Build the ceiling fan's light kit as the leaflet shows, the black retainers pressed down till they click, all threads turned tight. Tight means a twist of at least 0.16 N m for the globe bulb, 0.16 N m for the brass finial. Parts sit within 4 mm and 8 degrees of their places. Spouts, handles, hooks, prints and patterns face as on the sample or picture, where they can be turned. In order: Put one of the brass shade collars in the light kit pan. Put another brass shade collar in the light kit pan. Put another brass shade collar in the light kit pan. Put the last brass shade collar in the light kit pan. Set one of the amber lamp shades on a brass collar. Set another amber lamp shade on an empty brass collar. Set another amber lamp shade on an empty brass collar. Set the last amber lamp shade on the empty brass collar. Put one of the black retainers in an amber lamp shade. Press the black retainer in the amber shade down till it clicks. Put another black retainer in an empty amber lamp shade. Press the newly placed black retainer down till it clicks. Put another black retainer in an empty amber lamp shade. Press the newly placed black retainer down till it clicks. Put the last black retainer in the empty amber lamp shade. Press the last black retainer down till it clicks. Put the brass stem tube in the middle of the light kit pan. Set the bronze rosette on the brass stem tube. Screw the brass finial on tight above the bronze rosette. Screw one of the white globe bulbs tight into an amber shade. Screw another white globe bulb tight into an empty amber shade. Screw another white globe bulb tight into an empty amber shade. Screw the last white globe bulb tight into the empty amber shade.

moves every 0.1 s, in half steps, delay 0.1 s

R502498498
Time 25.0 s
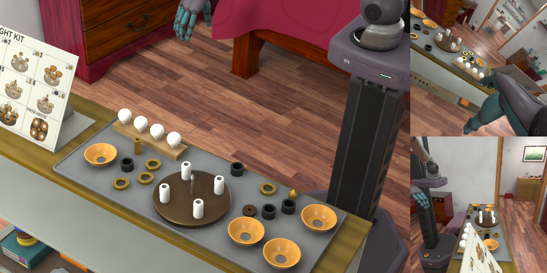C539 R500742680500600500441500420096t515488623i521606624m504606625r487607622l472604602e576635676

hold
Ri501500500r500489501l500498501
Ri502500500m501500500r500458494l502476507
Ri502500500m502500500r502437467l506446496
Rm502500500r503450448l507440468
Rl505462455
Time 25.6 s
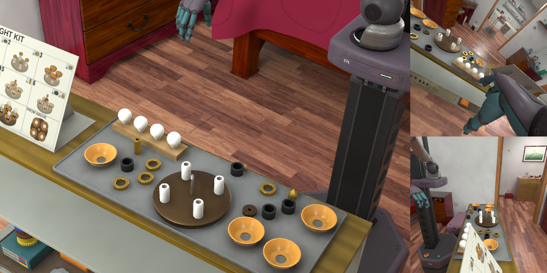C539 R500742680500600500441500420096t515488623i523605624m506606625r489543590l477549597e576635676

Rl501489465
Rl500500486
Rt500501500i500499500m500499500r500501495l500501494
R500498490500504500500t500512501i500485501m500488500
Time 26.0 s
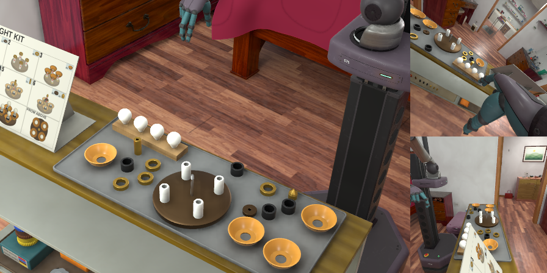C539 R500742680500600500441500420096t515488623i523605624m506606625r490539570l478538563e576635676

R499498477500510500500
R495496450500522500500t500514501i501487500m500488500
R493492421500536500500t500512500i501489500m500488500
R491490395500548500500t500511500i500495500m500488500
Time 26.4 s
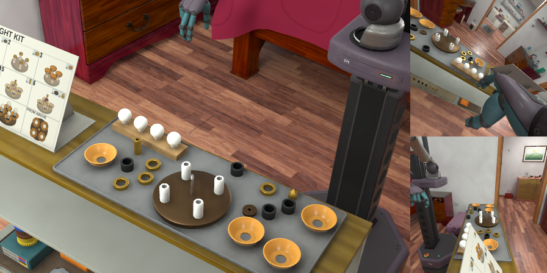C539 R499742676500600500435500424073t515502624i524589625m506592625r490540566l479539560e576633673

R489488377500556500500t500505500i500495500m500495500
R489488368502560500500t500501500i500499500
R490488364502562500500t500509500i500494500m500496500r500500499l500501499
R490488362500562500500t500501500i500499500m500499500
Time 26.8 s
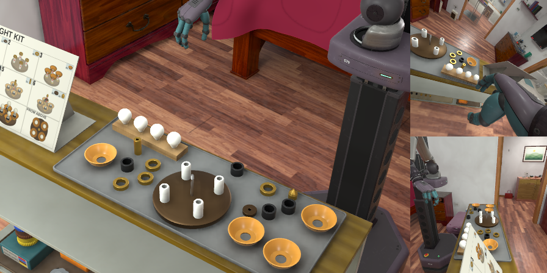C539 R497740657501600500416500446059t515510624i524583625m506585625r490540566l479539560e579625660

R490488364500562502500t501511499i499494500m500493499r500500498
R490488373500558502500t500498500i500501500m500499500r500500501l501500501
R491490387502552502500r500500501e502484365
R491492402500546500500m500502500e504492353
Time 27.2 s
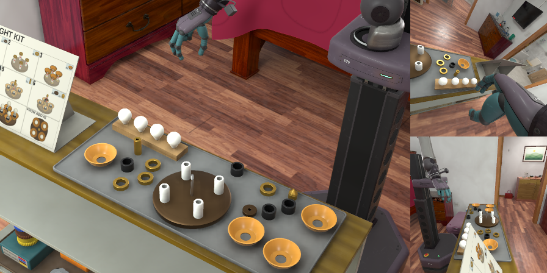C539 R495739636501600500403501476049t515516624i523579625m506580625r490540566l479539560e579621642

R491492412500542500500e509502342
R492490416500540500500i500501500e515512331
R492490416500538502500e525524323
R493490414500538502500e535536319
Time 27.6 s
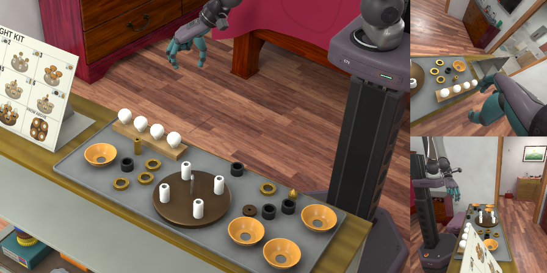C539 R493738621501600500400501502054t515512625i524581625m506581625r490540566l479539560e581622618

R492490408500540502500e543556309
R491488402502544500500e554576305
R490486391502550500500
R488484378502556502500
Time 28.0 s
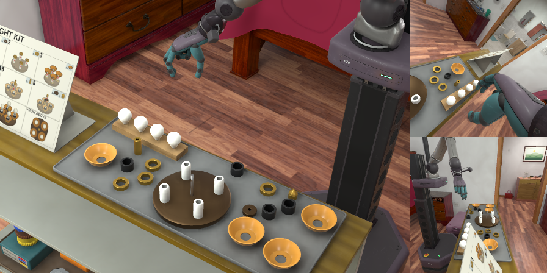C539 R491737606501600500403501524054t515512625i524582625m506581625r490540566l479539560e588632588

R489484377502556502500
R489484385502552502500
R494488410500542502500
R495492441500528502500
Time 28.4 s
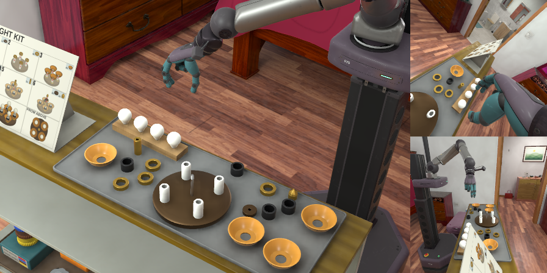C539 R490735590500600500412500548054t515512625i524582625m506581625r490540566l479539560e597652565

R497496469500516502500
R499498485500508500500
hold
R500500498
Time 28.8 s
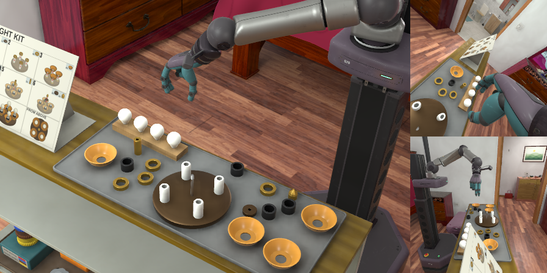C539 R489734584500600500418499557054t515512625i524582625m506581625r490540566l479539560e598656562

hold
hold
hold
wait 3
R501498504
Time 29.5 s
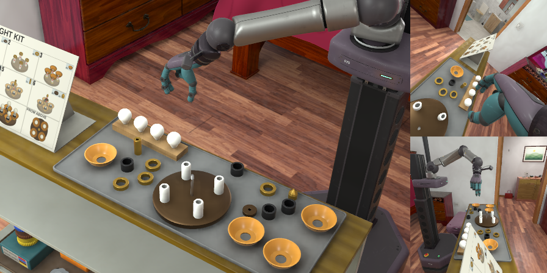C539 R489734584500600500418500557054t515512625i524582625m506581625r490540566l479539560e598656562

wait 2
R501494504
R502482502e500486498
R502464502e500468498
R502452502e498454498
R502452502e498452500
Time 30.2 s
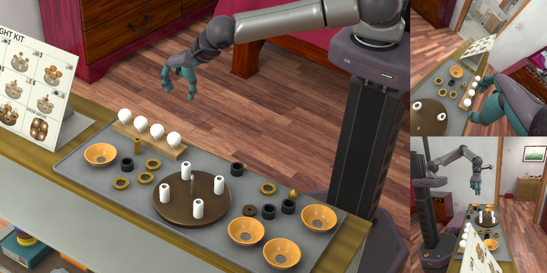C539 R489731584500600500418500557054t515512625i524582625m506581625r490540566l479539560e598652562

R502464502e498466500
hold
R500492502
hold
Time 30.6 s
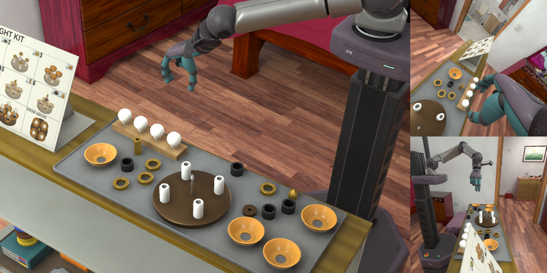C539 R489726584500600500418500557054t515512625i524582625m506581625r490540566l479539560e598648562

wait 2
B500499500
B502493501
B506482503
B510469505
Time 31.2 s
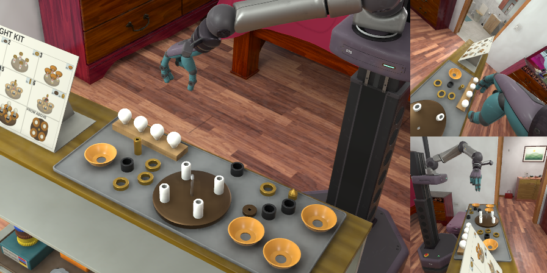C539 R488725584500600500418499557054t515512625i524582625m506581625r490540566l479539560e596648563

B514457507
B517447508
B520440509
B521437509
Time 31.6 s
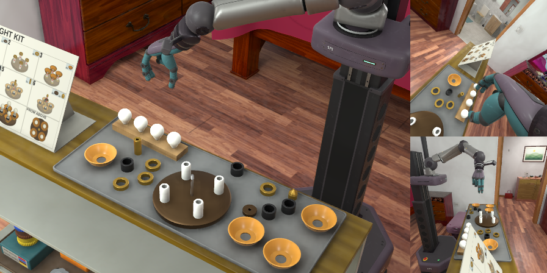C539 R471726587500600500417500555054t515512625i524582625m506581625r490540566l479539560e577648569

B521436510
B521438510
B519441510
B517448508
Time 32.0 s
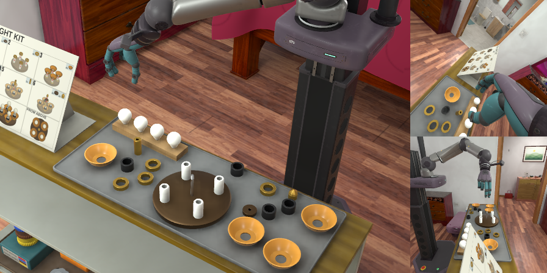C539 R444726591500600500415500553054t515512625i524582625m506581625r490540566l479539560e554648576

B514456507
B511467505
B507480503
B502492501
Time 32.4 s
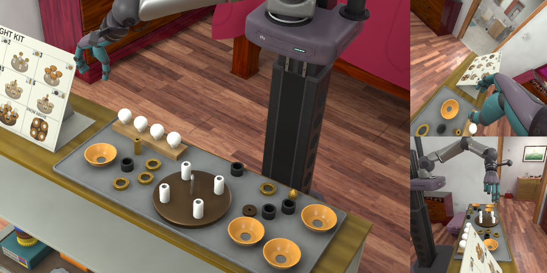C539 R429726593500600500414500551054t515512625i524582625m506581625r490540566l479539560e540648579

hold
hold
hold
hold
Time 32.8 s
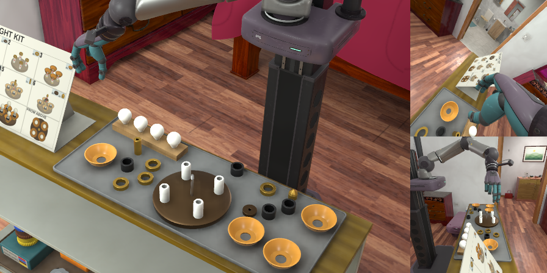C539 R431725593500600500414500551054t515512625i524582625m506581625r490540566l479539560e540648579

hold
hold
hold
R502502501
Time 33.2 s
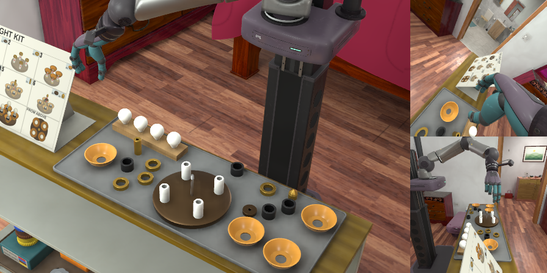C539 R430726593500600500414500551054t515512625i524582625m506581625r490540566l479539560e540648579

R506516495500498500500
R512538489500494500500
R519572479500490500500
R526600468500486500500
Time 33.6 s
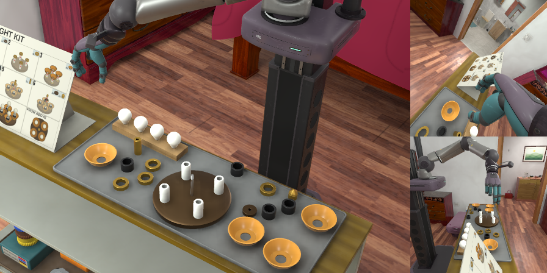C539 R431731592500600500413500549054t515512625i524582625m506581625r490540566l479539560e541649579

R533620460500484500500
R536630456500482500500
R538634457500482500500
R536636456498482499500
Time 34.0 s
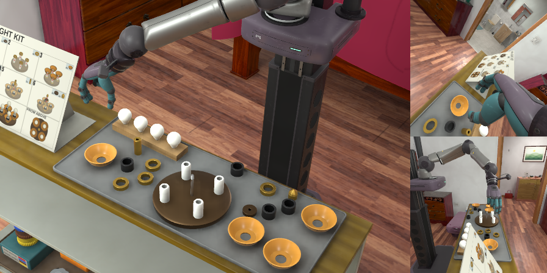C539 R436750585500600501409500541054t515512625i524582625m506581625r490540566l479539560e541657575

R537636455498482499500
R537636455498480499500
R537636455499480502500
R536634456499480502500
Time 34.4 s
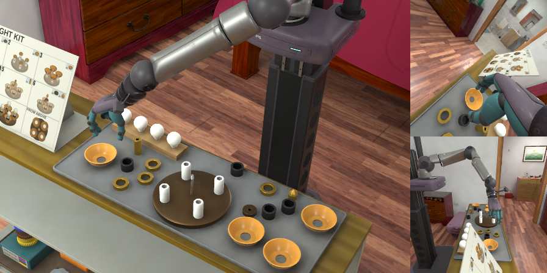C539 R443774576500600501405500530054t515512625i524582625m506581625r490540566l479539560e541668572

R535626458499482502500
R532614464498484499500
R523588473
R513560485498494499500
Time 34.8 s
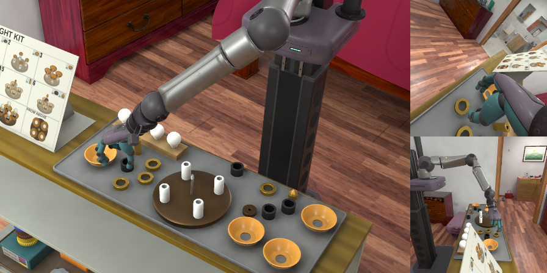C539 R447790571500600500403500522054t515512625i524582625m506581625r490540566l479539560e541681570

R506532495
hold
hold
hold
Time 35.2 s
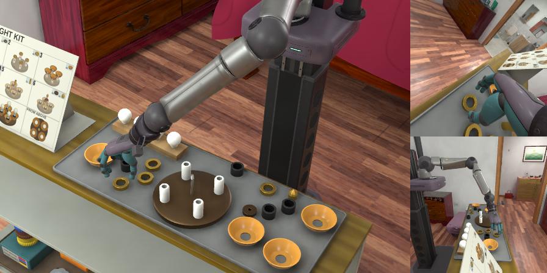C539 R448795570500600500402500521054t515512625i524582625m506581625r490540566l479539560e541684570

R499500502
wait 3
R502514501
R502530499500498500500
R504542499
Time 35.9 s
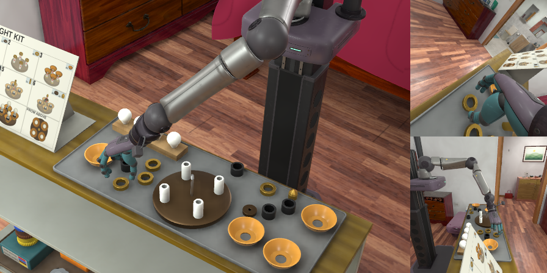C539 R448796570500600500402500521054t515512625i524582625m506581625r490540566l479539560e541686570

R502542501t500506500i500494500m500494500
R501530502t500512500i500488500m500488500
R499518502t500512500i500488500m500488500
Rt500501500i500499500m501500500
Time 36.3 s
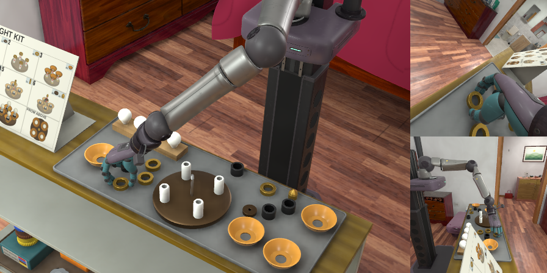C539 R448802569500600500402500521038t515519625i524572626m506573626r490540566l479539560e541690570

R501504502t501505498i500500499m500500499r500500499l500500499
Rt501513497i499497499m500497498r500500497l500500497
Rt501516496i499493498m500493498
Ri499493499r500500497l501500497
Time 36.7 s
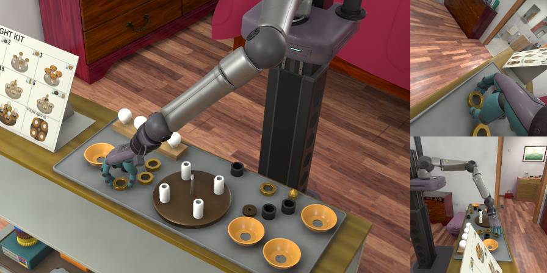C539 R448802569500600500402500521037t515522624i524573625m506574624r490540563l479539557e541691570

Rt501515497i499491498m500491498r500500497l501500498
Rr500500497l501500498
Rr500500497l500500498
R502492501i499492499r500500497l500500498
R504476499e511482497
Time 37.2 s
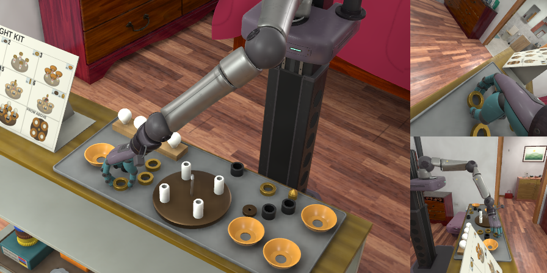C539 R448802569500600500402500521036t515521624i524573625m506573625r491540560l479540554e541691570

R514452494500494500500r500501498l500501498e516458494
R530426484500488500500
R545408474500482500500
R560400468500476500500r499501499l500501499
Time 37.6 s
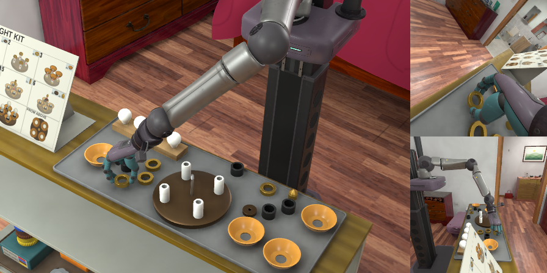C539 R451795568500600500402500517036t515521624i524573625m506573625r491541558l479540552e544681569

R572408461500472500500
R587428455501466498500
R597454448501462498500r500501499l500501499
R605476444501460498500
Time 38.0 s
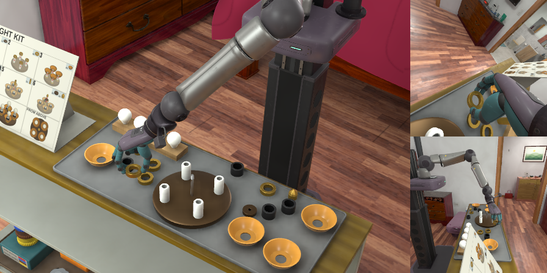C539 R464781560500600500400500499036t515521624i524573625m506573625r490542557l478542551e551664571

R598490446500462500500
R582498456500468500500
R559506470500476500500
R534512483
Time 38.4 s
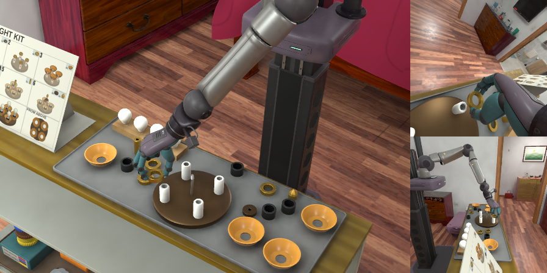C539 R478780552500600501402500481036t515521624i524573625m506573625r490542556l478542551e557658572

R517512493
R507510498
R502506501498498499500
hold
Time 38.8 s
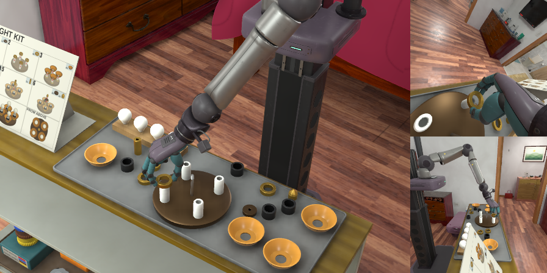C539 R480782551500600501402500478036t515521624i524573625m506573625r490542556l478542551e557659571

hold
hold
hold
hold
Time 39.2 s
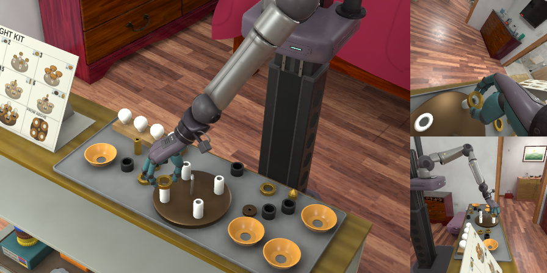C539 R480782551500600500403500477036t515521624i524573625m506573625r490542556l478542551e556659572

R499508504
R498518506
R498532506
R498540506
R499550504
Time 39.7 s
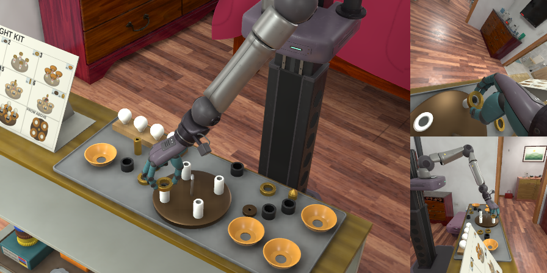C539 R480786552500600500403500477036t515521624i524573625m506573625r490542556l478542551e555662571

R499558502
R499558502
R499548502t501512498i500494499m500494499r500501500
R499530502t500504500i500498500m500498500
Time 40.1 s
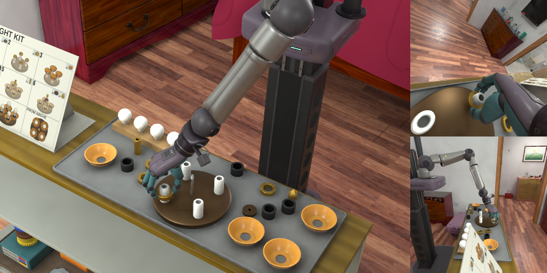C539 R480796551500600500403500477037t515521624i524573625m506573625r490543556l478542551e553670569

R499516502t500499500i500501500m500501500r500499500
Rt500497500i499503500m500503500r500499500
R499500504t500496500i500505500m500505500
Rt500494500i500506500m500507500r500499504l500498503
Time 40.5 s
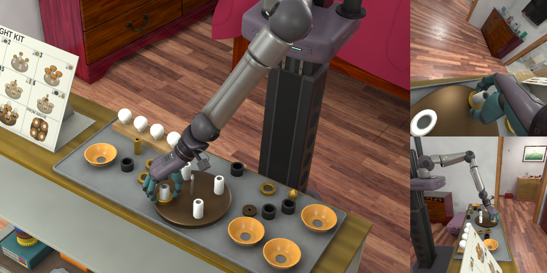C539 R480797551500600500403500477043t515518624i524576625m506576625r490542556l478542551e553672569

R499496502m500504500l500499503
Rr500499507l501498505
Rl500499503
Rr500500504
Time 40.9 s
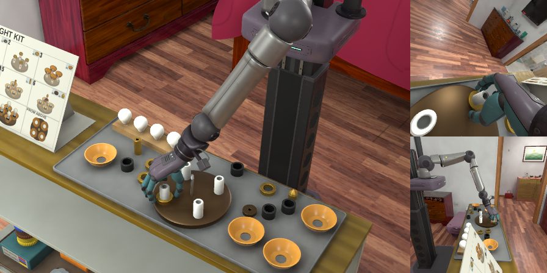C539 R480797551500600500403500477052t515513624i524580625m506580625r490540564l478540556e553671569

Rl500500502
R498490506t500499500i500502500m500501500r500500502
R498474508
R487464523500494500500l500500502
R472464546500484500500m500501500
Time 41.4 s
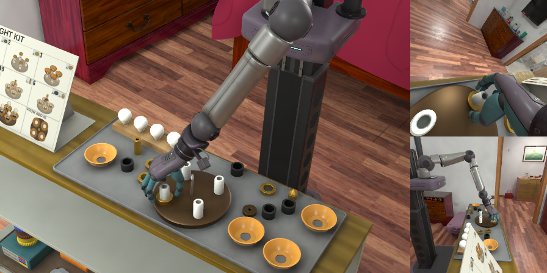C539 R480795552500600500403500477054t515513624i524582625m506581625r490540566l478540558e552668570

R453474574500472500500
R439486599500460500500l501499501
R435498606498456499500
R441508601498458499500
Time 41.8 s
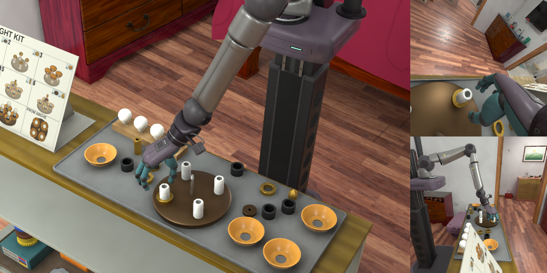C539 R473792563500600501407500463054t515512624i524582625m506582625r490540566l479539560e526658580

R454514578498466499500
R472518552498478499500
R485516529
hold
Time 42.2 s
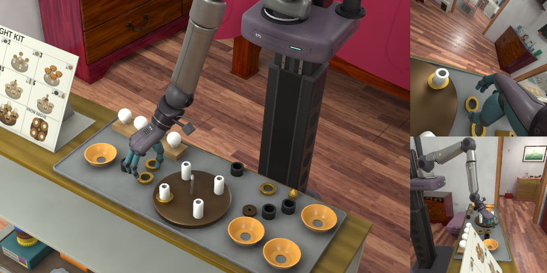C539 R465794575500600500415500447054t515512624i524582625m506582625r490540566l479539560e509657592

R498506506
hold
hold
hold
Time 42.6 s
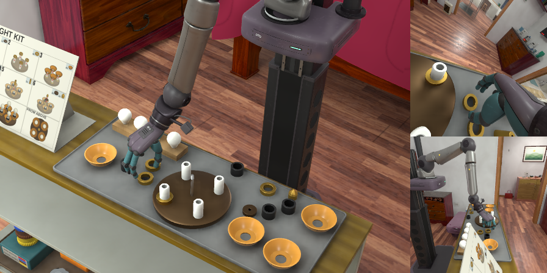C539 R465795576500600500416500447054t515512624i524582625m506582625r490540566l479539560e508658592

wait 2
R499514502
R500530500500498500500
R500540500
R502542501t500506500i500494500m500494500
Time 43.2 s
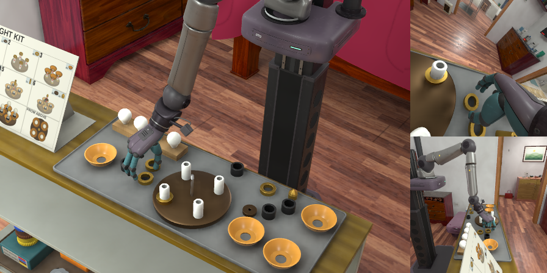C539 R465799576500600500416500446054t515512624i524582625m506582625r490540566l479539560e507662592

R500530500t500512500i500488500m500488500
R501520502t500512500i500488500m500488500
Rt501500500i500499500m500499500
Rt501505499i499500499m500501499r500500499l500500499
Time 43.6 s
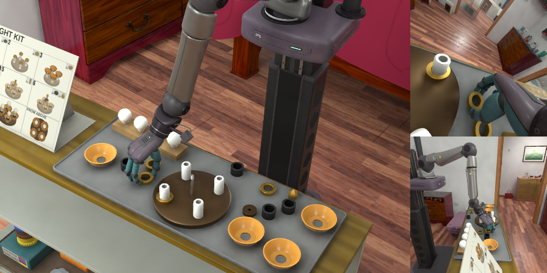C539 R465802576500600500416500446040t515518624i524574626m506573625r490540566l479539560e506665591

Rt501513498i499497499m500498499r500500497l500500497
Rt501516497i499493499m500494498l501500497
Rt501514497r500500497
Rt501516497i499490499m500491498r500500497l501501497
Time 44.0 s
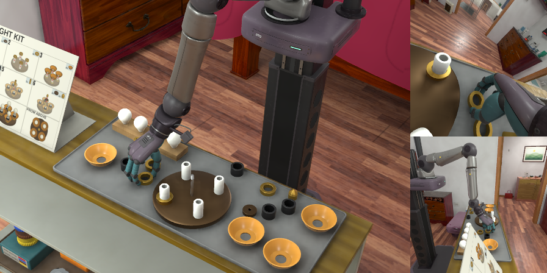C539 R465803576500600500416500446037t515522624i524574625m506573625r490540563l479539557e506666591

Ri499490498
Rr500500497l500500498
R504490501r500500497l500500498
R506472502500498500500
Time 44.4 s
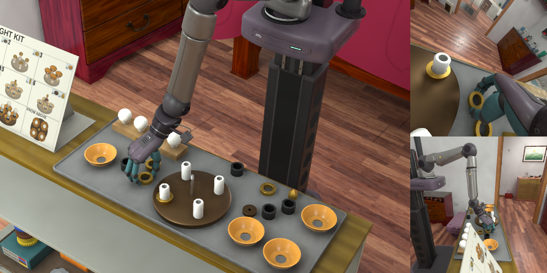C539 R465803576500600500416500446036t515521624i524572625m507572625r491540559l479539554e506665591

R518444501500496500500
R534414500500490500500t501517496i499492499r499501498l500501498
R552396499500486500500
R566392497500482500500
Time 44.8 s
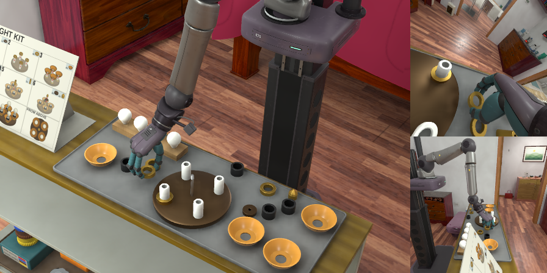C539 R469792576500600500418500443036t515521624i524572625m507573625r490541557l479540552e510655592

R582410497500480500500r500502499l500501499e557410513
R601440497500474500500
R611470498500472500500
R605488498500472500500
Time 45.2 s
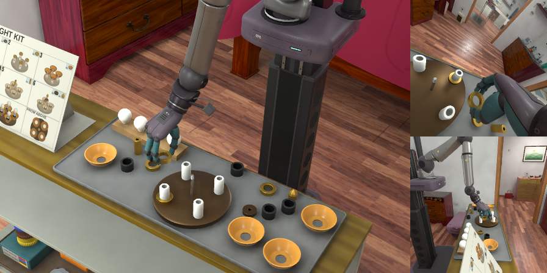C539 R485780575499600500427500431036t515521624i524572625m507573625r490542556l478541551e518643593

R582502497500480500500
R552510499501486498500
R527514500
R510512501
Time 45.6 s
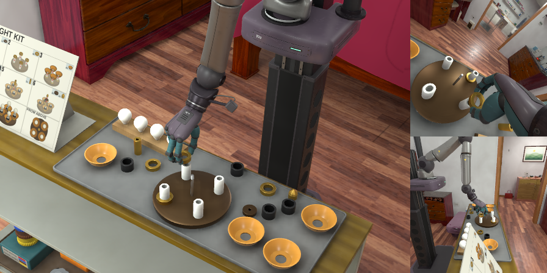C539 R494782574500600500433500426034t515522624i524569625m507574625r490542556l478541551e522643591

R503508503i499497499m499490497
hold
hold
hold
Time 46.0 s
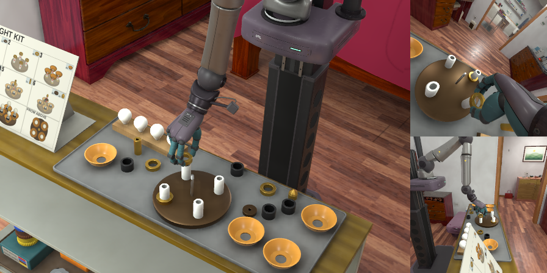C539 R494782574500600501433501426034t515523624i523569625m506574625r490542556l478541551e521644590

Rt499509498i500499500m501492498r500501499
hold
hold
R505502497501500504500t499510498
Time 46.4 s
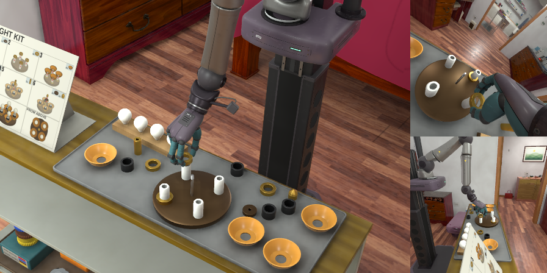C539 R494782574500600501433501426035t515522624i523570625m507574625r490543555l478541551e521644591

R508504494502500509500
R511512493503500511500
R508518494
R505528497502500507500
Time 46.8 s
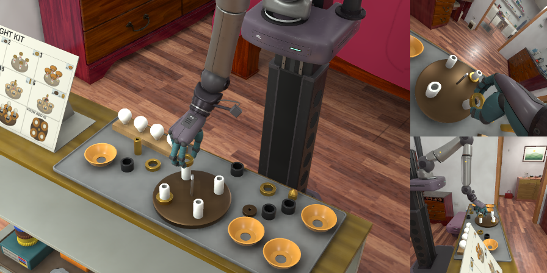C539 R495784573496600502433498426035t514522624i523570625m507574625r490543555l478541551e526646586

R502538501
R501550502499500502500
R501558502
R501556502
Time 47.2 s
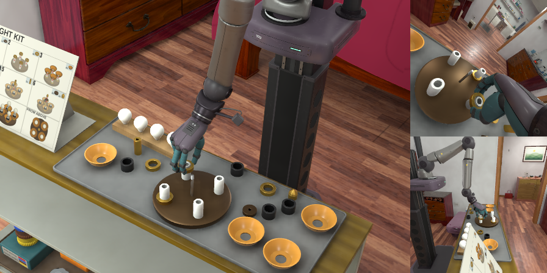C539 R495791573494600502433498426035t514522624i523570625m507574625r490543555l478541551e525654583

R499546502t500508499m499493498
R499530502t500503500i500499500m500498500
Rt500499500i500501500m500501500
Rt500497500i500504500m501503500
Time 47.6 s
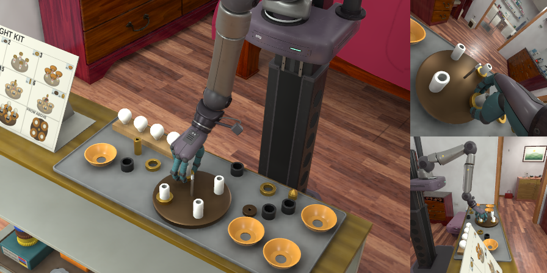C539 R495797573494600502433498426037t514520624i524570625m506575626r490543555l478541551e524660581

R499498502t500495500i500506500m500505500
Rt500493500i500509500m500507500r500498504l500500503
Rt501495500m500504500r500499503l500499503
Rr500498506l501498506
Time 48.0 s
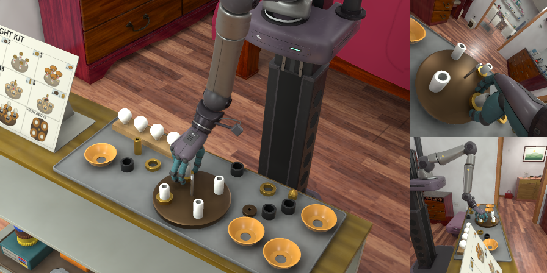C539 R495797573494600502433498426051t515514624i524579625m507581626r490542559l478541553e524660581

Rl500499503
hold
Ri500501500r500500502l500500502
R499490502t500498500i500502500m500501499r500500503
R499474502r500500504
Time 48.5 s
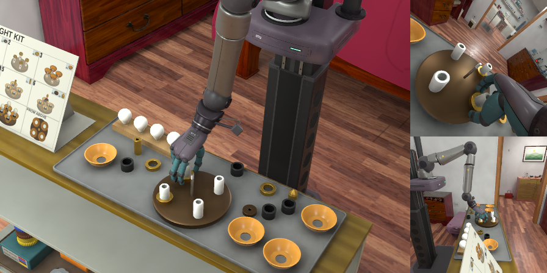C539 R495796573494600502433498426053t515513624i524581625m507581625r490541564l478540558e524660581

R489450509m500501500r499500504l500500502
R475424520r500500502
R452422536499500498500l501500501
R426438551497500495500
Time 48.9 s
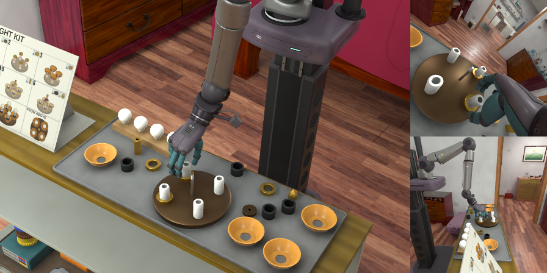C539 R491786576495600501433497426055t515512624i524581625m507582625r490541567l479540559e523650586

R408472564498500493500
R395506571498502493500
R400534568498502493500l500499500
R414556558e412558551
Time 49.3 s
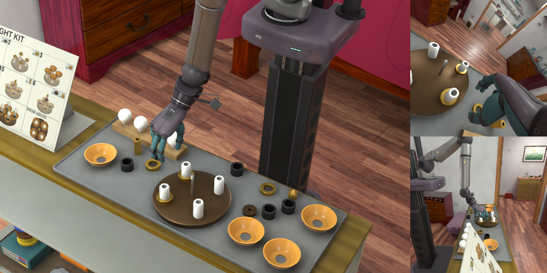C539 R477786585498600501433499426055t515512624i524581625m507582625r490541567l479539559e508648598

R439560544e434564532
R462550528499500498500r500500499e457554517
R483532516
R494516507
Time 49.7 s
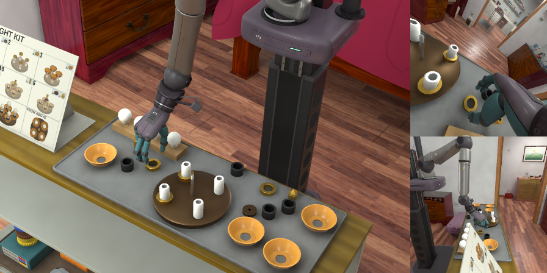C539 R469795590500600500433500426055t515512624i524581625m507582625r490540566l479539559e499657603

R499508502
hold
hold
hold
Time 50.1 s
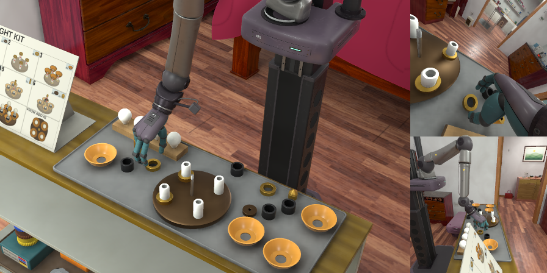C539 R469795590500600500432500426055t515512624i524581625m507582625r490540566l479539559e499658603

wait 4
R502498501
hold
hold
R502514501
R502528501499498502500
R502540501
R502540501t500506500i500494500m500494500
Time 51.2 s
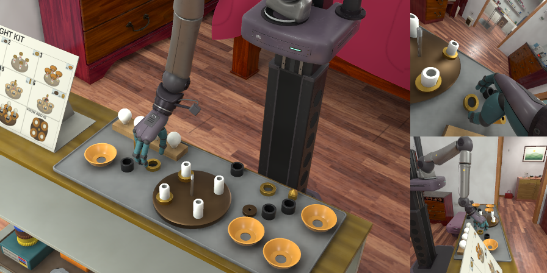C539 R469798590500600500433500426055t515512624i524581625m507582625r490540566l479539559e498661602

R501530502t500512500i500488500m500488500
R501518502t500512500i500488500m500488500
R501508502t500503500i500497500m500496500
Rt501505499m499499499r500500499
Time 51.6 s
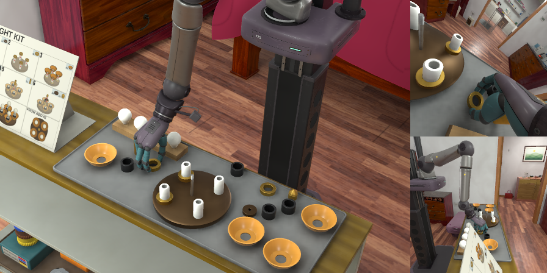C539 R469802590499600500433499426039t515519625i524572625m507573626r490540566l479539559e497665601

Rt501512498i499498499m499496498r500500497l500500498
Rt501516497i499494499m499493498l501500497
Rm500493498r500500497
Rt501516497i499492499m500490498r500500497l501501497
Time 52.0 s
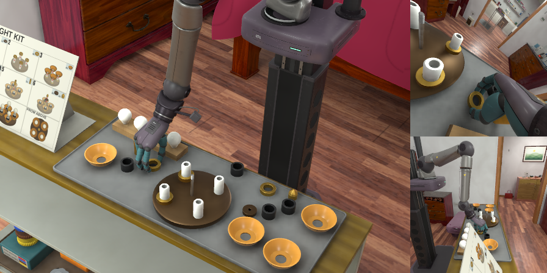C539 R469803590499600500433499426037t515521624i523573625m506574625r491540563l479539557e497665601

hold
Rr500500497l500500498
R504492499m500491498r499500497l500500498
R509474497500498500500
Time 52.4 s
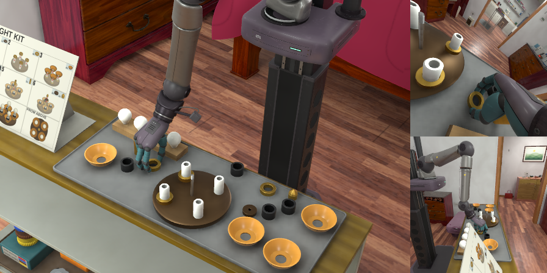C539 R469802590499600500433499426037t515521624i523572625m506573625r490540559l479539554e497665601

R522450488500492500500t501517496r500501498l500501498
R543426475500484500500
R563410463500478500500
R578400455500472500500r499501499l500501499
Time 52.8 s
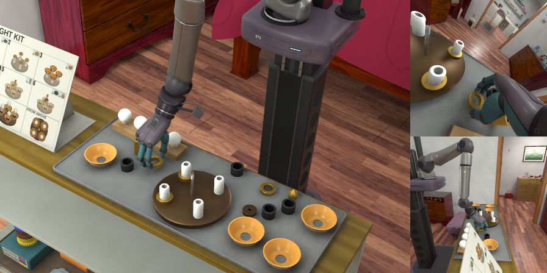C539 R473795588499600500437499423037t515521624i523572625m506573626r490541558l479540552e501656600

R589404447500468500500
R599420442501464498500
R609444436501460498500r500501499l500501499
R617470431501458498500
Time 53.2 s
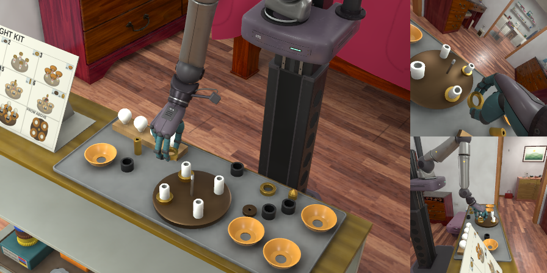C539 R487781579499600500451499413037t515521624i523572625m506573626r490542557l478541551e512642600

R622488428500456500500
R623500424500456500500
R615506430500458500500e557506455
R599510442500464500500
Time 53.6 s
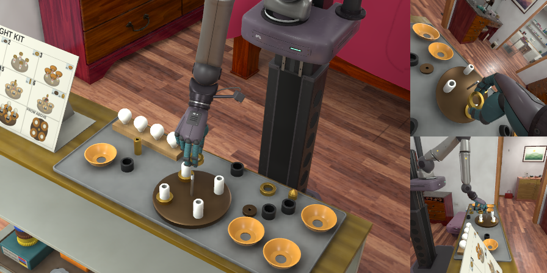C539 R505779568499600500473500404037t515521624i523572625m506573626r490542556l478542551e521640593

R573514457500474500500
R545518476500484500500
R522516490
R507512498498496499500
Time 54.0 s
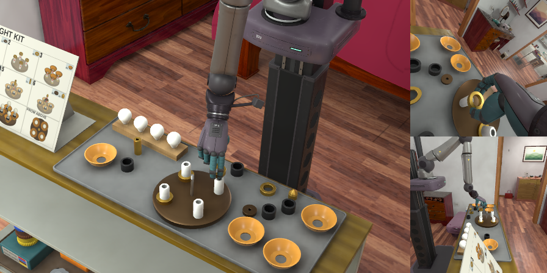C539 R517782561499600500487500401037t515521624i523572625m506573626r490542556l478542551e526643589

R502506501
hold
hold
R499500502
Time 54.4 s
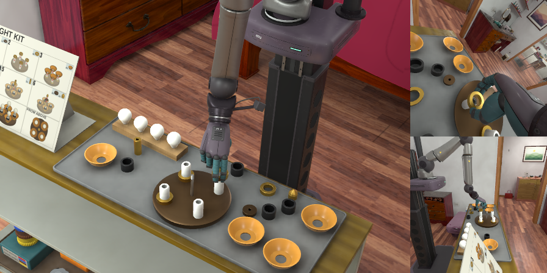C539 R517783560499600500488500401037t515521624i523572625m506573626r490542556l478542551e525644588

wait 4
R499498504
hold
hold
R498508501
R498518501
R498530501t500516497i499492498r500501500
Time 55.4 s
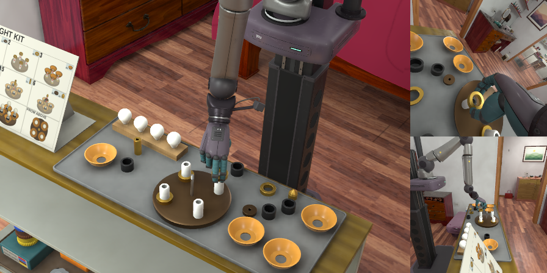C539 R517784560499600500488500401037t515521624i523572625m506573626r490543556l478542551e525645588

R499540502
R499550502
R499558502
R499554502
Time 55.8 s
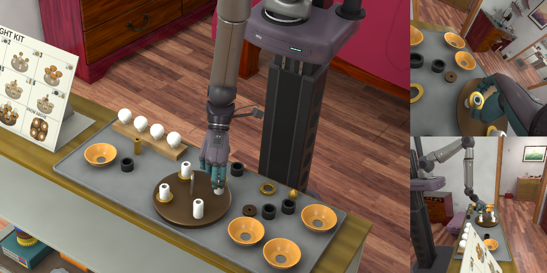C539 R517791560499600500488500401037t514520624i523572625m506573626r490543556l478542551e523652585

R499546504t501513498i500495499m500494498
R499530502t500504500i500498500m500498500
Rt500499500i500501500m500501500
Rt500497500i499503500m500503500
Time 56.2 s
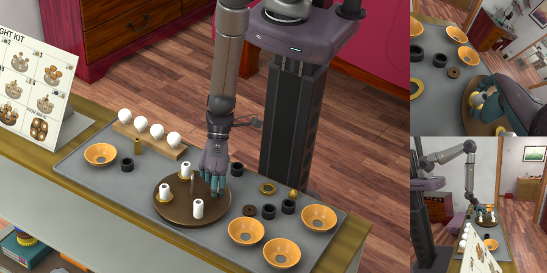C539 R517797560499600500488500401040t514519625i524573625m506574626r490543556l478542551e522658583

R499498502t500495500i500505500m500505500
Rt500494500i500507500m500507500r500498503l500498504
Rt501496500m500504500r500499503l500499503
Rr500498507l501498506
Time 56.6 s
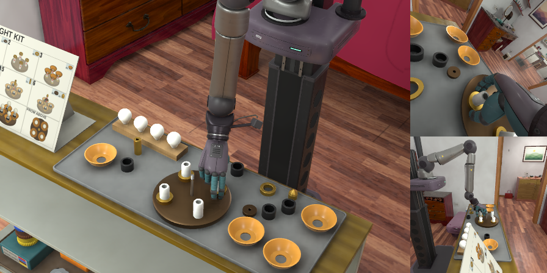C539 R517797560499600500488500401052t514513625i523579625m506581626r490542558l478541553e522658583

Rr500500504l501499503
Rr500500504l500500503
Rr500500502l500500502
R501490502t500499500i500502500m500501499r500500502
R503474503
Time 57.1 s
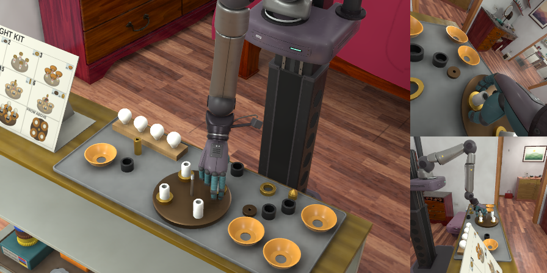C539 R517797560499600500488500401052t515513624i523580625m506581626r490541564l478540558e522658583

R511448505500496500500m500501500r500499501l501500501
R525422507500492500500r500499501
R547414512500484500500
R570426517500476500500r500500501l500500501
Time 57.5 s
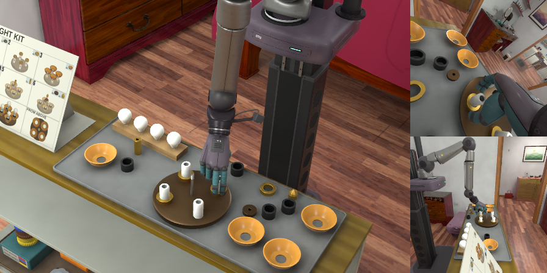C539 R519789561499600500490500400054t515512624i523582625m506582625r490541565l479539559e525648586

R592452521501468498500
R610476522501460498500
R616506524501458498500
R614536524501460498500e547542455
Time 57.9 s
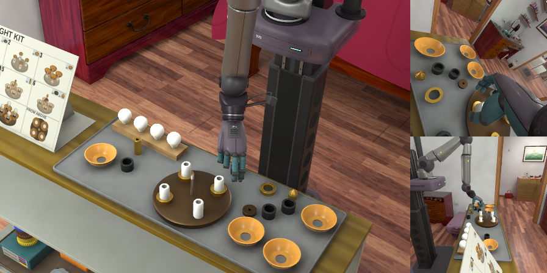C539 R535782564500600500510500401055t515512624i523582625m506582625r490541566l479539560e531643586

R601560524501464498500
R584570519500470500500
R560562516500478500500
R536546511
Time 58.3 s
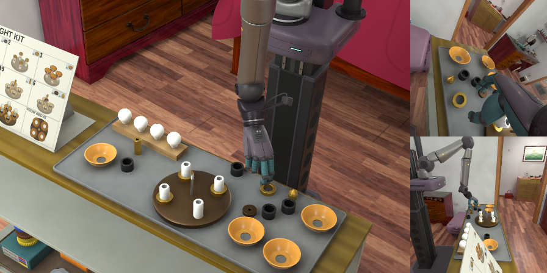C539 R549790566500600500527500404055t515512624i523582625m506582625r490541566l479539560e537653578

R517528507
R505516504
hold
hold
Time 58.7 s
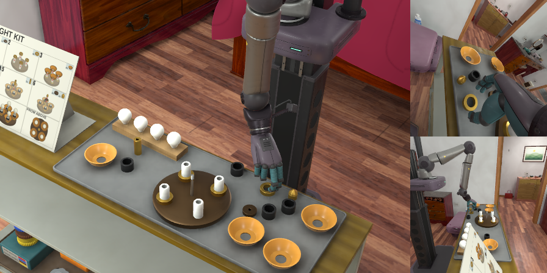C539 R552795567500600500530500405055t515512624i523582625m506582625r490541566l479539560e538658576

hold
hold
R499514502
R501528502500498500500
R501540502
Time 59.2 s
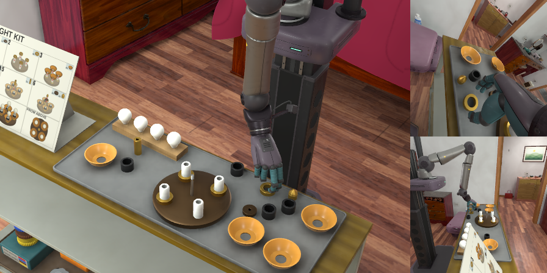C539 R552796567500600500530500405055t515512624i523582625m506582625r490541566l479539560e538660575

R501540502t500506500i500494500m500494500
R499530504t500512500i500488500m500488500
R499518504t500512500i500488500m500488500
R499508504t500501500i500499500m500499500
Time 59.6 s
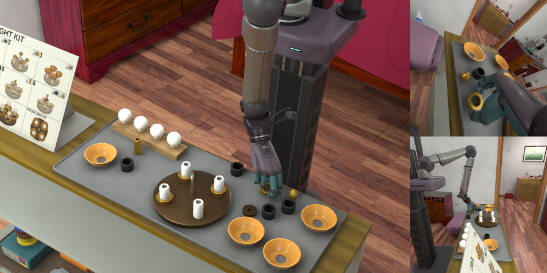C539 R552802567500600500531500405038t515520625i524573625m506573626r490541566l479539560e537665574

R499504504t501505499i500499500m500499499r500500499l500500499
Rt501512497i499496499m500495498r500500497l500500497
Rt501516496i499493498m500492497l501500497
Rt501514497r500500497
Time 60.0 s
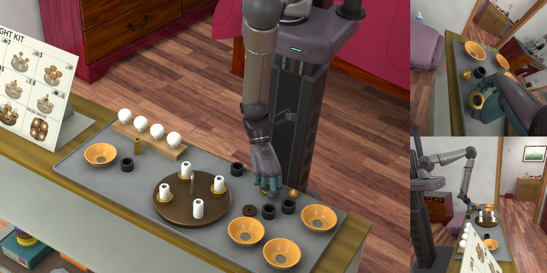C539 R552803567500600500531500405037t515522624i523573625m506573625r490541564l479539557e537666574

Rt501516497i499491499m500490498r500500497l501501498
Rl501500498
Rr500500497l500500498
R498492501r500500497l500500498
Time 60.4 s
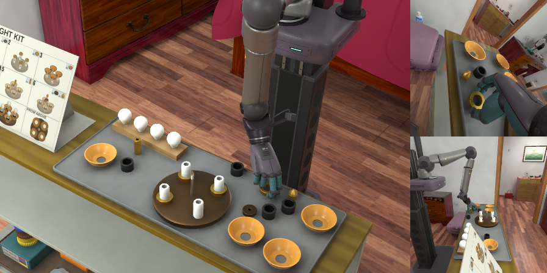C539 R552803567500600500531500405036t515521624i523572625m506572625r490541561l479540555e537666574

R492476498500502500500
R476454489500508500500t500517496r500501497l500501498
R454432474500514500500
R430420460500520500500
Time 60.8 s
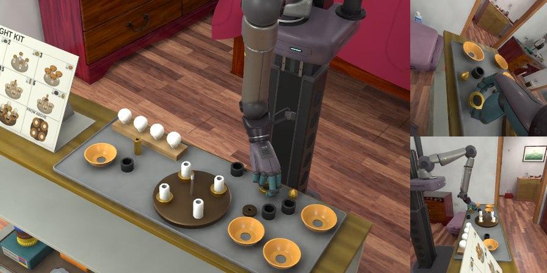C539 R550799566500600500529500404036t515521624i523572626m506572625r490541558l479541553e536660576

R417412450500526500500r499501499l500501499
R404420444500530500500
R395436439500532500500
R388456435498534499500
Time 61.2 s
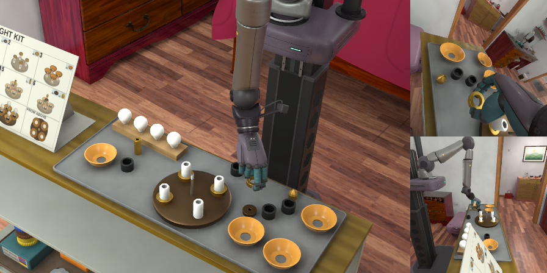C539 R536785557500600500513500401036t515521624i523572626m506572625r490542557l478542551e531646584

R381474431498536499500
R379482429498536499500
R379484429499536502500
R390484434499534502500
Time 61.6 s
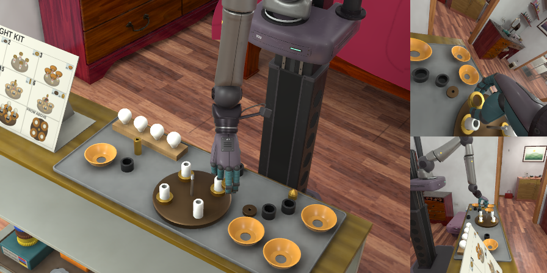C539 R519782547501600500497500400036t515521624i523572626m506572625r490542556l478542551e524644589

R404488444499530502500e479510506
R431496459500522500500e483514501
R457506477500514500500
R478512489
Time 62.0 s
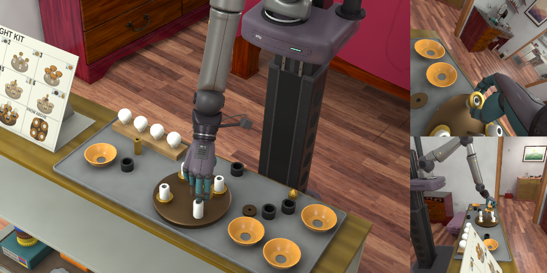C539 R505781538500600500481500402036t515521624i523572626m506572626r490542556l478542551e520646590

hold
R498506499
hold
hold
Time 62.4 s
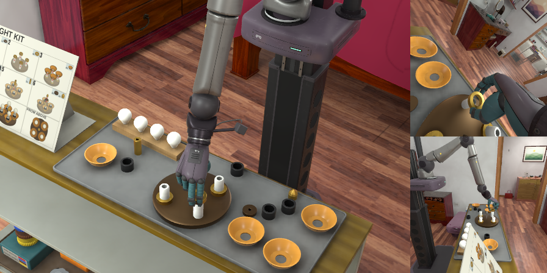C539 R503783537500600500479500402036t515521624i523572626m506572626r490542556l478542551e520647589

hold
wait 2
R501508502
R501518502
R501530502
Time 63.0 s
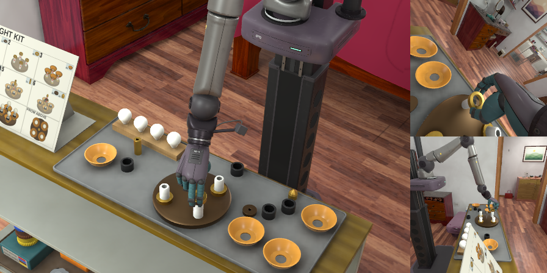C539 R503784537500600500479500402036t515521624i523572626m506572626r490542556l478542551e520648588

R501540502
R501550502
R501558502
R499554502
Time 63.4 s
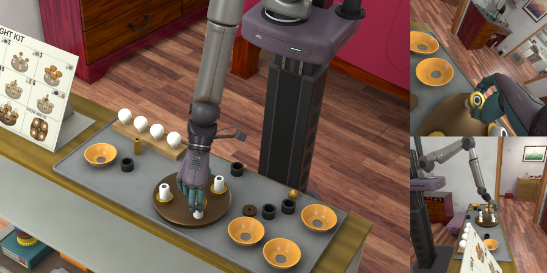C539 R503791537500600500479500402036t515521624i523571625m506573626r490542556l478542551e520655585

R499546502t500512498i500495499m500493498r500501499
R499530502t500504499i500498499m500498499r500501500
R499516502t500499500i500501500m500501500r500499500
Rt500497500i499504500m500503500r500499500
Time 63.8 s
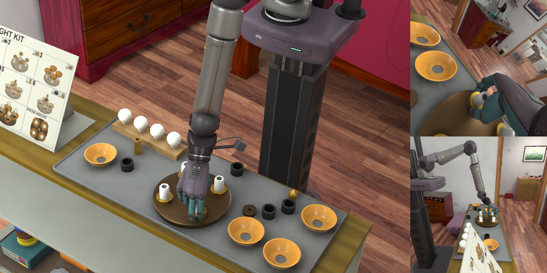C539 R503797537500600500479500402037t515520624i524572625m506573626r490543556l478542551e520661583

Rt500495500i499505500m500505500
R499498502t500493500i500508500m500507500r500500503l501498502
Rt500495500r500499504l501498503
Rm500502500r500499507l500498506
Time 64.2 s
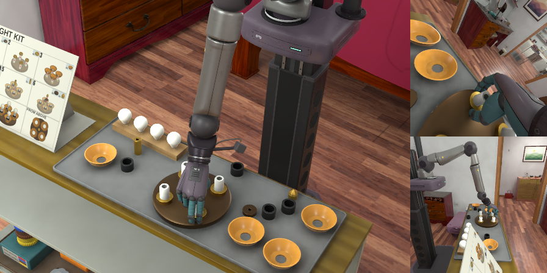C539 R503797537500600500479500402051t515514624i523580625m506580626r490541559l479540553e520661583

Ri500501500
Rr500500504
Rr500500502l501500502
R504488501t500489500i500511500m500512500r500500502
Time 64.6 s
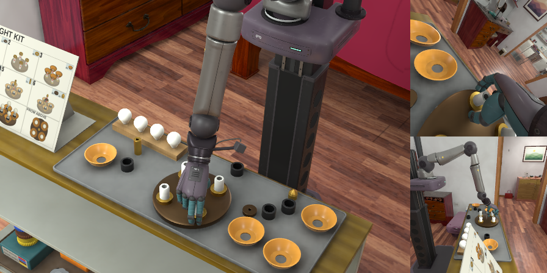C539 R503797537500600500479500402053t515513624i524581625m506580626r490540564l478539558e520661583

R506472500t500477500i500522500m500523500
R526462491t500477499i500520500m500523500l500500501
R557462477m500514499
R591474460i500504499
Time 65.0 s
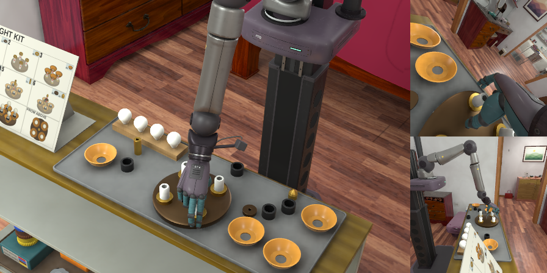C539 R505794536500600500479500402096t515490624i524603625m506603626r490540566l479539559e523657583

R617484449
R627492444
R627492446
R603494456i500501500
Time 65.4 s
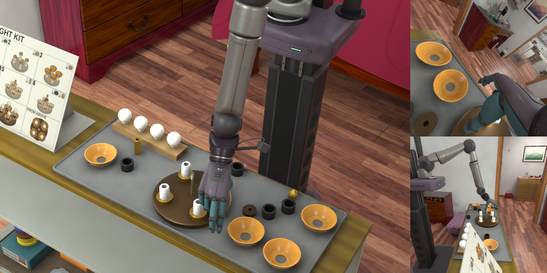C539 R525791527500600500479500402096t515488623i524605624m506606625r490540566l478539560e540655576

R571500471
R540504485
hold
R504502499
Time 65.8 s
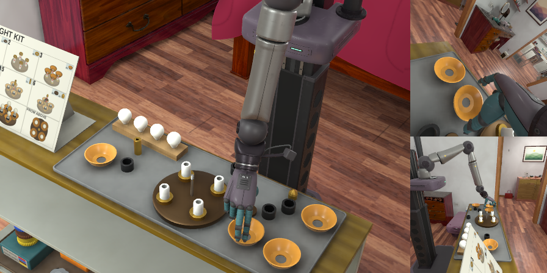C539 R534791523500600500479500402096t515488623i524605625m506606625r490540566l478539560e549656574

hold
R499500502
hold
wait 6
R499514504498502499500
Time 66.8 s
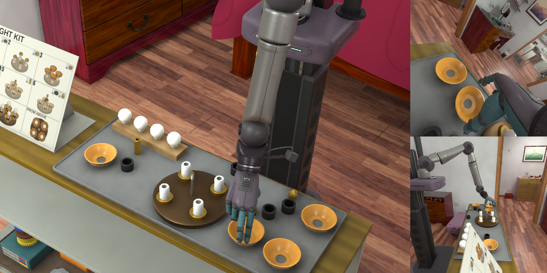C539 R534792523500600500479500402096t515488623i524604625m506606625r490540566l478539560e549656574

R499528504
R499540504
R499540502t500510502i500494501m500494500
R499530502i500490501m500488500
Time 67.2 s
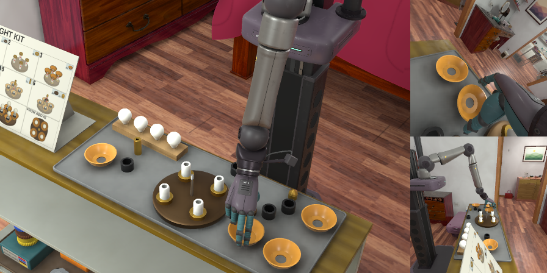C539 R534797523500600500478500402096t515490623i524602625m506605625r490540566l478539560e549661572

Rt500508501i500492500
R501508504t500501500i500504499m500495500
Rt501506501i500503500m500500501
Rt501509502i500500501m500499501r500500497l501500498
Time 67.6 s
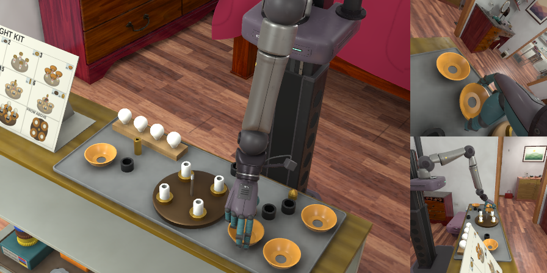C539 R534799523500600500478500402091t515494624i524602626m506598625r490540566l478539560e549663571

Rt500508502m500498500
Ri500496501m500496500r500500497l501500497
R499500502r500500497
Rl500500498
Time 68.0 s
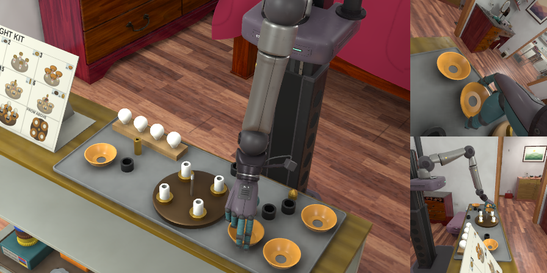C539 R534799523500600500478500402089t515495625i524601626m506598626r490540561l479539556e549663571

Rr500501497l500501498
R496490505
R494472507
R481444513
R463412518e475422534
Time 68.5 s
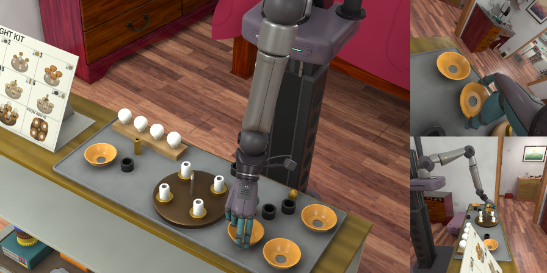C539 R534797523500600500478500402089t515495625i524601626m506598626r490541560l479540554e549660572

R443394529l500501499e457406548
R427390535e438404561
R412408543e416420565
R395438550e397448565
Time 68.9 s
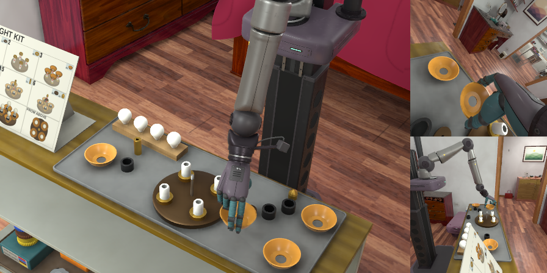C539 R524780528500600499478499402089t515495625i524601626m506598626r490541559l478541554e541646581

R388468554500500500500e387474562
R390488553e390494559
R412500543e411504546
R443508529e442512527
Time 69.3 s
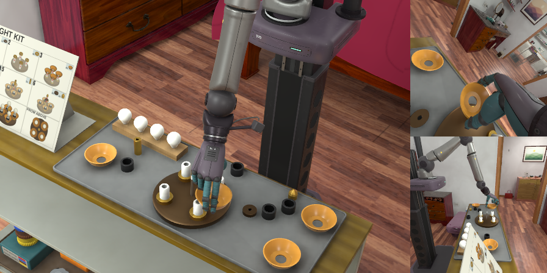C539 R507777536500600499478499402089t515495625i524601626m506598626r490541559l478541554e524642590

R470512516e467514511
R489512507e487512500
Re494508498
hold
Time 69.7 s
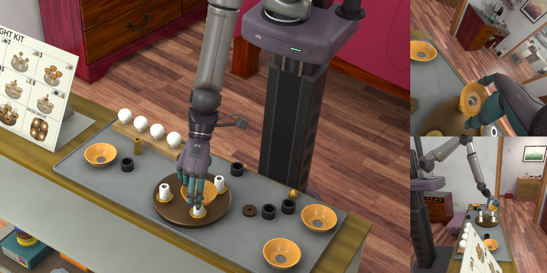C539 R503779537500600500478500402089t515495625i524601626m506598626r490541559l478541554e520644591

hold
hold
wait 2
R501506502
R503514505
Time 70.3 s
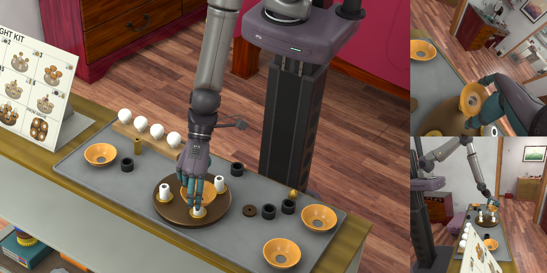C539 R503779537500600499478500402089t515495625i524601626m506598626r490541559l478541554e520644591

R503524505
R501530502
R501538502
R499544502
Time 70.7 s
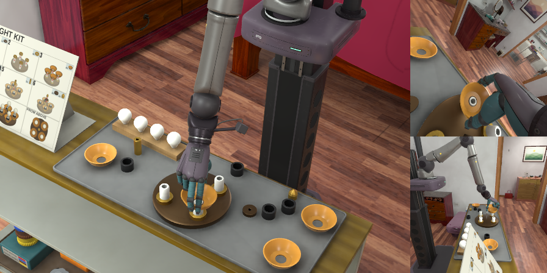C539 R503784538500600499478499402089t515495625i524601626m506598626r490541559l478541554e520648589

R501542502
R499534502t500504501i499498501m500498500
R501522502t500501500i500499500m500499500
R499512502t500499500i500501500m500501500
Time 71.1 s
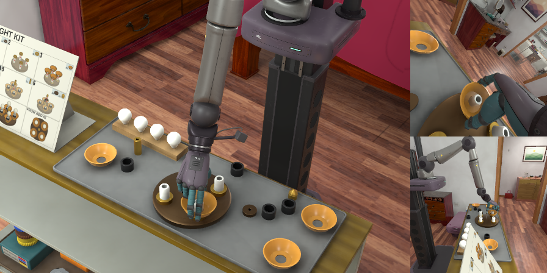C539 R503790538500600500478500402090t515494624i524601626m506598626r490541559l478541554e520654586

Rt500497500i500503499m500503500
R499498502t500496499i500503499m500506500
Rt500495499i500502499m500507500r500500502l500500502
Ri500503499r500498503l500500503
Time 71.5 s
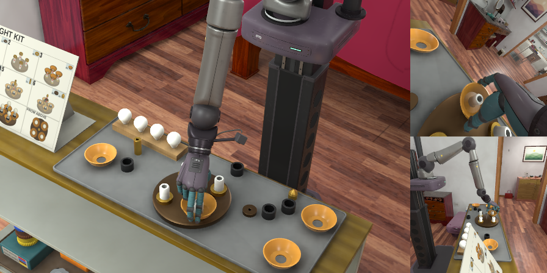C539 R503790538500600499478499402096t515490624i524602626m506604626r490541560l478541554e520654586

Ri500504499r500498503
Rr500499503
Rl500500502
Rr500500502
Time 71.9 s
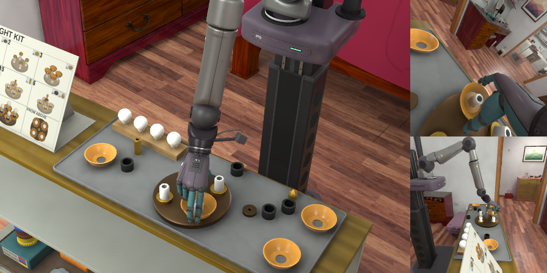C539 R503790538500600499478500402096t515488623i524606624m506606626r490539564l478541558e520654586

Rr500500502
R501492502r500501502l501498502
R502476501
R514460494l500499501
R537450480500498500500
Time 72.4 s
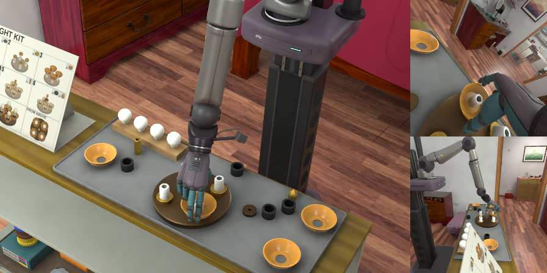C539 R504788537500600499478499402096t515488623i524606624m506606626r490540566l479539560e520652587

R566452461500496500500
R592464444
R607478434500494500500
R617490429500494500500
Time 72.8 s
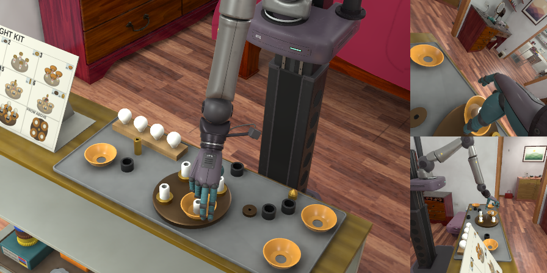C539 R516782530500600500480500402096t515488623i524606624m506606626r490540566l478539560e531647584

R620496427500494500500
R622500428500494500500
R622508428500494500500
R619522429500494500500
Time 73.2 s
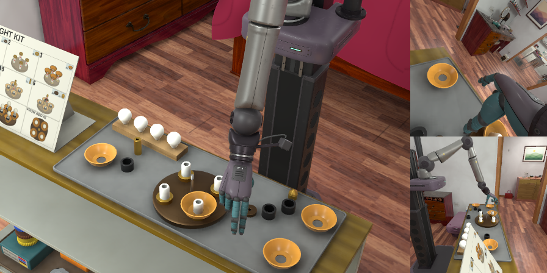C539 R537782517500600500484500401096t515488623i524606624m506606626r490540566l478539560e547648577

R614536432500494500500
R604544437499494502500
R588544449
R560538466
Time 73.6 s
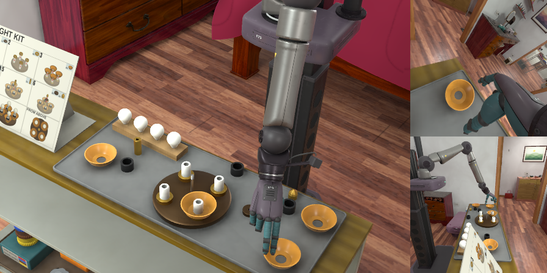C539 R551788507500600500487500401096t515488623i524606624m506606626r490540566l478539560e562657572

R532526483500498500500
R512516493
hold
hold
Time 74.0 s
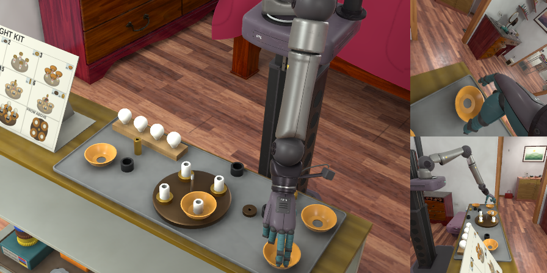C539 R555792505500600500487500401096t515488623i524606624m506606626r490540566l478539560e565661571

hold
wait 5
R499512504
R499526504498500499500
R499538504
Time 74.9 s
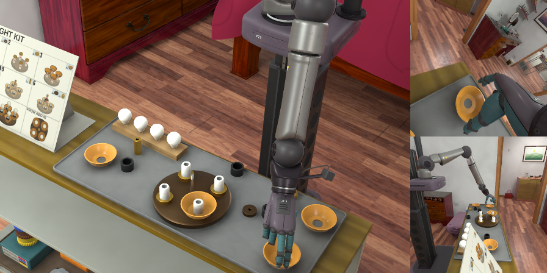C539 R556794505500600500488500401096t515488623i524606624m506606626r490540566l478539560e565662571

R499538502t500509501i500492501m500495499
R499530504m500489499
R499516502t500508501i500493501m500490500
R499508504t500501500i500500501
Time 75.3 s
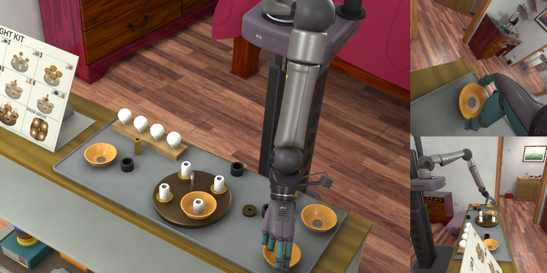C539 R556798505500600499488499401089t515494624i524600625m506598625r490540566l478539560e565667569

Rt500506502i500497501m500499501
Rt500509502i499495501m500498501r500500497l501500498
hold
Rm500498500r500500497l501500497
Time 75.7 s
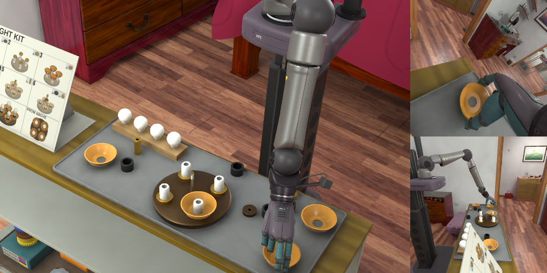C539 R556799505500600500488500401088t514495624i524600625m506598626r490540564l479539558e565667569

Rt501508501r500500497
Rr500500497l500500498
hold
R498492506i500494501r500501498l500501498
R495476511
R484456526500496500500
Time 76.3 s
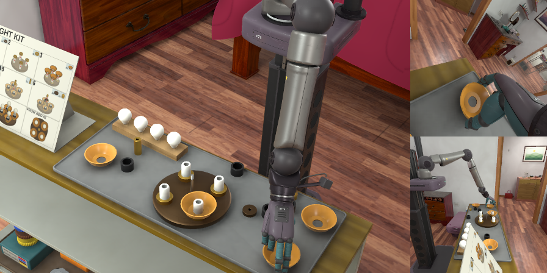C539 R555799505500600500488500401088t515496624i524600625m506598626r491541560l479540555e565667569

R467434547498492499500
R452420569500488500500e432410532
R444412583500486500500e418402542
R440414590500484500500e410406550
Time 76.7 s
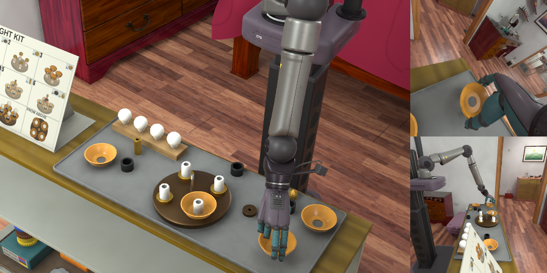C539 R550789512500600499492499400088t515496624i524600625m506598626r491541560l479540554e557654574

R436424596501482498500e401414558
R432442603501482498500e395432558
R426464609501480498500
R424482615500480500500
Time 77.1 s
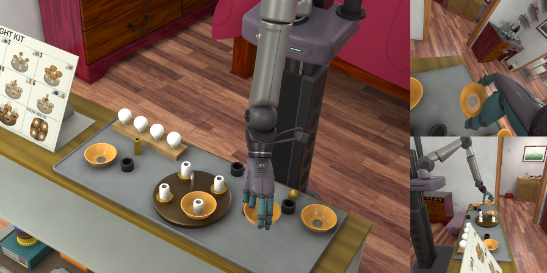C539 R540778527500600499501499400088t515496624i524600625m506598626r491541560l479540554e542642582

R421492616500480500500
R421496616500480500500
R421496616501480498500
R426498609501480498500
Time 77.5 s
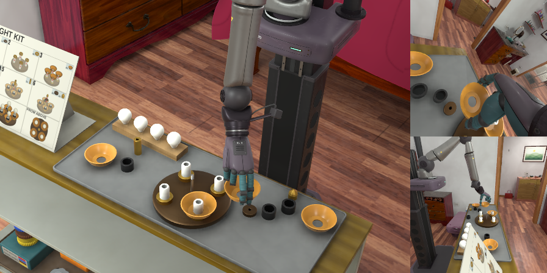C539 R528777544500600499512499401088t515496624i524600625m506598626r491541560l479540554e525639591

R436500596501482498500
R453506574500486500500
R472512546
R486514525
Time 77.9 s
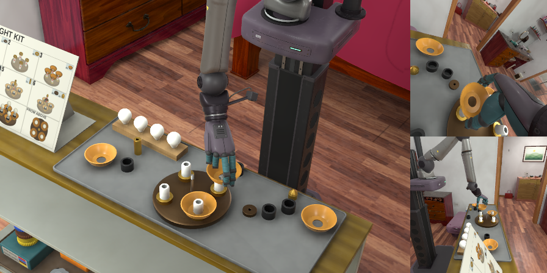C539 R518777559500600499521499402088t515496624i524600625m506598626r491541560l479540554e515639599

R495512511
hold
hold
hold
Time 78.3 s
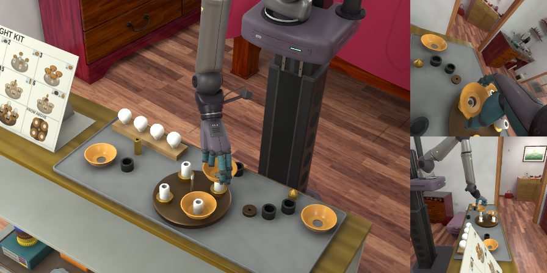C539 R517779561500600499522499402088t515496624i524600625m506598626r491541560l479540554e513641599

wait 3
R502508501
R502516501
R502524501
R499528502
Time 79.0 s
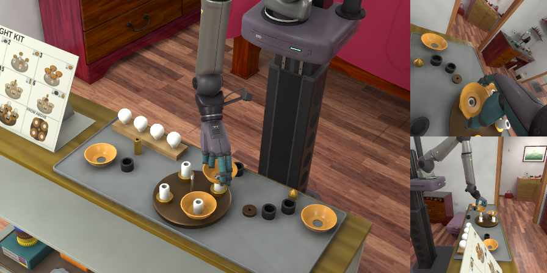C539 R517781560500600499522499402088t515496624i524600625m506598626r491541560l479540554e513643597

R499536502
R499544504e495544475
R499542502
R501534502500500500500t500505501i499496501
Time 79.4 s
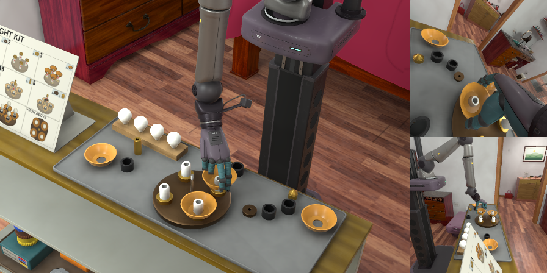C539 R517787561500600499522499402088t515496624i524600625m506598626r491541560l479540554e512649594

R501522502t500502500i500499500m500499500
R501512502t500499500i500501500m500501500
Rt500497500i500503500m500504500
R500498500t500495500i500505500m500506500
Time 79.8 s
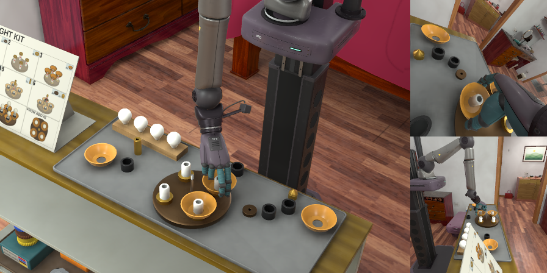C539 R517790561500600500522500402094t515493624i524603625m506600626r491541560l479540554e512651593

Rt500493499i500504499m500507500r500500502l500500502
Rt500496499r500499505l500498503
hold
Rl500499503
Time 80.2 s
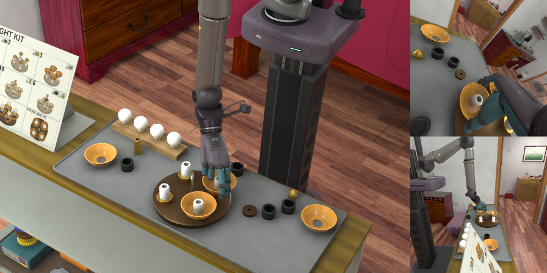C539 R517790560500600500522500402096t515488623i524603625m506606626r491540564l479539557e512651593

Rr499500502
hold
R501488502l500500501
R503472503
R518456495
R544444486500502500500
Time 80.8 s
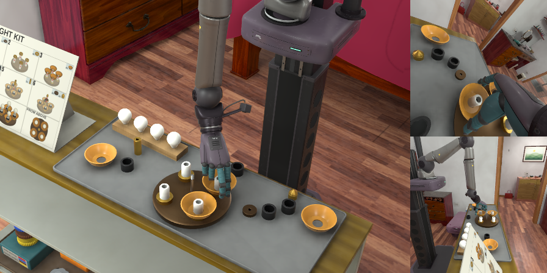C539 R518787560500600500522500402096t515488623i524603625m506606626r490540566l478539559e513648594

R577446473
R603456464500504500500
R621472459
R628486457500504500500
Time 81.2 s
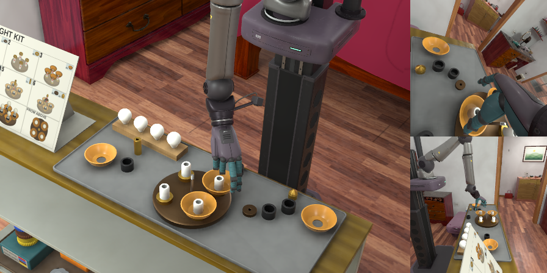C539 R529780556500600500520499402096t515488623i524603625m506606626r490540566l478539559e524641591

R633494454500504500500
R633498454500506500500
R633502454
R632508456500506500500e632510462
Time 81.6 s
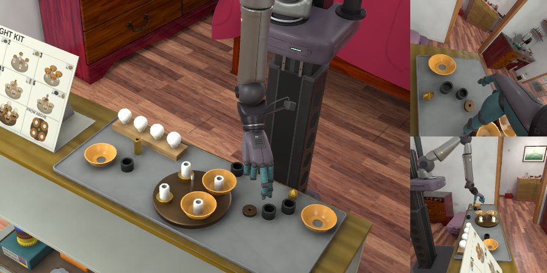C539 R549779548500600500518500402096t515488623i524603625m506606626r490540566l478539559e542640583

R630520455e632522464
R626534456500504500500e629538466
R618546460500504500500
R607552463500504500500
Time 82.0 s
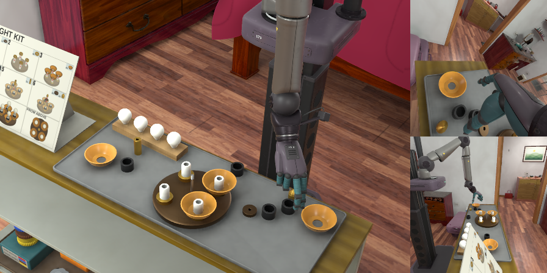C539 R569783541500600500516500401096t515488623i524603625m506606626r490540566l478539559e562645578

R586546471500504500500
R558536482
R531524493
R513514498
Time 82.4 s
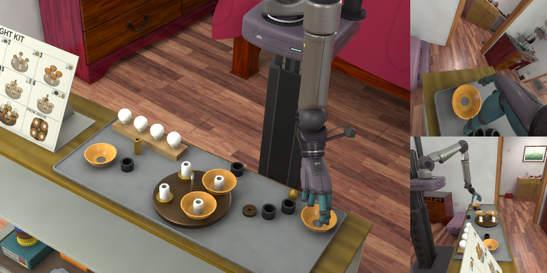C539 R583791536500600501514501401096t515488623i524603625m506606626r490540566l478539559e573652575

R504506501
hold
hold
hold
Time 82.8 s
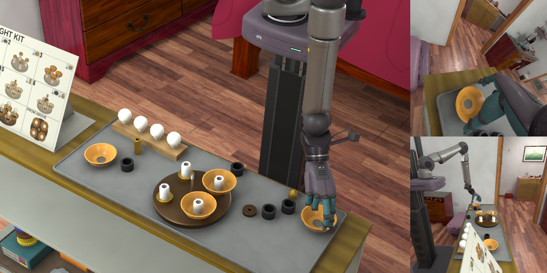C539 R584792536500600501514501401096t515488623i524603625m506606626r490540566l478539559e574653575

R499514504
R499528504
R497540503
R497540503498500499500t500505501i500495500m500494499
R497530503t500506502i500495501m500499500
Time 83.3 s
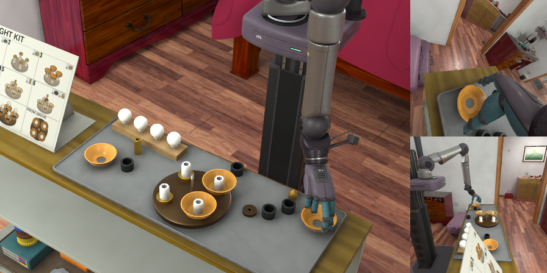C539 R583796536500600501514501401096t515488623i524603625m506606626r490540566l478539559e574658573

Rt500507502i500498500m500496500r500500499l501501499
R499508504t500506502i500500499m500497501r500500497l501501497
Rt501507502
Rr500500497l500500498
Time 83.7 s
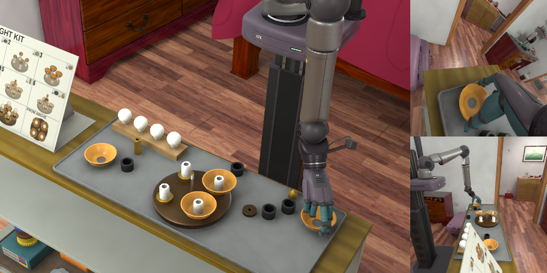C539 R583798536500600500514500401093t514491624i524597627m506601626r490540564l479540557e573660572

Rr500500497l500500498
Rl500501498
hold
Rr500501498l500501499
hold
R498494506
R496474507
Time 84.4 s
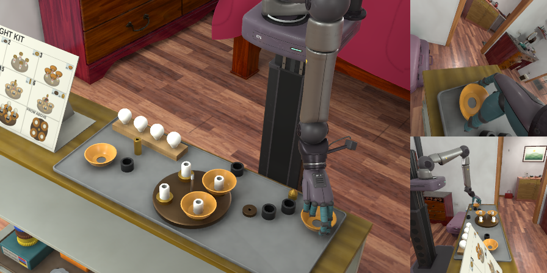C539 R583799536500600500514499401092t515491624i524598627m506600626r490541559l478541554e573660572

R486444511500504500500
R473408515500508500500
R461382520500512500500
R451368523500514500500
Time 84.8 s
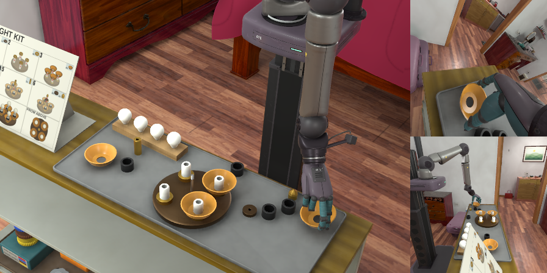C539 R580788537500600500510500401091t515492624i524597627m506600626r490541559l478541554e571649576

R436382531500518500500
R416410537500522500500
R394446548502528501500
R378474553502534501500
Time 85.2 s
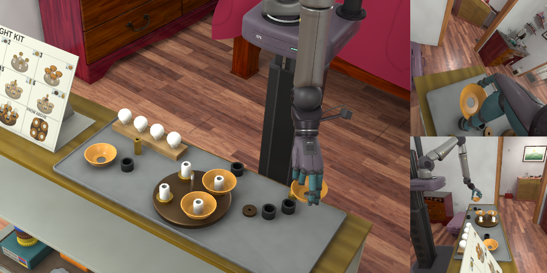C539 R571773542500600499501499400091t515492624i524597627m506600626r490541559l478541554e565634585

R370490559500536500500
R365496560500538500500
R363498561500538500500
R363498561500540500500e433500509
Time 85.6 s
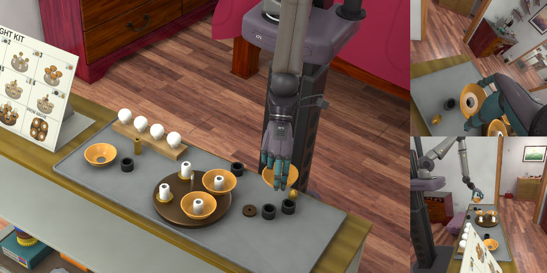C539 R550771550500600500482500402091t515492624i524597627m506600626r490541559l478541554e554632587

R363498561500538500500
R364500564500538500500
R363500561500538500500
R362500563500538500500
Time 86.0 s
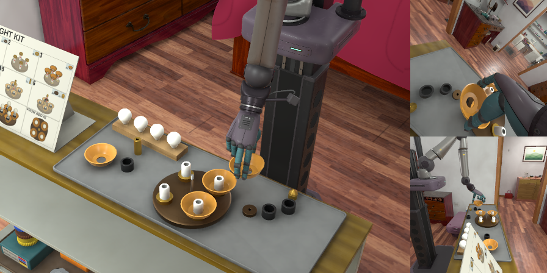C539 R529771559501600500462500408091t515492624i524597627m506600626r490541559l478541554e542632589

R363500561499538502500
R365506562499538502500
R375518556501536502500t500504501r500501500
R389532550500532500500
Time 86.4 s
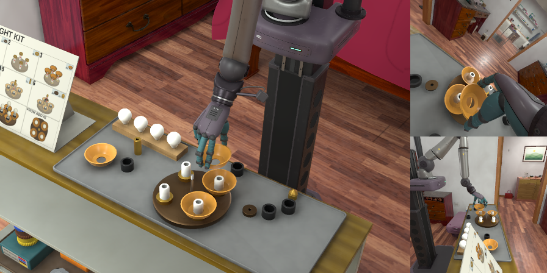C539 R505772570500600500442500419091t515492624i524597627m506600626r490541559l478541554e530633593

R416540537500524500500
R446538526500516500500
R475528515
R492516506
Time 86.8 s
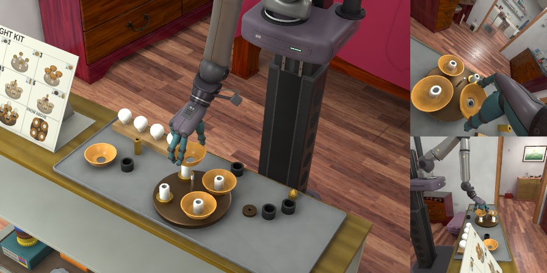C539 R494778574500600500433500426091t515492624i524597627m506600626r490542559l478541554e522640593

hold
R499502502
hold
hold
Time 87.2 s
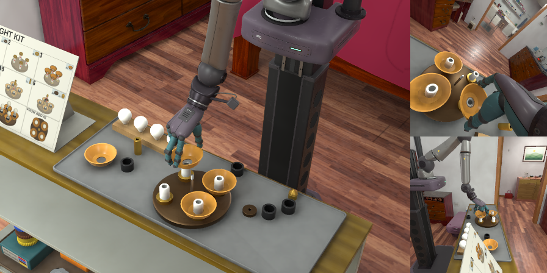C539 R494779574500600500433500426091t515492624i524597627m506600626r490542559l478541554e522641592

hold
hold
R502500501501500504500
R502500501502500509500
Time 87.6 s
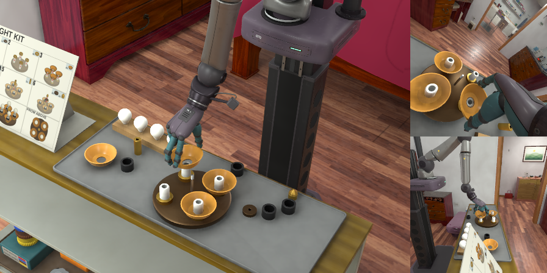C539 R494779575500600500433500426091t515492624i524597627m506600626r490542559l478541554e522641592

R502500499503500518500
R503500497504500522500
R503502497506500523500
R502506499505500518500
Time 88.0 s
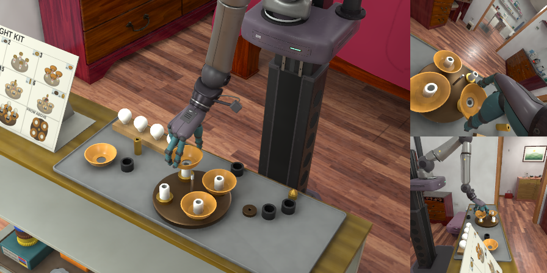C539 R494779574490599502433495426091t515492624i524597627m506600626r490542559l478541554e529643586

R502516501
R499524502
R499538502
R499550502
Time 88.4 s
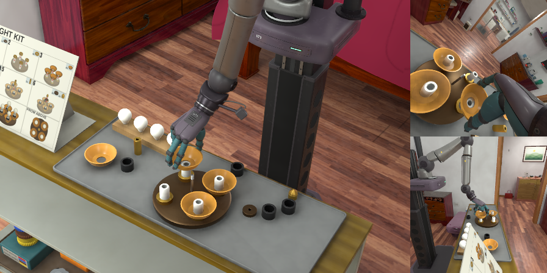C539 R494781574485599503433492426093t514491624i524598627m506600626r490542559l478541554e532647583

R501552502
R503546505t501504501
R499526502t500498500i500505499m500501500r500500501l500499501
R499514502t499497499i500507498m500503500
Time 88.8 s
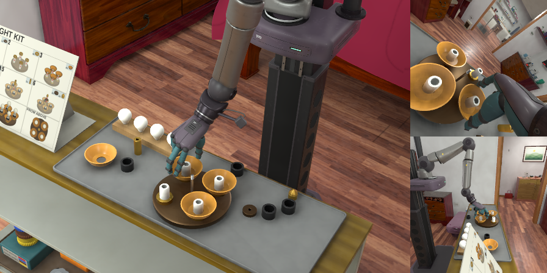C539 R494788574485599504433493426091t514492624i523595627m506600626r490542559l478541554e531654580

Rt500496499i500506498m500505500l500500501
R499502502
hold
hold
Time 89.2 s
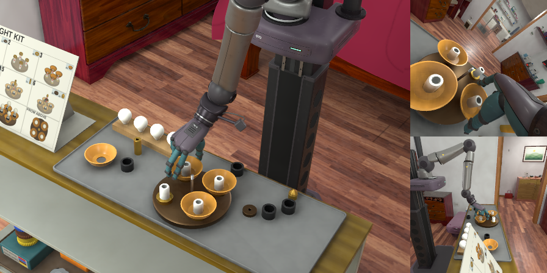C539 R494790574485599503433493426096t514488623i523598627m506604626r490542560l478541555e531655579

hold
R499482504r500499501
R494466505i501506498m500501499r500499503l500500502
R474454511498504499500t501500500i501507498r500498503
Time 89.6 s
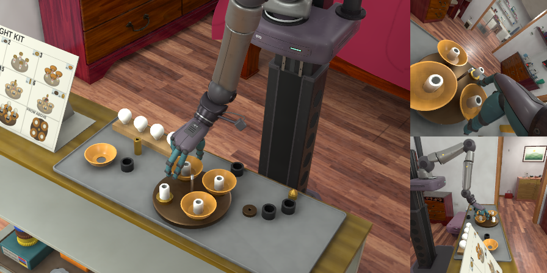C539 R493787574485599503433492426096t514488623i523599626m506605626r490541562l478540556e531654580

R448454520497508497500r500499503
R416464531497514495500i500505498m500501500r500500502l501500501
R392474541496516493500r500500502l501499502e425474557
R377484547496518493500i500502499e414486564
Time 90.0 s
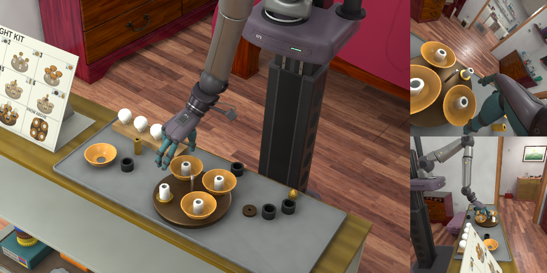C539 R483782577487599503429493430096t515488623i524602625m506606625r490540565l478540558e524647587

R372492550496520493500r500500501
R371496549496520493500
R371498549496520493500l500499501
R371502549497520491500
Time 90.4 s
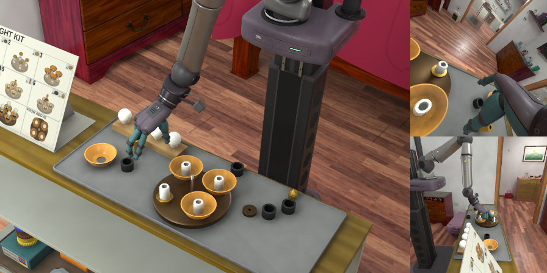C539 R463781584492600502422495438096t515488623i524602626m506606625r490540566l478539559e510647598

R371510549497520491500
R374522546496520493500
R378534545498520493500
R391542543498518493500
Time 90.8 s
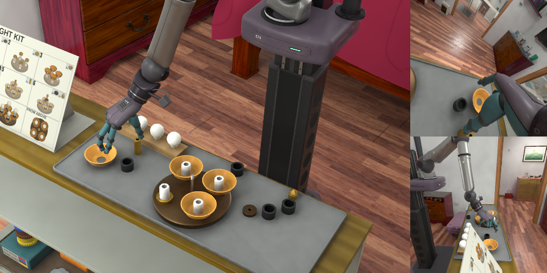C539 R443784591497600501415498447096t515488623i524602626m506606625r490540566l478539560e496651611

R408540537497516495500
R436534527
R462526516498506499500
R484516506
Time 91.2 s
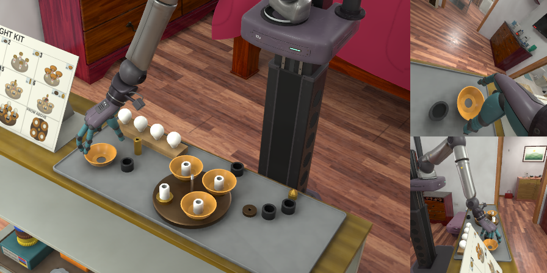C539 R431791596500600500412500453096t515488623i524602626m506606625r490540566l478539560e488658619

hold
hold
R502500501
hold
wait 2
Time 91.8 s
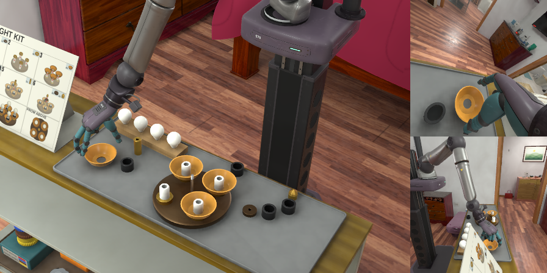C539 R430792596500600500412500453096t515488623i524602626m506606625r490540566l478539560e488659619

hold
R504498501
hold
hold
hold
R502498501
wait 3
R502512501
R502526501
R502538501501500498500
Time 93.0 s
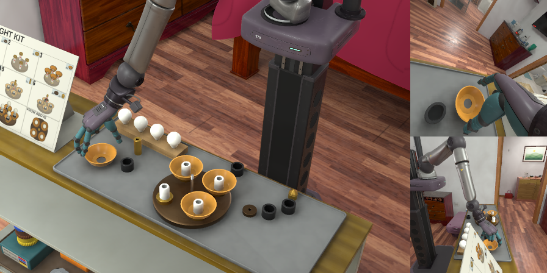C539 R431793596500600500412500453096t515488623i524602625m506606625r490540566l478539560e487661619

R502540501t500510502i500496500m500494500
R502530501i500492500m500488500
R502518501t500508501
Rt500501500i500505498m500495500
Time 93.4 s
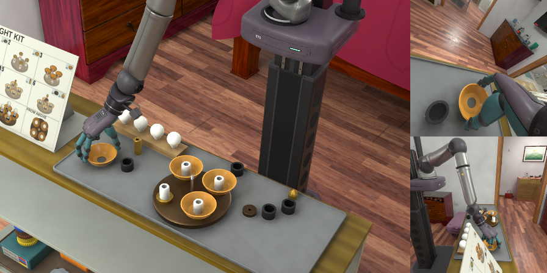C539 R430798596501600500412500453089t515493624i524597625m506597625r490540566l478539560e486665618

Rt501505501i500503500m500501500
Rt501509502i500500501m500499500r500501498l501501498
Rt500508502r500500497
Ri500496501m500496500r500500497l501500497
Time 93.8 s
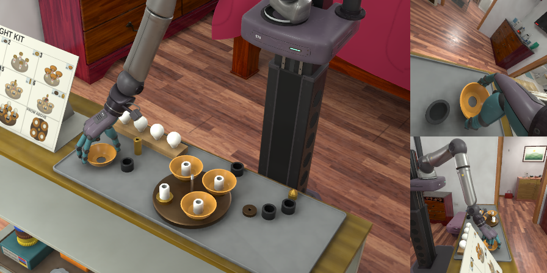C539 R431799596501600500412501453089t515496625i524601625m506598625r490540564l479539558e486666618

Rr500500497l500500498
Rr500500497l500500498
Rl500500498
R504490501
R507472498r500501498l500501498
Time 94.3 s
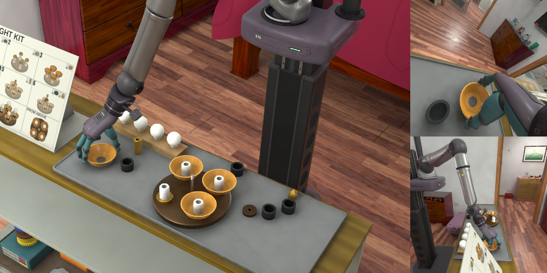C539 R431799596501600500412501453089t515495625i524600626m506598625r490540561l479539555e486665618

R514442489
R525408478
R539388466
R553382455
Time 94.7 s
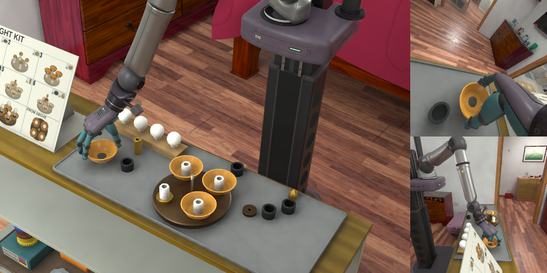C539 R433790594501600500412500453088t515495625i524600626m506598625r490541559l478540554e490655617

R568400441
R585432425
R597464412
R605484406
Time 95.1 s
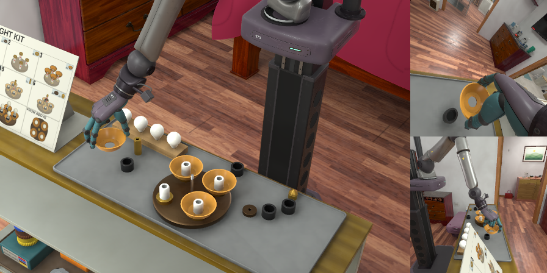C539 R445775583501600500412500453088t515495625i524600626m506598625r490541559l478540553e503643608

R608494405
R610498405
R610500404
R610502404
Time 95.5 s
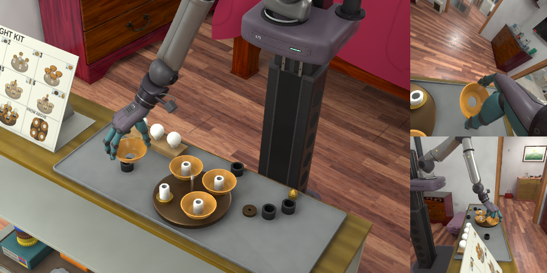C539 R462775568501600500412500453088t515495625i524600626m506598625r490541559l478540553e520643592

R605506408
R595510418
R573514436
R547516460
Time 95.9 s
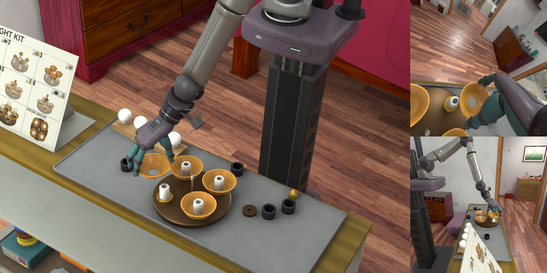C539 R477776554501600500412500453088t515495625i524600626m506598625r490541559l478540553e538646581

R524516482
R508512494
hold
hold
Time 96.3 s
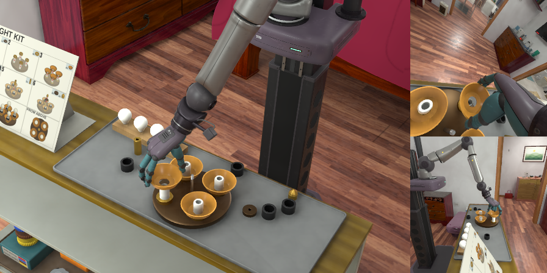C539 R480778551500600500412500453088t515495625i524600626m506598625r490541559l478540553e542648579

R499500502
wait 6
R499498504
hold
hold
R499506504
R499514502
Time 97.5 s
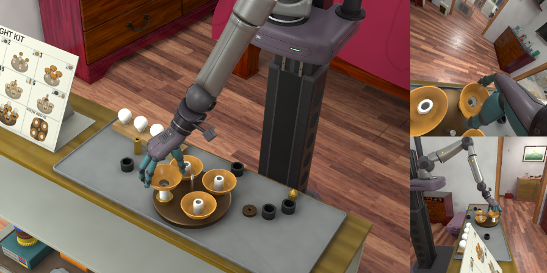C539 R480779551500600500412500453088t515495625i524600626m506598625r490541559l478540553e541649579

R499524502e506528485
R499530502e505532483
R501538502e501540482
R499544504e497544482
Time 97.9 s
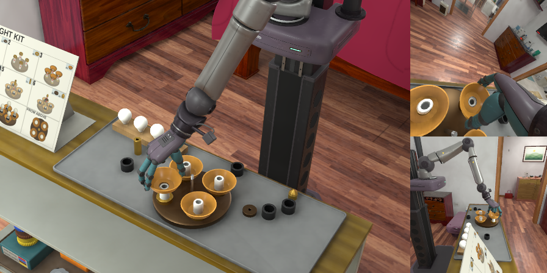C539 R480783551501600500412501453088t515495625i524600626m506598625r490541559l478540553e542653577

R499542502e494542486
R499534502t500504500i500498500r500501500e497534489
R499522502t500501500i500499500m500499500r500501500e498522493
Rt500499500i500501500m500501500r500499500e499514496
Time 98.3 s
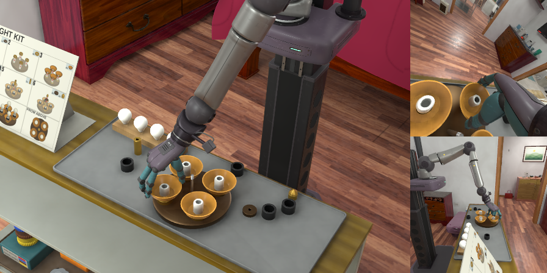C539 R480789551501600500412501453089t515495624i524600625m506597625r490541559l478540553e541659575

Rt500497500i500503500m500504500r500499500
Rt500496499i500504499m500506500
Rt500495499i500503499m500508500r500500502l500500502
R501498504i500502499r500500504
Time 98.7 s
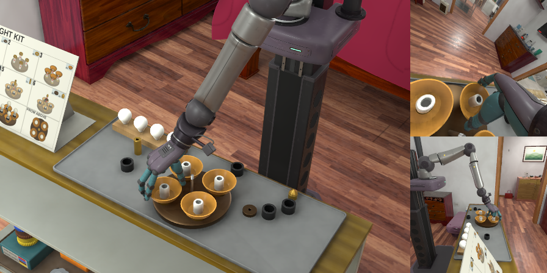C539 R480790551500600500412500453096t515491624i524603625m506602625r490541559l478540553e541659574

Rr500500504
Ri500504499r500500504l500500502
Ri500505498
R499498502i500504499r500500502l500500502
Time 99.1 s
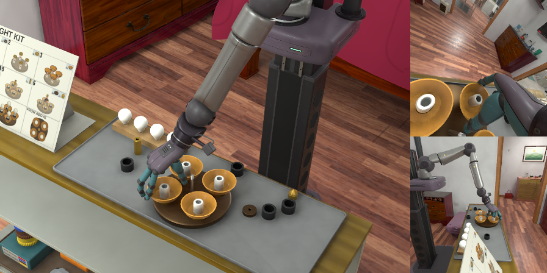C539 R480790551500600500412500453096t515488623i524604625m506607625r490540564l478540556e541659574

R499488502i500501500l500500502
R499468502l501499503
R502442501t500516501i500484501m500488500r500500501l501499502
R506416502i500487501
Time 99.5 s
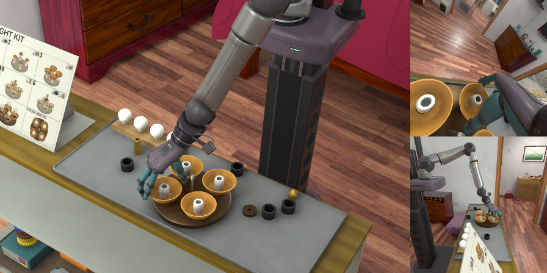C539 R480788551500600500412500453096t515489623i524605625m506606625r490540565l479540559e542656575

R525414499500496500500t501513500i500489500m500488500
R553432497500488500500t500511500i500489500m500488500
R588460493502480501500i500488500m500488500
R616482489500476500500t500508500i500490500m500488500
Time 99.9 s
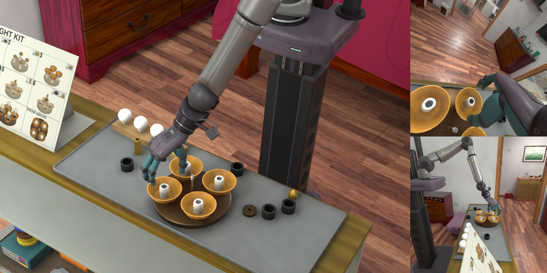C539 R486775551500600500414500449061t515510624i524584626m506587625r490540566l479539560e547645579

R634494486500472500500t500505500m500495500
R642498486500470500500t500499500i500499500m500499500
R646500487500468500500t500504500i500497500m500498500r500500499l500500499
R646500487500468500500t500501500i500499500r499500500l500499500
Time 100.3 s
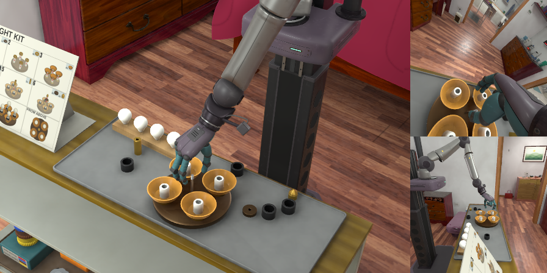C539 R508774548500600500423500436052t515513624i524579626m506581625r491540566l479539560e561642579

R646504487500470500500t500504500i500498500r500500499l500500499
R644512487500470500500t500499500i500501500r500500501l500500501
R637532489500472500500t500499500
R626558490500472500500t500499500
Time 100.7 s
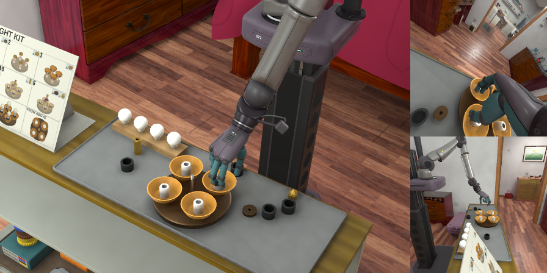C539 R528775546499600500433500426049t515515624i524578626m506579625r490540566l479539560e577643580

R611576491500476500500
R598584492500478500500l500500499
R577572494500484500500
R551556496
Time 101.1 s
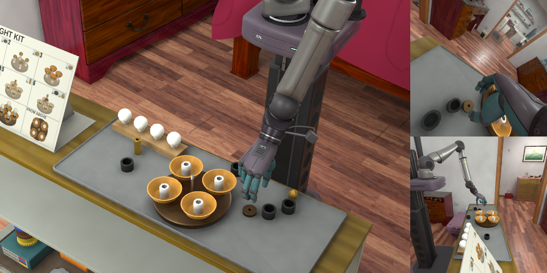C539 R547788544499600501444500417050t515514624i524579626m506579625r490540567l479539560e588654577

R527534500499494498500
R510518503
R503506503
hold
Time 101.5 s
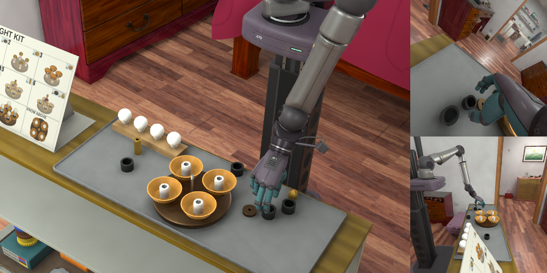C539 R550793543500600500446500416050t515514624i524579626m506579625r490540567l479539559e589658576

hold
R499500502
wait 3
R499512502
R499526502
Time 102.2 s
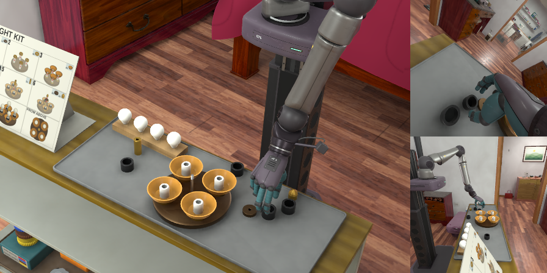C539 R551793543500600500446500416050t515514624i524579626m506579625r490540567l479539559e589658576

R501538504
R501538504t500506500i500494500m500494500
R501528504t500512500i500488500m500488500
R499516502t500512500i500488500m500488500
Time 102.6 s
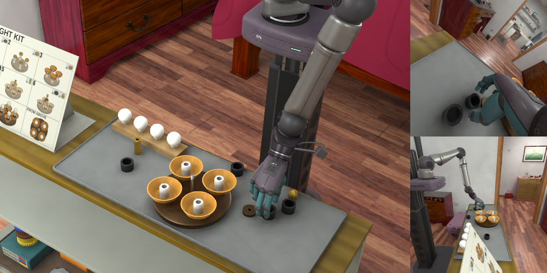C539 R551799544500600500446500416043t515517625i524575626m506576625r490540567l479539559e589664574

Rt500510500i500494500m500495500
Rt501502499i500499499m500500499r500500499
Rt501507498i499497499m500498499r500500498l500500499
Rt501512497i499494498m500495498r500500497l501500497
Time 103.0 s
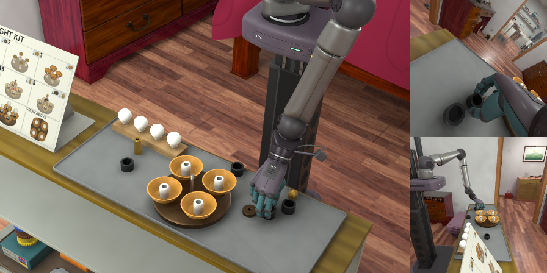C539 R551800543500600500446500416032t515522624i524569625m506570625r490540565l478539559e589665574

R499502502t501513497m500494498r500500497
Rt501513497i499493498m500494498r500500497l501501497
Ri499493499r500500497
Rr500500497l500500498
R499490504r500500497l500500498
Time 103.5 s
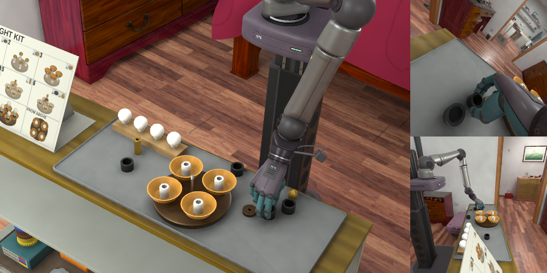C539 R551800543500600500446500416031t515523624i524569625m506569625r490540561l479540555e589665574

R497474503
R491446502r500501497l500501498
R481412501
R467392499
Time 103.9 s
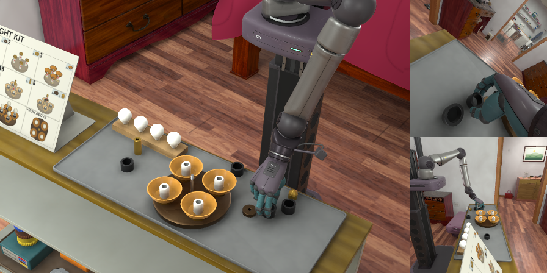C539 R550794543500600500446500416031t515523624i524569626m506570625r491541558l479541552e588659576

R451390498r499501499l500501499
R427412493
R398442491
R379470487m500494499r500501499
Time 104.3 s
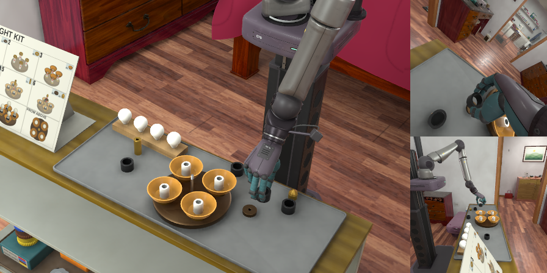C539 R540779542500600500446500416031t515523624i524569626m506570625r490542557l478542552e578644579

R367488485
R363494484
R362496486
R370498488
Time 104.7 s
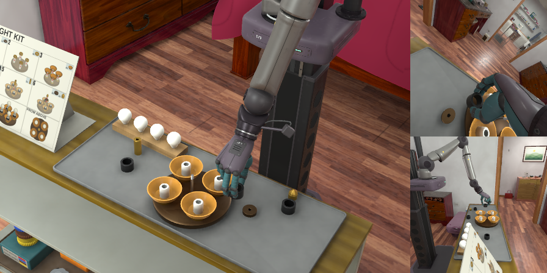C539 R522778539500600500446500416031t515523624i524569626m506570625r490542556l478542551e557643579

R388498490499500502500e401510510
R416502494e431514507
R451508496e460516501
R477512499e480516496
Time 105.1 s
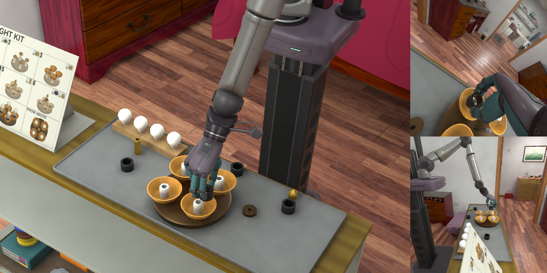C539 R504778537500600500447500416031t515523624i524569626m506570625r490542556l478542551e543645580

R491510502e491514495
R498506501e497510495
Re499506498
hold
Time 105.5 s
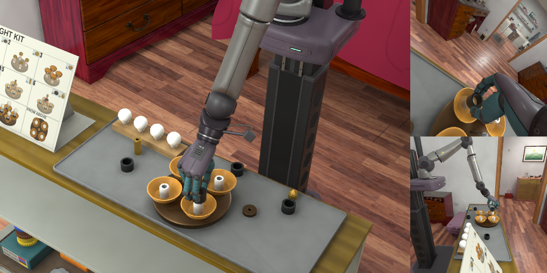C539 R503780537499600500446500416031t515523624i524569626m506570625r490542556l478542551e542646580

hold
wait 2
R499504502498500501500
R499512504497500503500
R499520504
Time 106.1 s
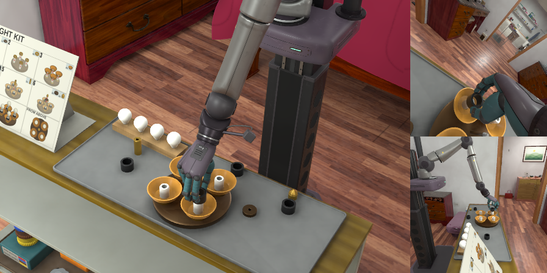C539 R503780537499600500446499416031t515523624i524569626m506570625r490542556l478542551e543647579

R499526502497500503500
R499534502
R499542502
R499540502
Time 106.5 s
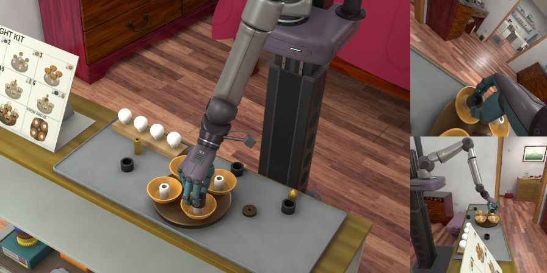C539 R503785537498600499446497416031t515523624i524569626m506570625r490542556l478542551e543652577

R499532502t501509499i499495499m500495499
R499522502t500503500i500498500m500498500
Rt500499500i500501500m500501500
Rt500497500i500503500m500503500
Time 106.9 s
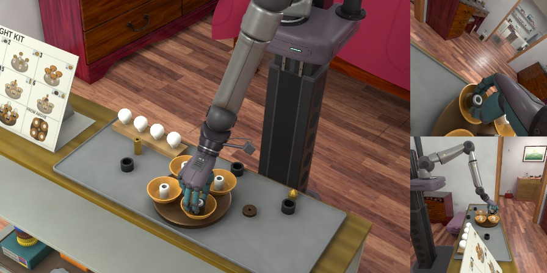C539 R503790537497600498446497416034t515521624i524570626m506571626r490542556l478542551e543656575

R499496502t500496500i500505500m500505500
R499484502t500494500i500507500m500507500r500499502l500499501
R499474504t500498500m500505500r500498506l500498505
R499474504i500502500r500500505l500499504
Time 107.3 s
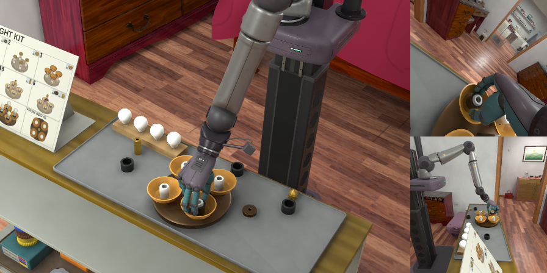C539 R503789537497600498446497416045t515516624i524577626m506577626r490541559l478540553e543655575

Rr500499503
Rm500499500r500500502l500500502
Rr500500502
Rr500500502
Rr500500502l501500502
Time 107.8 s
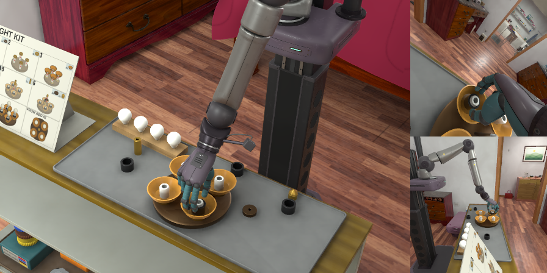C539 R503787537497600498446497416044t515517624i524577626m506576626r490541564l478540558e543653576

R501498502501500498500t500510500i500494500m500494500r500499503l501499503
R501498504502500494500l501499502
R501496504t500505500i500493500m500494500
R499494504t500503500i500494500m500494500
R499494502501500498500t500503499i500496499m500497499r500500499
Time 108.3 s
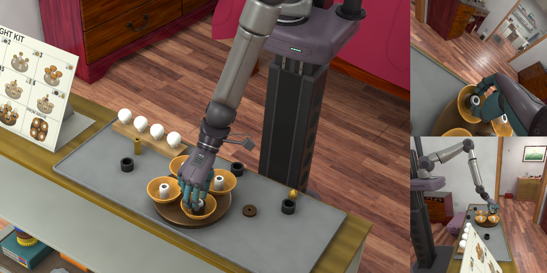C539 R503787537500600499446499416029t515525624i524570626m506570626r490540566l479539560e541652577

R499498502t500502500m500497500r500501500
R501504502t500503499i500497499m500497499r500500499
R501510502t500498500i500501500m500499500r500500501e502512494
R501516504t500503499i500499500m500498499r500500499e505518491
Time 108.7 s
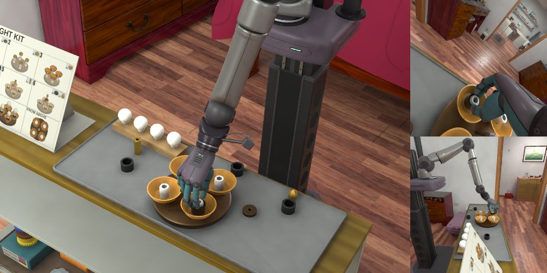C539 R503787538500600500446500416022t515529624i524565625m506565625r490540566l479539560e541652577

R501524504t501507499i499497500m500497499r500500497l500500498e503524489
R502530507t501511498i499495499m500496499l501500497e502530488
R502536509502500499500r500500497e500532487
R503540509r500500497l501501497
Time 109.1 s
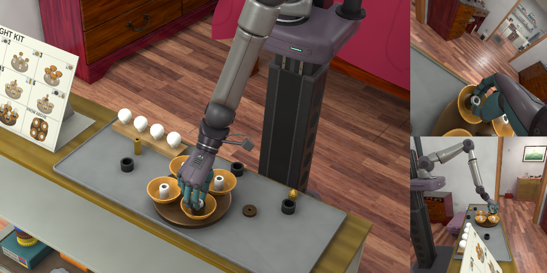C539 R503787537500600498446498416020t515528624i523564624m506563624r490540563l479539557e541654576

R503542509t501509498i500497500r500500497
Rr500500497l500500498
Rt501510498r500500497l500500498
R503536511t501511498m500498500l500500498
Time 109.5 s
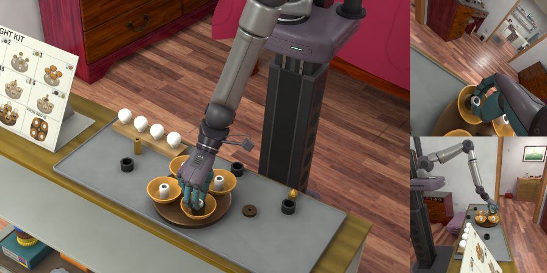C539 R503787537499600497446497416021t515528624i523564624m506563624r491540559l479540553e542654576

R503524509r500501498l500501498
R502510509t501506499i500498500m500499500r500500499l500500499
R502500507t500499500i500499500m500499500r500500501l500500501
R500492506t500497500i500502500m500502500
R500490506
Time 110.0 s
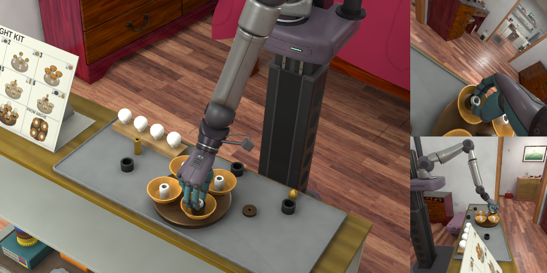C539 R503787537500600499446499416021t515527624i523564624m506563624r491540558l479540553e541653577

R500490506
R501490504
hold
Rt500499500i500502500m500503500r500500502l500500502
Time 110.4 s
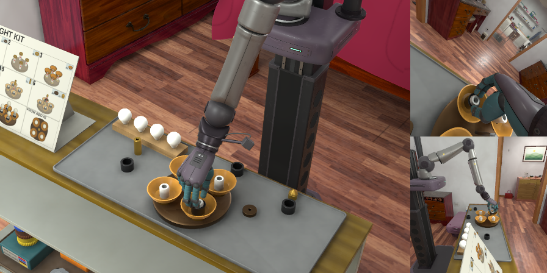C539 R503786538500600500446500416025t515525624i523566624m506565624r491540559l479540554e541652577

Ri500503501m500504501
Rr499501504
Ri500502501m500502501r499500504l500500502
Rr500500504
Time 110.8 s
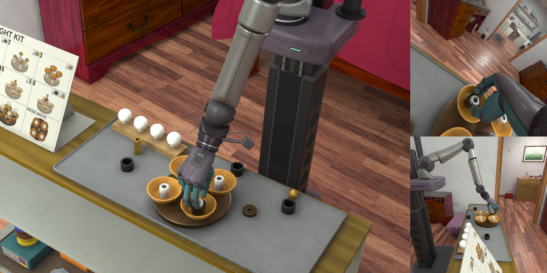C539 R503786538500600500446500416029t514525624i523569625m506569625r490540562l478540556e541652577

R501496502t501493500i500507500m500507500r500500502l500500502
R507482504t501490501i500510500m500510500r500500502l500500502
R519466506500502500500
R548450512500508500500
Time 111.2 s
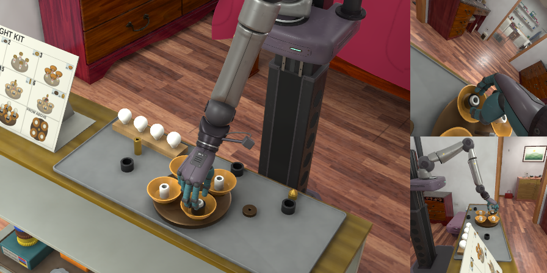C539 R504784538500600500446500416047t515516625i523578625m506578625r490540566l478540558e542650578

R582444518500514500500
R612454523500518500500l501499501
R630472526500520500500
R638488529500522500500
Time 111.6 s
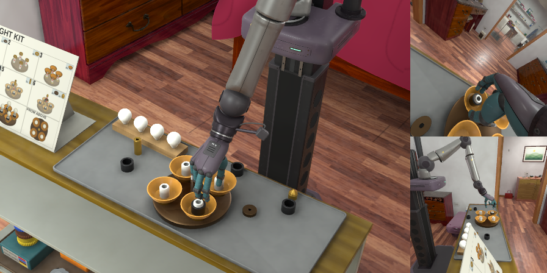C539 R519777540500600500440500420050t515514625i523579625m506579625r490540566l479539559e561643579

R641496530500524500500
R641506530500524500500
R639516529500522500500
R631538529500520500500
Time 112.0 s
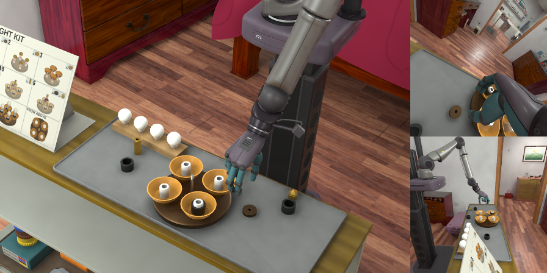C539 R541777545500600500430500429050t515514625i523579625m506579625r490540566l479539560e590645582

R622558526500520500500
R610570522500518500500
R596572520500516500500
R569558514
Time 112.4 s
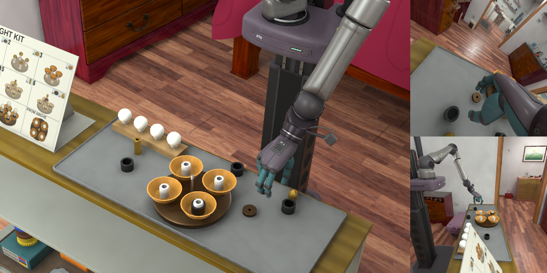C539 R559787548500600500423500436050t515514625i523579625m506579625r490540566l479539560e616659591

R541542510500506500500
R517524505
hold
hold
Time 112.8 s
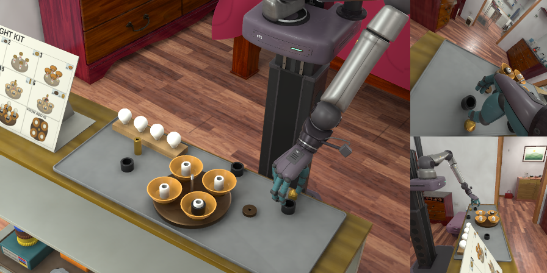C539 R565792549500600500421500438050t515514625i523579625m506579625r490540566l479539560e624667595

hold
hold
R499514502
R499530502
R499542502500502500500
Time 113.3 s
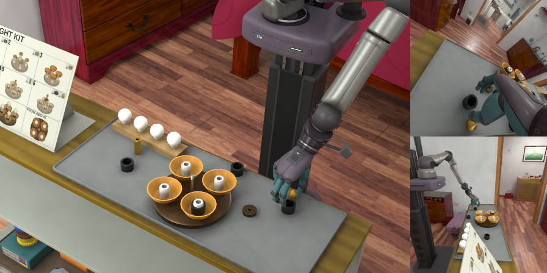C539 R565793549500600500421500438050t515514625i523579625m506579625r490540566l479539560e624669595

R499542502t500506500i500494500m500494500
R499532502t500512500i500488500m500488500
Rt500512500i500488500m500488500
R499508502t500502499i500498500m500499500
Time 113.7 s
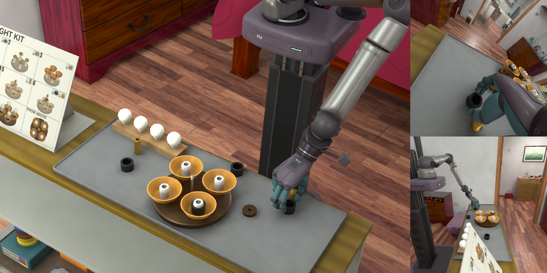C539 R565800549500600500421500439034t515522625i523571626m506571625r490540566l479539560e625674594

Rt500506498i500499499m500500499r500500499l500500499
Rt501511497i500497498m500497498r500500497l500500497
Rt501513497i499495498m500495498l501500497
Rr500500497l501501497
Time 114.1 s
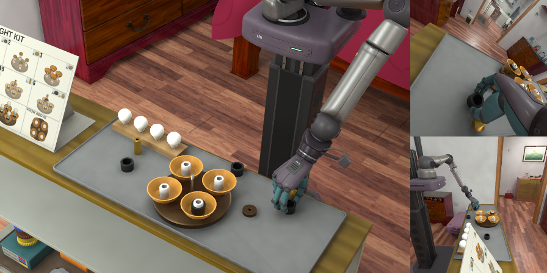C539 R565800549500600500421500439033t515523624i524571625m506571625r490540564l479539558e625675594

Ri499494499m500495499r500500497l501501497
Rt501511498r500500497
Rr500500497l500500498
R495490503
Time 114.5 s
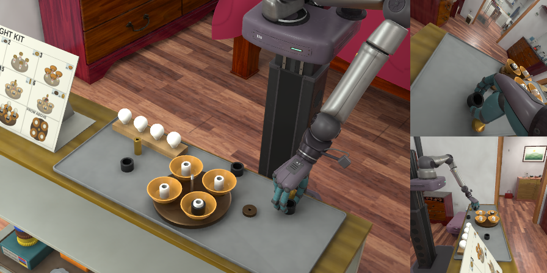C539 R565800549500600500421500439032t515524624i523571625m507571625r490540560l479540554e625675594

R490474505r500501497l500500498
R471450508500498500500
R445426515500494500500
R419410520500490500500r500501498l500501499e397386453
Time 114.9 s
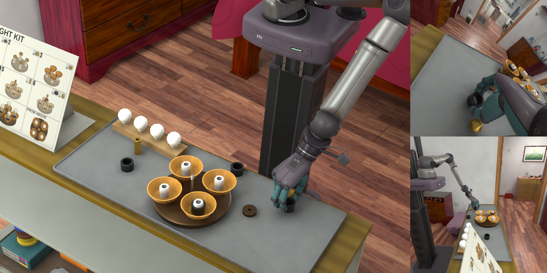C539 R563796549500600500421500439032t515524624i524571625m507571625r490541558l479540552e621667592

R403408525500490500500e373380452
R389420529500488500500e355396453
R378444532500488500500r499501499l500501499
R368464536500486500500
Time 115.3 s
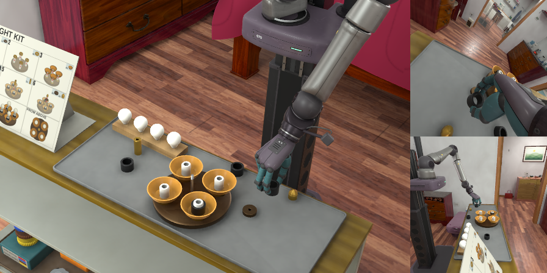C539 R548783553500600500425500434032t515524624i524571625m507571625r490542556l478541551e599650584

R362476536498486499500
R368482536498486499500
R382486532498488499500
R408494527500490500500
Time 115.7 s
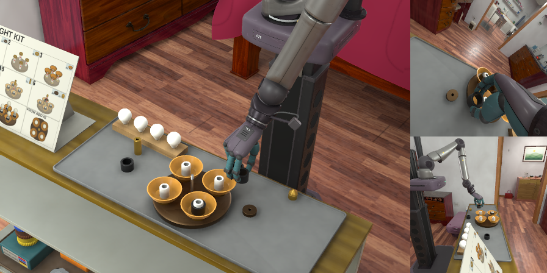C539 R527779558500600500430500429032t515524624i524571625m507571625r490542556l478542551e572645578

R442504518
R470510510500496500500
R490510505
R497506503
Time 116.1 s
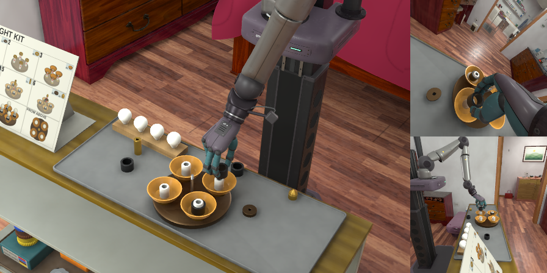C539 R517780560500600500433500426032t515524624i524571625m507571625r490542556l478542551e562645577

R499504502
hold
hold
hold
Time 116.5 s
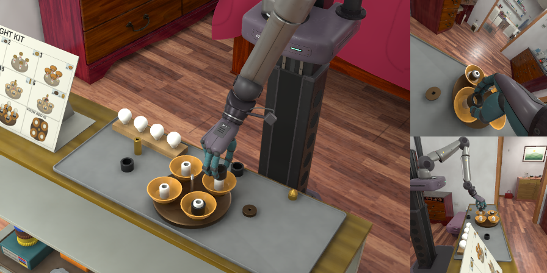C539 R517780560500600500433500426032t515524624i524571625m507571625r490542556l478542551e562646577

hold
R499506502
R499514502
R499522502
R499526504
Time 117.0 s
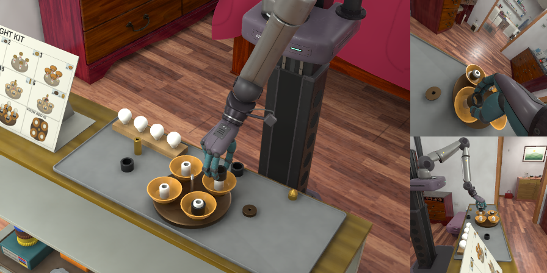C539 R517783560500600500433500426032t515524624i524571625m507571625r490542556l478542551e562648576

R499534504
R499538504e503544482
R499538502
R499530502t501508499i500495500m500496499r500501500
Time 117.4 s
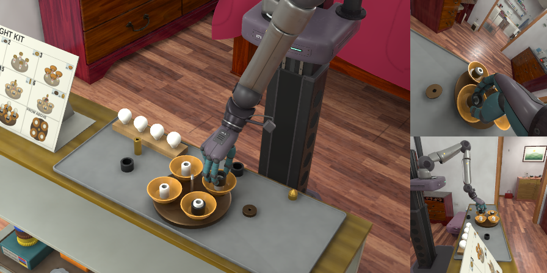C539 R517788560500600500433500426032t515524624i524571625m507571625r490542556l478542551e562654573

R499520504t500503500i500498500m500498500
Rt500499500i500501500m500501500r500499500
Rt500497500i500504500m500503500r500499500
R499496502t500496500i500505500m500505500
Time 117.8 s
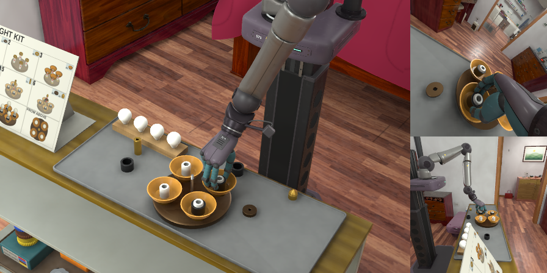C539 R517790561500600500433500426037t515521624i524573625m507572625r490542556l478542551e562657572

R499484502i500503500m500504500
R499474502i500501500
R499476502r500500501l500500501
Rt500499500m500501500r500500503l500499503
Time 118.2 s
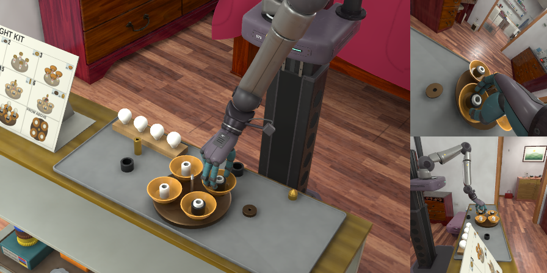C539 R517787560500600500433500426042t515518624i524575625m507576625r490542557l478542551e562654573

Ri500501500r500499503l501497504
Rt500499500r500499506l500499504
R499498502t500499500l500500502
Rl501500502
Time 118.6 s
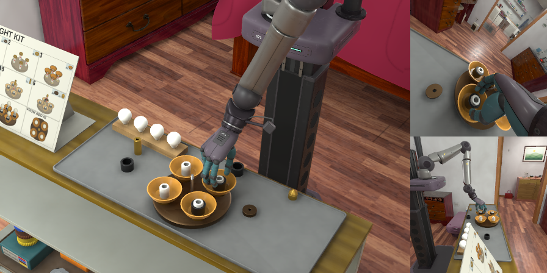C539 R517787560500600500433500426044t515518624i524576625m507577625r490541562l478540555e562653574

Rt500505500i500490500m500489500r500500504l501499504
R501496502t500510500
R501494502t500505500i500499500m500499500r500500502
R501492504t500503500i500497500m500498500
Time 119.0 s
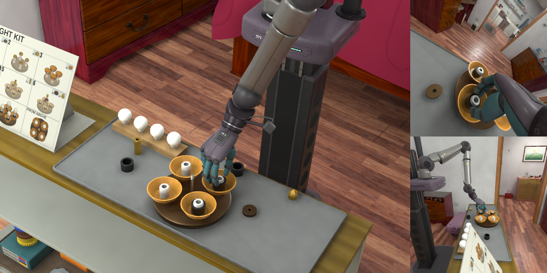C539 R517787560500600500433500426029t515525624i524568625m507568625r490540566l479539559e563653574

Ri500498500
R499498504t500505499i499495499m499495499r500500499l500500499
R499504502t500503500i500498500m500498500r500499500l500500501
R499510502t500504500i500498500m500498500r500499500l501500500
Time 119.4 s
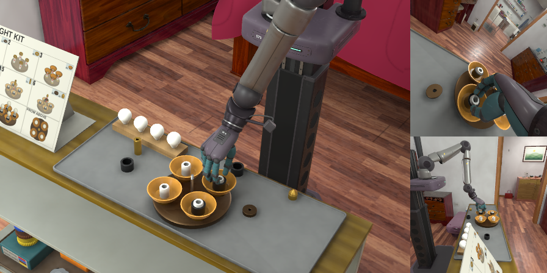C539 R517786561500600500433500426023t515528624i524566625m506566625r490540566l478539559e562653574

R501516502t500498500i500501500m500501500r500500501
R501524504t499500500
R502530507i500501500m500501501
R504536507m500502501
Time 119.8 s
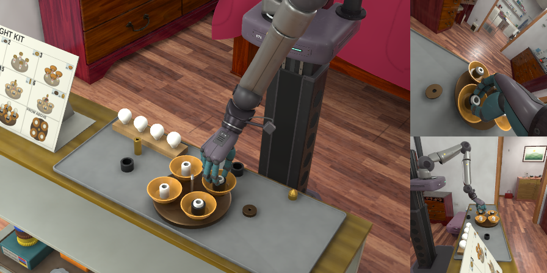C539 R517788560499600499432499426022t515528624i523565624m506564623r490540566l479539559e562654573

R504538507t501504499i500499500m500500501r500500499
R503540509t501509498i500498500m500499501r500500497l500500498
R503542509t501511498i500497500m500498501l500500497
Rr500500497
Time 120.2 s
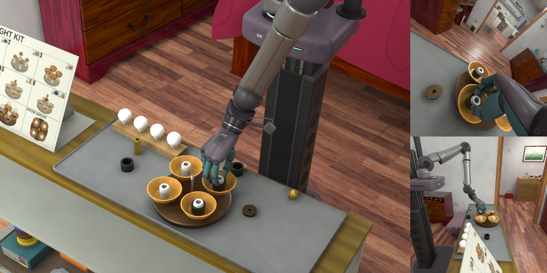C539 R517788560499600498432498426022t515528623i523564624m506564623r490540564l479539557e562655573

R504534507r500500497l501501497
R504522507r500500497
R503508505t501509498l500500499
R503498505t501504499i500501500m500501501r500500502l501500502
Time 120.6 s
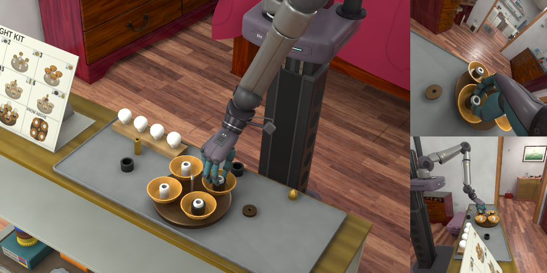C539 R517788560499600499432498426021t515529624i524565624m506565623r490540561l479540555e562655573

R501490504t500497501i500504501m500504502r500501504l500500503
R501488504t500495501i500505501m500505502r500500504l500500503
Rt500494501m500505502
R499492504t500497500r500500502l500500502
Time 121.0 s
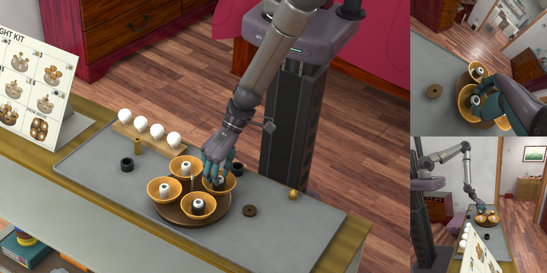C539 R517786560500600500433500426029t515525624i524569625m506569625r490540565l479540558e562653574

R499494504m500501500
hold
hold
Rl500499500
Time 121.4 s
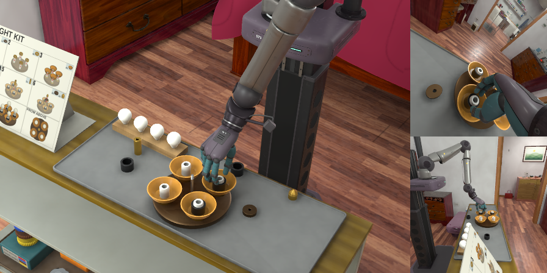C539 R517786561500600500433500426031t515524624i524569625m506570625r490540566l479539559e562652574

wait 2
R503484509t500491500i500510500m500509500
R510470522
R525464549i500507500e521468515
R541472579e529482509
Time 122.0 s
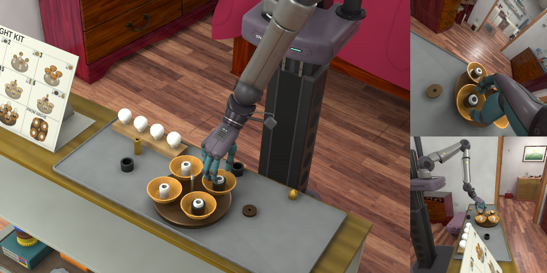C539 R518783563500600500433500426048t515516624i524579626m506579625r490540566l479539559e563649576

R553494601e533512495
R559518611e530546482
R553548603e524584468
R543564586e517604463
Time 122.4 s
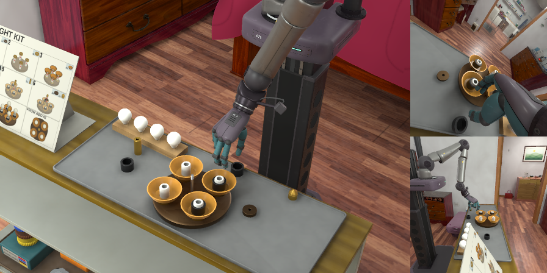C539 R528785580500600500433500426049t515515624i524579626m506579625r490540566l479539559e568653574

R528562559e509594469
R517546534e506570481
R506526516e503538490
R502512507
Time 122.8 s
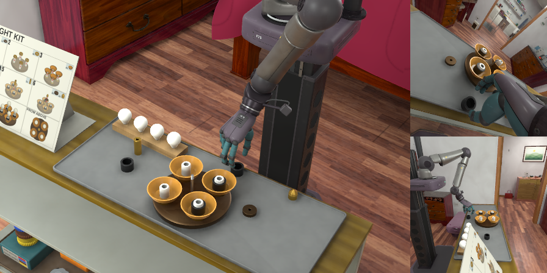C539 R531792586500600500433500426049t515515624i524579626m506579625r490540566l479539559e569665570

hold
R499502502
hold
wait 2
R499514502
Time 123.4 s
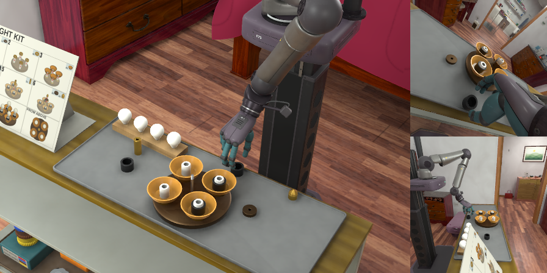C539 R531793586500600500433500426049t515515624i524579626m506579625r490540566l479539559e570666570

R501530502
R501540502500498500500
R499542502t500507500i500494500m500494500
R499530502t500513500i500488500m500488500
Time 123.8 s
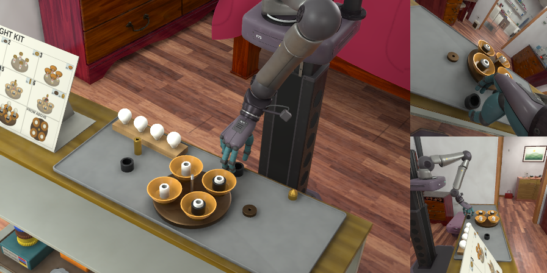C539 R531798586500600500433500426046t515516624i524578626m506578625r490540566l479539559e569672569

R499520504t500512500i500488500m500488500
Rt500501500i500499500m500499500
Rt501504499i500499499m500500499r500500499
Rt501510498i499497499m500497498r500500497l501500498
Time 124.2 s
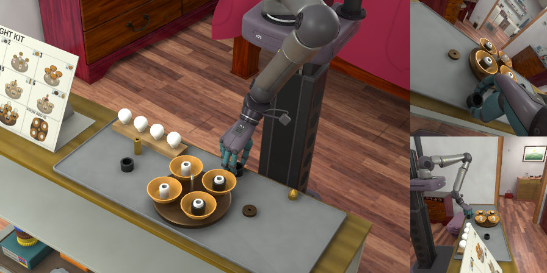C539 R531800586500600500433500426034t515522624i524571626m506572625r490540566l479539559e569674568

Rt501512497i499495498m500495498
Ri499495499r500500497l501501497
Rt501512498i499493499m500493499r500500497
Rr500500497l500500497
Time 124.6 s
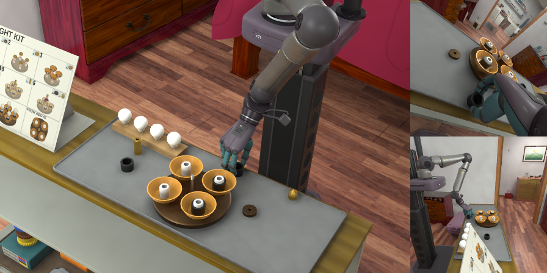C539 R531800586500600500433500426032t515524624i524570625m506571625r490540562l479540556e569675568

Rr500500497l500500498
R498492501
R492474500t500512497m500494498r500500497l500501498
R475446494
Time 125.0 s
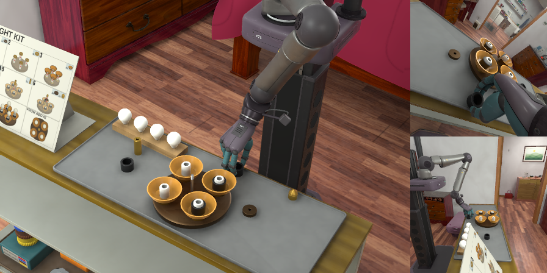C539 R531799586500600500433500426032t515523624i523570625m506570625r491540559l479540554e569673568

R452416488e467406521
R427402480r499501498l500501498e452384529
R407402474e434382539
R390420469e419400541
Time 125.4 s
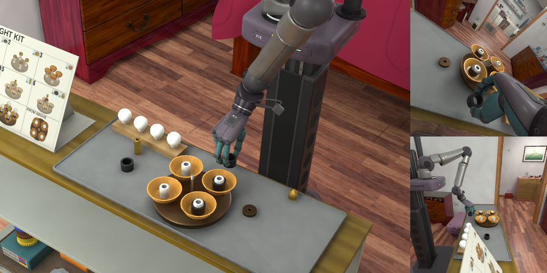C539 R519784582500600500433500426032t515523624i523570625m506570625r490541556l478541551e562658572

R375446465t501513497r500502499l500501500e408428537
R371466464e407456533
R379478466e412472530
R404488473e433486522
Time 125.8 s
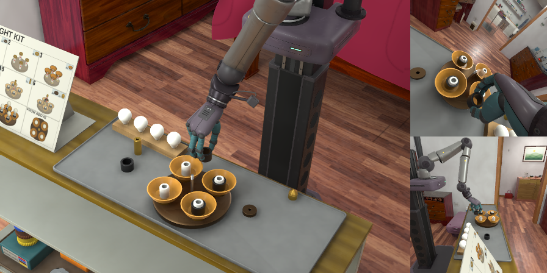C539 R502779577500600500433500426032t515523624i523570625m506570625r490543556l478542551e548648578

R436500483e455502510
R467510492
hold
R498508501
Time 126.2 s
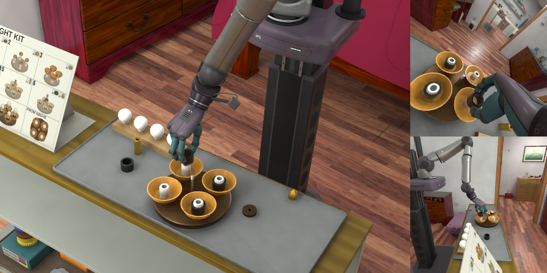C539 R494780574500600500433500426032t515523624i523570625m506570625r490543556l478542551e542648579

hold
hold
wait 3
R499506502498500501500
R501512502497500503500
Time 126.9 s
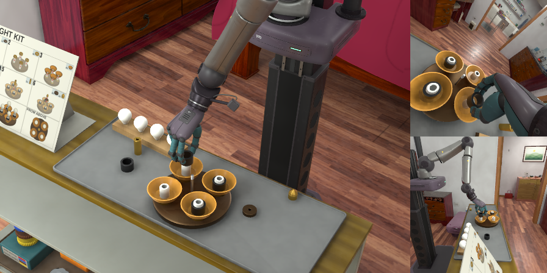C539 R494780574500600500433500426032t515523624i523570625m506570625r490543556l478542551e542649578

R501520502
R501526502499500504500
R499534502
R499540502
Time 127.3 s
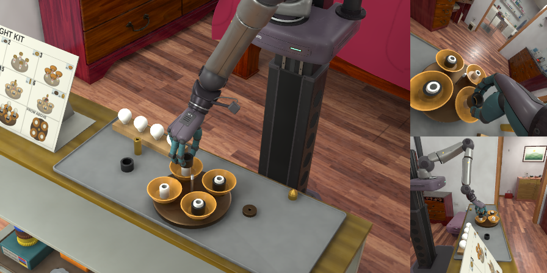C539 R494784574498600499433498426032t515523624i523570625m506570625r490543556l478542551e542654576

R499538502
R499532502t501509498i500496499m500496499
R499522502t500503500i500499500m500498500
Rt500499500i500501500m500501500
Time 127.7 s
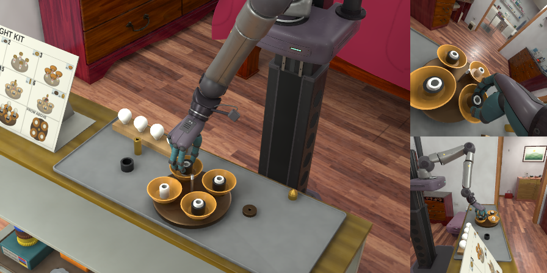C539 R494789574498600499433498426032t515523624i524570625m506571625r490543556l478542551e542660574

R499504502t500497500i500503500m500503500
R499498502t500495500i500505500m500505500
R499486502t500495500i500506500m500505500r500500503l501498502
R499474502t500497500i500504500m500504500r500499504l500499503
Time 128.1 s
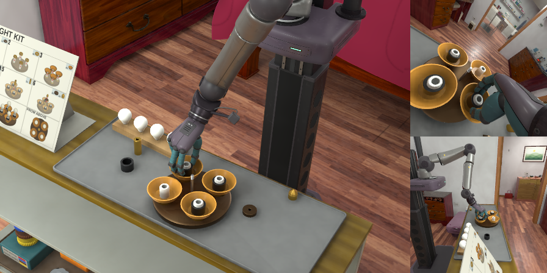C539 R494790574498600499433498426040t514519624i524574626m506574626r490543556l478542551e541660574

Rr500498507l501498505
R501484504r500499504l500499504
R501494504r500500504
Rm500499500r500500502l500500502
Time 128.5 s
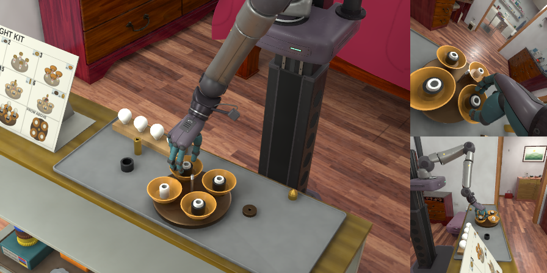C539 R494787574498600499433498426045t514517624i524577626m506577626r490541563l478539557e542657575

Rr500500502
Rr500500502l500500502
R499498502501500498500t501511500i500489500m500489500r500499502l501500502
R499496504501500496500t501505500i500497500m500498500r500499501l501500501
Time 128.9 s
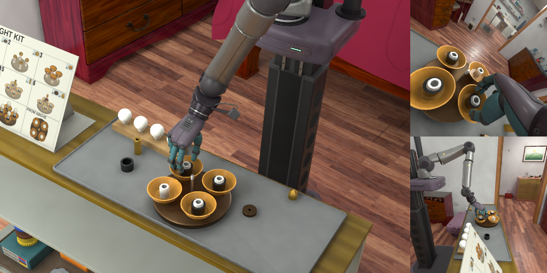C539 R494787574498600499433498426034t515522624i524572626m506571626r490540566l479539559e542657575

R499494504i500496500m500496500
R499492504499500496500t500504500i500495500m500496500
Rt500504500
R501498502t500504500
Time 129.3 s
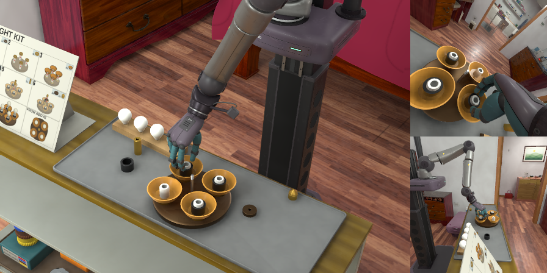C539 R494786574500600500433500426027t515525624i524567626m506567626r490540566l479539559e540655576

R501504502t500502499i500497499m500497499e506508495
R501510502t500507499i499496499m500496499r500500498l500500499
R501518502t500501500i500501500m500500499r500500501l500499500
R501524504m500501500r500500501
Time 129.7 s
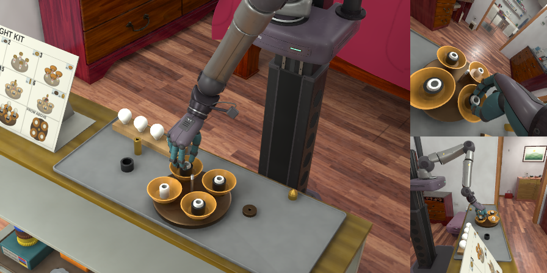C539 R494787574500600499433499426020t515529624i524564625m506564625r490540565l479539559e540657576

R503532505l500500501
R504538507t500498501
R504542507m500503502
Ri500504501
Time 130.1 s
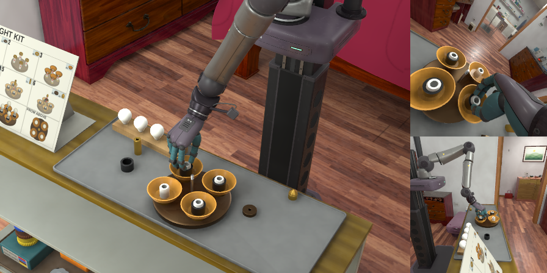C539 R494787574499600497433497426020t515528624i523563624m506564624r490540566l479539560e540658575

R504544507t500504500i500501501m500500501r500500499l500500499
Rt501508498i500499500m500498500r500500497l501500497
R504536507t501510498i500498501m500497500
R503524505r500500497l501501497
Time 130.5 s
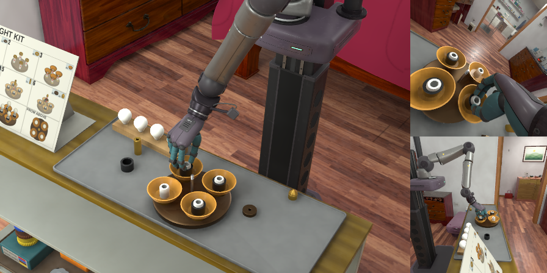C539 R494787574499600497433497426020t515528624i523563624m506564624r490540564l479539557e540658575

R503512505t501505499i500499500m500499500r500500499l500501500
R503500505t500501500i500501500m500501500r500500502l500500502
R503494505t500498500i500503500m500503500r500500502l500500502
R501490504l500499501
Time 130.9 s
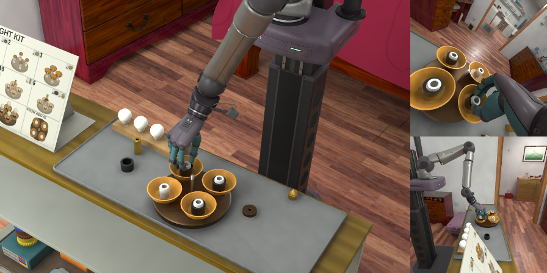C539 R494787574500600499433499426022t515528624i523565624m506566624r490540565l479540558e540657576

R501490504
R499490504
Rt500498501i500502501m500502501r500500501l500500501
R499496502t500498500i500503501m500503501
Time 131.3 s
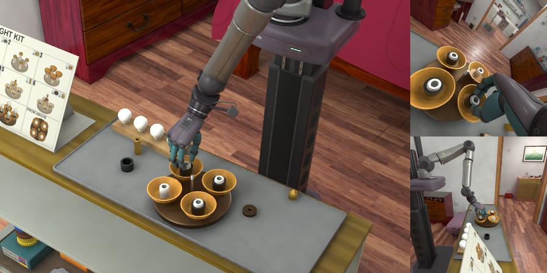C539 R494786575500600499433500426027t515525624i523567625m506567624r490540565l479539559e540655576

Rt500498500
Ri500502501
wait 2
R490488505t500490501i500510500m500510501
R474478511
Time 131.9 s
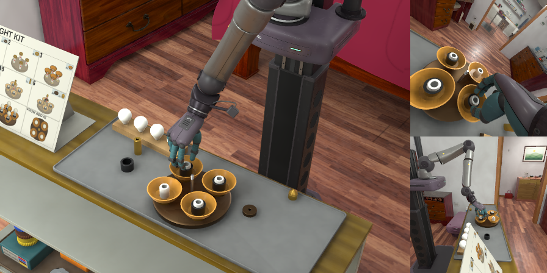C539 R494786574500600499433500425034t515522624i523572626m506571625r490540566l479539559e540655576

R439476522t500492500
R407482531e428490531
R379490541
R365498545
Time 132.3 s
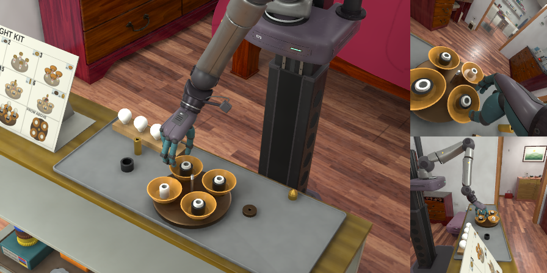C539 R485783577500600499433500426050t514514624i523579626m506579626r490540566l479539559e531652581

R362510549500502500500
R363524547e399538545
R375540542
R391550536
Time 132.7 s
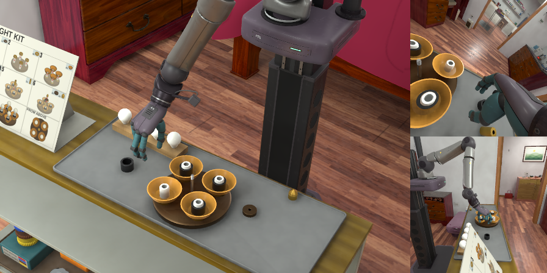C539 R461785585501600500433500426050t514514624i523579626m506579626r490540566l479539559e514657588

R423548527
R453538517
R479524508
hold
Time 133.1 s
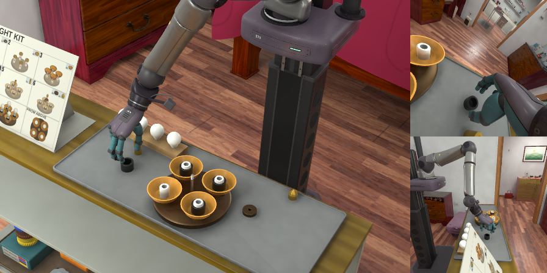C539 R451792588501600500433500426050t514514624i523579626m506579626r490540566l479539559e506665592

hold
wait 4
R504500501
hold
hold
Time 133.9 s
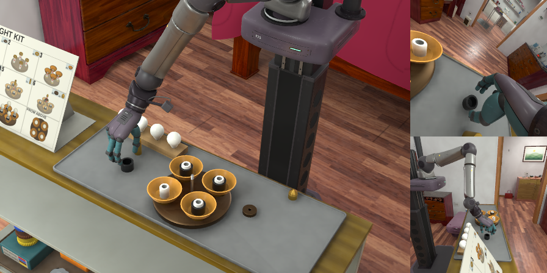C539 R451793588500600499433500426050t514514624i523579626m506579626r490540566l479539559e506665592

hold
hold
R502512501
R502526501
R502538501502500501500
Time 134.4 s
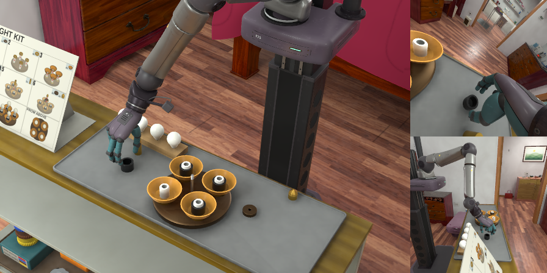C539 R451795588500600499433500426050t514514624i523579626m506579626r490540566l479539559e506667592

R501540502t501507500i500494500m500493500
R501530502t501513500i500488500m500487500
R501518502t500512500i500488500m500487500
Rt500510500i500494500m500494500
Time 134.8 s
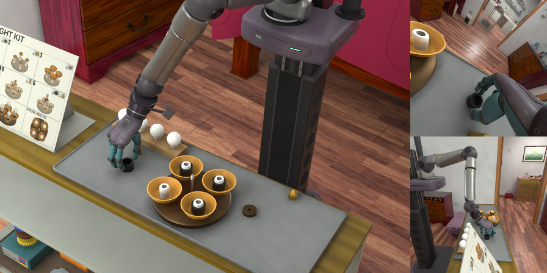C539 R451800588500600500433500426034t515522625i523571626m506571626r490540566l479539559e505671591

Rt500502500i500499500m500498499
Rt500507498i500497499m500496498r500500499l500500499
Rt500512497i499494498m500493497r500500497l501500497
Rt501514496
Rm500493498r500500497l501501497
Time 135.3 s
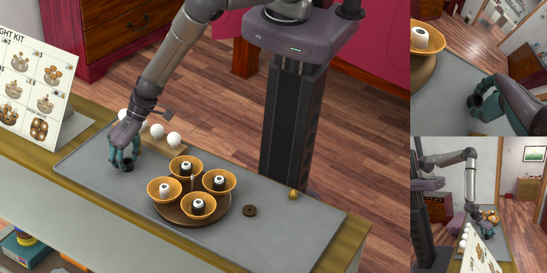C539 R451800588500600500433500426031t515522625i524568625m506569625r490540564l479539557e505672591

Rr500500497
Rl500500498
R504492499t500513498r500500497l500500498
R507476496
R518452482r500501497l500501498e526458489
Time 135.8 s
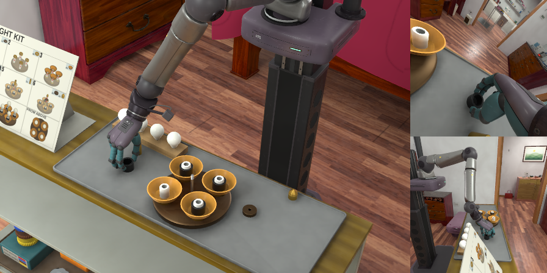C539 R451800588500600500433500426031t516522624i523568625m506569626r491540560l479540554e505671591

R532428462t500509498i500496499m500495498l500501498
R549412442
R560406426r499501499l500501499
R569418416l500501499
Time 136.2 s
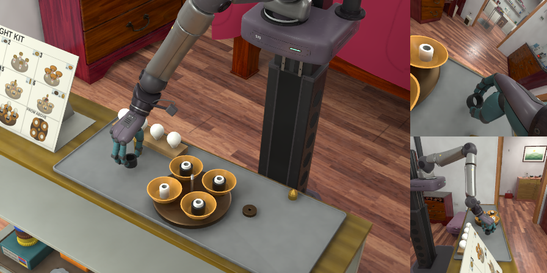C539 R456789582500600500433500426032t515522624i524568625m506569625r491541557l479541552e513659588

R578442406
R585464398r500501499e590462464
R588478395500498500500
R583482397
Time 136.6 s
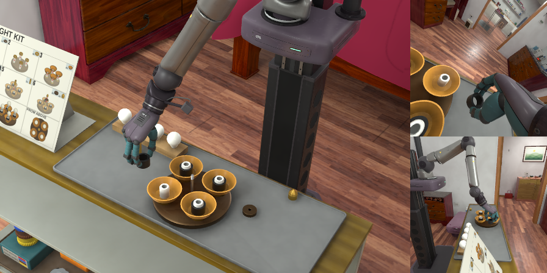C539 R468780567500600500433500426032t515522624i524568625m506569625r490542556l478542551e527651583

R575488410
R558494432
R536504456
R518510480
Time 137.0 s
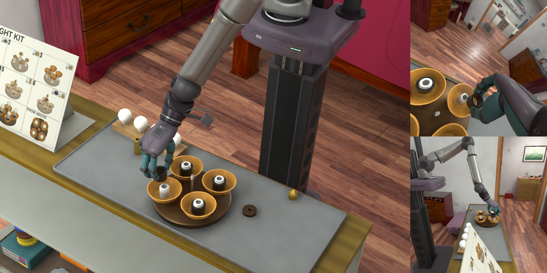C539 R479778552500600500433500426032t515522624i524568625m506569625r490542556l478542551e537649580

R506510493
R502508501
hold
hold
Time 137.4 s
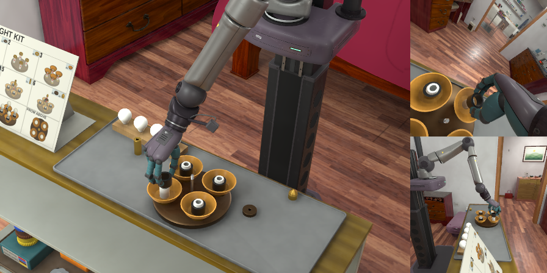C539 R480780551500600500433500426032t515522624i524568625m506569625r490542556l478542551e538651579

Rt501510498m500495499r500501500
hold
hold
hold
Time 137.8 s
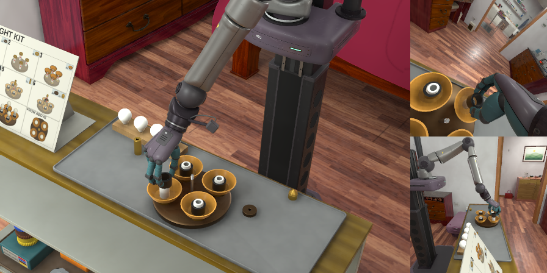C539 R480780551500600500433500426032t515522624i524568625m507570626r490543556l478542551e538651579

hold
hold
R499498504
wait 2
R499502502501500504500
R500508500502500507500
R501516498504500507500
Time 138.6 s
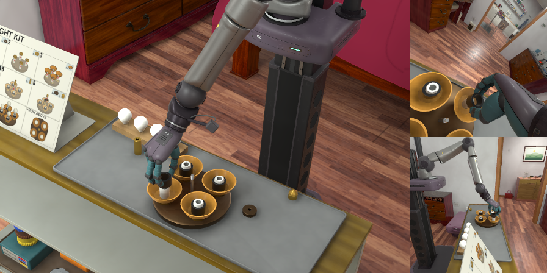C539 R480781551498600501433500426032t515522624i524569625m507570626r490543556l478542551e539652578

R500522500
R499532502
R499540502
R499540502499500502500
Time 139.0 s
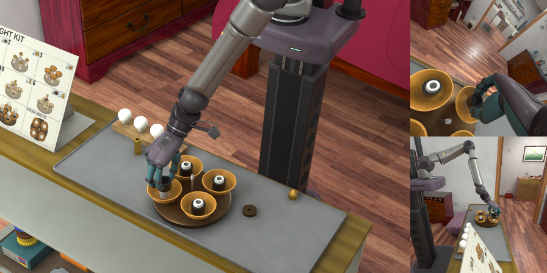C539 R480786551496600502433499426032t515522624i524569625m507570626r490543556l478542551e541657575

R499536502t501507499i499497500m499496499
R499524502t500502500i500499500m500499500
R499514502t500499500i500501500m500501500
R499504502t500497500i500503500m501503500
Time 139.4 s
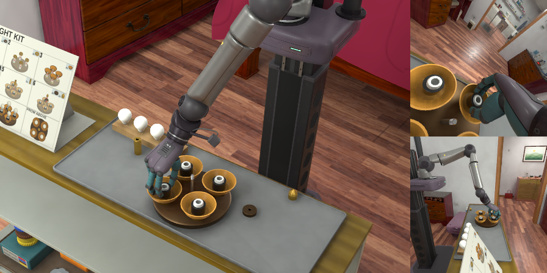C539 R480790551496600502433499426034t516521624i524569626m506570626r490543556l478542551e541662573

R499496502t500495500i500505500m500505500
R499484502t500495500i500506500m500506500r500499502l500498504e506490502
R499474502t500498500r500498506l500499503
R499476502r500499504l501498506
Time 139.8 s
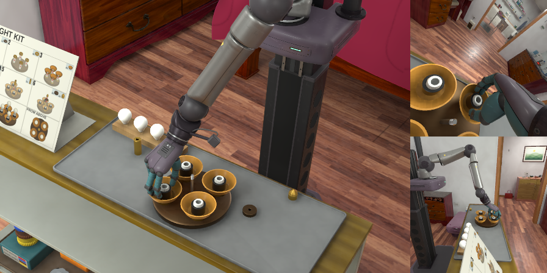C539 R480789551495600502433499426045t516516624i524576626m507577626r490541559l478540554e542661574

R499484504l500500503
Rr500500502l500500503
Rt499500500l500500502
Rr500500502
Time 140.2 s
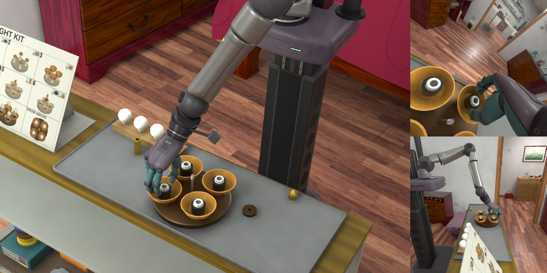C539 R480787551496600502433499426045t515517624i524576626m507577626r490541563l478540558e542659574

Rr500500502
R501498502499500498500t500511500i500494500m500489499r500499503l501499501
R501496504496500493500
R500496506495500490500t500505500i500494500m500494500
R500494506t500503500i500494500m500497500
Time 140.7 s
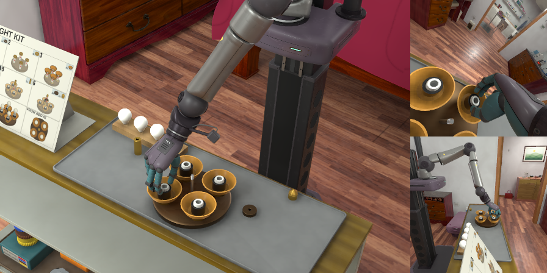C539 R480786551499600500433500426028t515525624i524570626m507568625r490540566l479539559e539658575

Rt500503499i500498499
R501498502t500502500i500497500
R501504502t500503499i499498499m500498499
R499510502t500500501i500499500m499500500
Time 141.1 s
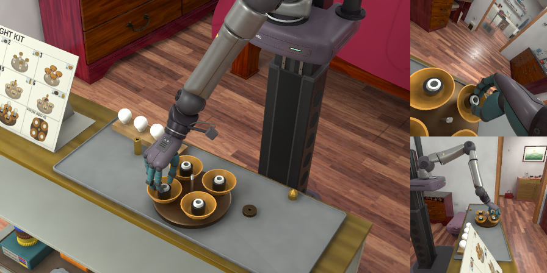C539 R480786552500600500433500426023t515528624i524566625m507566625r490540566l479539559e538657576

R499516504
R501524504m500501501
R502530507i500501501
R504538507t500500499
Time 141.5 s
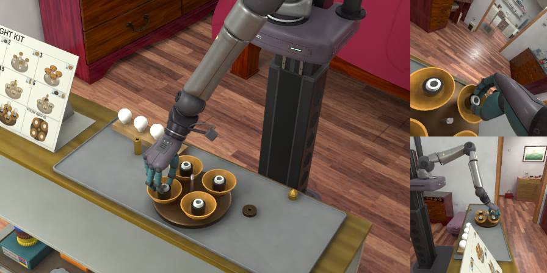C539 R480787551499600498433498426022t515527625i524564624m506564624r490540566l479539559e537659576

R504540507
R505542510i500503502m501504502
R505542510i501504502
Rt501504499i500503501m500502501
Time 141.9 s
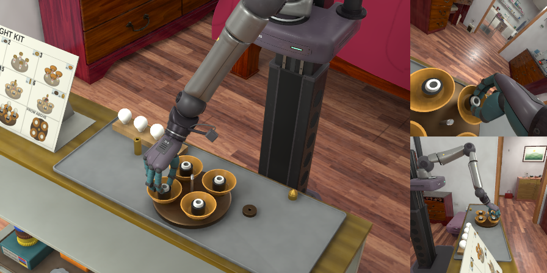C539 R480788551498600497433497426022t515526624i523562624m506563624r490540566l479539559e538660575

R505534510t501508499i500501501m500500501r500500498l500501499
R503522509t501512498i500499500m500498500r500500497l501500497
R503510509t501511498r500500498l500500498
R502498507t501505499i500502501m500502501r499500500l501500500
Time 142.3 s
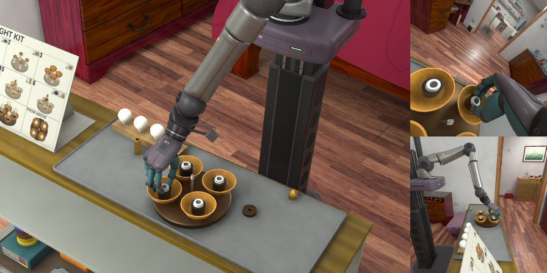C539 R480787551499600498433498426020t515528624i523563624m506563624r490540563l479539557e537659575

R502492507t500498500i500505501m500505501r500500502l500500502
R502490507t500496500i500506501m500506501r500500502
R501488504t500495501i501506501m500506501r500500502
Rl500500501
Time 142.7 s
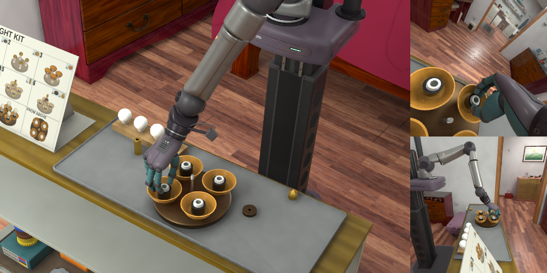C539 R480786552500600500433500426031t515524624i524570625m506570625r490540566l479539559e537657576

Rt500499500i500501500m500501500
hold
R499498502
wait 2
R497484511t500498500i500502500m500502500
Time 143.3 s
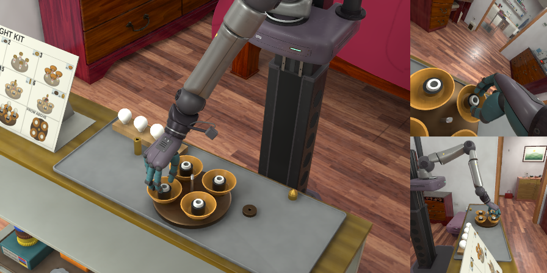C539 R480786552500600500433500426031t515524624i524570625m506570625r490540566l479539560e537656577

R490470526
R476462560500498500500m500501500e477466522
R462466593500496500500
R450478619500496500500
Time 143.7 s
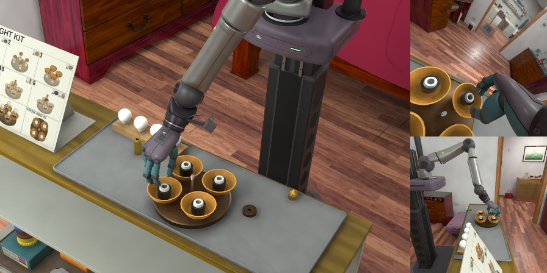C539 R477781558500600500434500425035t515522624i524572625m506572625r490540566l479539560e534652579

R444488631500494500500
R442496637500494500500
R442500639500494500500e417512542
R443500642500494500500e415518546
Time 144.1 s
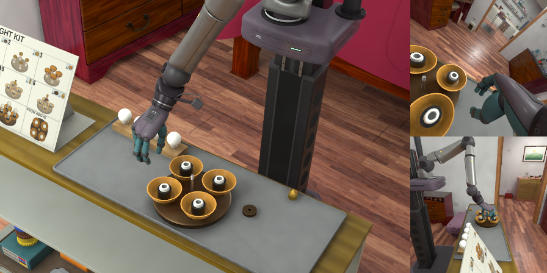C539 R467780581499600500436500423035t515522624i524572625m506572625r490540566l479539560e522651586

R444502638500494500500e417522546
R448512631e417532548
R455524616500496500500e422542544
R466530586e440544532
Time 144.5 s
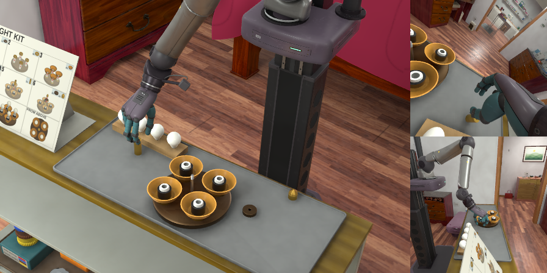C539 R460781599499600500438500421035t515522624i524572625m506572625r490540566l479539560e509655593

R480528553e461536520
R491518524500498500500e481524507
hold
R501504504
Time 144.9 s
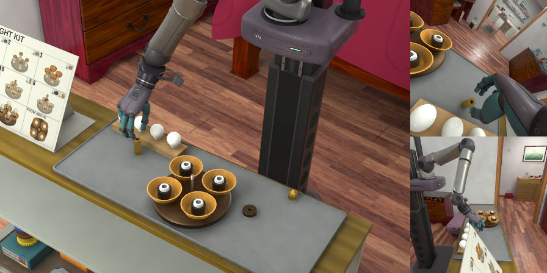C539 R457785606500600500439500421035t515522624i524572625m506572625r490540566l479539560e504660595

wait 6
R502498501
hold
hold
R502514501
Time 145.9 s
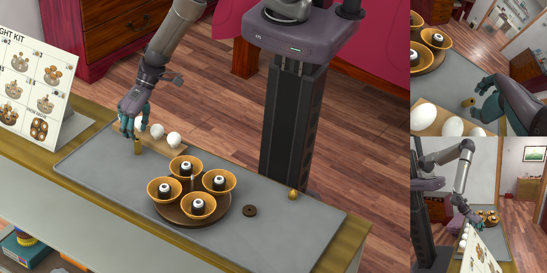C539 R457785606500600500439500421035t515522624i524572625m506572625r490540566l479539560e504660595

R501528498
R501540498
R499540498t500504500i500496500m500496500
R500530500
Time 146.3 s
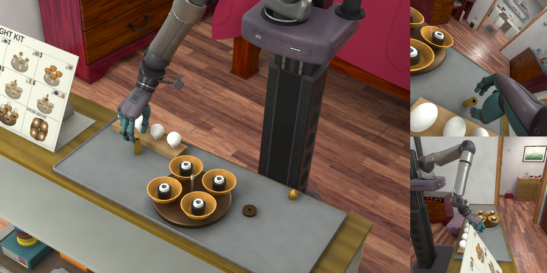C539 R457790605500600500439500421033t515523624i524571625m506571625r490540566l479539560e503665595

R500518500t500504500i500496500m500496500
R502508501t500503500i500496500m500496500
Rt500503500i500496500m500496500
Rt500503500i500496500m500496500
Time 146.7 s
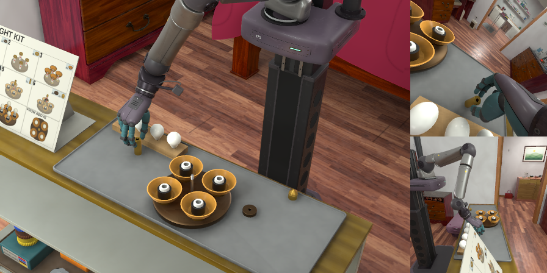C539 R457793605500600500439500421024t515527624i524566625m506566625r490540566l479539560e502667595

Rt500503500i500496500m500496500
Rt500504500i500496500m500495500
Ri500496500m500495500
Rt500499500i500495500m500501500
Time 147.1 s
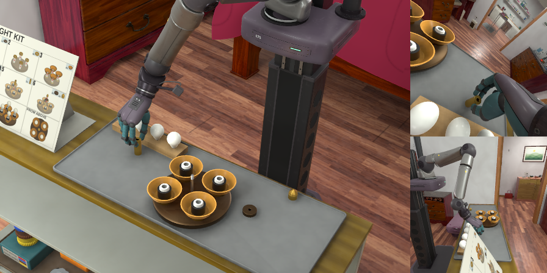C539 R457793605500600500439500421017t515529625i524561625m506561626r490540566l479539560e502667595

Rt500505499i500499500m500498499
R504492501t501512497i499497499m500495498r500501498l500501498
R507476496t501514496i499497498m500494498r500500497l501500497
R518454480500498500500i499495498r500500497l501500497
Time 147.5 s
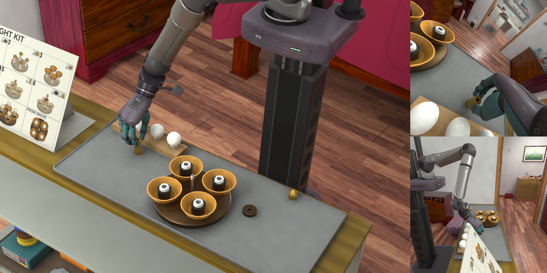C539 R457792605500600500439500421015t515531624i524561626m506561625r490540564l479539558e503666595

R535434460t501512497i499493498m500493497r500500497l501500497
R551420442500496500500t501511497r500500497e568418476
R561414428r500500497l500500498e582410477
R569416423500496500500t501514496m499492497r500500497l500500498e590410479
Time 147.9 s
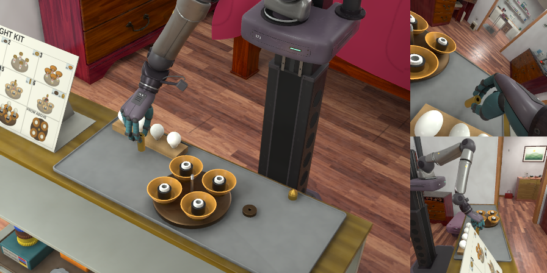C539 R463781598500600500440500420015t515531624i524560625m507561625r490540561l479539555e511654592

R573424415501496498500t501515496i498492498l500501498e593416484
R579442409501494498500t501517495i498492497m499491497r500501497l500501498e593432482
R583464404l500501498
R586478400500494500500
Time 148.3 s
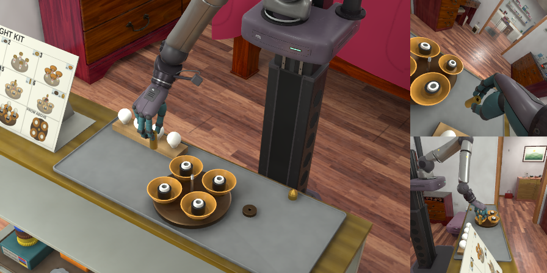C539 R474771585500600500442500418014t516531624i523560625m506560626r490541558l479540552e526643589

R588482401500494500500i499492497m500492496r500501499l500501499
R589474399498494499500t500511497i499494498m500494497
R586468400498494499500r499501499e587464495
R579466409r499501499e582466499
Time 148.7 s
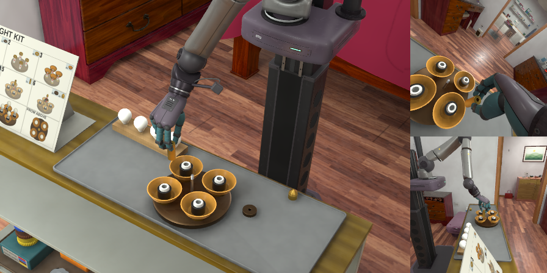C539 R487768569500600500445500417014t516531624i524560625m506560625r490542556l478541551e539637586

R569470423500496500500r499502499e569474500
R551482442
R531496465
R515506484
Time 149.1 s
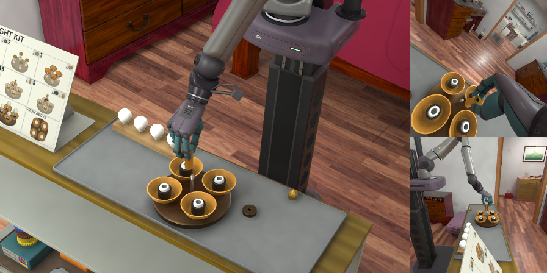C539 R498764557500600500446500416014t515531624i523560625m506560625r489543556l478542551e549634586

R506510495
hold
hold
hold
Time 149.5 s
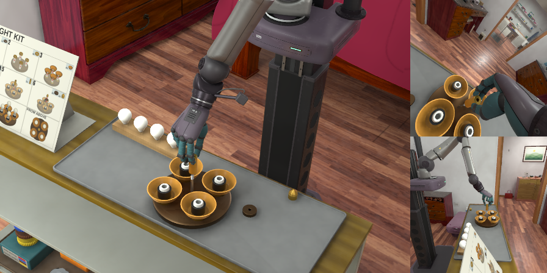C539 R499766555500600500446500416014t515531624i523560625m506560625r489543556l478542551e549635585

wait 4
Rt499512497
R498498506
hold
hold
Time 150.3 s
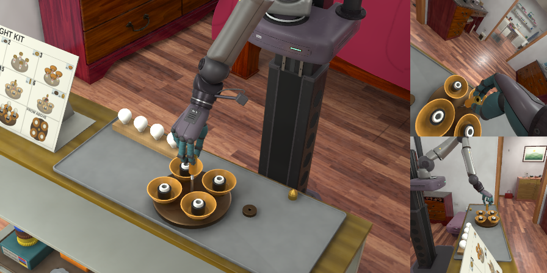C539 R499766556500600500446500416014t515531625i523560625m506560625r489543556l478542551e549635585

hold
hold
R498508501
R498516501
R498526501
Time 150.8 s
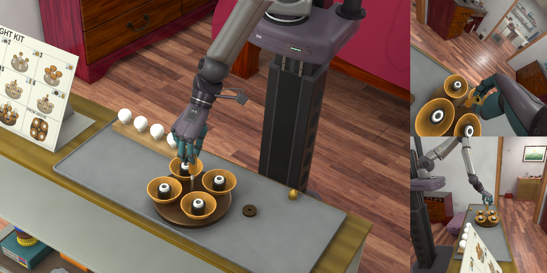C539 R498766556500600500446500416014t515531625i523560625m506560625r489543556l478542551e549636584

R497530503
R499538502
R499548502
R499556502
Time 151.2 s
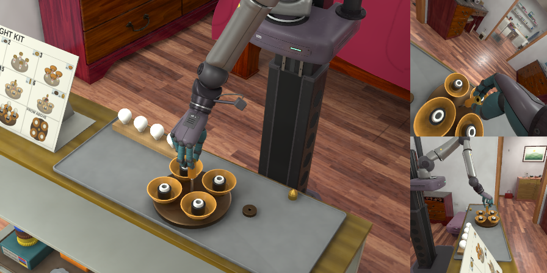C539 R498771556500600500446500416014t515531625i523560625m506560625r489543556l478542551e548642581

R499560502
R499562504
R499562504e500566471
R499552504e501558475
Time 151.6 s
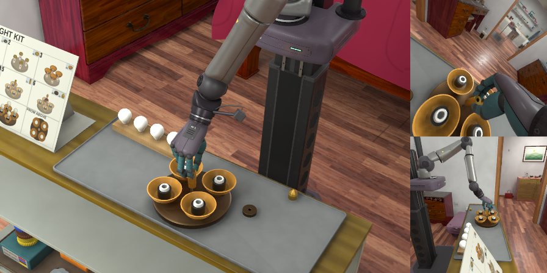C539 R498782556500600500447500416014t515531625i523560625m506560625r489543556l478542551e547651576

R499540504t500509497i499496499m500496498
R499524504t500503499i500499499m500499499
R499514504t500499500i500501500m500501500
Rt500497500i500503500m500503500
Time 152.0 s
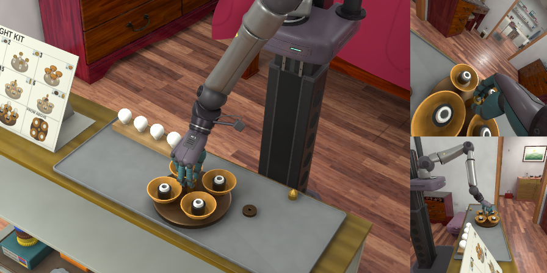C539 R498787556500600500447500416016t515530624i524561625m506561625r489543556l478542551e548657574

R499498502t500495500i500505500m500505500
Rt500493500i500508500m500509500r500498504l500499502
Rt500496500m500507500r500499503l501498505
Rm500504500r500498507l500499504
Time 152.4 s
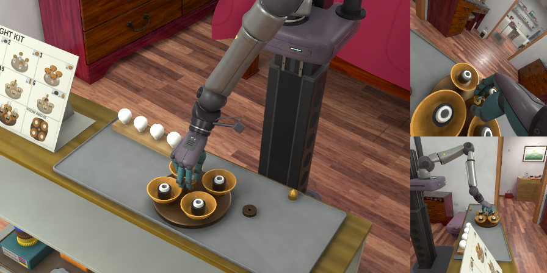C539 R498787556500600500446500416029t515524625i524568625m506568625r490542558l478541552e548657574

Ri500501500r500499504
Rr500500504l500500502
Rr500500502
R501488502t500491500i500509500m501509500r500500502l501500502
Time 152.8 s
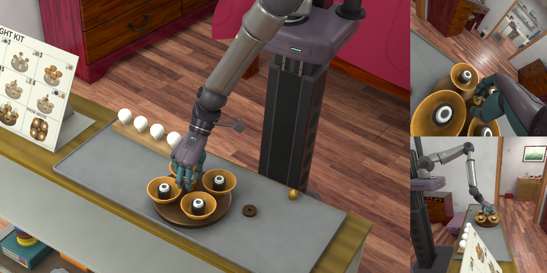C539 R498787556500600500446500416032t515523625i524570625m506570625r490541564l478540557e548657574

R504468501500498500500r500500502
R520450497500496500500m500507500r500500502l501500502
R542438492500490500500
R575446485500486500500r500499501
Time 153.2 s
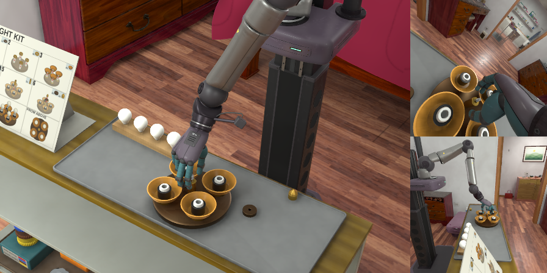C539 R502780555500600500449500414049t515515624i524579625m506579625r490541566l479540559e550651576

R607464476500480500500l500499501e580462511
R629482472500476500500e597480504
R641494467500472500500e603490504
R634510469498474499500
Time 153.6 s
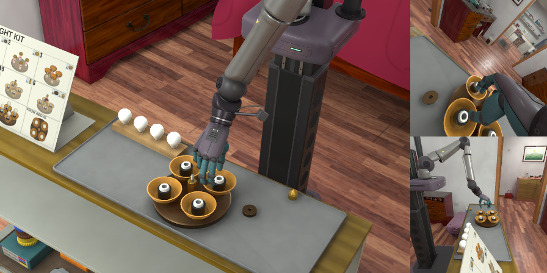C539 R519777551500600500458500409050t515514624i524579625m506579625r490540566l478539560e563645577

R619536473500476500500
R591566481500482500500
R565592486500488500500
R540594493500492500500
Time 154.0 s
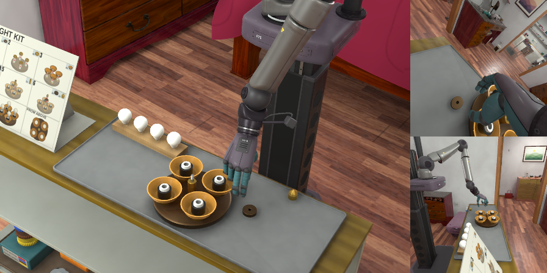C539 R535785547500600500469500405050t515514624i524579625m506579625r490540566l478539560e575653575

R521576498e522580475
R510548501e513552485
Re511528493
R499508502498500499500
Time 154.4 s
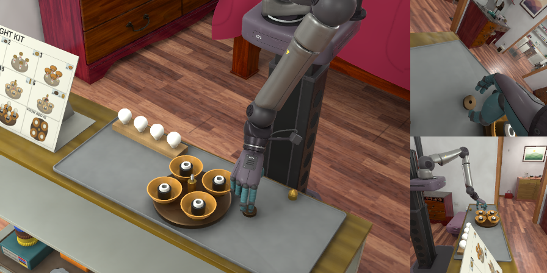C539 R538795546500600500471500404050t515514624i524579625m506579625r490540566l478539560e577663572

R499502502
hold
hold
hold
R499512502
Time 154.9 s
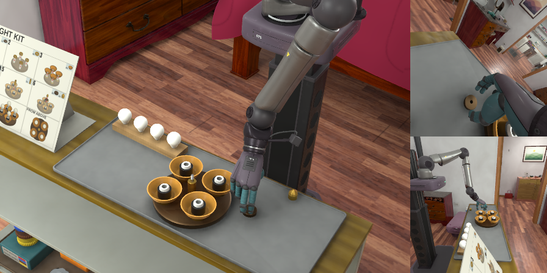C539 R538796546500600500471500404050t515514624i524579625m506579625r490540566l478539560e578664571

R499526502
R501538502
R501540502t500506500i500494500m500494500
R501530504t500512500i500488500m500488500
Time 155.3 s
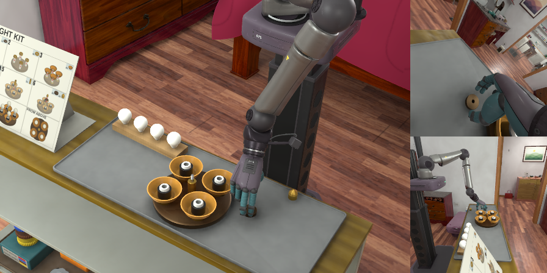C539 R538800546500600500471500404049t515514624i524579625m506579625r490540566l478539560e577668570

R499518502t500512500i500488500m500488500
Rt500504500i500496500m500496500
Rt501504499m500500499r500500499l501500499
Rt501511497i499498499m500498498r500500497l501500497
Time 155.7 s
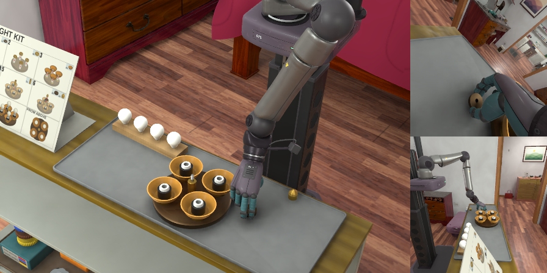C539 R538803546500600499471499404033t515522625i524570626m506570625r490540566l478539560e577671570

Rt501514497i499495499m500495498
Rr500500497l501500497
Rt500513497i499492498m500492498r500500497l501501497
Rr500500497
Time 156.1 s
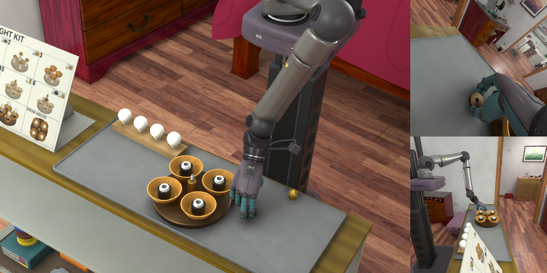C539 R538803546500600499471499404031t515524624i524570625m506570625r490540562l479539556e577671570

Rr500500497l500500498
R499490504r500501497l500500498
R496470505
R489436507
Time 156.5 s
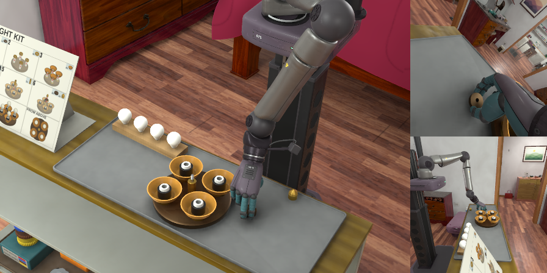C539 R538802546500600500471500404031t515524624i524569625m506570625r490540559l479540553e577670570

R479398508r500501498l500501498e486400525
R468374509
R457366512
R436386518r500501499l500501499
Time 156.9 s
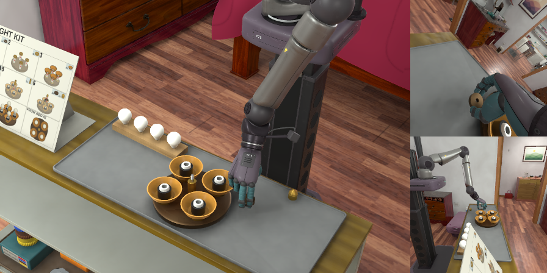C539 R535788547500600499471499404031t515524624i524569625m506570625r490541557l478541551e574653575

R407418526
R381454533e394460519
R364476537r499501499e384486511
R361488538e386500510
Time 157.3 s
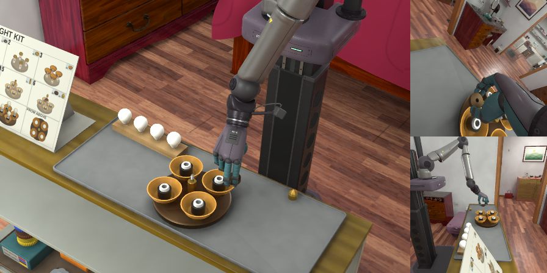C539 R518775551500600500471500404031t515524624i524569625m506570625r490542556l478542551e559643579

R370492536
R397498532
R433506522
R465512512
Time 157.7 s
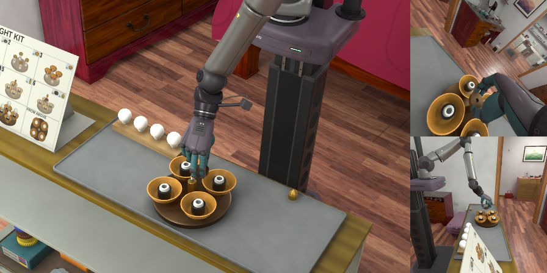C539 R501774555500600500471500404031t515524624i524569625m506570625r490543556l478542551e544644580

R486512506
hold
hold
hold
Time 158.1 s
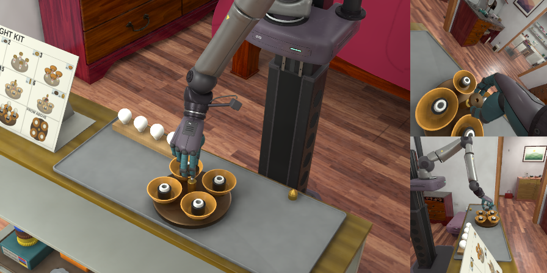C539 R498776556500600500471500404031t515524624i524569625m506570625r490543556l478542551e542646580

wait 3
R502506501501500502500
R502516499500500506500
R502526499
R502532501
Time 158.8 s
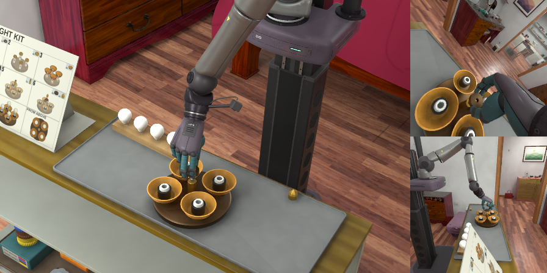C539 R499778556498600500471499404031t515524624i524569625m506570625r490543556l478542551e544648578

R501534502
R501532504t500510498i500495499m500495499
R501524504t500503500i500498500m500498500
R499514502t500499500i500501500m500501500
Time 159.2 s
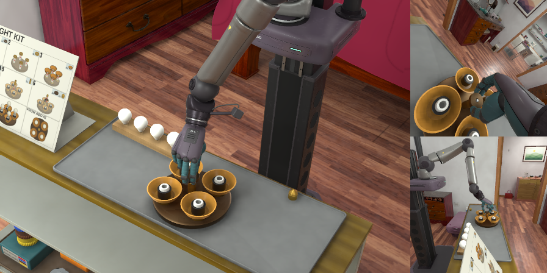C539 R499783556497600500471499404032t515523624i524569625m506570625r490543556l478542551e543653576

Rt500497500i499503500m500503500
R499500502t500495500i500505500m500505500
Rt500494500i500507500m500506500r500500503l500499504
Rt500496500i500505500r500499504l500499503
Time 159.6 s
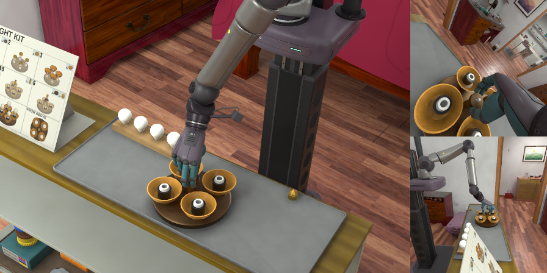C539 R499784556497600500471499404040t515519624i524573625m506574625r490543556l478542551e543654576

Rr500498507l501498506
Rr500499504l500500503
Rr500501503l500501503
Rr500500502l500500502
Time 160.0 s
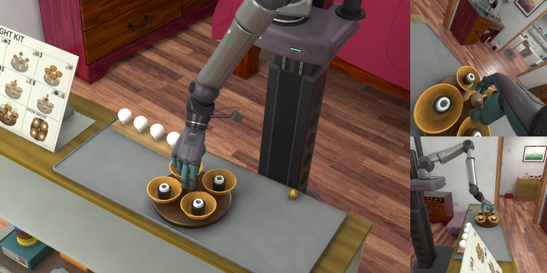C539 R499784556497600500471499404046t515516624i524577625m506578625r490542563l478541557e543654576

R501488502r500500502l501500502
R505474504500498500500
R522464504500490500500t500503500i500499500m500499500r500499502l501499502e518468510
R550462507500476500500t501507499i500497499m500497499r500499500l501499500
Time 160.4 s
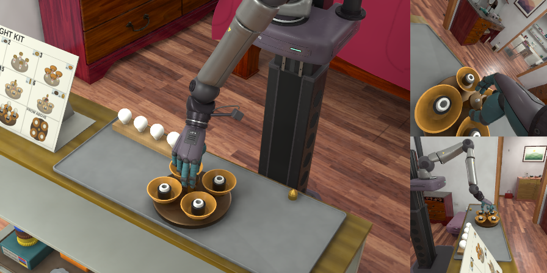C539 R500781556497600500472499404046t515517624i524577625m506577625r490541565l478540559e544651577

R583470508501462498500t500502500i500499500m500499500r500499501l500499501
R612478510502448499500t500506499i500497500m500496499r500500499l500500499
R628488513502440499500t500500501i500500501m500500501r500500501l500500501
R638494514502436499500t500506500i500497500m500497500r500500499l501500499e554486500
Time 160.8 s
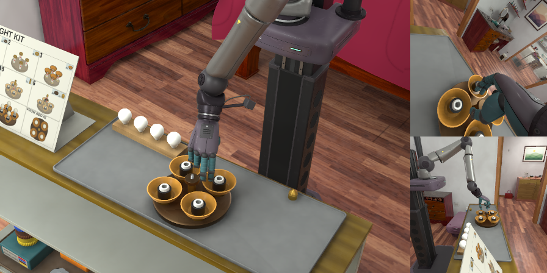C539 R517777557497600500500500400038t515522624i524575625m506575625r490540565l478539559e550646578

R640496513501436498500t500501500i500499500m500499500r500500501l501500501e557490498
R642498513501434496500t500498500i500498500e561492499
R640504515501434496500
R638512514501436496500
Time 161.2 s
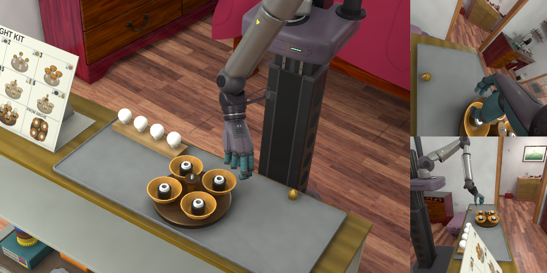C539 R537777558498600500530501405036t515522624i524573625m506573625r490540566l479539560e560645578

R633528515501438498500t500499500
R630546514501440498500
R619558513501444498500e557552477
R609560512501450498500
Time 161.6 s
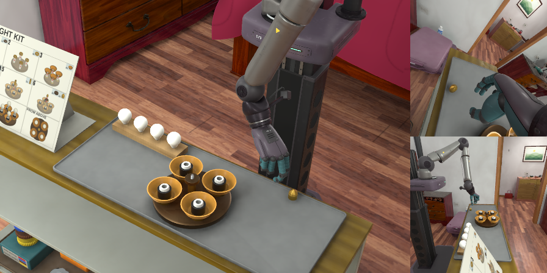C539 R557783560499600500560501420037t515521624i524572625m506573625r490540566l479539560e568649576

R587552509501460498500
R558540507499474498500
R530528505499486498500
hold
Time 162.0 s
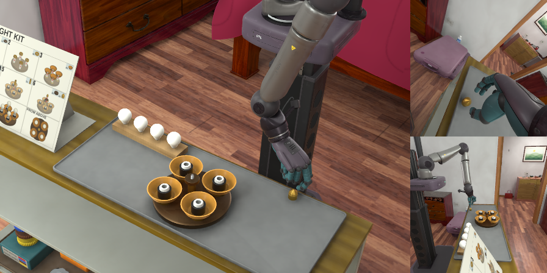C539 R569790561500600500573500432037t515521624i524572625m506573625r490540566l479539560e574656573

hold
R499502502
hold
hold
hold
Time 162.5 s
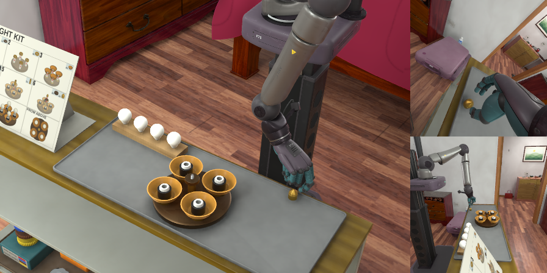C539 R569791561500600500574500432037t515521624i524572625m506573625r490540566l479539560e574657573

R499512504
R499526504500498500500
R499540504
R497548503
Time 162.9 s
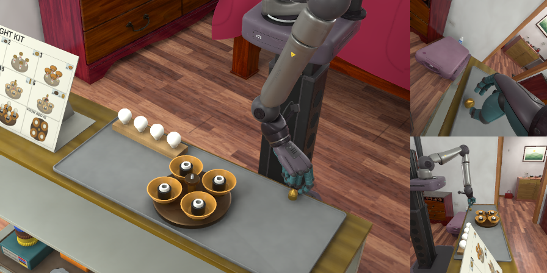C539 R569795561500600500574500433037t515521624i524572625m506573625r490540566l479539560e573660572

R497546503
R499540504499500502500t500506500i500494500m500495500
R499528504t500512500i500488500m500489500
R499516502i500488500m500489501
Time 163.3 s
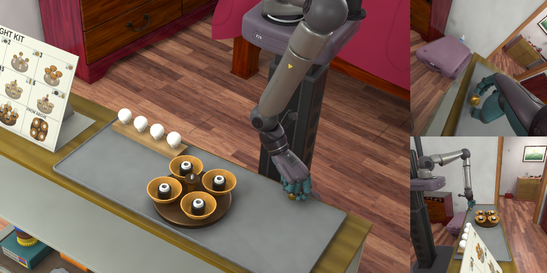C539 R569801561500600500574500433026t515526624i524567626m506568625r490540566l479539560e573667570

R499508502t500510500i500494500m500489500
Rt500502499m500500499
Rt501511497i499495498m500498498r500500498l500500498
Rt502518493i498492496m500494496r500500497l500500497
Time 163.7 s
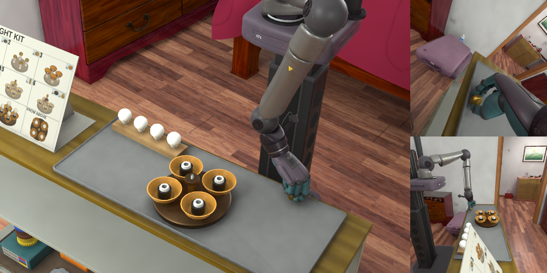C539 R569802561500600500574500433019t515529625i524562626m506564625r490540566l479539559e573667570

Rt502519493i498491496m500492496r500500497
Rt502520494i498489497m500491497r500500497l501500497
Rt502519494r500500497
Rr500500497l501501498
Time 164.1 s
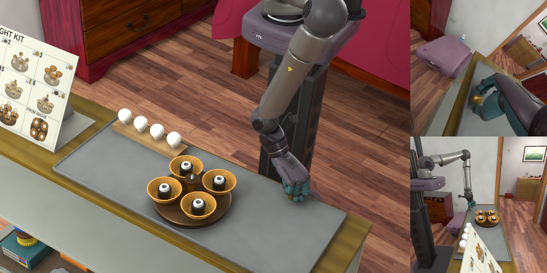C539 R569802561499600500574500433017t515530624i524562626m506563625r490540561l479539555e573668570

R495492503500496500500r500500497l500500498e506498502
R491478502500488500500
R475462499500468500500r500501497l500500498
R453450496500436500500
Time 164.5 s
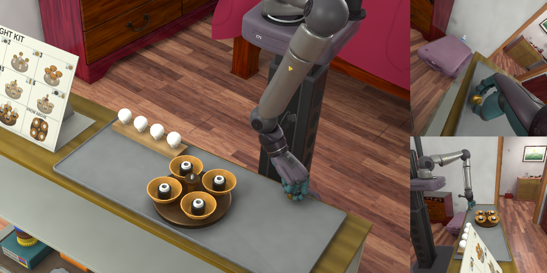C539 R567799561500600500580500440017t515530624i524562626m506563625r490541558l479540553e573666570

R428442495500406500500e480482503
R409438496500382500500r500501499l500501499e485496500
R399438497502368501500e495510496
R392440499502362501500e497520495
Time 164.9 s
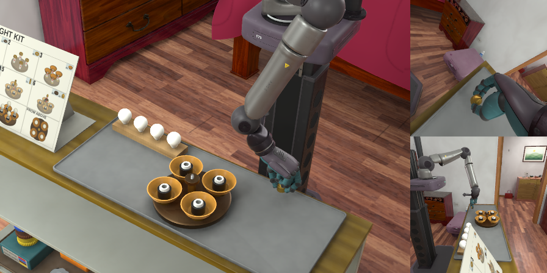C539 R554790559500600499600500498017t515530624i524562626m506563625r490542557l478541552e571664571

R390448498504360501500r499501499l500501499
R390456496504360501500
R393464495504360501500
R395470496502360501500
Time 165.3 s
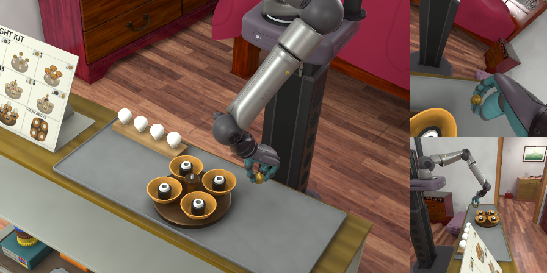C539 R539784559500600500580500559017t515530624i524562626m506563625r489542556l478542551e571668570

R395472494502360501500
R395472494502360501500
R396472492500358500500e557520505
R396472492500358500500e584534511
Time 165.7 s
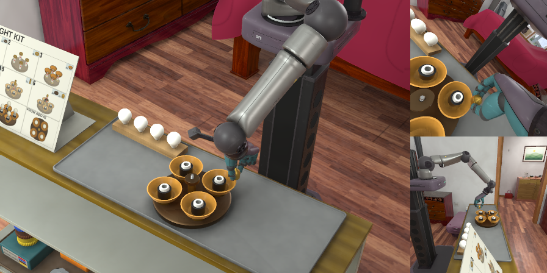C539 R521779557500600499509501600017t515530624i524561626m506564625r489542556l478542551e575671569

R395472494500358500500e602546516
R397470494501360502500e601548520
R404470494501370502500e578528519
R418474494501388502500e556514517
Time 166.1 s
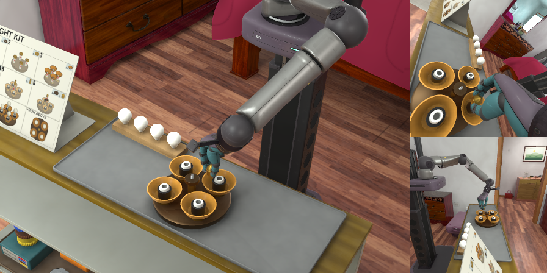C539 R507776556501600500446501584017t515530624i524561626m506564625r489542556l478542551e589677572

R438484498501416502500e533514510
R461498499501446502500e521512506
R481508501499472502500e511514503
R491510502
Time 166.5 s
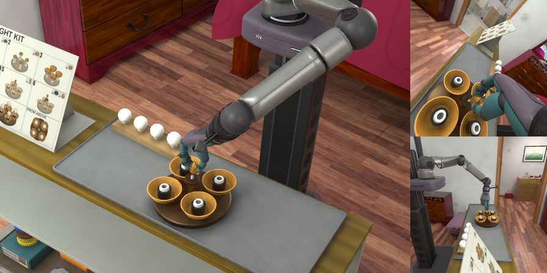C539 R499774556500600501419499559017t515530624i524561626m506564625r489542556l478542551e593678573

hold
hold
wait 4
R499506504t502517495i499492497
R499514504t501516495
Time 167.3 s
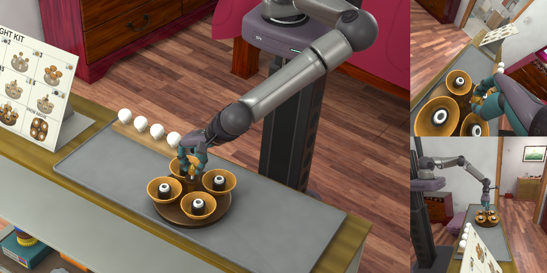C539 R498775556500600500418499558017t515530624i524561625m506564625r489542556l478542551e593679573

R499520504i499493498m499492497
R499522504t501515496
R499520504i498494498
R499516504500504500500t501514496
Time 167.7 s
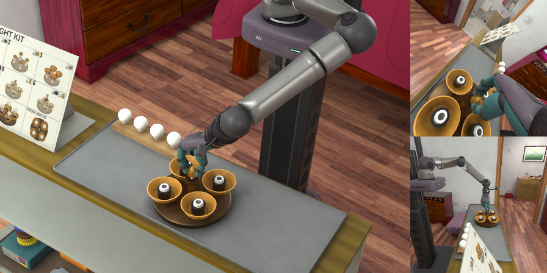C539 R498779556499600500418499558017t515530624i524561626m505564625r489542556l478542551e593682573

R499510504500528500500
R501506504500560500500
R501506504501602498500
R501506504501632498500
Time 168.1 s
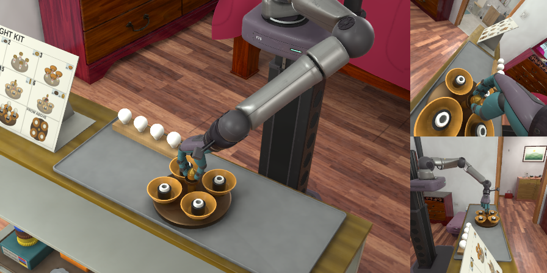C539 R498780556499600500435500576017t515530624i524561625m505563625r489542556l478542551e588685571

R501504504501652498500
R500504506501662498500
R501504504501664498500t500514496m501494497
R501504504501666498500
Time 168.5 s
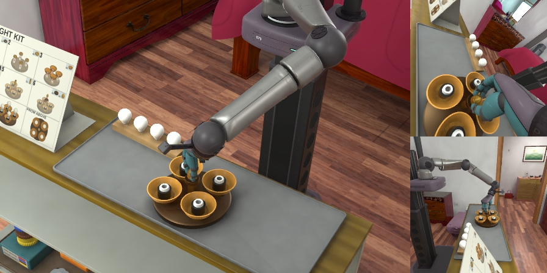C539 R498780556499600500512500599017t515530624i524561625m505563624r489542556l478542551e566689567

R503504505501664496500
R503504505499664496500
R503502503499664496500
R501502502499666498500
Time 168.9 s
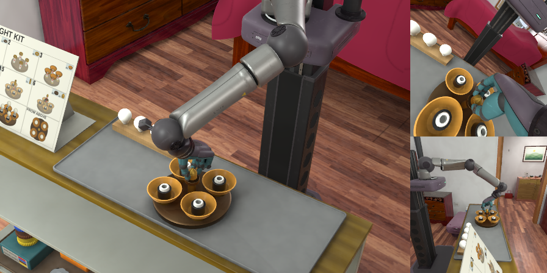C539 R498780556499600500578500563017t514530624i524560625m506564624r489542556l478542551e547686569

R502502501499666498500
R502502501499666498500
R502502501499666498500t503514496m500493498
R500502500499666498500
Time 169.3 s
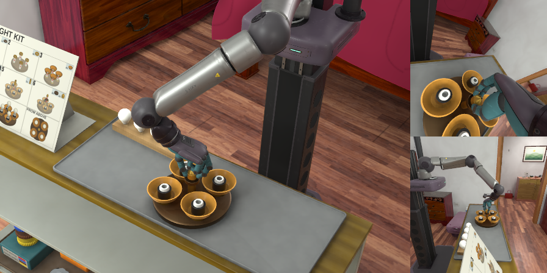C539 R498780556500600500595500469017t514530624i524561625m506564624r489542556l478542551e541677571

R500502500500666500500e524432505
R500504500500666500500
R500504500500666500500e556436502
R499502502500666500500
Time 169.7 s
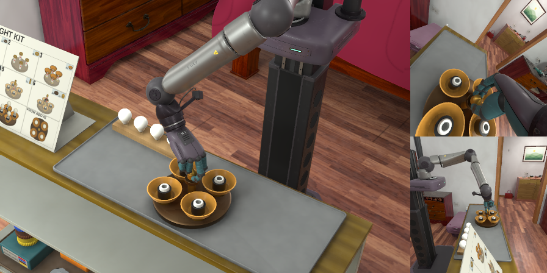C539 R499780556500600500536500407018t516529624i524561625m506562624r489542556l478542551e546666571

R499502502500666500500t499515496i499495499m500496499e587446503
R499502504500666500500
R499502504500666500500e618468504
R498502506500666500500
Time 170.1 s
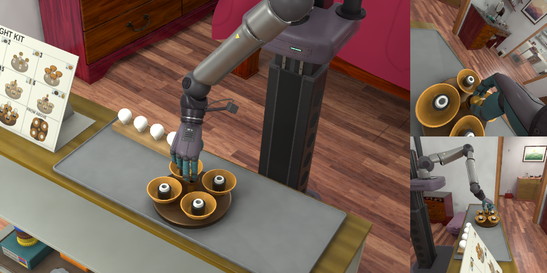C539 R498780555500600500460500408018t515528624i524560625m506562624r489542556l478542551e559657572

R498504506500666500500
R500504506500666500500
R502504507500666500500
R504504507500666500500e575564493
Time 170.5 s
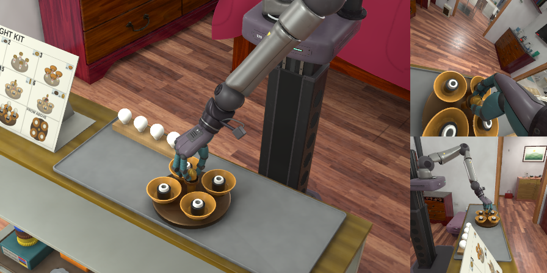C539 R498780555500600500404500472018t515528624i524560625m507562624r489542556l478542551e577658573

R505504506500666500500
R505504506500666500500
R505504506502664499500
R505504506502664499500
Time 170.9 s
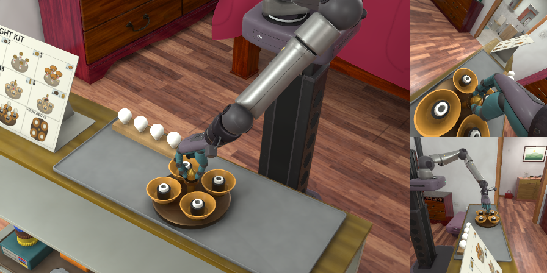C539 R498780555499600499425500566018t514529624i524560625m507563625r489542556l478542551e579669570

R505504506501664498500
R505504506501662498500t502515496m499494498
R505504506501646496500
R505504506501622496500
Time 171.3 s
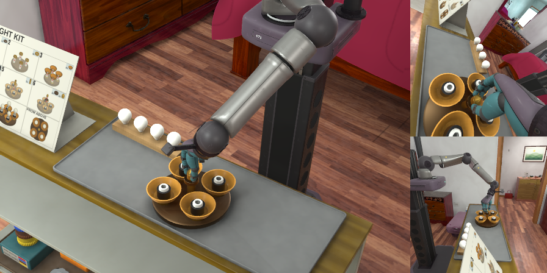C539 R498780556499600499492500600017t515529624i524561625m506563625r489542556l478542551e560677568

R503504505501584496500
R503502505501550498500
R503504503501524498500
hold
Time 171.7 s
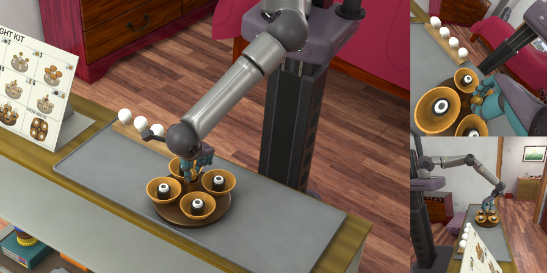C539 R498780556500600500537500593017t515529624i524561625m506563625r489542556l478542551e551678568

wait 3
R503502503t500508498i499497499m500497499
R503500505t499500500i500499500m500499500
Rt500498500i500502500m500502500
R503500503500496500500t500496500i500505500m500505500
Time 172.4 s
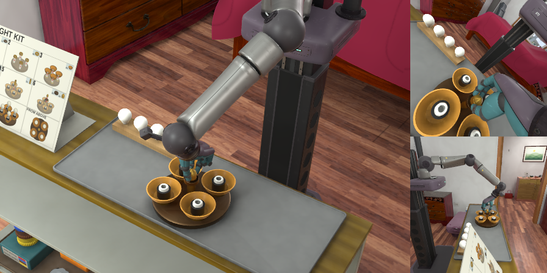C539 R498780556500600501539499592019t515528625i524561625m506563625r489542556l478542551e550678568

R502500501498472499500t500492500i500513500m500511500r500499502l500499501
R500500500498438499500t500491500i500512500m500508501r501497503l501497503
R498498499498398499500t500495500i500507500r500499506l501498505
R500498500500368500500t500499500r500499504l501499503
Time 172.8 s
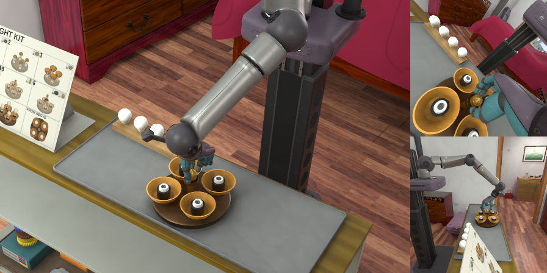C539 R498780556500600500515500599040t515519625i524574625m506573625r490540560l478539554e556677568

R502498501499348502500t500501500m501500500l500500502
R501498502499338502500r500500502l500500502
R501496502499334502500t500501500r500500502
R501496504501334502500r500500502l501500502
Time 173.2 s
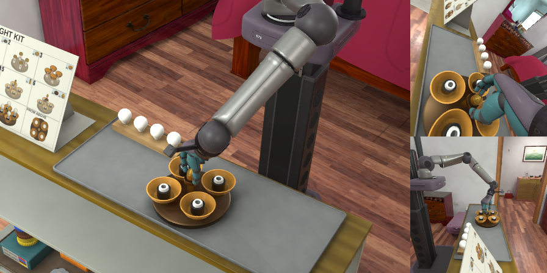C539 R498780556501600499437501577039t515520625i524574625m507573625r490540563l478539557e575670570

R501496504501334502500r500500502l501500502
R501498504501334502500r500500502
R501498504499334502500r500500502
R501498504499334502500l500500501
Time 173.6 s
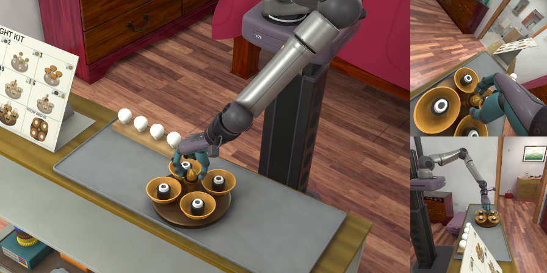C539 R498780556500600501400500499038t515520625i524574625m507573625r490540565l479539559e579660573

R503498503498334501500e382462502
R503498503498334499500e368482500
R505498504497334497500
R507498506499334498500e372520502
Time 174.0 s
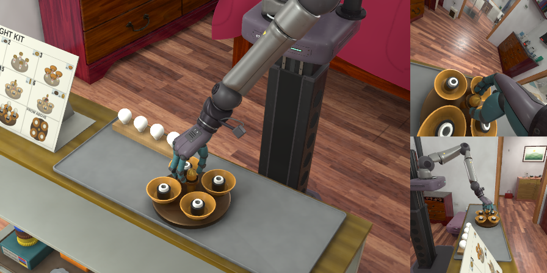C539 R497780555499600501430500429038t515520625i524574625m507573625r490540566l478539560e560655573

R504498507499334498500e382536502
R502498509499334498500
R500498508499334496500e417562498
R497500510501334496500
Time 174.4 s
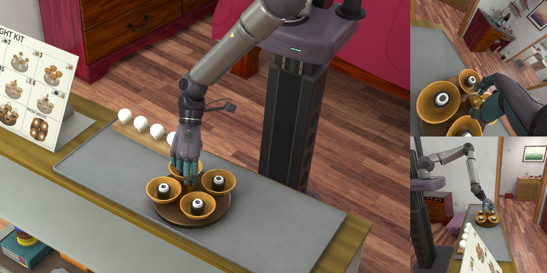C539 R498780555498600500512500401038t515520625i524574625m507573625r490540566l478539560e544661573

R497500510501334498500
R497500510502334499500
R496498507502334499500
R496498505502336499500
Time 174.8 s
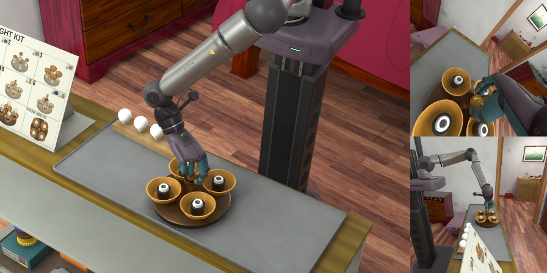C539 R498780556499600499585500448038t515520625i524574625m507573625r490540566l478539560e538672572

R497498503502336499500
R499500502500336500500
R500500500500336500500
R500498500500336500500
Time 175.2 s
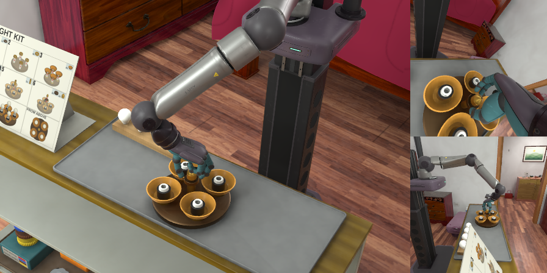C539 R498780556500600499594501534038t515520625i524574625m507573625r490540566l478539560e543681570

R500498500502336501500
R502498501502336501500
R502498501502336501500
R502498501500336500500
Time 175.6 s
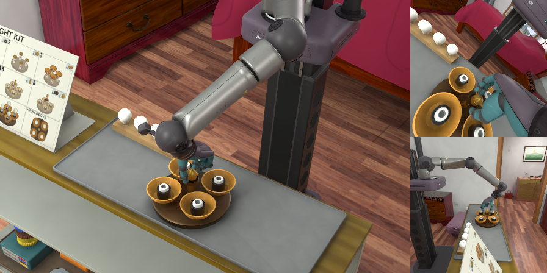C539 R498780556500600499522501598038t515520625i524574625m507573625r490540566l478539560e560684567

R501498502499334502500
R501498502499334502500e665488526
R501498504499334502500
R500496506499336502500
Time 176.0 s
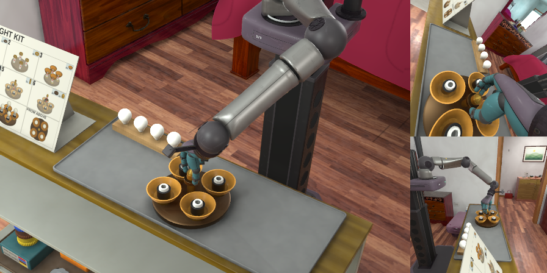C539 R498781555501600499447501585038t515520625i524574625m507573625r490540566l478539560e584682570

R498494506499340504500
R498496508499346504500
R500496508499360504500
R502496507497378503500t500504500i499496500m500496500e345358510
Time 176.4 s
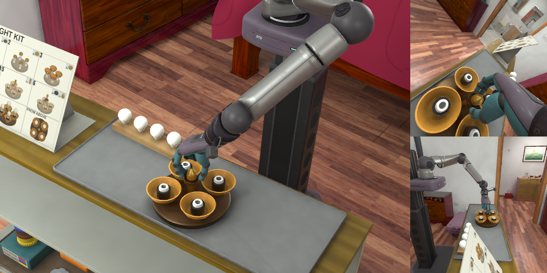C539 R498781556502600501401502515038t515520625i524574625m507573625r490540566l478539560e585666573

R503494503497414503500t500513500i500488500m500488500e356392513
R502496501i500488500m500488500
R502496501t500512500i500488500m500489500
R501498502498494501500t500503499i499498499m499499499r500500499
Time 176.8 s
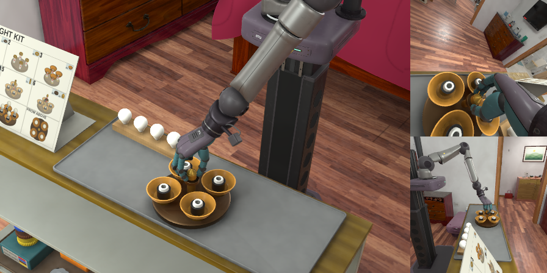C539 R498781556500600501405500468019t515529625i525564626m507563627r490540566l478539560e567653574

Rt501508497i498497498m499497497r500500497l501501498
Rt502513495i498494497m499494496
Rr500500497l501500497
Rt501513496i499490497m500492497r500500497l501500497
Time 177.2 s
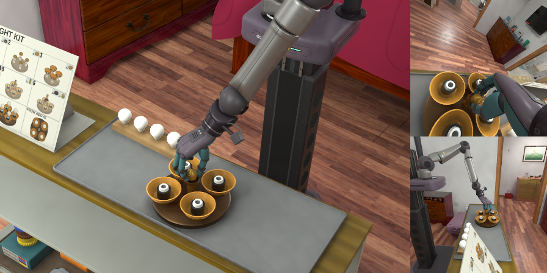C539 R498781556500600500406500467018t515531624i524565626m506564625r490540564l479540558e566652574

hold
Rr500500497l500500498
Rl500500498
Rr500501497l500500498
hold
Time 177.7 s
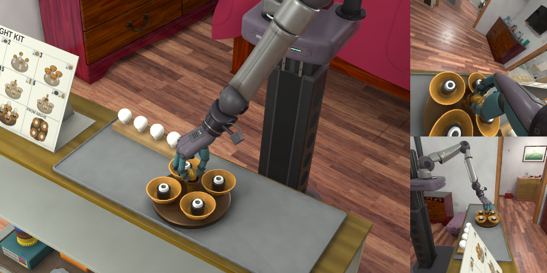C539 R498781556500600500405500468018t515531624i524564625m506563625r490541558l479540553e566652574

Rr500501498l500501498
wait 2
R499498504500530500500r500501499l500501499
R498498506501562498500
R501498502501596498500e694656493
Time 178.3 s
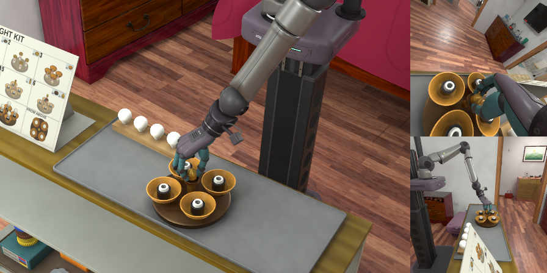C539 R498781556500600501401501485018t516530624i524564625m506562625r490542556l478541551e574656573

R502496501500614500500t501514496m500494498r499501499
R503496497499630502500
R502496499499644502500
R501496498502656501500
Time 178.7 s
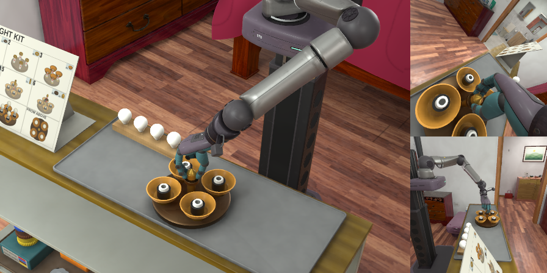C539 R498781556501600499410501543018t514530624i524564625m506562625r490542556l478541551e595684573

R500498500502662501500
R499498502502664499500
R499496502502666499500
R499496502501666498500
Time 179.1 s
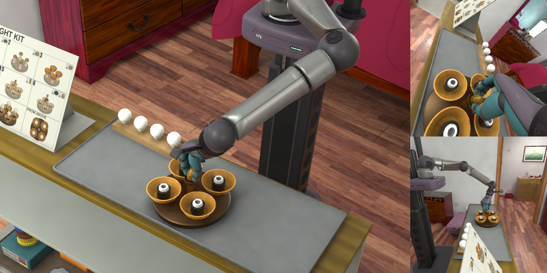C539 R498781556499600499476501597018t514531624i524564625m506563625r490542556l478541551e578692569

R497496503501666498500
R497496503501664498500
R497496503501664498500
R497496503499666498500
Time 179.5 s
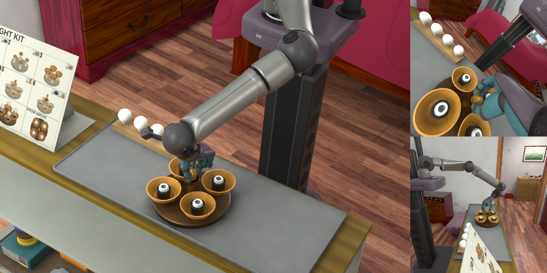C539 R498781555499600500560501580018t515530624i524564625m506562625r490542556l478541551e555691568

R499496504499666498500
R498496506499666498500
R499496504499666498500
R499496504499666498500
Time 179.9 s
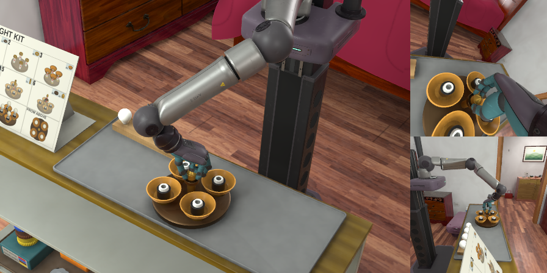C539 R498781556500600500600500492018t514530624i524564625m506562625r490542556l478541551e543684570

R501496504498666499500e498434506
R501496504500666500500
R501496504500666500500
R501496504500664500500e547430504
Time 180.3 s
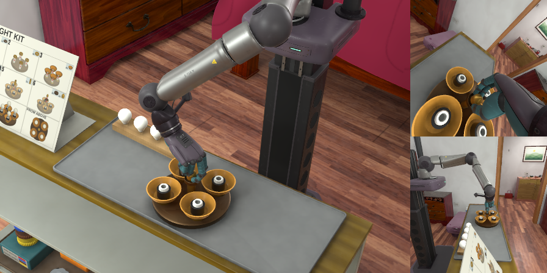C539 R498781556500600500555500417018t514530624i524563625m506562625r490542556l478541551e544673570

R501496504500664500500
R503496505500664500500e582436504
R503496503500666500500
R503496503500666500500e615452507
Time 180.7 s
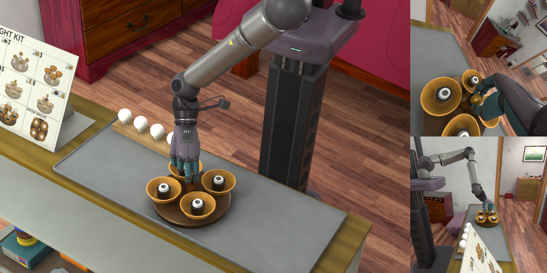C539 R498781556500600500470500405018t514529624i524563625m506562625r490542556l478541551e555662571

R503496503500666500500
R503496503500664500500t504515496m500495498r500501500
R503496503500664500500
R504496501502664501500
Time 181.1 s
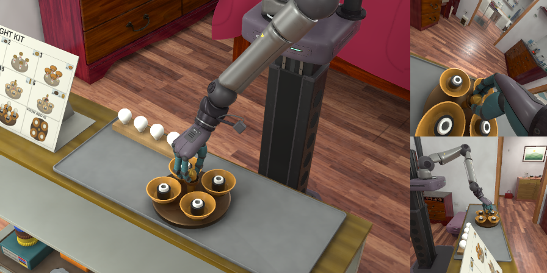C539 R498781556501600499407500464018t515529625i524563625m506561625r490543556l478541551e571658572

R504498501502666501500e571538498
R504498499502666501500
R504498499502666501500
R502498499502664501500
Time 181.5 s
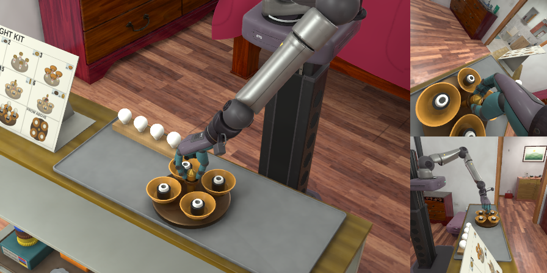C539 R498781556500600499409501541018t515529625i524563625m506561625r490543556l478541551e579664572

R502498499502664499500
R501498498502664499500
R501498498501664498500t502516495
R498498499501652498500
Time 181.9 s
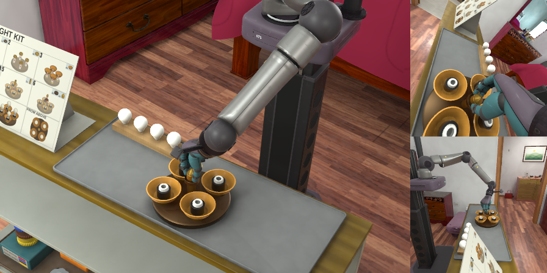C539 R498781556499600499475501597018t515530624i524564625m506562625r490543556l478541551e565674568

R498496499501634498500
R498496501501600496500
R498496501501560498500
hold
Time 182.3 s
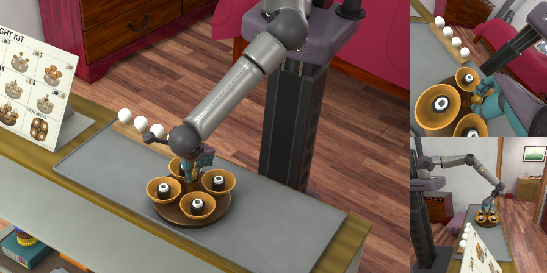C539 R498781556500600500538500593018t515530624i524564625m506562625r490543556l478541551e550677569

hold
hold
hold
Rt502511497i498493498m500496498
R499494502t501504499i499498499m500498499
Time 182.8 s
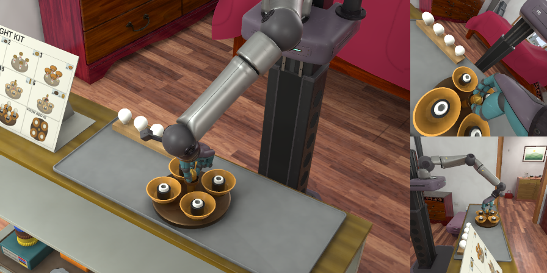C539 R498781555500600500539500592018t515530624i524564625m506562625r490543556l478541551e549678569

Rt500499500i500501500m500501500
R499494502500496500500t500497500i500503500m500503500
R499494504500470500500t500495500i500505500m500505500
R499496504500438500500t500491500i500509500m500511500r500498503l500500503
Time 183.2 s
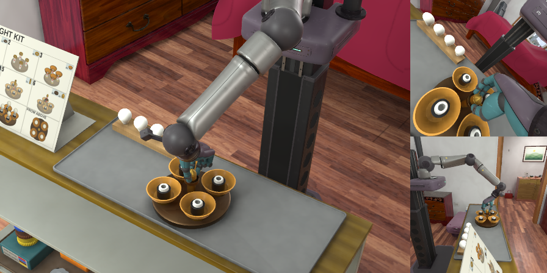C539 R498780555500600500536500593025t514527624i524568625m506566625r490543556l478541551e549677569

R501500504500398500500i500506500m500508500r500499503l500499503
R501500502500368500500r500498506l501498506
R503498503500350500500t501499500r500499504
R501496502500340500500l500500503
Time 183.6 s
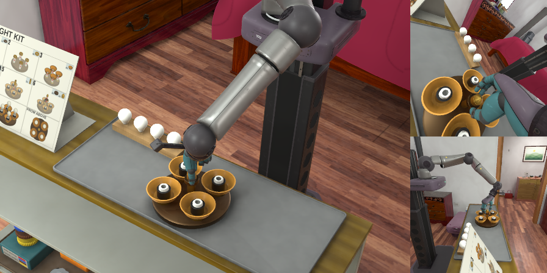C539 R498781556500600499466501594039t515520624i524574625m506574625r490541562l479539557e564673568

R501498504499338502500r500500502l500500502
R501498504501336502500r500500502
R503498503501336502500r500500502
R503496503501334502500r500500502l501500501
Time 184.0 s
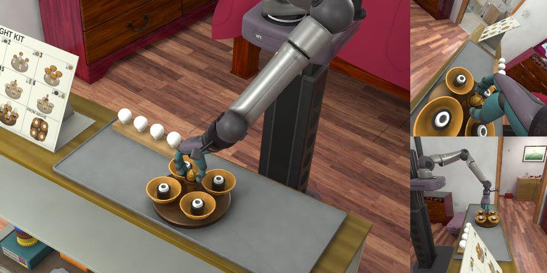C539 R498780556500600500406500534038t515520624i524574625m506574625r490541564l478539559e579664571

R503496503499334502500
R503498505499336502500
R503498505498336499500e409476498
R503500505498336499500
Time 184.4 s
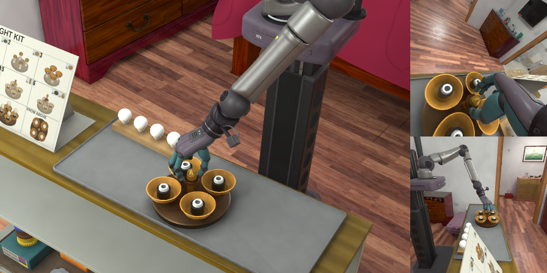C539 R497780556499600501409500458038t515520624i524574625m506574625r490541565l479539559e573657573

R505500506499336498500e379514493
R505500506499336498500e381530494
R504498507499336498500
R502500509499336496500e399556495
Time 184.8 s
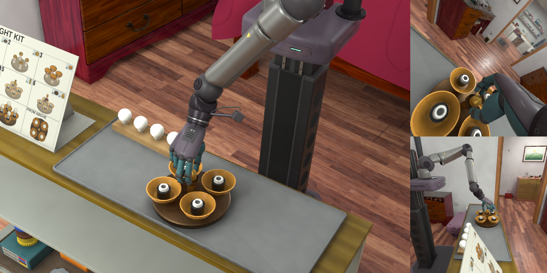C539 R498780555498600501476500403038t515520624i524574625m506574625r490541565l479539559e555660572

R500498508499336496500e411564496
R497500510501336496500e428574495
R497500510501336498500
R498500508501336498500
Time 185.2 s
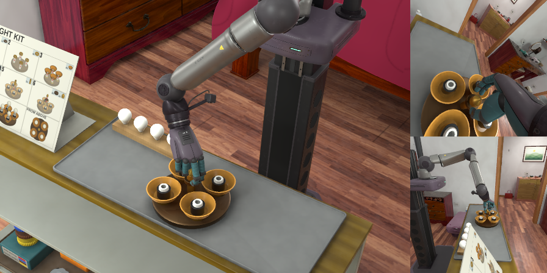C539 R498780555499600500568501427038t515520624i524574625m506574625r490541565l479539559e544670571

R498500508501338498500
R496500505501338498500
R497498503502338499500
R498498501502338501500
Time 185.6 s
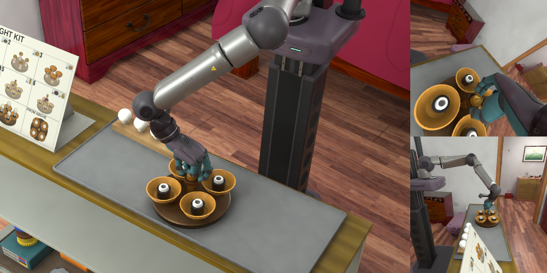C539 R498780556500600499600500496038t515520624i524574625m506574625r490541565l479539559e541680570

R500498500502338501500
R501500502500338500500
R502498501500338500500e600538486
R502500501500338500500
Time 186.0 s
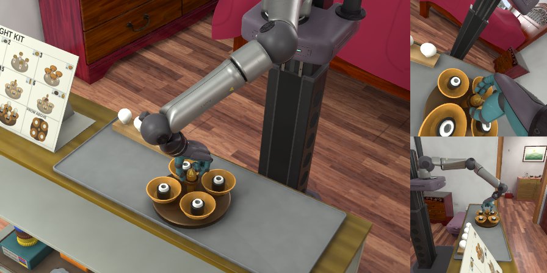C539 R498781556500600499567501574038t515520624i524574625m506574625r490541565l479539559e551687568

R502498501502338501500
R502500501502336501500
R501498502502336501500
R501496502499336502500
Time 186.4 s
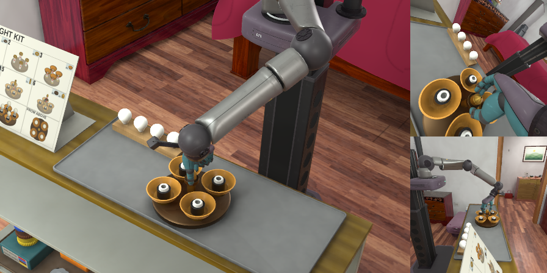C539 R498781555501600500474501597038t515520624i524574625m506574625r490541565l479539559e573689568

R501496504499336502500
R501496504499338502500
R500496506499342504500e567414526
R500498508499350504500
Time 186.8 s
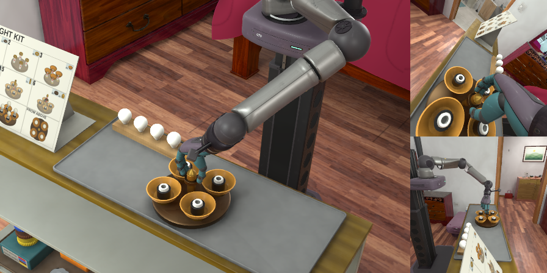C539 R498781555502600500414502551038t515520624i524574625m506574625r490541565l479539559e592682572

R499498510499364504500
R500496508499382504500t500502500i500497500m500497500
R501494504497414503500t500512500i500488500m500488500
R504496501497448503500i500488500m500488500
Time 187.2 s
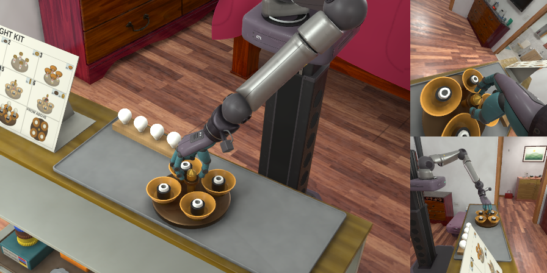C539 R498781556501600501401501486031t515524624i524569626m506570626r490541565l479539559e578660573

Rt500511500i500488500m500488500
Rt500498500i499498500m500494500
R501500502t501503498i499496498m500498498
Rt501510497i498494498m500495497r500500498l500500498
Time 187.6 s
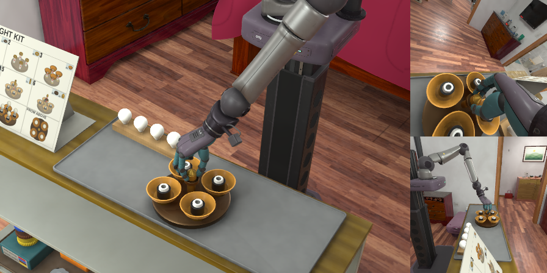C539 R498781556500600500403500476020t515529624i524564626m506563626r490541565l479539559e572656573

Rt502515496i499491497m499493496r500500497
Rl501500497
Rr500500497
Rm500493497r500500497l501501498
R501500502501510498500l500500498
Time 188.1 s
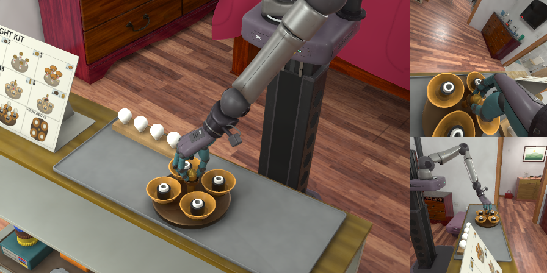C539 R498781556500600500403500476018t515530624i524563626m506562625r490541561l479540556e572656573

R501500504501536498500r500500497l500500498
R501500502501568498500e631610495
R502500501500598500500r500501497l500501498
R502500499500620500500e614668503
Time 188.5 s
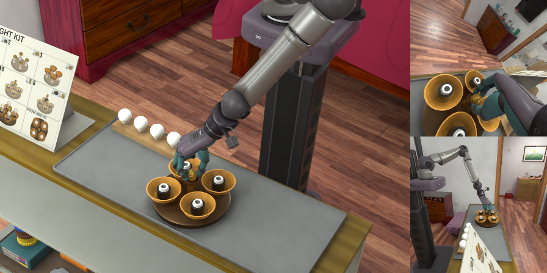C539 R498781556501600501400501496018t515530624i525563626m506562625r490541559l479540554e587667573

R502500499499636502500
R502500499499648502500r500501499l500501498
R500500500501656502500
R500500500502658501500
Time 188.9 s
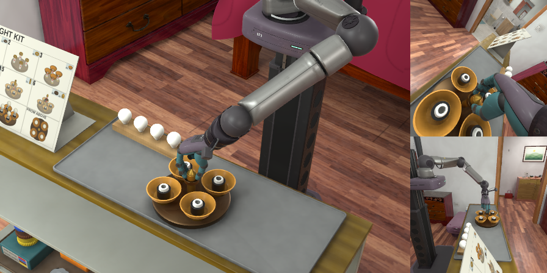C539 R498781556501600499422501562018t514530624i524563626m506562625r490542557l478541552e590687572

R499500502502660499500r499501499
R499500502501660498500
R499500502501660498500
R499498504501660498500
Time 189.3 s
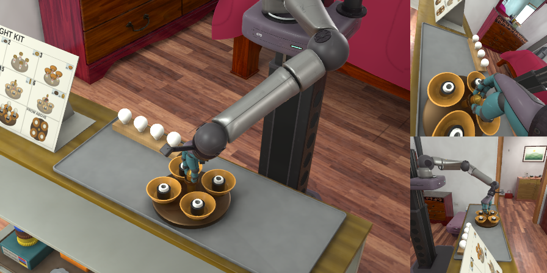C539 R498781556499600499506501600018t514530624i525563625m506562625r490543556l478542551e568691568

R497498503501660498500
R499498504499658498500t504513496
R499498504499642498500
R499498504499622498500
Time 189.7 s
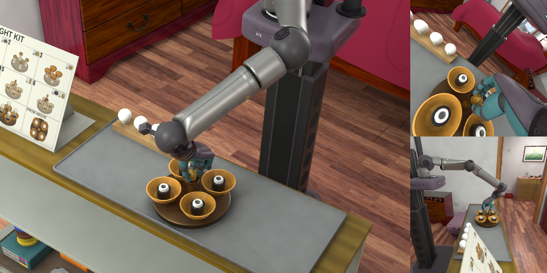C539 R498781556499600500572501570018t513530624i525562625m506562625r490543556l478542551e549688568

R497498503501584498500
Rt508514496i498494498
R499498502
hold
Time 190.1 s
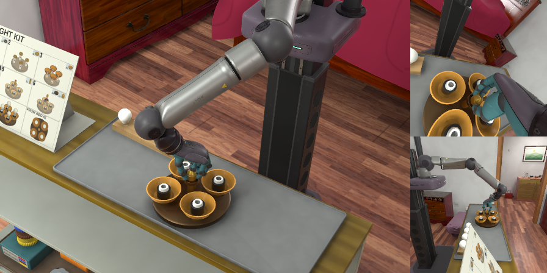C539 R498781556500600501595500531018t512529624i524562625m506563625r490543556l478542551e544686569

Rt509514496
R499498502498502499500
hold
R499498502498508499500t510521493i498490496m499489495
R499498502500520500500t510529489i497486495m499485493
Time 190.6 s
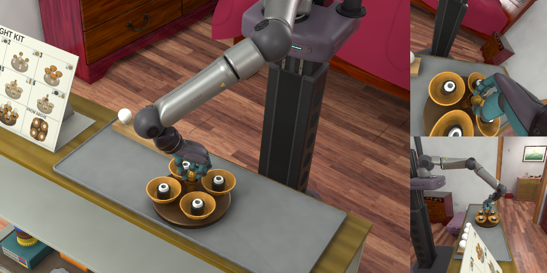C539 R498781556500600500595500530018t513530624i524562625m506563625r490543556l478542551e544685569

R499498504500538500500i497485495
R499498504500554500500t509529489
R499498504500568500500
R499498502500574500500
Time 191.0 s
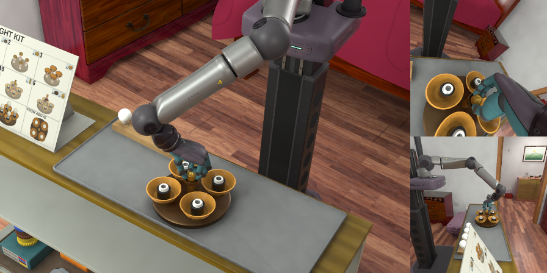C539 R498781556500600500599500511017t513530624i524561625m506563625r490543556l478542551e542683570

R499498502498578499500
R499498502498578499500
R499498502498578499500t512529488m500484493
R499498502500578500500
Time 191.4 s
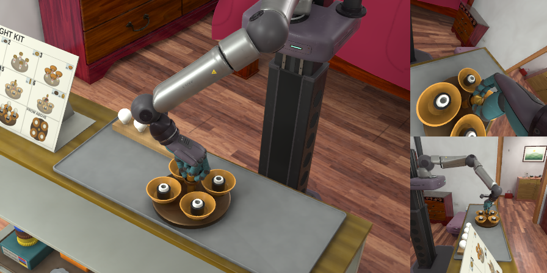C539 R498781556500600500594500466017t511530624i524560625m506564625r490543556l478542551e541678570

R499498502500574500500
R499498502500564500500
R499498502500552500500t518529488m498482491
R499498504500536500500e511488499
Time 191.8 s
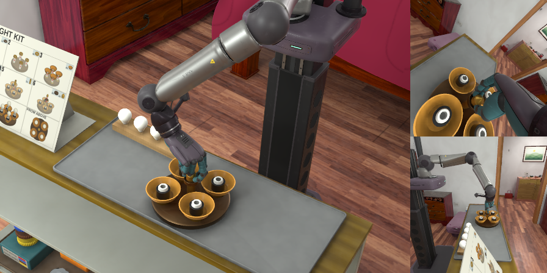C539 R498781556500600500578500438015t506531623i524558625m508564625r490543556l478542551e541673571

R497498503500522500500t522529488m497481491
R499498504500512500500
R499498502499508502500
R499498502
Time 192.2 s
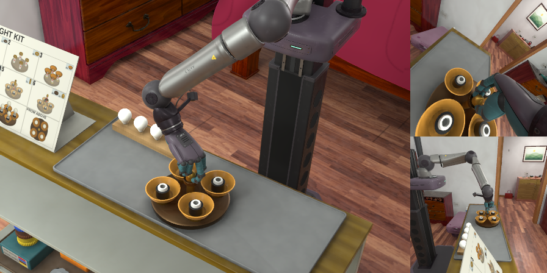C539 R498781556501600500570500429014t506532623i524558625m505564625r490543556l478542551e542673571

hold
Rt522529488i497488495m500483493
hold
hold
R499498504500526500500
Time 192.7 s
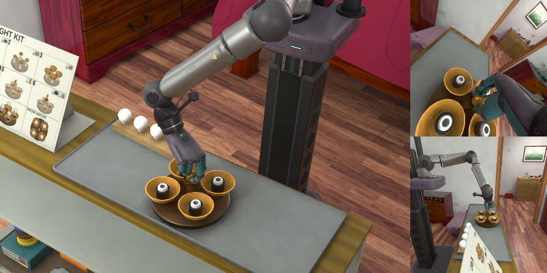C539 R498781556500600500570500428014t508531623i524558625m505563625r490543556l478542551e542673571

R499498504500548500500t522530487i497487495m500482492
R499498504500568500500
R501498504500572500500t515523492i497490496m501486494
R501496504500556500500t507508498i498497499m501495498
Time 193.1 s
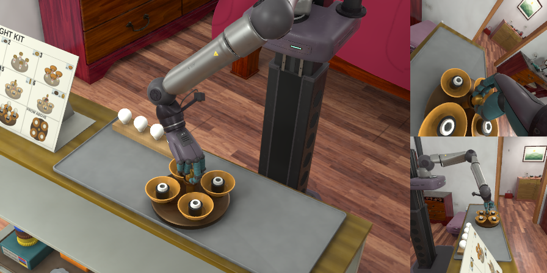C539 R498781556500600500552500414013t507532623i525557625m504563625r490543556l478542551e544669571

R501494502t501499500i500502500m500501500
R499494502500516500500t503496500i500505500m499502500
R498492501t504494501i500507501m499504500
R498492501t508488501i500516501m500510499r500498504l500499504
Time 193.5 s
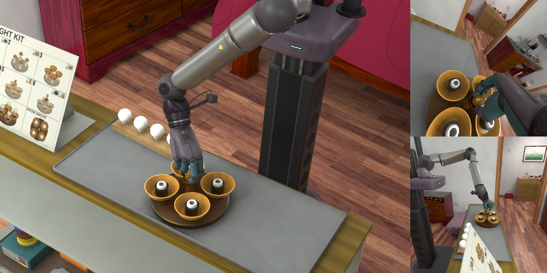C539 R498781556500600500534500406019t505529623i525560624m505567626r490543556l478542551e545666571

R499492502t508490501i499516500m501509499r500499504l500499503
Rt506495501i499509500m501503500r500498507l501498506
Ri499501500m501499500l501499503
Rr500499505l500500503
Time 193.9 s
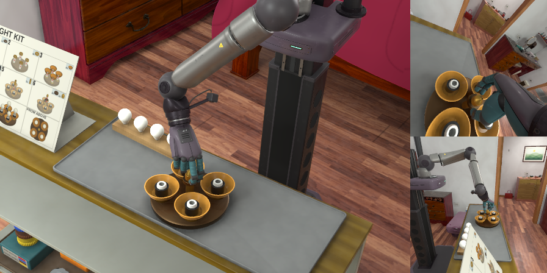C539 R498780556500600500534500406041t514519624i524575625m505575625r490541562l478540556e545666571

Rt501501500r500500502l500500502
Rr500500502
hold
Rl501500501
hold
R499500502
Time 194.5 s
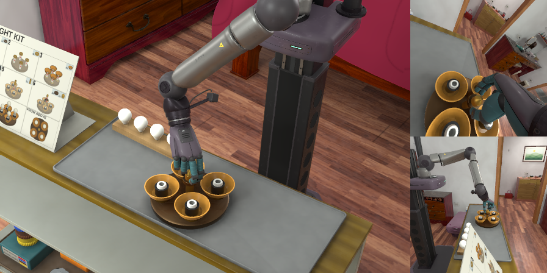C539 R498780556500600500534500406038t515520624i524573625m506574625r490540566l479539559e545666571

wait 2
R501480502t500492500i500508500m500507500
R501460504e516476503
R499438510
R496432522500502500500
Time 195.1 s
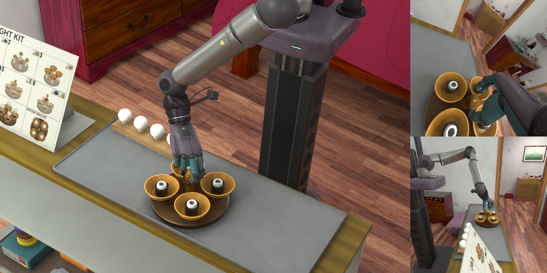C539 R498774557500600500534500406053t515513624i524581625m506580625r490540566l479539559e547663571

R486446552500504500500
R477468585500506500500
R468486616500508500500
R465496631500508500500e438508513
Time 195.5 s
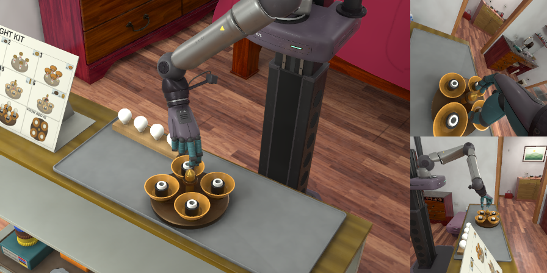C539 R495769567500600500531500405053t515512624i524581625m506581625r490540566l479539559e544658574

R463498639500510500500e428516516
R464504642500510500500e419524520
R463518639500510500500e410536523
R466534634501508498500e405550526
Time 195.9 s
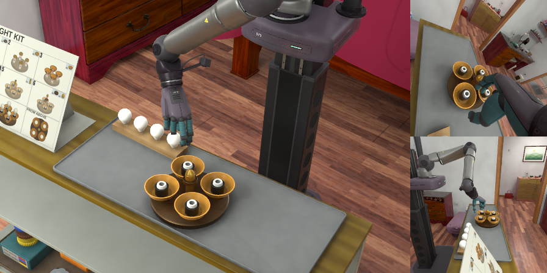C539 R489770591500600500525500403053t515512624i524581625m506581625r490540566l479539559e532660576

R469552618500508500500e406564528
R474562603
R483556572500504500500
R491542543
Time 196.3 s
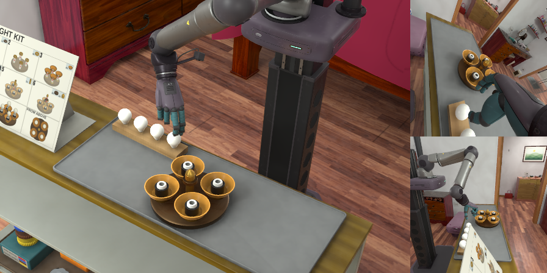C539 R485778605500600500523500403053t515512624i524581625m506581625r490540566l479539559e518670581

R496524520
R500512508
hold
hold
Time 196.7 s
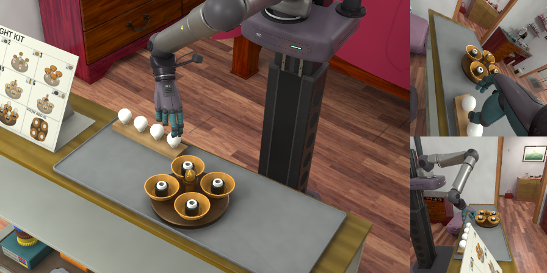C539 R484781607500600500522500403053t515512624i524581625m506581625r490540566l479539559e516673582

R499500502
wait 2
R501512502
R502526501
R502540501
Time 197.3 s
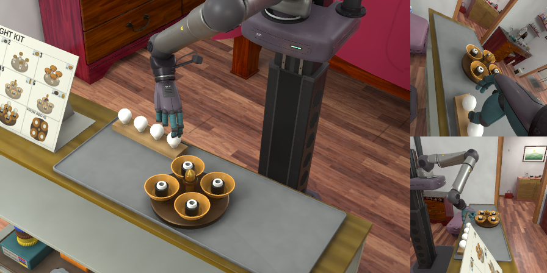C539 R484783607500600500522500403053t515512624i524581625m506581625r490540566l479539559e515674582

R500548500
R499546502500502500500
R499542502t500507500i500494500m500494500
R501528502t500513500i500488500m500488500
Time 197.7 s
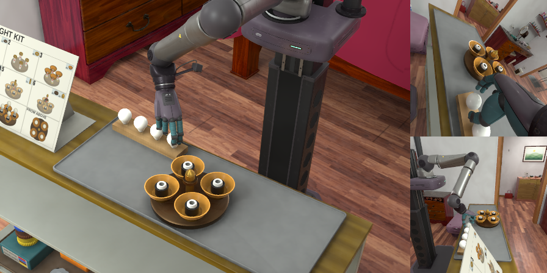C539 R484790607500600500522500402051t515514624i524580625m506579625r490540566l479539559e513679583

R501516502t500512500i500488500m500488500
Rt500507500i500493500m500497500
R501504502t501506499i500499500m500499499r500500499
Rt502515497i499496499m500495498r500500497l500500497
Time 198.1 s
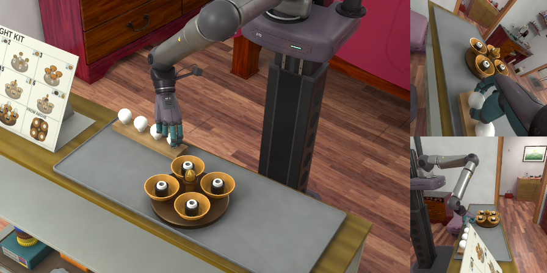C539 R484792607500600500522500402037t515521624i524572626m506572625r490540566l479539559e513680583

Rt502521495i499493498m500491497
Rt502519495i499491498r500500497
Rt502521495i499488498m500488497r500500497l501501498
Rl501501498
Rr500500497l501501498
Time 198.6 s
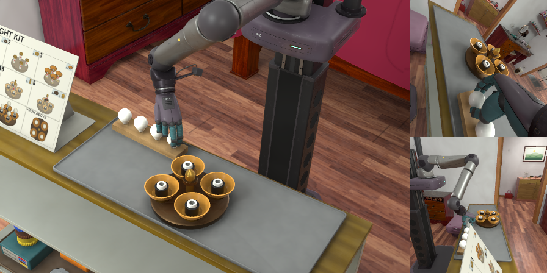C539 R484792607500600500522500402034t515522624i524572626m506572625r490540561l479540555e513681583

R502492501r500501497l500500498e508498494
R502476501e513488491
R502458499500490500500i498489497r500501497l500500498
R506446493500474500500
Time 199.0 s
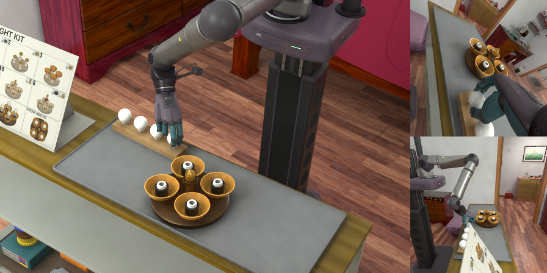C539 R484788607500600500524500403034t515522624i524571626m506571625r490541558l478541552e514679582

R511446483500444500500
R522454469500410500500r500501499l500501499
R527460458500380500500e563506463
R531464453500364500500
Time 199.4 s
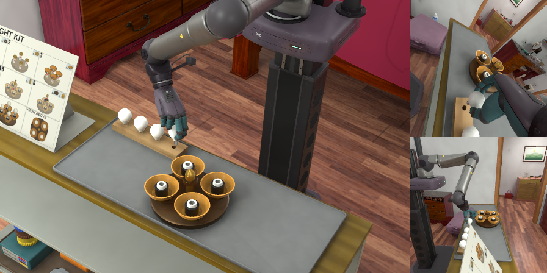C539 R487782603500600500558500419034t515522624i524571625m506571625r490542556l478541551e520677579

R533466451500356500500r500502499
R533468451500354500500
R533470451500354500500
R533472451502354501500e615518463
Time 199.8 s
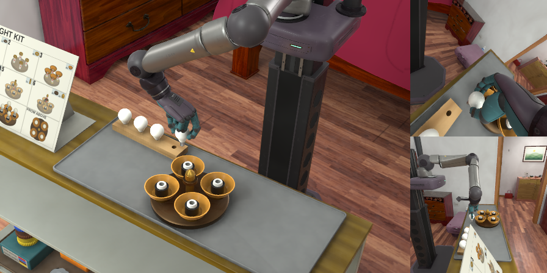C539 R492776594499600499600501494034t515522624i524571625m506571625r490543556l478542551e534679572

R534476450502354501500
R534482450502354501500
R534484450500354500500
R533486451501354498500
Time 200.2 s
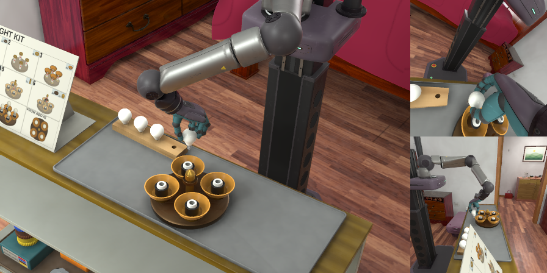C539 R497773586499600499574501567034t515522624i524571625m506571625r490543556l478542551e554681568

R533486451502354499500e652508502
R534488450502354501500e661508513
R532488449500354500500e663502526
R531486451500354500500
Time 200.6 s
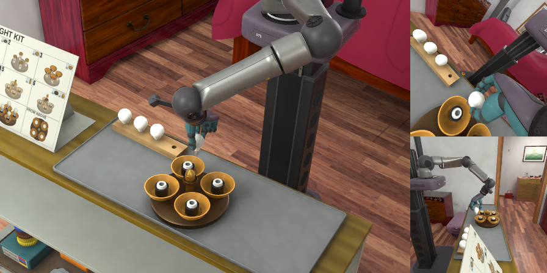C539 R503771578500600499504501600034t515522624i524571625m506571625r490543556l478542551e579681569

R533486451500354500500
R533484451499354502500
R533486451499354502500
R533486451499354502500
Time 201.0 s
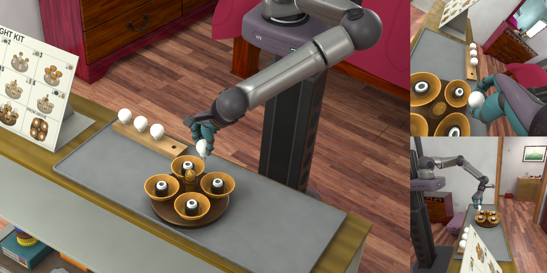C539 R507770571501600499439501579034t515522624i524571625m506571625r490543556l478542551e601677576

R533486451499354502500
R533486451499354502500
R530486455499358502500e439338515
R528484461499366502500
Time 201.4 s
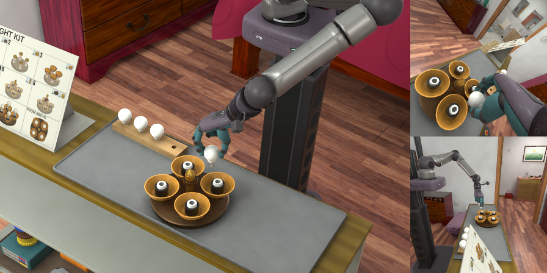C539 R513768562501600501400501502034t515522624i524571625m506571625r490543556l478542551e605660583

R523482465499388502500
R516486474498420501500
R512490481496452501500
R507496492
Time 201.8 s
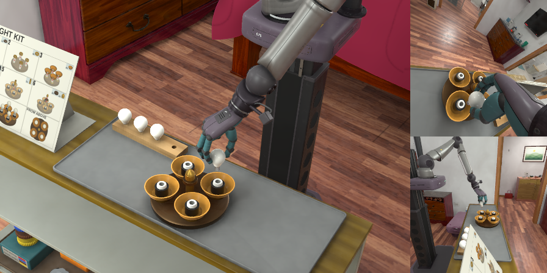C539 R515766558500600501408500461034t515522624i524571625m506571625r490543556l478542551e583639583

hold
hold
R498500501
hold
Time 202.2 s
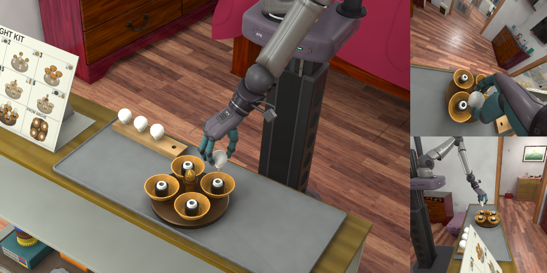C539 R516766557500600500410500457034t515522624i524571625m506571625r490543556l478542551e580637583

hold
hold
R499510504
R499522504t501519495i499490498m500490497
R499538504t501518496i499491498m500491497
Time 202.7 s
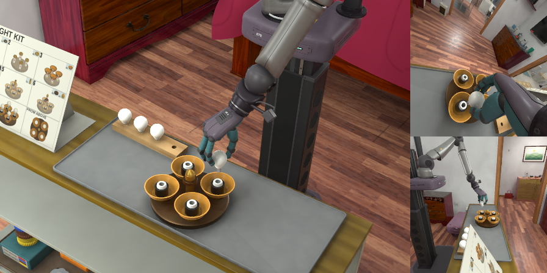C539 R516768557500600500409500457034t515522624i524571625m506571625r490543556l478542551e579638582

R499546504
R499544504t501517496i499492498
R501538504
R501530502
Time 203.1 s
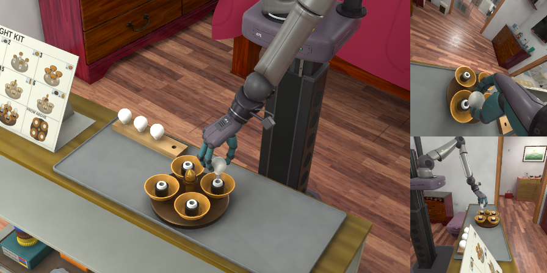C539 R516774557500600500409500458035t515522624i524571625m506571625r490543556l478542551e577644579

R501522502t501516496m500492497
R501514502
hold
R499502502
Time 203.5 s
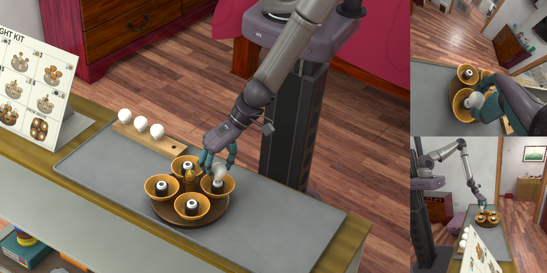C539 R516778557500600500409500458035t515521624i524571625m506571625r490543556l478542551e577646577

hold
hold
R498502506500530500500
R498504506500560500500
R501504504500590500500e716656523
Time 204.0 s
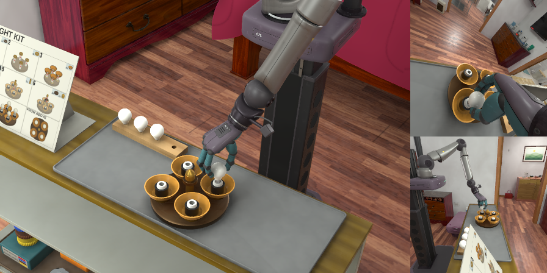C539 R515778558500600500404500474035t516521624i524571625m507570624r490543556l478542551e584650577

R504502501500606500500t500517497i499494499m499494499
R504500499498618499500
R502500499499634502500
R502502501499648502500
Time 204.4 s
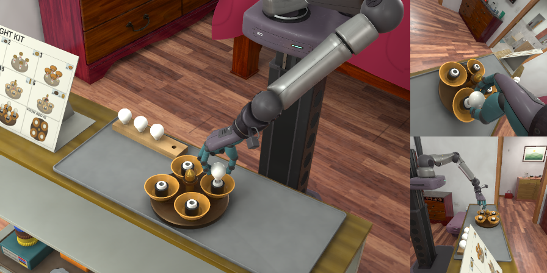C539 R516778557501600499404501527035t514522624i524571625m506571625r490543556l478542551e610677582

R502502501502658501500
R501502502502664501500
R501502502502666499500
R501502502502666499500
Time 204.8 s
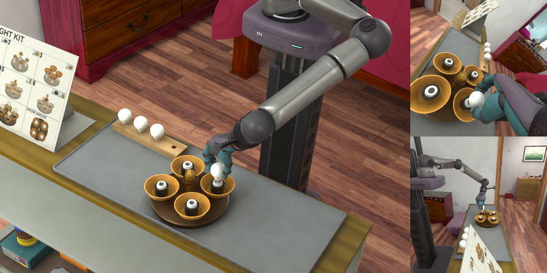C539 R516778557499600499468501595035t514522624i524572625m506572625r490543556l478542551e599688575

R501502502501666498500
R501502502501666498500
R501502502499666498500
R502502501499666496500
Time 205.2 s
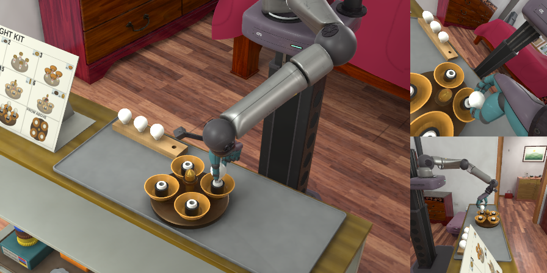C539 R516778557498600499554501584035t514522624i524571625m506571625r490543556l478542551e576686568

R502502501499666496500
R502502501499666496500
R502500501499666498500e441458501
R502502501499666498500
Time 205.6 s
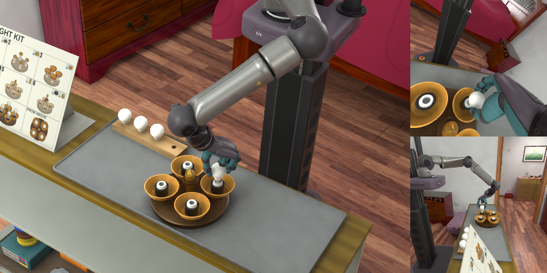C539 R516778557499600500597501523035t515522624i524571625m506571625r490543556l478542551e562680567

R502502501498666499500
R500500500496668499500
R500500500498668499500e512432510
R500502500499668498500
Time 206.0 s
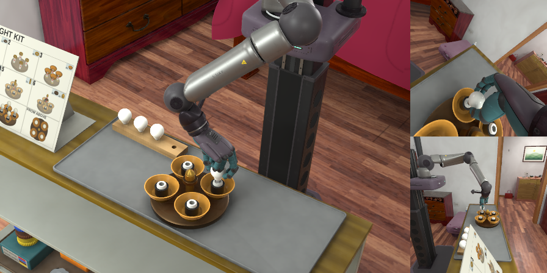C539 R516778557499600500571501430035t515521624i524571625m506571625r490543556l478542551e559670568

R500502500499666498500e544436513
R500502500498666499500
R499502502498666499500e584442519
R499500504498666499500
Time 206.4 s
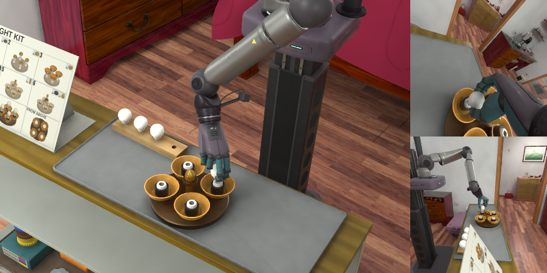C539 R516778556500600500502500400035t515521624i524571625m506571625r490543556l478542551e567660571

R500500506498666499500e612458529
R500502508500666500500
R500502508500668500500
R502502509500668500500
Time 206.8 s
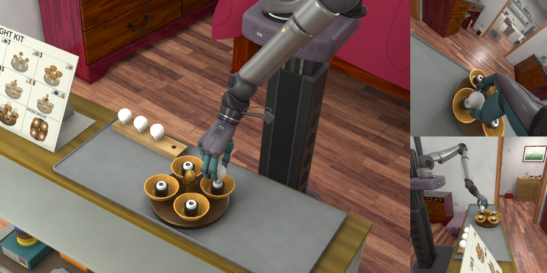C539 R515778557500600500417500444035t515521624i524571625m506571625r490543556l478542551e583654575

R502502507498668499500e612546523
R507502506498668499500
R507502506498666499500
R507502506500666500500
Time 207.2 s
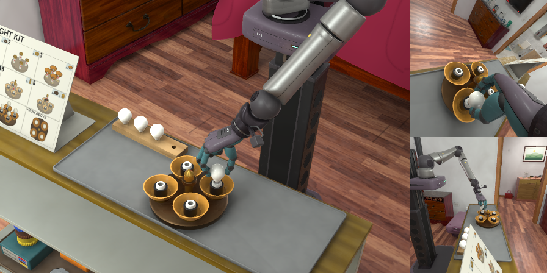C539 R515778557500600499402500520035t515521624i524571625m506571625r490543556l478542551e597661578

R507502506501666498500
R507502506501666498500
R505502506501666498500
R505502506503660497500
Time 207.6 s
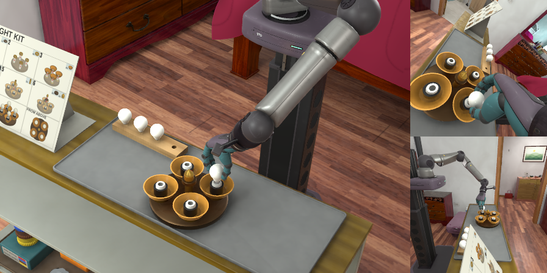C539 R515778557499600498454501589035t516521624i524571625m506571625r490543556l478542551e589671572

R505502506503642497500
R505502506501616496500
R505502506501578496500
R505502506501546498500
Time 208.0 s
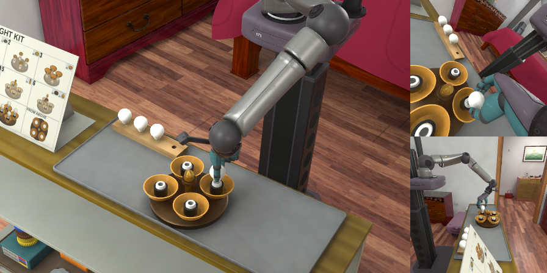C539 R515778557499600499520501598035t516521624i524571625m506570625r490543556l478542551e572673568

hold
hold
hold
hold
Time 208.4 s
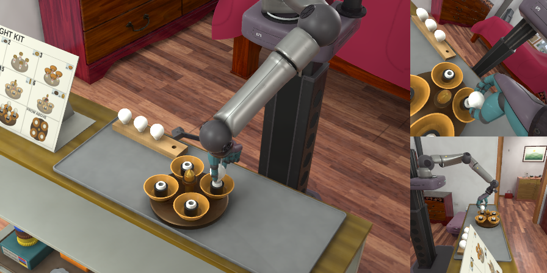C539 R516778557499600500528501596035t516520625i524571625m506570625r490543556l478542551e570674568

R503500505t499511498i499495499m500496499
R503498505t500503500i500499500m500499500
Rt500499500i500502500m500502500
R501498502501496498500t500497500i500504500m500504500
R499498502500472500500t500495500i500507500m500507500r500499501l500500501
R494500500500438500500t499492499i500508500m500509500r500498504l500499504
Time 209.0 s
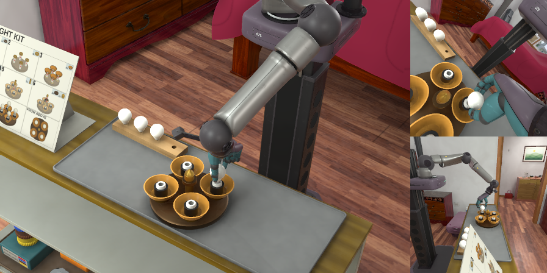C539 R516778557500600500522500598046t516516625i524577625m506576625r490543556l478542552e570674568

R494498500500398500500t499494499r500499503l500499503
R496498499500366500500t499497500r500498506l501498505
R499498502500348500500r500499504l500500503
R501498502501338502500t500501500i499501500r500500504l500500503
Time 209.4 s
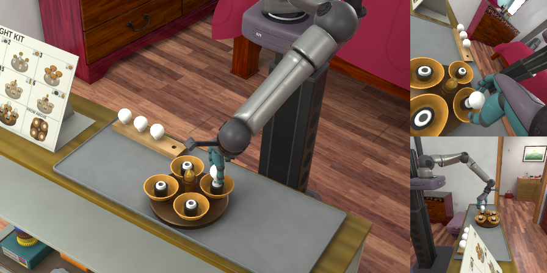C539 R515779557500600499455501589055t515511624i524581625m506581625r490541562l478540557e584671571

R501498502501336502500t500501500r500500502l500500502
R501496502501334502500r500500502
R501496502499334502500r500500502
R501496504499334502500r500500502l501500501
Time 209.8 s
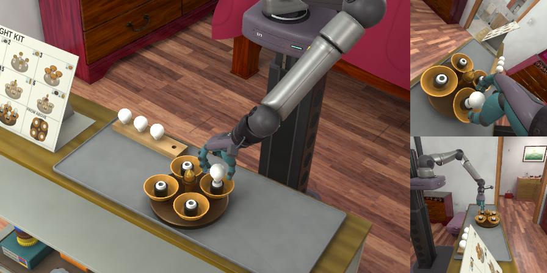C539 R515779557500600500402500521054t515512624i523581625m506581625r490541565l478540558e597663577

R501498504499334502500r500499501
R501498504499334502500l501499501
R503498503499332502500e382472475
R505498504498334499500e373496470
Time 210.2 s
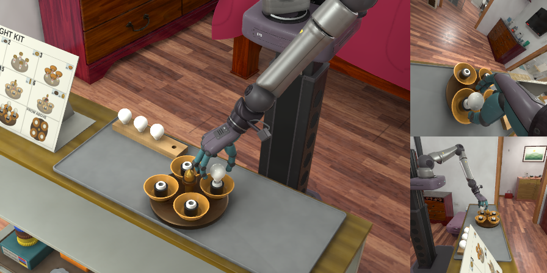C539 R514778557499600501416500446054t515512624i523581625m506581625r490540566l479539560e585654576

R508498502499334498500
R507498506499334496500e379534472
R504498507499334496500e390548476
R502498509499334496500
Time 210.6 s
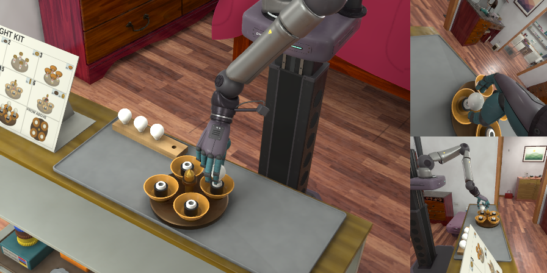C539 R515778556498600500490500400054t515512624i523581625m506581625r490540566l479539560e568658571

R499500510501334498500e424564483
R499500510501334498500e444568485
R497500510501334498500e462572487
R498498508502336499500e476570489
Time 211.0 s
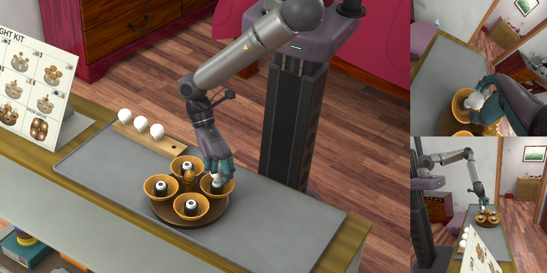C539 R516779556499600499572501430054t515512624i523581625m506581625r490540566l479539560e558668569

R496498507502336499500e495570490
R496498505502336499500
R497498503502336499500
R498498501502336501500
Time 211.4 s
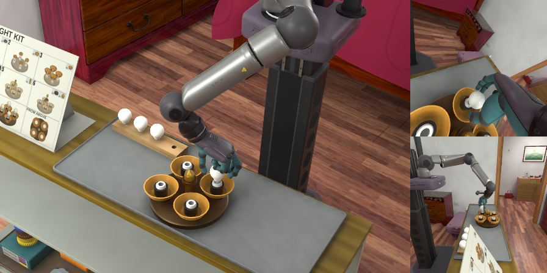C539 R515778557499600499597501523054t515512624i523581625m506581625r490540566l479539560e559678568

R498498501502336501500
R500498500502336501500
R502498501502336501500
R502498501502336501500
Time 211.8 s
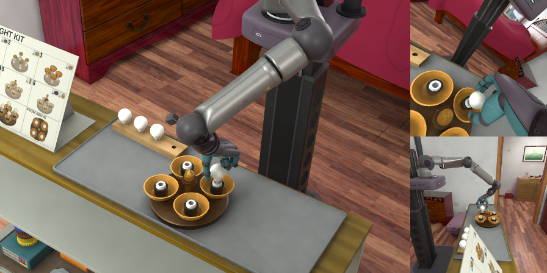C539 R515778557500600499543501590054t515512624i523581625m506581625r490540566l479539560e571684568

R501500502500334500500e644518528
R501500502502334501500
R499498502501334502500
R501496502499336502500
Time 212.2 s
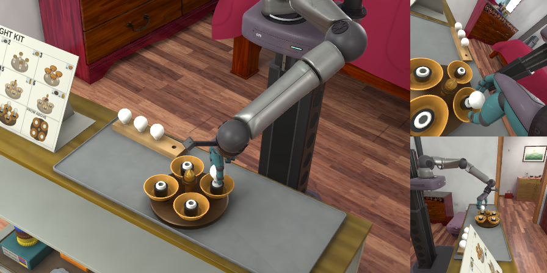C539 R515779557500600500456501590054t515512624i523581625m506581625r490540566l479539560e594685573

R499496504499336502500
R501496504499336502500
R500498506499344504500
R500498508499354504500
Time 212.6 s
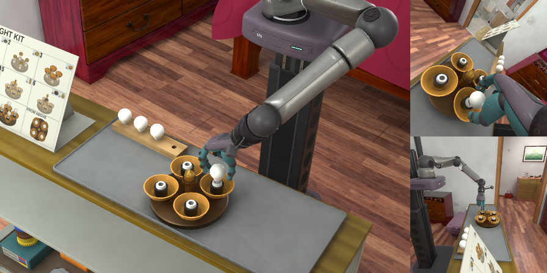C539 R515779556502600500406502534054t515512624i523581625m506581625r490540566l479539560e608676580

R497498510499370504500
R497496510499384504500
R499492504497408503500t500512500i500488500m500488500
R504494499
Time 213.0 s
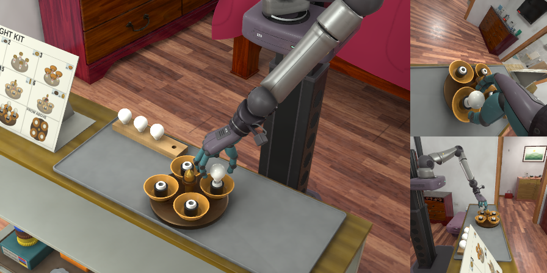C539 R515779558500600502405501469049t515514624i523579625m506579625r490540566l479539560e586653577

R505496497496472501500t500511500i500488500m500488500
R504498499t500498500i500496500m500495500
Rt501502499i500499499m500499499
Rt502508498i500496499m500497498r500501498l500500498
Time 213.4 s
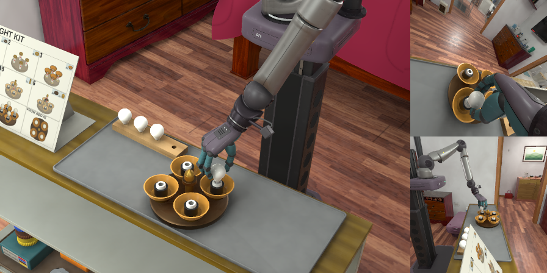C539 R515779557499600500410499457037t514519625i524572626m506571626r490540566l479539560e578649577

Rt502515497i499494499m500494498r500500497l500500497
Rt502515497i499492499m500492498
Rt502515497i499491498m500491497r500500497l501501497
Rr500500497
R499498502500506500500l501501498
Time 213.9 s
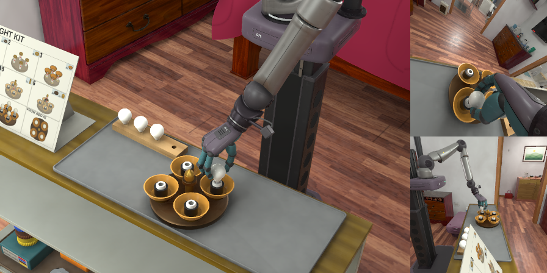C539 R515779557499600500410500457034t515522624i523571625m506571625r491540562l479539556e578649577

R499498504500530500500r499500497l500500498
R498500506500562500500
R499500504500592500500t501513498i499493499m500493499r500501497l500500498e695642525
R502498501498610499500t500511498i499495499m500495499r500501498l500501498
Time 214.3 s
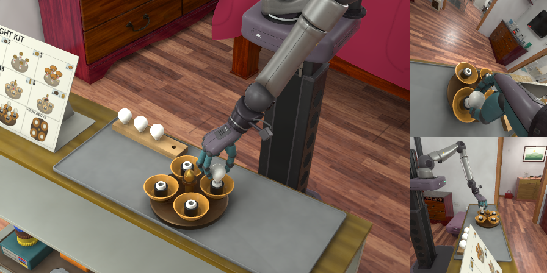C539 R515779557500600501403500474034t517521624i524571625m506569625r490540559l479540553e594658578

R502498499498624499500t499513498i499493499m500494499
R502498499498640499500t500515497m500493498r500501499
R502500499500652500500t500516497i499492499l500501499
R500500500502660501500i499492498m500492497r500501499
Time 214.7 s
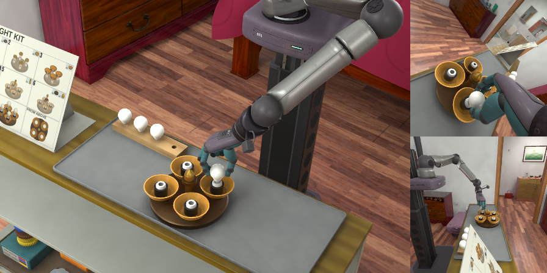C539 R515779557501600499408501540034t514521624i524571625m506570625r490541557l479541552e609682580

R500500500502664501500t502515497r499501499
R499500502502666501500t503515497r499501499
R498498501500666500500
R498498501501666498500
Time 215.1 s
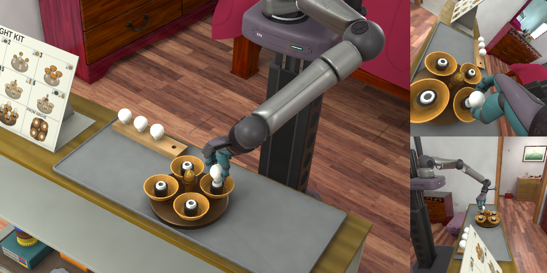C539 R515779557499600499482501598034t514522624i524571625m506570625r490542556l478542551e591688572

R498498501501664498500
R498498501499664496500
R495498503499664498500
R495498503499666498500
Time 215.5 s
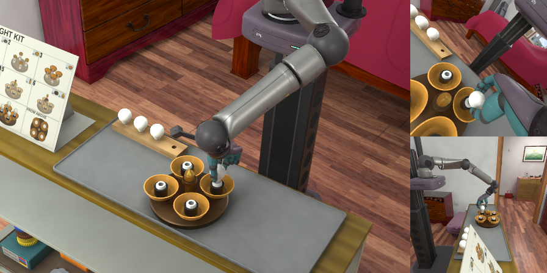C539 R516779557499600500556501583034t515521624i524571625m506570625r490542556l478542551e570685567

R497498503499666498500e419464499
R497498503499666498500
R496498505499666498500
R496498505499666498500
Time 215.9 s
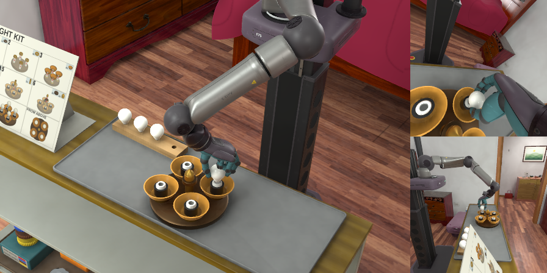C539 R515779557499600500600501498034t515521624i524571625m506570625r490542556l478542551e559679567

R496498505499666498500
R498498506499666498500e510434509
R498498506498666499500
R499498504498664499500e548436512
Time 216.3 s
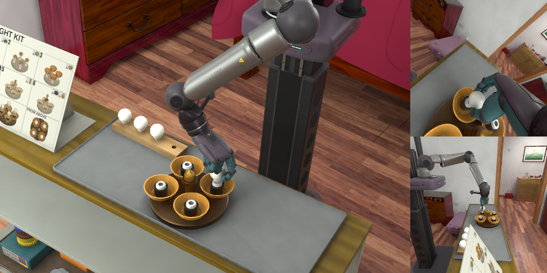C539 R515779557500600500570500428034t515521624i524571625m506570625r490542556l478542551e559668569

R499498504500664500500
R501498504500664500500e580440520
R501498504500664500500e598446523
R501498504498664499500
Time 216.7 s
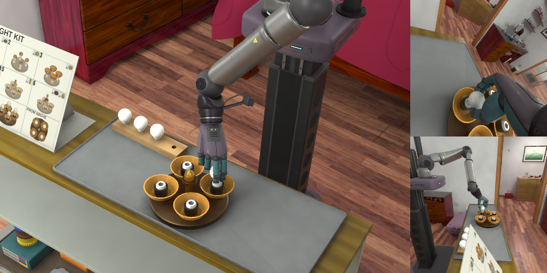C539 R515780557500600500477500403034t515521624i524570625m506569625r490542556l478542551e570658571

R501498504498664499500e622474530
R501498504498664499500
R503498503500664500500
R503498503500664500500
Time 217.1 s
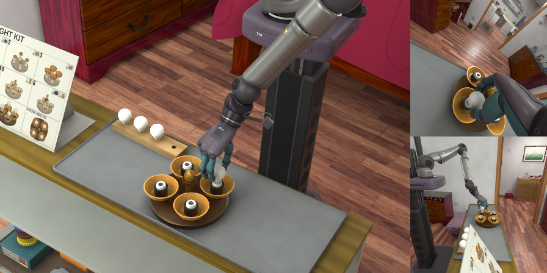C539 R515780557500600500410500456034t516520624i524570625m506569625r490542556l478542551e588656576

R506498502500654500500e592566515
R506498500500634500500
R507498498500604500500
R504498499500568500500
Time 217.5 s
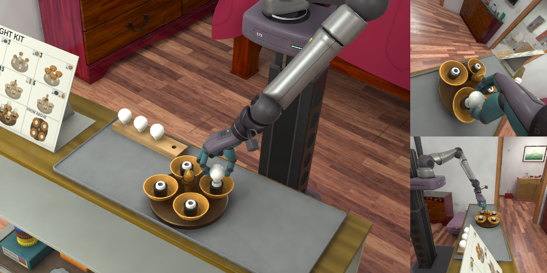C539 R515780557500600500403500525034t515521624i524570625m506569625r490542556l478542551e598665577

R502498499500536500500
R502498499500516500500
hold
hold
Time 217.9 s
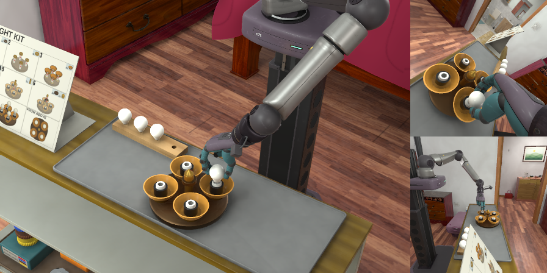C539 R515780557500600500412500547034t515522624i524571625m506570625r490542556l478542551e598667577

R500498500
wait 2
R500498500500512500500t501518496i499489498m500490497r500501500
R500498500500526500500t502528492i498484496m499485495
R501498498500546500500t502529491m499484495
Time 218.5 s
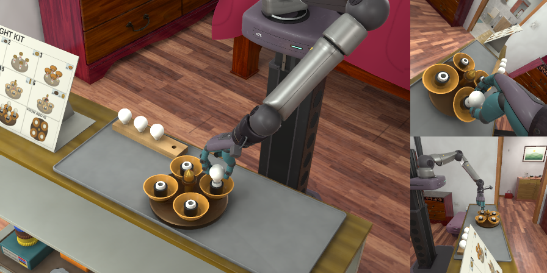C539 R515780557500600500415500552033t515522624i524571625m506570625r490543556l478542551e598668576

R501498498500558500500t502530490i498482495m499483494
R500498500500560500500
R500498500500552500500
R500498500500538500500
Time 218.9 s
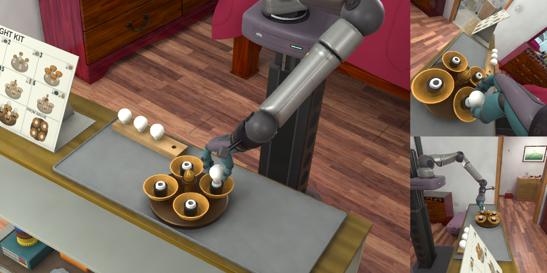C539 R515780557499600500432500573033t514523624i524571625m506570625r490543556l478542551e594671574

R500498500501524498500
R500498500501514498500
hold
hold
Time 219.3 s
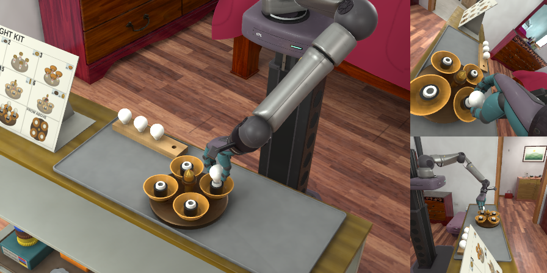C539 R515780557500600500443500582033t514523624i525571625m506570625r490543556l478542551e591672573

hold
R499498502498500499500t505529490m500482493
hold
hold
hold
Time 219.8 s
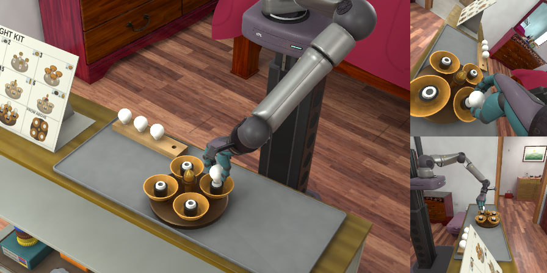C539 R515780557500600500444500583033t514523624i525570625m507570625r490543556l478542551e591672573

R500498500500508500500
R500498500500518500500
R500498500500528500500t506530490
R498498499498530499500
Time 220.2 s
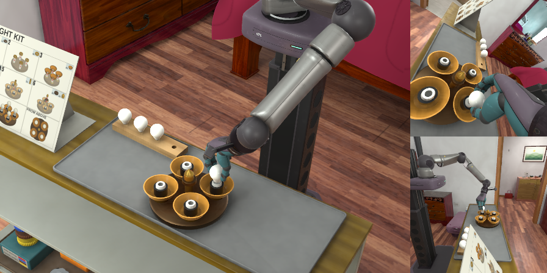C539 R515780557500600500450500587033t514523624i525571625m507570625r490543556l478542551e589673572

R498498501498526499500
R498498501498518499500
R499498502
R499498502500506500500t509530490
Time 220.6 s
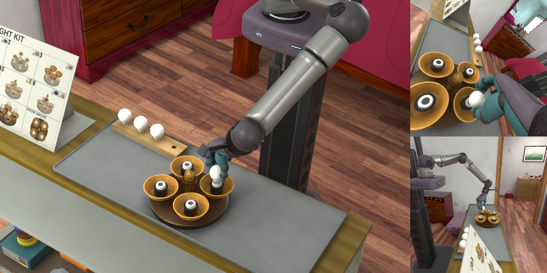C539 R515780557500600500461500592032t512523624i525570625m507570625r490543556l478542551e587673571

hold
hold
Rt511531490i496483495
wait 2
R499498502500508500500
R499498502500516500500
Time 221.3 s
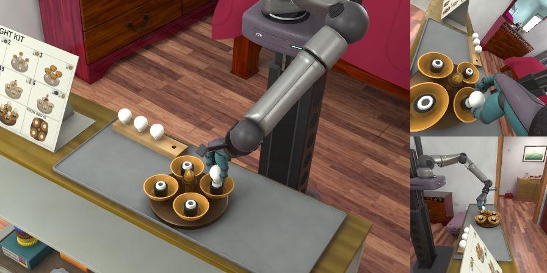C539 R515780557500600500461500592033t512522624i524570625m507570625r490543556l478542551e586673571

R499498502500522500500t512531490
R499498502498524499500
R499498504498520499500t514532489
R499498504500516500500
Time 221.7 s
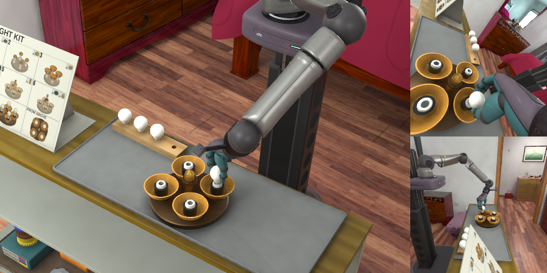C539 R515780556500600500471500596032t511522624i524569625m507570625r490543556l478542551e584674570

hold
Rt515532489
hold
hold
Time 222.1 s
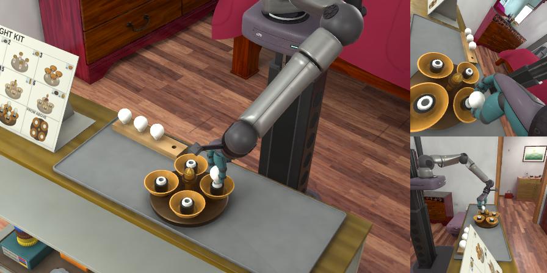C539 R515780556499600500474500597033t514522624i524569625m507569625r490543556l478542551e583674570

hold
hold
R498498506
hold
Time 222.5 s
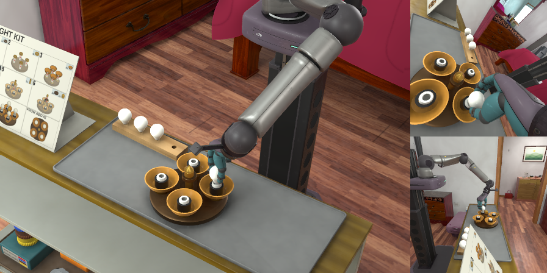C539 R515780556499600500474500597033t517521624i524569625m507569625r490543556l478542551e583674570

hold
Rt508532489m499485494
hold
hold
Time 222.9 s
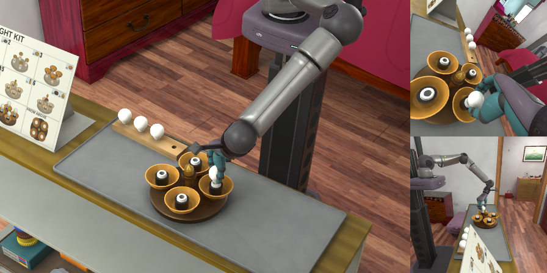C539 R515780557499600500474500597033t519521625i524570625m506568625r490543556l478542551e583674570

R499496504t503517496i499491498m500492497
R499494504t501500500i500499500m501500500
Rt500498500i500502500m500502500
R499492502t500497500i500504500m500504500
R499492502t500492500i500511500m500511500r500499502l500499501
R499492502t498491499i500510500m500512500r500500504l501497503
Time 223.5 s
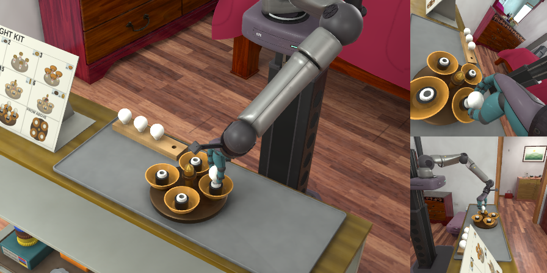C539 R515779557499600500475500597040t518517625i524573625m507571625r490543556l478542551e583674570

Rt498495500m500508500r500499504l501498505
Rt498499500r500497504l500499503
Rt499502500r500498504l500500502
Rr500499505l500500502
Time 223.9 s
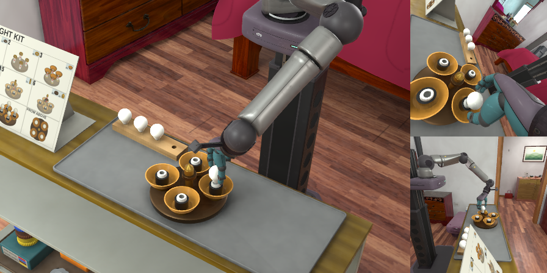C539 R515778557499600500475500597056t516511625i524582625m507581625r490540561l478539555e583673570

Rt499501500
Rl501500502
Rr500500501
Rl500500502
Rl500500502
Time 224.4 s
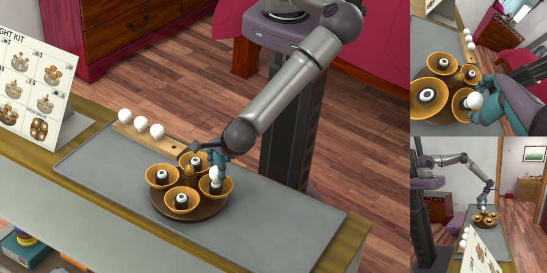C539 R515778557499600500475500597055t515512624i524582625m507581625r490540566l478539560e583673570

R499498502
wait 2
R501478502
R499458502t500501500i500499500m500499500
R496434507498494499500
R489428516500484500500
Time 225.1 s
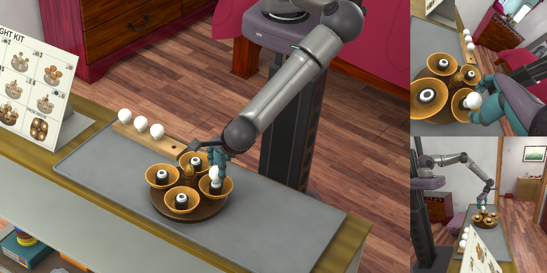C539 R515775557499600500475500597054t515512624i524581625m507581625r490540566l478539560e584670571

R474442538500458500500
R456466562500430500500
R436484589500402500500
R422494608500380500500
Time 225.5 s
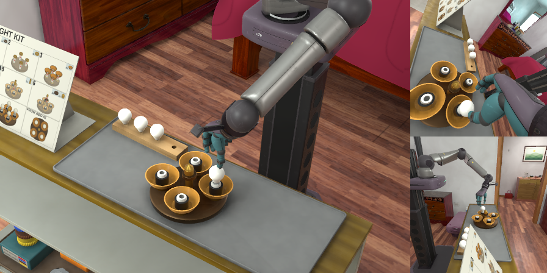C539 R509767564500600499447501585053t515512624i524581625m507581625r490540566l478539560e589661575

R417496617502372501500
R415498618501368502500
R417498617501370502500
R418498615501370502500
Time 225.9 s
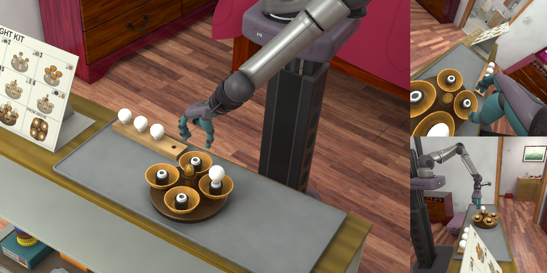C539 R498767580501600500408501540053t515513624i524581625m507581625r490540566l478539560e580648577

R420500614499370502500e268444521
R421506612499370502500e250482532
R426522609498372499500e249532536
R431544607496374499500e256582540
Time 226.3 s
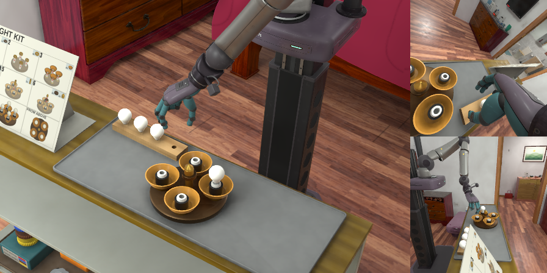C539 R484767597499600502404500471053t515513624i524581625m507581625r490540566l478539560e544642581

R436560602497384497500e280614545
R445568594497396497500e314626551
R458560577497420497500e363608547
R473548555499446498500
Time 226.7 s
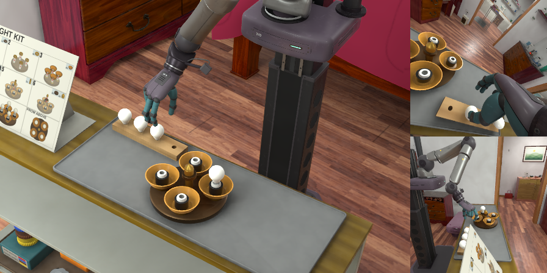C539 R473777613499600500443500418053t515513624i524581625m507581625r490540566l478539560e513659587

R486532531
R494518515500488500500
R498508506
hold
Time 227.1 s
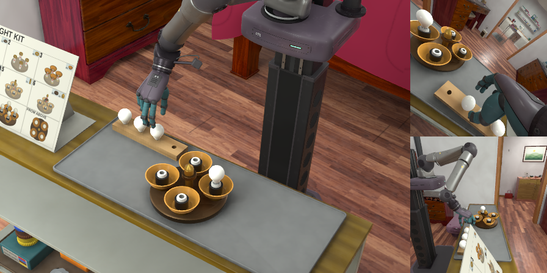C539 R471781617500600500454500411053t515513624i524581625m507581625r490540566l478539560e507666590

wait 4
R502500501
hold
hold
R502512501
R502526501
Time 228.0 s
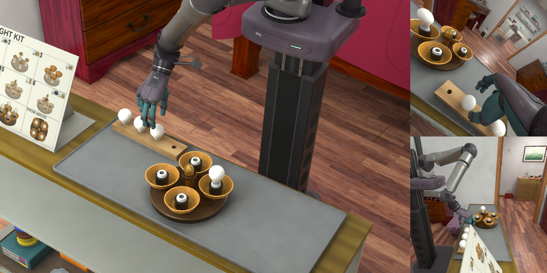C539 R471782617500600500454500411053t515513624i524581625m507581625r490540566l478539560e507666590

R502540499498498499500
R502548499
R502548499
R502542501t500506500i500494500m500494500
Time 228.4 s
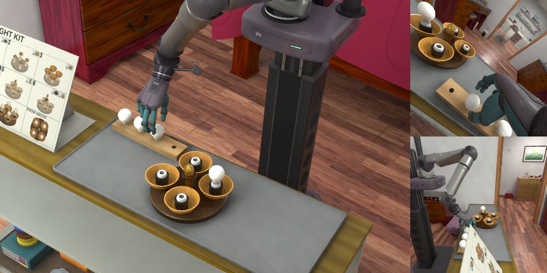C539 R471788616500600499455500411053t515513624i524581625m507581625r490540566l478539560e505672590

R502528501t500512500i500488500m500488500
R501516502t500512500i500488500m500488500
R502508501500500500500t500507500i500496500m500497500
R501504502t500506498i499499499m500498498r500500499l500500499
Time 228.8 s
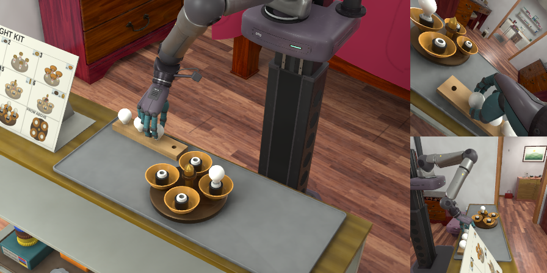C539 R471792616500600499455499411037t515520625i524571626m507572626r490540566l478539560e504674591

Rt501515496i499496498m499495497r500500497l501500497
Rt502520495i499491498m499491497
Rr500500497l501501497
Rt501519495i499489498m500489497r500500497l501501497
hold
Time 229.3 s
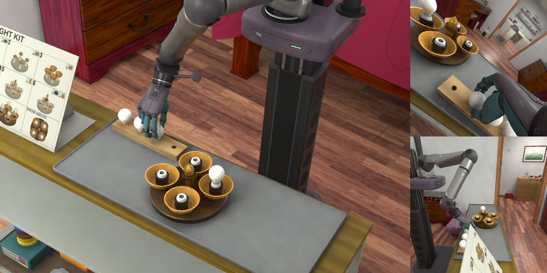C539 R471792616500600499455500411035t515522624i524571625m506572624r490540562l479540556e504675591

Rr500500497l500500498
R501492502l500500498
R501474502m500490498r500501497l500500498e511484493
R502458499500492500500
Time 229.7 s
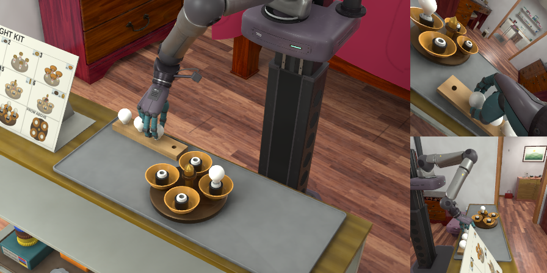C539 R471791616500600500455500411034t515522624i524571625m506572625r490540559l479540553e504674591

R505446491500478500500t502520495r500501498l500501498
R509446478500450500500
R512452460500416500500
R515458448500388500500r499501499l500501499e525500480
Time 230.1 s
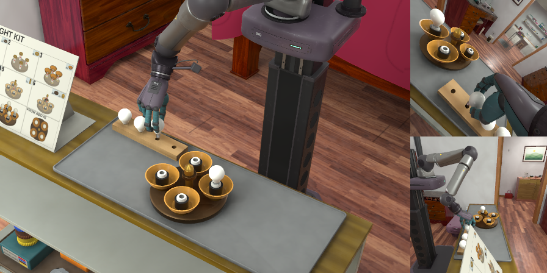C539 R472782612500600500482500402035t515522624i524571625m506572625r490541557l478541551e507669589

R518464441500370500500e531516472
R521466437500362500500
R521464437500358500500r500502499
R521464437500358500500
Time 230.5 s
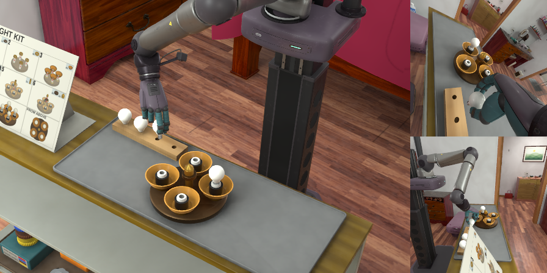C539 R475778603500600500545500411034t515522624i524571625m506572625r490542556l478542551e512671584

R521466437500358500500
R521472437500358500500e558526461
R519478437500358500500e565534459
R519484435500358500500
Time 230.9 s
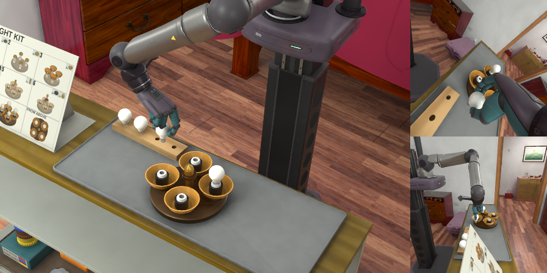C539 R478773592500600499597500477034t515522624i524571625m506572625r490543555l478542550e521675578

R519486435500358500500
R519490435500358500500
R519490435502358501500
R519492435502358501500
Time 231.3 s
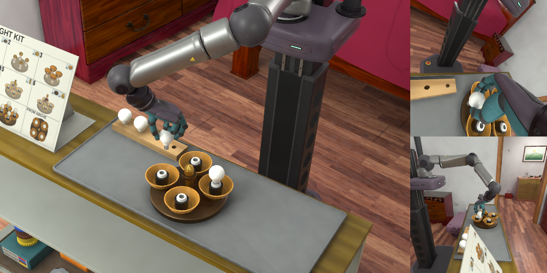C539 R481771582500600499585500552034t515522624i524571625m506572625r490543555l478542550e534679572

R519490435502358501500
R519490435500358500500
R521490435500358500500
R519492435500358500500
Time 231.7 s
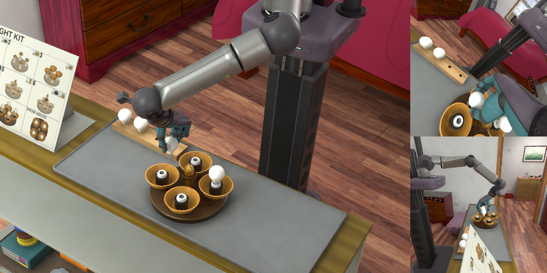C539 R484770571500600499525501597034t515522624i524571625m506572625r490543555l478542550e553680568

R519490435499358502500
R519490435499358502500
R519490437499358502500
R519490437499358502500
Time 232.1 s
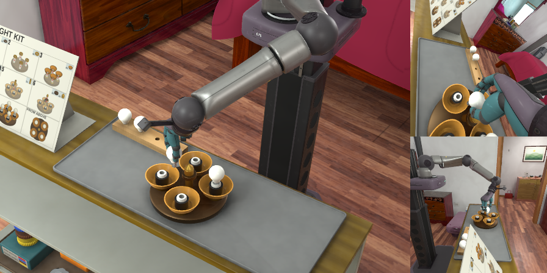C539 R487769560501600499450501587034t515522624i524571625m506572625r490543555l478542550e574678568

R519490437499358502500e595456524
R519490437499358502500e576452525
R519488437499358502500e535424523
R518486441499362502500
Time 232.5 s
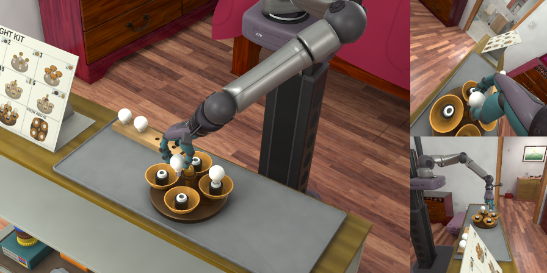C539 R490768551501600500407501536034t515522624i524571625m506572625r490543555l478542550e587670572

R516486446499370502500
R513486458497394503500
R509490469497426503500
R506492481496458501500
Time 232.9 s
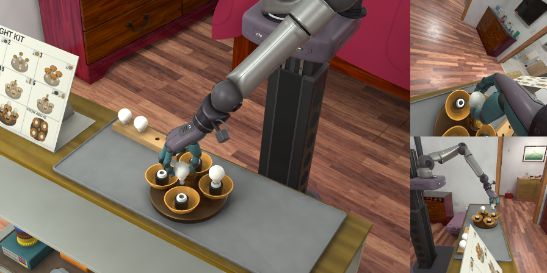C539 R492766543500600501404500471034t515522624i524571625m506572625r490543555l478542550e574650575

R503498490498480501500
R501500498498492499500
hold
hold
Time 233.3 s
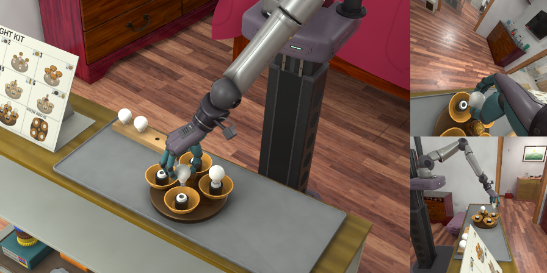C539 R492766542500600500406500466034t515522624i524571625m506572625r490543555l478542550e569646576

R499500504
hold
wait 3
R496498505t501520496m500489497
hold
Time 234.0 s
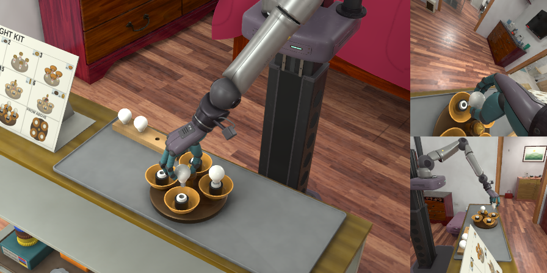C539 R492766542500600500406500466035t515522624i524571625m506572625r490543555l478542550e569646576

hold
hold
hold
R499510502
R499522502t501518496i498492499m499491497
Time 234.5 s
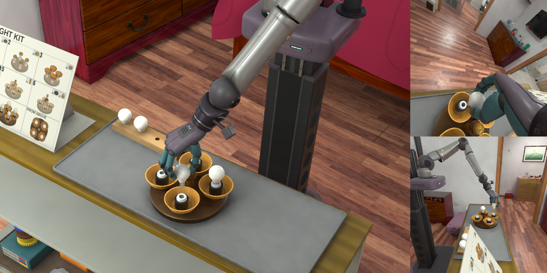C539 R492766542500600500406500466035t515521624i524570625m507571625r490543555l478542550e568646576

R497538503t501517496
R497548503m500491497
R497546503t501516496i499492498
R499540502m500492497
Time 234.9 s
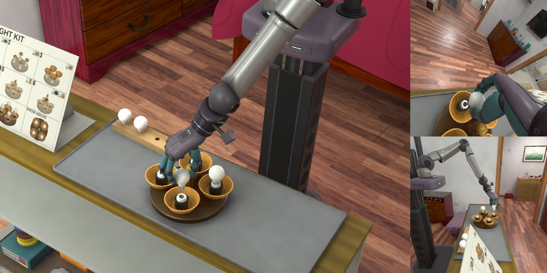C539 R492772542500600500406500466035t515521624i523571626m506571625r490543555l478542550e566651574

R499530502i499493498
R501522502t501515497
R499514502
hold
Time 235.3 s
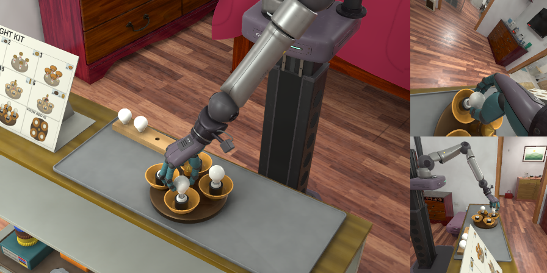C539 R492778542500600500406500466035t515521624i523571625m506571625r490543555l478542550e565655573

hold
hold
R498502506500530500500
R498502506501562498500
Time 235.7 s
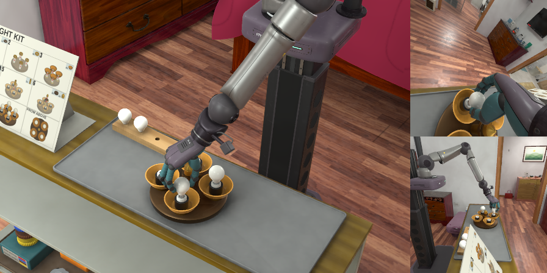C539 R492778542500600499405500468035t516521624i523570625m506571624r490543555l478542550e567656572

R499502504501598498500e660668489
R501502502500622500500t498516497i500494499m500494499
R501502502500640500500
R501502502501652502500
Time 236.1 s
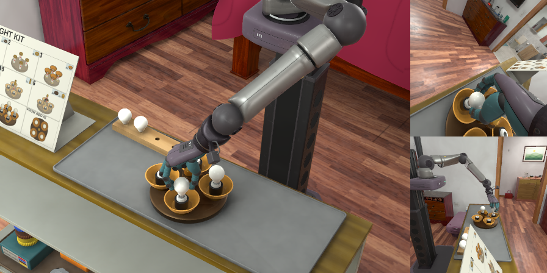C539 R491778542501600499403502525035t515520624i524570625m506571624r490543555l478542550e587681571

R501502504502660501500
R503502505504664501500
R502502507502666499500
R503502505502666499500
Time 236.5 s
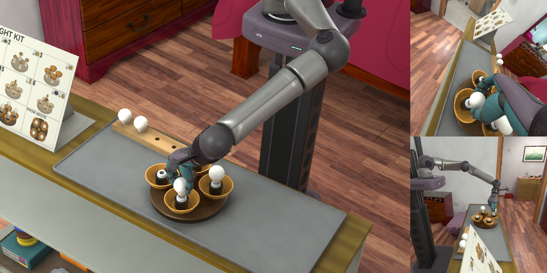C539 R491778542499600499456501590035t513521624i524570625m506572625r490543555l478542550e572693568

R503502505502666499500t503515497
R503502505501666498500
R503500505501666496500
R503500505499666496500
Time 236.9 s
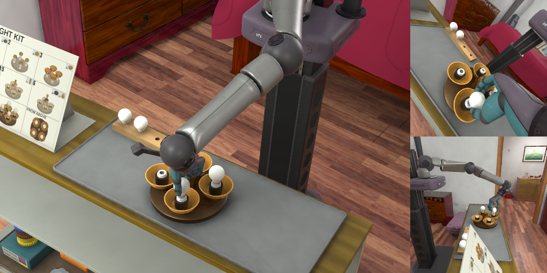C539 R491778542498600500552501585035t514521624i524570625m506571625r490543555l478542550e545694569

R501500502499666496500
R501500502499666498500
R501500502499666498500
R502500501499668498500
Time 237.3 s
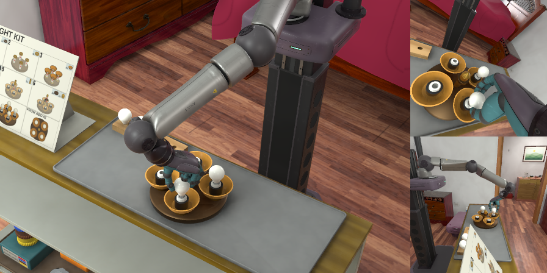C539 R492778542499600500599501513035t515521624i524570625m506571625r490543555l478542550e534688572

R502500501499668498500
R502500501499668498500
R500500500499666498500
R500500500500666500500
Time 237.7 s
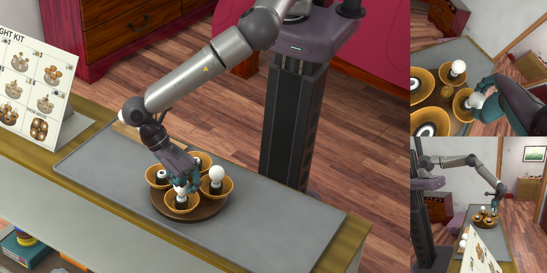C539 R492778542500600500572500430035t516521624i524570625m506571625r490543555l478542550e537676572

R500500500500664500500
R500500500500664500500
R499502502500664500500e593438496
R499500502500666500500
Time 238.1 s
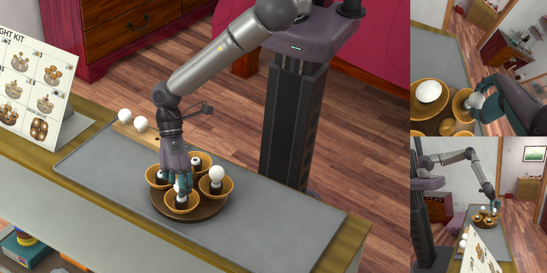C539 R492778542501600500502500400035t516520624i524570625m506570625r490543555l478542550e548664571

R499500504500666500500
R499500504500666500500
R499502504500664500500
R499502504500664500500
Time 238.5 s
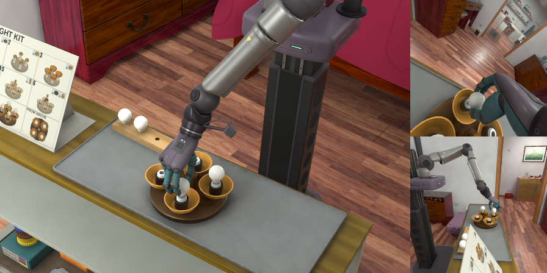C539 R491778542501600499417500444035t516520624i524569625m506570625r490543555l478542550e562657572

R501502504500666500500e545512497
R501500504500666500500
R503500505502666501500
R503502505502664501500
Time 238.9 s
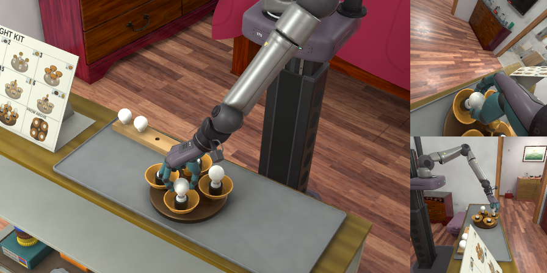C539 R491778542500600499402500519035t515520624i524569625m506570625r490543555l478542550e567659571

R503502503502664499500e432578482
R503502503501664498500
R503502503501664498500
R501502502501664498500
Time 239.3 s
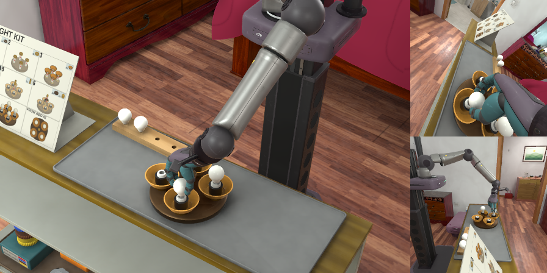C539 R491778542499600499454500589035t515520624i524570625m506570625r490543555l478542550e555671569

R501502502501650498500
R501500502501630496500
R501500502501594496500
R501500502501558498500
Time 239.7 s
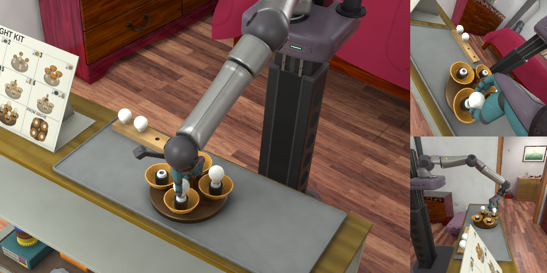C539 R491779542499600500530500595035t516520624i524570625m506570625r490543555l478542550e537681571

R501500502500528500500
R501500502498512499500
Rt499516497m500495499
hold
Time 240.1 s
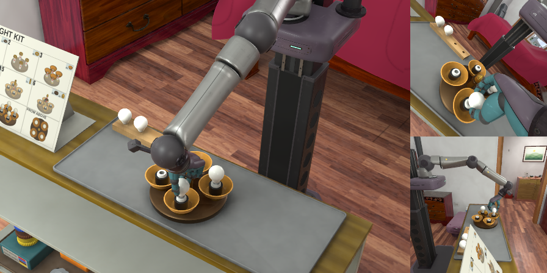C539 R492779542500600500538500592035t516520624i524570625m506570625r490543555l478542550e534682572

R499500502500500500500
hold
hold
hold
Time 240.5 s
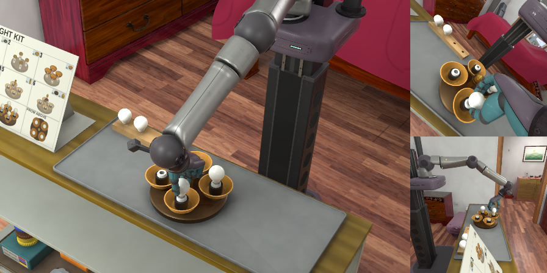C539 R492778542500600501539500592036t516520624i524570625m507571625r490543555l478542550e534682572

Rt499511498i499496499m500496499
R499498502t500503500i500499500m500499500
Rt500498500i500502500m500502500
R499498502500494500500t500497500i500504500m500504500
R498498499498470499500t500494500i500508500m500507500r500499501l500500501
R499498498498438499500t499492500i500509500m500509500r500498504l500498503
R499498498498400499500t499495500l501497504
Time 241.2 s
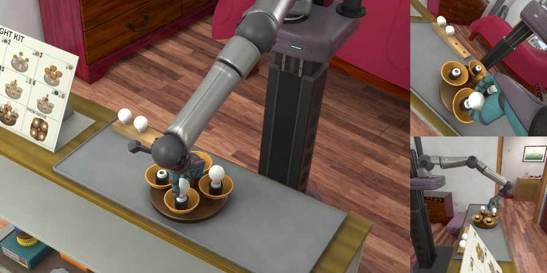C539 R492779542500600500528500596050t515513625i524578625m507578625r490542557l478541552e537681571

R501498498499370502500t500498500r500498506l500499504
R501498502499352502500t500501500r500500504l501500503
R501496502501344502500r500500502
R501494504501340502500r500500502l500500502
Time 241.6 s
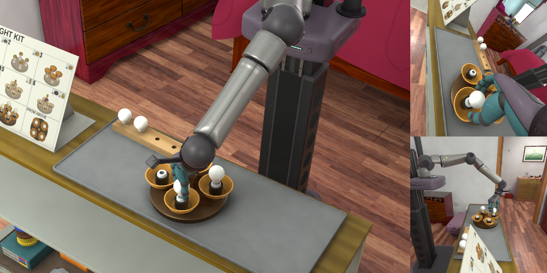C539 R492779542500600499457501590054t515512625i524581625m507582625r490541562l479540556e554672569

R499496504501338502500r500500502l500500502
R499496504501338502500r500500502
R501496502499338502500r500500502l500500502
R501496502500338500500
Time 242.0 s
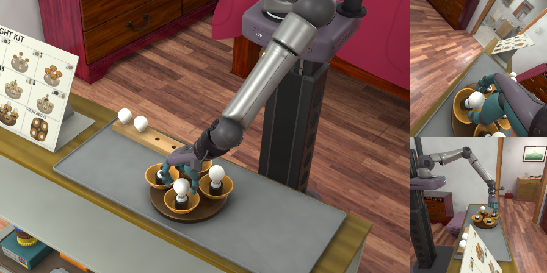C539 R491778542500600500403500525054t515512625i524581625m507582625r490541565l478540558e568661571

R503498503500338500500
R503498503500340500500l501499501e468488503
R503498503498340499500
R505498506498340499500e426522495
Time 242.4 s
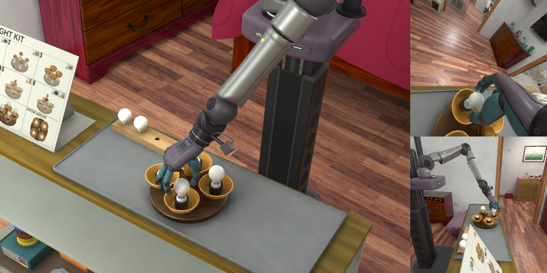C539 R491778542499600501425500434054t515512625i524581625m507582625r490541566l479539560e564657572

R505500506499340498500
R502500507499340498500e399542497
R500500506499340498500
R500498508499338498500
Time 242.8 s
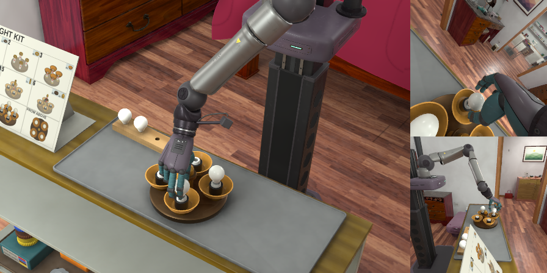C539 R492778541499600500501500400054t515512625i524581625m507582625r490541566l479539560e550662571

R500498508499338498500e412574503
R498498508501338498500
R498500508501340498500
R498500508502340499500
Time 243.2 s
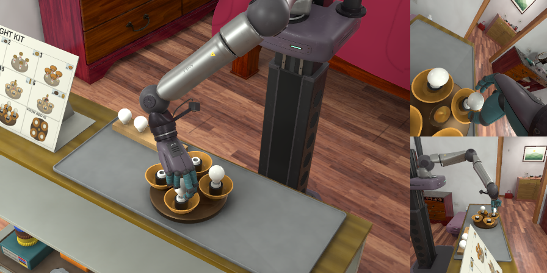C539 R492778541499600500578500437054t515512625i524581625m507582625r490541566l479539560e538673572

R496500507502340499500
R496498505502340499500
R499498504501342498500
R501498504501342498500
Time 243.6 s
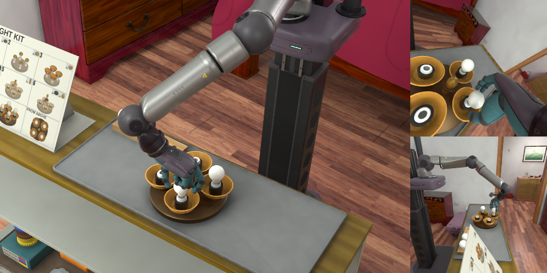C539 R491778542500600500598500519054t515512625i524581625m507582625r490541566l479539560e532685573

R501500502500342500500
R502500501500342500500
R502500501502342501500
R502500501502342501500
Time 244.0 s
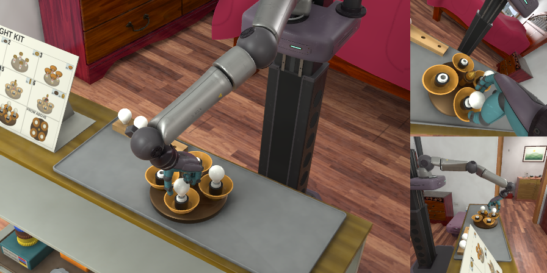C539 R491779542500600499559501581054t515512625i524581625m507582625r490541566l479539560e539693571

R502498501502340501500
R502496501500340500500
R501496502500340500500
R501494504499340502500
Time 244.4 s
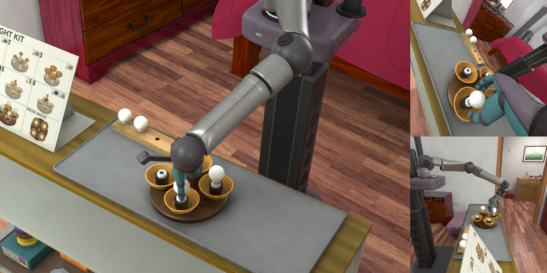C539 R492779541501600499477501597054t515512625i524581625m507582625r490541566l479539560e564693568

R501494504499340502500
R500494506499340504500
R500496506499342504500
R500496508499358504500
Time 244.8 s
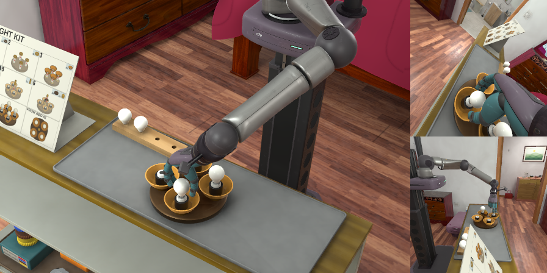C539 R492779541502600500411502545054t515512625i524581625m507582625r490541566l479539560e586686570

R500496508499384504500t500506500i500494500m500494500
R500498508498424506500t500512500i500488500m500488500
R500500506499460504500t500512500i500488500m500488500
Rt500511500i499493500m500490500
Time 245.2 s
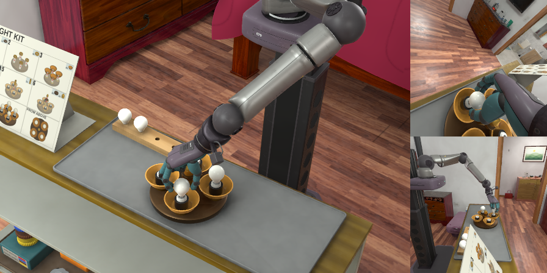C539 R492779542500600500400500495037t515520625i524571625m507572625r490541566l479539560e583671571

Rt500503499i499500500m500500499
Rt500509498i499498499m499498498r500500498l500500498
Rt501514496i499494498m499494497r500500497l501500497
Rt500513497
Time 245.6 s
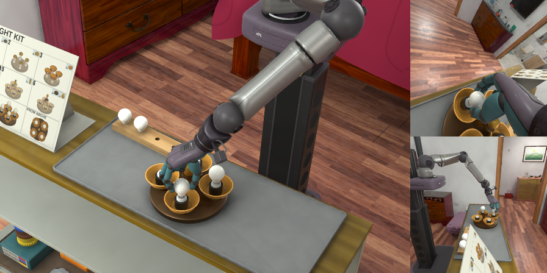C539 R492779542500600500400500493035t516522624i524572625m506573625r490541564l479539558e583671571

Rt500514497i499490499m500490498r500500497l501501497
Rt500514497r500500497
Rm500491498l500500498
R499500504500514500500i499492498r500500497l500500498
R501500504500542500500
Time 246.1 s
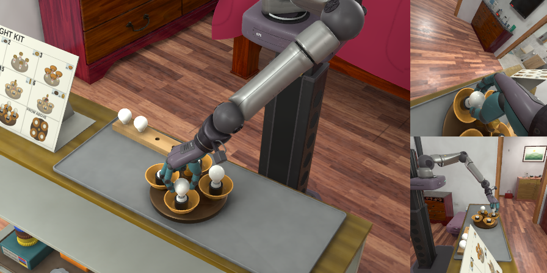C539 R492779542500600500400500493034t516522624i524571626m506572625r490541560l479539555e584671571

R499500502500580500500t500515497r500501497l500501498e541602502
R499500502500616500500
R499500502500642500500
R501500502500654500500r499501498l500501499
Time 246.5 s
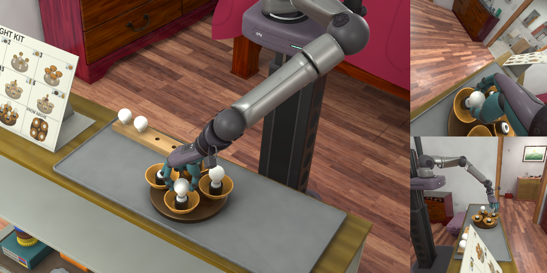C539 R492779542500600500410501544034t514522624i524571625m506572625r490541557l479540552e587687571

R501500502500660500500
R501500502500660500500
R501500502501662498500
R501500502501662498500
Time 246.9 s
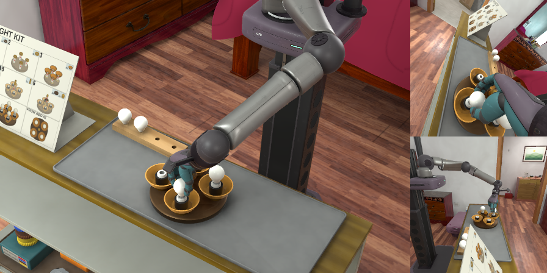C539 R491779542499600499476500597034t515522624i524571625m506572625r490542556l478541551e565694568

R499500502499662496500
R499498502499660496500
R499498502499660496500
R499498502499662498500
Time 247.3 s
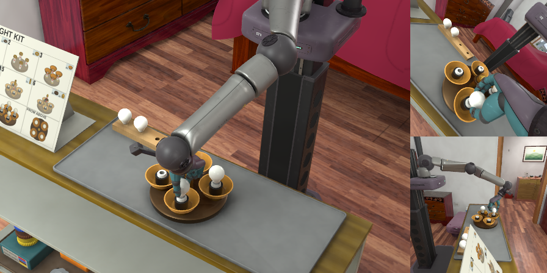C539 R491779542499600501558500581034t515522624i524571625m506571625r490542556l478541551e540695571

R499498502497662497500
R499498502496662499500
R499498502496662499500
R500498500498662499500
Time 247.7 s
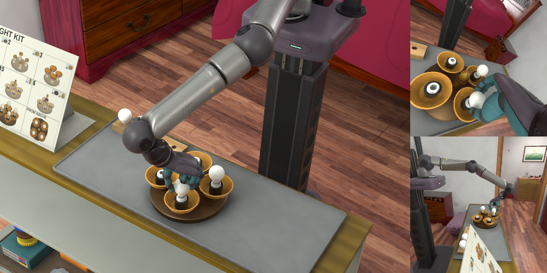C539 R492779542499600500598501518034t515522624i524571625m506572625r490542556l478541551e533687572

R500498500499662498500
R500498500499660498500
R499498502500660500500
R499498502500660500500
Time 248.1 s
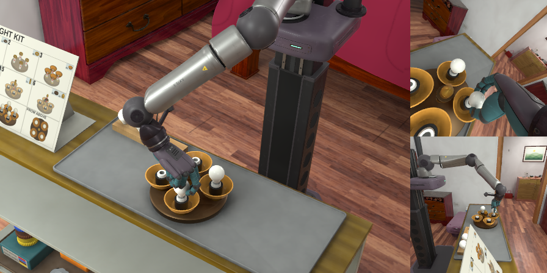C539 R492779542500600500577500436034t516522624i524571625m506571625r490542556l478541551e538674572

R499498502500660500500e575428495
R499498502500660500500
R499498502500660500500e601446497
R499498504499660502500
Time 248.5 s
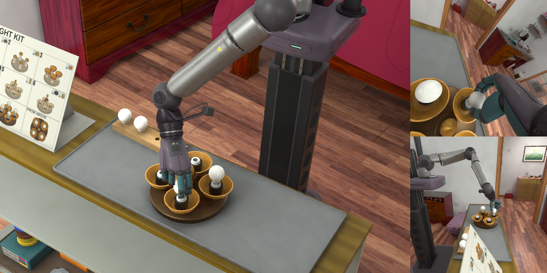C539 R492779542501600500501500400034t516521625i524570625m506571625r490542556l478541551e550663571

R499498504499660502500
R501498504499660502500
R501498504500660500500
R501500502500660500500t499517496m500494498r500501500l500501499
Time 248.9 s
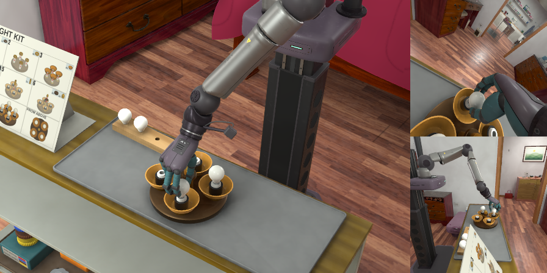C539 R492779542500600500424500435034t516521625i524570625m506571625r490542556l478541551e564657572

R501500502500660500500e533520495
R501500502502660501500
R503498503502650501500
R503498503502632499500
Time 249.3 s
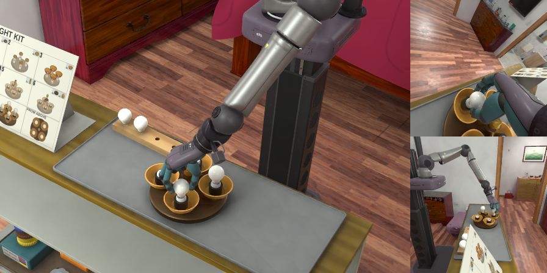C539 R491780542500600499401500516034t514521624i524570625m506571625r490543556l478542551e567661570

R503498503502600499500
R503498503502564499500
Rt502515497m500492498
R503498503500514500500
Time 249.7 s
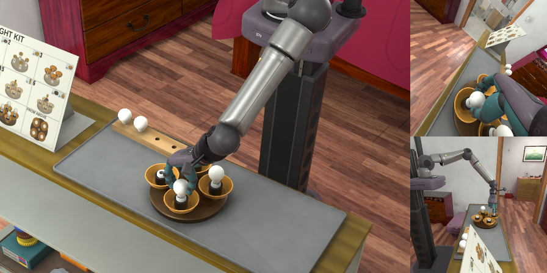C539 R491780542500600500424500565034t514522624i524571625m506572625r490543556l478542551e563667569

hold
hold
hold
R499498502501514498500t500518496i498489498m500490497
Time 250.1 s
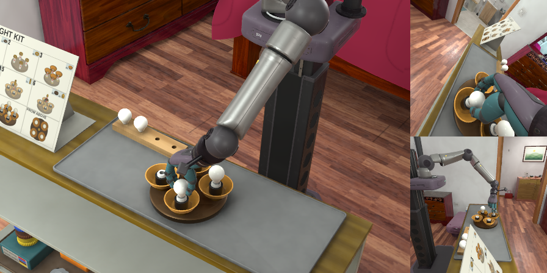C539 R492780542500600500427500568034t515522624i524571625m506572625r490543556l478542551e562667569

R499498502501530498500t501528492i497484496m500485495l501499501
R499498502500550500500t501529490m500484494
R499498504500564500500t502530490i498482495m499483494
R499498504500574500500i498482495
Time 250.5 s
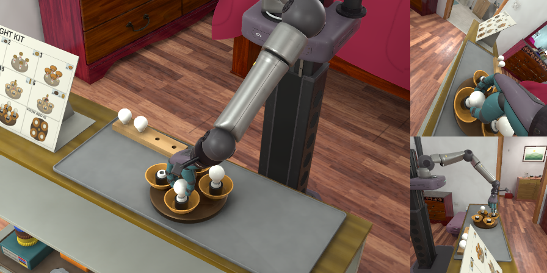C539 R492780542500600500439500579033t514523624i524571625m507572625r490543556l478541551e558671568

R499498504500578500500l500501500
R501498504501580498500
R501498502501578498500
R501498502499572498500
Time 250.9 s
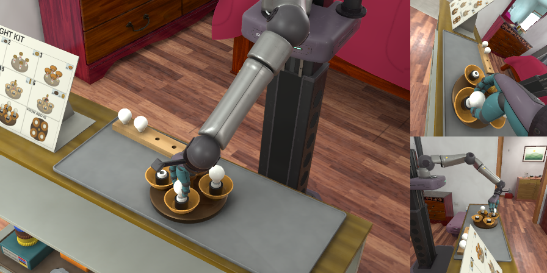C539 R491780542499600500477500597033t513523624i525570625m506572625r490543556l478542551e548677569

R501498502498560499500t504524494i497487497m500487496
R501496502498540499500t505508499i499497499m500495499
Rt506499500i500503500m499501500
R499494502t507497500i500505500m499503500
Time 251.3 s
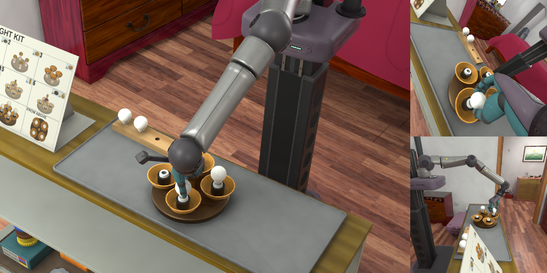C539 R492780542500600500508500600035t507522624i525570625m507573626r490543556l478542551e542681570

R499494504t506495500i500506500m499504499
R499492504t504489500i499512500m500511499r500499502l500498503
R499492504t502492500i499509500m500508500r500498506l500499503
Ri499505500m500503500r500499505l500499504
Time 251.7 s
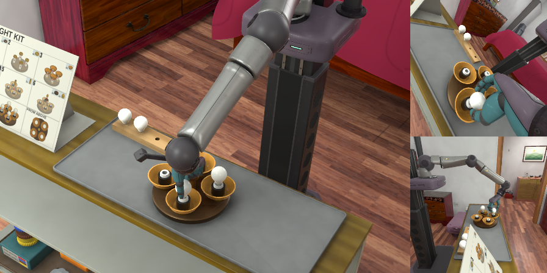C539 R492779542500600500510500600052t514514624i524579625m506581625r490542558l478541553e541680570

Rt501500500
Rr500500502l501498504
Rr500500502
Rr500500502l501499503
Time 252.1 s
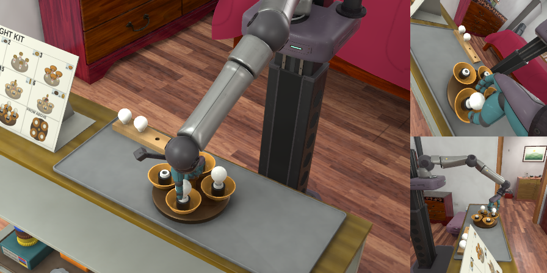C539 R492778542500600500510500600055t515512624i524582625m506582625r490541563l478539557e541680570

Rr500500502
hold
R499496504
Rr500499501
hold
R503500503500488500500
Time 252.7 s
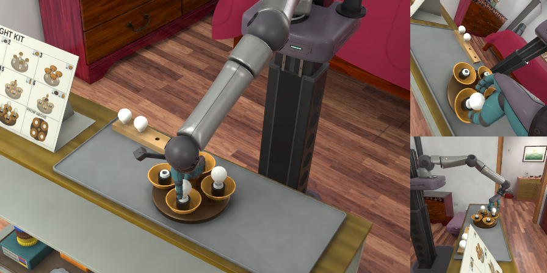C539 R492778542500600500510500600055t515512624i524582625m506582625r490541565l479539559e541679570

R506504500500464500500
R508506500500432500500
R508504500500402500500
R506502502500380500500
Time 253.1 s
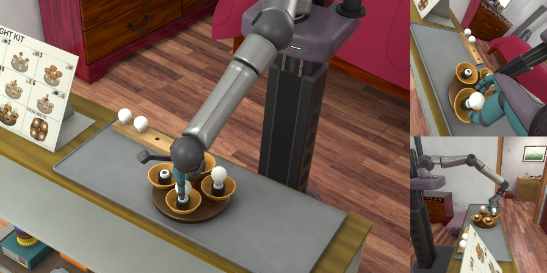C539 R492779542500600500482500598055t515512624i524582625m506582625r490540566l479539559e549676569

R503498503499368502500
R501498504501364502500
R501496504501364502500
R501498504501364502500
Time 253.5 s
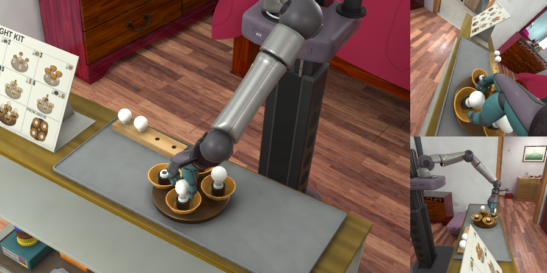C539 R493779542500600500428500569055t515512624i524582625m506582625r490540566l479539559e564666569

R501498504500364500500
R501498504500372500500
R503496503500386500500
R503498503500416500500t500512500i500488500m500489500
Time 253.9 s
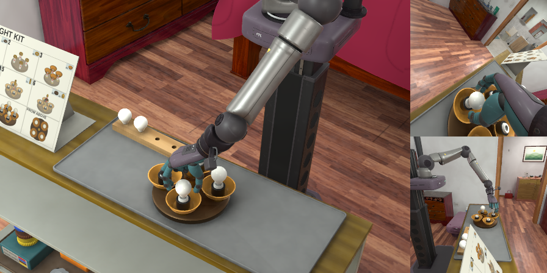C539 R493779542500600501400500497055t515512624i524582625m506582625r490540566l479539559e569659571

R503500503498450499500
R501502502t500511500i500488500m500488500
Rt500499500i500499500m501500500
Rt500509498i499495498m500496498r500500499l500500499
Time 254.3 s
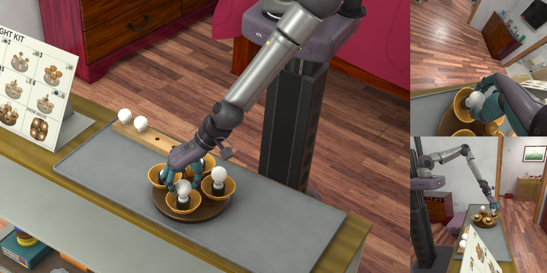C539 R493779542500600500403500476037t515521624i524572626m506572626r490540566l479539559e569657572

Rt501522494i498489497m500491496r500500497l501500497
R499500502t502529491i498485496m500487495
Rm500487496r500500497l501501497
Rt502528491i498483496m500485495r500500497l501501498
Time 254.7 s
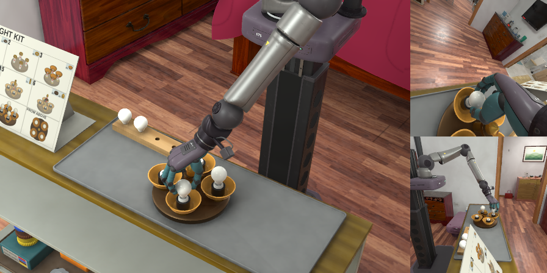C539 R493780542500600500403500475034t516523624i524572625m506572624r490540562l479540556e569658572

Rl500500498
Rm500485496r500500497l500500498
Rt502529491m500486496l500500498
R499498502500506500500
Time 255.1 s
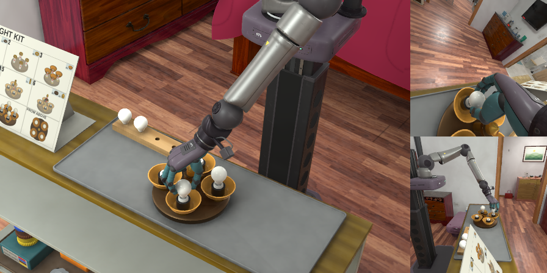C539 R493779542500600500403500476034t515522624i524571625m506571625r490540559l479540553e569658572

R499500502500518500500r500501498l500501498
R501500502500530500500
R501500502500538500500
R501500504500536500500i498485496r500501499l500501499
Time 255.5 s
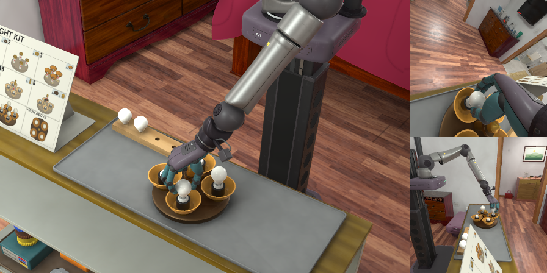C539 R493780541500600500401500488034t512523624i524571625m506572625r490541557l478541552e570658571

R501500504500528500500
Rt509529491m499484495r500501499
R500500506500510500500
hold
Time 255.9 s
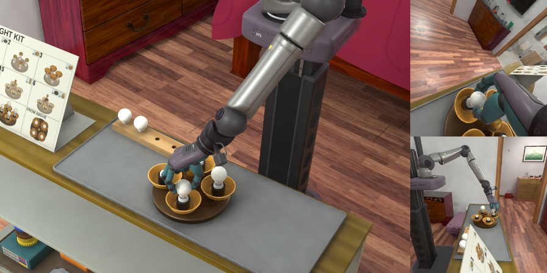C539 R493780541500600499400500499033t509523623i524570625m507573625r490542556l478542551e570659571

Rt512529491r499501499
hold
Rt514529491m498484494
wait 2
R498498506t508515497i498493499m500492498
R498496506t499500500i500500501m501500500
R498494506t500498500i500502500m500502500
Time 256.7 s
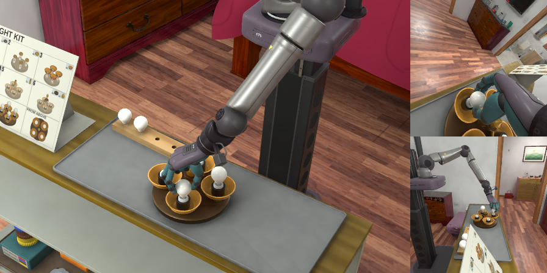C539 R493779541500600499400500499035t509522624i525571626m507573625r490543556l478542551e570659571

R500494506t500496500i500504500m500504500
R500492506t502489500i500510499m500510500r500499502l500499501
R499492504500502500500t504489500i499511499m500508500r501497503l501497503
R499494502t504494500i499506500m499504500r500498506l501498505
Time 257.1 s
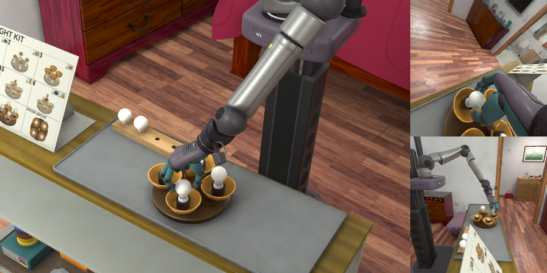C539 R493778542500600500400500501056t512511624i524582625m507583625r490540558l478539553e570659571

Rt503499500r500499504l501499503
Rm500499500r500500503l500500502
Rt502501501i500499500r500500502l500500502
Rr500500502
Rr500500502l501500502
R499490504r500500502l501500502
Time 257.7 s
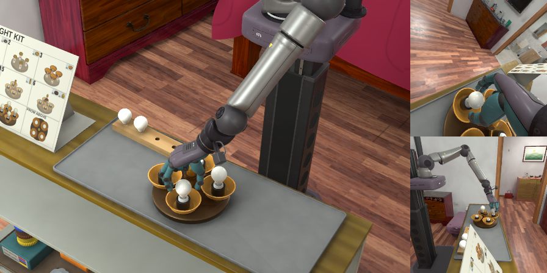C539 R493778542500600500400500501055t515512625i524582625m507582625r490540564l479539558e570659572

R498472508500498500500r500500502
R491450522500490500500m500499500r500500502l500500502
R480430546500480500500l500500501
R468424574500468500500
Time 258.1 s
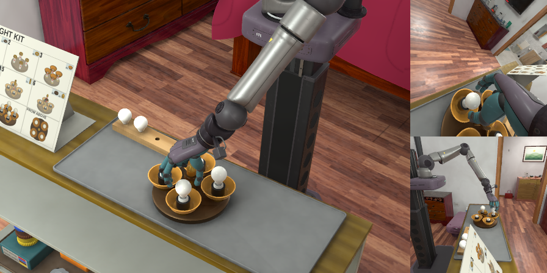C539 R491771545500600500400500495054t515512625i524582625m507581625r490540566l479539560e570653574

R458428598500460500500
R451444615500452500500
R448466624500446500500e439456522
R446484632500444500500
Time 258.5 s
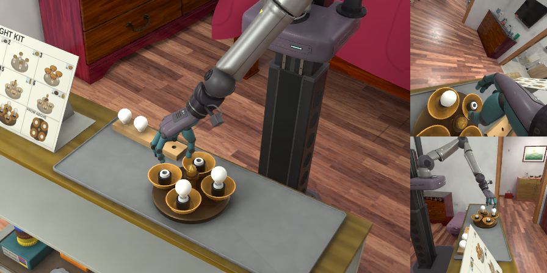C539 R484762562499600500405499470054t515512625i524582625m507581625r490540566l479539560e563641579

R447494635500442500500
R449498635500442500500
R447498635498442499500e386524506
R447502635499444498500e371534512
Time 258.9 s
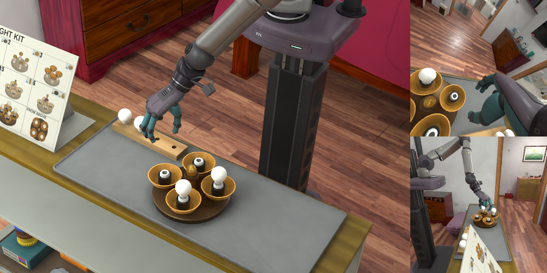C539 R475762583499600500419500441054t515512625i524582625m507581625r490540566l479539560e549642579

R447504635499444498500
R448516633499444498500
R450532627498446499500
R453552624498448499500
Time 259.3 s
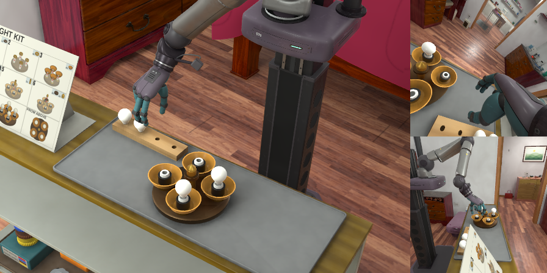C539 R467765603500600500440500420054t515512625i524582625m507581625r490540566l479539560e527650583

R454564620500450500500e360604550
R456568612500452500500e372606558
R461566603500456500500e390604561
R469556583498464499500
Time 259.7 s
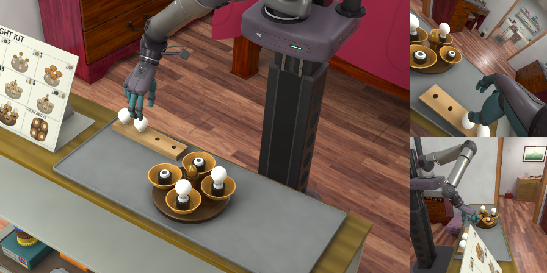C539 R460776620500600500463500407054t515512625i524582625m507581625r490540566l479539560e506665591

R481544557500476500500
R489528530
hold
R499506504500498500500
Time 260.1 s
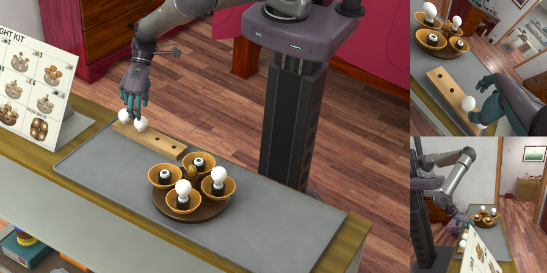C539 R458780626500600500470500405054t515512625i524582625m507581625r490540566l479539560e499673597

R501502502
hold
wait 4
R504498499
hold
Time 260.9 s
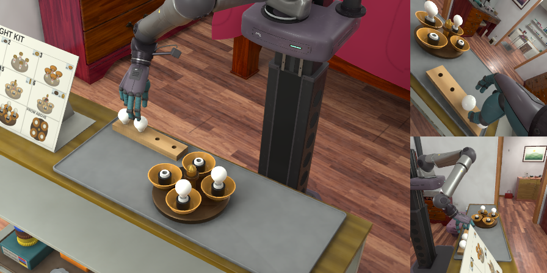C539 R458781626500600500470500404054t515512625i524582625m507581625r490540566l479539560e498673597

hold
hold
hold
R502512501
R502526501
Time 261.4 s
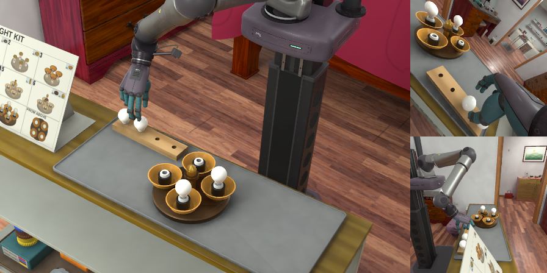C539 R458781626500600500470500404054t515512625i524582625m507581625r490540566l479539560e498673597

R502542501
R500550500499500502500
R500550500
R502542499t500506500i500494500m500494500
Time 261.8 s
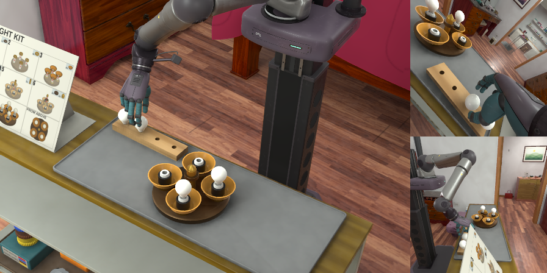C539 R458789625500600500470500404054t515512625i524581625m507581625r490540566l479539560e497678598

R502530501t500512500i500488500m500488500
Ri500488500m500488500
R501508502t500508500m500496500
Rt500506499i499500500m500498499r500500499l500500499
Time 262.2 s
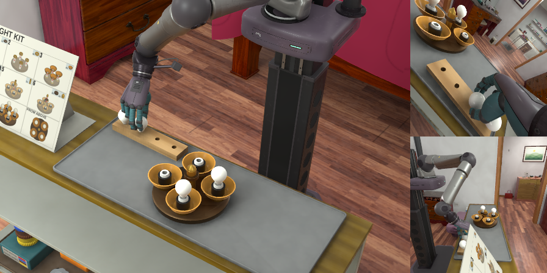C539 R458792625500600500471500404037t515519625i524571626m507572626r490540566l479539560e496681598

Rt501515496i499497498m499495497r500500497l501500497
Rt502520494i499494498m499491497
Ri499492498r500500497l501501497
Rt501520495i499489498m500488497r500500497l501500497
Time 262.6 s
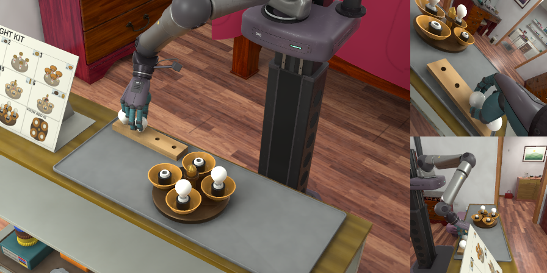C539 R458792625500600500470500404035t516523624i524572625m506573625r490540562l479539556e496681598

Rm500487497r500500497l500500498
Rr500500497l500500498
R502490501i499490498m500488497r500500497l500500498
R502474501
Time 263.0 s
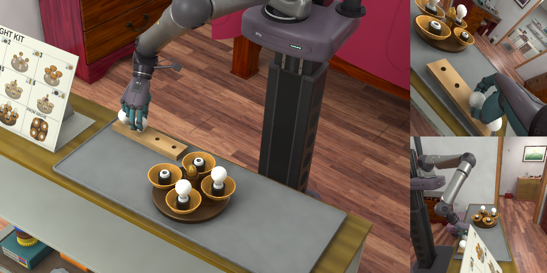C539 R458792625500600500470500404034t516522624i524571625m506572625r490540559l479539554e496681598

R504458499500492500500t500517496i499493499m500490497r500501498l500501498e512478489
R508450494500476500500t500514497i499494499m500492497
R517454484500448500500
R527464473500412500500r499501499l500501499
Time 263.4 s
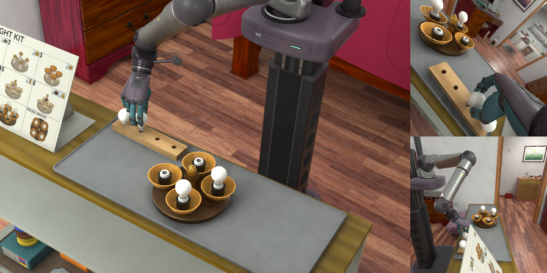C539 R459785624499600500486500401035t515522624i524571625m506572625r490541557l479540552e498678597

R536476465500384500500m500491498
R541482460500366500500t500515497r500501499l500501499e529534467
R544484459500358500500t500517496i499492498m500490497r500502499
R544484457501356498500t501519495i499491498m499489496
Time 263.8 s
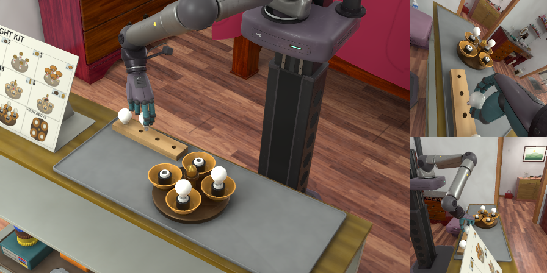C539 R465782617499600500554500416035t515522624i524571625m507572625r490543556l478542551e502681592

R546484457501356498500t501521495m499488496
R544484457501356498500
R544482457500356500500e595528432
R544482457500354500500
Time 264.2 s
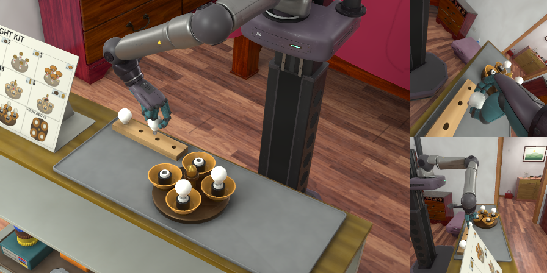C539 R472779611499600499598501479034t515522624i524571625m506572625r490543556l478542551e512685583

R545480455502354501500
R545480455502354501500
R543478454502356501500
R544480457501356498500
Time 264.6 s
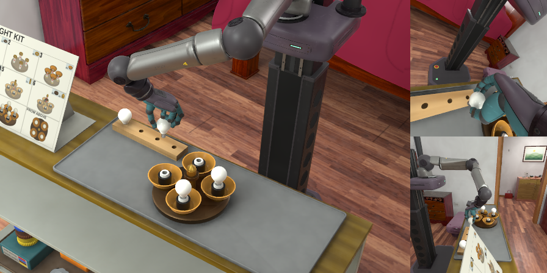C539 R478777604499600499589501546034t515522624i524571625m506572625r490543556l478542551e533688572

R544480457502356499500
R544480457502354501500e681504475
R544480457502354501500e687500489
R544478457500354500500e691492505
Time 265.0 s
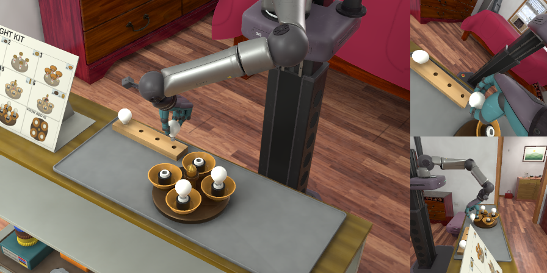C539 R485774597499600499530501595034t515522624i524571625m506572625r490543556l478542551e561688567

R542478456502356501500
R542478456500356500500
R542480458502356501500
R544480459502354501500
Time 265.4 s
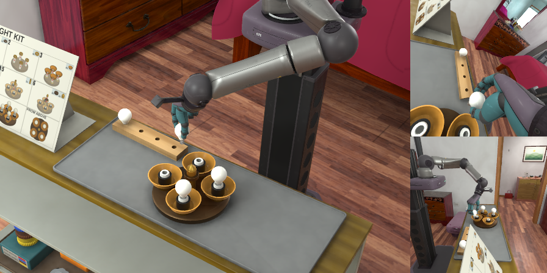C539 R492770589500600499445501583034t515522624i524571625m506572625r490543556l478542551e588683571

R541480462501362502500
R538482465499376502500
R531484472499390502500
R528488477501402502500
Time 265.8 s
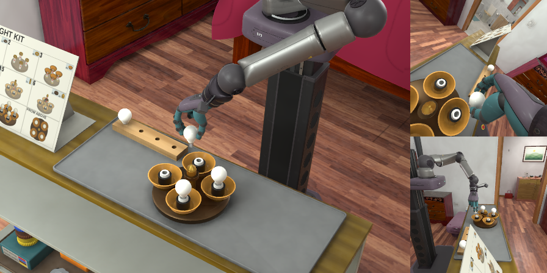C539 R498768584501600499407501537034t515522624i524571625m506572625r490543556l478542551e595665576

R525486478501408502500e311292538
R524482476501410504500e290322552
R519482472497424503500
R516488474496444501500
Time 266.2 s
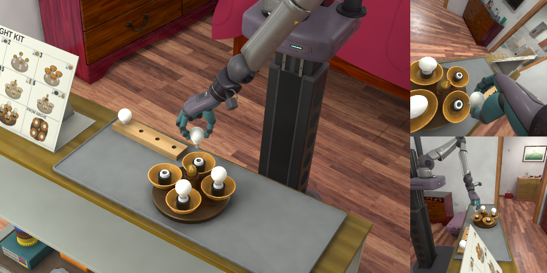C539 R502766580500600501401500485034t515522624i524571625m506572625r490543556l478542551e567636582

R511494483496468501500
R506500493
R502502501498494499500
hold
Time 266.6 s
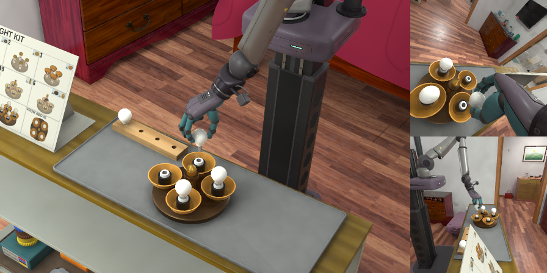C539 R503766578499600500403499475034t515522624i524571625m506572625r490543556l478542551e559632585

hold
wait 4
R497500503
hold
Rt500520495i499491498m501488496
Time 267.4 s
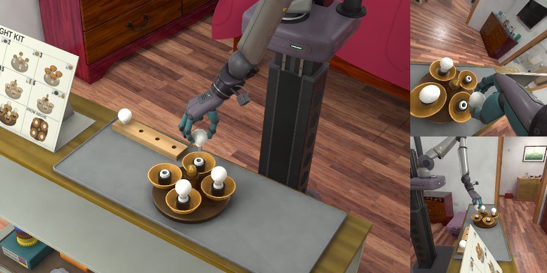C539 R503767578500600500403500475034t515522624i524571625m506572625r490543556l478542551e558632585

hold
R499498504
Rt500515497i499493499m499491498
Rt500514498i499494499
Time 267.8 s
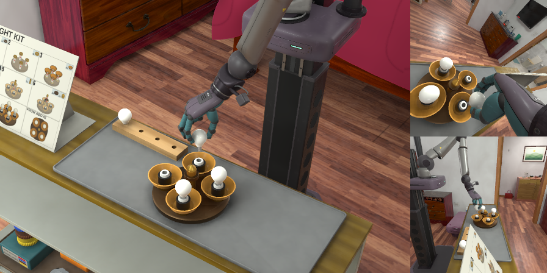C539 R503767578500600500403500475035t514521624i524570625m507572625r490543556l478542551e558632585

R499504504t501513498i499495499m499492498
R499514502t501512498
R499526502m500493498
R498540501i499496499
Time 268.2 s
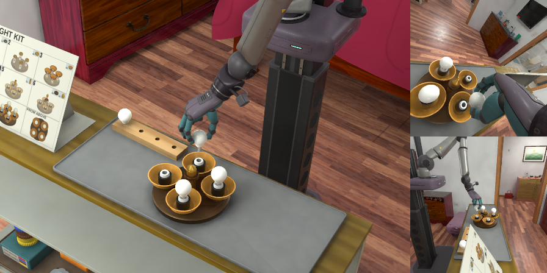C539 R503769578500600500403500475035t514521624i524570625m506572625r490543556l478542551e557634584

R498546501t501512498
R499544502t501511498
R501536502
R501526502
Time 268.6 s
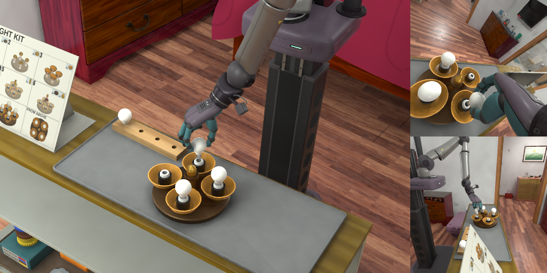C539 R503776578500600500403500475035t514521624i524571625m506572625r490543556l478542551e554640580

R502520501
hold
hold
Rt501512498i499495499
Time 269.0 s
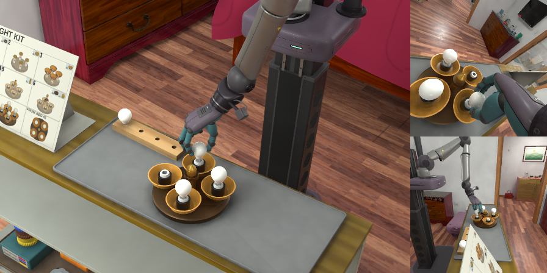C539 R503778578500600500403500475035t515521624i523570625m506572625r490543556l478542551e554643578

Rt501514497i499494499m500492498
Rt501516497
R499502504500502500500
R498502506500522500500t501515497
R498502508502550501500
R498504508502566501500
R500504506500568500500
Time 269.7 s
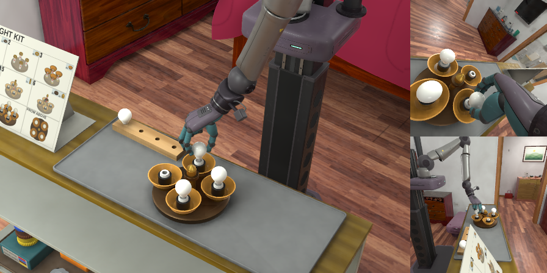C539 R502778579499600501401499489035t516521624i523570625m507571625r490543556l478542551e566647576

R503502497496562499500e747680499
R504502495496558499500
R504500495496556499500t497515497
R503500497500558500500
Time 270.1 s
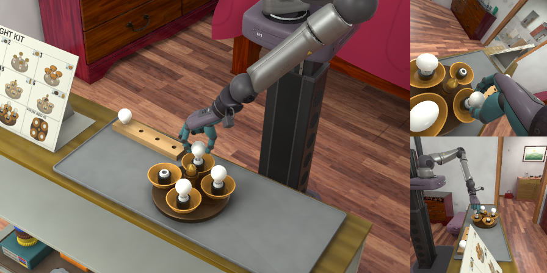C539 R502778579500600500404500526035t514522624i523571625m507572625r490543556l478542551e599672576

R502502499500580500500
R502502501500608500500t503514497m500490497
R502502501500636500500
R501502502500652500500
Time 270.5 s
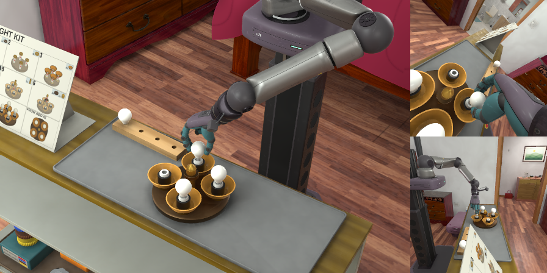C539 R502778579500600499422500562035t513522624i523571625m507573625r490543556l478542551e603688577

R501502502501660498500
R501502502501664498500
R501502502501666498500i499492498e343496459
R501502502501666498500
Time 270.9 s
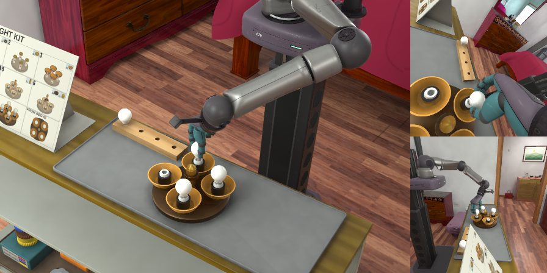C539 R502778579499600500495500600035t516522624i524571625m507573625r490543556l478542551e582691570

R504502501499666498500
R504500501499666498500
R504500501497666497500
R504500499497666497500e390466505
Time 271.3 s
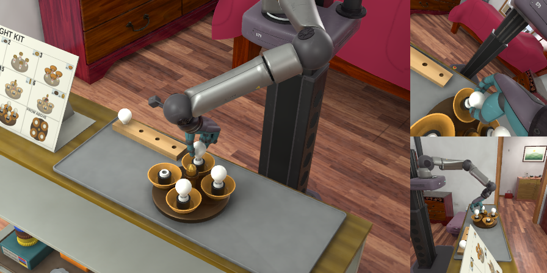C539 R502778579498600501575501566035t516522624i524571625m507572625r490543556l478542551e560687567

R504500499497666497500t498515497m499492498
R504500499497666497500
R503500497499666498500e449448510
R503500497499668498500
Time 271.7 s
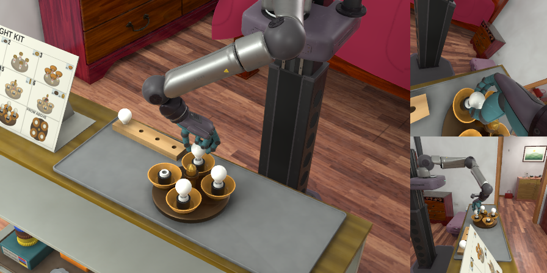C539 R503778580499600500599501484035t515521624i524570625m506571625r490543556l478542551e548680569

R503500497498668499500
R503500497496668499500e504434507
R501500496498666499500i499495499
R501500496498666499500
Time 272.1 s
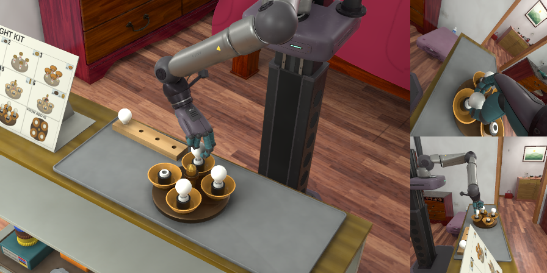C539 R503778579500600500539500408035t515520624i523569624m506570624r490543556l478542551e546670570

R501500496498666499500e558426507
R501500498498666499500e581430508
R500500500498666501500
R498500499498666501500e615444513
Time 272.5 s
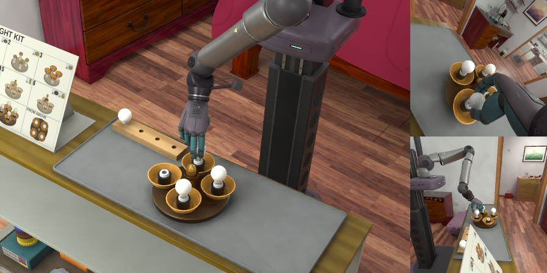C539 R503778578500600500453500412035t514519624i523569624m506570624r490543556l478542551e557659571

R498500501498666501500
R499500502498668499500
R501500502498668499500
R505502504498668499500t502518496i500497499m500494498e648556509
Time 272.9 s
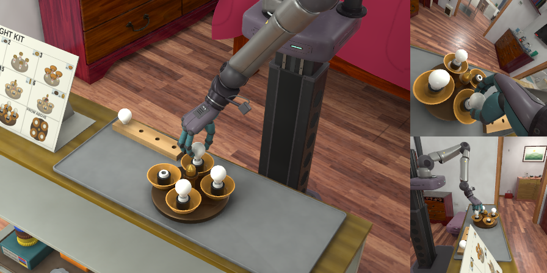C539 R501778578499600500405499470035t513520624i523569625m506570625r490543556l478542551e575654574

R508502502498666499500
R508502502498666499500
R506500502500666500500t502515497i499494499m500492498
R506500502500666500500
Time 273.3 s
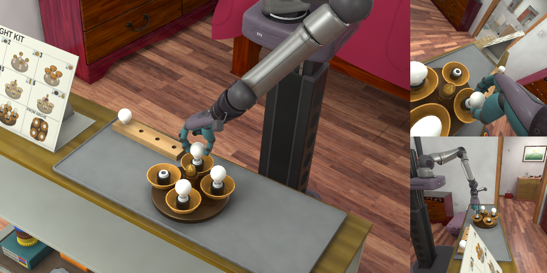C539 R501779579499600499424500565035t515522624i524571625m506572625r490543556l478542551e588666573

R506500502501666498500
R505502504501666498500
R505500504501654498500t499514498m500491498
R505500504501634498500
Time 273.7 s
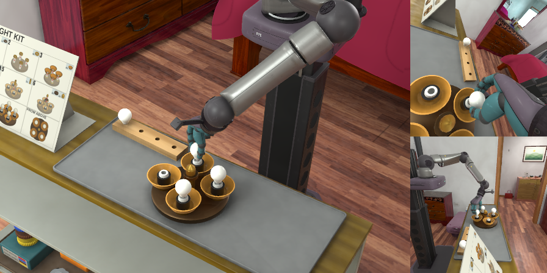C539 R502779579499600500502500600035t516522624i524571625m507572625r490543556l478542551e573673568

R506500502499600498500
R504500501499562498500
R504500501499532498500
R504500499499514498500
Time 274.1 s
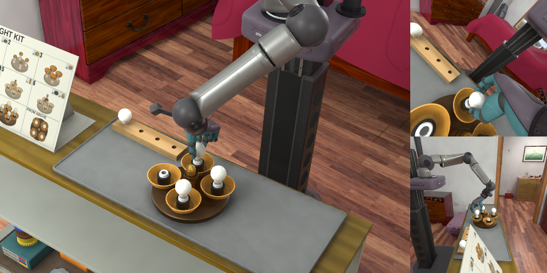C539 R502779579499600500544500590035t516521625i524570625m507571625r490543556l478542551e561674568

hold
R504502501500504500500t498515497
R502502501500502500500
hold
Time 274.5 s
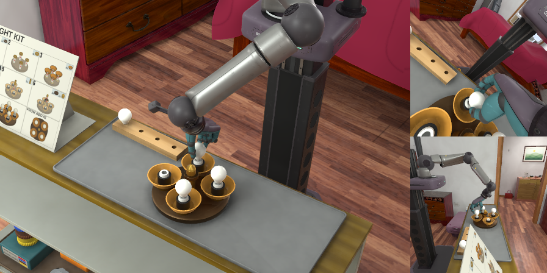C539 R502779579499600500546500589035t516521625i524570625m507571625r490543556l478542551e560674568

hold
R504500501t499511498i499496500m500494499
R504498501t500503500i500499500m500498500
Rt500499500i500501500m500501500
R502498501500494500500t500497500i500503500m500503500
R500498500498470499500t499495500i500505500m500505500
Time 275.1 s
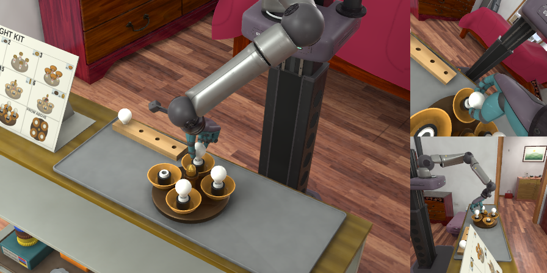C539 R502778579500600501546500589039t516519625i524572625m507573625r490543556l478542551e561674568

R498498501498440499500t499491500i500511500m500509500r500499502l500499501e552500501
R497498503498400499500t499493500i500508500r500498506l501498505
R497498503500370500500t499497500i500504500m499504500r500499504l500499504
R499498502500350500500r500497504l501499506
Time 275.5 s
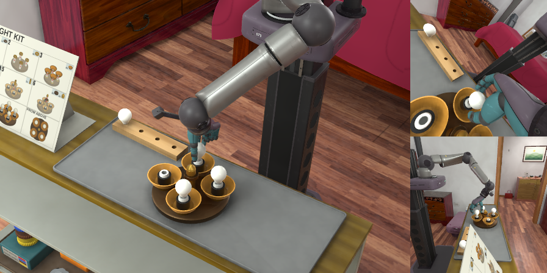C539 R502779579500600499505501600055t515511625i524582625m507582625r490541560l478540554e571673568

R501498502502342501500r500498504
R501498502501338502500l501499504
R501496502501338502500l500500502
R501496502501338502500r500501502
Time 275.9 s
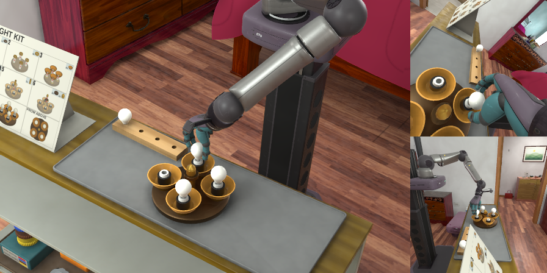C539 R502779579501600500421501561055t515512625i524581625m506582625r490539564l479539559e587666573

R499496504501338502500
R499498504501336502500
R499498502499336502500e359438496
R504498501498336499500
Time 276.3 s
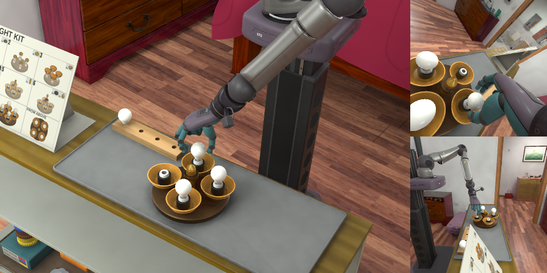C539 R501778580499600502401499489055t515512625i524581625m506582625r490540566l478539559e576654574

R508498500497338497500e350498493
R510498501497338497500e362526492
R510498503497338495500e379544493
R507500506499338496500e393556495
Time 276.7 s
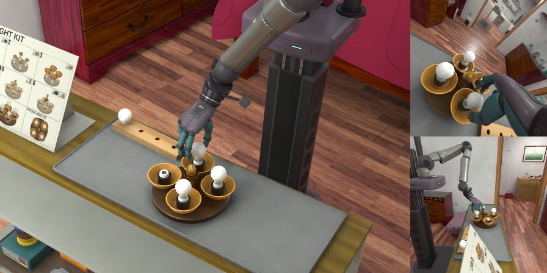C539 R501778578498600501455500411055t515512625i524581625m506582625r490540566l478539559e555656572

R502500507499338496500e409562496
R502500509499338496500
R500498508499338496500e447568495
R499498510501338498500e469570493
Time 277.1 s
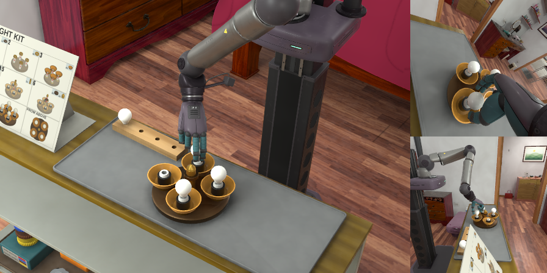C539 R502778579499600500540500408055t515512625i524581625m506582625r490540566l478539559e543665572

R498498508501338498500e488570490
R498500508501340498500e505564489
R498500506502340499500e522558488
R499500504502340499500
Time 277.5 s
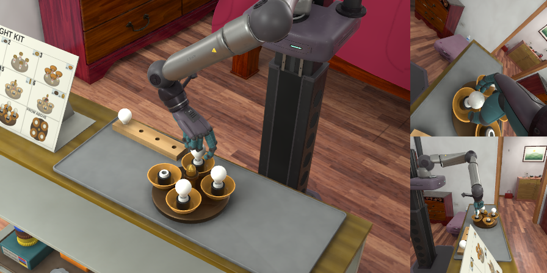C539 R502778579499600500592500461055t515512625i524581625m506582625r490540566l478539559e543675570

R499498502502340501500e561550485
R498498501500340500500
R500498500500340500500
R500498500500338500500
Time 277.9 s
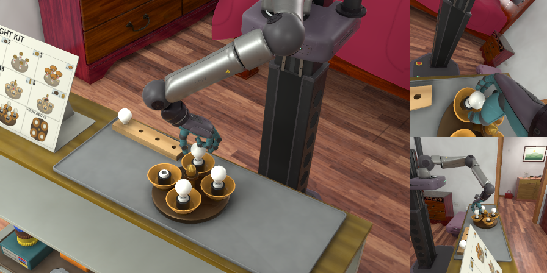C539 R502778579499600499583501555055t515512625i524581625m506582625r490540566l478539559e554682568

R500498500502338501500e630528497
R500498500502338501500
R501500502502340501500
R501498502502340501500
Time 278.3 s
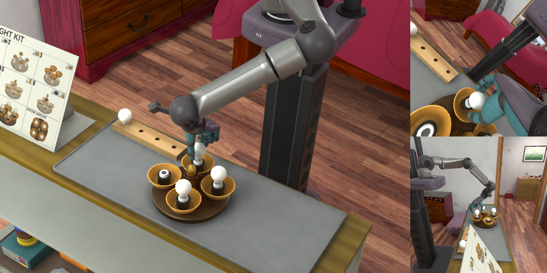C539 R502778579500600499511501599055t515512625i524581625m506582625r490540566l478539559e575685568

R501498502502338501500e652496537
R501498502499338502500
R501498502499340502500
R501498504499354502500
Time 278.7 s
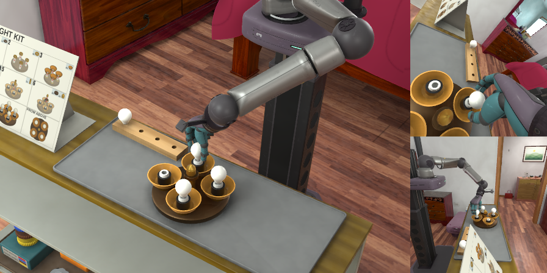C539 R502779579501600499439501579055t515512625i524581625m506582625r490540566l478539559e596682574

R500496506501368504500
R498498508499382504500
R497498511499392504500
R498496508499406504500t500506500i500493500m500493500
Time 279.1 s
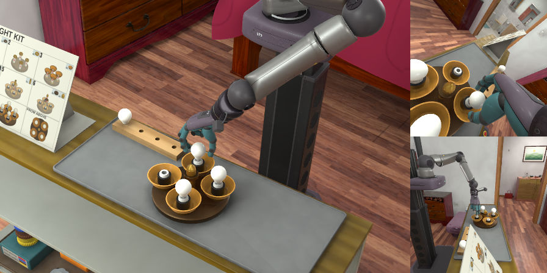C539 R502779579501600501402501522055t515512625i524581625m506582625r490540566l478539559e589663574

R499494502499434504500t500511499i500488500m500488500
Rt500511500i500488500m500488500
Ri500495500m500494500
R502498501t501498500i499500500m500495500
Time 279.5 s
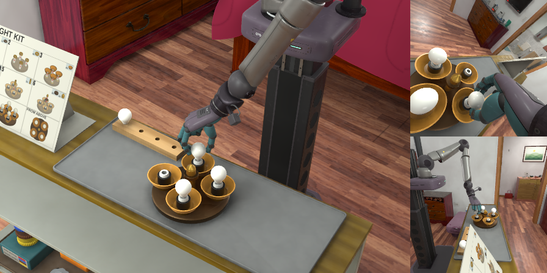C539 R502779579500600501400500493036t514520625i524572626m506571626r490540566l478539559e568649575

Rt501505499i499496499m500497499
Rt502511497i499492498m500494497r500500497l500500497
Rt502517496i499490498m500493497l501500497
Ri499491498r500500497
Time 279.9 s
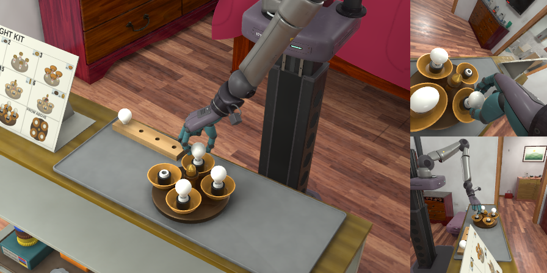C539 R502779579500600500400500493034t515521624i524571625m506570625r490540563l479539557e568649575

Ri499490498m500491498r500500497l501501498
Rl501501498
R499498504500518500500t502525493i499485496m500487495r500500497l500500498
R500500506501544498500t503530491i498483496m500485494r500500497l500500498
R501500504499572498500t503532490i498483495m499484494l500500498e703642498
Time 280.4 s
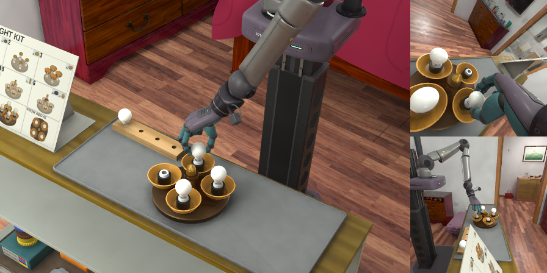C539 R502779580500600501400500501033t515521624i524569625m507568625r490540559l479540554e573652574

R504498501498592499500r500501498l500501498e705680511
R504498499498604501500m499486495l500501498
R502498499499620502500
R502498501502638501500m500485494r499501499l500501499
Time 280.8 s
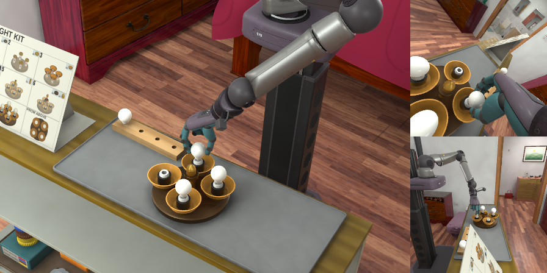C539 R502779579501600499410501543033t515521624i524569625m506568625r490541558l478541552e600677576

R502498501502652501500
R501498502502660501500
R501498502502664501500r500501499
R499498502501664498500
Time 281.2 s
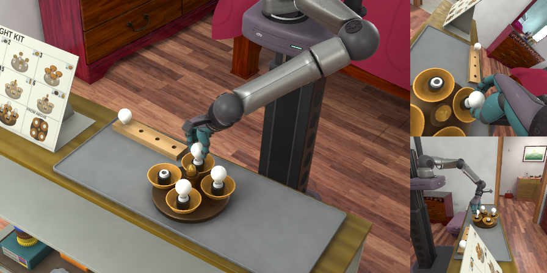C539 R502779579499600499468500595033t514521624i525569625m506569625r490542557l478542551e588688571

R499498502501664498500
R499498502499664498500
R499498502499664498500
R499498502499664498500
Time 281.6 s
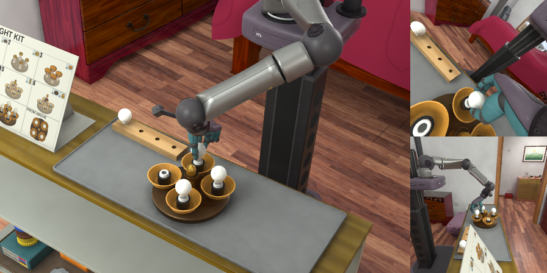C539 R503779579499600500562501578033t514521624i525569625m506568625r490542556l478542551e565685567

R498498501499664498500e385472507
R498498501499664498500
R498498501498664499500
R498498501498664499500
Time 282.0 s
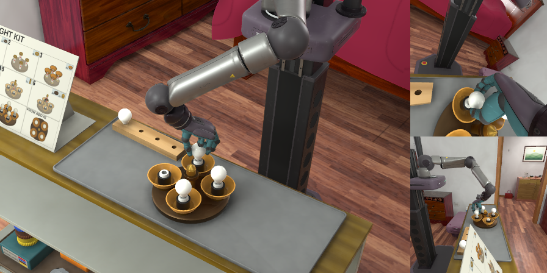C539 R502779579499600500600501501033t514521624i525569625m506568625r490542556l478542551e548680568

R499498504498664499500e456444514
R499498504498664499500
R499498504498662499500e490440512
R499498504498662499500
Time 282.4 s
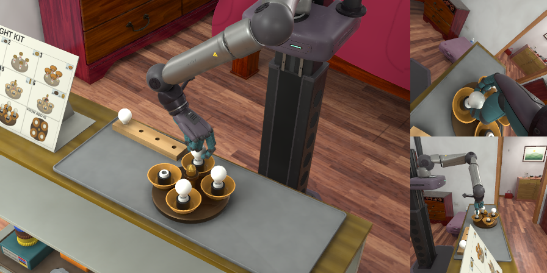C539 R502779578500600500572500431033t514521624i525569625m506568625r490542556l478542551e543671571

R499498504500662500500e529436507
R499498504500662500500
R499498504500662500500e570438504
R501496504500662500500
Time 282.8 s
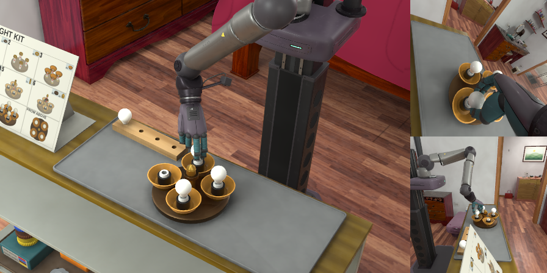C539 R502780579500600500493500400033t514521624i525569625m506568625r490542556l478542551e548661572

R501496504500662500500e610446508
R500496506500664500500t505532490r500501499
R500496506499664502500
R504498507500664500500
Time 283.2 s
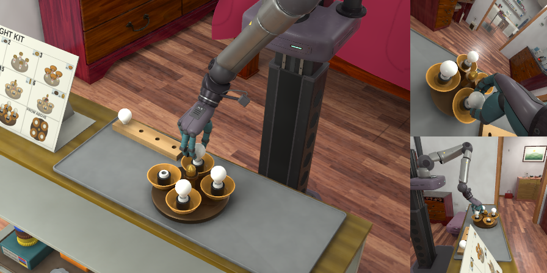C539 R501780579500600500413500452033t515520624i525569625m506568625r490543556l478542551e564654573

R509498505500664500500
R511498503499664498500e649576505
R513498500498662499500e607592499
R513498500498662499500
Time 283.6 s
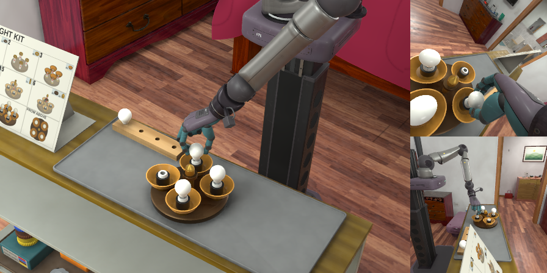C539 R501780580500600500404500527033t516521624i525569625m506568625r490543556l478542551e586662573

R509498498502648501500
R507498498502630499500
R502498499502602499500
R502498501501576498500
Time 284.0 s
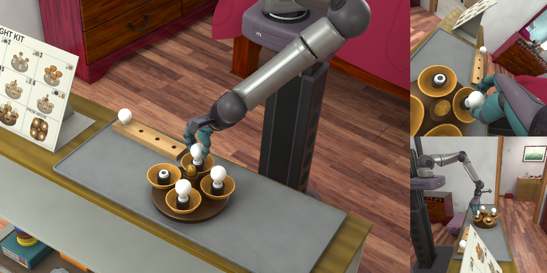C539 R502780579500600500458500591033t515521624i525569625m506568625r490543556l478542551e584672571

R499498502500562500500
R499500502500560500500
R499500502500558500500
R499502502501554498500
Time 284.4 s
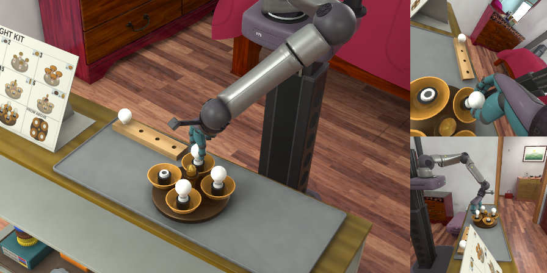C539 R502780579499600500490500600032t509522624i525568625m507569625r490543556l478542551e576674569

R501502502501542498500t511531490
R499500504500530500500t515531491m499483494
R501500502498520499500t517531491
Rt519531491i496486496
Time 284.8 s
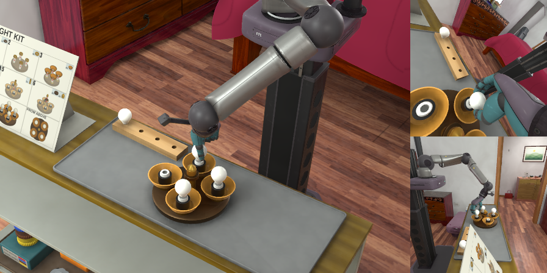C539 R502780579499600501508499600031t505522623i526566625m507570625r490543556l478542551e571675568

Rt520532490
Rt521532490
hold
Rt521532490
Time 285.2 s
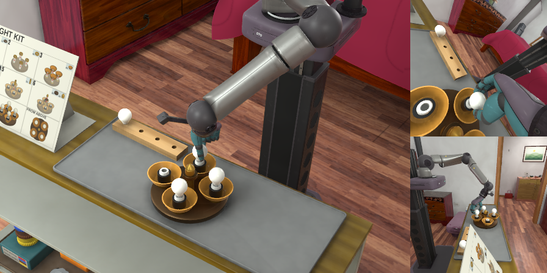C539 R503780579500600500510500599031t507522624i525567625m507569625r490543556l478542551e571674568

hold
hold
hold
Rt511520496i498490498m499491497
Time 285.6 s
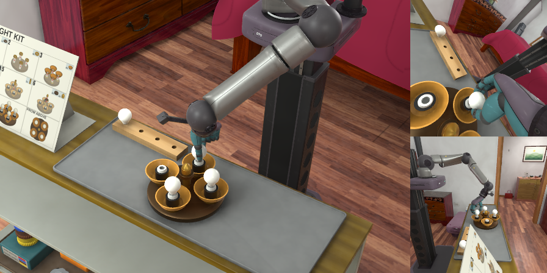C539 R503780579500600500510500599032t512521624i525568625m506568625r490543556l478542551e570674568

R499498504t501504500i500498500m500499500
Rt498499500i500501500m500502500
R499496504t499497500i500504500m500504500
R499494504t501494500i500508500m500508500r500499501l500499501
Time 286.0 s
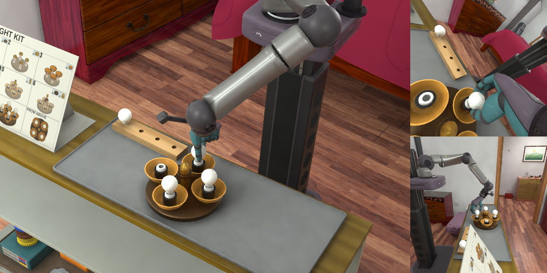C539 R502780579500600500511500599036t510518624i525569626m506570625r490543556l478542551e570674568

Rt503490500i499513500m500512500r500499502l500500503
R499494502t504494500i499510500m500509500r500498506l501498505
R499496502t503498500i499505500m500504500r500499504l500499503
Rt502501500r500497504l501498504
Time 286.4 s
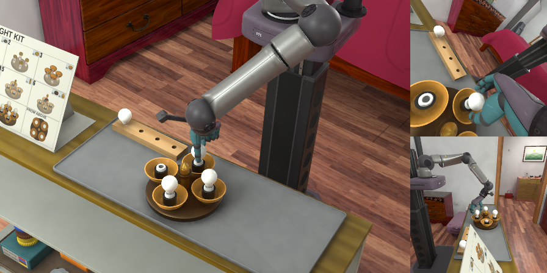C539 R502779579500600500512500599056t514510625i524582626m506582625r490541561l478540555e570674568

Rr500498503
Rt501501500r500499503l501499503
hold
R499490502r500500502
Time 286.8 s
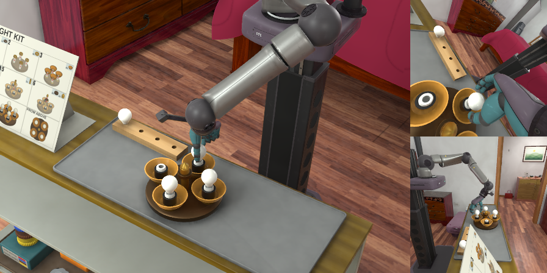C539 R502779579500600500512500599055t515511625i524582626m506582625r490539564l479539559e570673568

R499472502r500501502l500500501e510488503
R496452505500498500500t500501500i500499500
R493438508500492500500
R481442521500476500500
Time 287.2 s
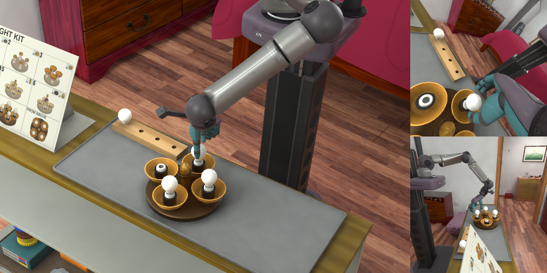C539 R502773579500600500510500599054t515512625i524581626m506582625r490540566l479539560e572670569

R463460539500454500500
R440478559500426500500
R420492578500400500500
R408496591500382500500
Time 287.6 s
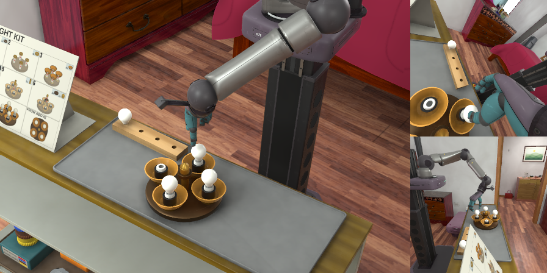C539 R495768587500600499478501598054t515512625i524581626m506582625r490540566l479539560e574665570

R402498598502372501500
R401498600501370502500
R404498597501374502500
R407496595501380502500
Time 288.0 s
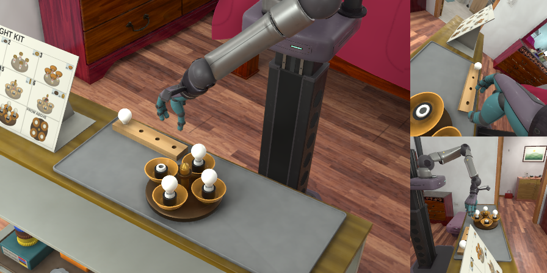C539 R478769603502600500416501555054t515512625i524581626m506582625r490540566l479539560e562653573

R410496590501384504500e265402597
R414496585499386504500e263426623
R415504581498386501500e274458641
R416510579496386501500e289484656
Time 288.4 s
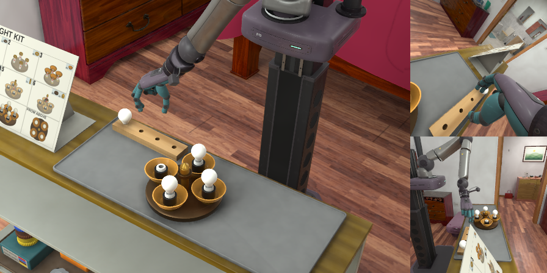C539 R465768615500600502400500504054t515512625i524581626m506582625r490540566l479539560e526640589

R413524582496384501500e306518659
R414540587496384499500
R420552585496392499500e352564646
R433552578498404499500
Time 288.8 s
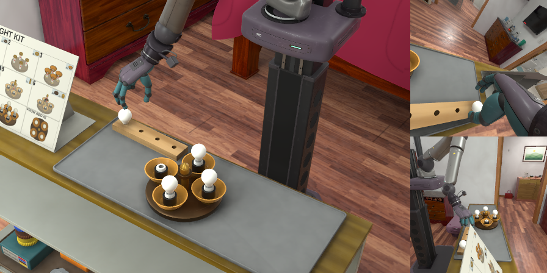C539 R451773627499600501416500445054t515512625i524581626m506582625r490540566l479539560e498644612

R451544560498428499500
R471534541498454499500
R487522521498476499500
R495512509
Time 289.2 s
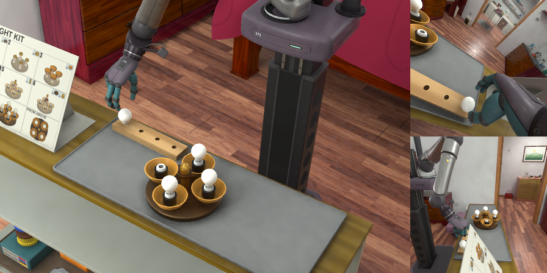C539 R445780635500600500439500421054t515512625i524581626m506582625r490540566l479539560e487653623

R499506504500496500500
hold
hold
hold
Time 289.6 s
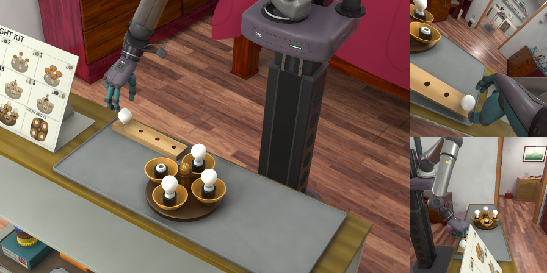C539 R444781635500600500440500420054t515512625i524581626m506582625r490540566l479539560e487655624

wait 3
R504498499
hold
hold
R504498499
hold
hold
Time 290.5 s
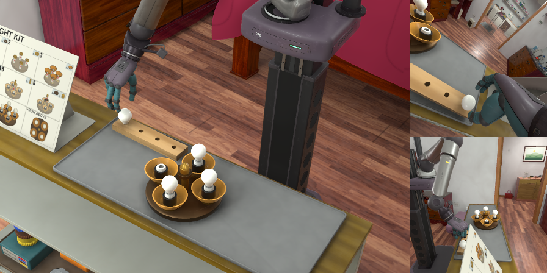C539 R445781635500600500440500420054t515512625i524581626m506582625r490540566l479539560e487654624

R502500501
R502512499
R504526499
R504542499
R504550499
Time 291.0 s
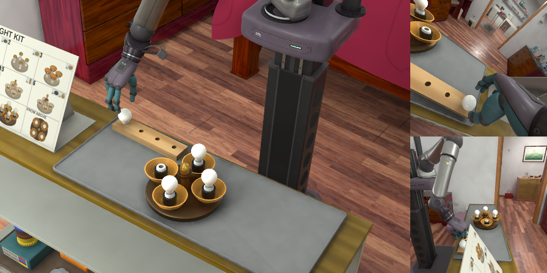C539 R445783635500600500439500420054t515512625i524581626m506582625r490540566l479539560e486657624

R502548499
R502542499t500506500i500494500m500494500
R502528501t500512500i500488500m500488500
R502516501t500512500i500488500m500488500
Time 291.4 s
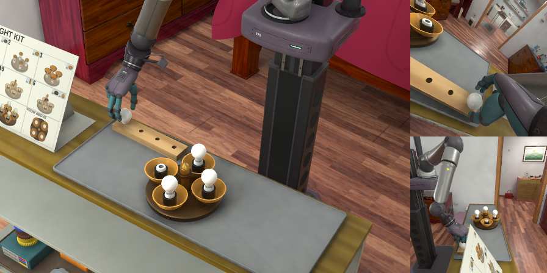C539 R445790635500600500440500420048t515515625i524578626m506578626r490540566l479539560e484663624

R502506501t500511500i500494500m500493500
Rt500503499i499498499m500498499
Rt501511497i499494498m500495498r500500498l500501498
Rt502519495i498490498m500491497r500500497l501500497
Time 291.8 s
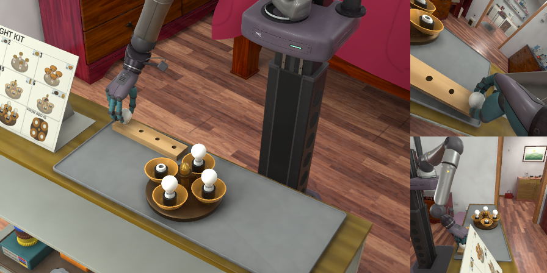C539 R445792635500600500439500420036t515520624i524570625m506572625r490540565l478539558e484664624

Rt502522495i499490498m500490497r500500497l501501497
Rt502522495i499488498m499489497r500500497l501501497
Ri499488497r500500497
Rr500500497l500500498
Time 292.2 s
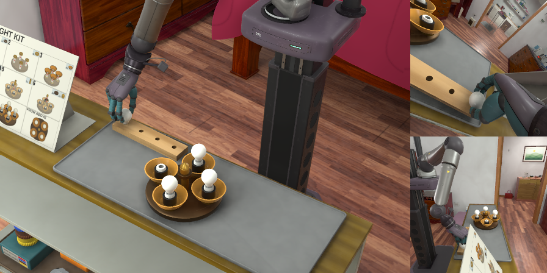C539 R445792635500600500440500420034t515521624i524570626m506571625r490540561l479540555e484664624

R502492501r500500497l500500498
R502476501
R505458497500494500500t501522494r500501497l500501498
R507446492500480500500
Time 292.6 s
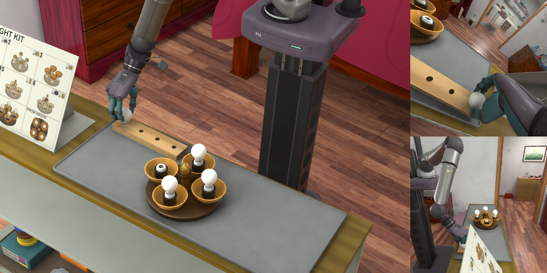C539 R445788634500600500440500420034t515521624i524570625m506571625r490541558l479541552e484661624

R513448477500454500500
R520458460500420500500r499501499l500501499
R529468444500390500500
R533474437500370500500
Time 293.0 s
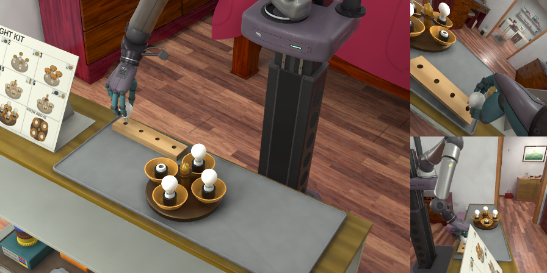C539 R448782628499600500479500402034t515521624i524570625m506571625r490542556l478542551e486658622

R538474434500362500500r500502499
R539476432501360498500
R539476432501358498500
R538476430501358498500
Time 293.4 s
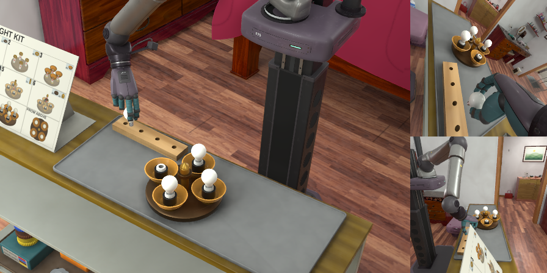C539 R453779618499600500544500410034t515521624i524570625m506571625r490543556l478542551e489661614

R538478430500358500500
R538480430500360500500
R538482430500360500500
R538482430502360499500
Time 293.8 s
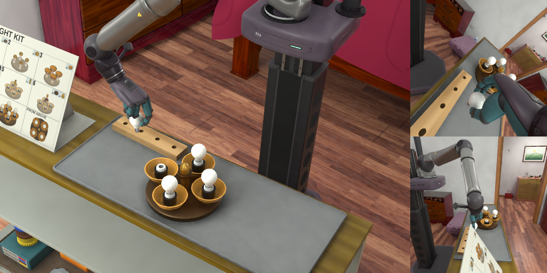C539 R459775606499600500597500475034t515521624i524570625m506571625r490543556l478542551e495665602

R538482430502358499500
R537482432502358501500
R536486436500358500500e607510407
R532486441500360500500e630524399
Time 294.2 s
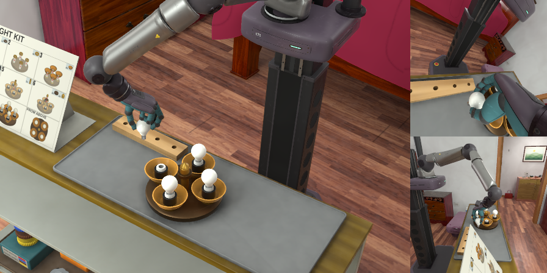C539 R465773595499600499586501550034t515521624i524570625m506571625r490543556l478542551e509667588

R528486448500360500500e654536398
R524484453502360501500e672540405
R523484457502358501500e682540421
R523484459502358501500e687538439
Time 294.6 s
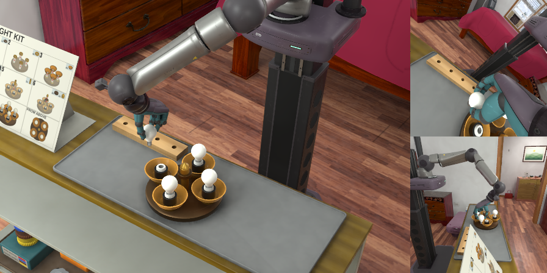C539 R468771588500600499528501596034t515521624i524570625m506571625r490543556l478542551e534672573

R520484460502358501500e682528458
R520484460502358501500e672516476
R520484460500358500500e650488493
R520484462500358500500e626472504
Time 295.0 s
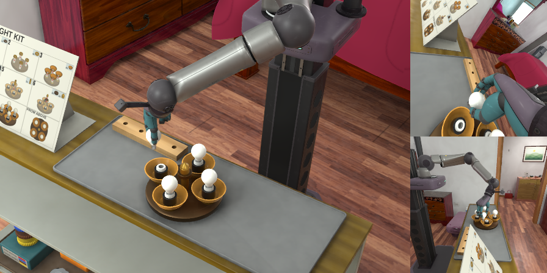C539 R472769581501600500453501588034t515521624i524570625m506571625r490543556l478542551e561674568

R520484462499358502500
R519484464499358502500
R519486466499362502500
R520488468499370502500
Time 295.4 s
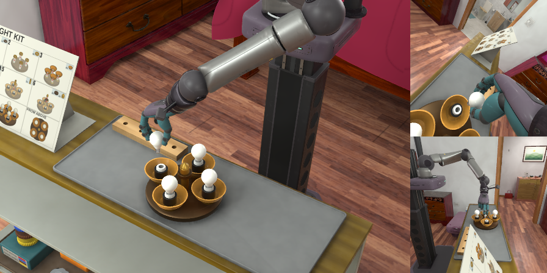C539 R474767575501600500408501539034t515521624i524570625m506571625r490543556l478542551e570661571

R517490472499392502500
R511492478499424504500
R506494485498454501500
R504498493498478501500
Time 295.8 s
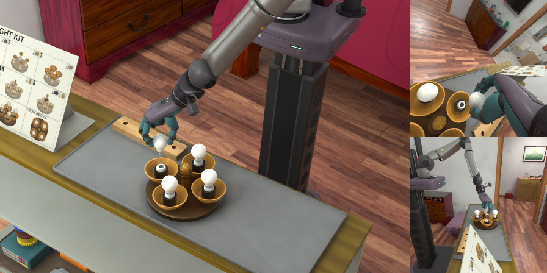C539 R476766571500600501401500489034t515521624i524570625m506571625r490543556l478542551e554642579

hold
R502502501
hold
hold
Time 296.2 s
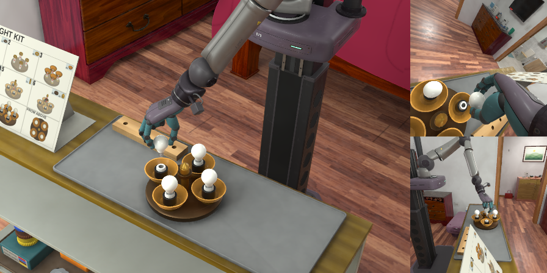C539 R477767571500600500401500487034t515521624i524570625m506571625r490543556l478542551e551641580

hold
hold
hold
R499500504
R496500505
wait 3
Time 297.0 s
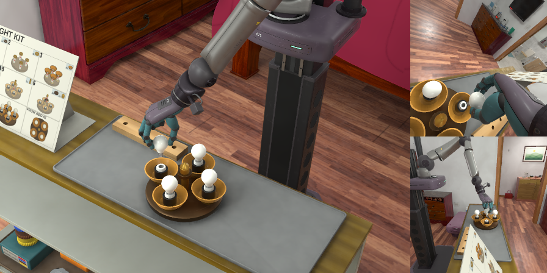C539 R476767571500600500401500487034t515521624i524570625m506571625r490543556l478542551e551641580

hold
R499510502t502520495i498489497
R499522502t502519496i498490498m501491497
R499536504t502518496
R499544504i498491498
R498544501t501517496m500492497
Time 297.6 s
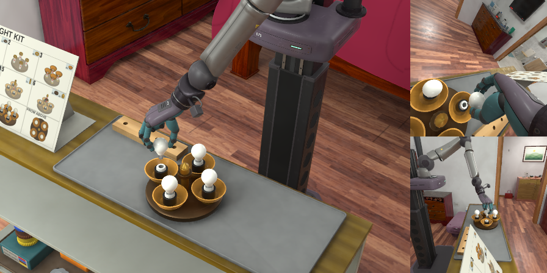C539 R476770571500600500401500487035t515521624i524570626m507571625r490543556l478542551e549644578

R499538502i499491498
R499530502e484522491
R499522502
R499514502
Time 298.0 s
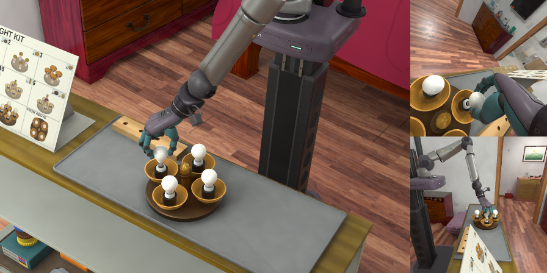C539 R476777571500600500401500487035t515521624i524570626m507571625r490543556l478542551e546648577

hold
hold
hold
R498502506500530500500
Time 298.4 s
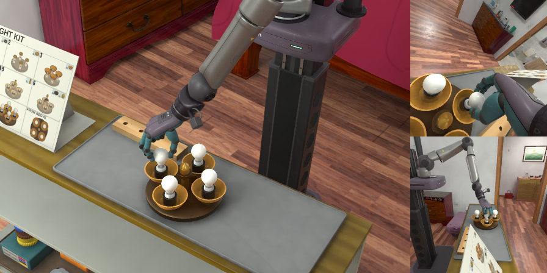C539 R476778571500600500401500487035t515520624i524569625m507571625r490543556l478542551e546649576

R498504508501560498500
R498504506501592498500t501517497i499492498m500494499e699668443
R501502502500610500500e683700459
R502500499499626502500
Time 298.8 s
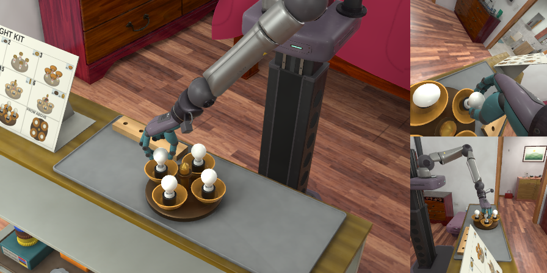C539 R476778572501600500403501526035t516520624i524569625m507570625r490543556l478542551e568667569

R502500501501642502500
R501502502502654501500
R501502502504662501500
R501502504502666501500
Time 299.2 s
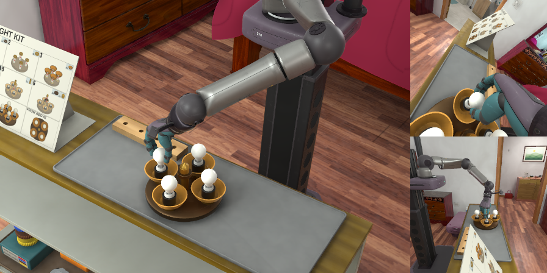C539 R476778571500600499450501587035t514520624i524569625m507571625r490543556l478542551e570689568

R503502505502666499500
R503502505501666498500
R503502503501666496500t503517497m499492498
R503502503501666496500
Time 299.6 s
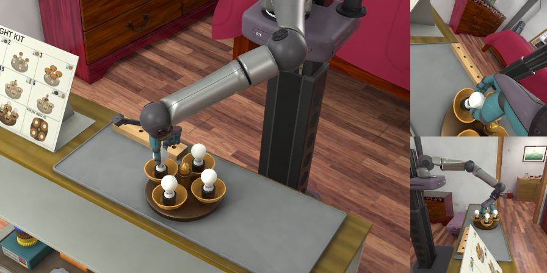C539 R476778572499600500546501589034t515521624i524569625m507571625r490543556l478542551e546691569

R503500503501666496500
R502500501499666498500
R502500501499666498500
R502500501499666498500
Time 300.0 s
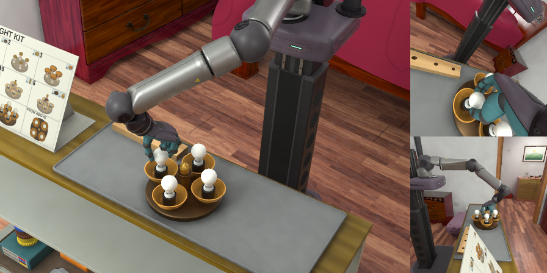C539 R476778572499600500598501520035t515521624i524570625m506571625r490543556l478542551e528687574

R502500499499666498500
R502502499499666498500
R501502498499668498500
R501502498498668499500e517434499
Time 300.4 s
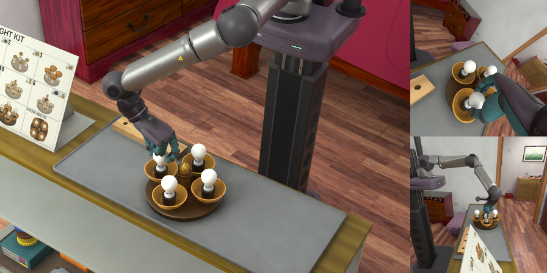C539 R477778571500600500577500437035t516521624i524570625m506571625r490543556l478542551e524678577

R501500498498668499500
R500500500500666500500
R500500500500666500500e564432488
R498502499498666499500
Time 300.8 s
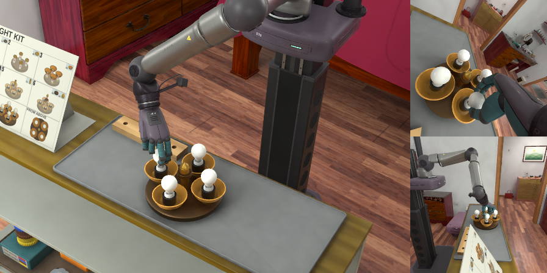C539 R476778571500600500499500400035t517520625i524569625m506570625r490543556l478542551e530667576

R500502500498666499500t499517496m500494498e595446482
R499500502498666499500
R500500506500666500500e611462485
R500500506500668500500
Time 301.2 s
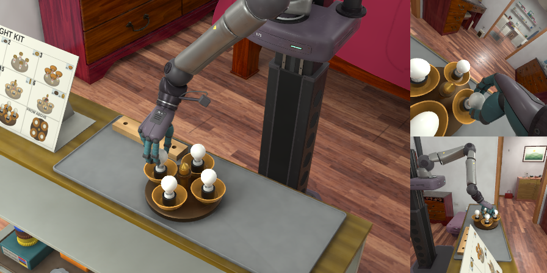C539 R476778570500600500430500429035t515519624i524569625m506570625r490543556l478542551e544658574

R500500506500668500500
R502502507500668500500
R502502507500668500500e558524486
R504502507500666500500
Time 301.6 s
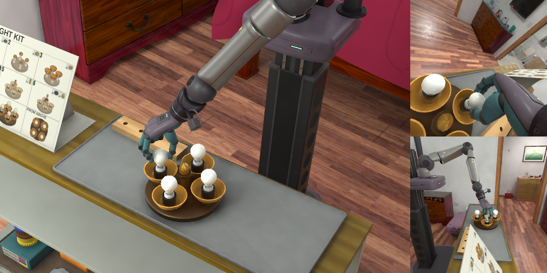C539 R475778571500600500402500522035t515519624i524568625m506570625r490543556l478542551e557657572

R504502507500666500500
R505502506500666500500
R505502506501666498500
R505502506501666498500
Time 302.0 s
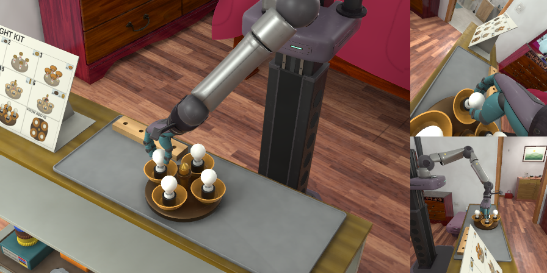C539 R475778571499600499456500590035t515520624i524568625m506570625r490543556l478542551e554665570

R505502506501666498500
R505500506501658498500
R505500506501638496500
R503500503501608496500
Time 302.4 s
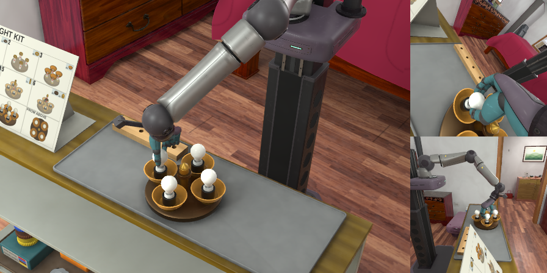C539 R476778572499600500535501594035t515519624i524568625m506570625r490543556l478542551e536673572

R503500503501570496500
R503500503501538498500
R503500503500518500500
hold
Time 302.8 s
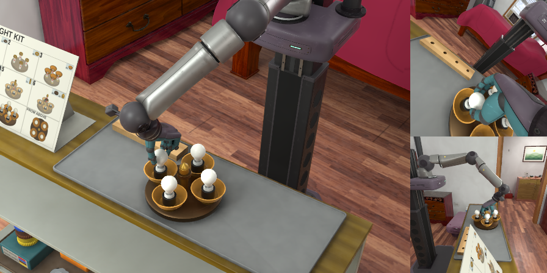C539 R476778572500600500556500583035t515520624i524568625m507570625r490543556l478542551e529675575

hold
hold
Rt502514498i499495499m500495499
R503498503t501505500i500498500m500498500
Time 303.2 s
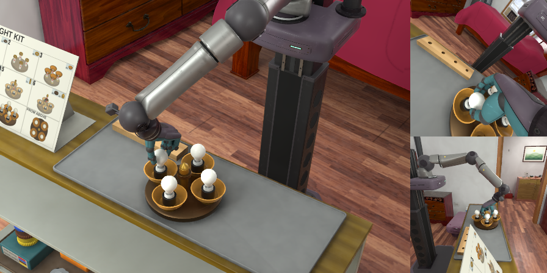C539 R476778572500600500557500582035t515519624i524569625m507570625r490543556l478542551e528675575

Rt500499500i500501500m500501500
R501498502501496498500t499497500i500503500m500503500
R498498499500472500500t499496500i500505500m500505500
R497498497500440500500t500492500i500512500m500510500r500499502l500500502
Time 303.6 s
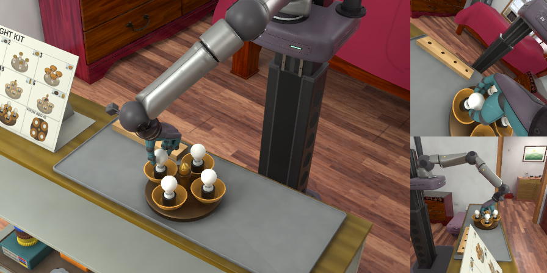C539 R476778572500600500551500586044t515515625i524573625m507574625r490543556l478542551e529675575

R497498495499400502500t500494500r500498506l501498505
R499498498500370500500t500498500r500498504l500499503
R500496500500352500500t500501500r500497504l501498505
R501496502500342500500r500498504
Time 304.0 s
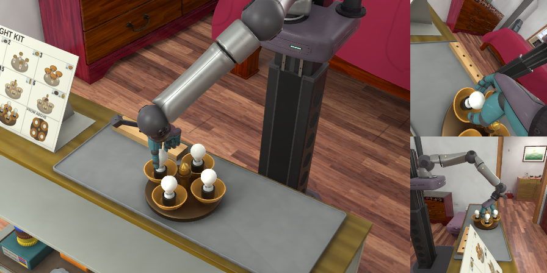C539 R476779571500600499487501599055t515511625i524582625m507581625r490540562l479540557e542671571

R501496502502340501500
R501496502501338502500l500500502
R501498502501338502500r500501502
R501498502499338502500
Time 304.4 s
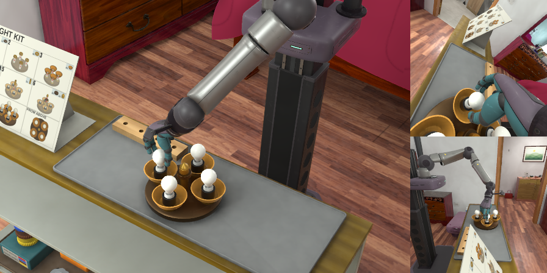C539 R475778571500600500422500563055t515512625i524582625m507581625r490540565l479539559e557662570

R503498503499338502500
R503496503500338500500e458466515
R503498503500338500500
R506498502498338499500
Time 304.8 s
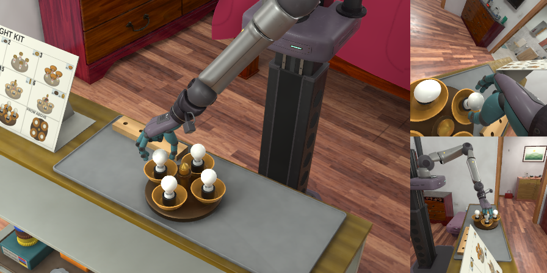C539 R475778571500600501402500481055t515512625i524582625m507581625r490540566l479539559e554656573

R506500502498340499500
R505498504497340497500e389530517
R505498506497340497500
R502498507499340498500
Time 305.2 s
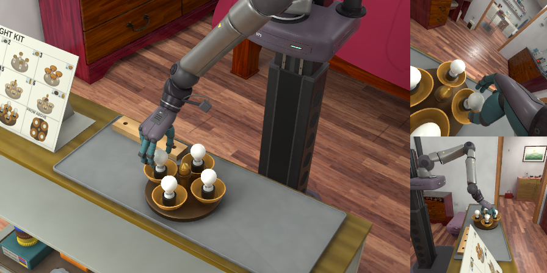C539 R476778570499600501461500408055t515512625i524582625m507581625r490540566l479539559e538659575

R502500509499340498500e409560519
R500500508499340498500e425570515
R500500508501340498500
R500498508501338498500
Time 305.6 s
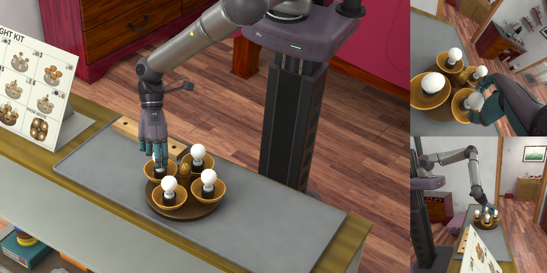C539 R476778571499600500545501411055t515512625i524582625m507581625r490540566l479539559e526668577

R500498508501338498500
R498498506501340498500
R499498504501340498500
R499498504502342499500
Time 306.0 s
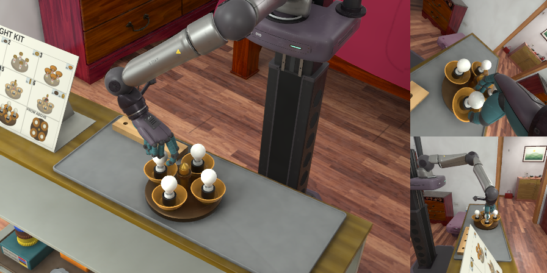C539 R476778571499600499595500467055t515512625i524582625m507581625r490540566l479539559e522679578

R499498502502340501500
R502500501502342501500
R502500501500340500500
R502498501501340498500e601534463
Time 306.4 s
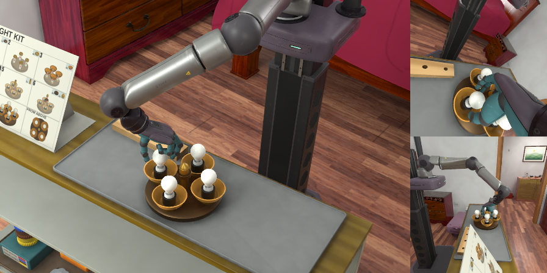C539 R476778571499600499580501560055t515512625i524582625m507581625r490540566l479539559e529686574

R502498501502340499500
R501498498502340501500
R502498501501340502500
R502498501499340502500
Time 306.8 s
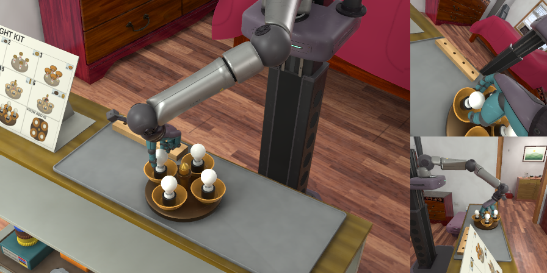C539 R476779571500600499506501600055t515512625i524582625m507581625r490540566l479539559e550689568

R501496502499340502500
R501496504499340502500
R500496506501342502500
R500496506501346502500
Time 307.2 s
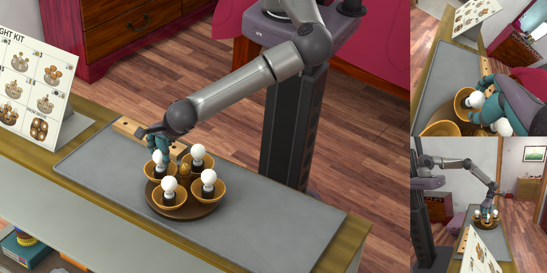C539 R476778571502600499428502569055t515512625i524582625m507581625r490540566l479539559e571684568

R500498506501362504500
R500498506499384504500t500505500i499495500m500495500
R500498506499420504500t500512500i499488500m500488500
Rt500512500i500488500m500488500
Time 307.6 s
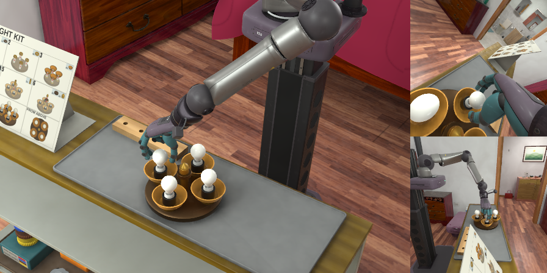C539 R476779571501600501401501516040t515519625i523574625m507573625r490540566l479539559e566665569

Rt500511500i500489500m500490500
R501498502t500500499i500499500m500499500
Rt500506498i499498499m500497498
R501500502t501512497i499495498m499494497r500500497l500500497
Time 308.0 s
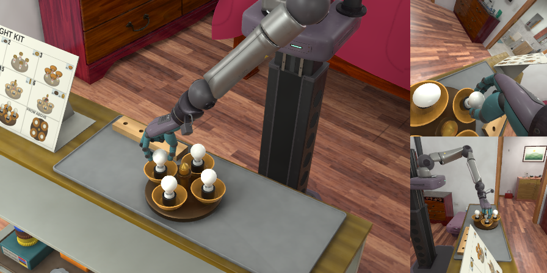C539 R476779571500600500401500512036t515520624i524572625m507572625r490540566l479539559e562661570

Rt501516497i499492498m499491497l501500497
Rr500500497
Ri499491498r500500497l501501498
Rl501500498
R501498504500514500500t502522494i499488497m500488496r500500497l500500498
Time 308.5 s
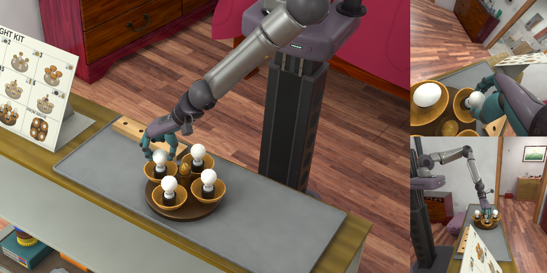C539 R476779571500600500401500512035t515521624i524571625m506571625r490540561l479540555e562661570

R501500504500540500500t503529491i498484496m500484494r500500497l500500498e564574488
R501500502500574500500t503530491l500500498
R501498502500606500500i498484496r500501498l500501498
R502498501500630500500i498484496m499484495l500501498
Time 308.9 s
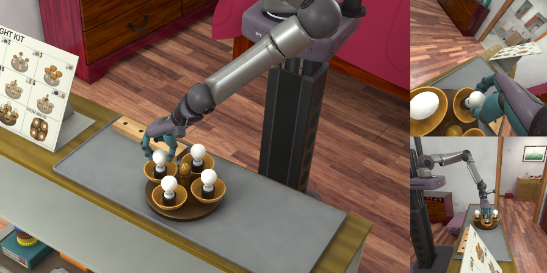C539 R476779571501600500409501541033t515522624i524570625m506570625r490540558l479540553e573675568

R502498501500646500500r499501499
R502498501502656501500
R501500502502660501500t502530490m500484494r500501499l500501499
R501498502502662499500
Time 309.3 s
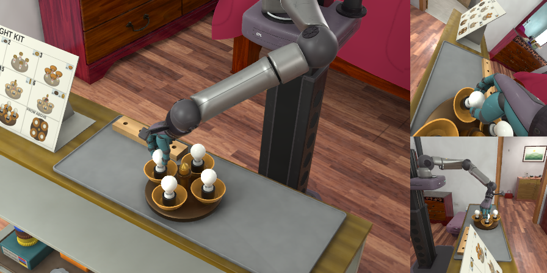C539 R476779571499600500477500597033t515522624i524571625m506570625r490541557l478541551e565690567

R501498502501662498500
R501498502499662498500r499501499
R501498502499662498500
R501498502499662498500
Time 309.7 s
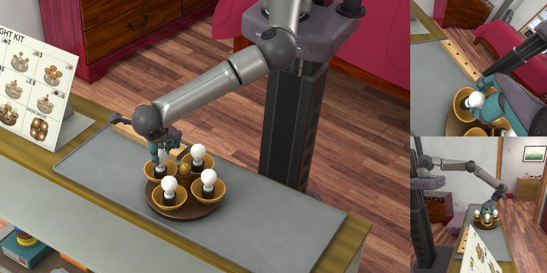C539 R476779571499600500551501586033t515522624i524570625m506570625r490542556l478542551e541691570

R499498502499660498500
R500498500499660498500
R500498500499660498500
R500498500499662498500
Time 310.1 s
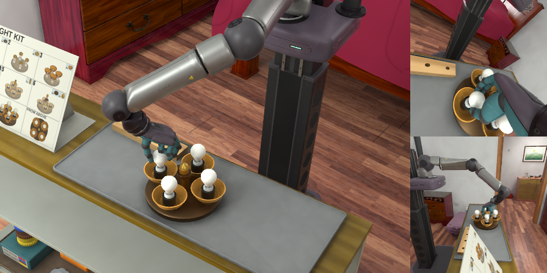C539 R476779571500600500600500505033t515522624i524570625m506570625r489542556l478542551e526686576

R500498500500662500500
R500498500500662500500
R500498500500662500500
R499498502498660499500e524432497
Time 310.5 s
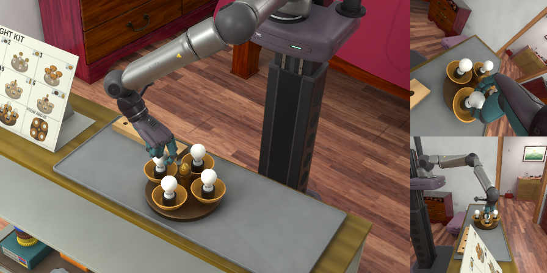C539 R476779571500600500575501434033t515522624i524570625m506570625r489542556l478542551e523676577

R499498502498660499500
R499498502500660500500
R499498502500660500500e569434485
R499498502500660500500
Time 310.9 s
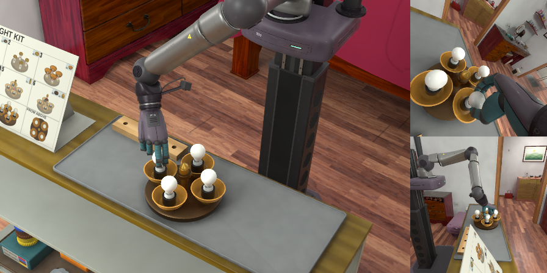C539 R476779571500600500498500400033t515521624i524570625m506570625r489542556l478542551e530665576

R501498504500660500500e597448481
R501498504500662500500
R501498504500662500500
R503498505501662502500
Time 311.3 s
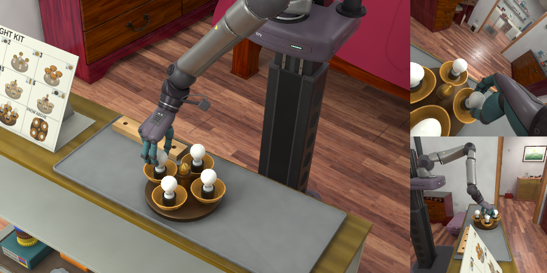C539 R476779571501600500422500437033t515521624i524569625m506569625r489542556l478542551e544657574

R503498505502662501500
R503498505502662501500
R503498505500660500500e553536484
R505498504500660500500
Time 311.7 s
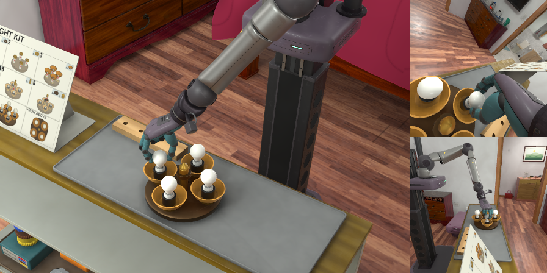C539 R476779571500600499402500520033t515521624i524570625m506569625r489542556l478542551e558659571

R505498504502660501500
R506498502502656499500
R504498501502638499500
R504498501501614498500
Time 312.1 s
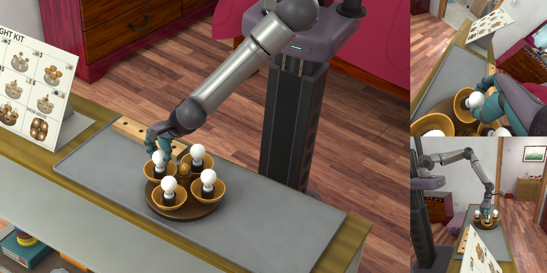C539 R476780571499600500458500591033t515521624i524570625m506570625r489542556l478542551e554667569

R503498503501584498500
R503498503501564498500
R503500503501560498500
R503502503501560498500
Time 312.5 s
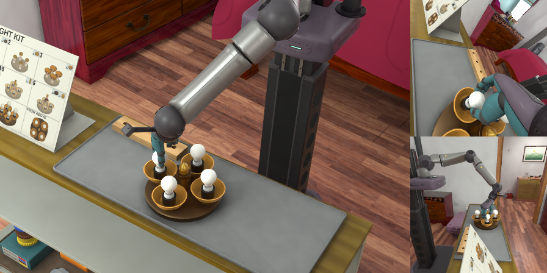C539 R476780571500600500495500600033t514522624i524570625m506570625r489542556l478542551e545672570

R503502503501556498500
R502502501500548500500t505531490i497484495r500501500
R502502501500534500500
R502502501498522499500t511530491m499483494
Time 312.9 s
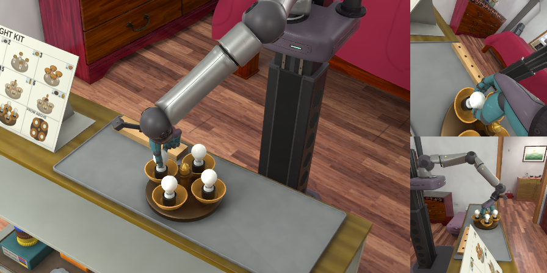C539 R476780571500600501518499598032t508523623i524569625m507571625r490543556l478542551e538675571

R502502501498512499500
Rt515530491
hold
hold
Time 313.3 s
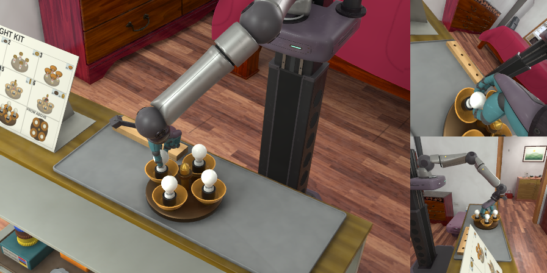C539 R476780571500600500522500597034t507522624i525570625m508573626r490543556l478542551e537675572

R502500499t511520495i498490497m499488496
R502498499t503505500i499498500m500497500
R502496501t500498500i500502500m500501500
R502496501t500496500i500503500m500503500
R502494501t501493500i500506500m500505500r500499501l500500501
R501494502500502500500t504490500i499512500m499510499r500498503l500498504
R499494502t506493501i499512500m499508500r500499503l500499503
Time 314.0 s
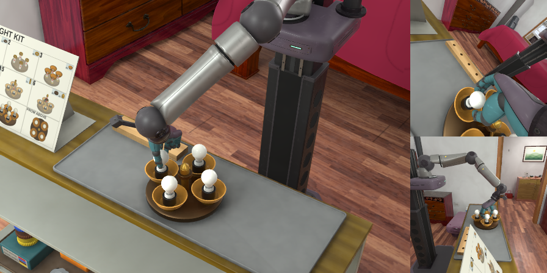C539 R477779571500600500523500597052t510513624i524580625m507581625r490541558l478540553e537674572

R499496504i499506500m499503500r500499506l501498505
Rt504500500i499500500l501500503
Ri500498500r500500504l500500503
Rt501500500r500500502l500500502
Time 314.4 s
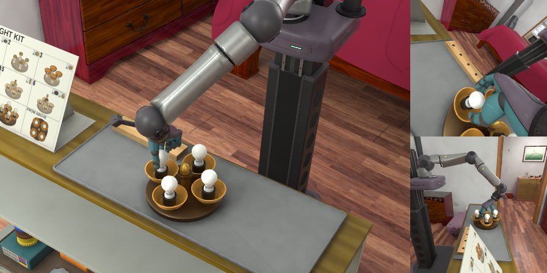C539 R476779571500600500524500597055t514512624i524582625m507582626r490541564l478540558e537674572

Rr500500502
R499490502l501500501
R499476502l501500501
R502452501t501488500i500512500m500512500r500499501
R504430499
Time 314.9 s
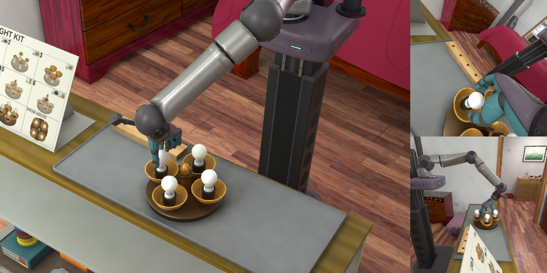C539 R476775571500600500524500597068t515506624i524589626m507588626r490540566l479540559e537672572

R512414495
R522406488i500503500
R530406484
R535408479
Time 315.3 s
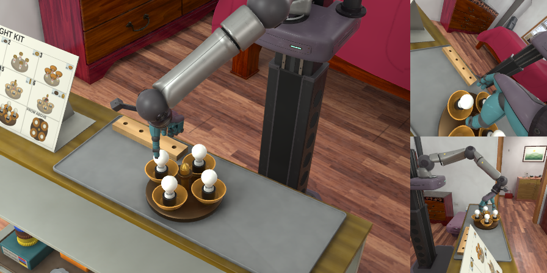C539 R480761569500600500524500597079t515500624i524594625m507594625r490540566l479540559e542662573

R532424483
R525444487
R514468494
R505482497
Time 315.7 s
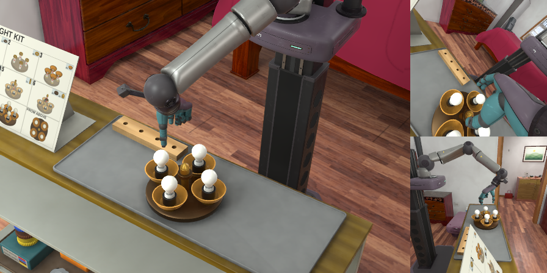C539 R483752566500600500524500597079t515500624i524594625m507594625r490540566l479540559e547655574

R502492501
hold
hold
hold
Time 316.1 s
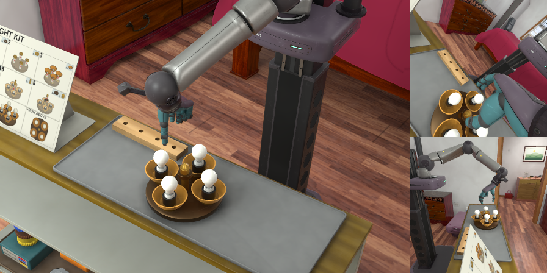C539 R484751566500600500524500597079t515500624i524594625m507594625r490540566l479540559e547655574

hold
hold
hold
hold
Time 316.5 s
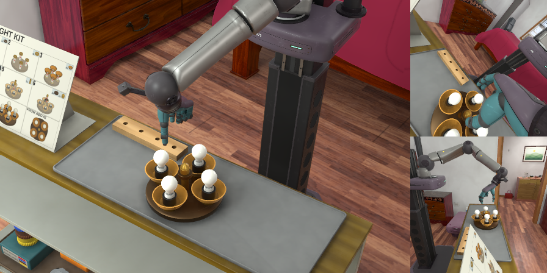C539 R484751566500600500524500597079t515500624i524594625m507594625r490540566l479540559e547655574

hold
hold
hold
hold
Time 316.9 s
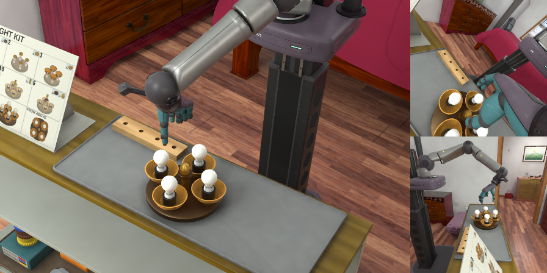C539 R484751566500600500524500597079t515500624i524594625m507594625r490540566l479540559e547655574

done
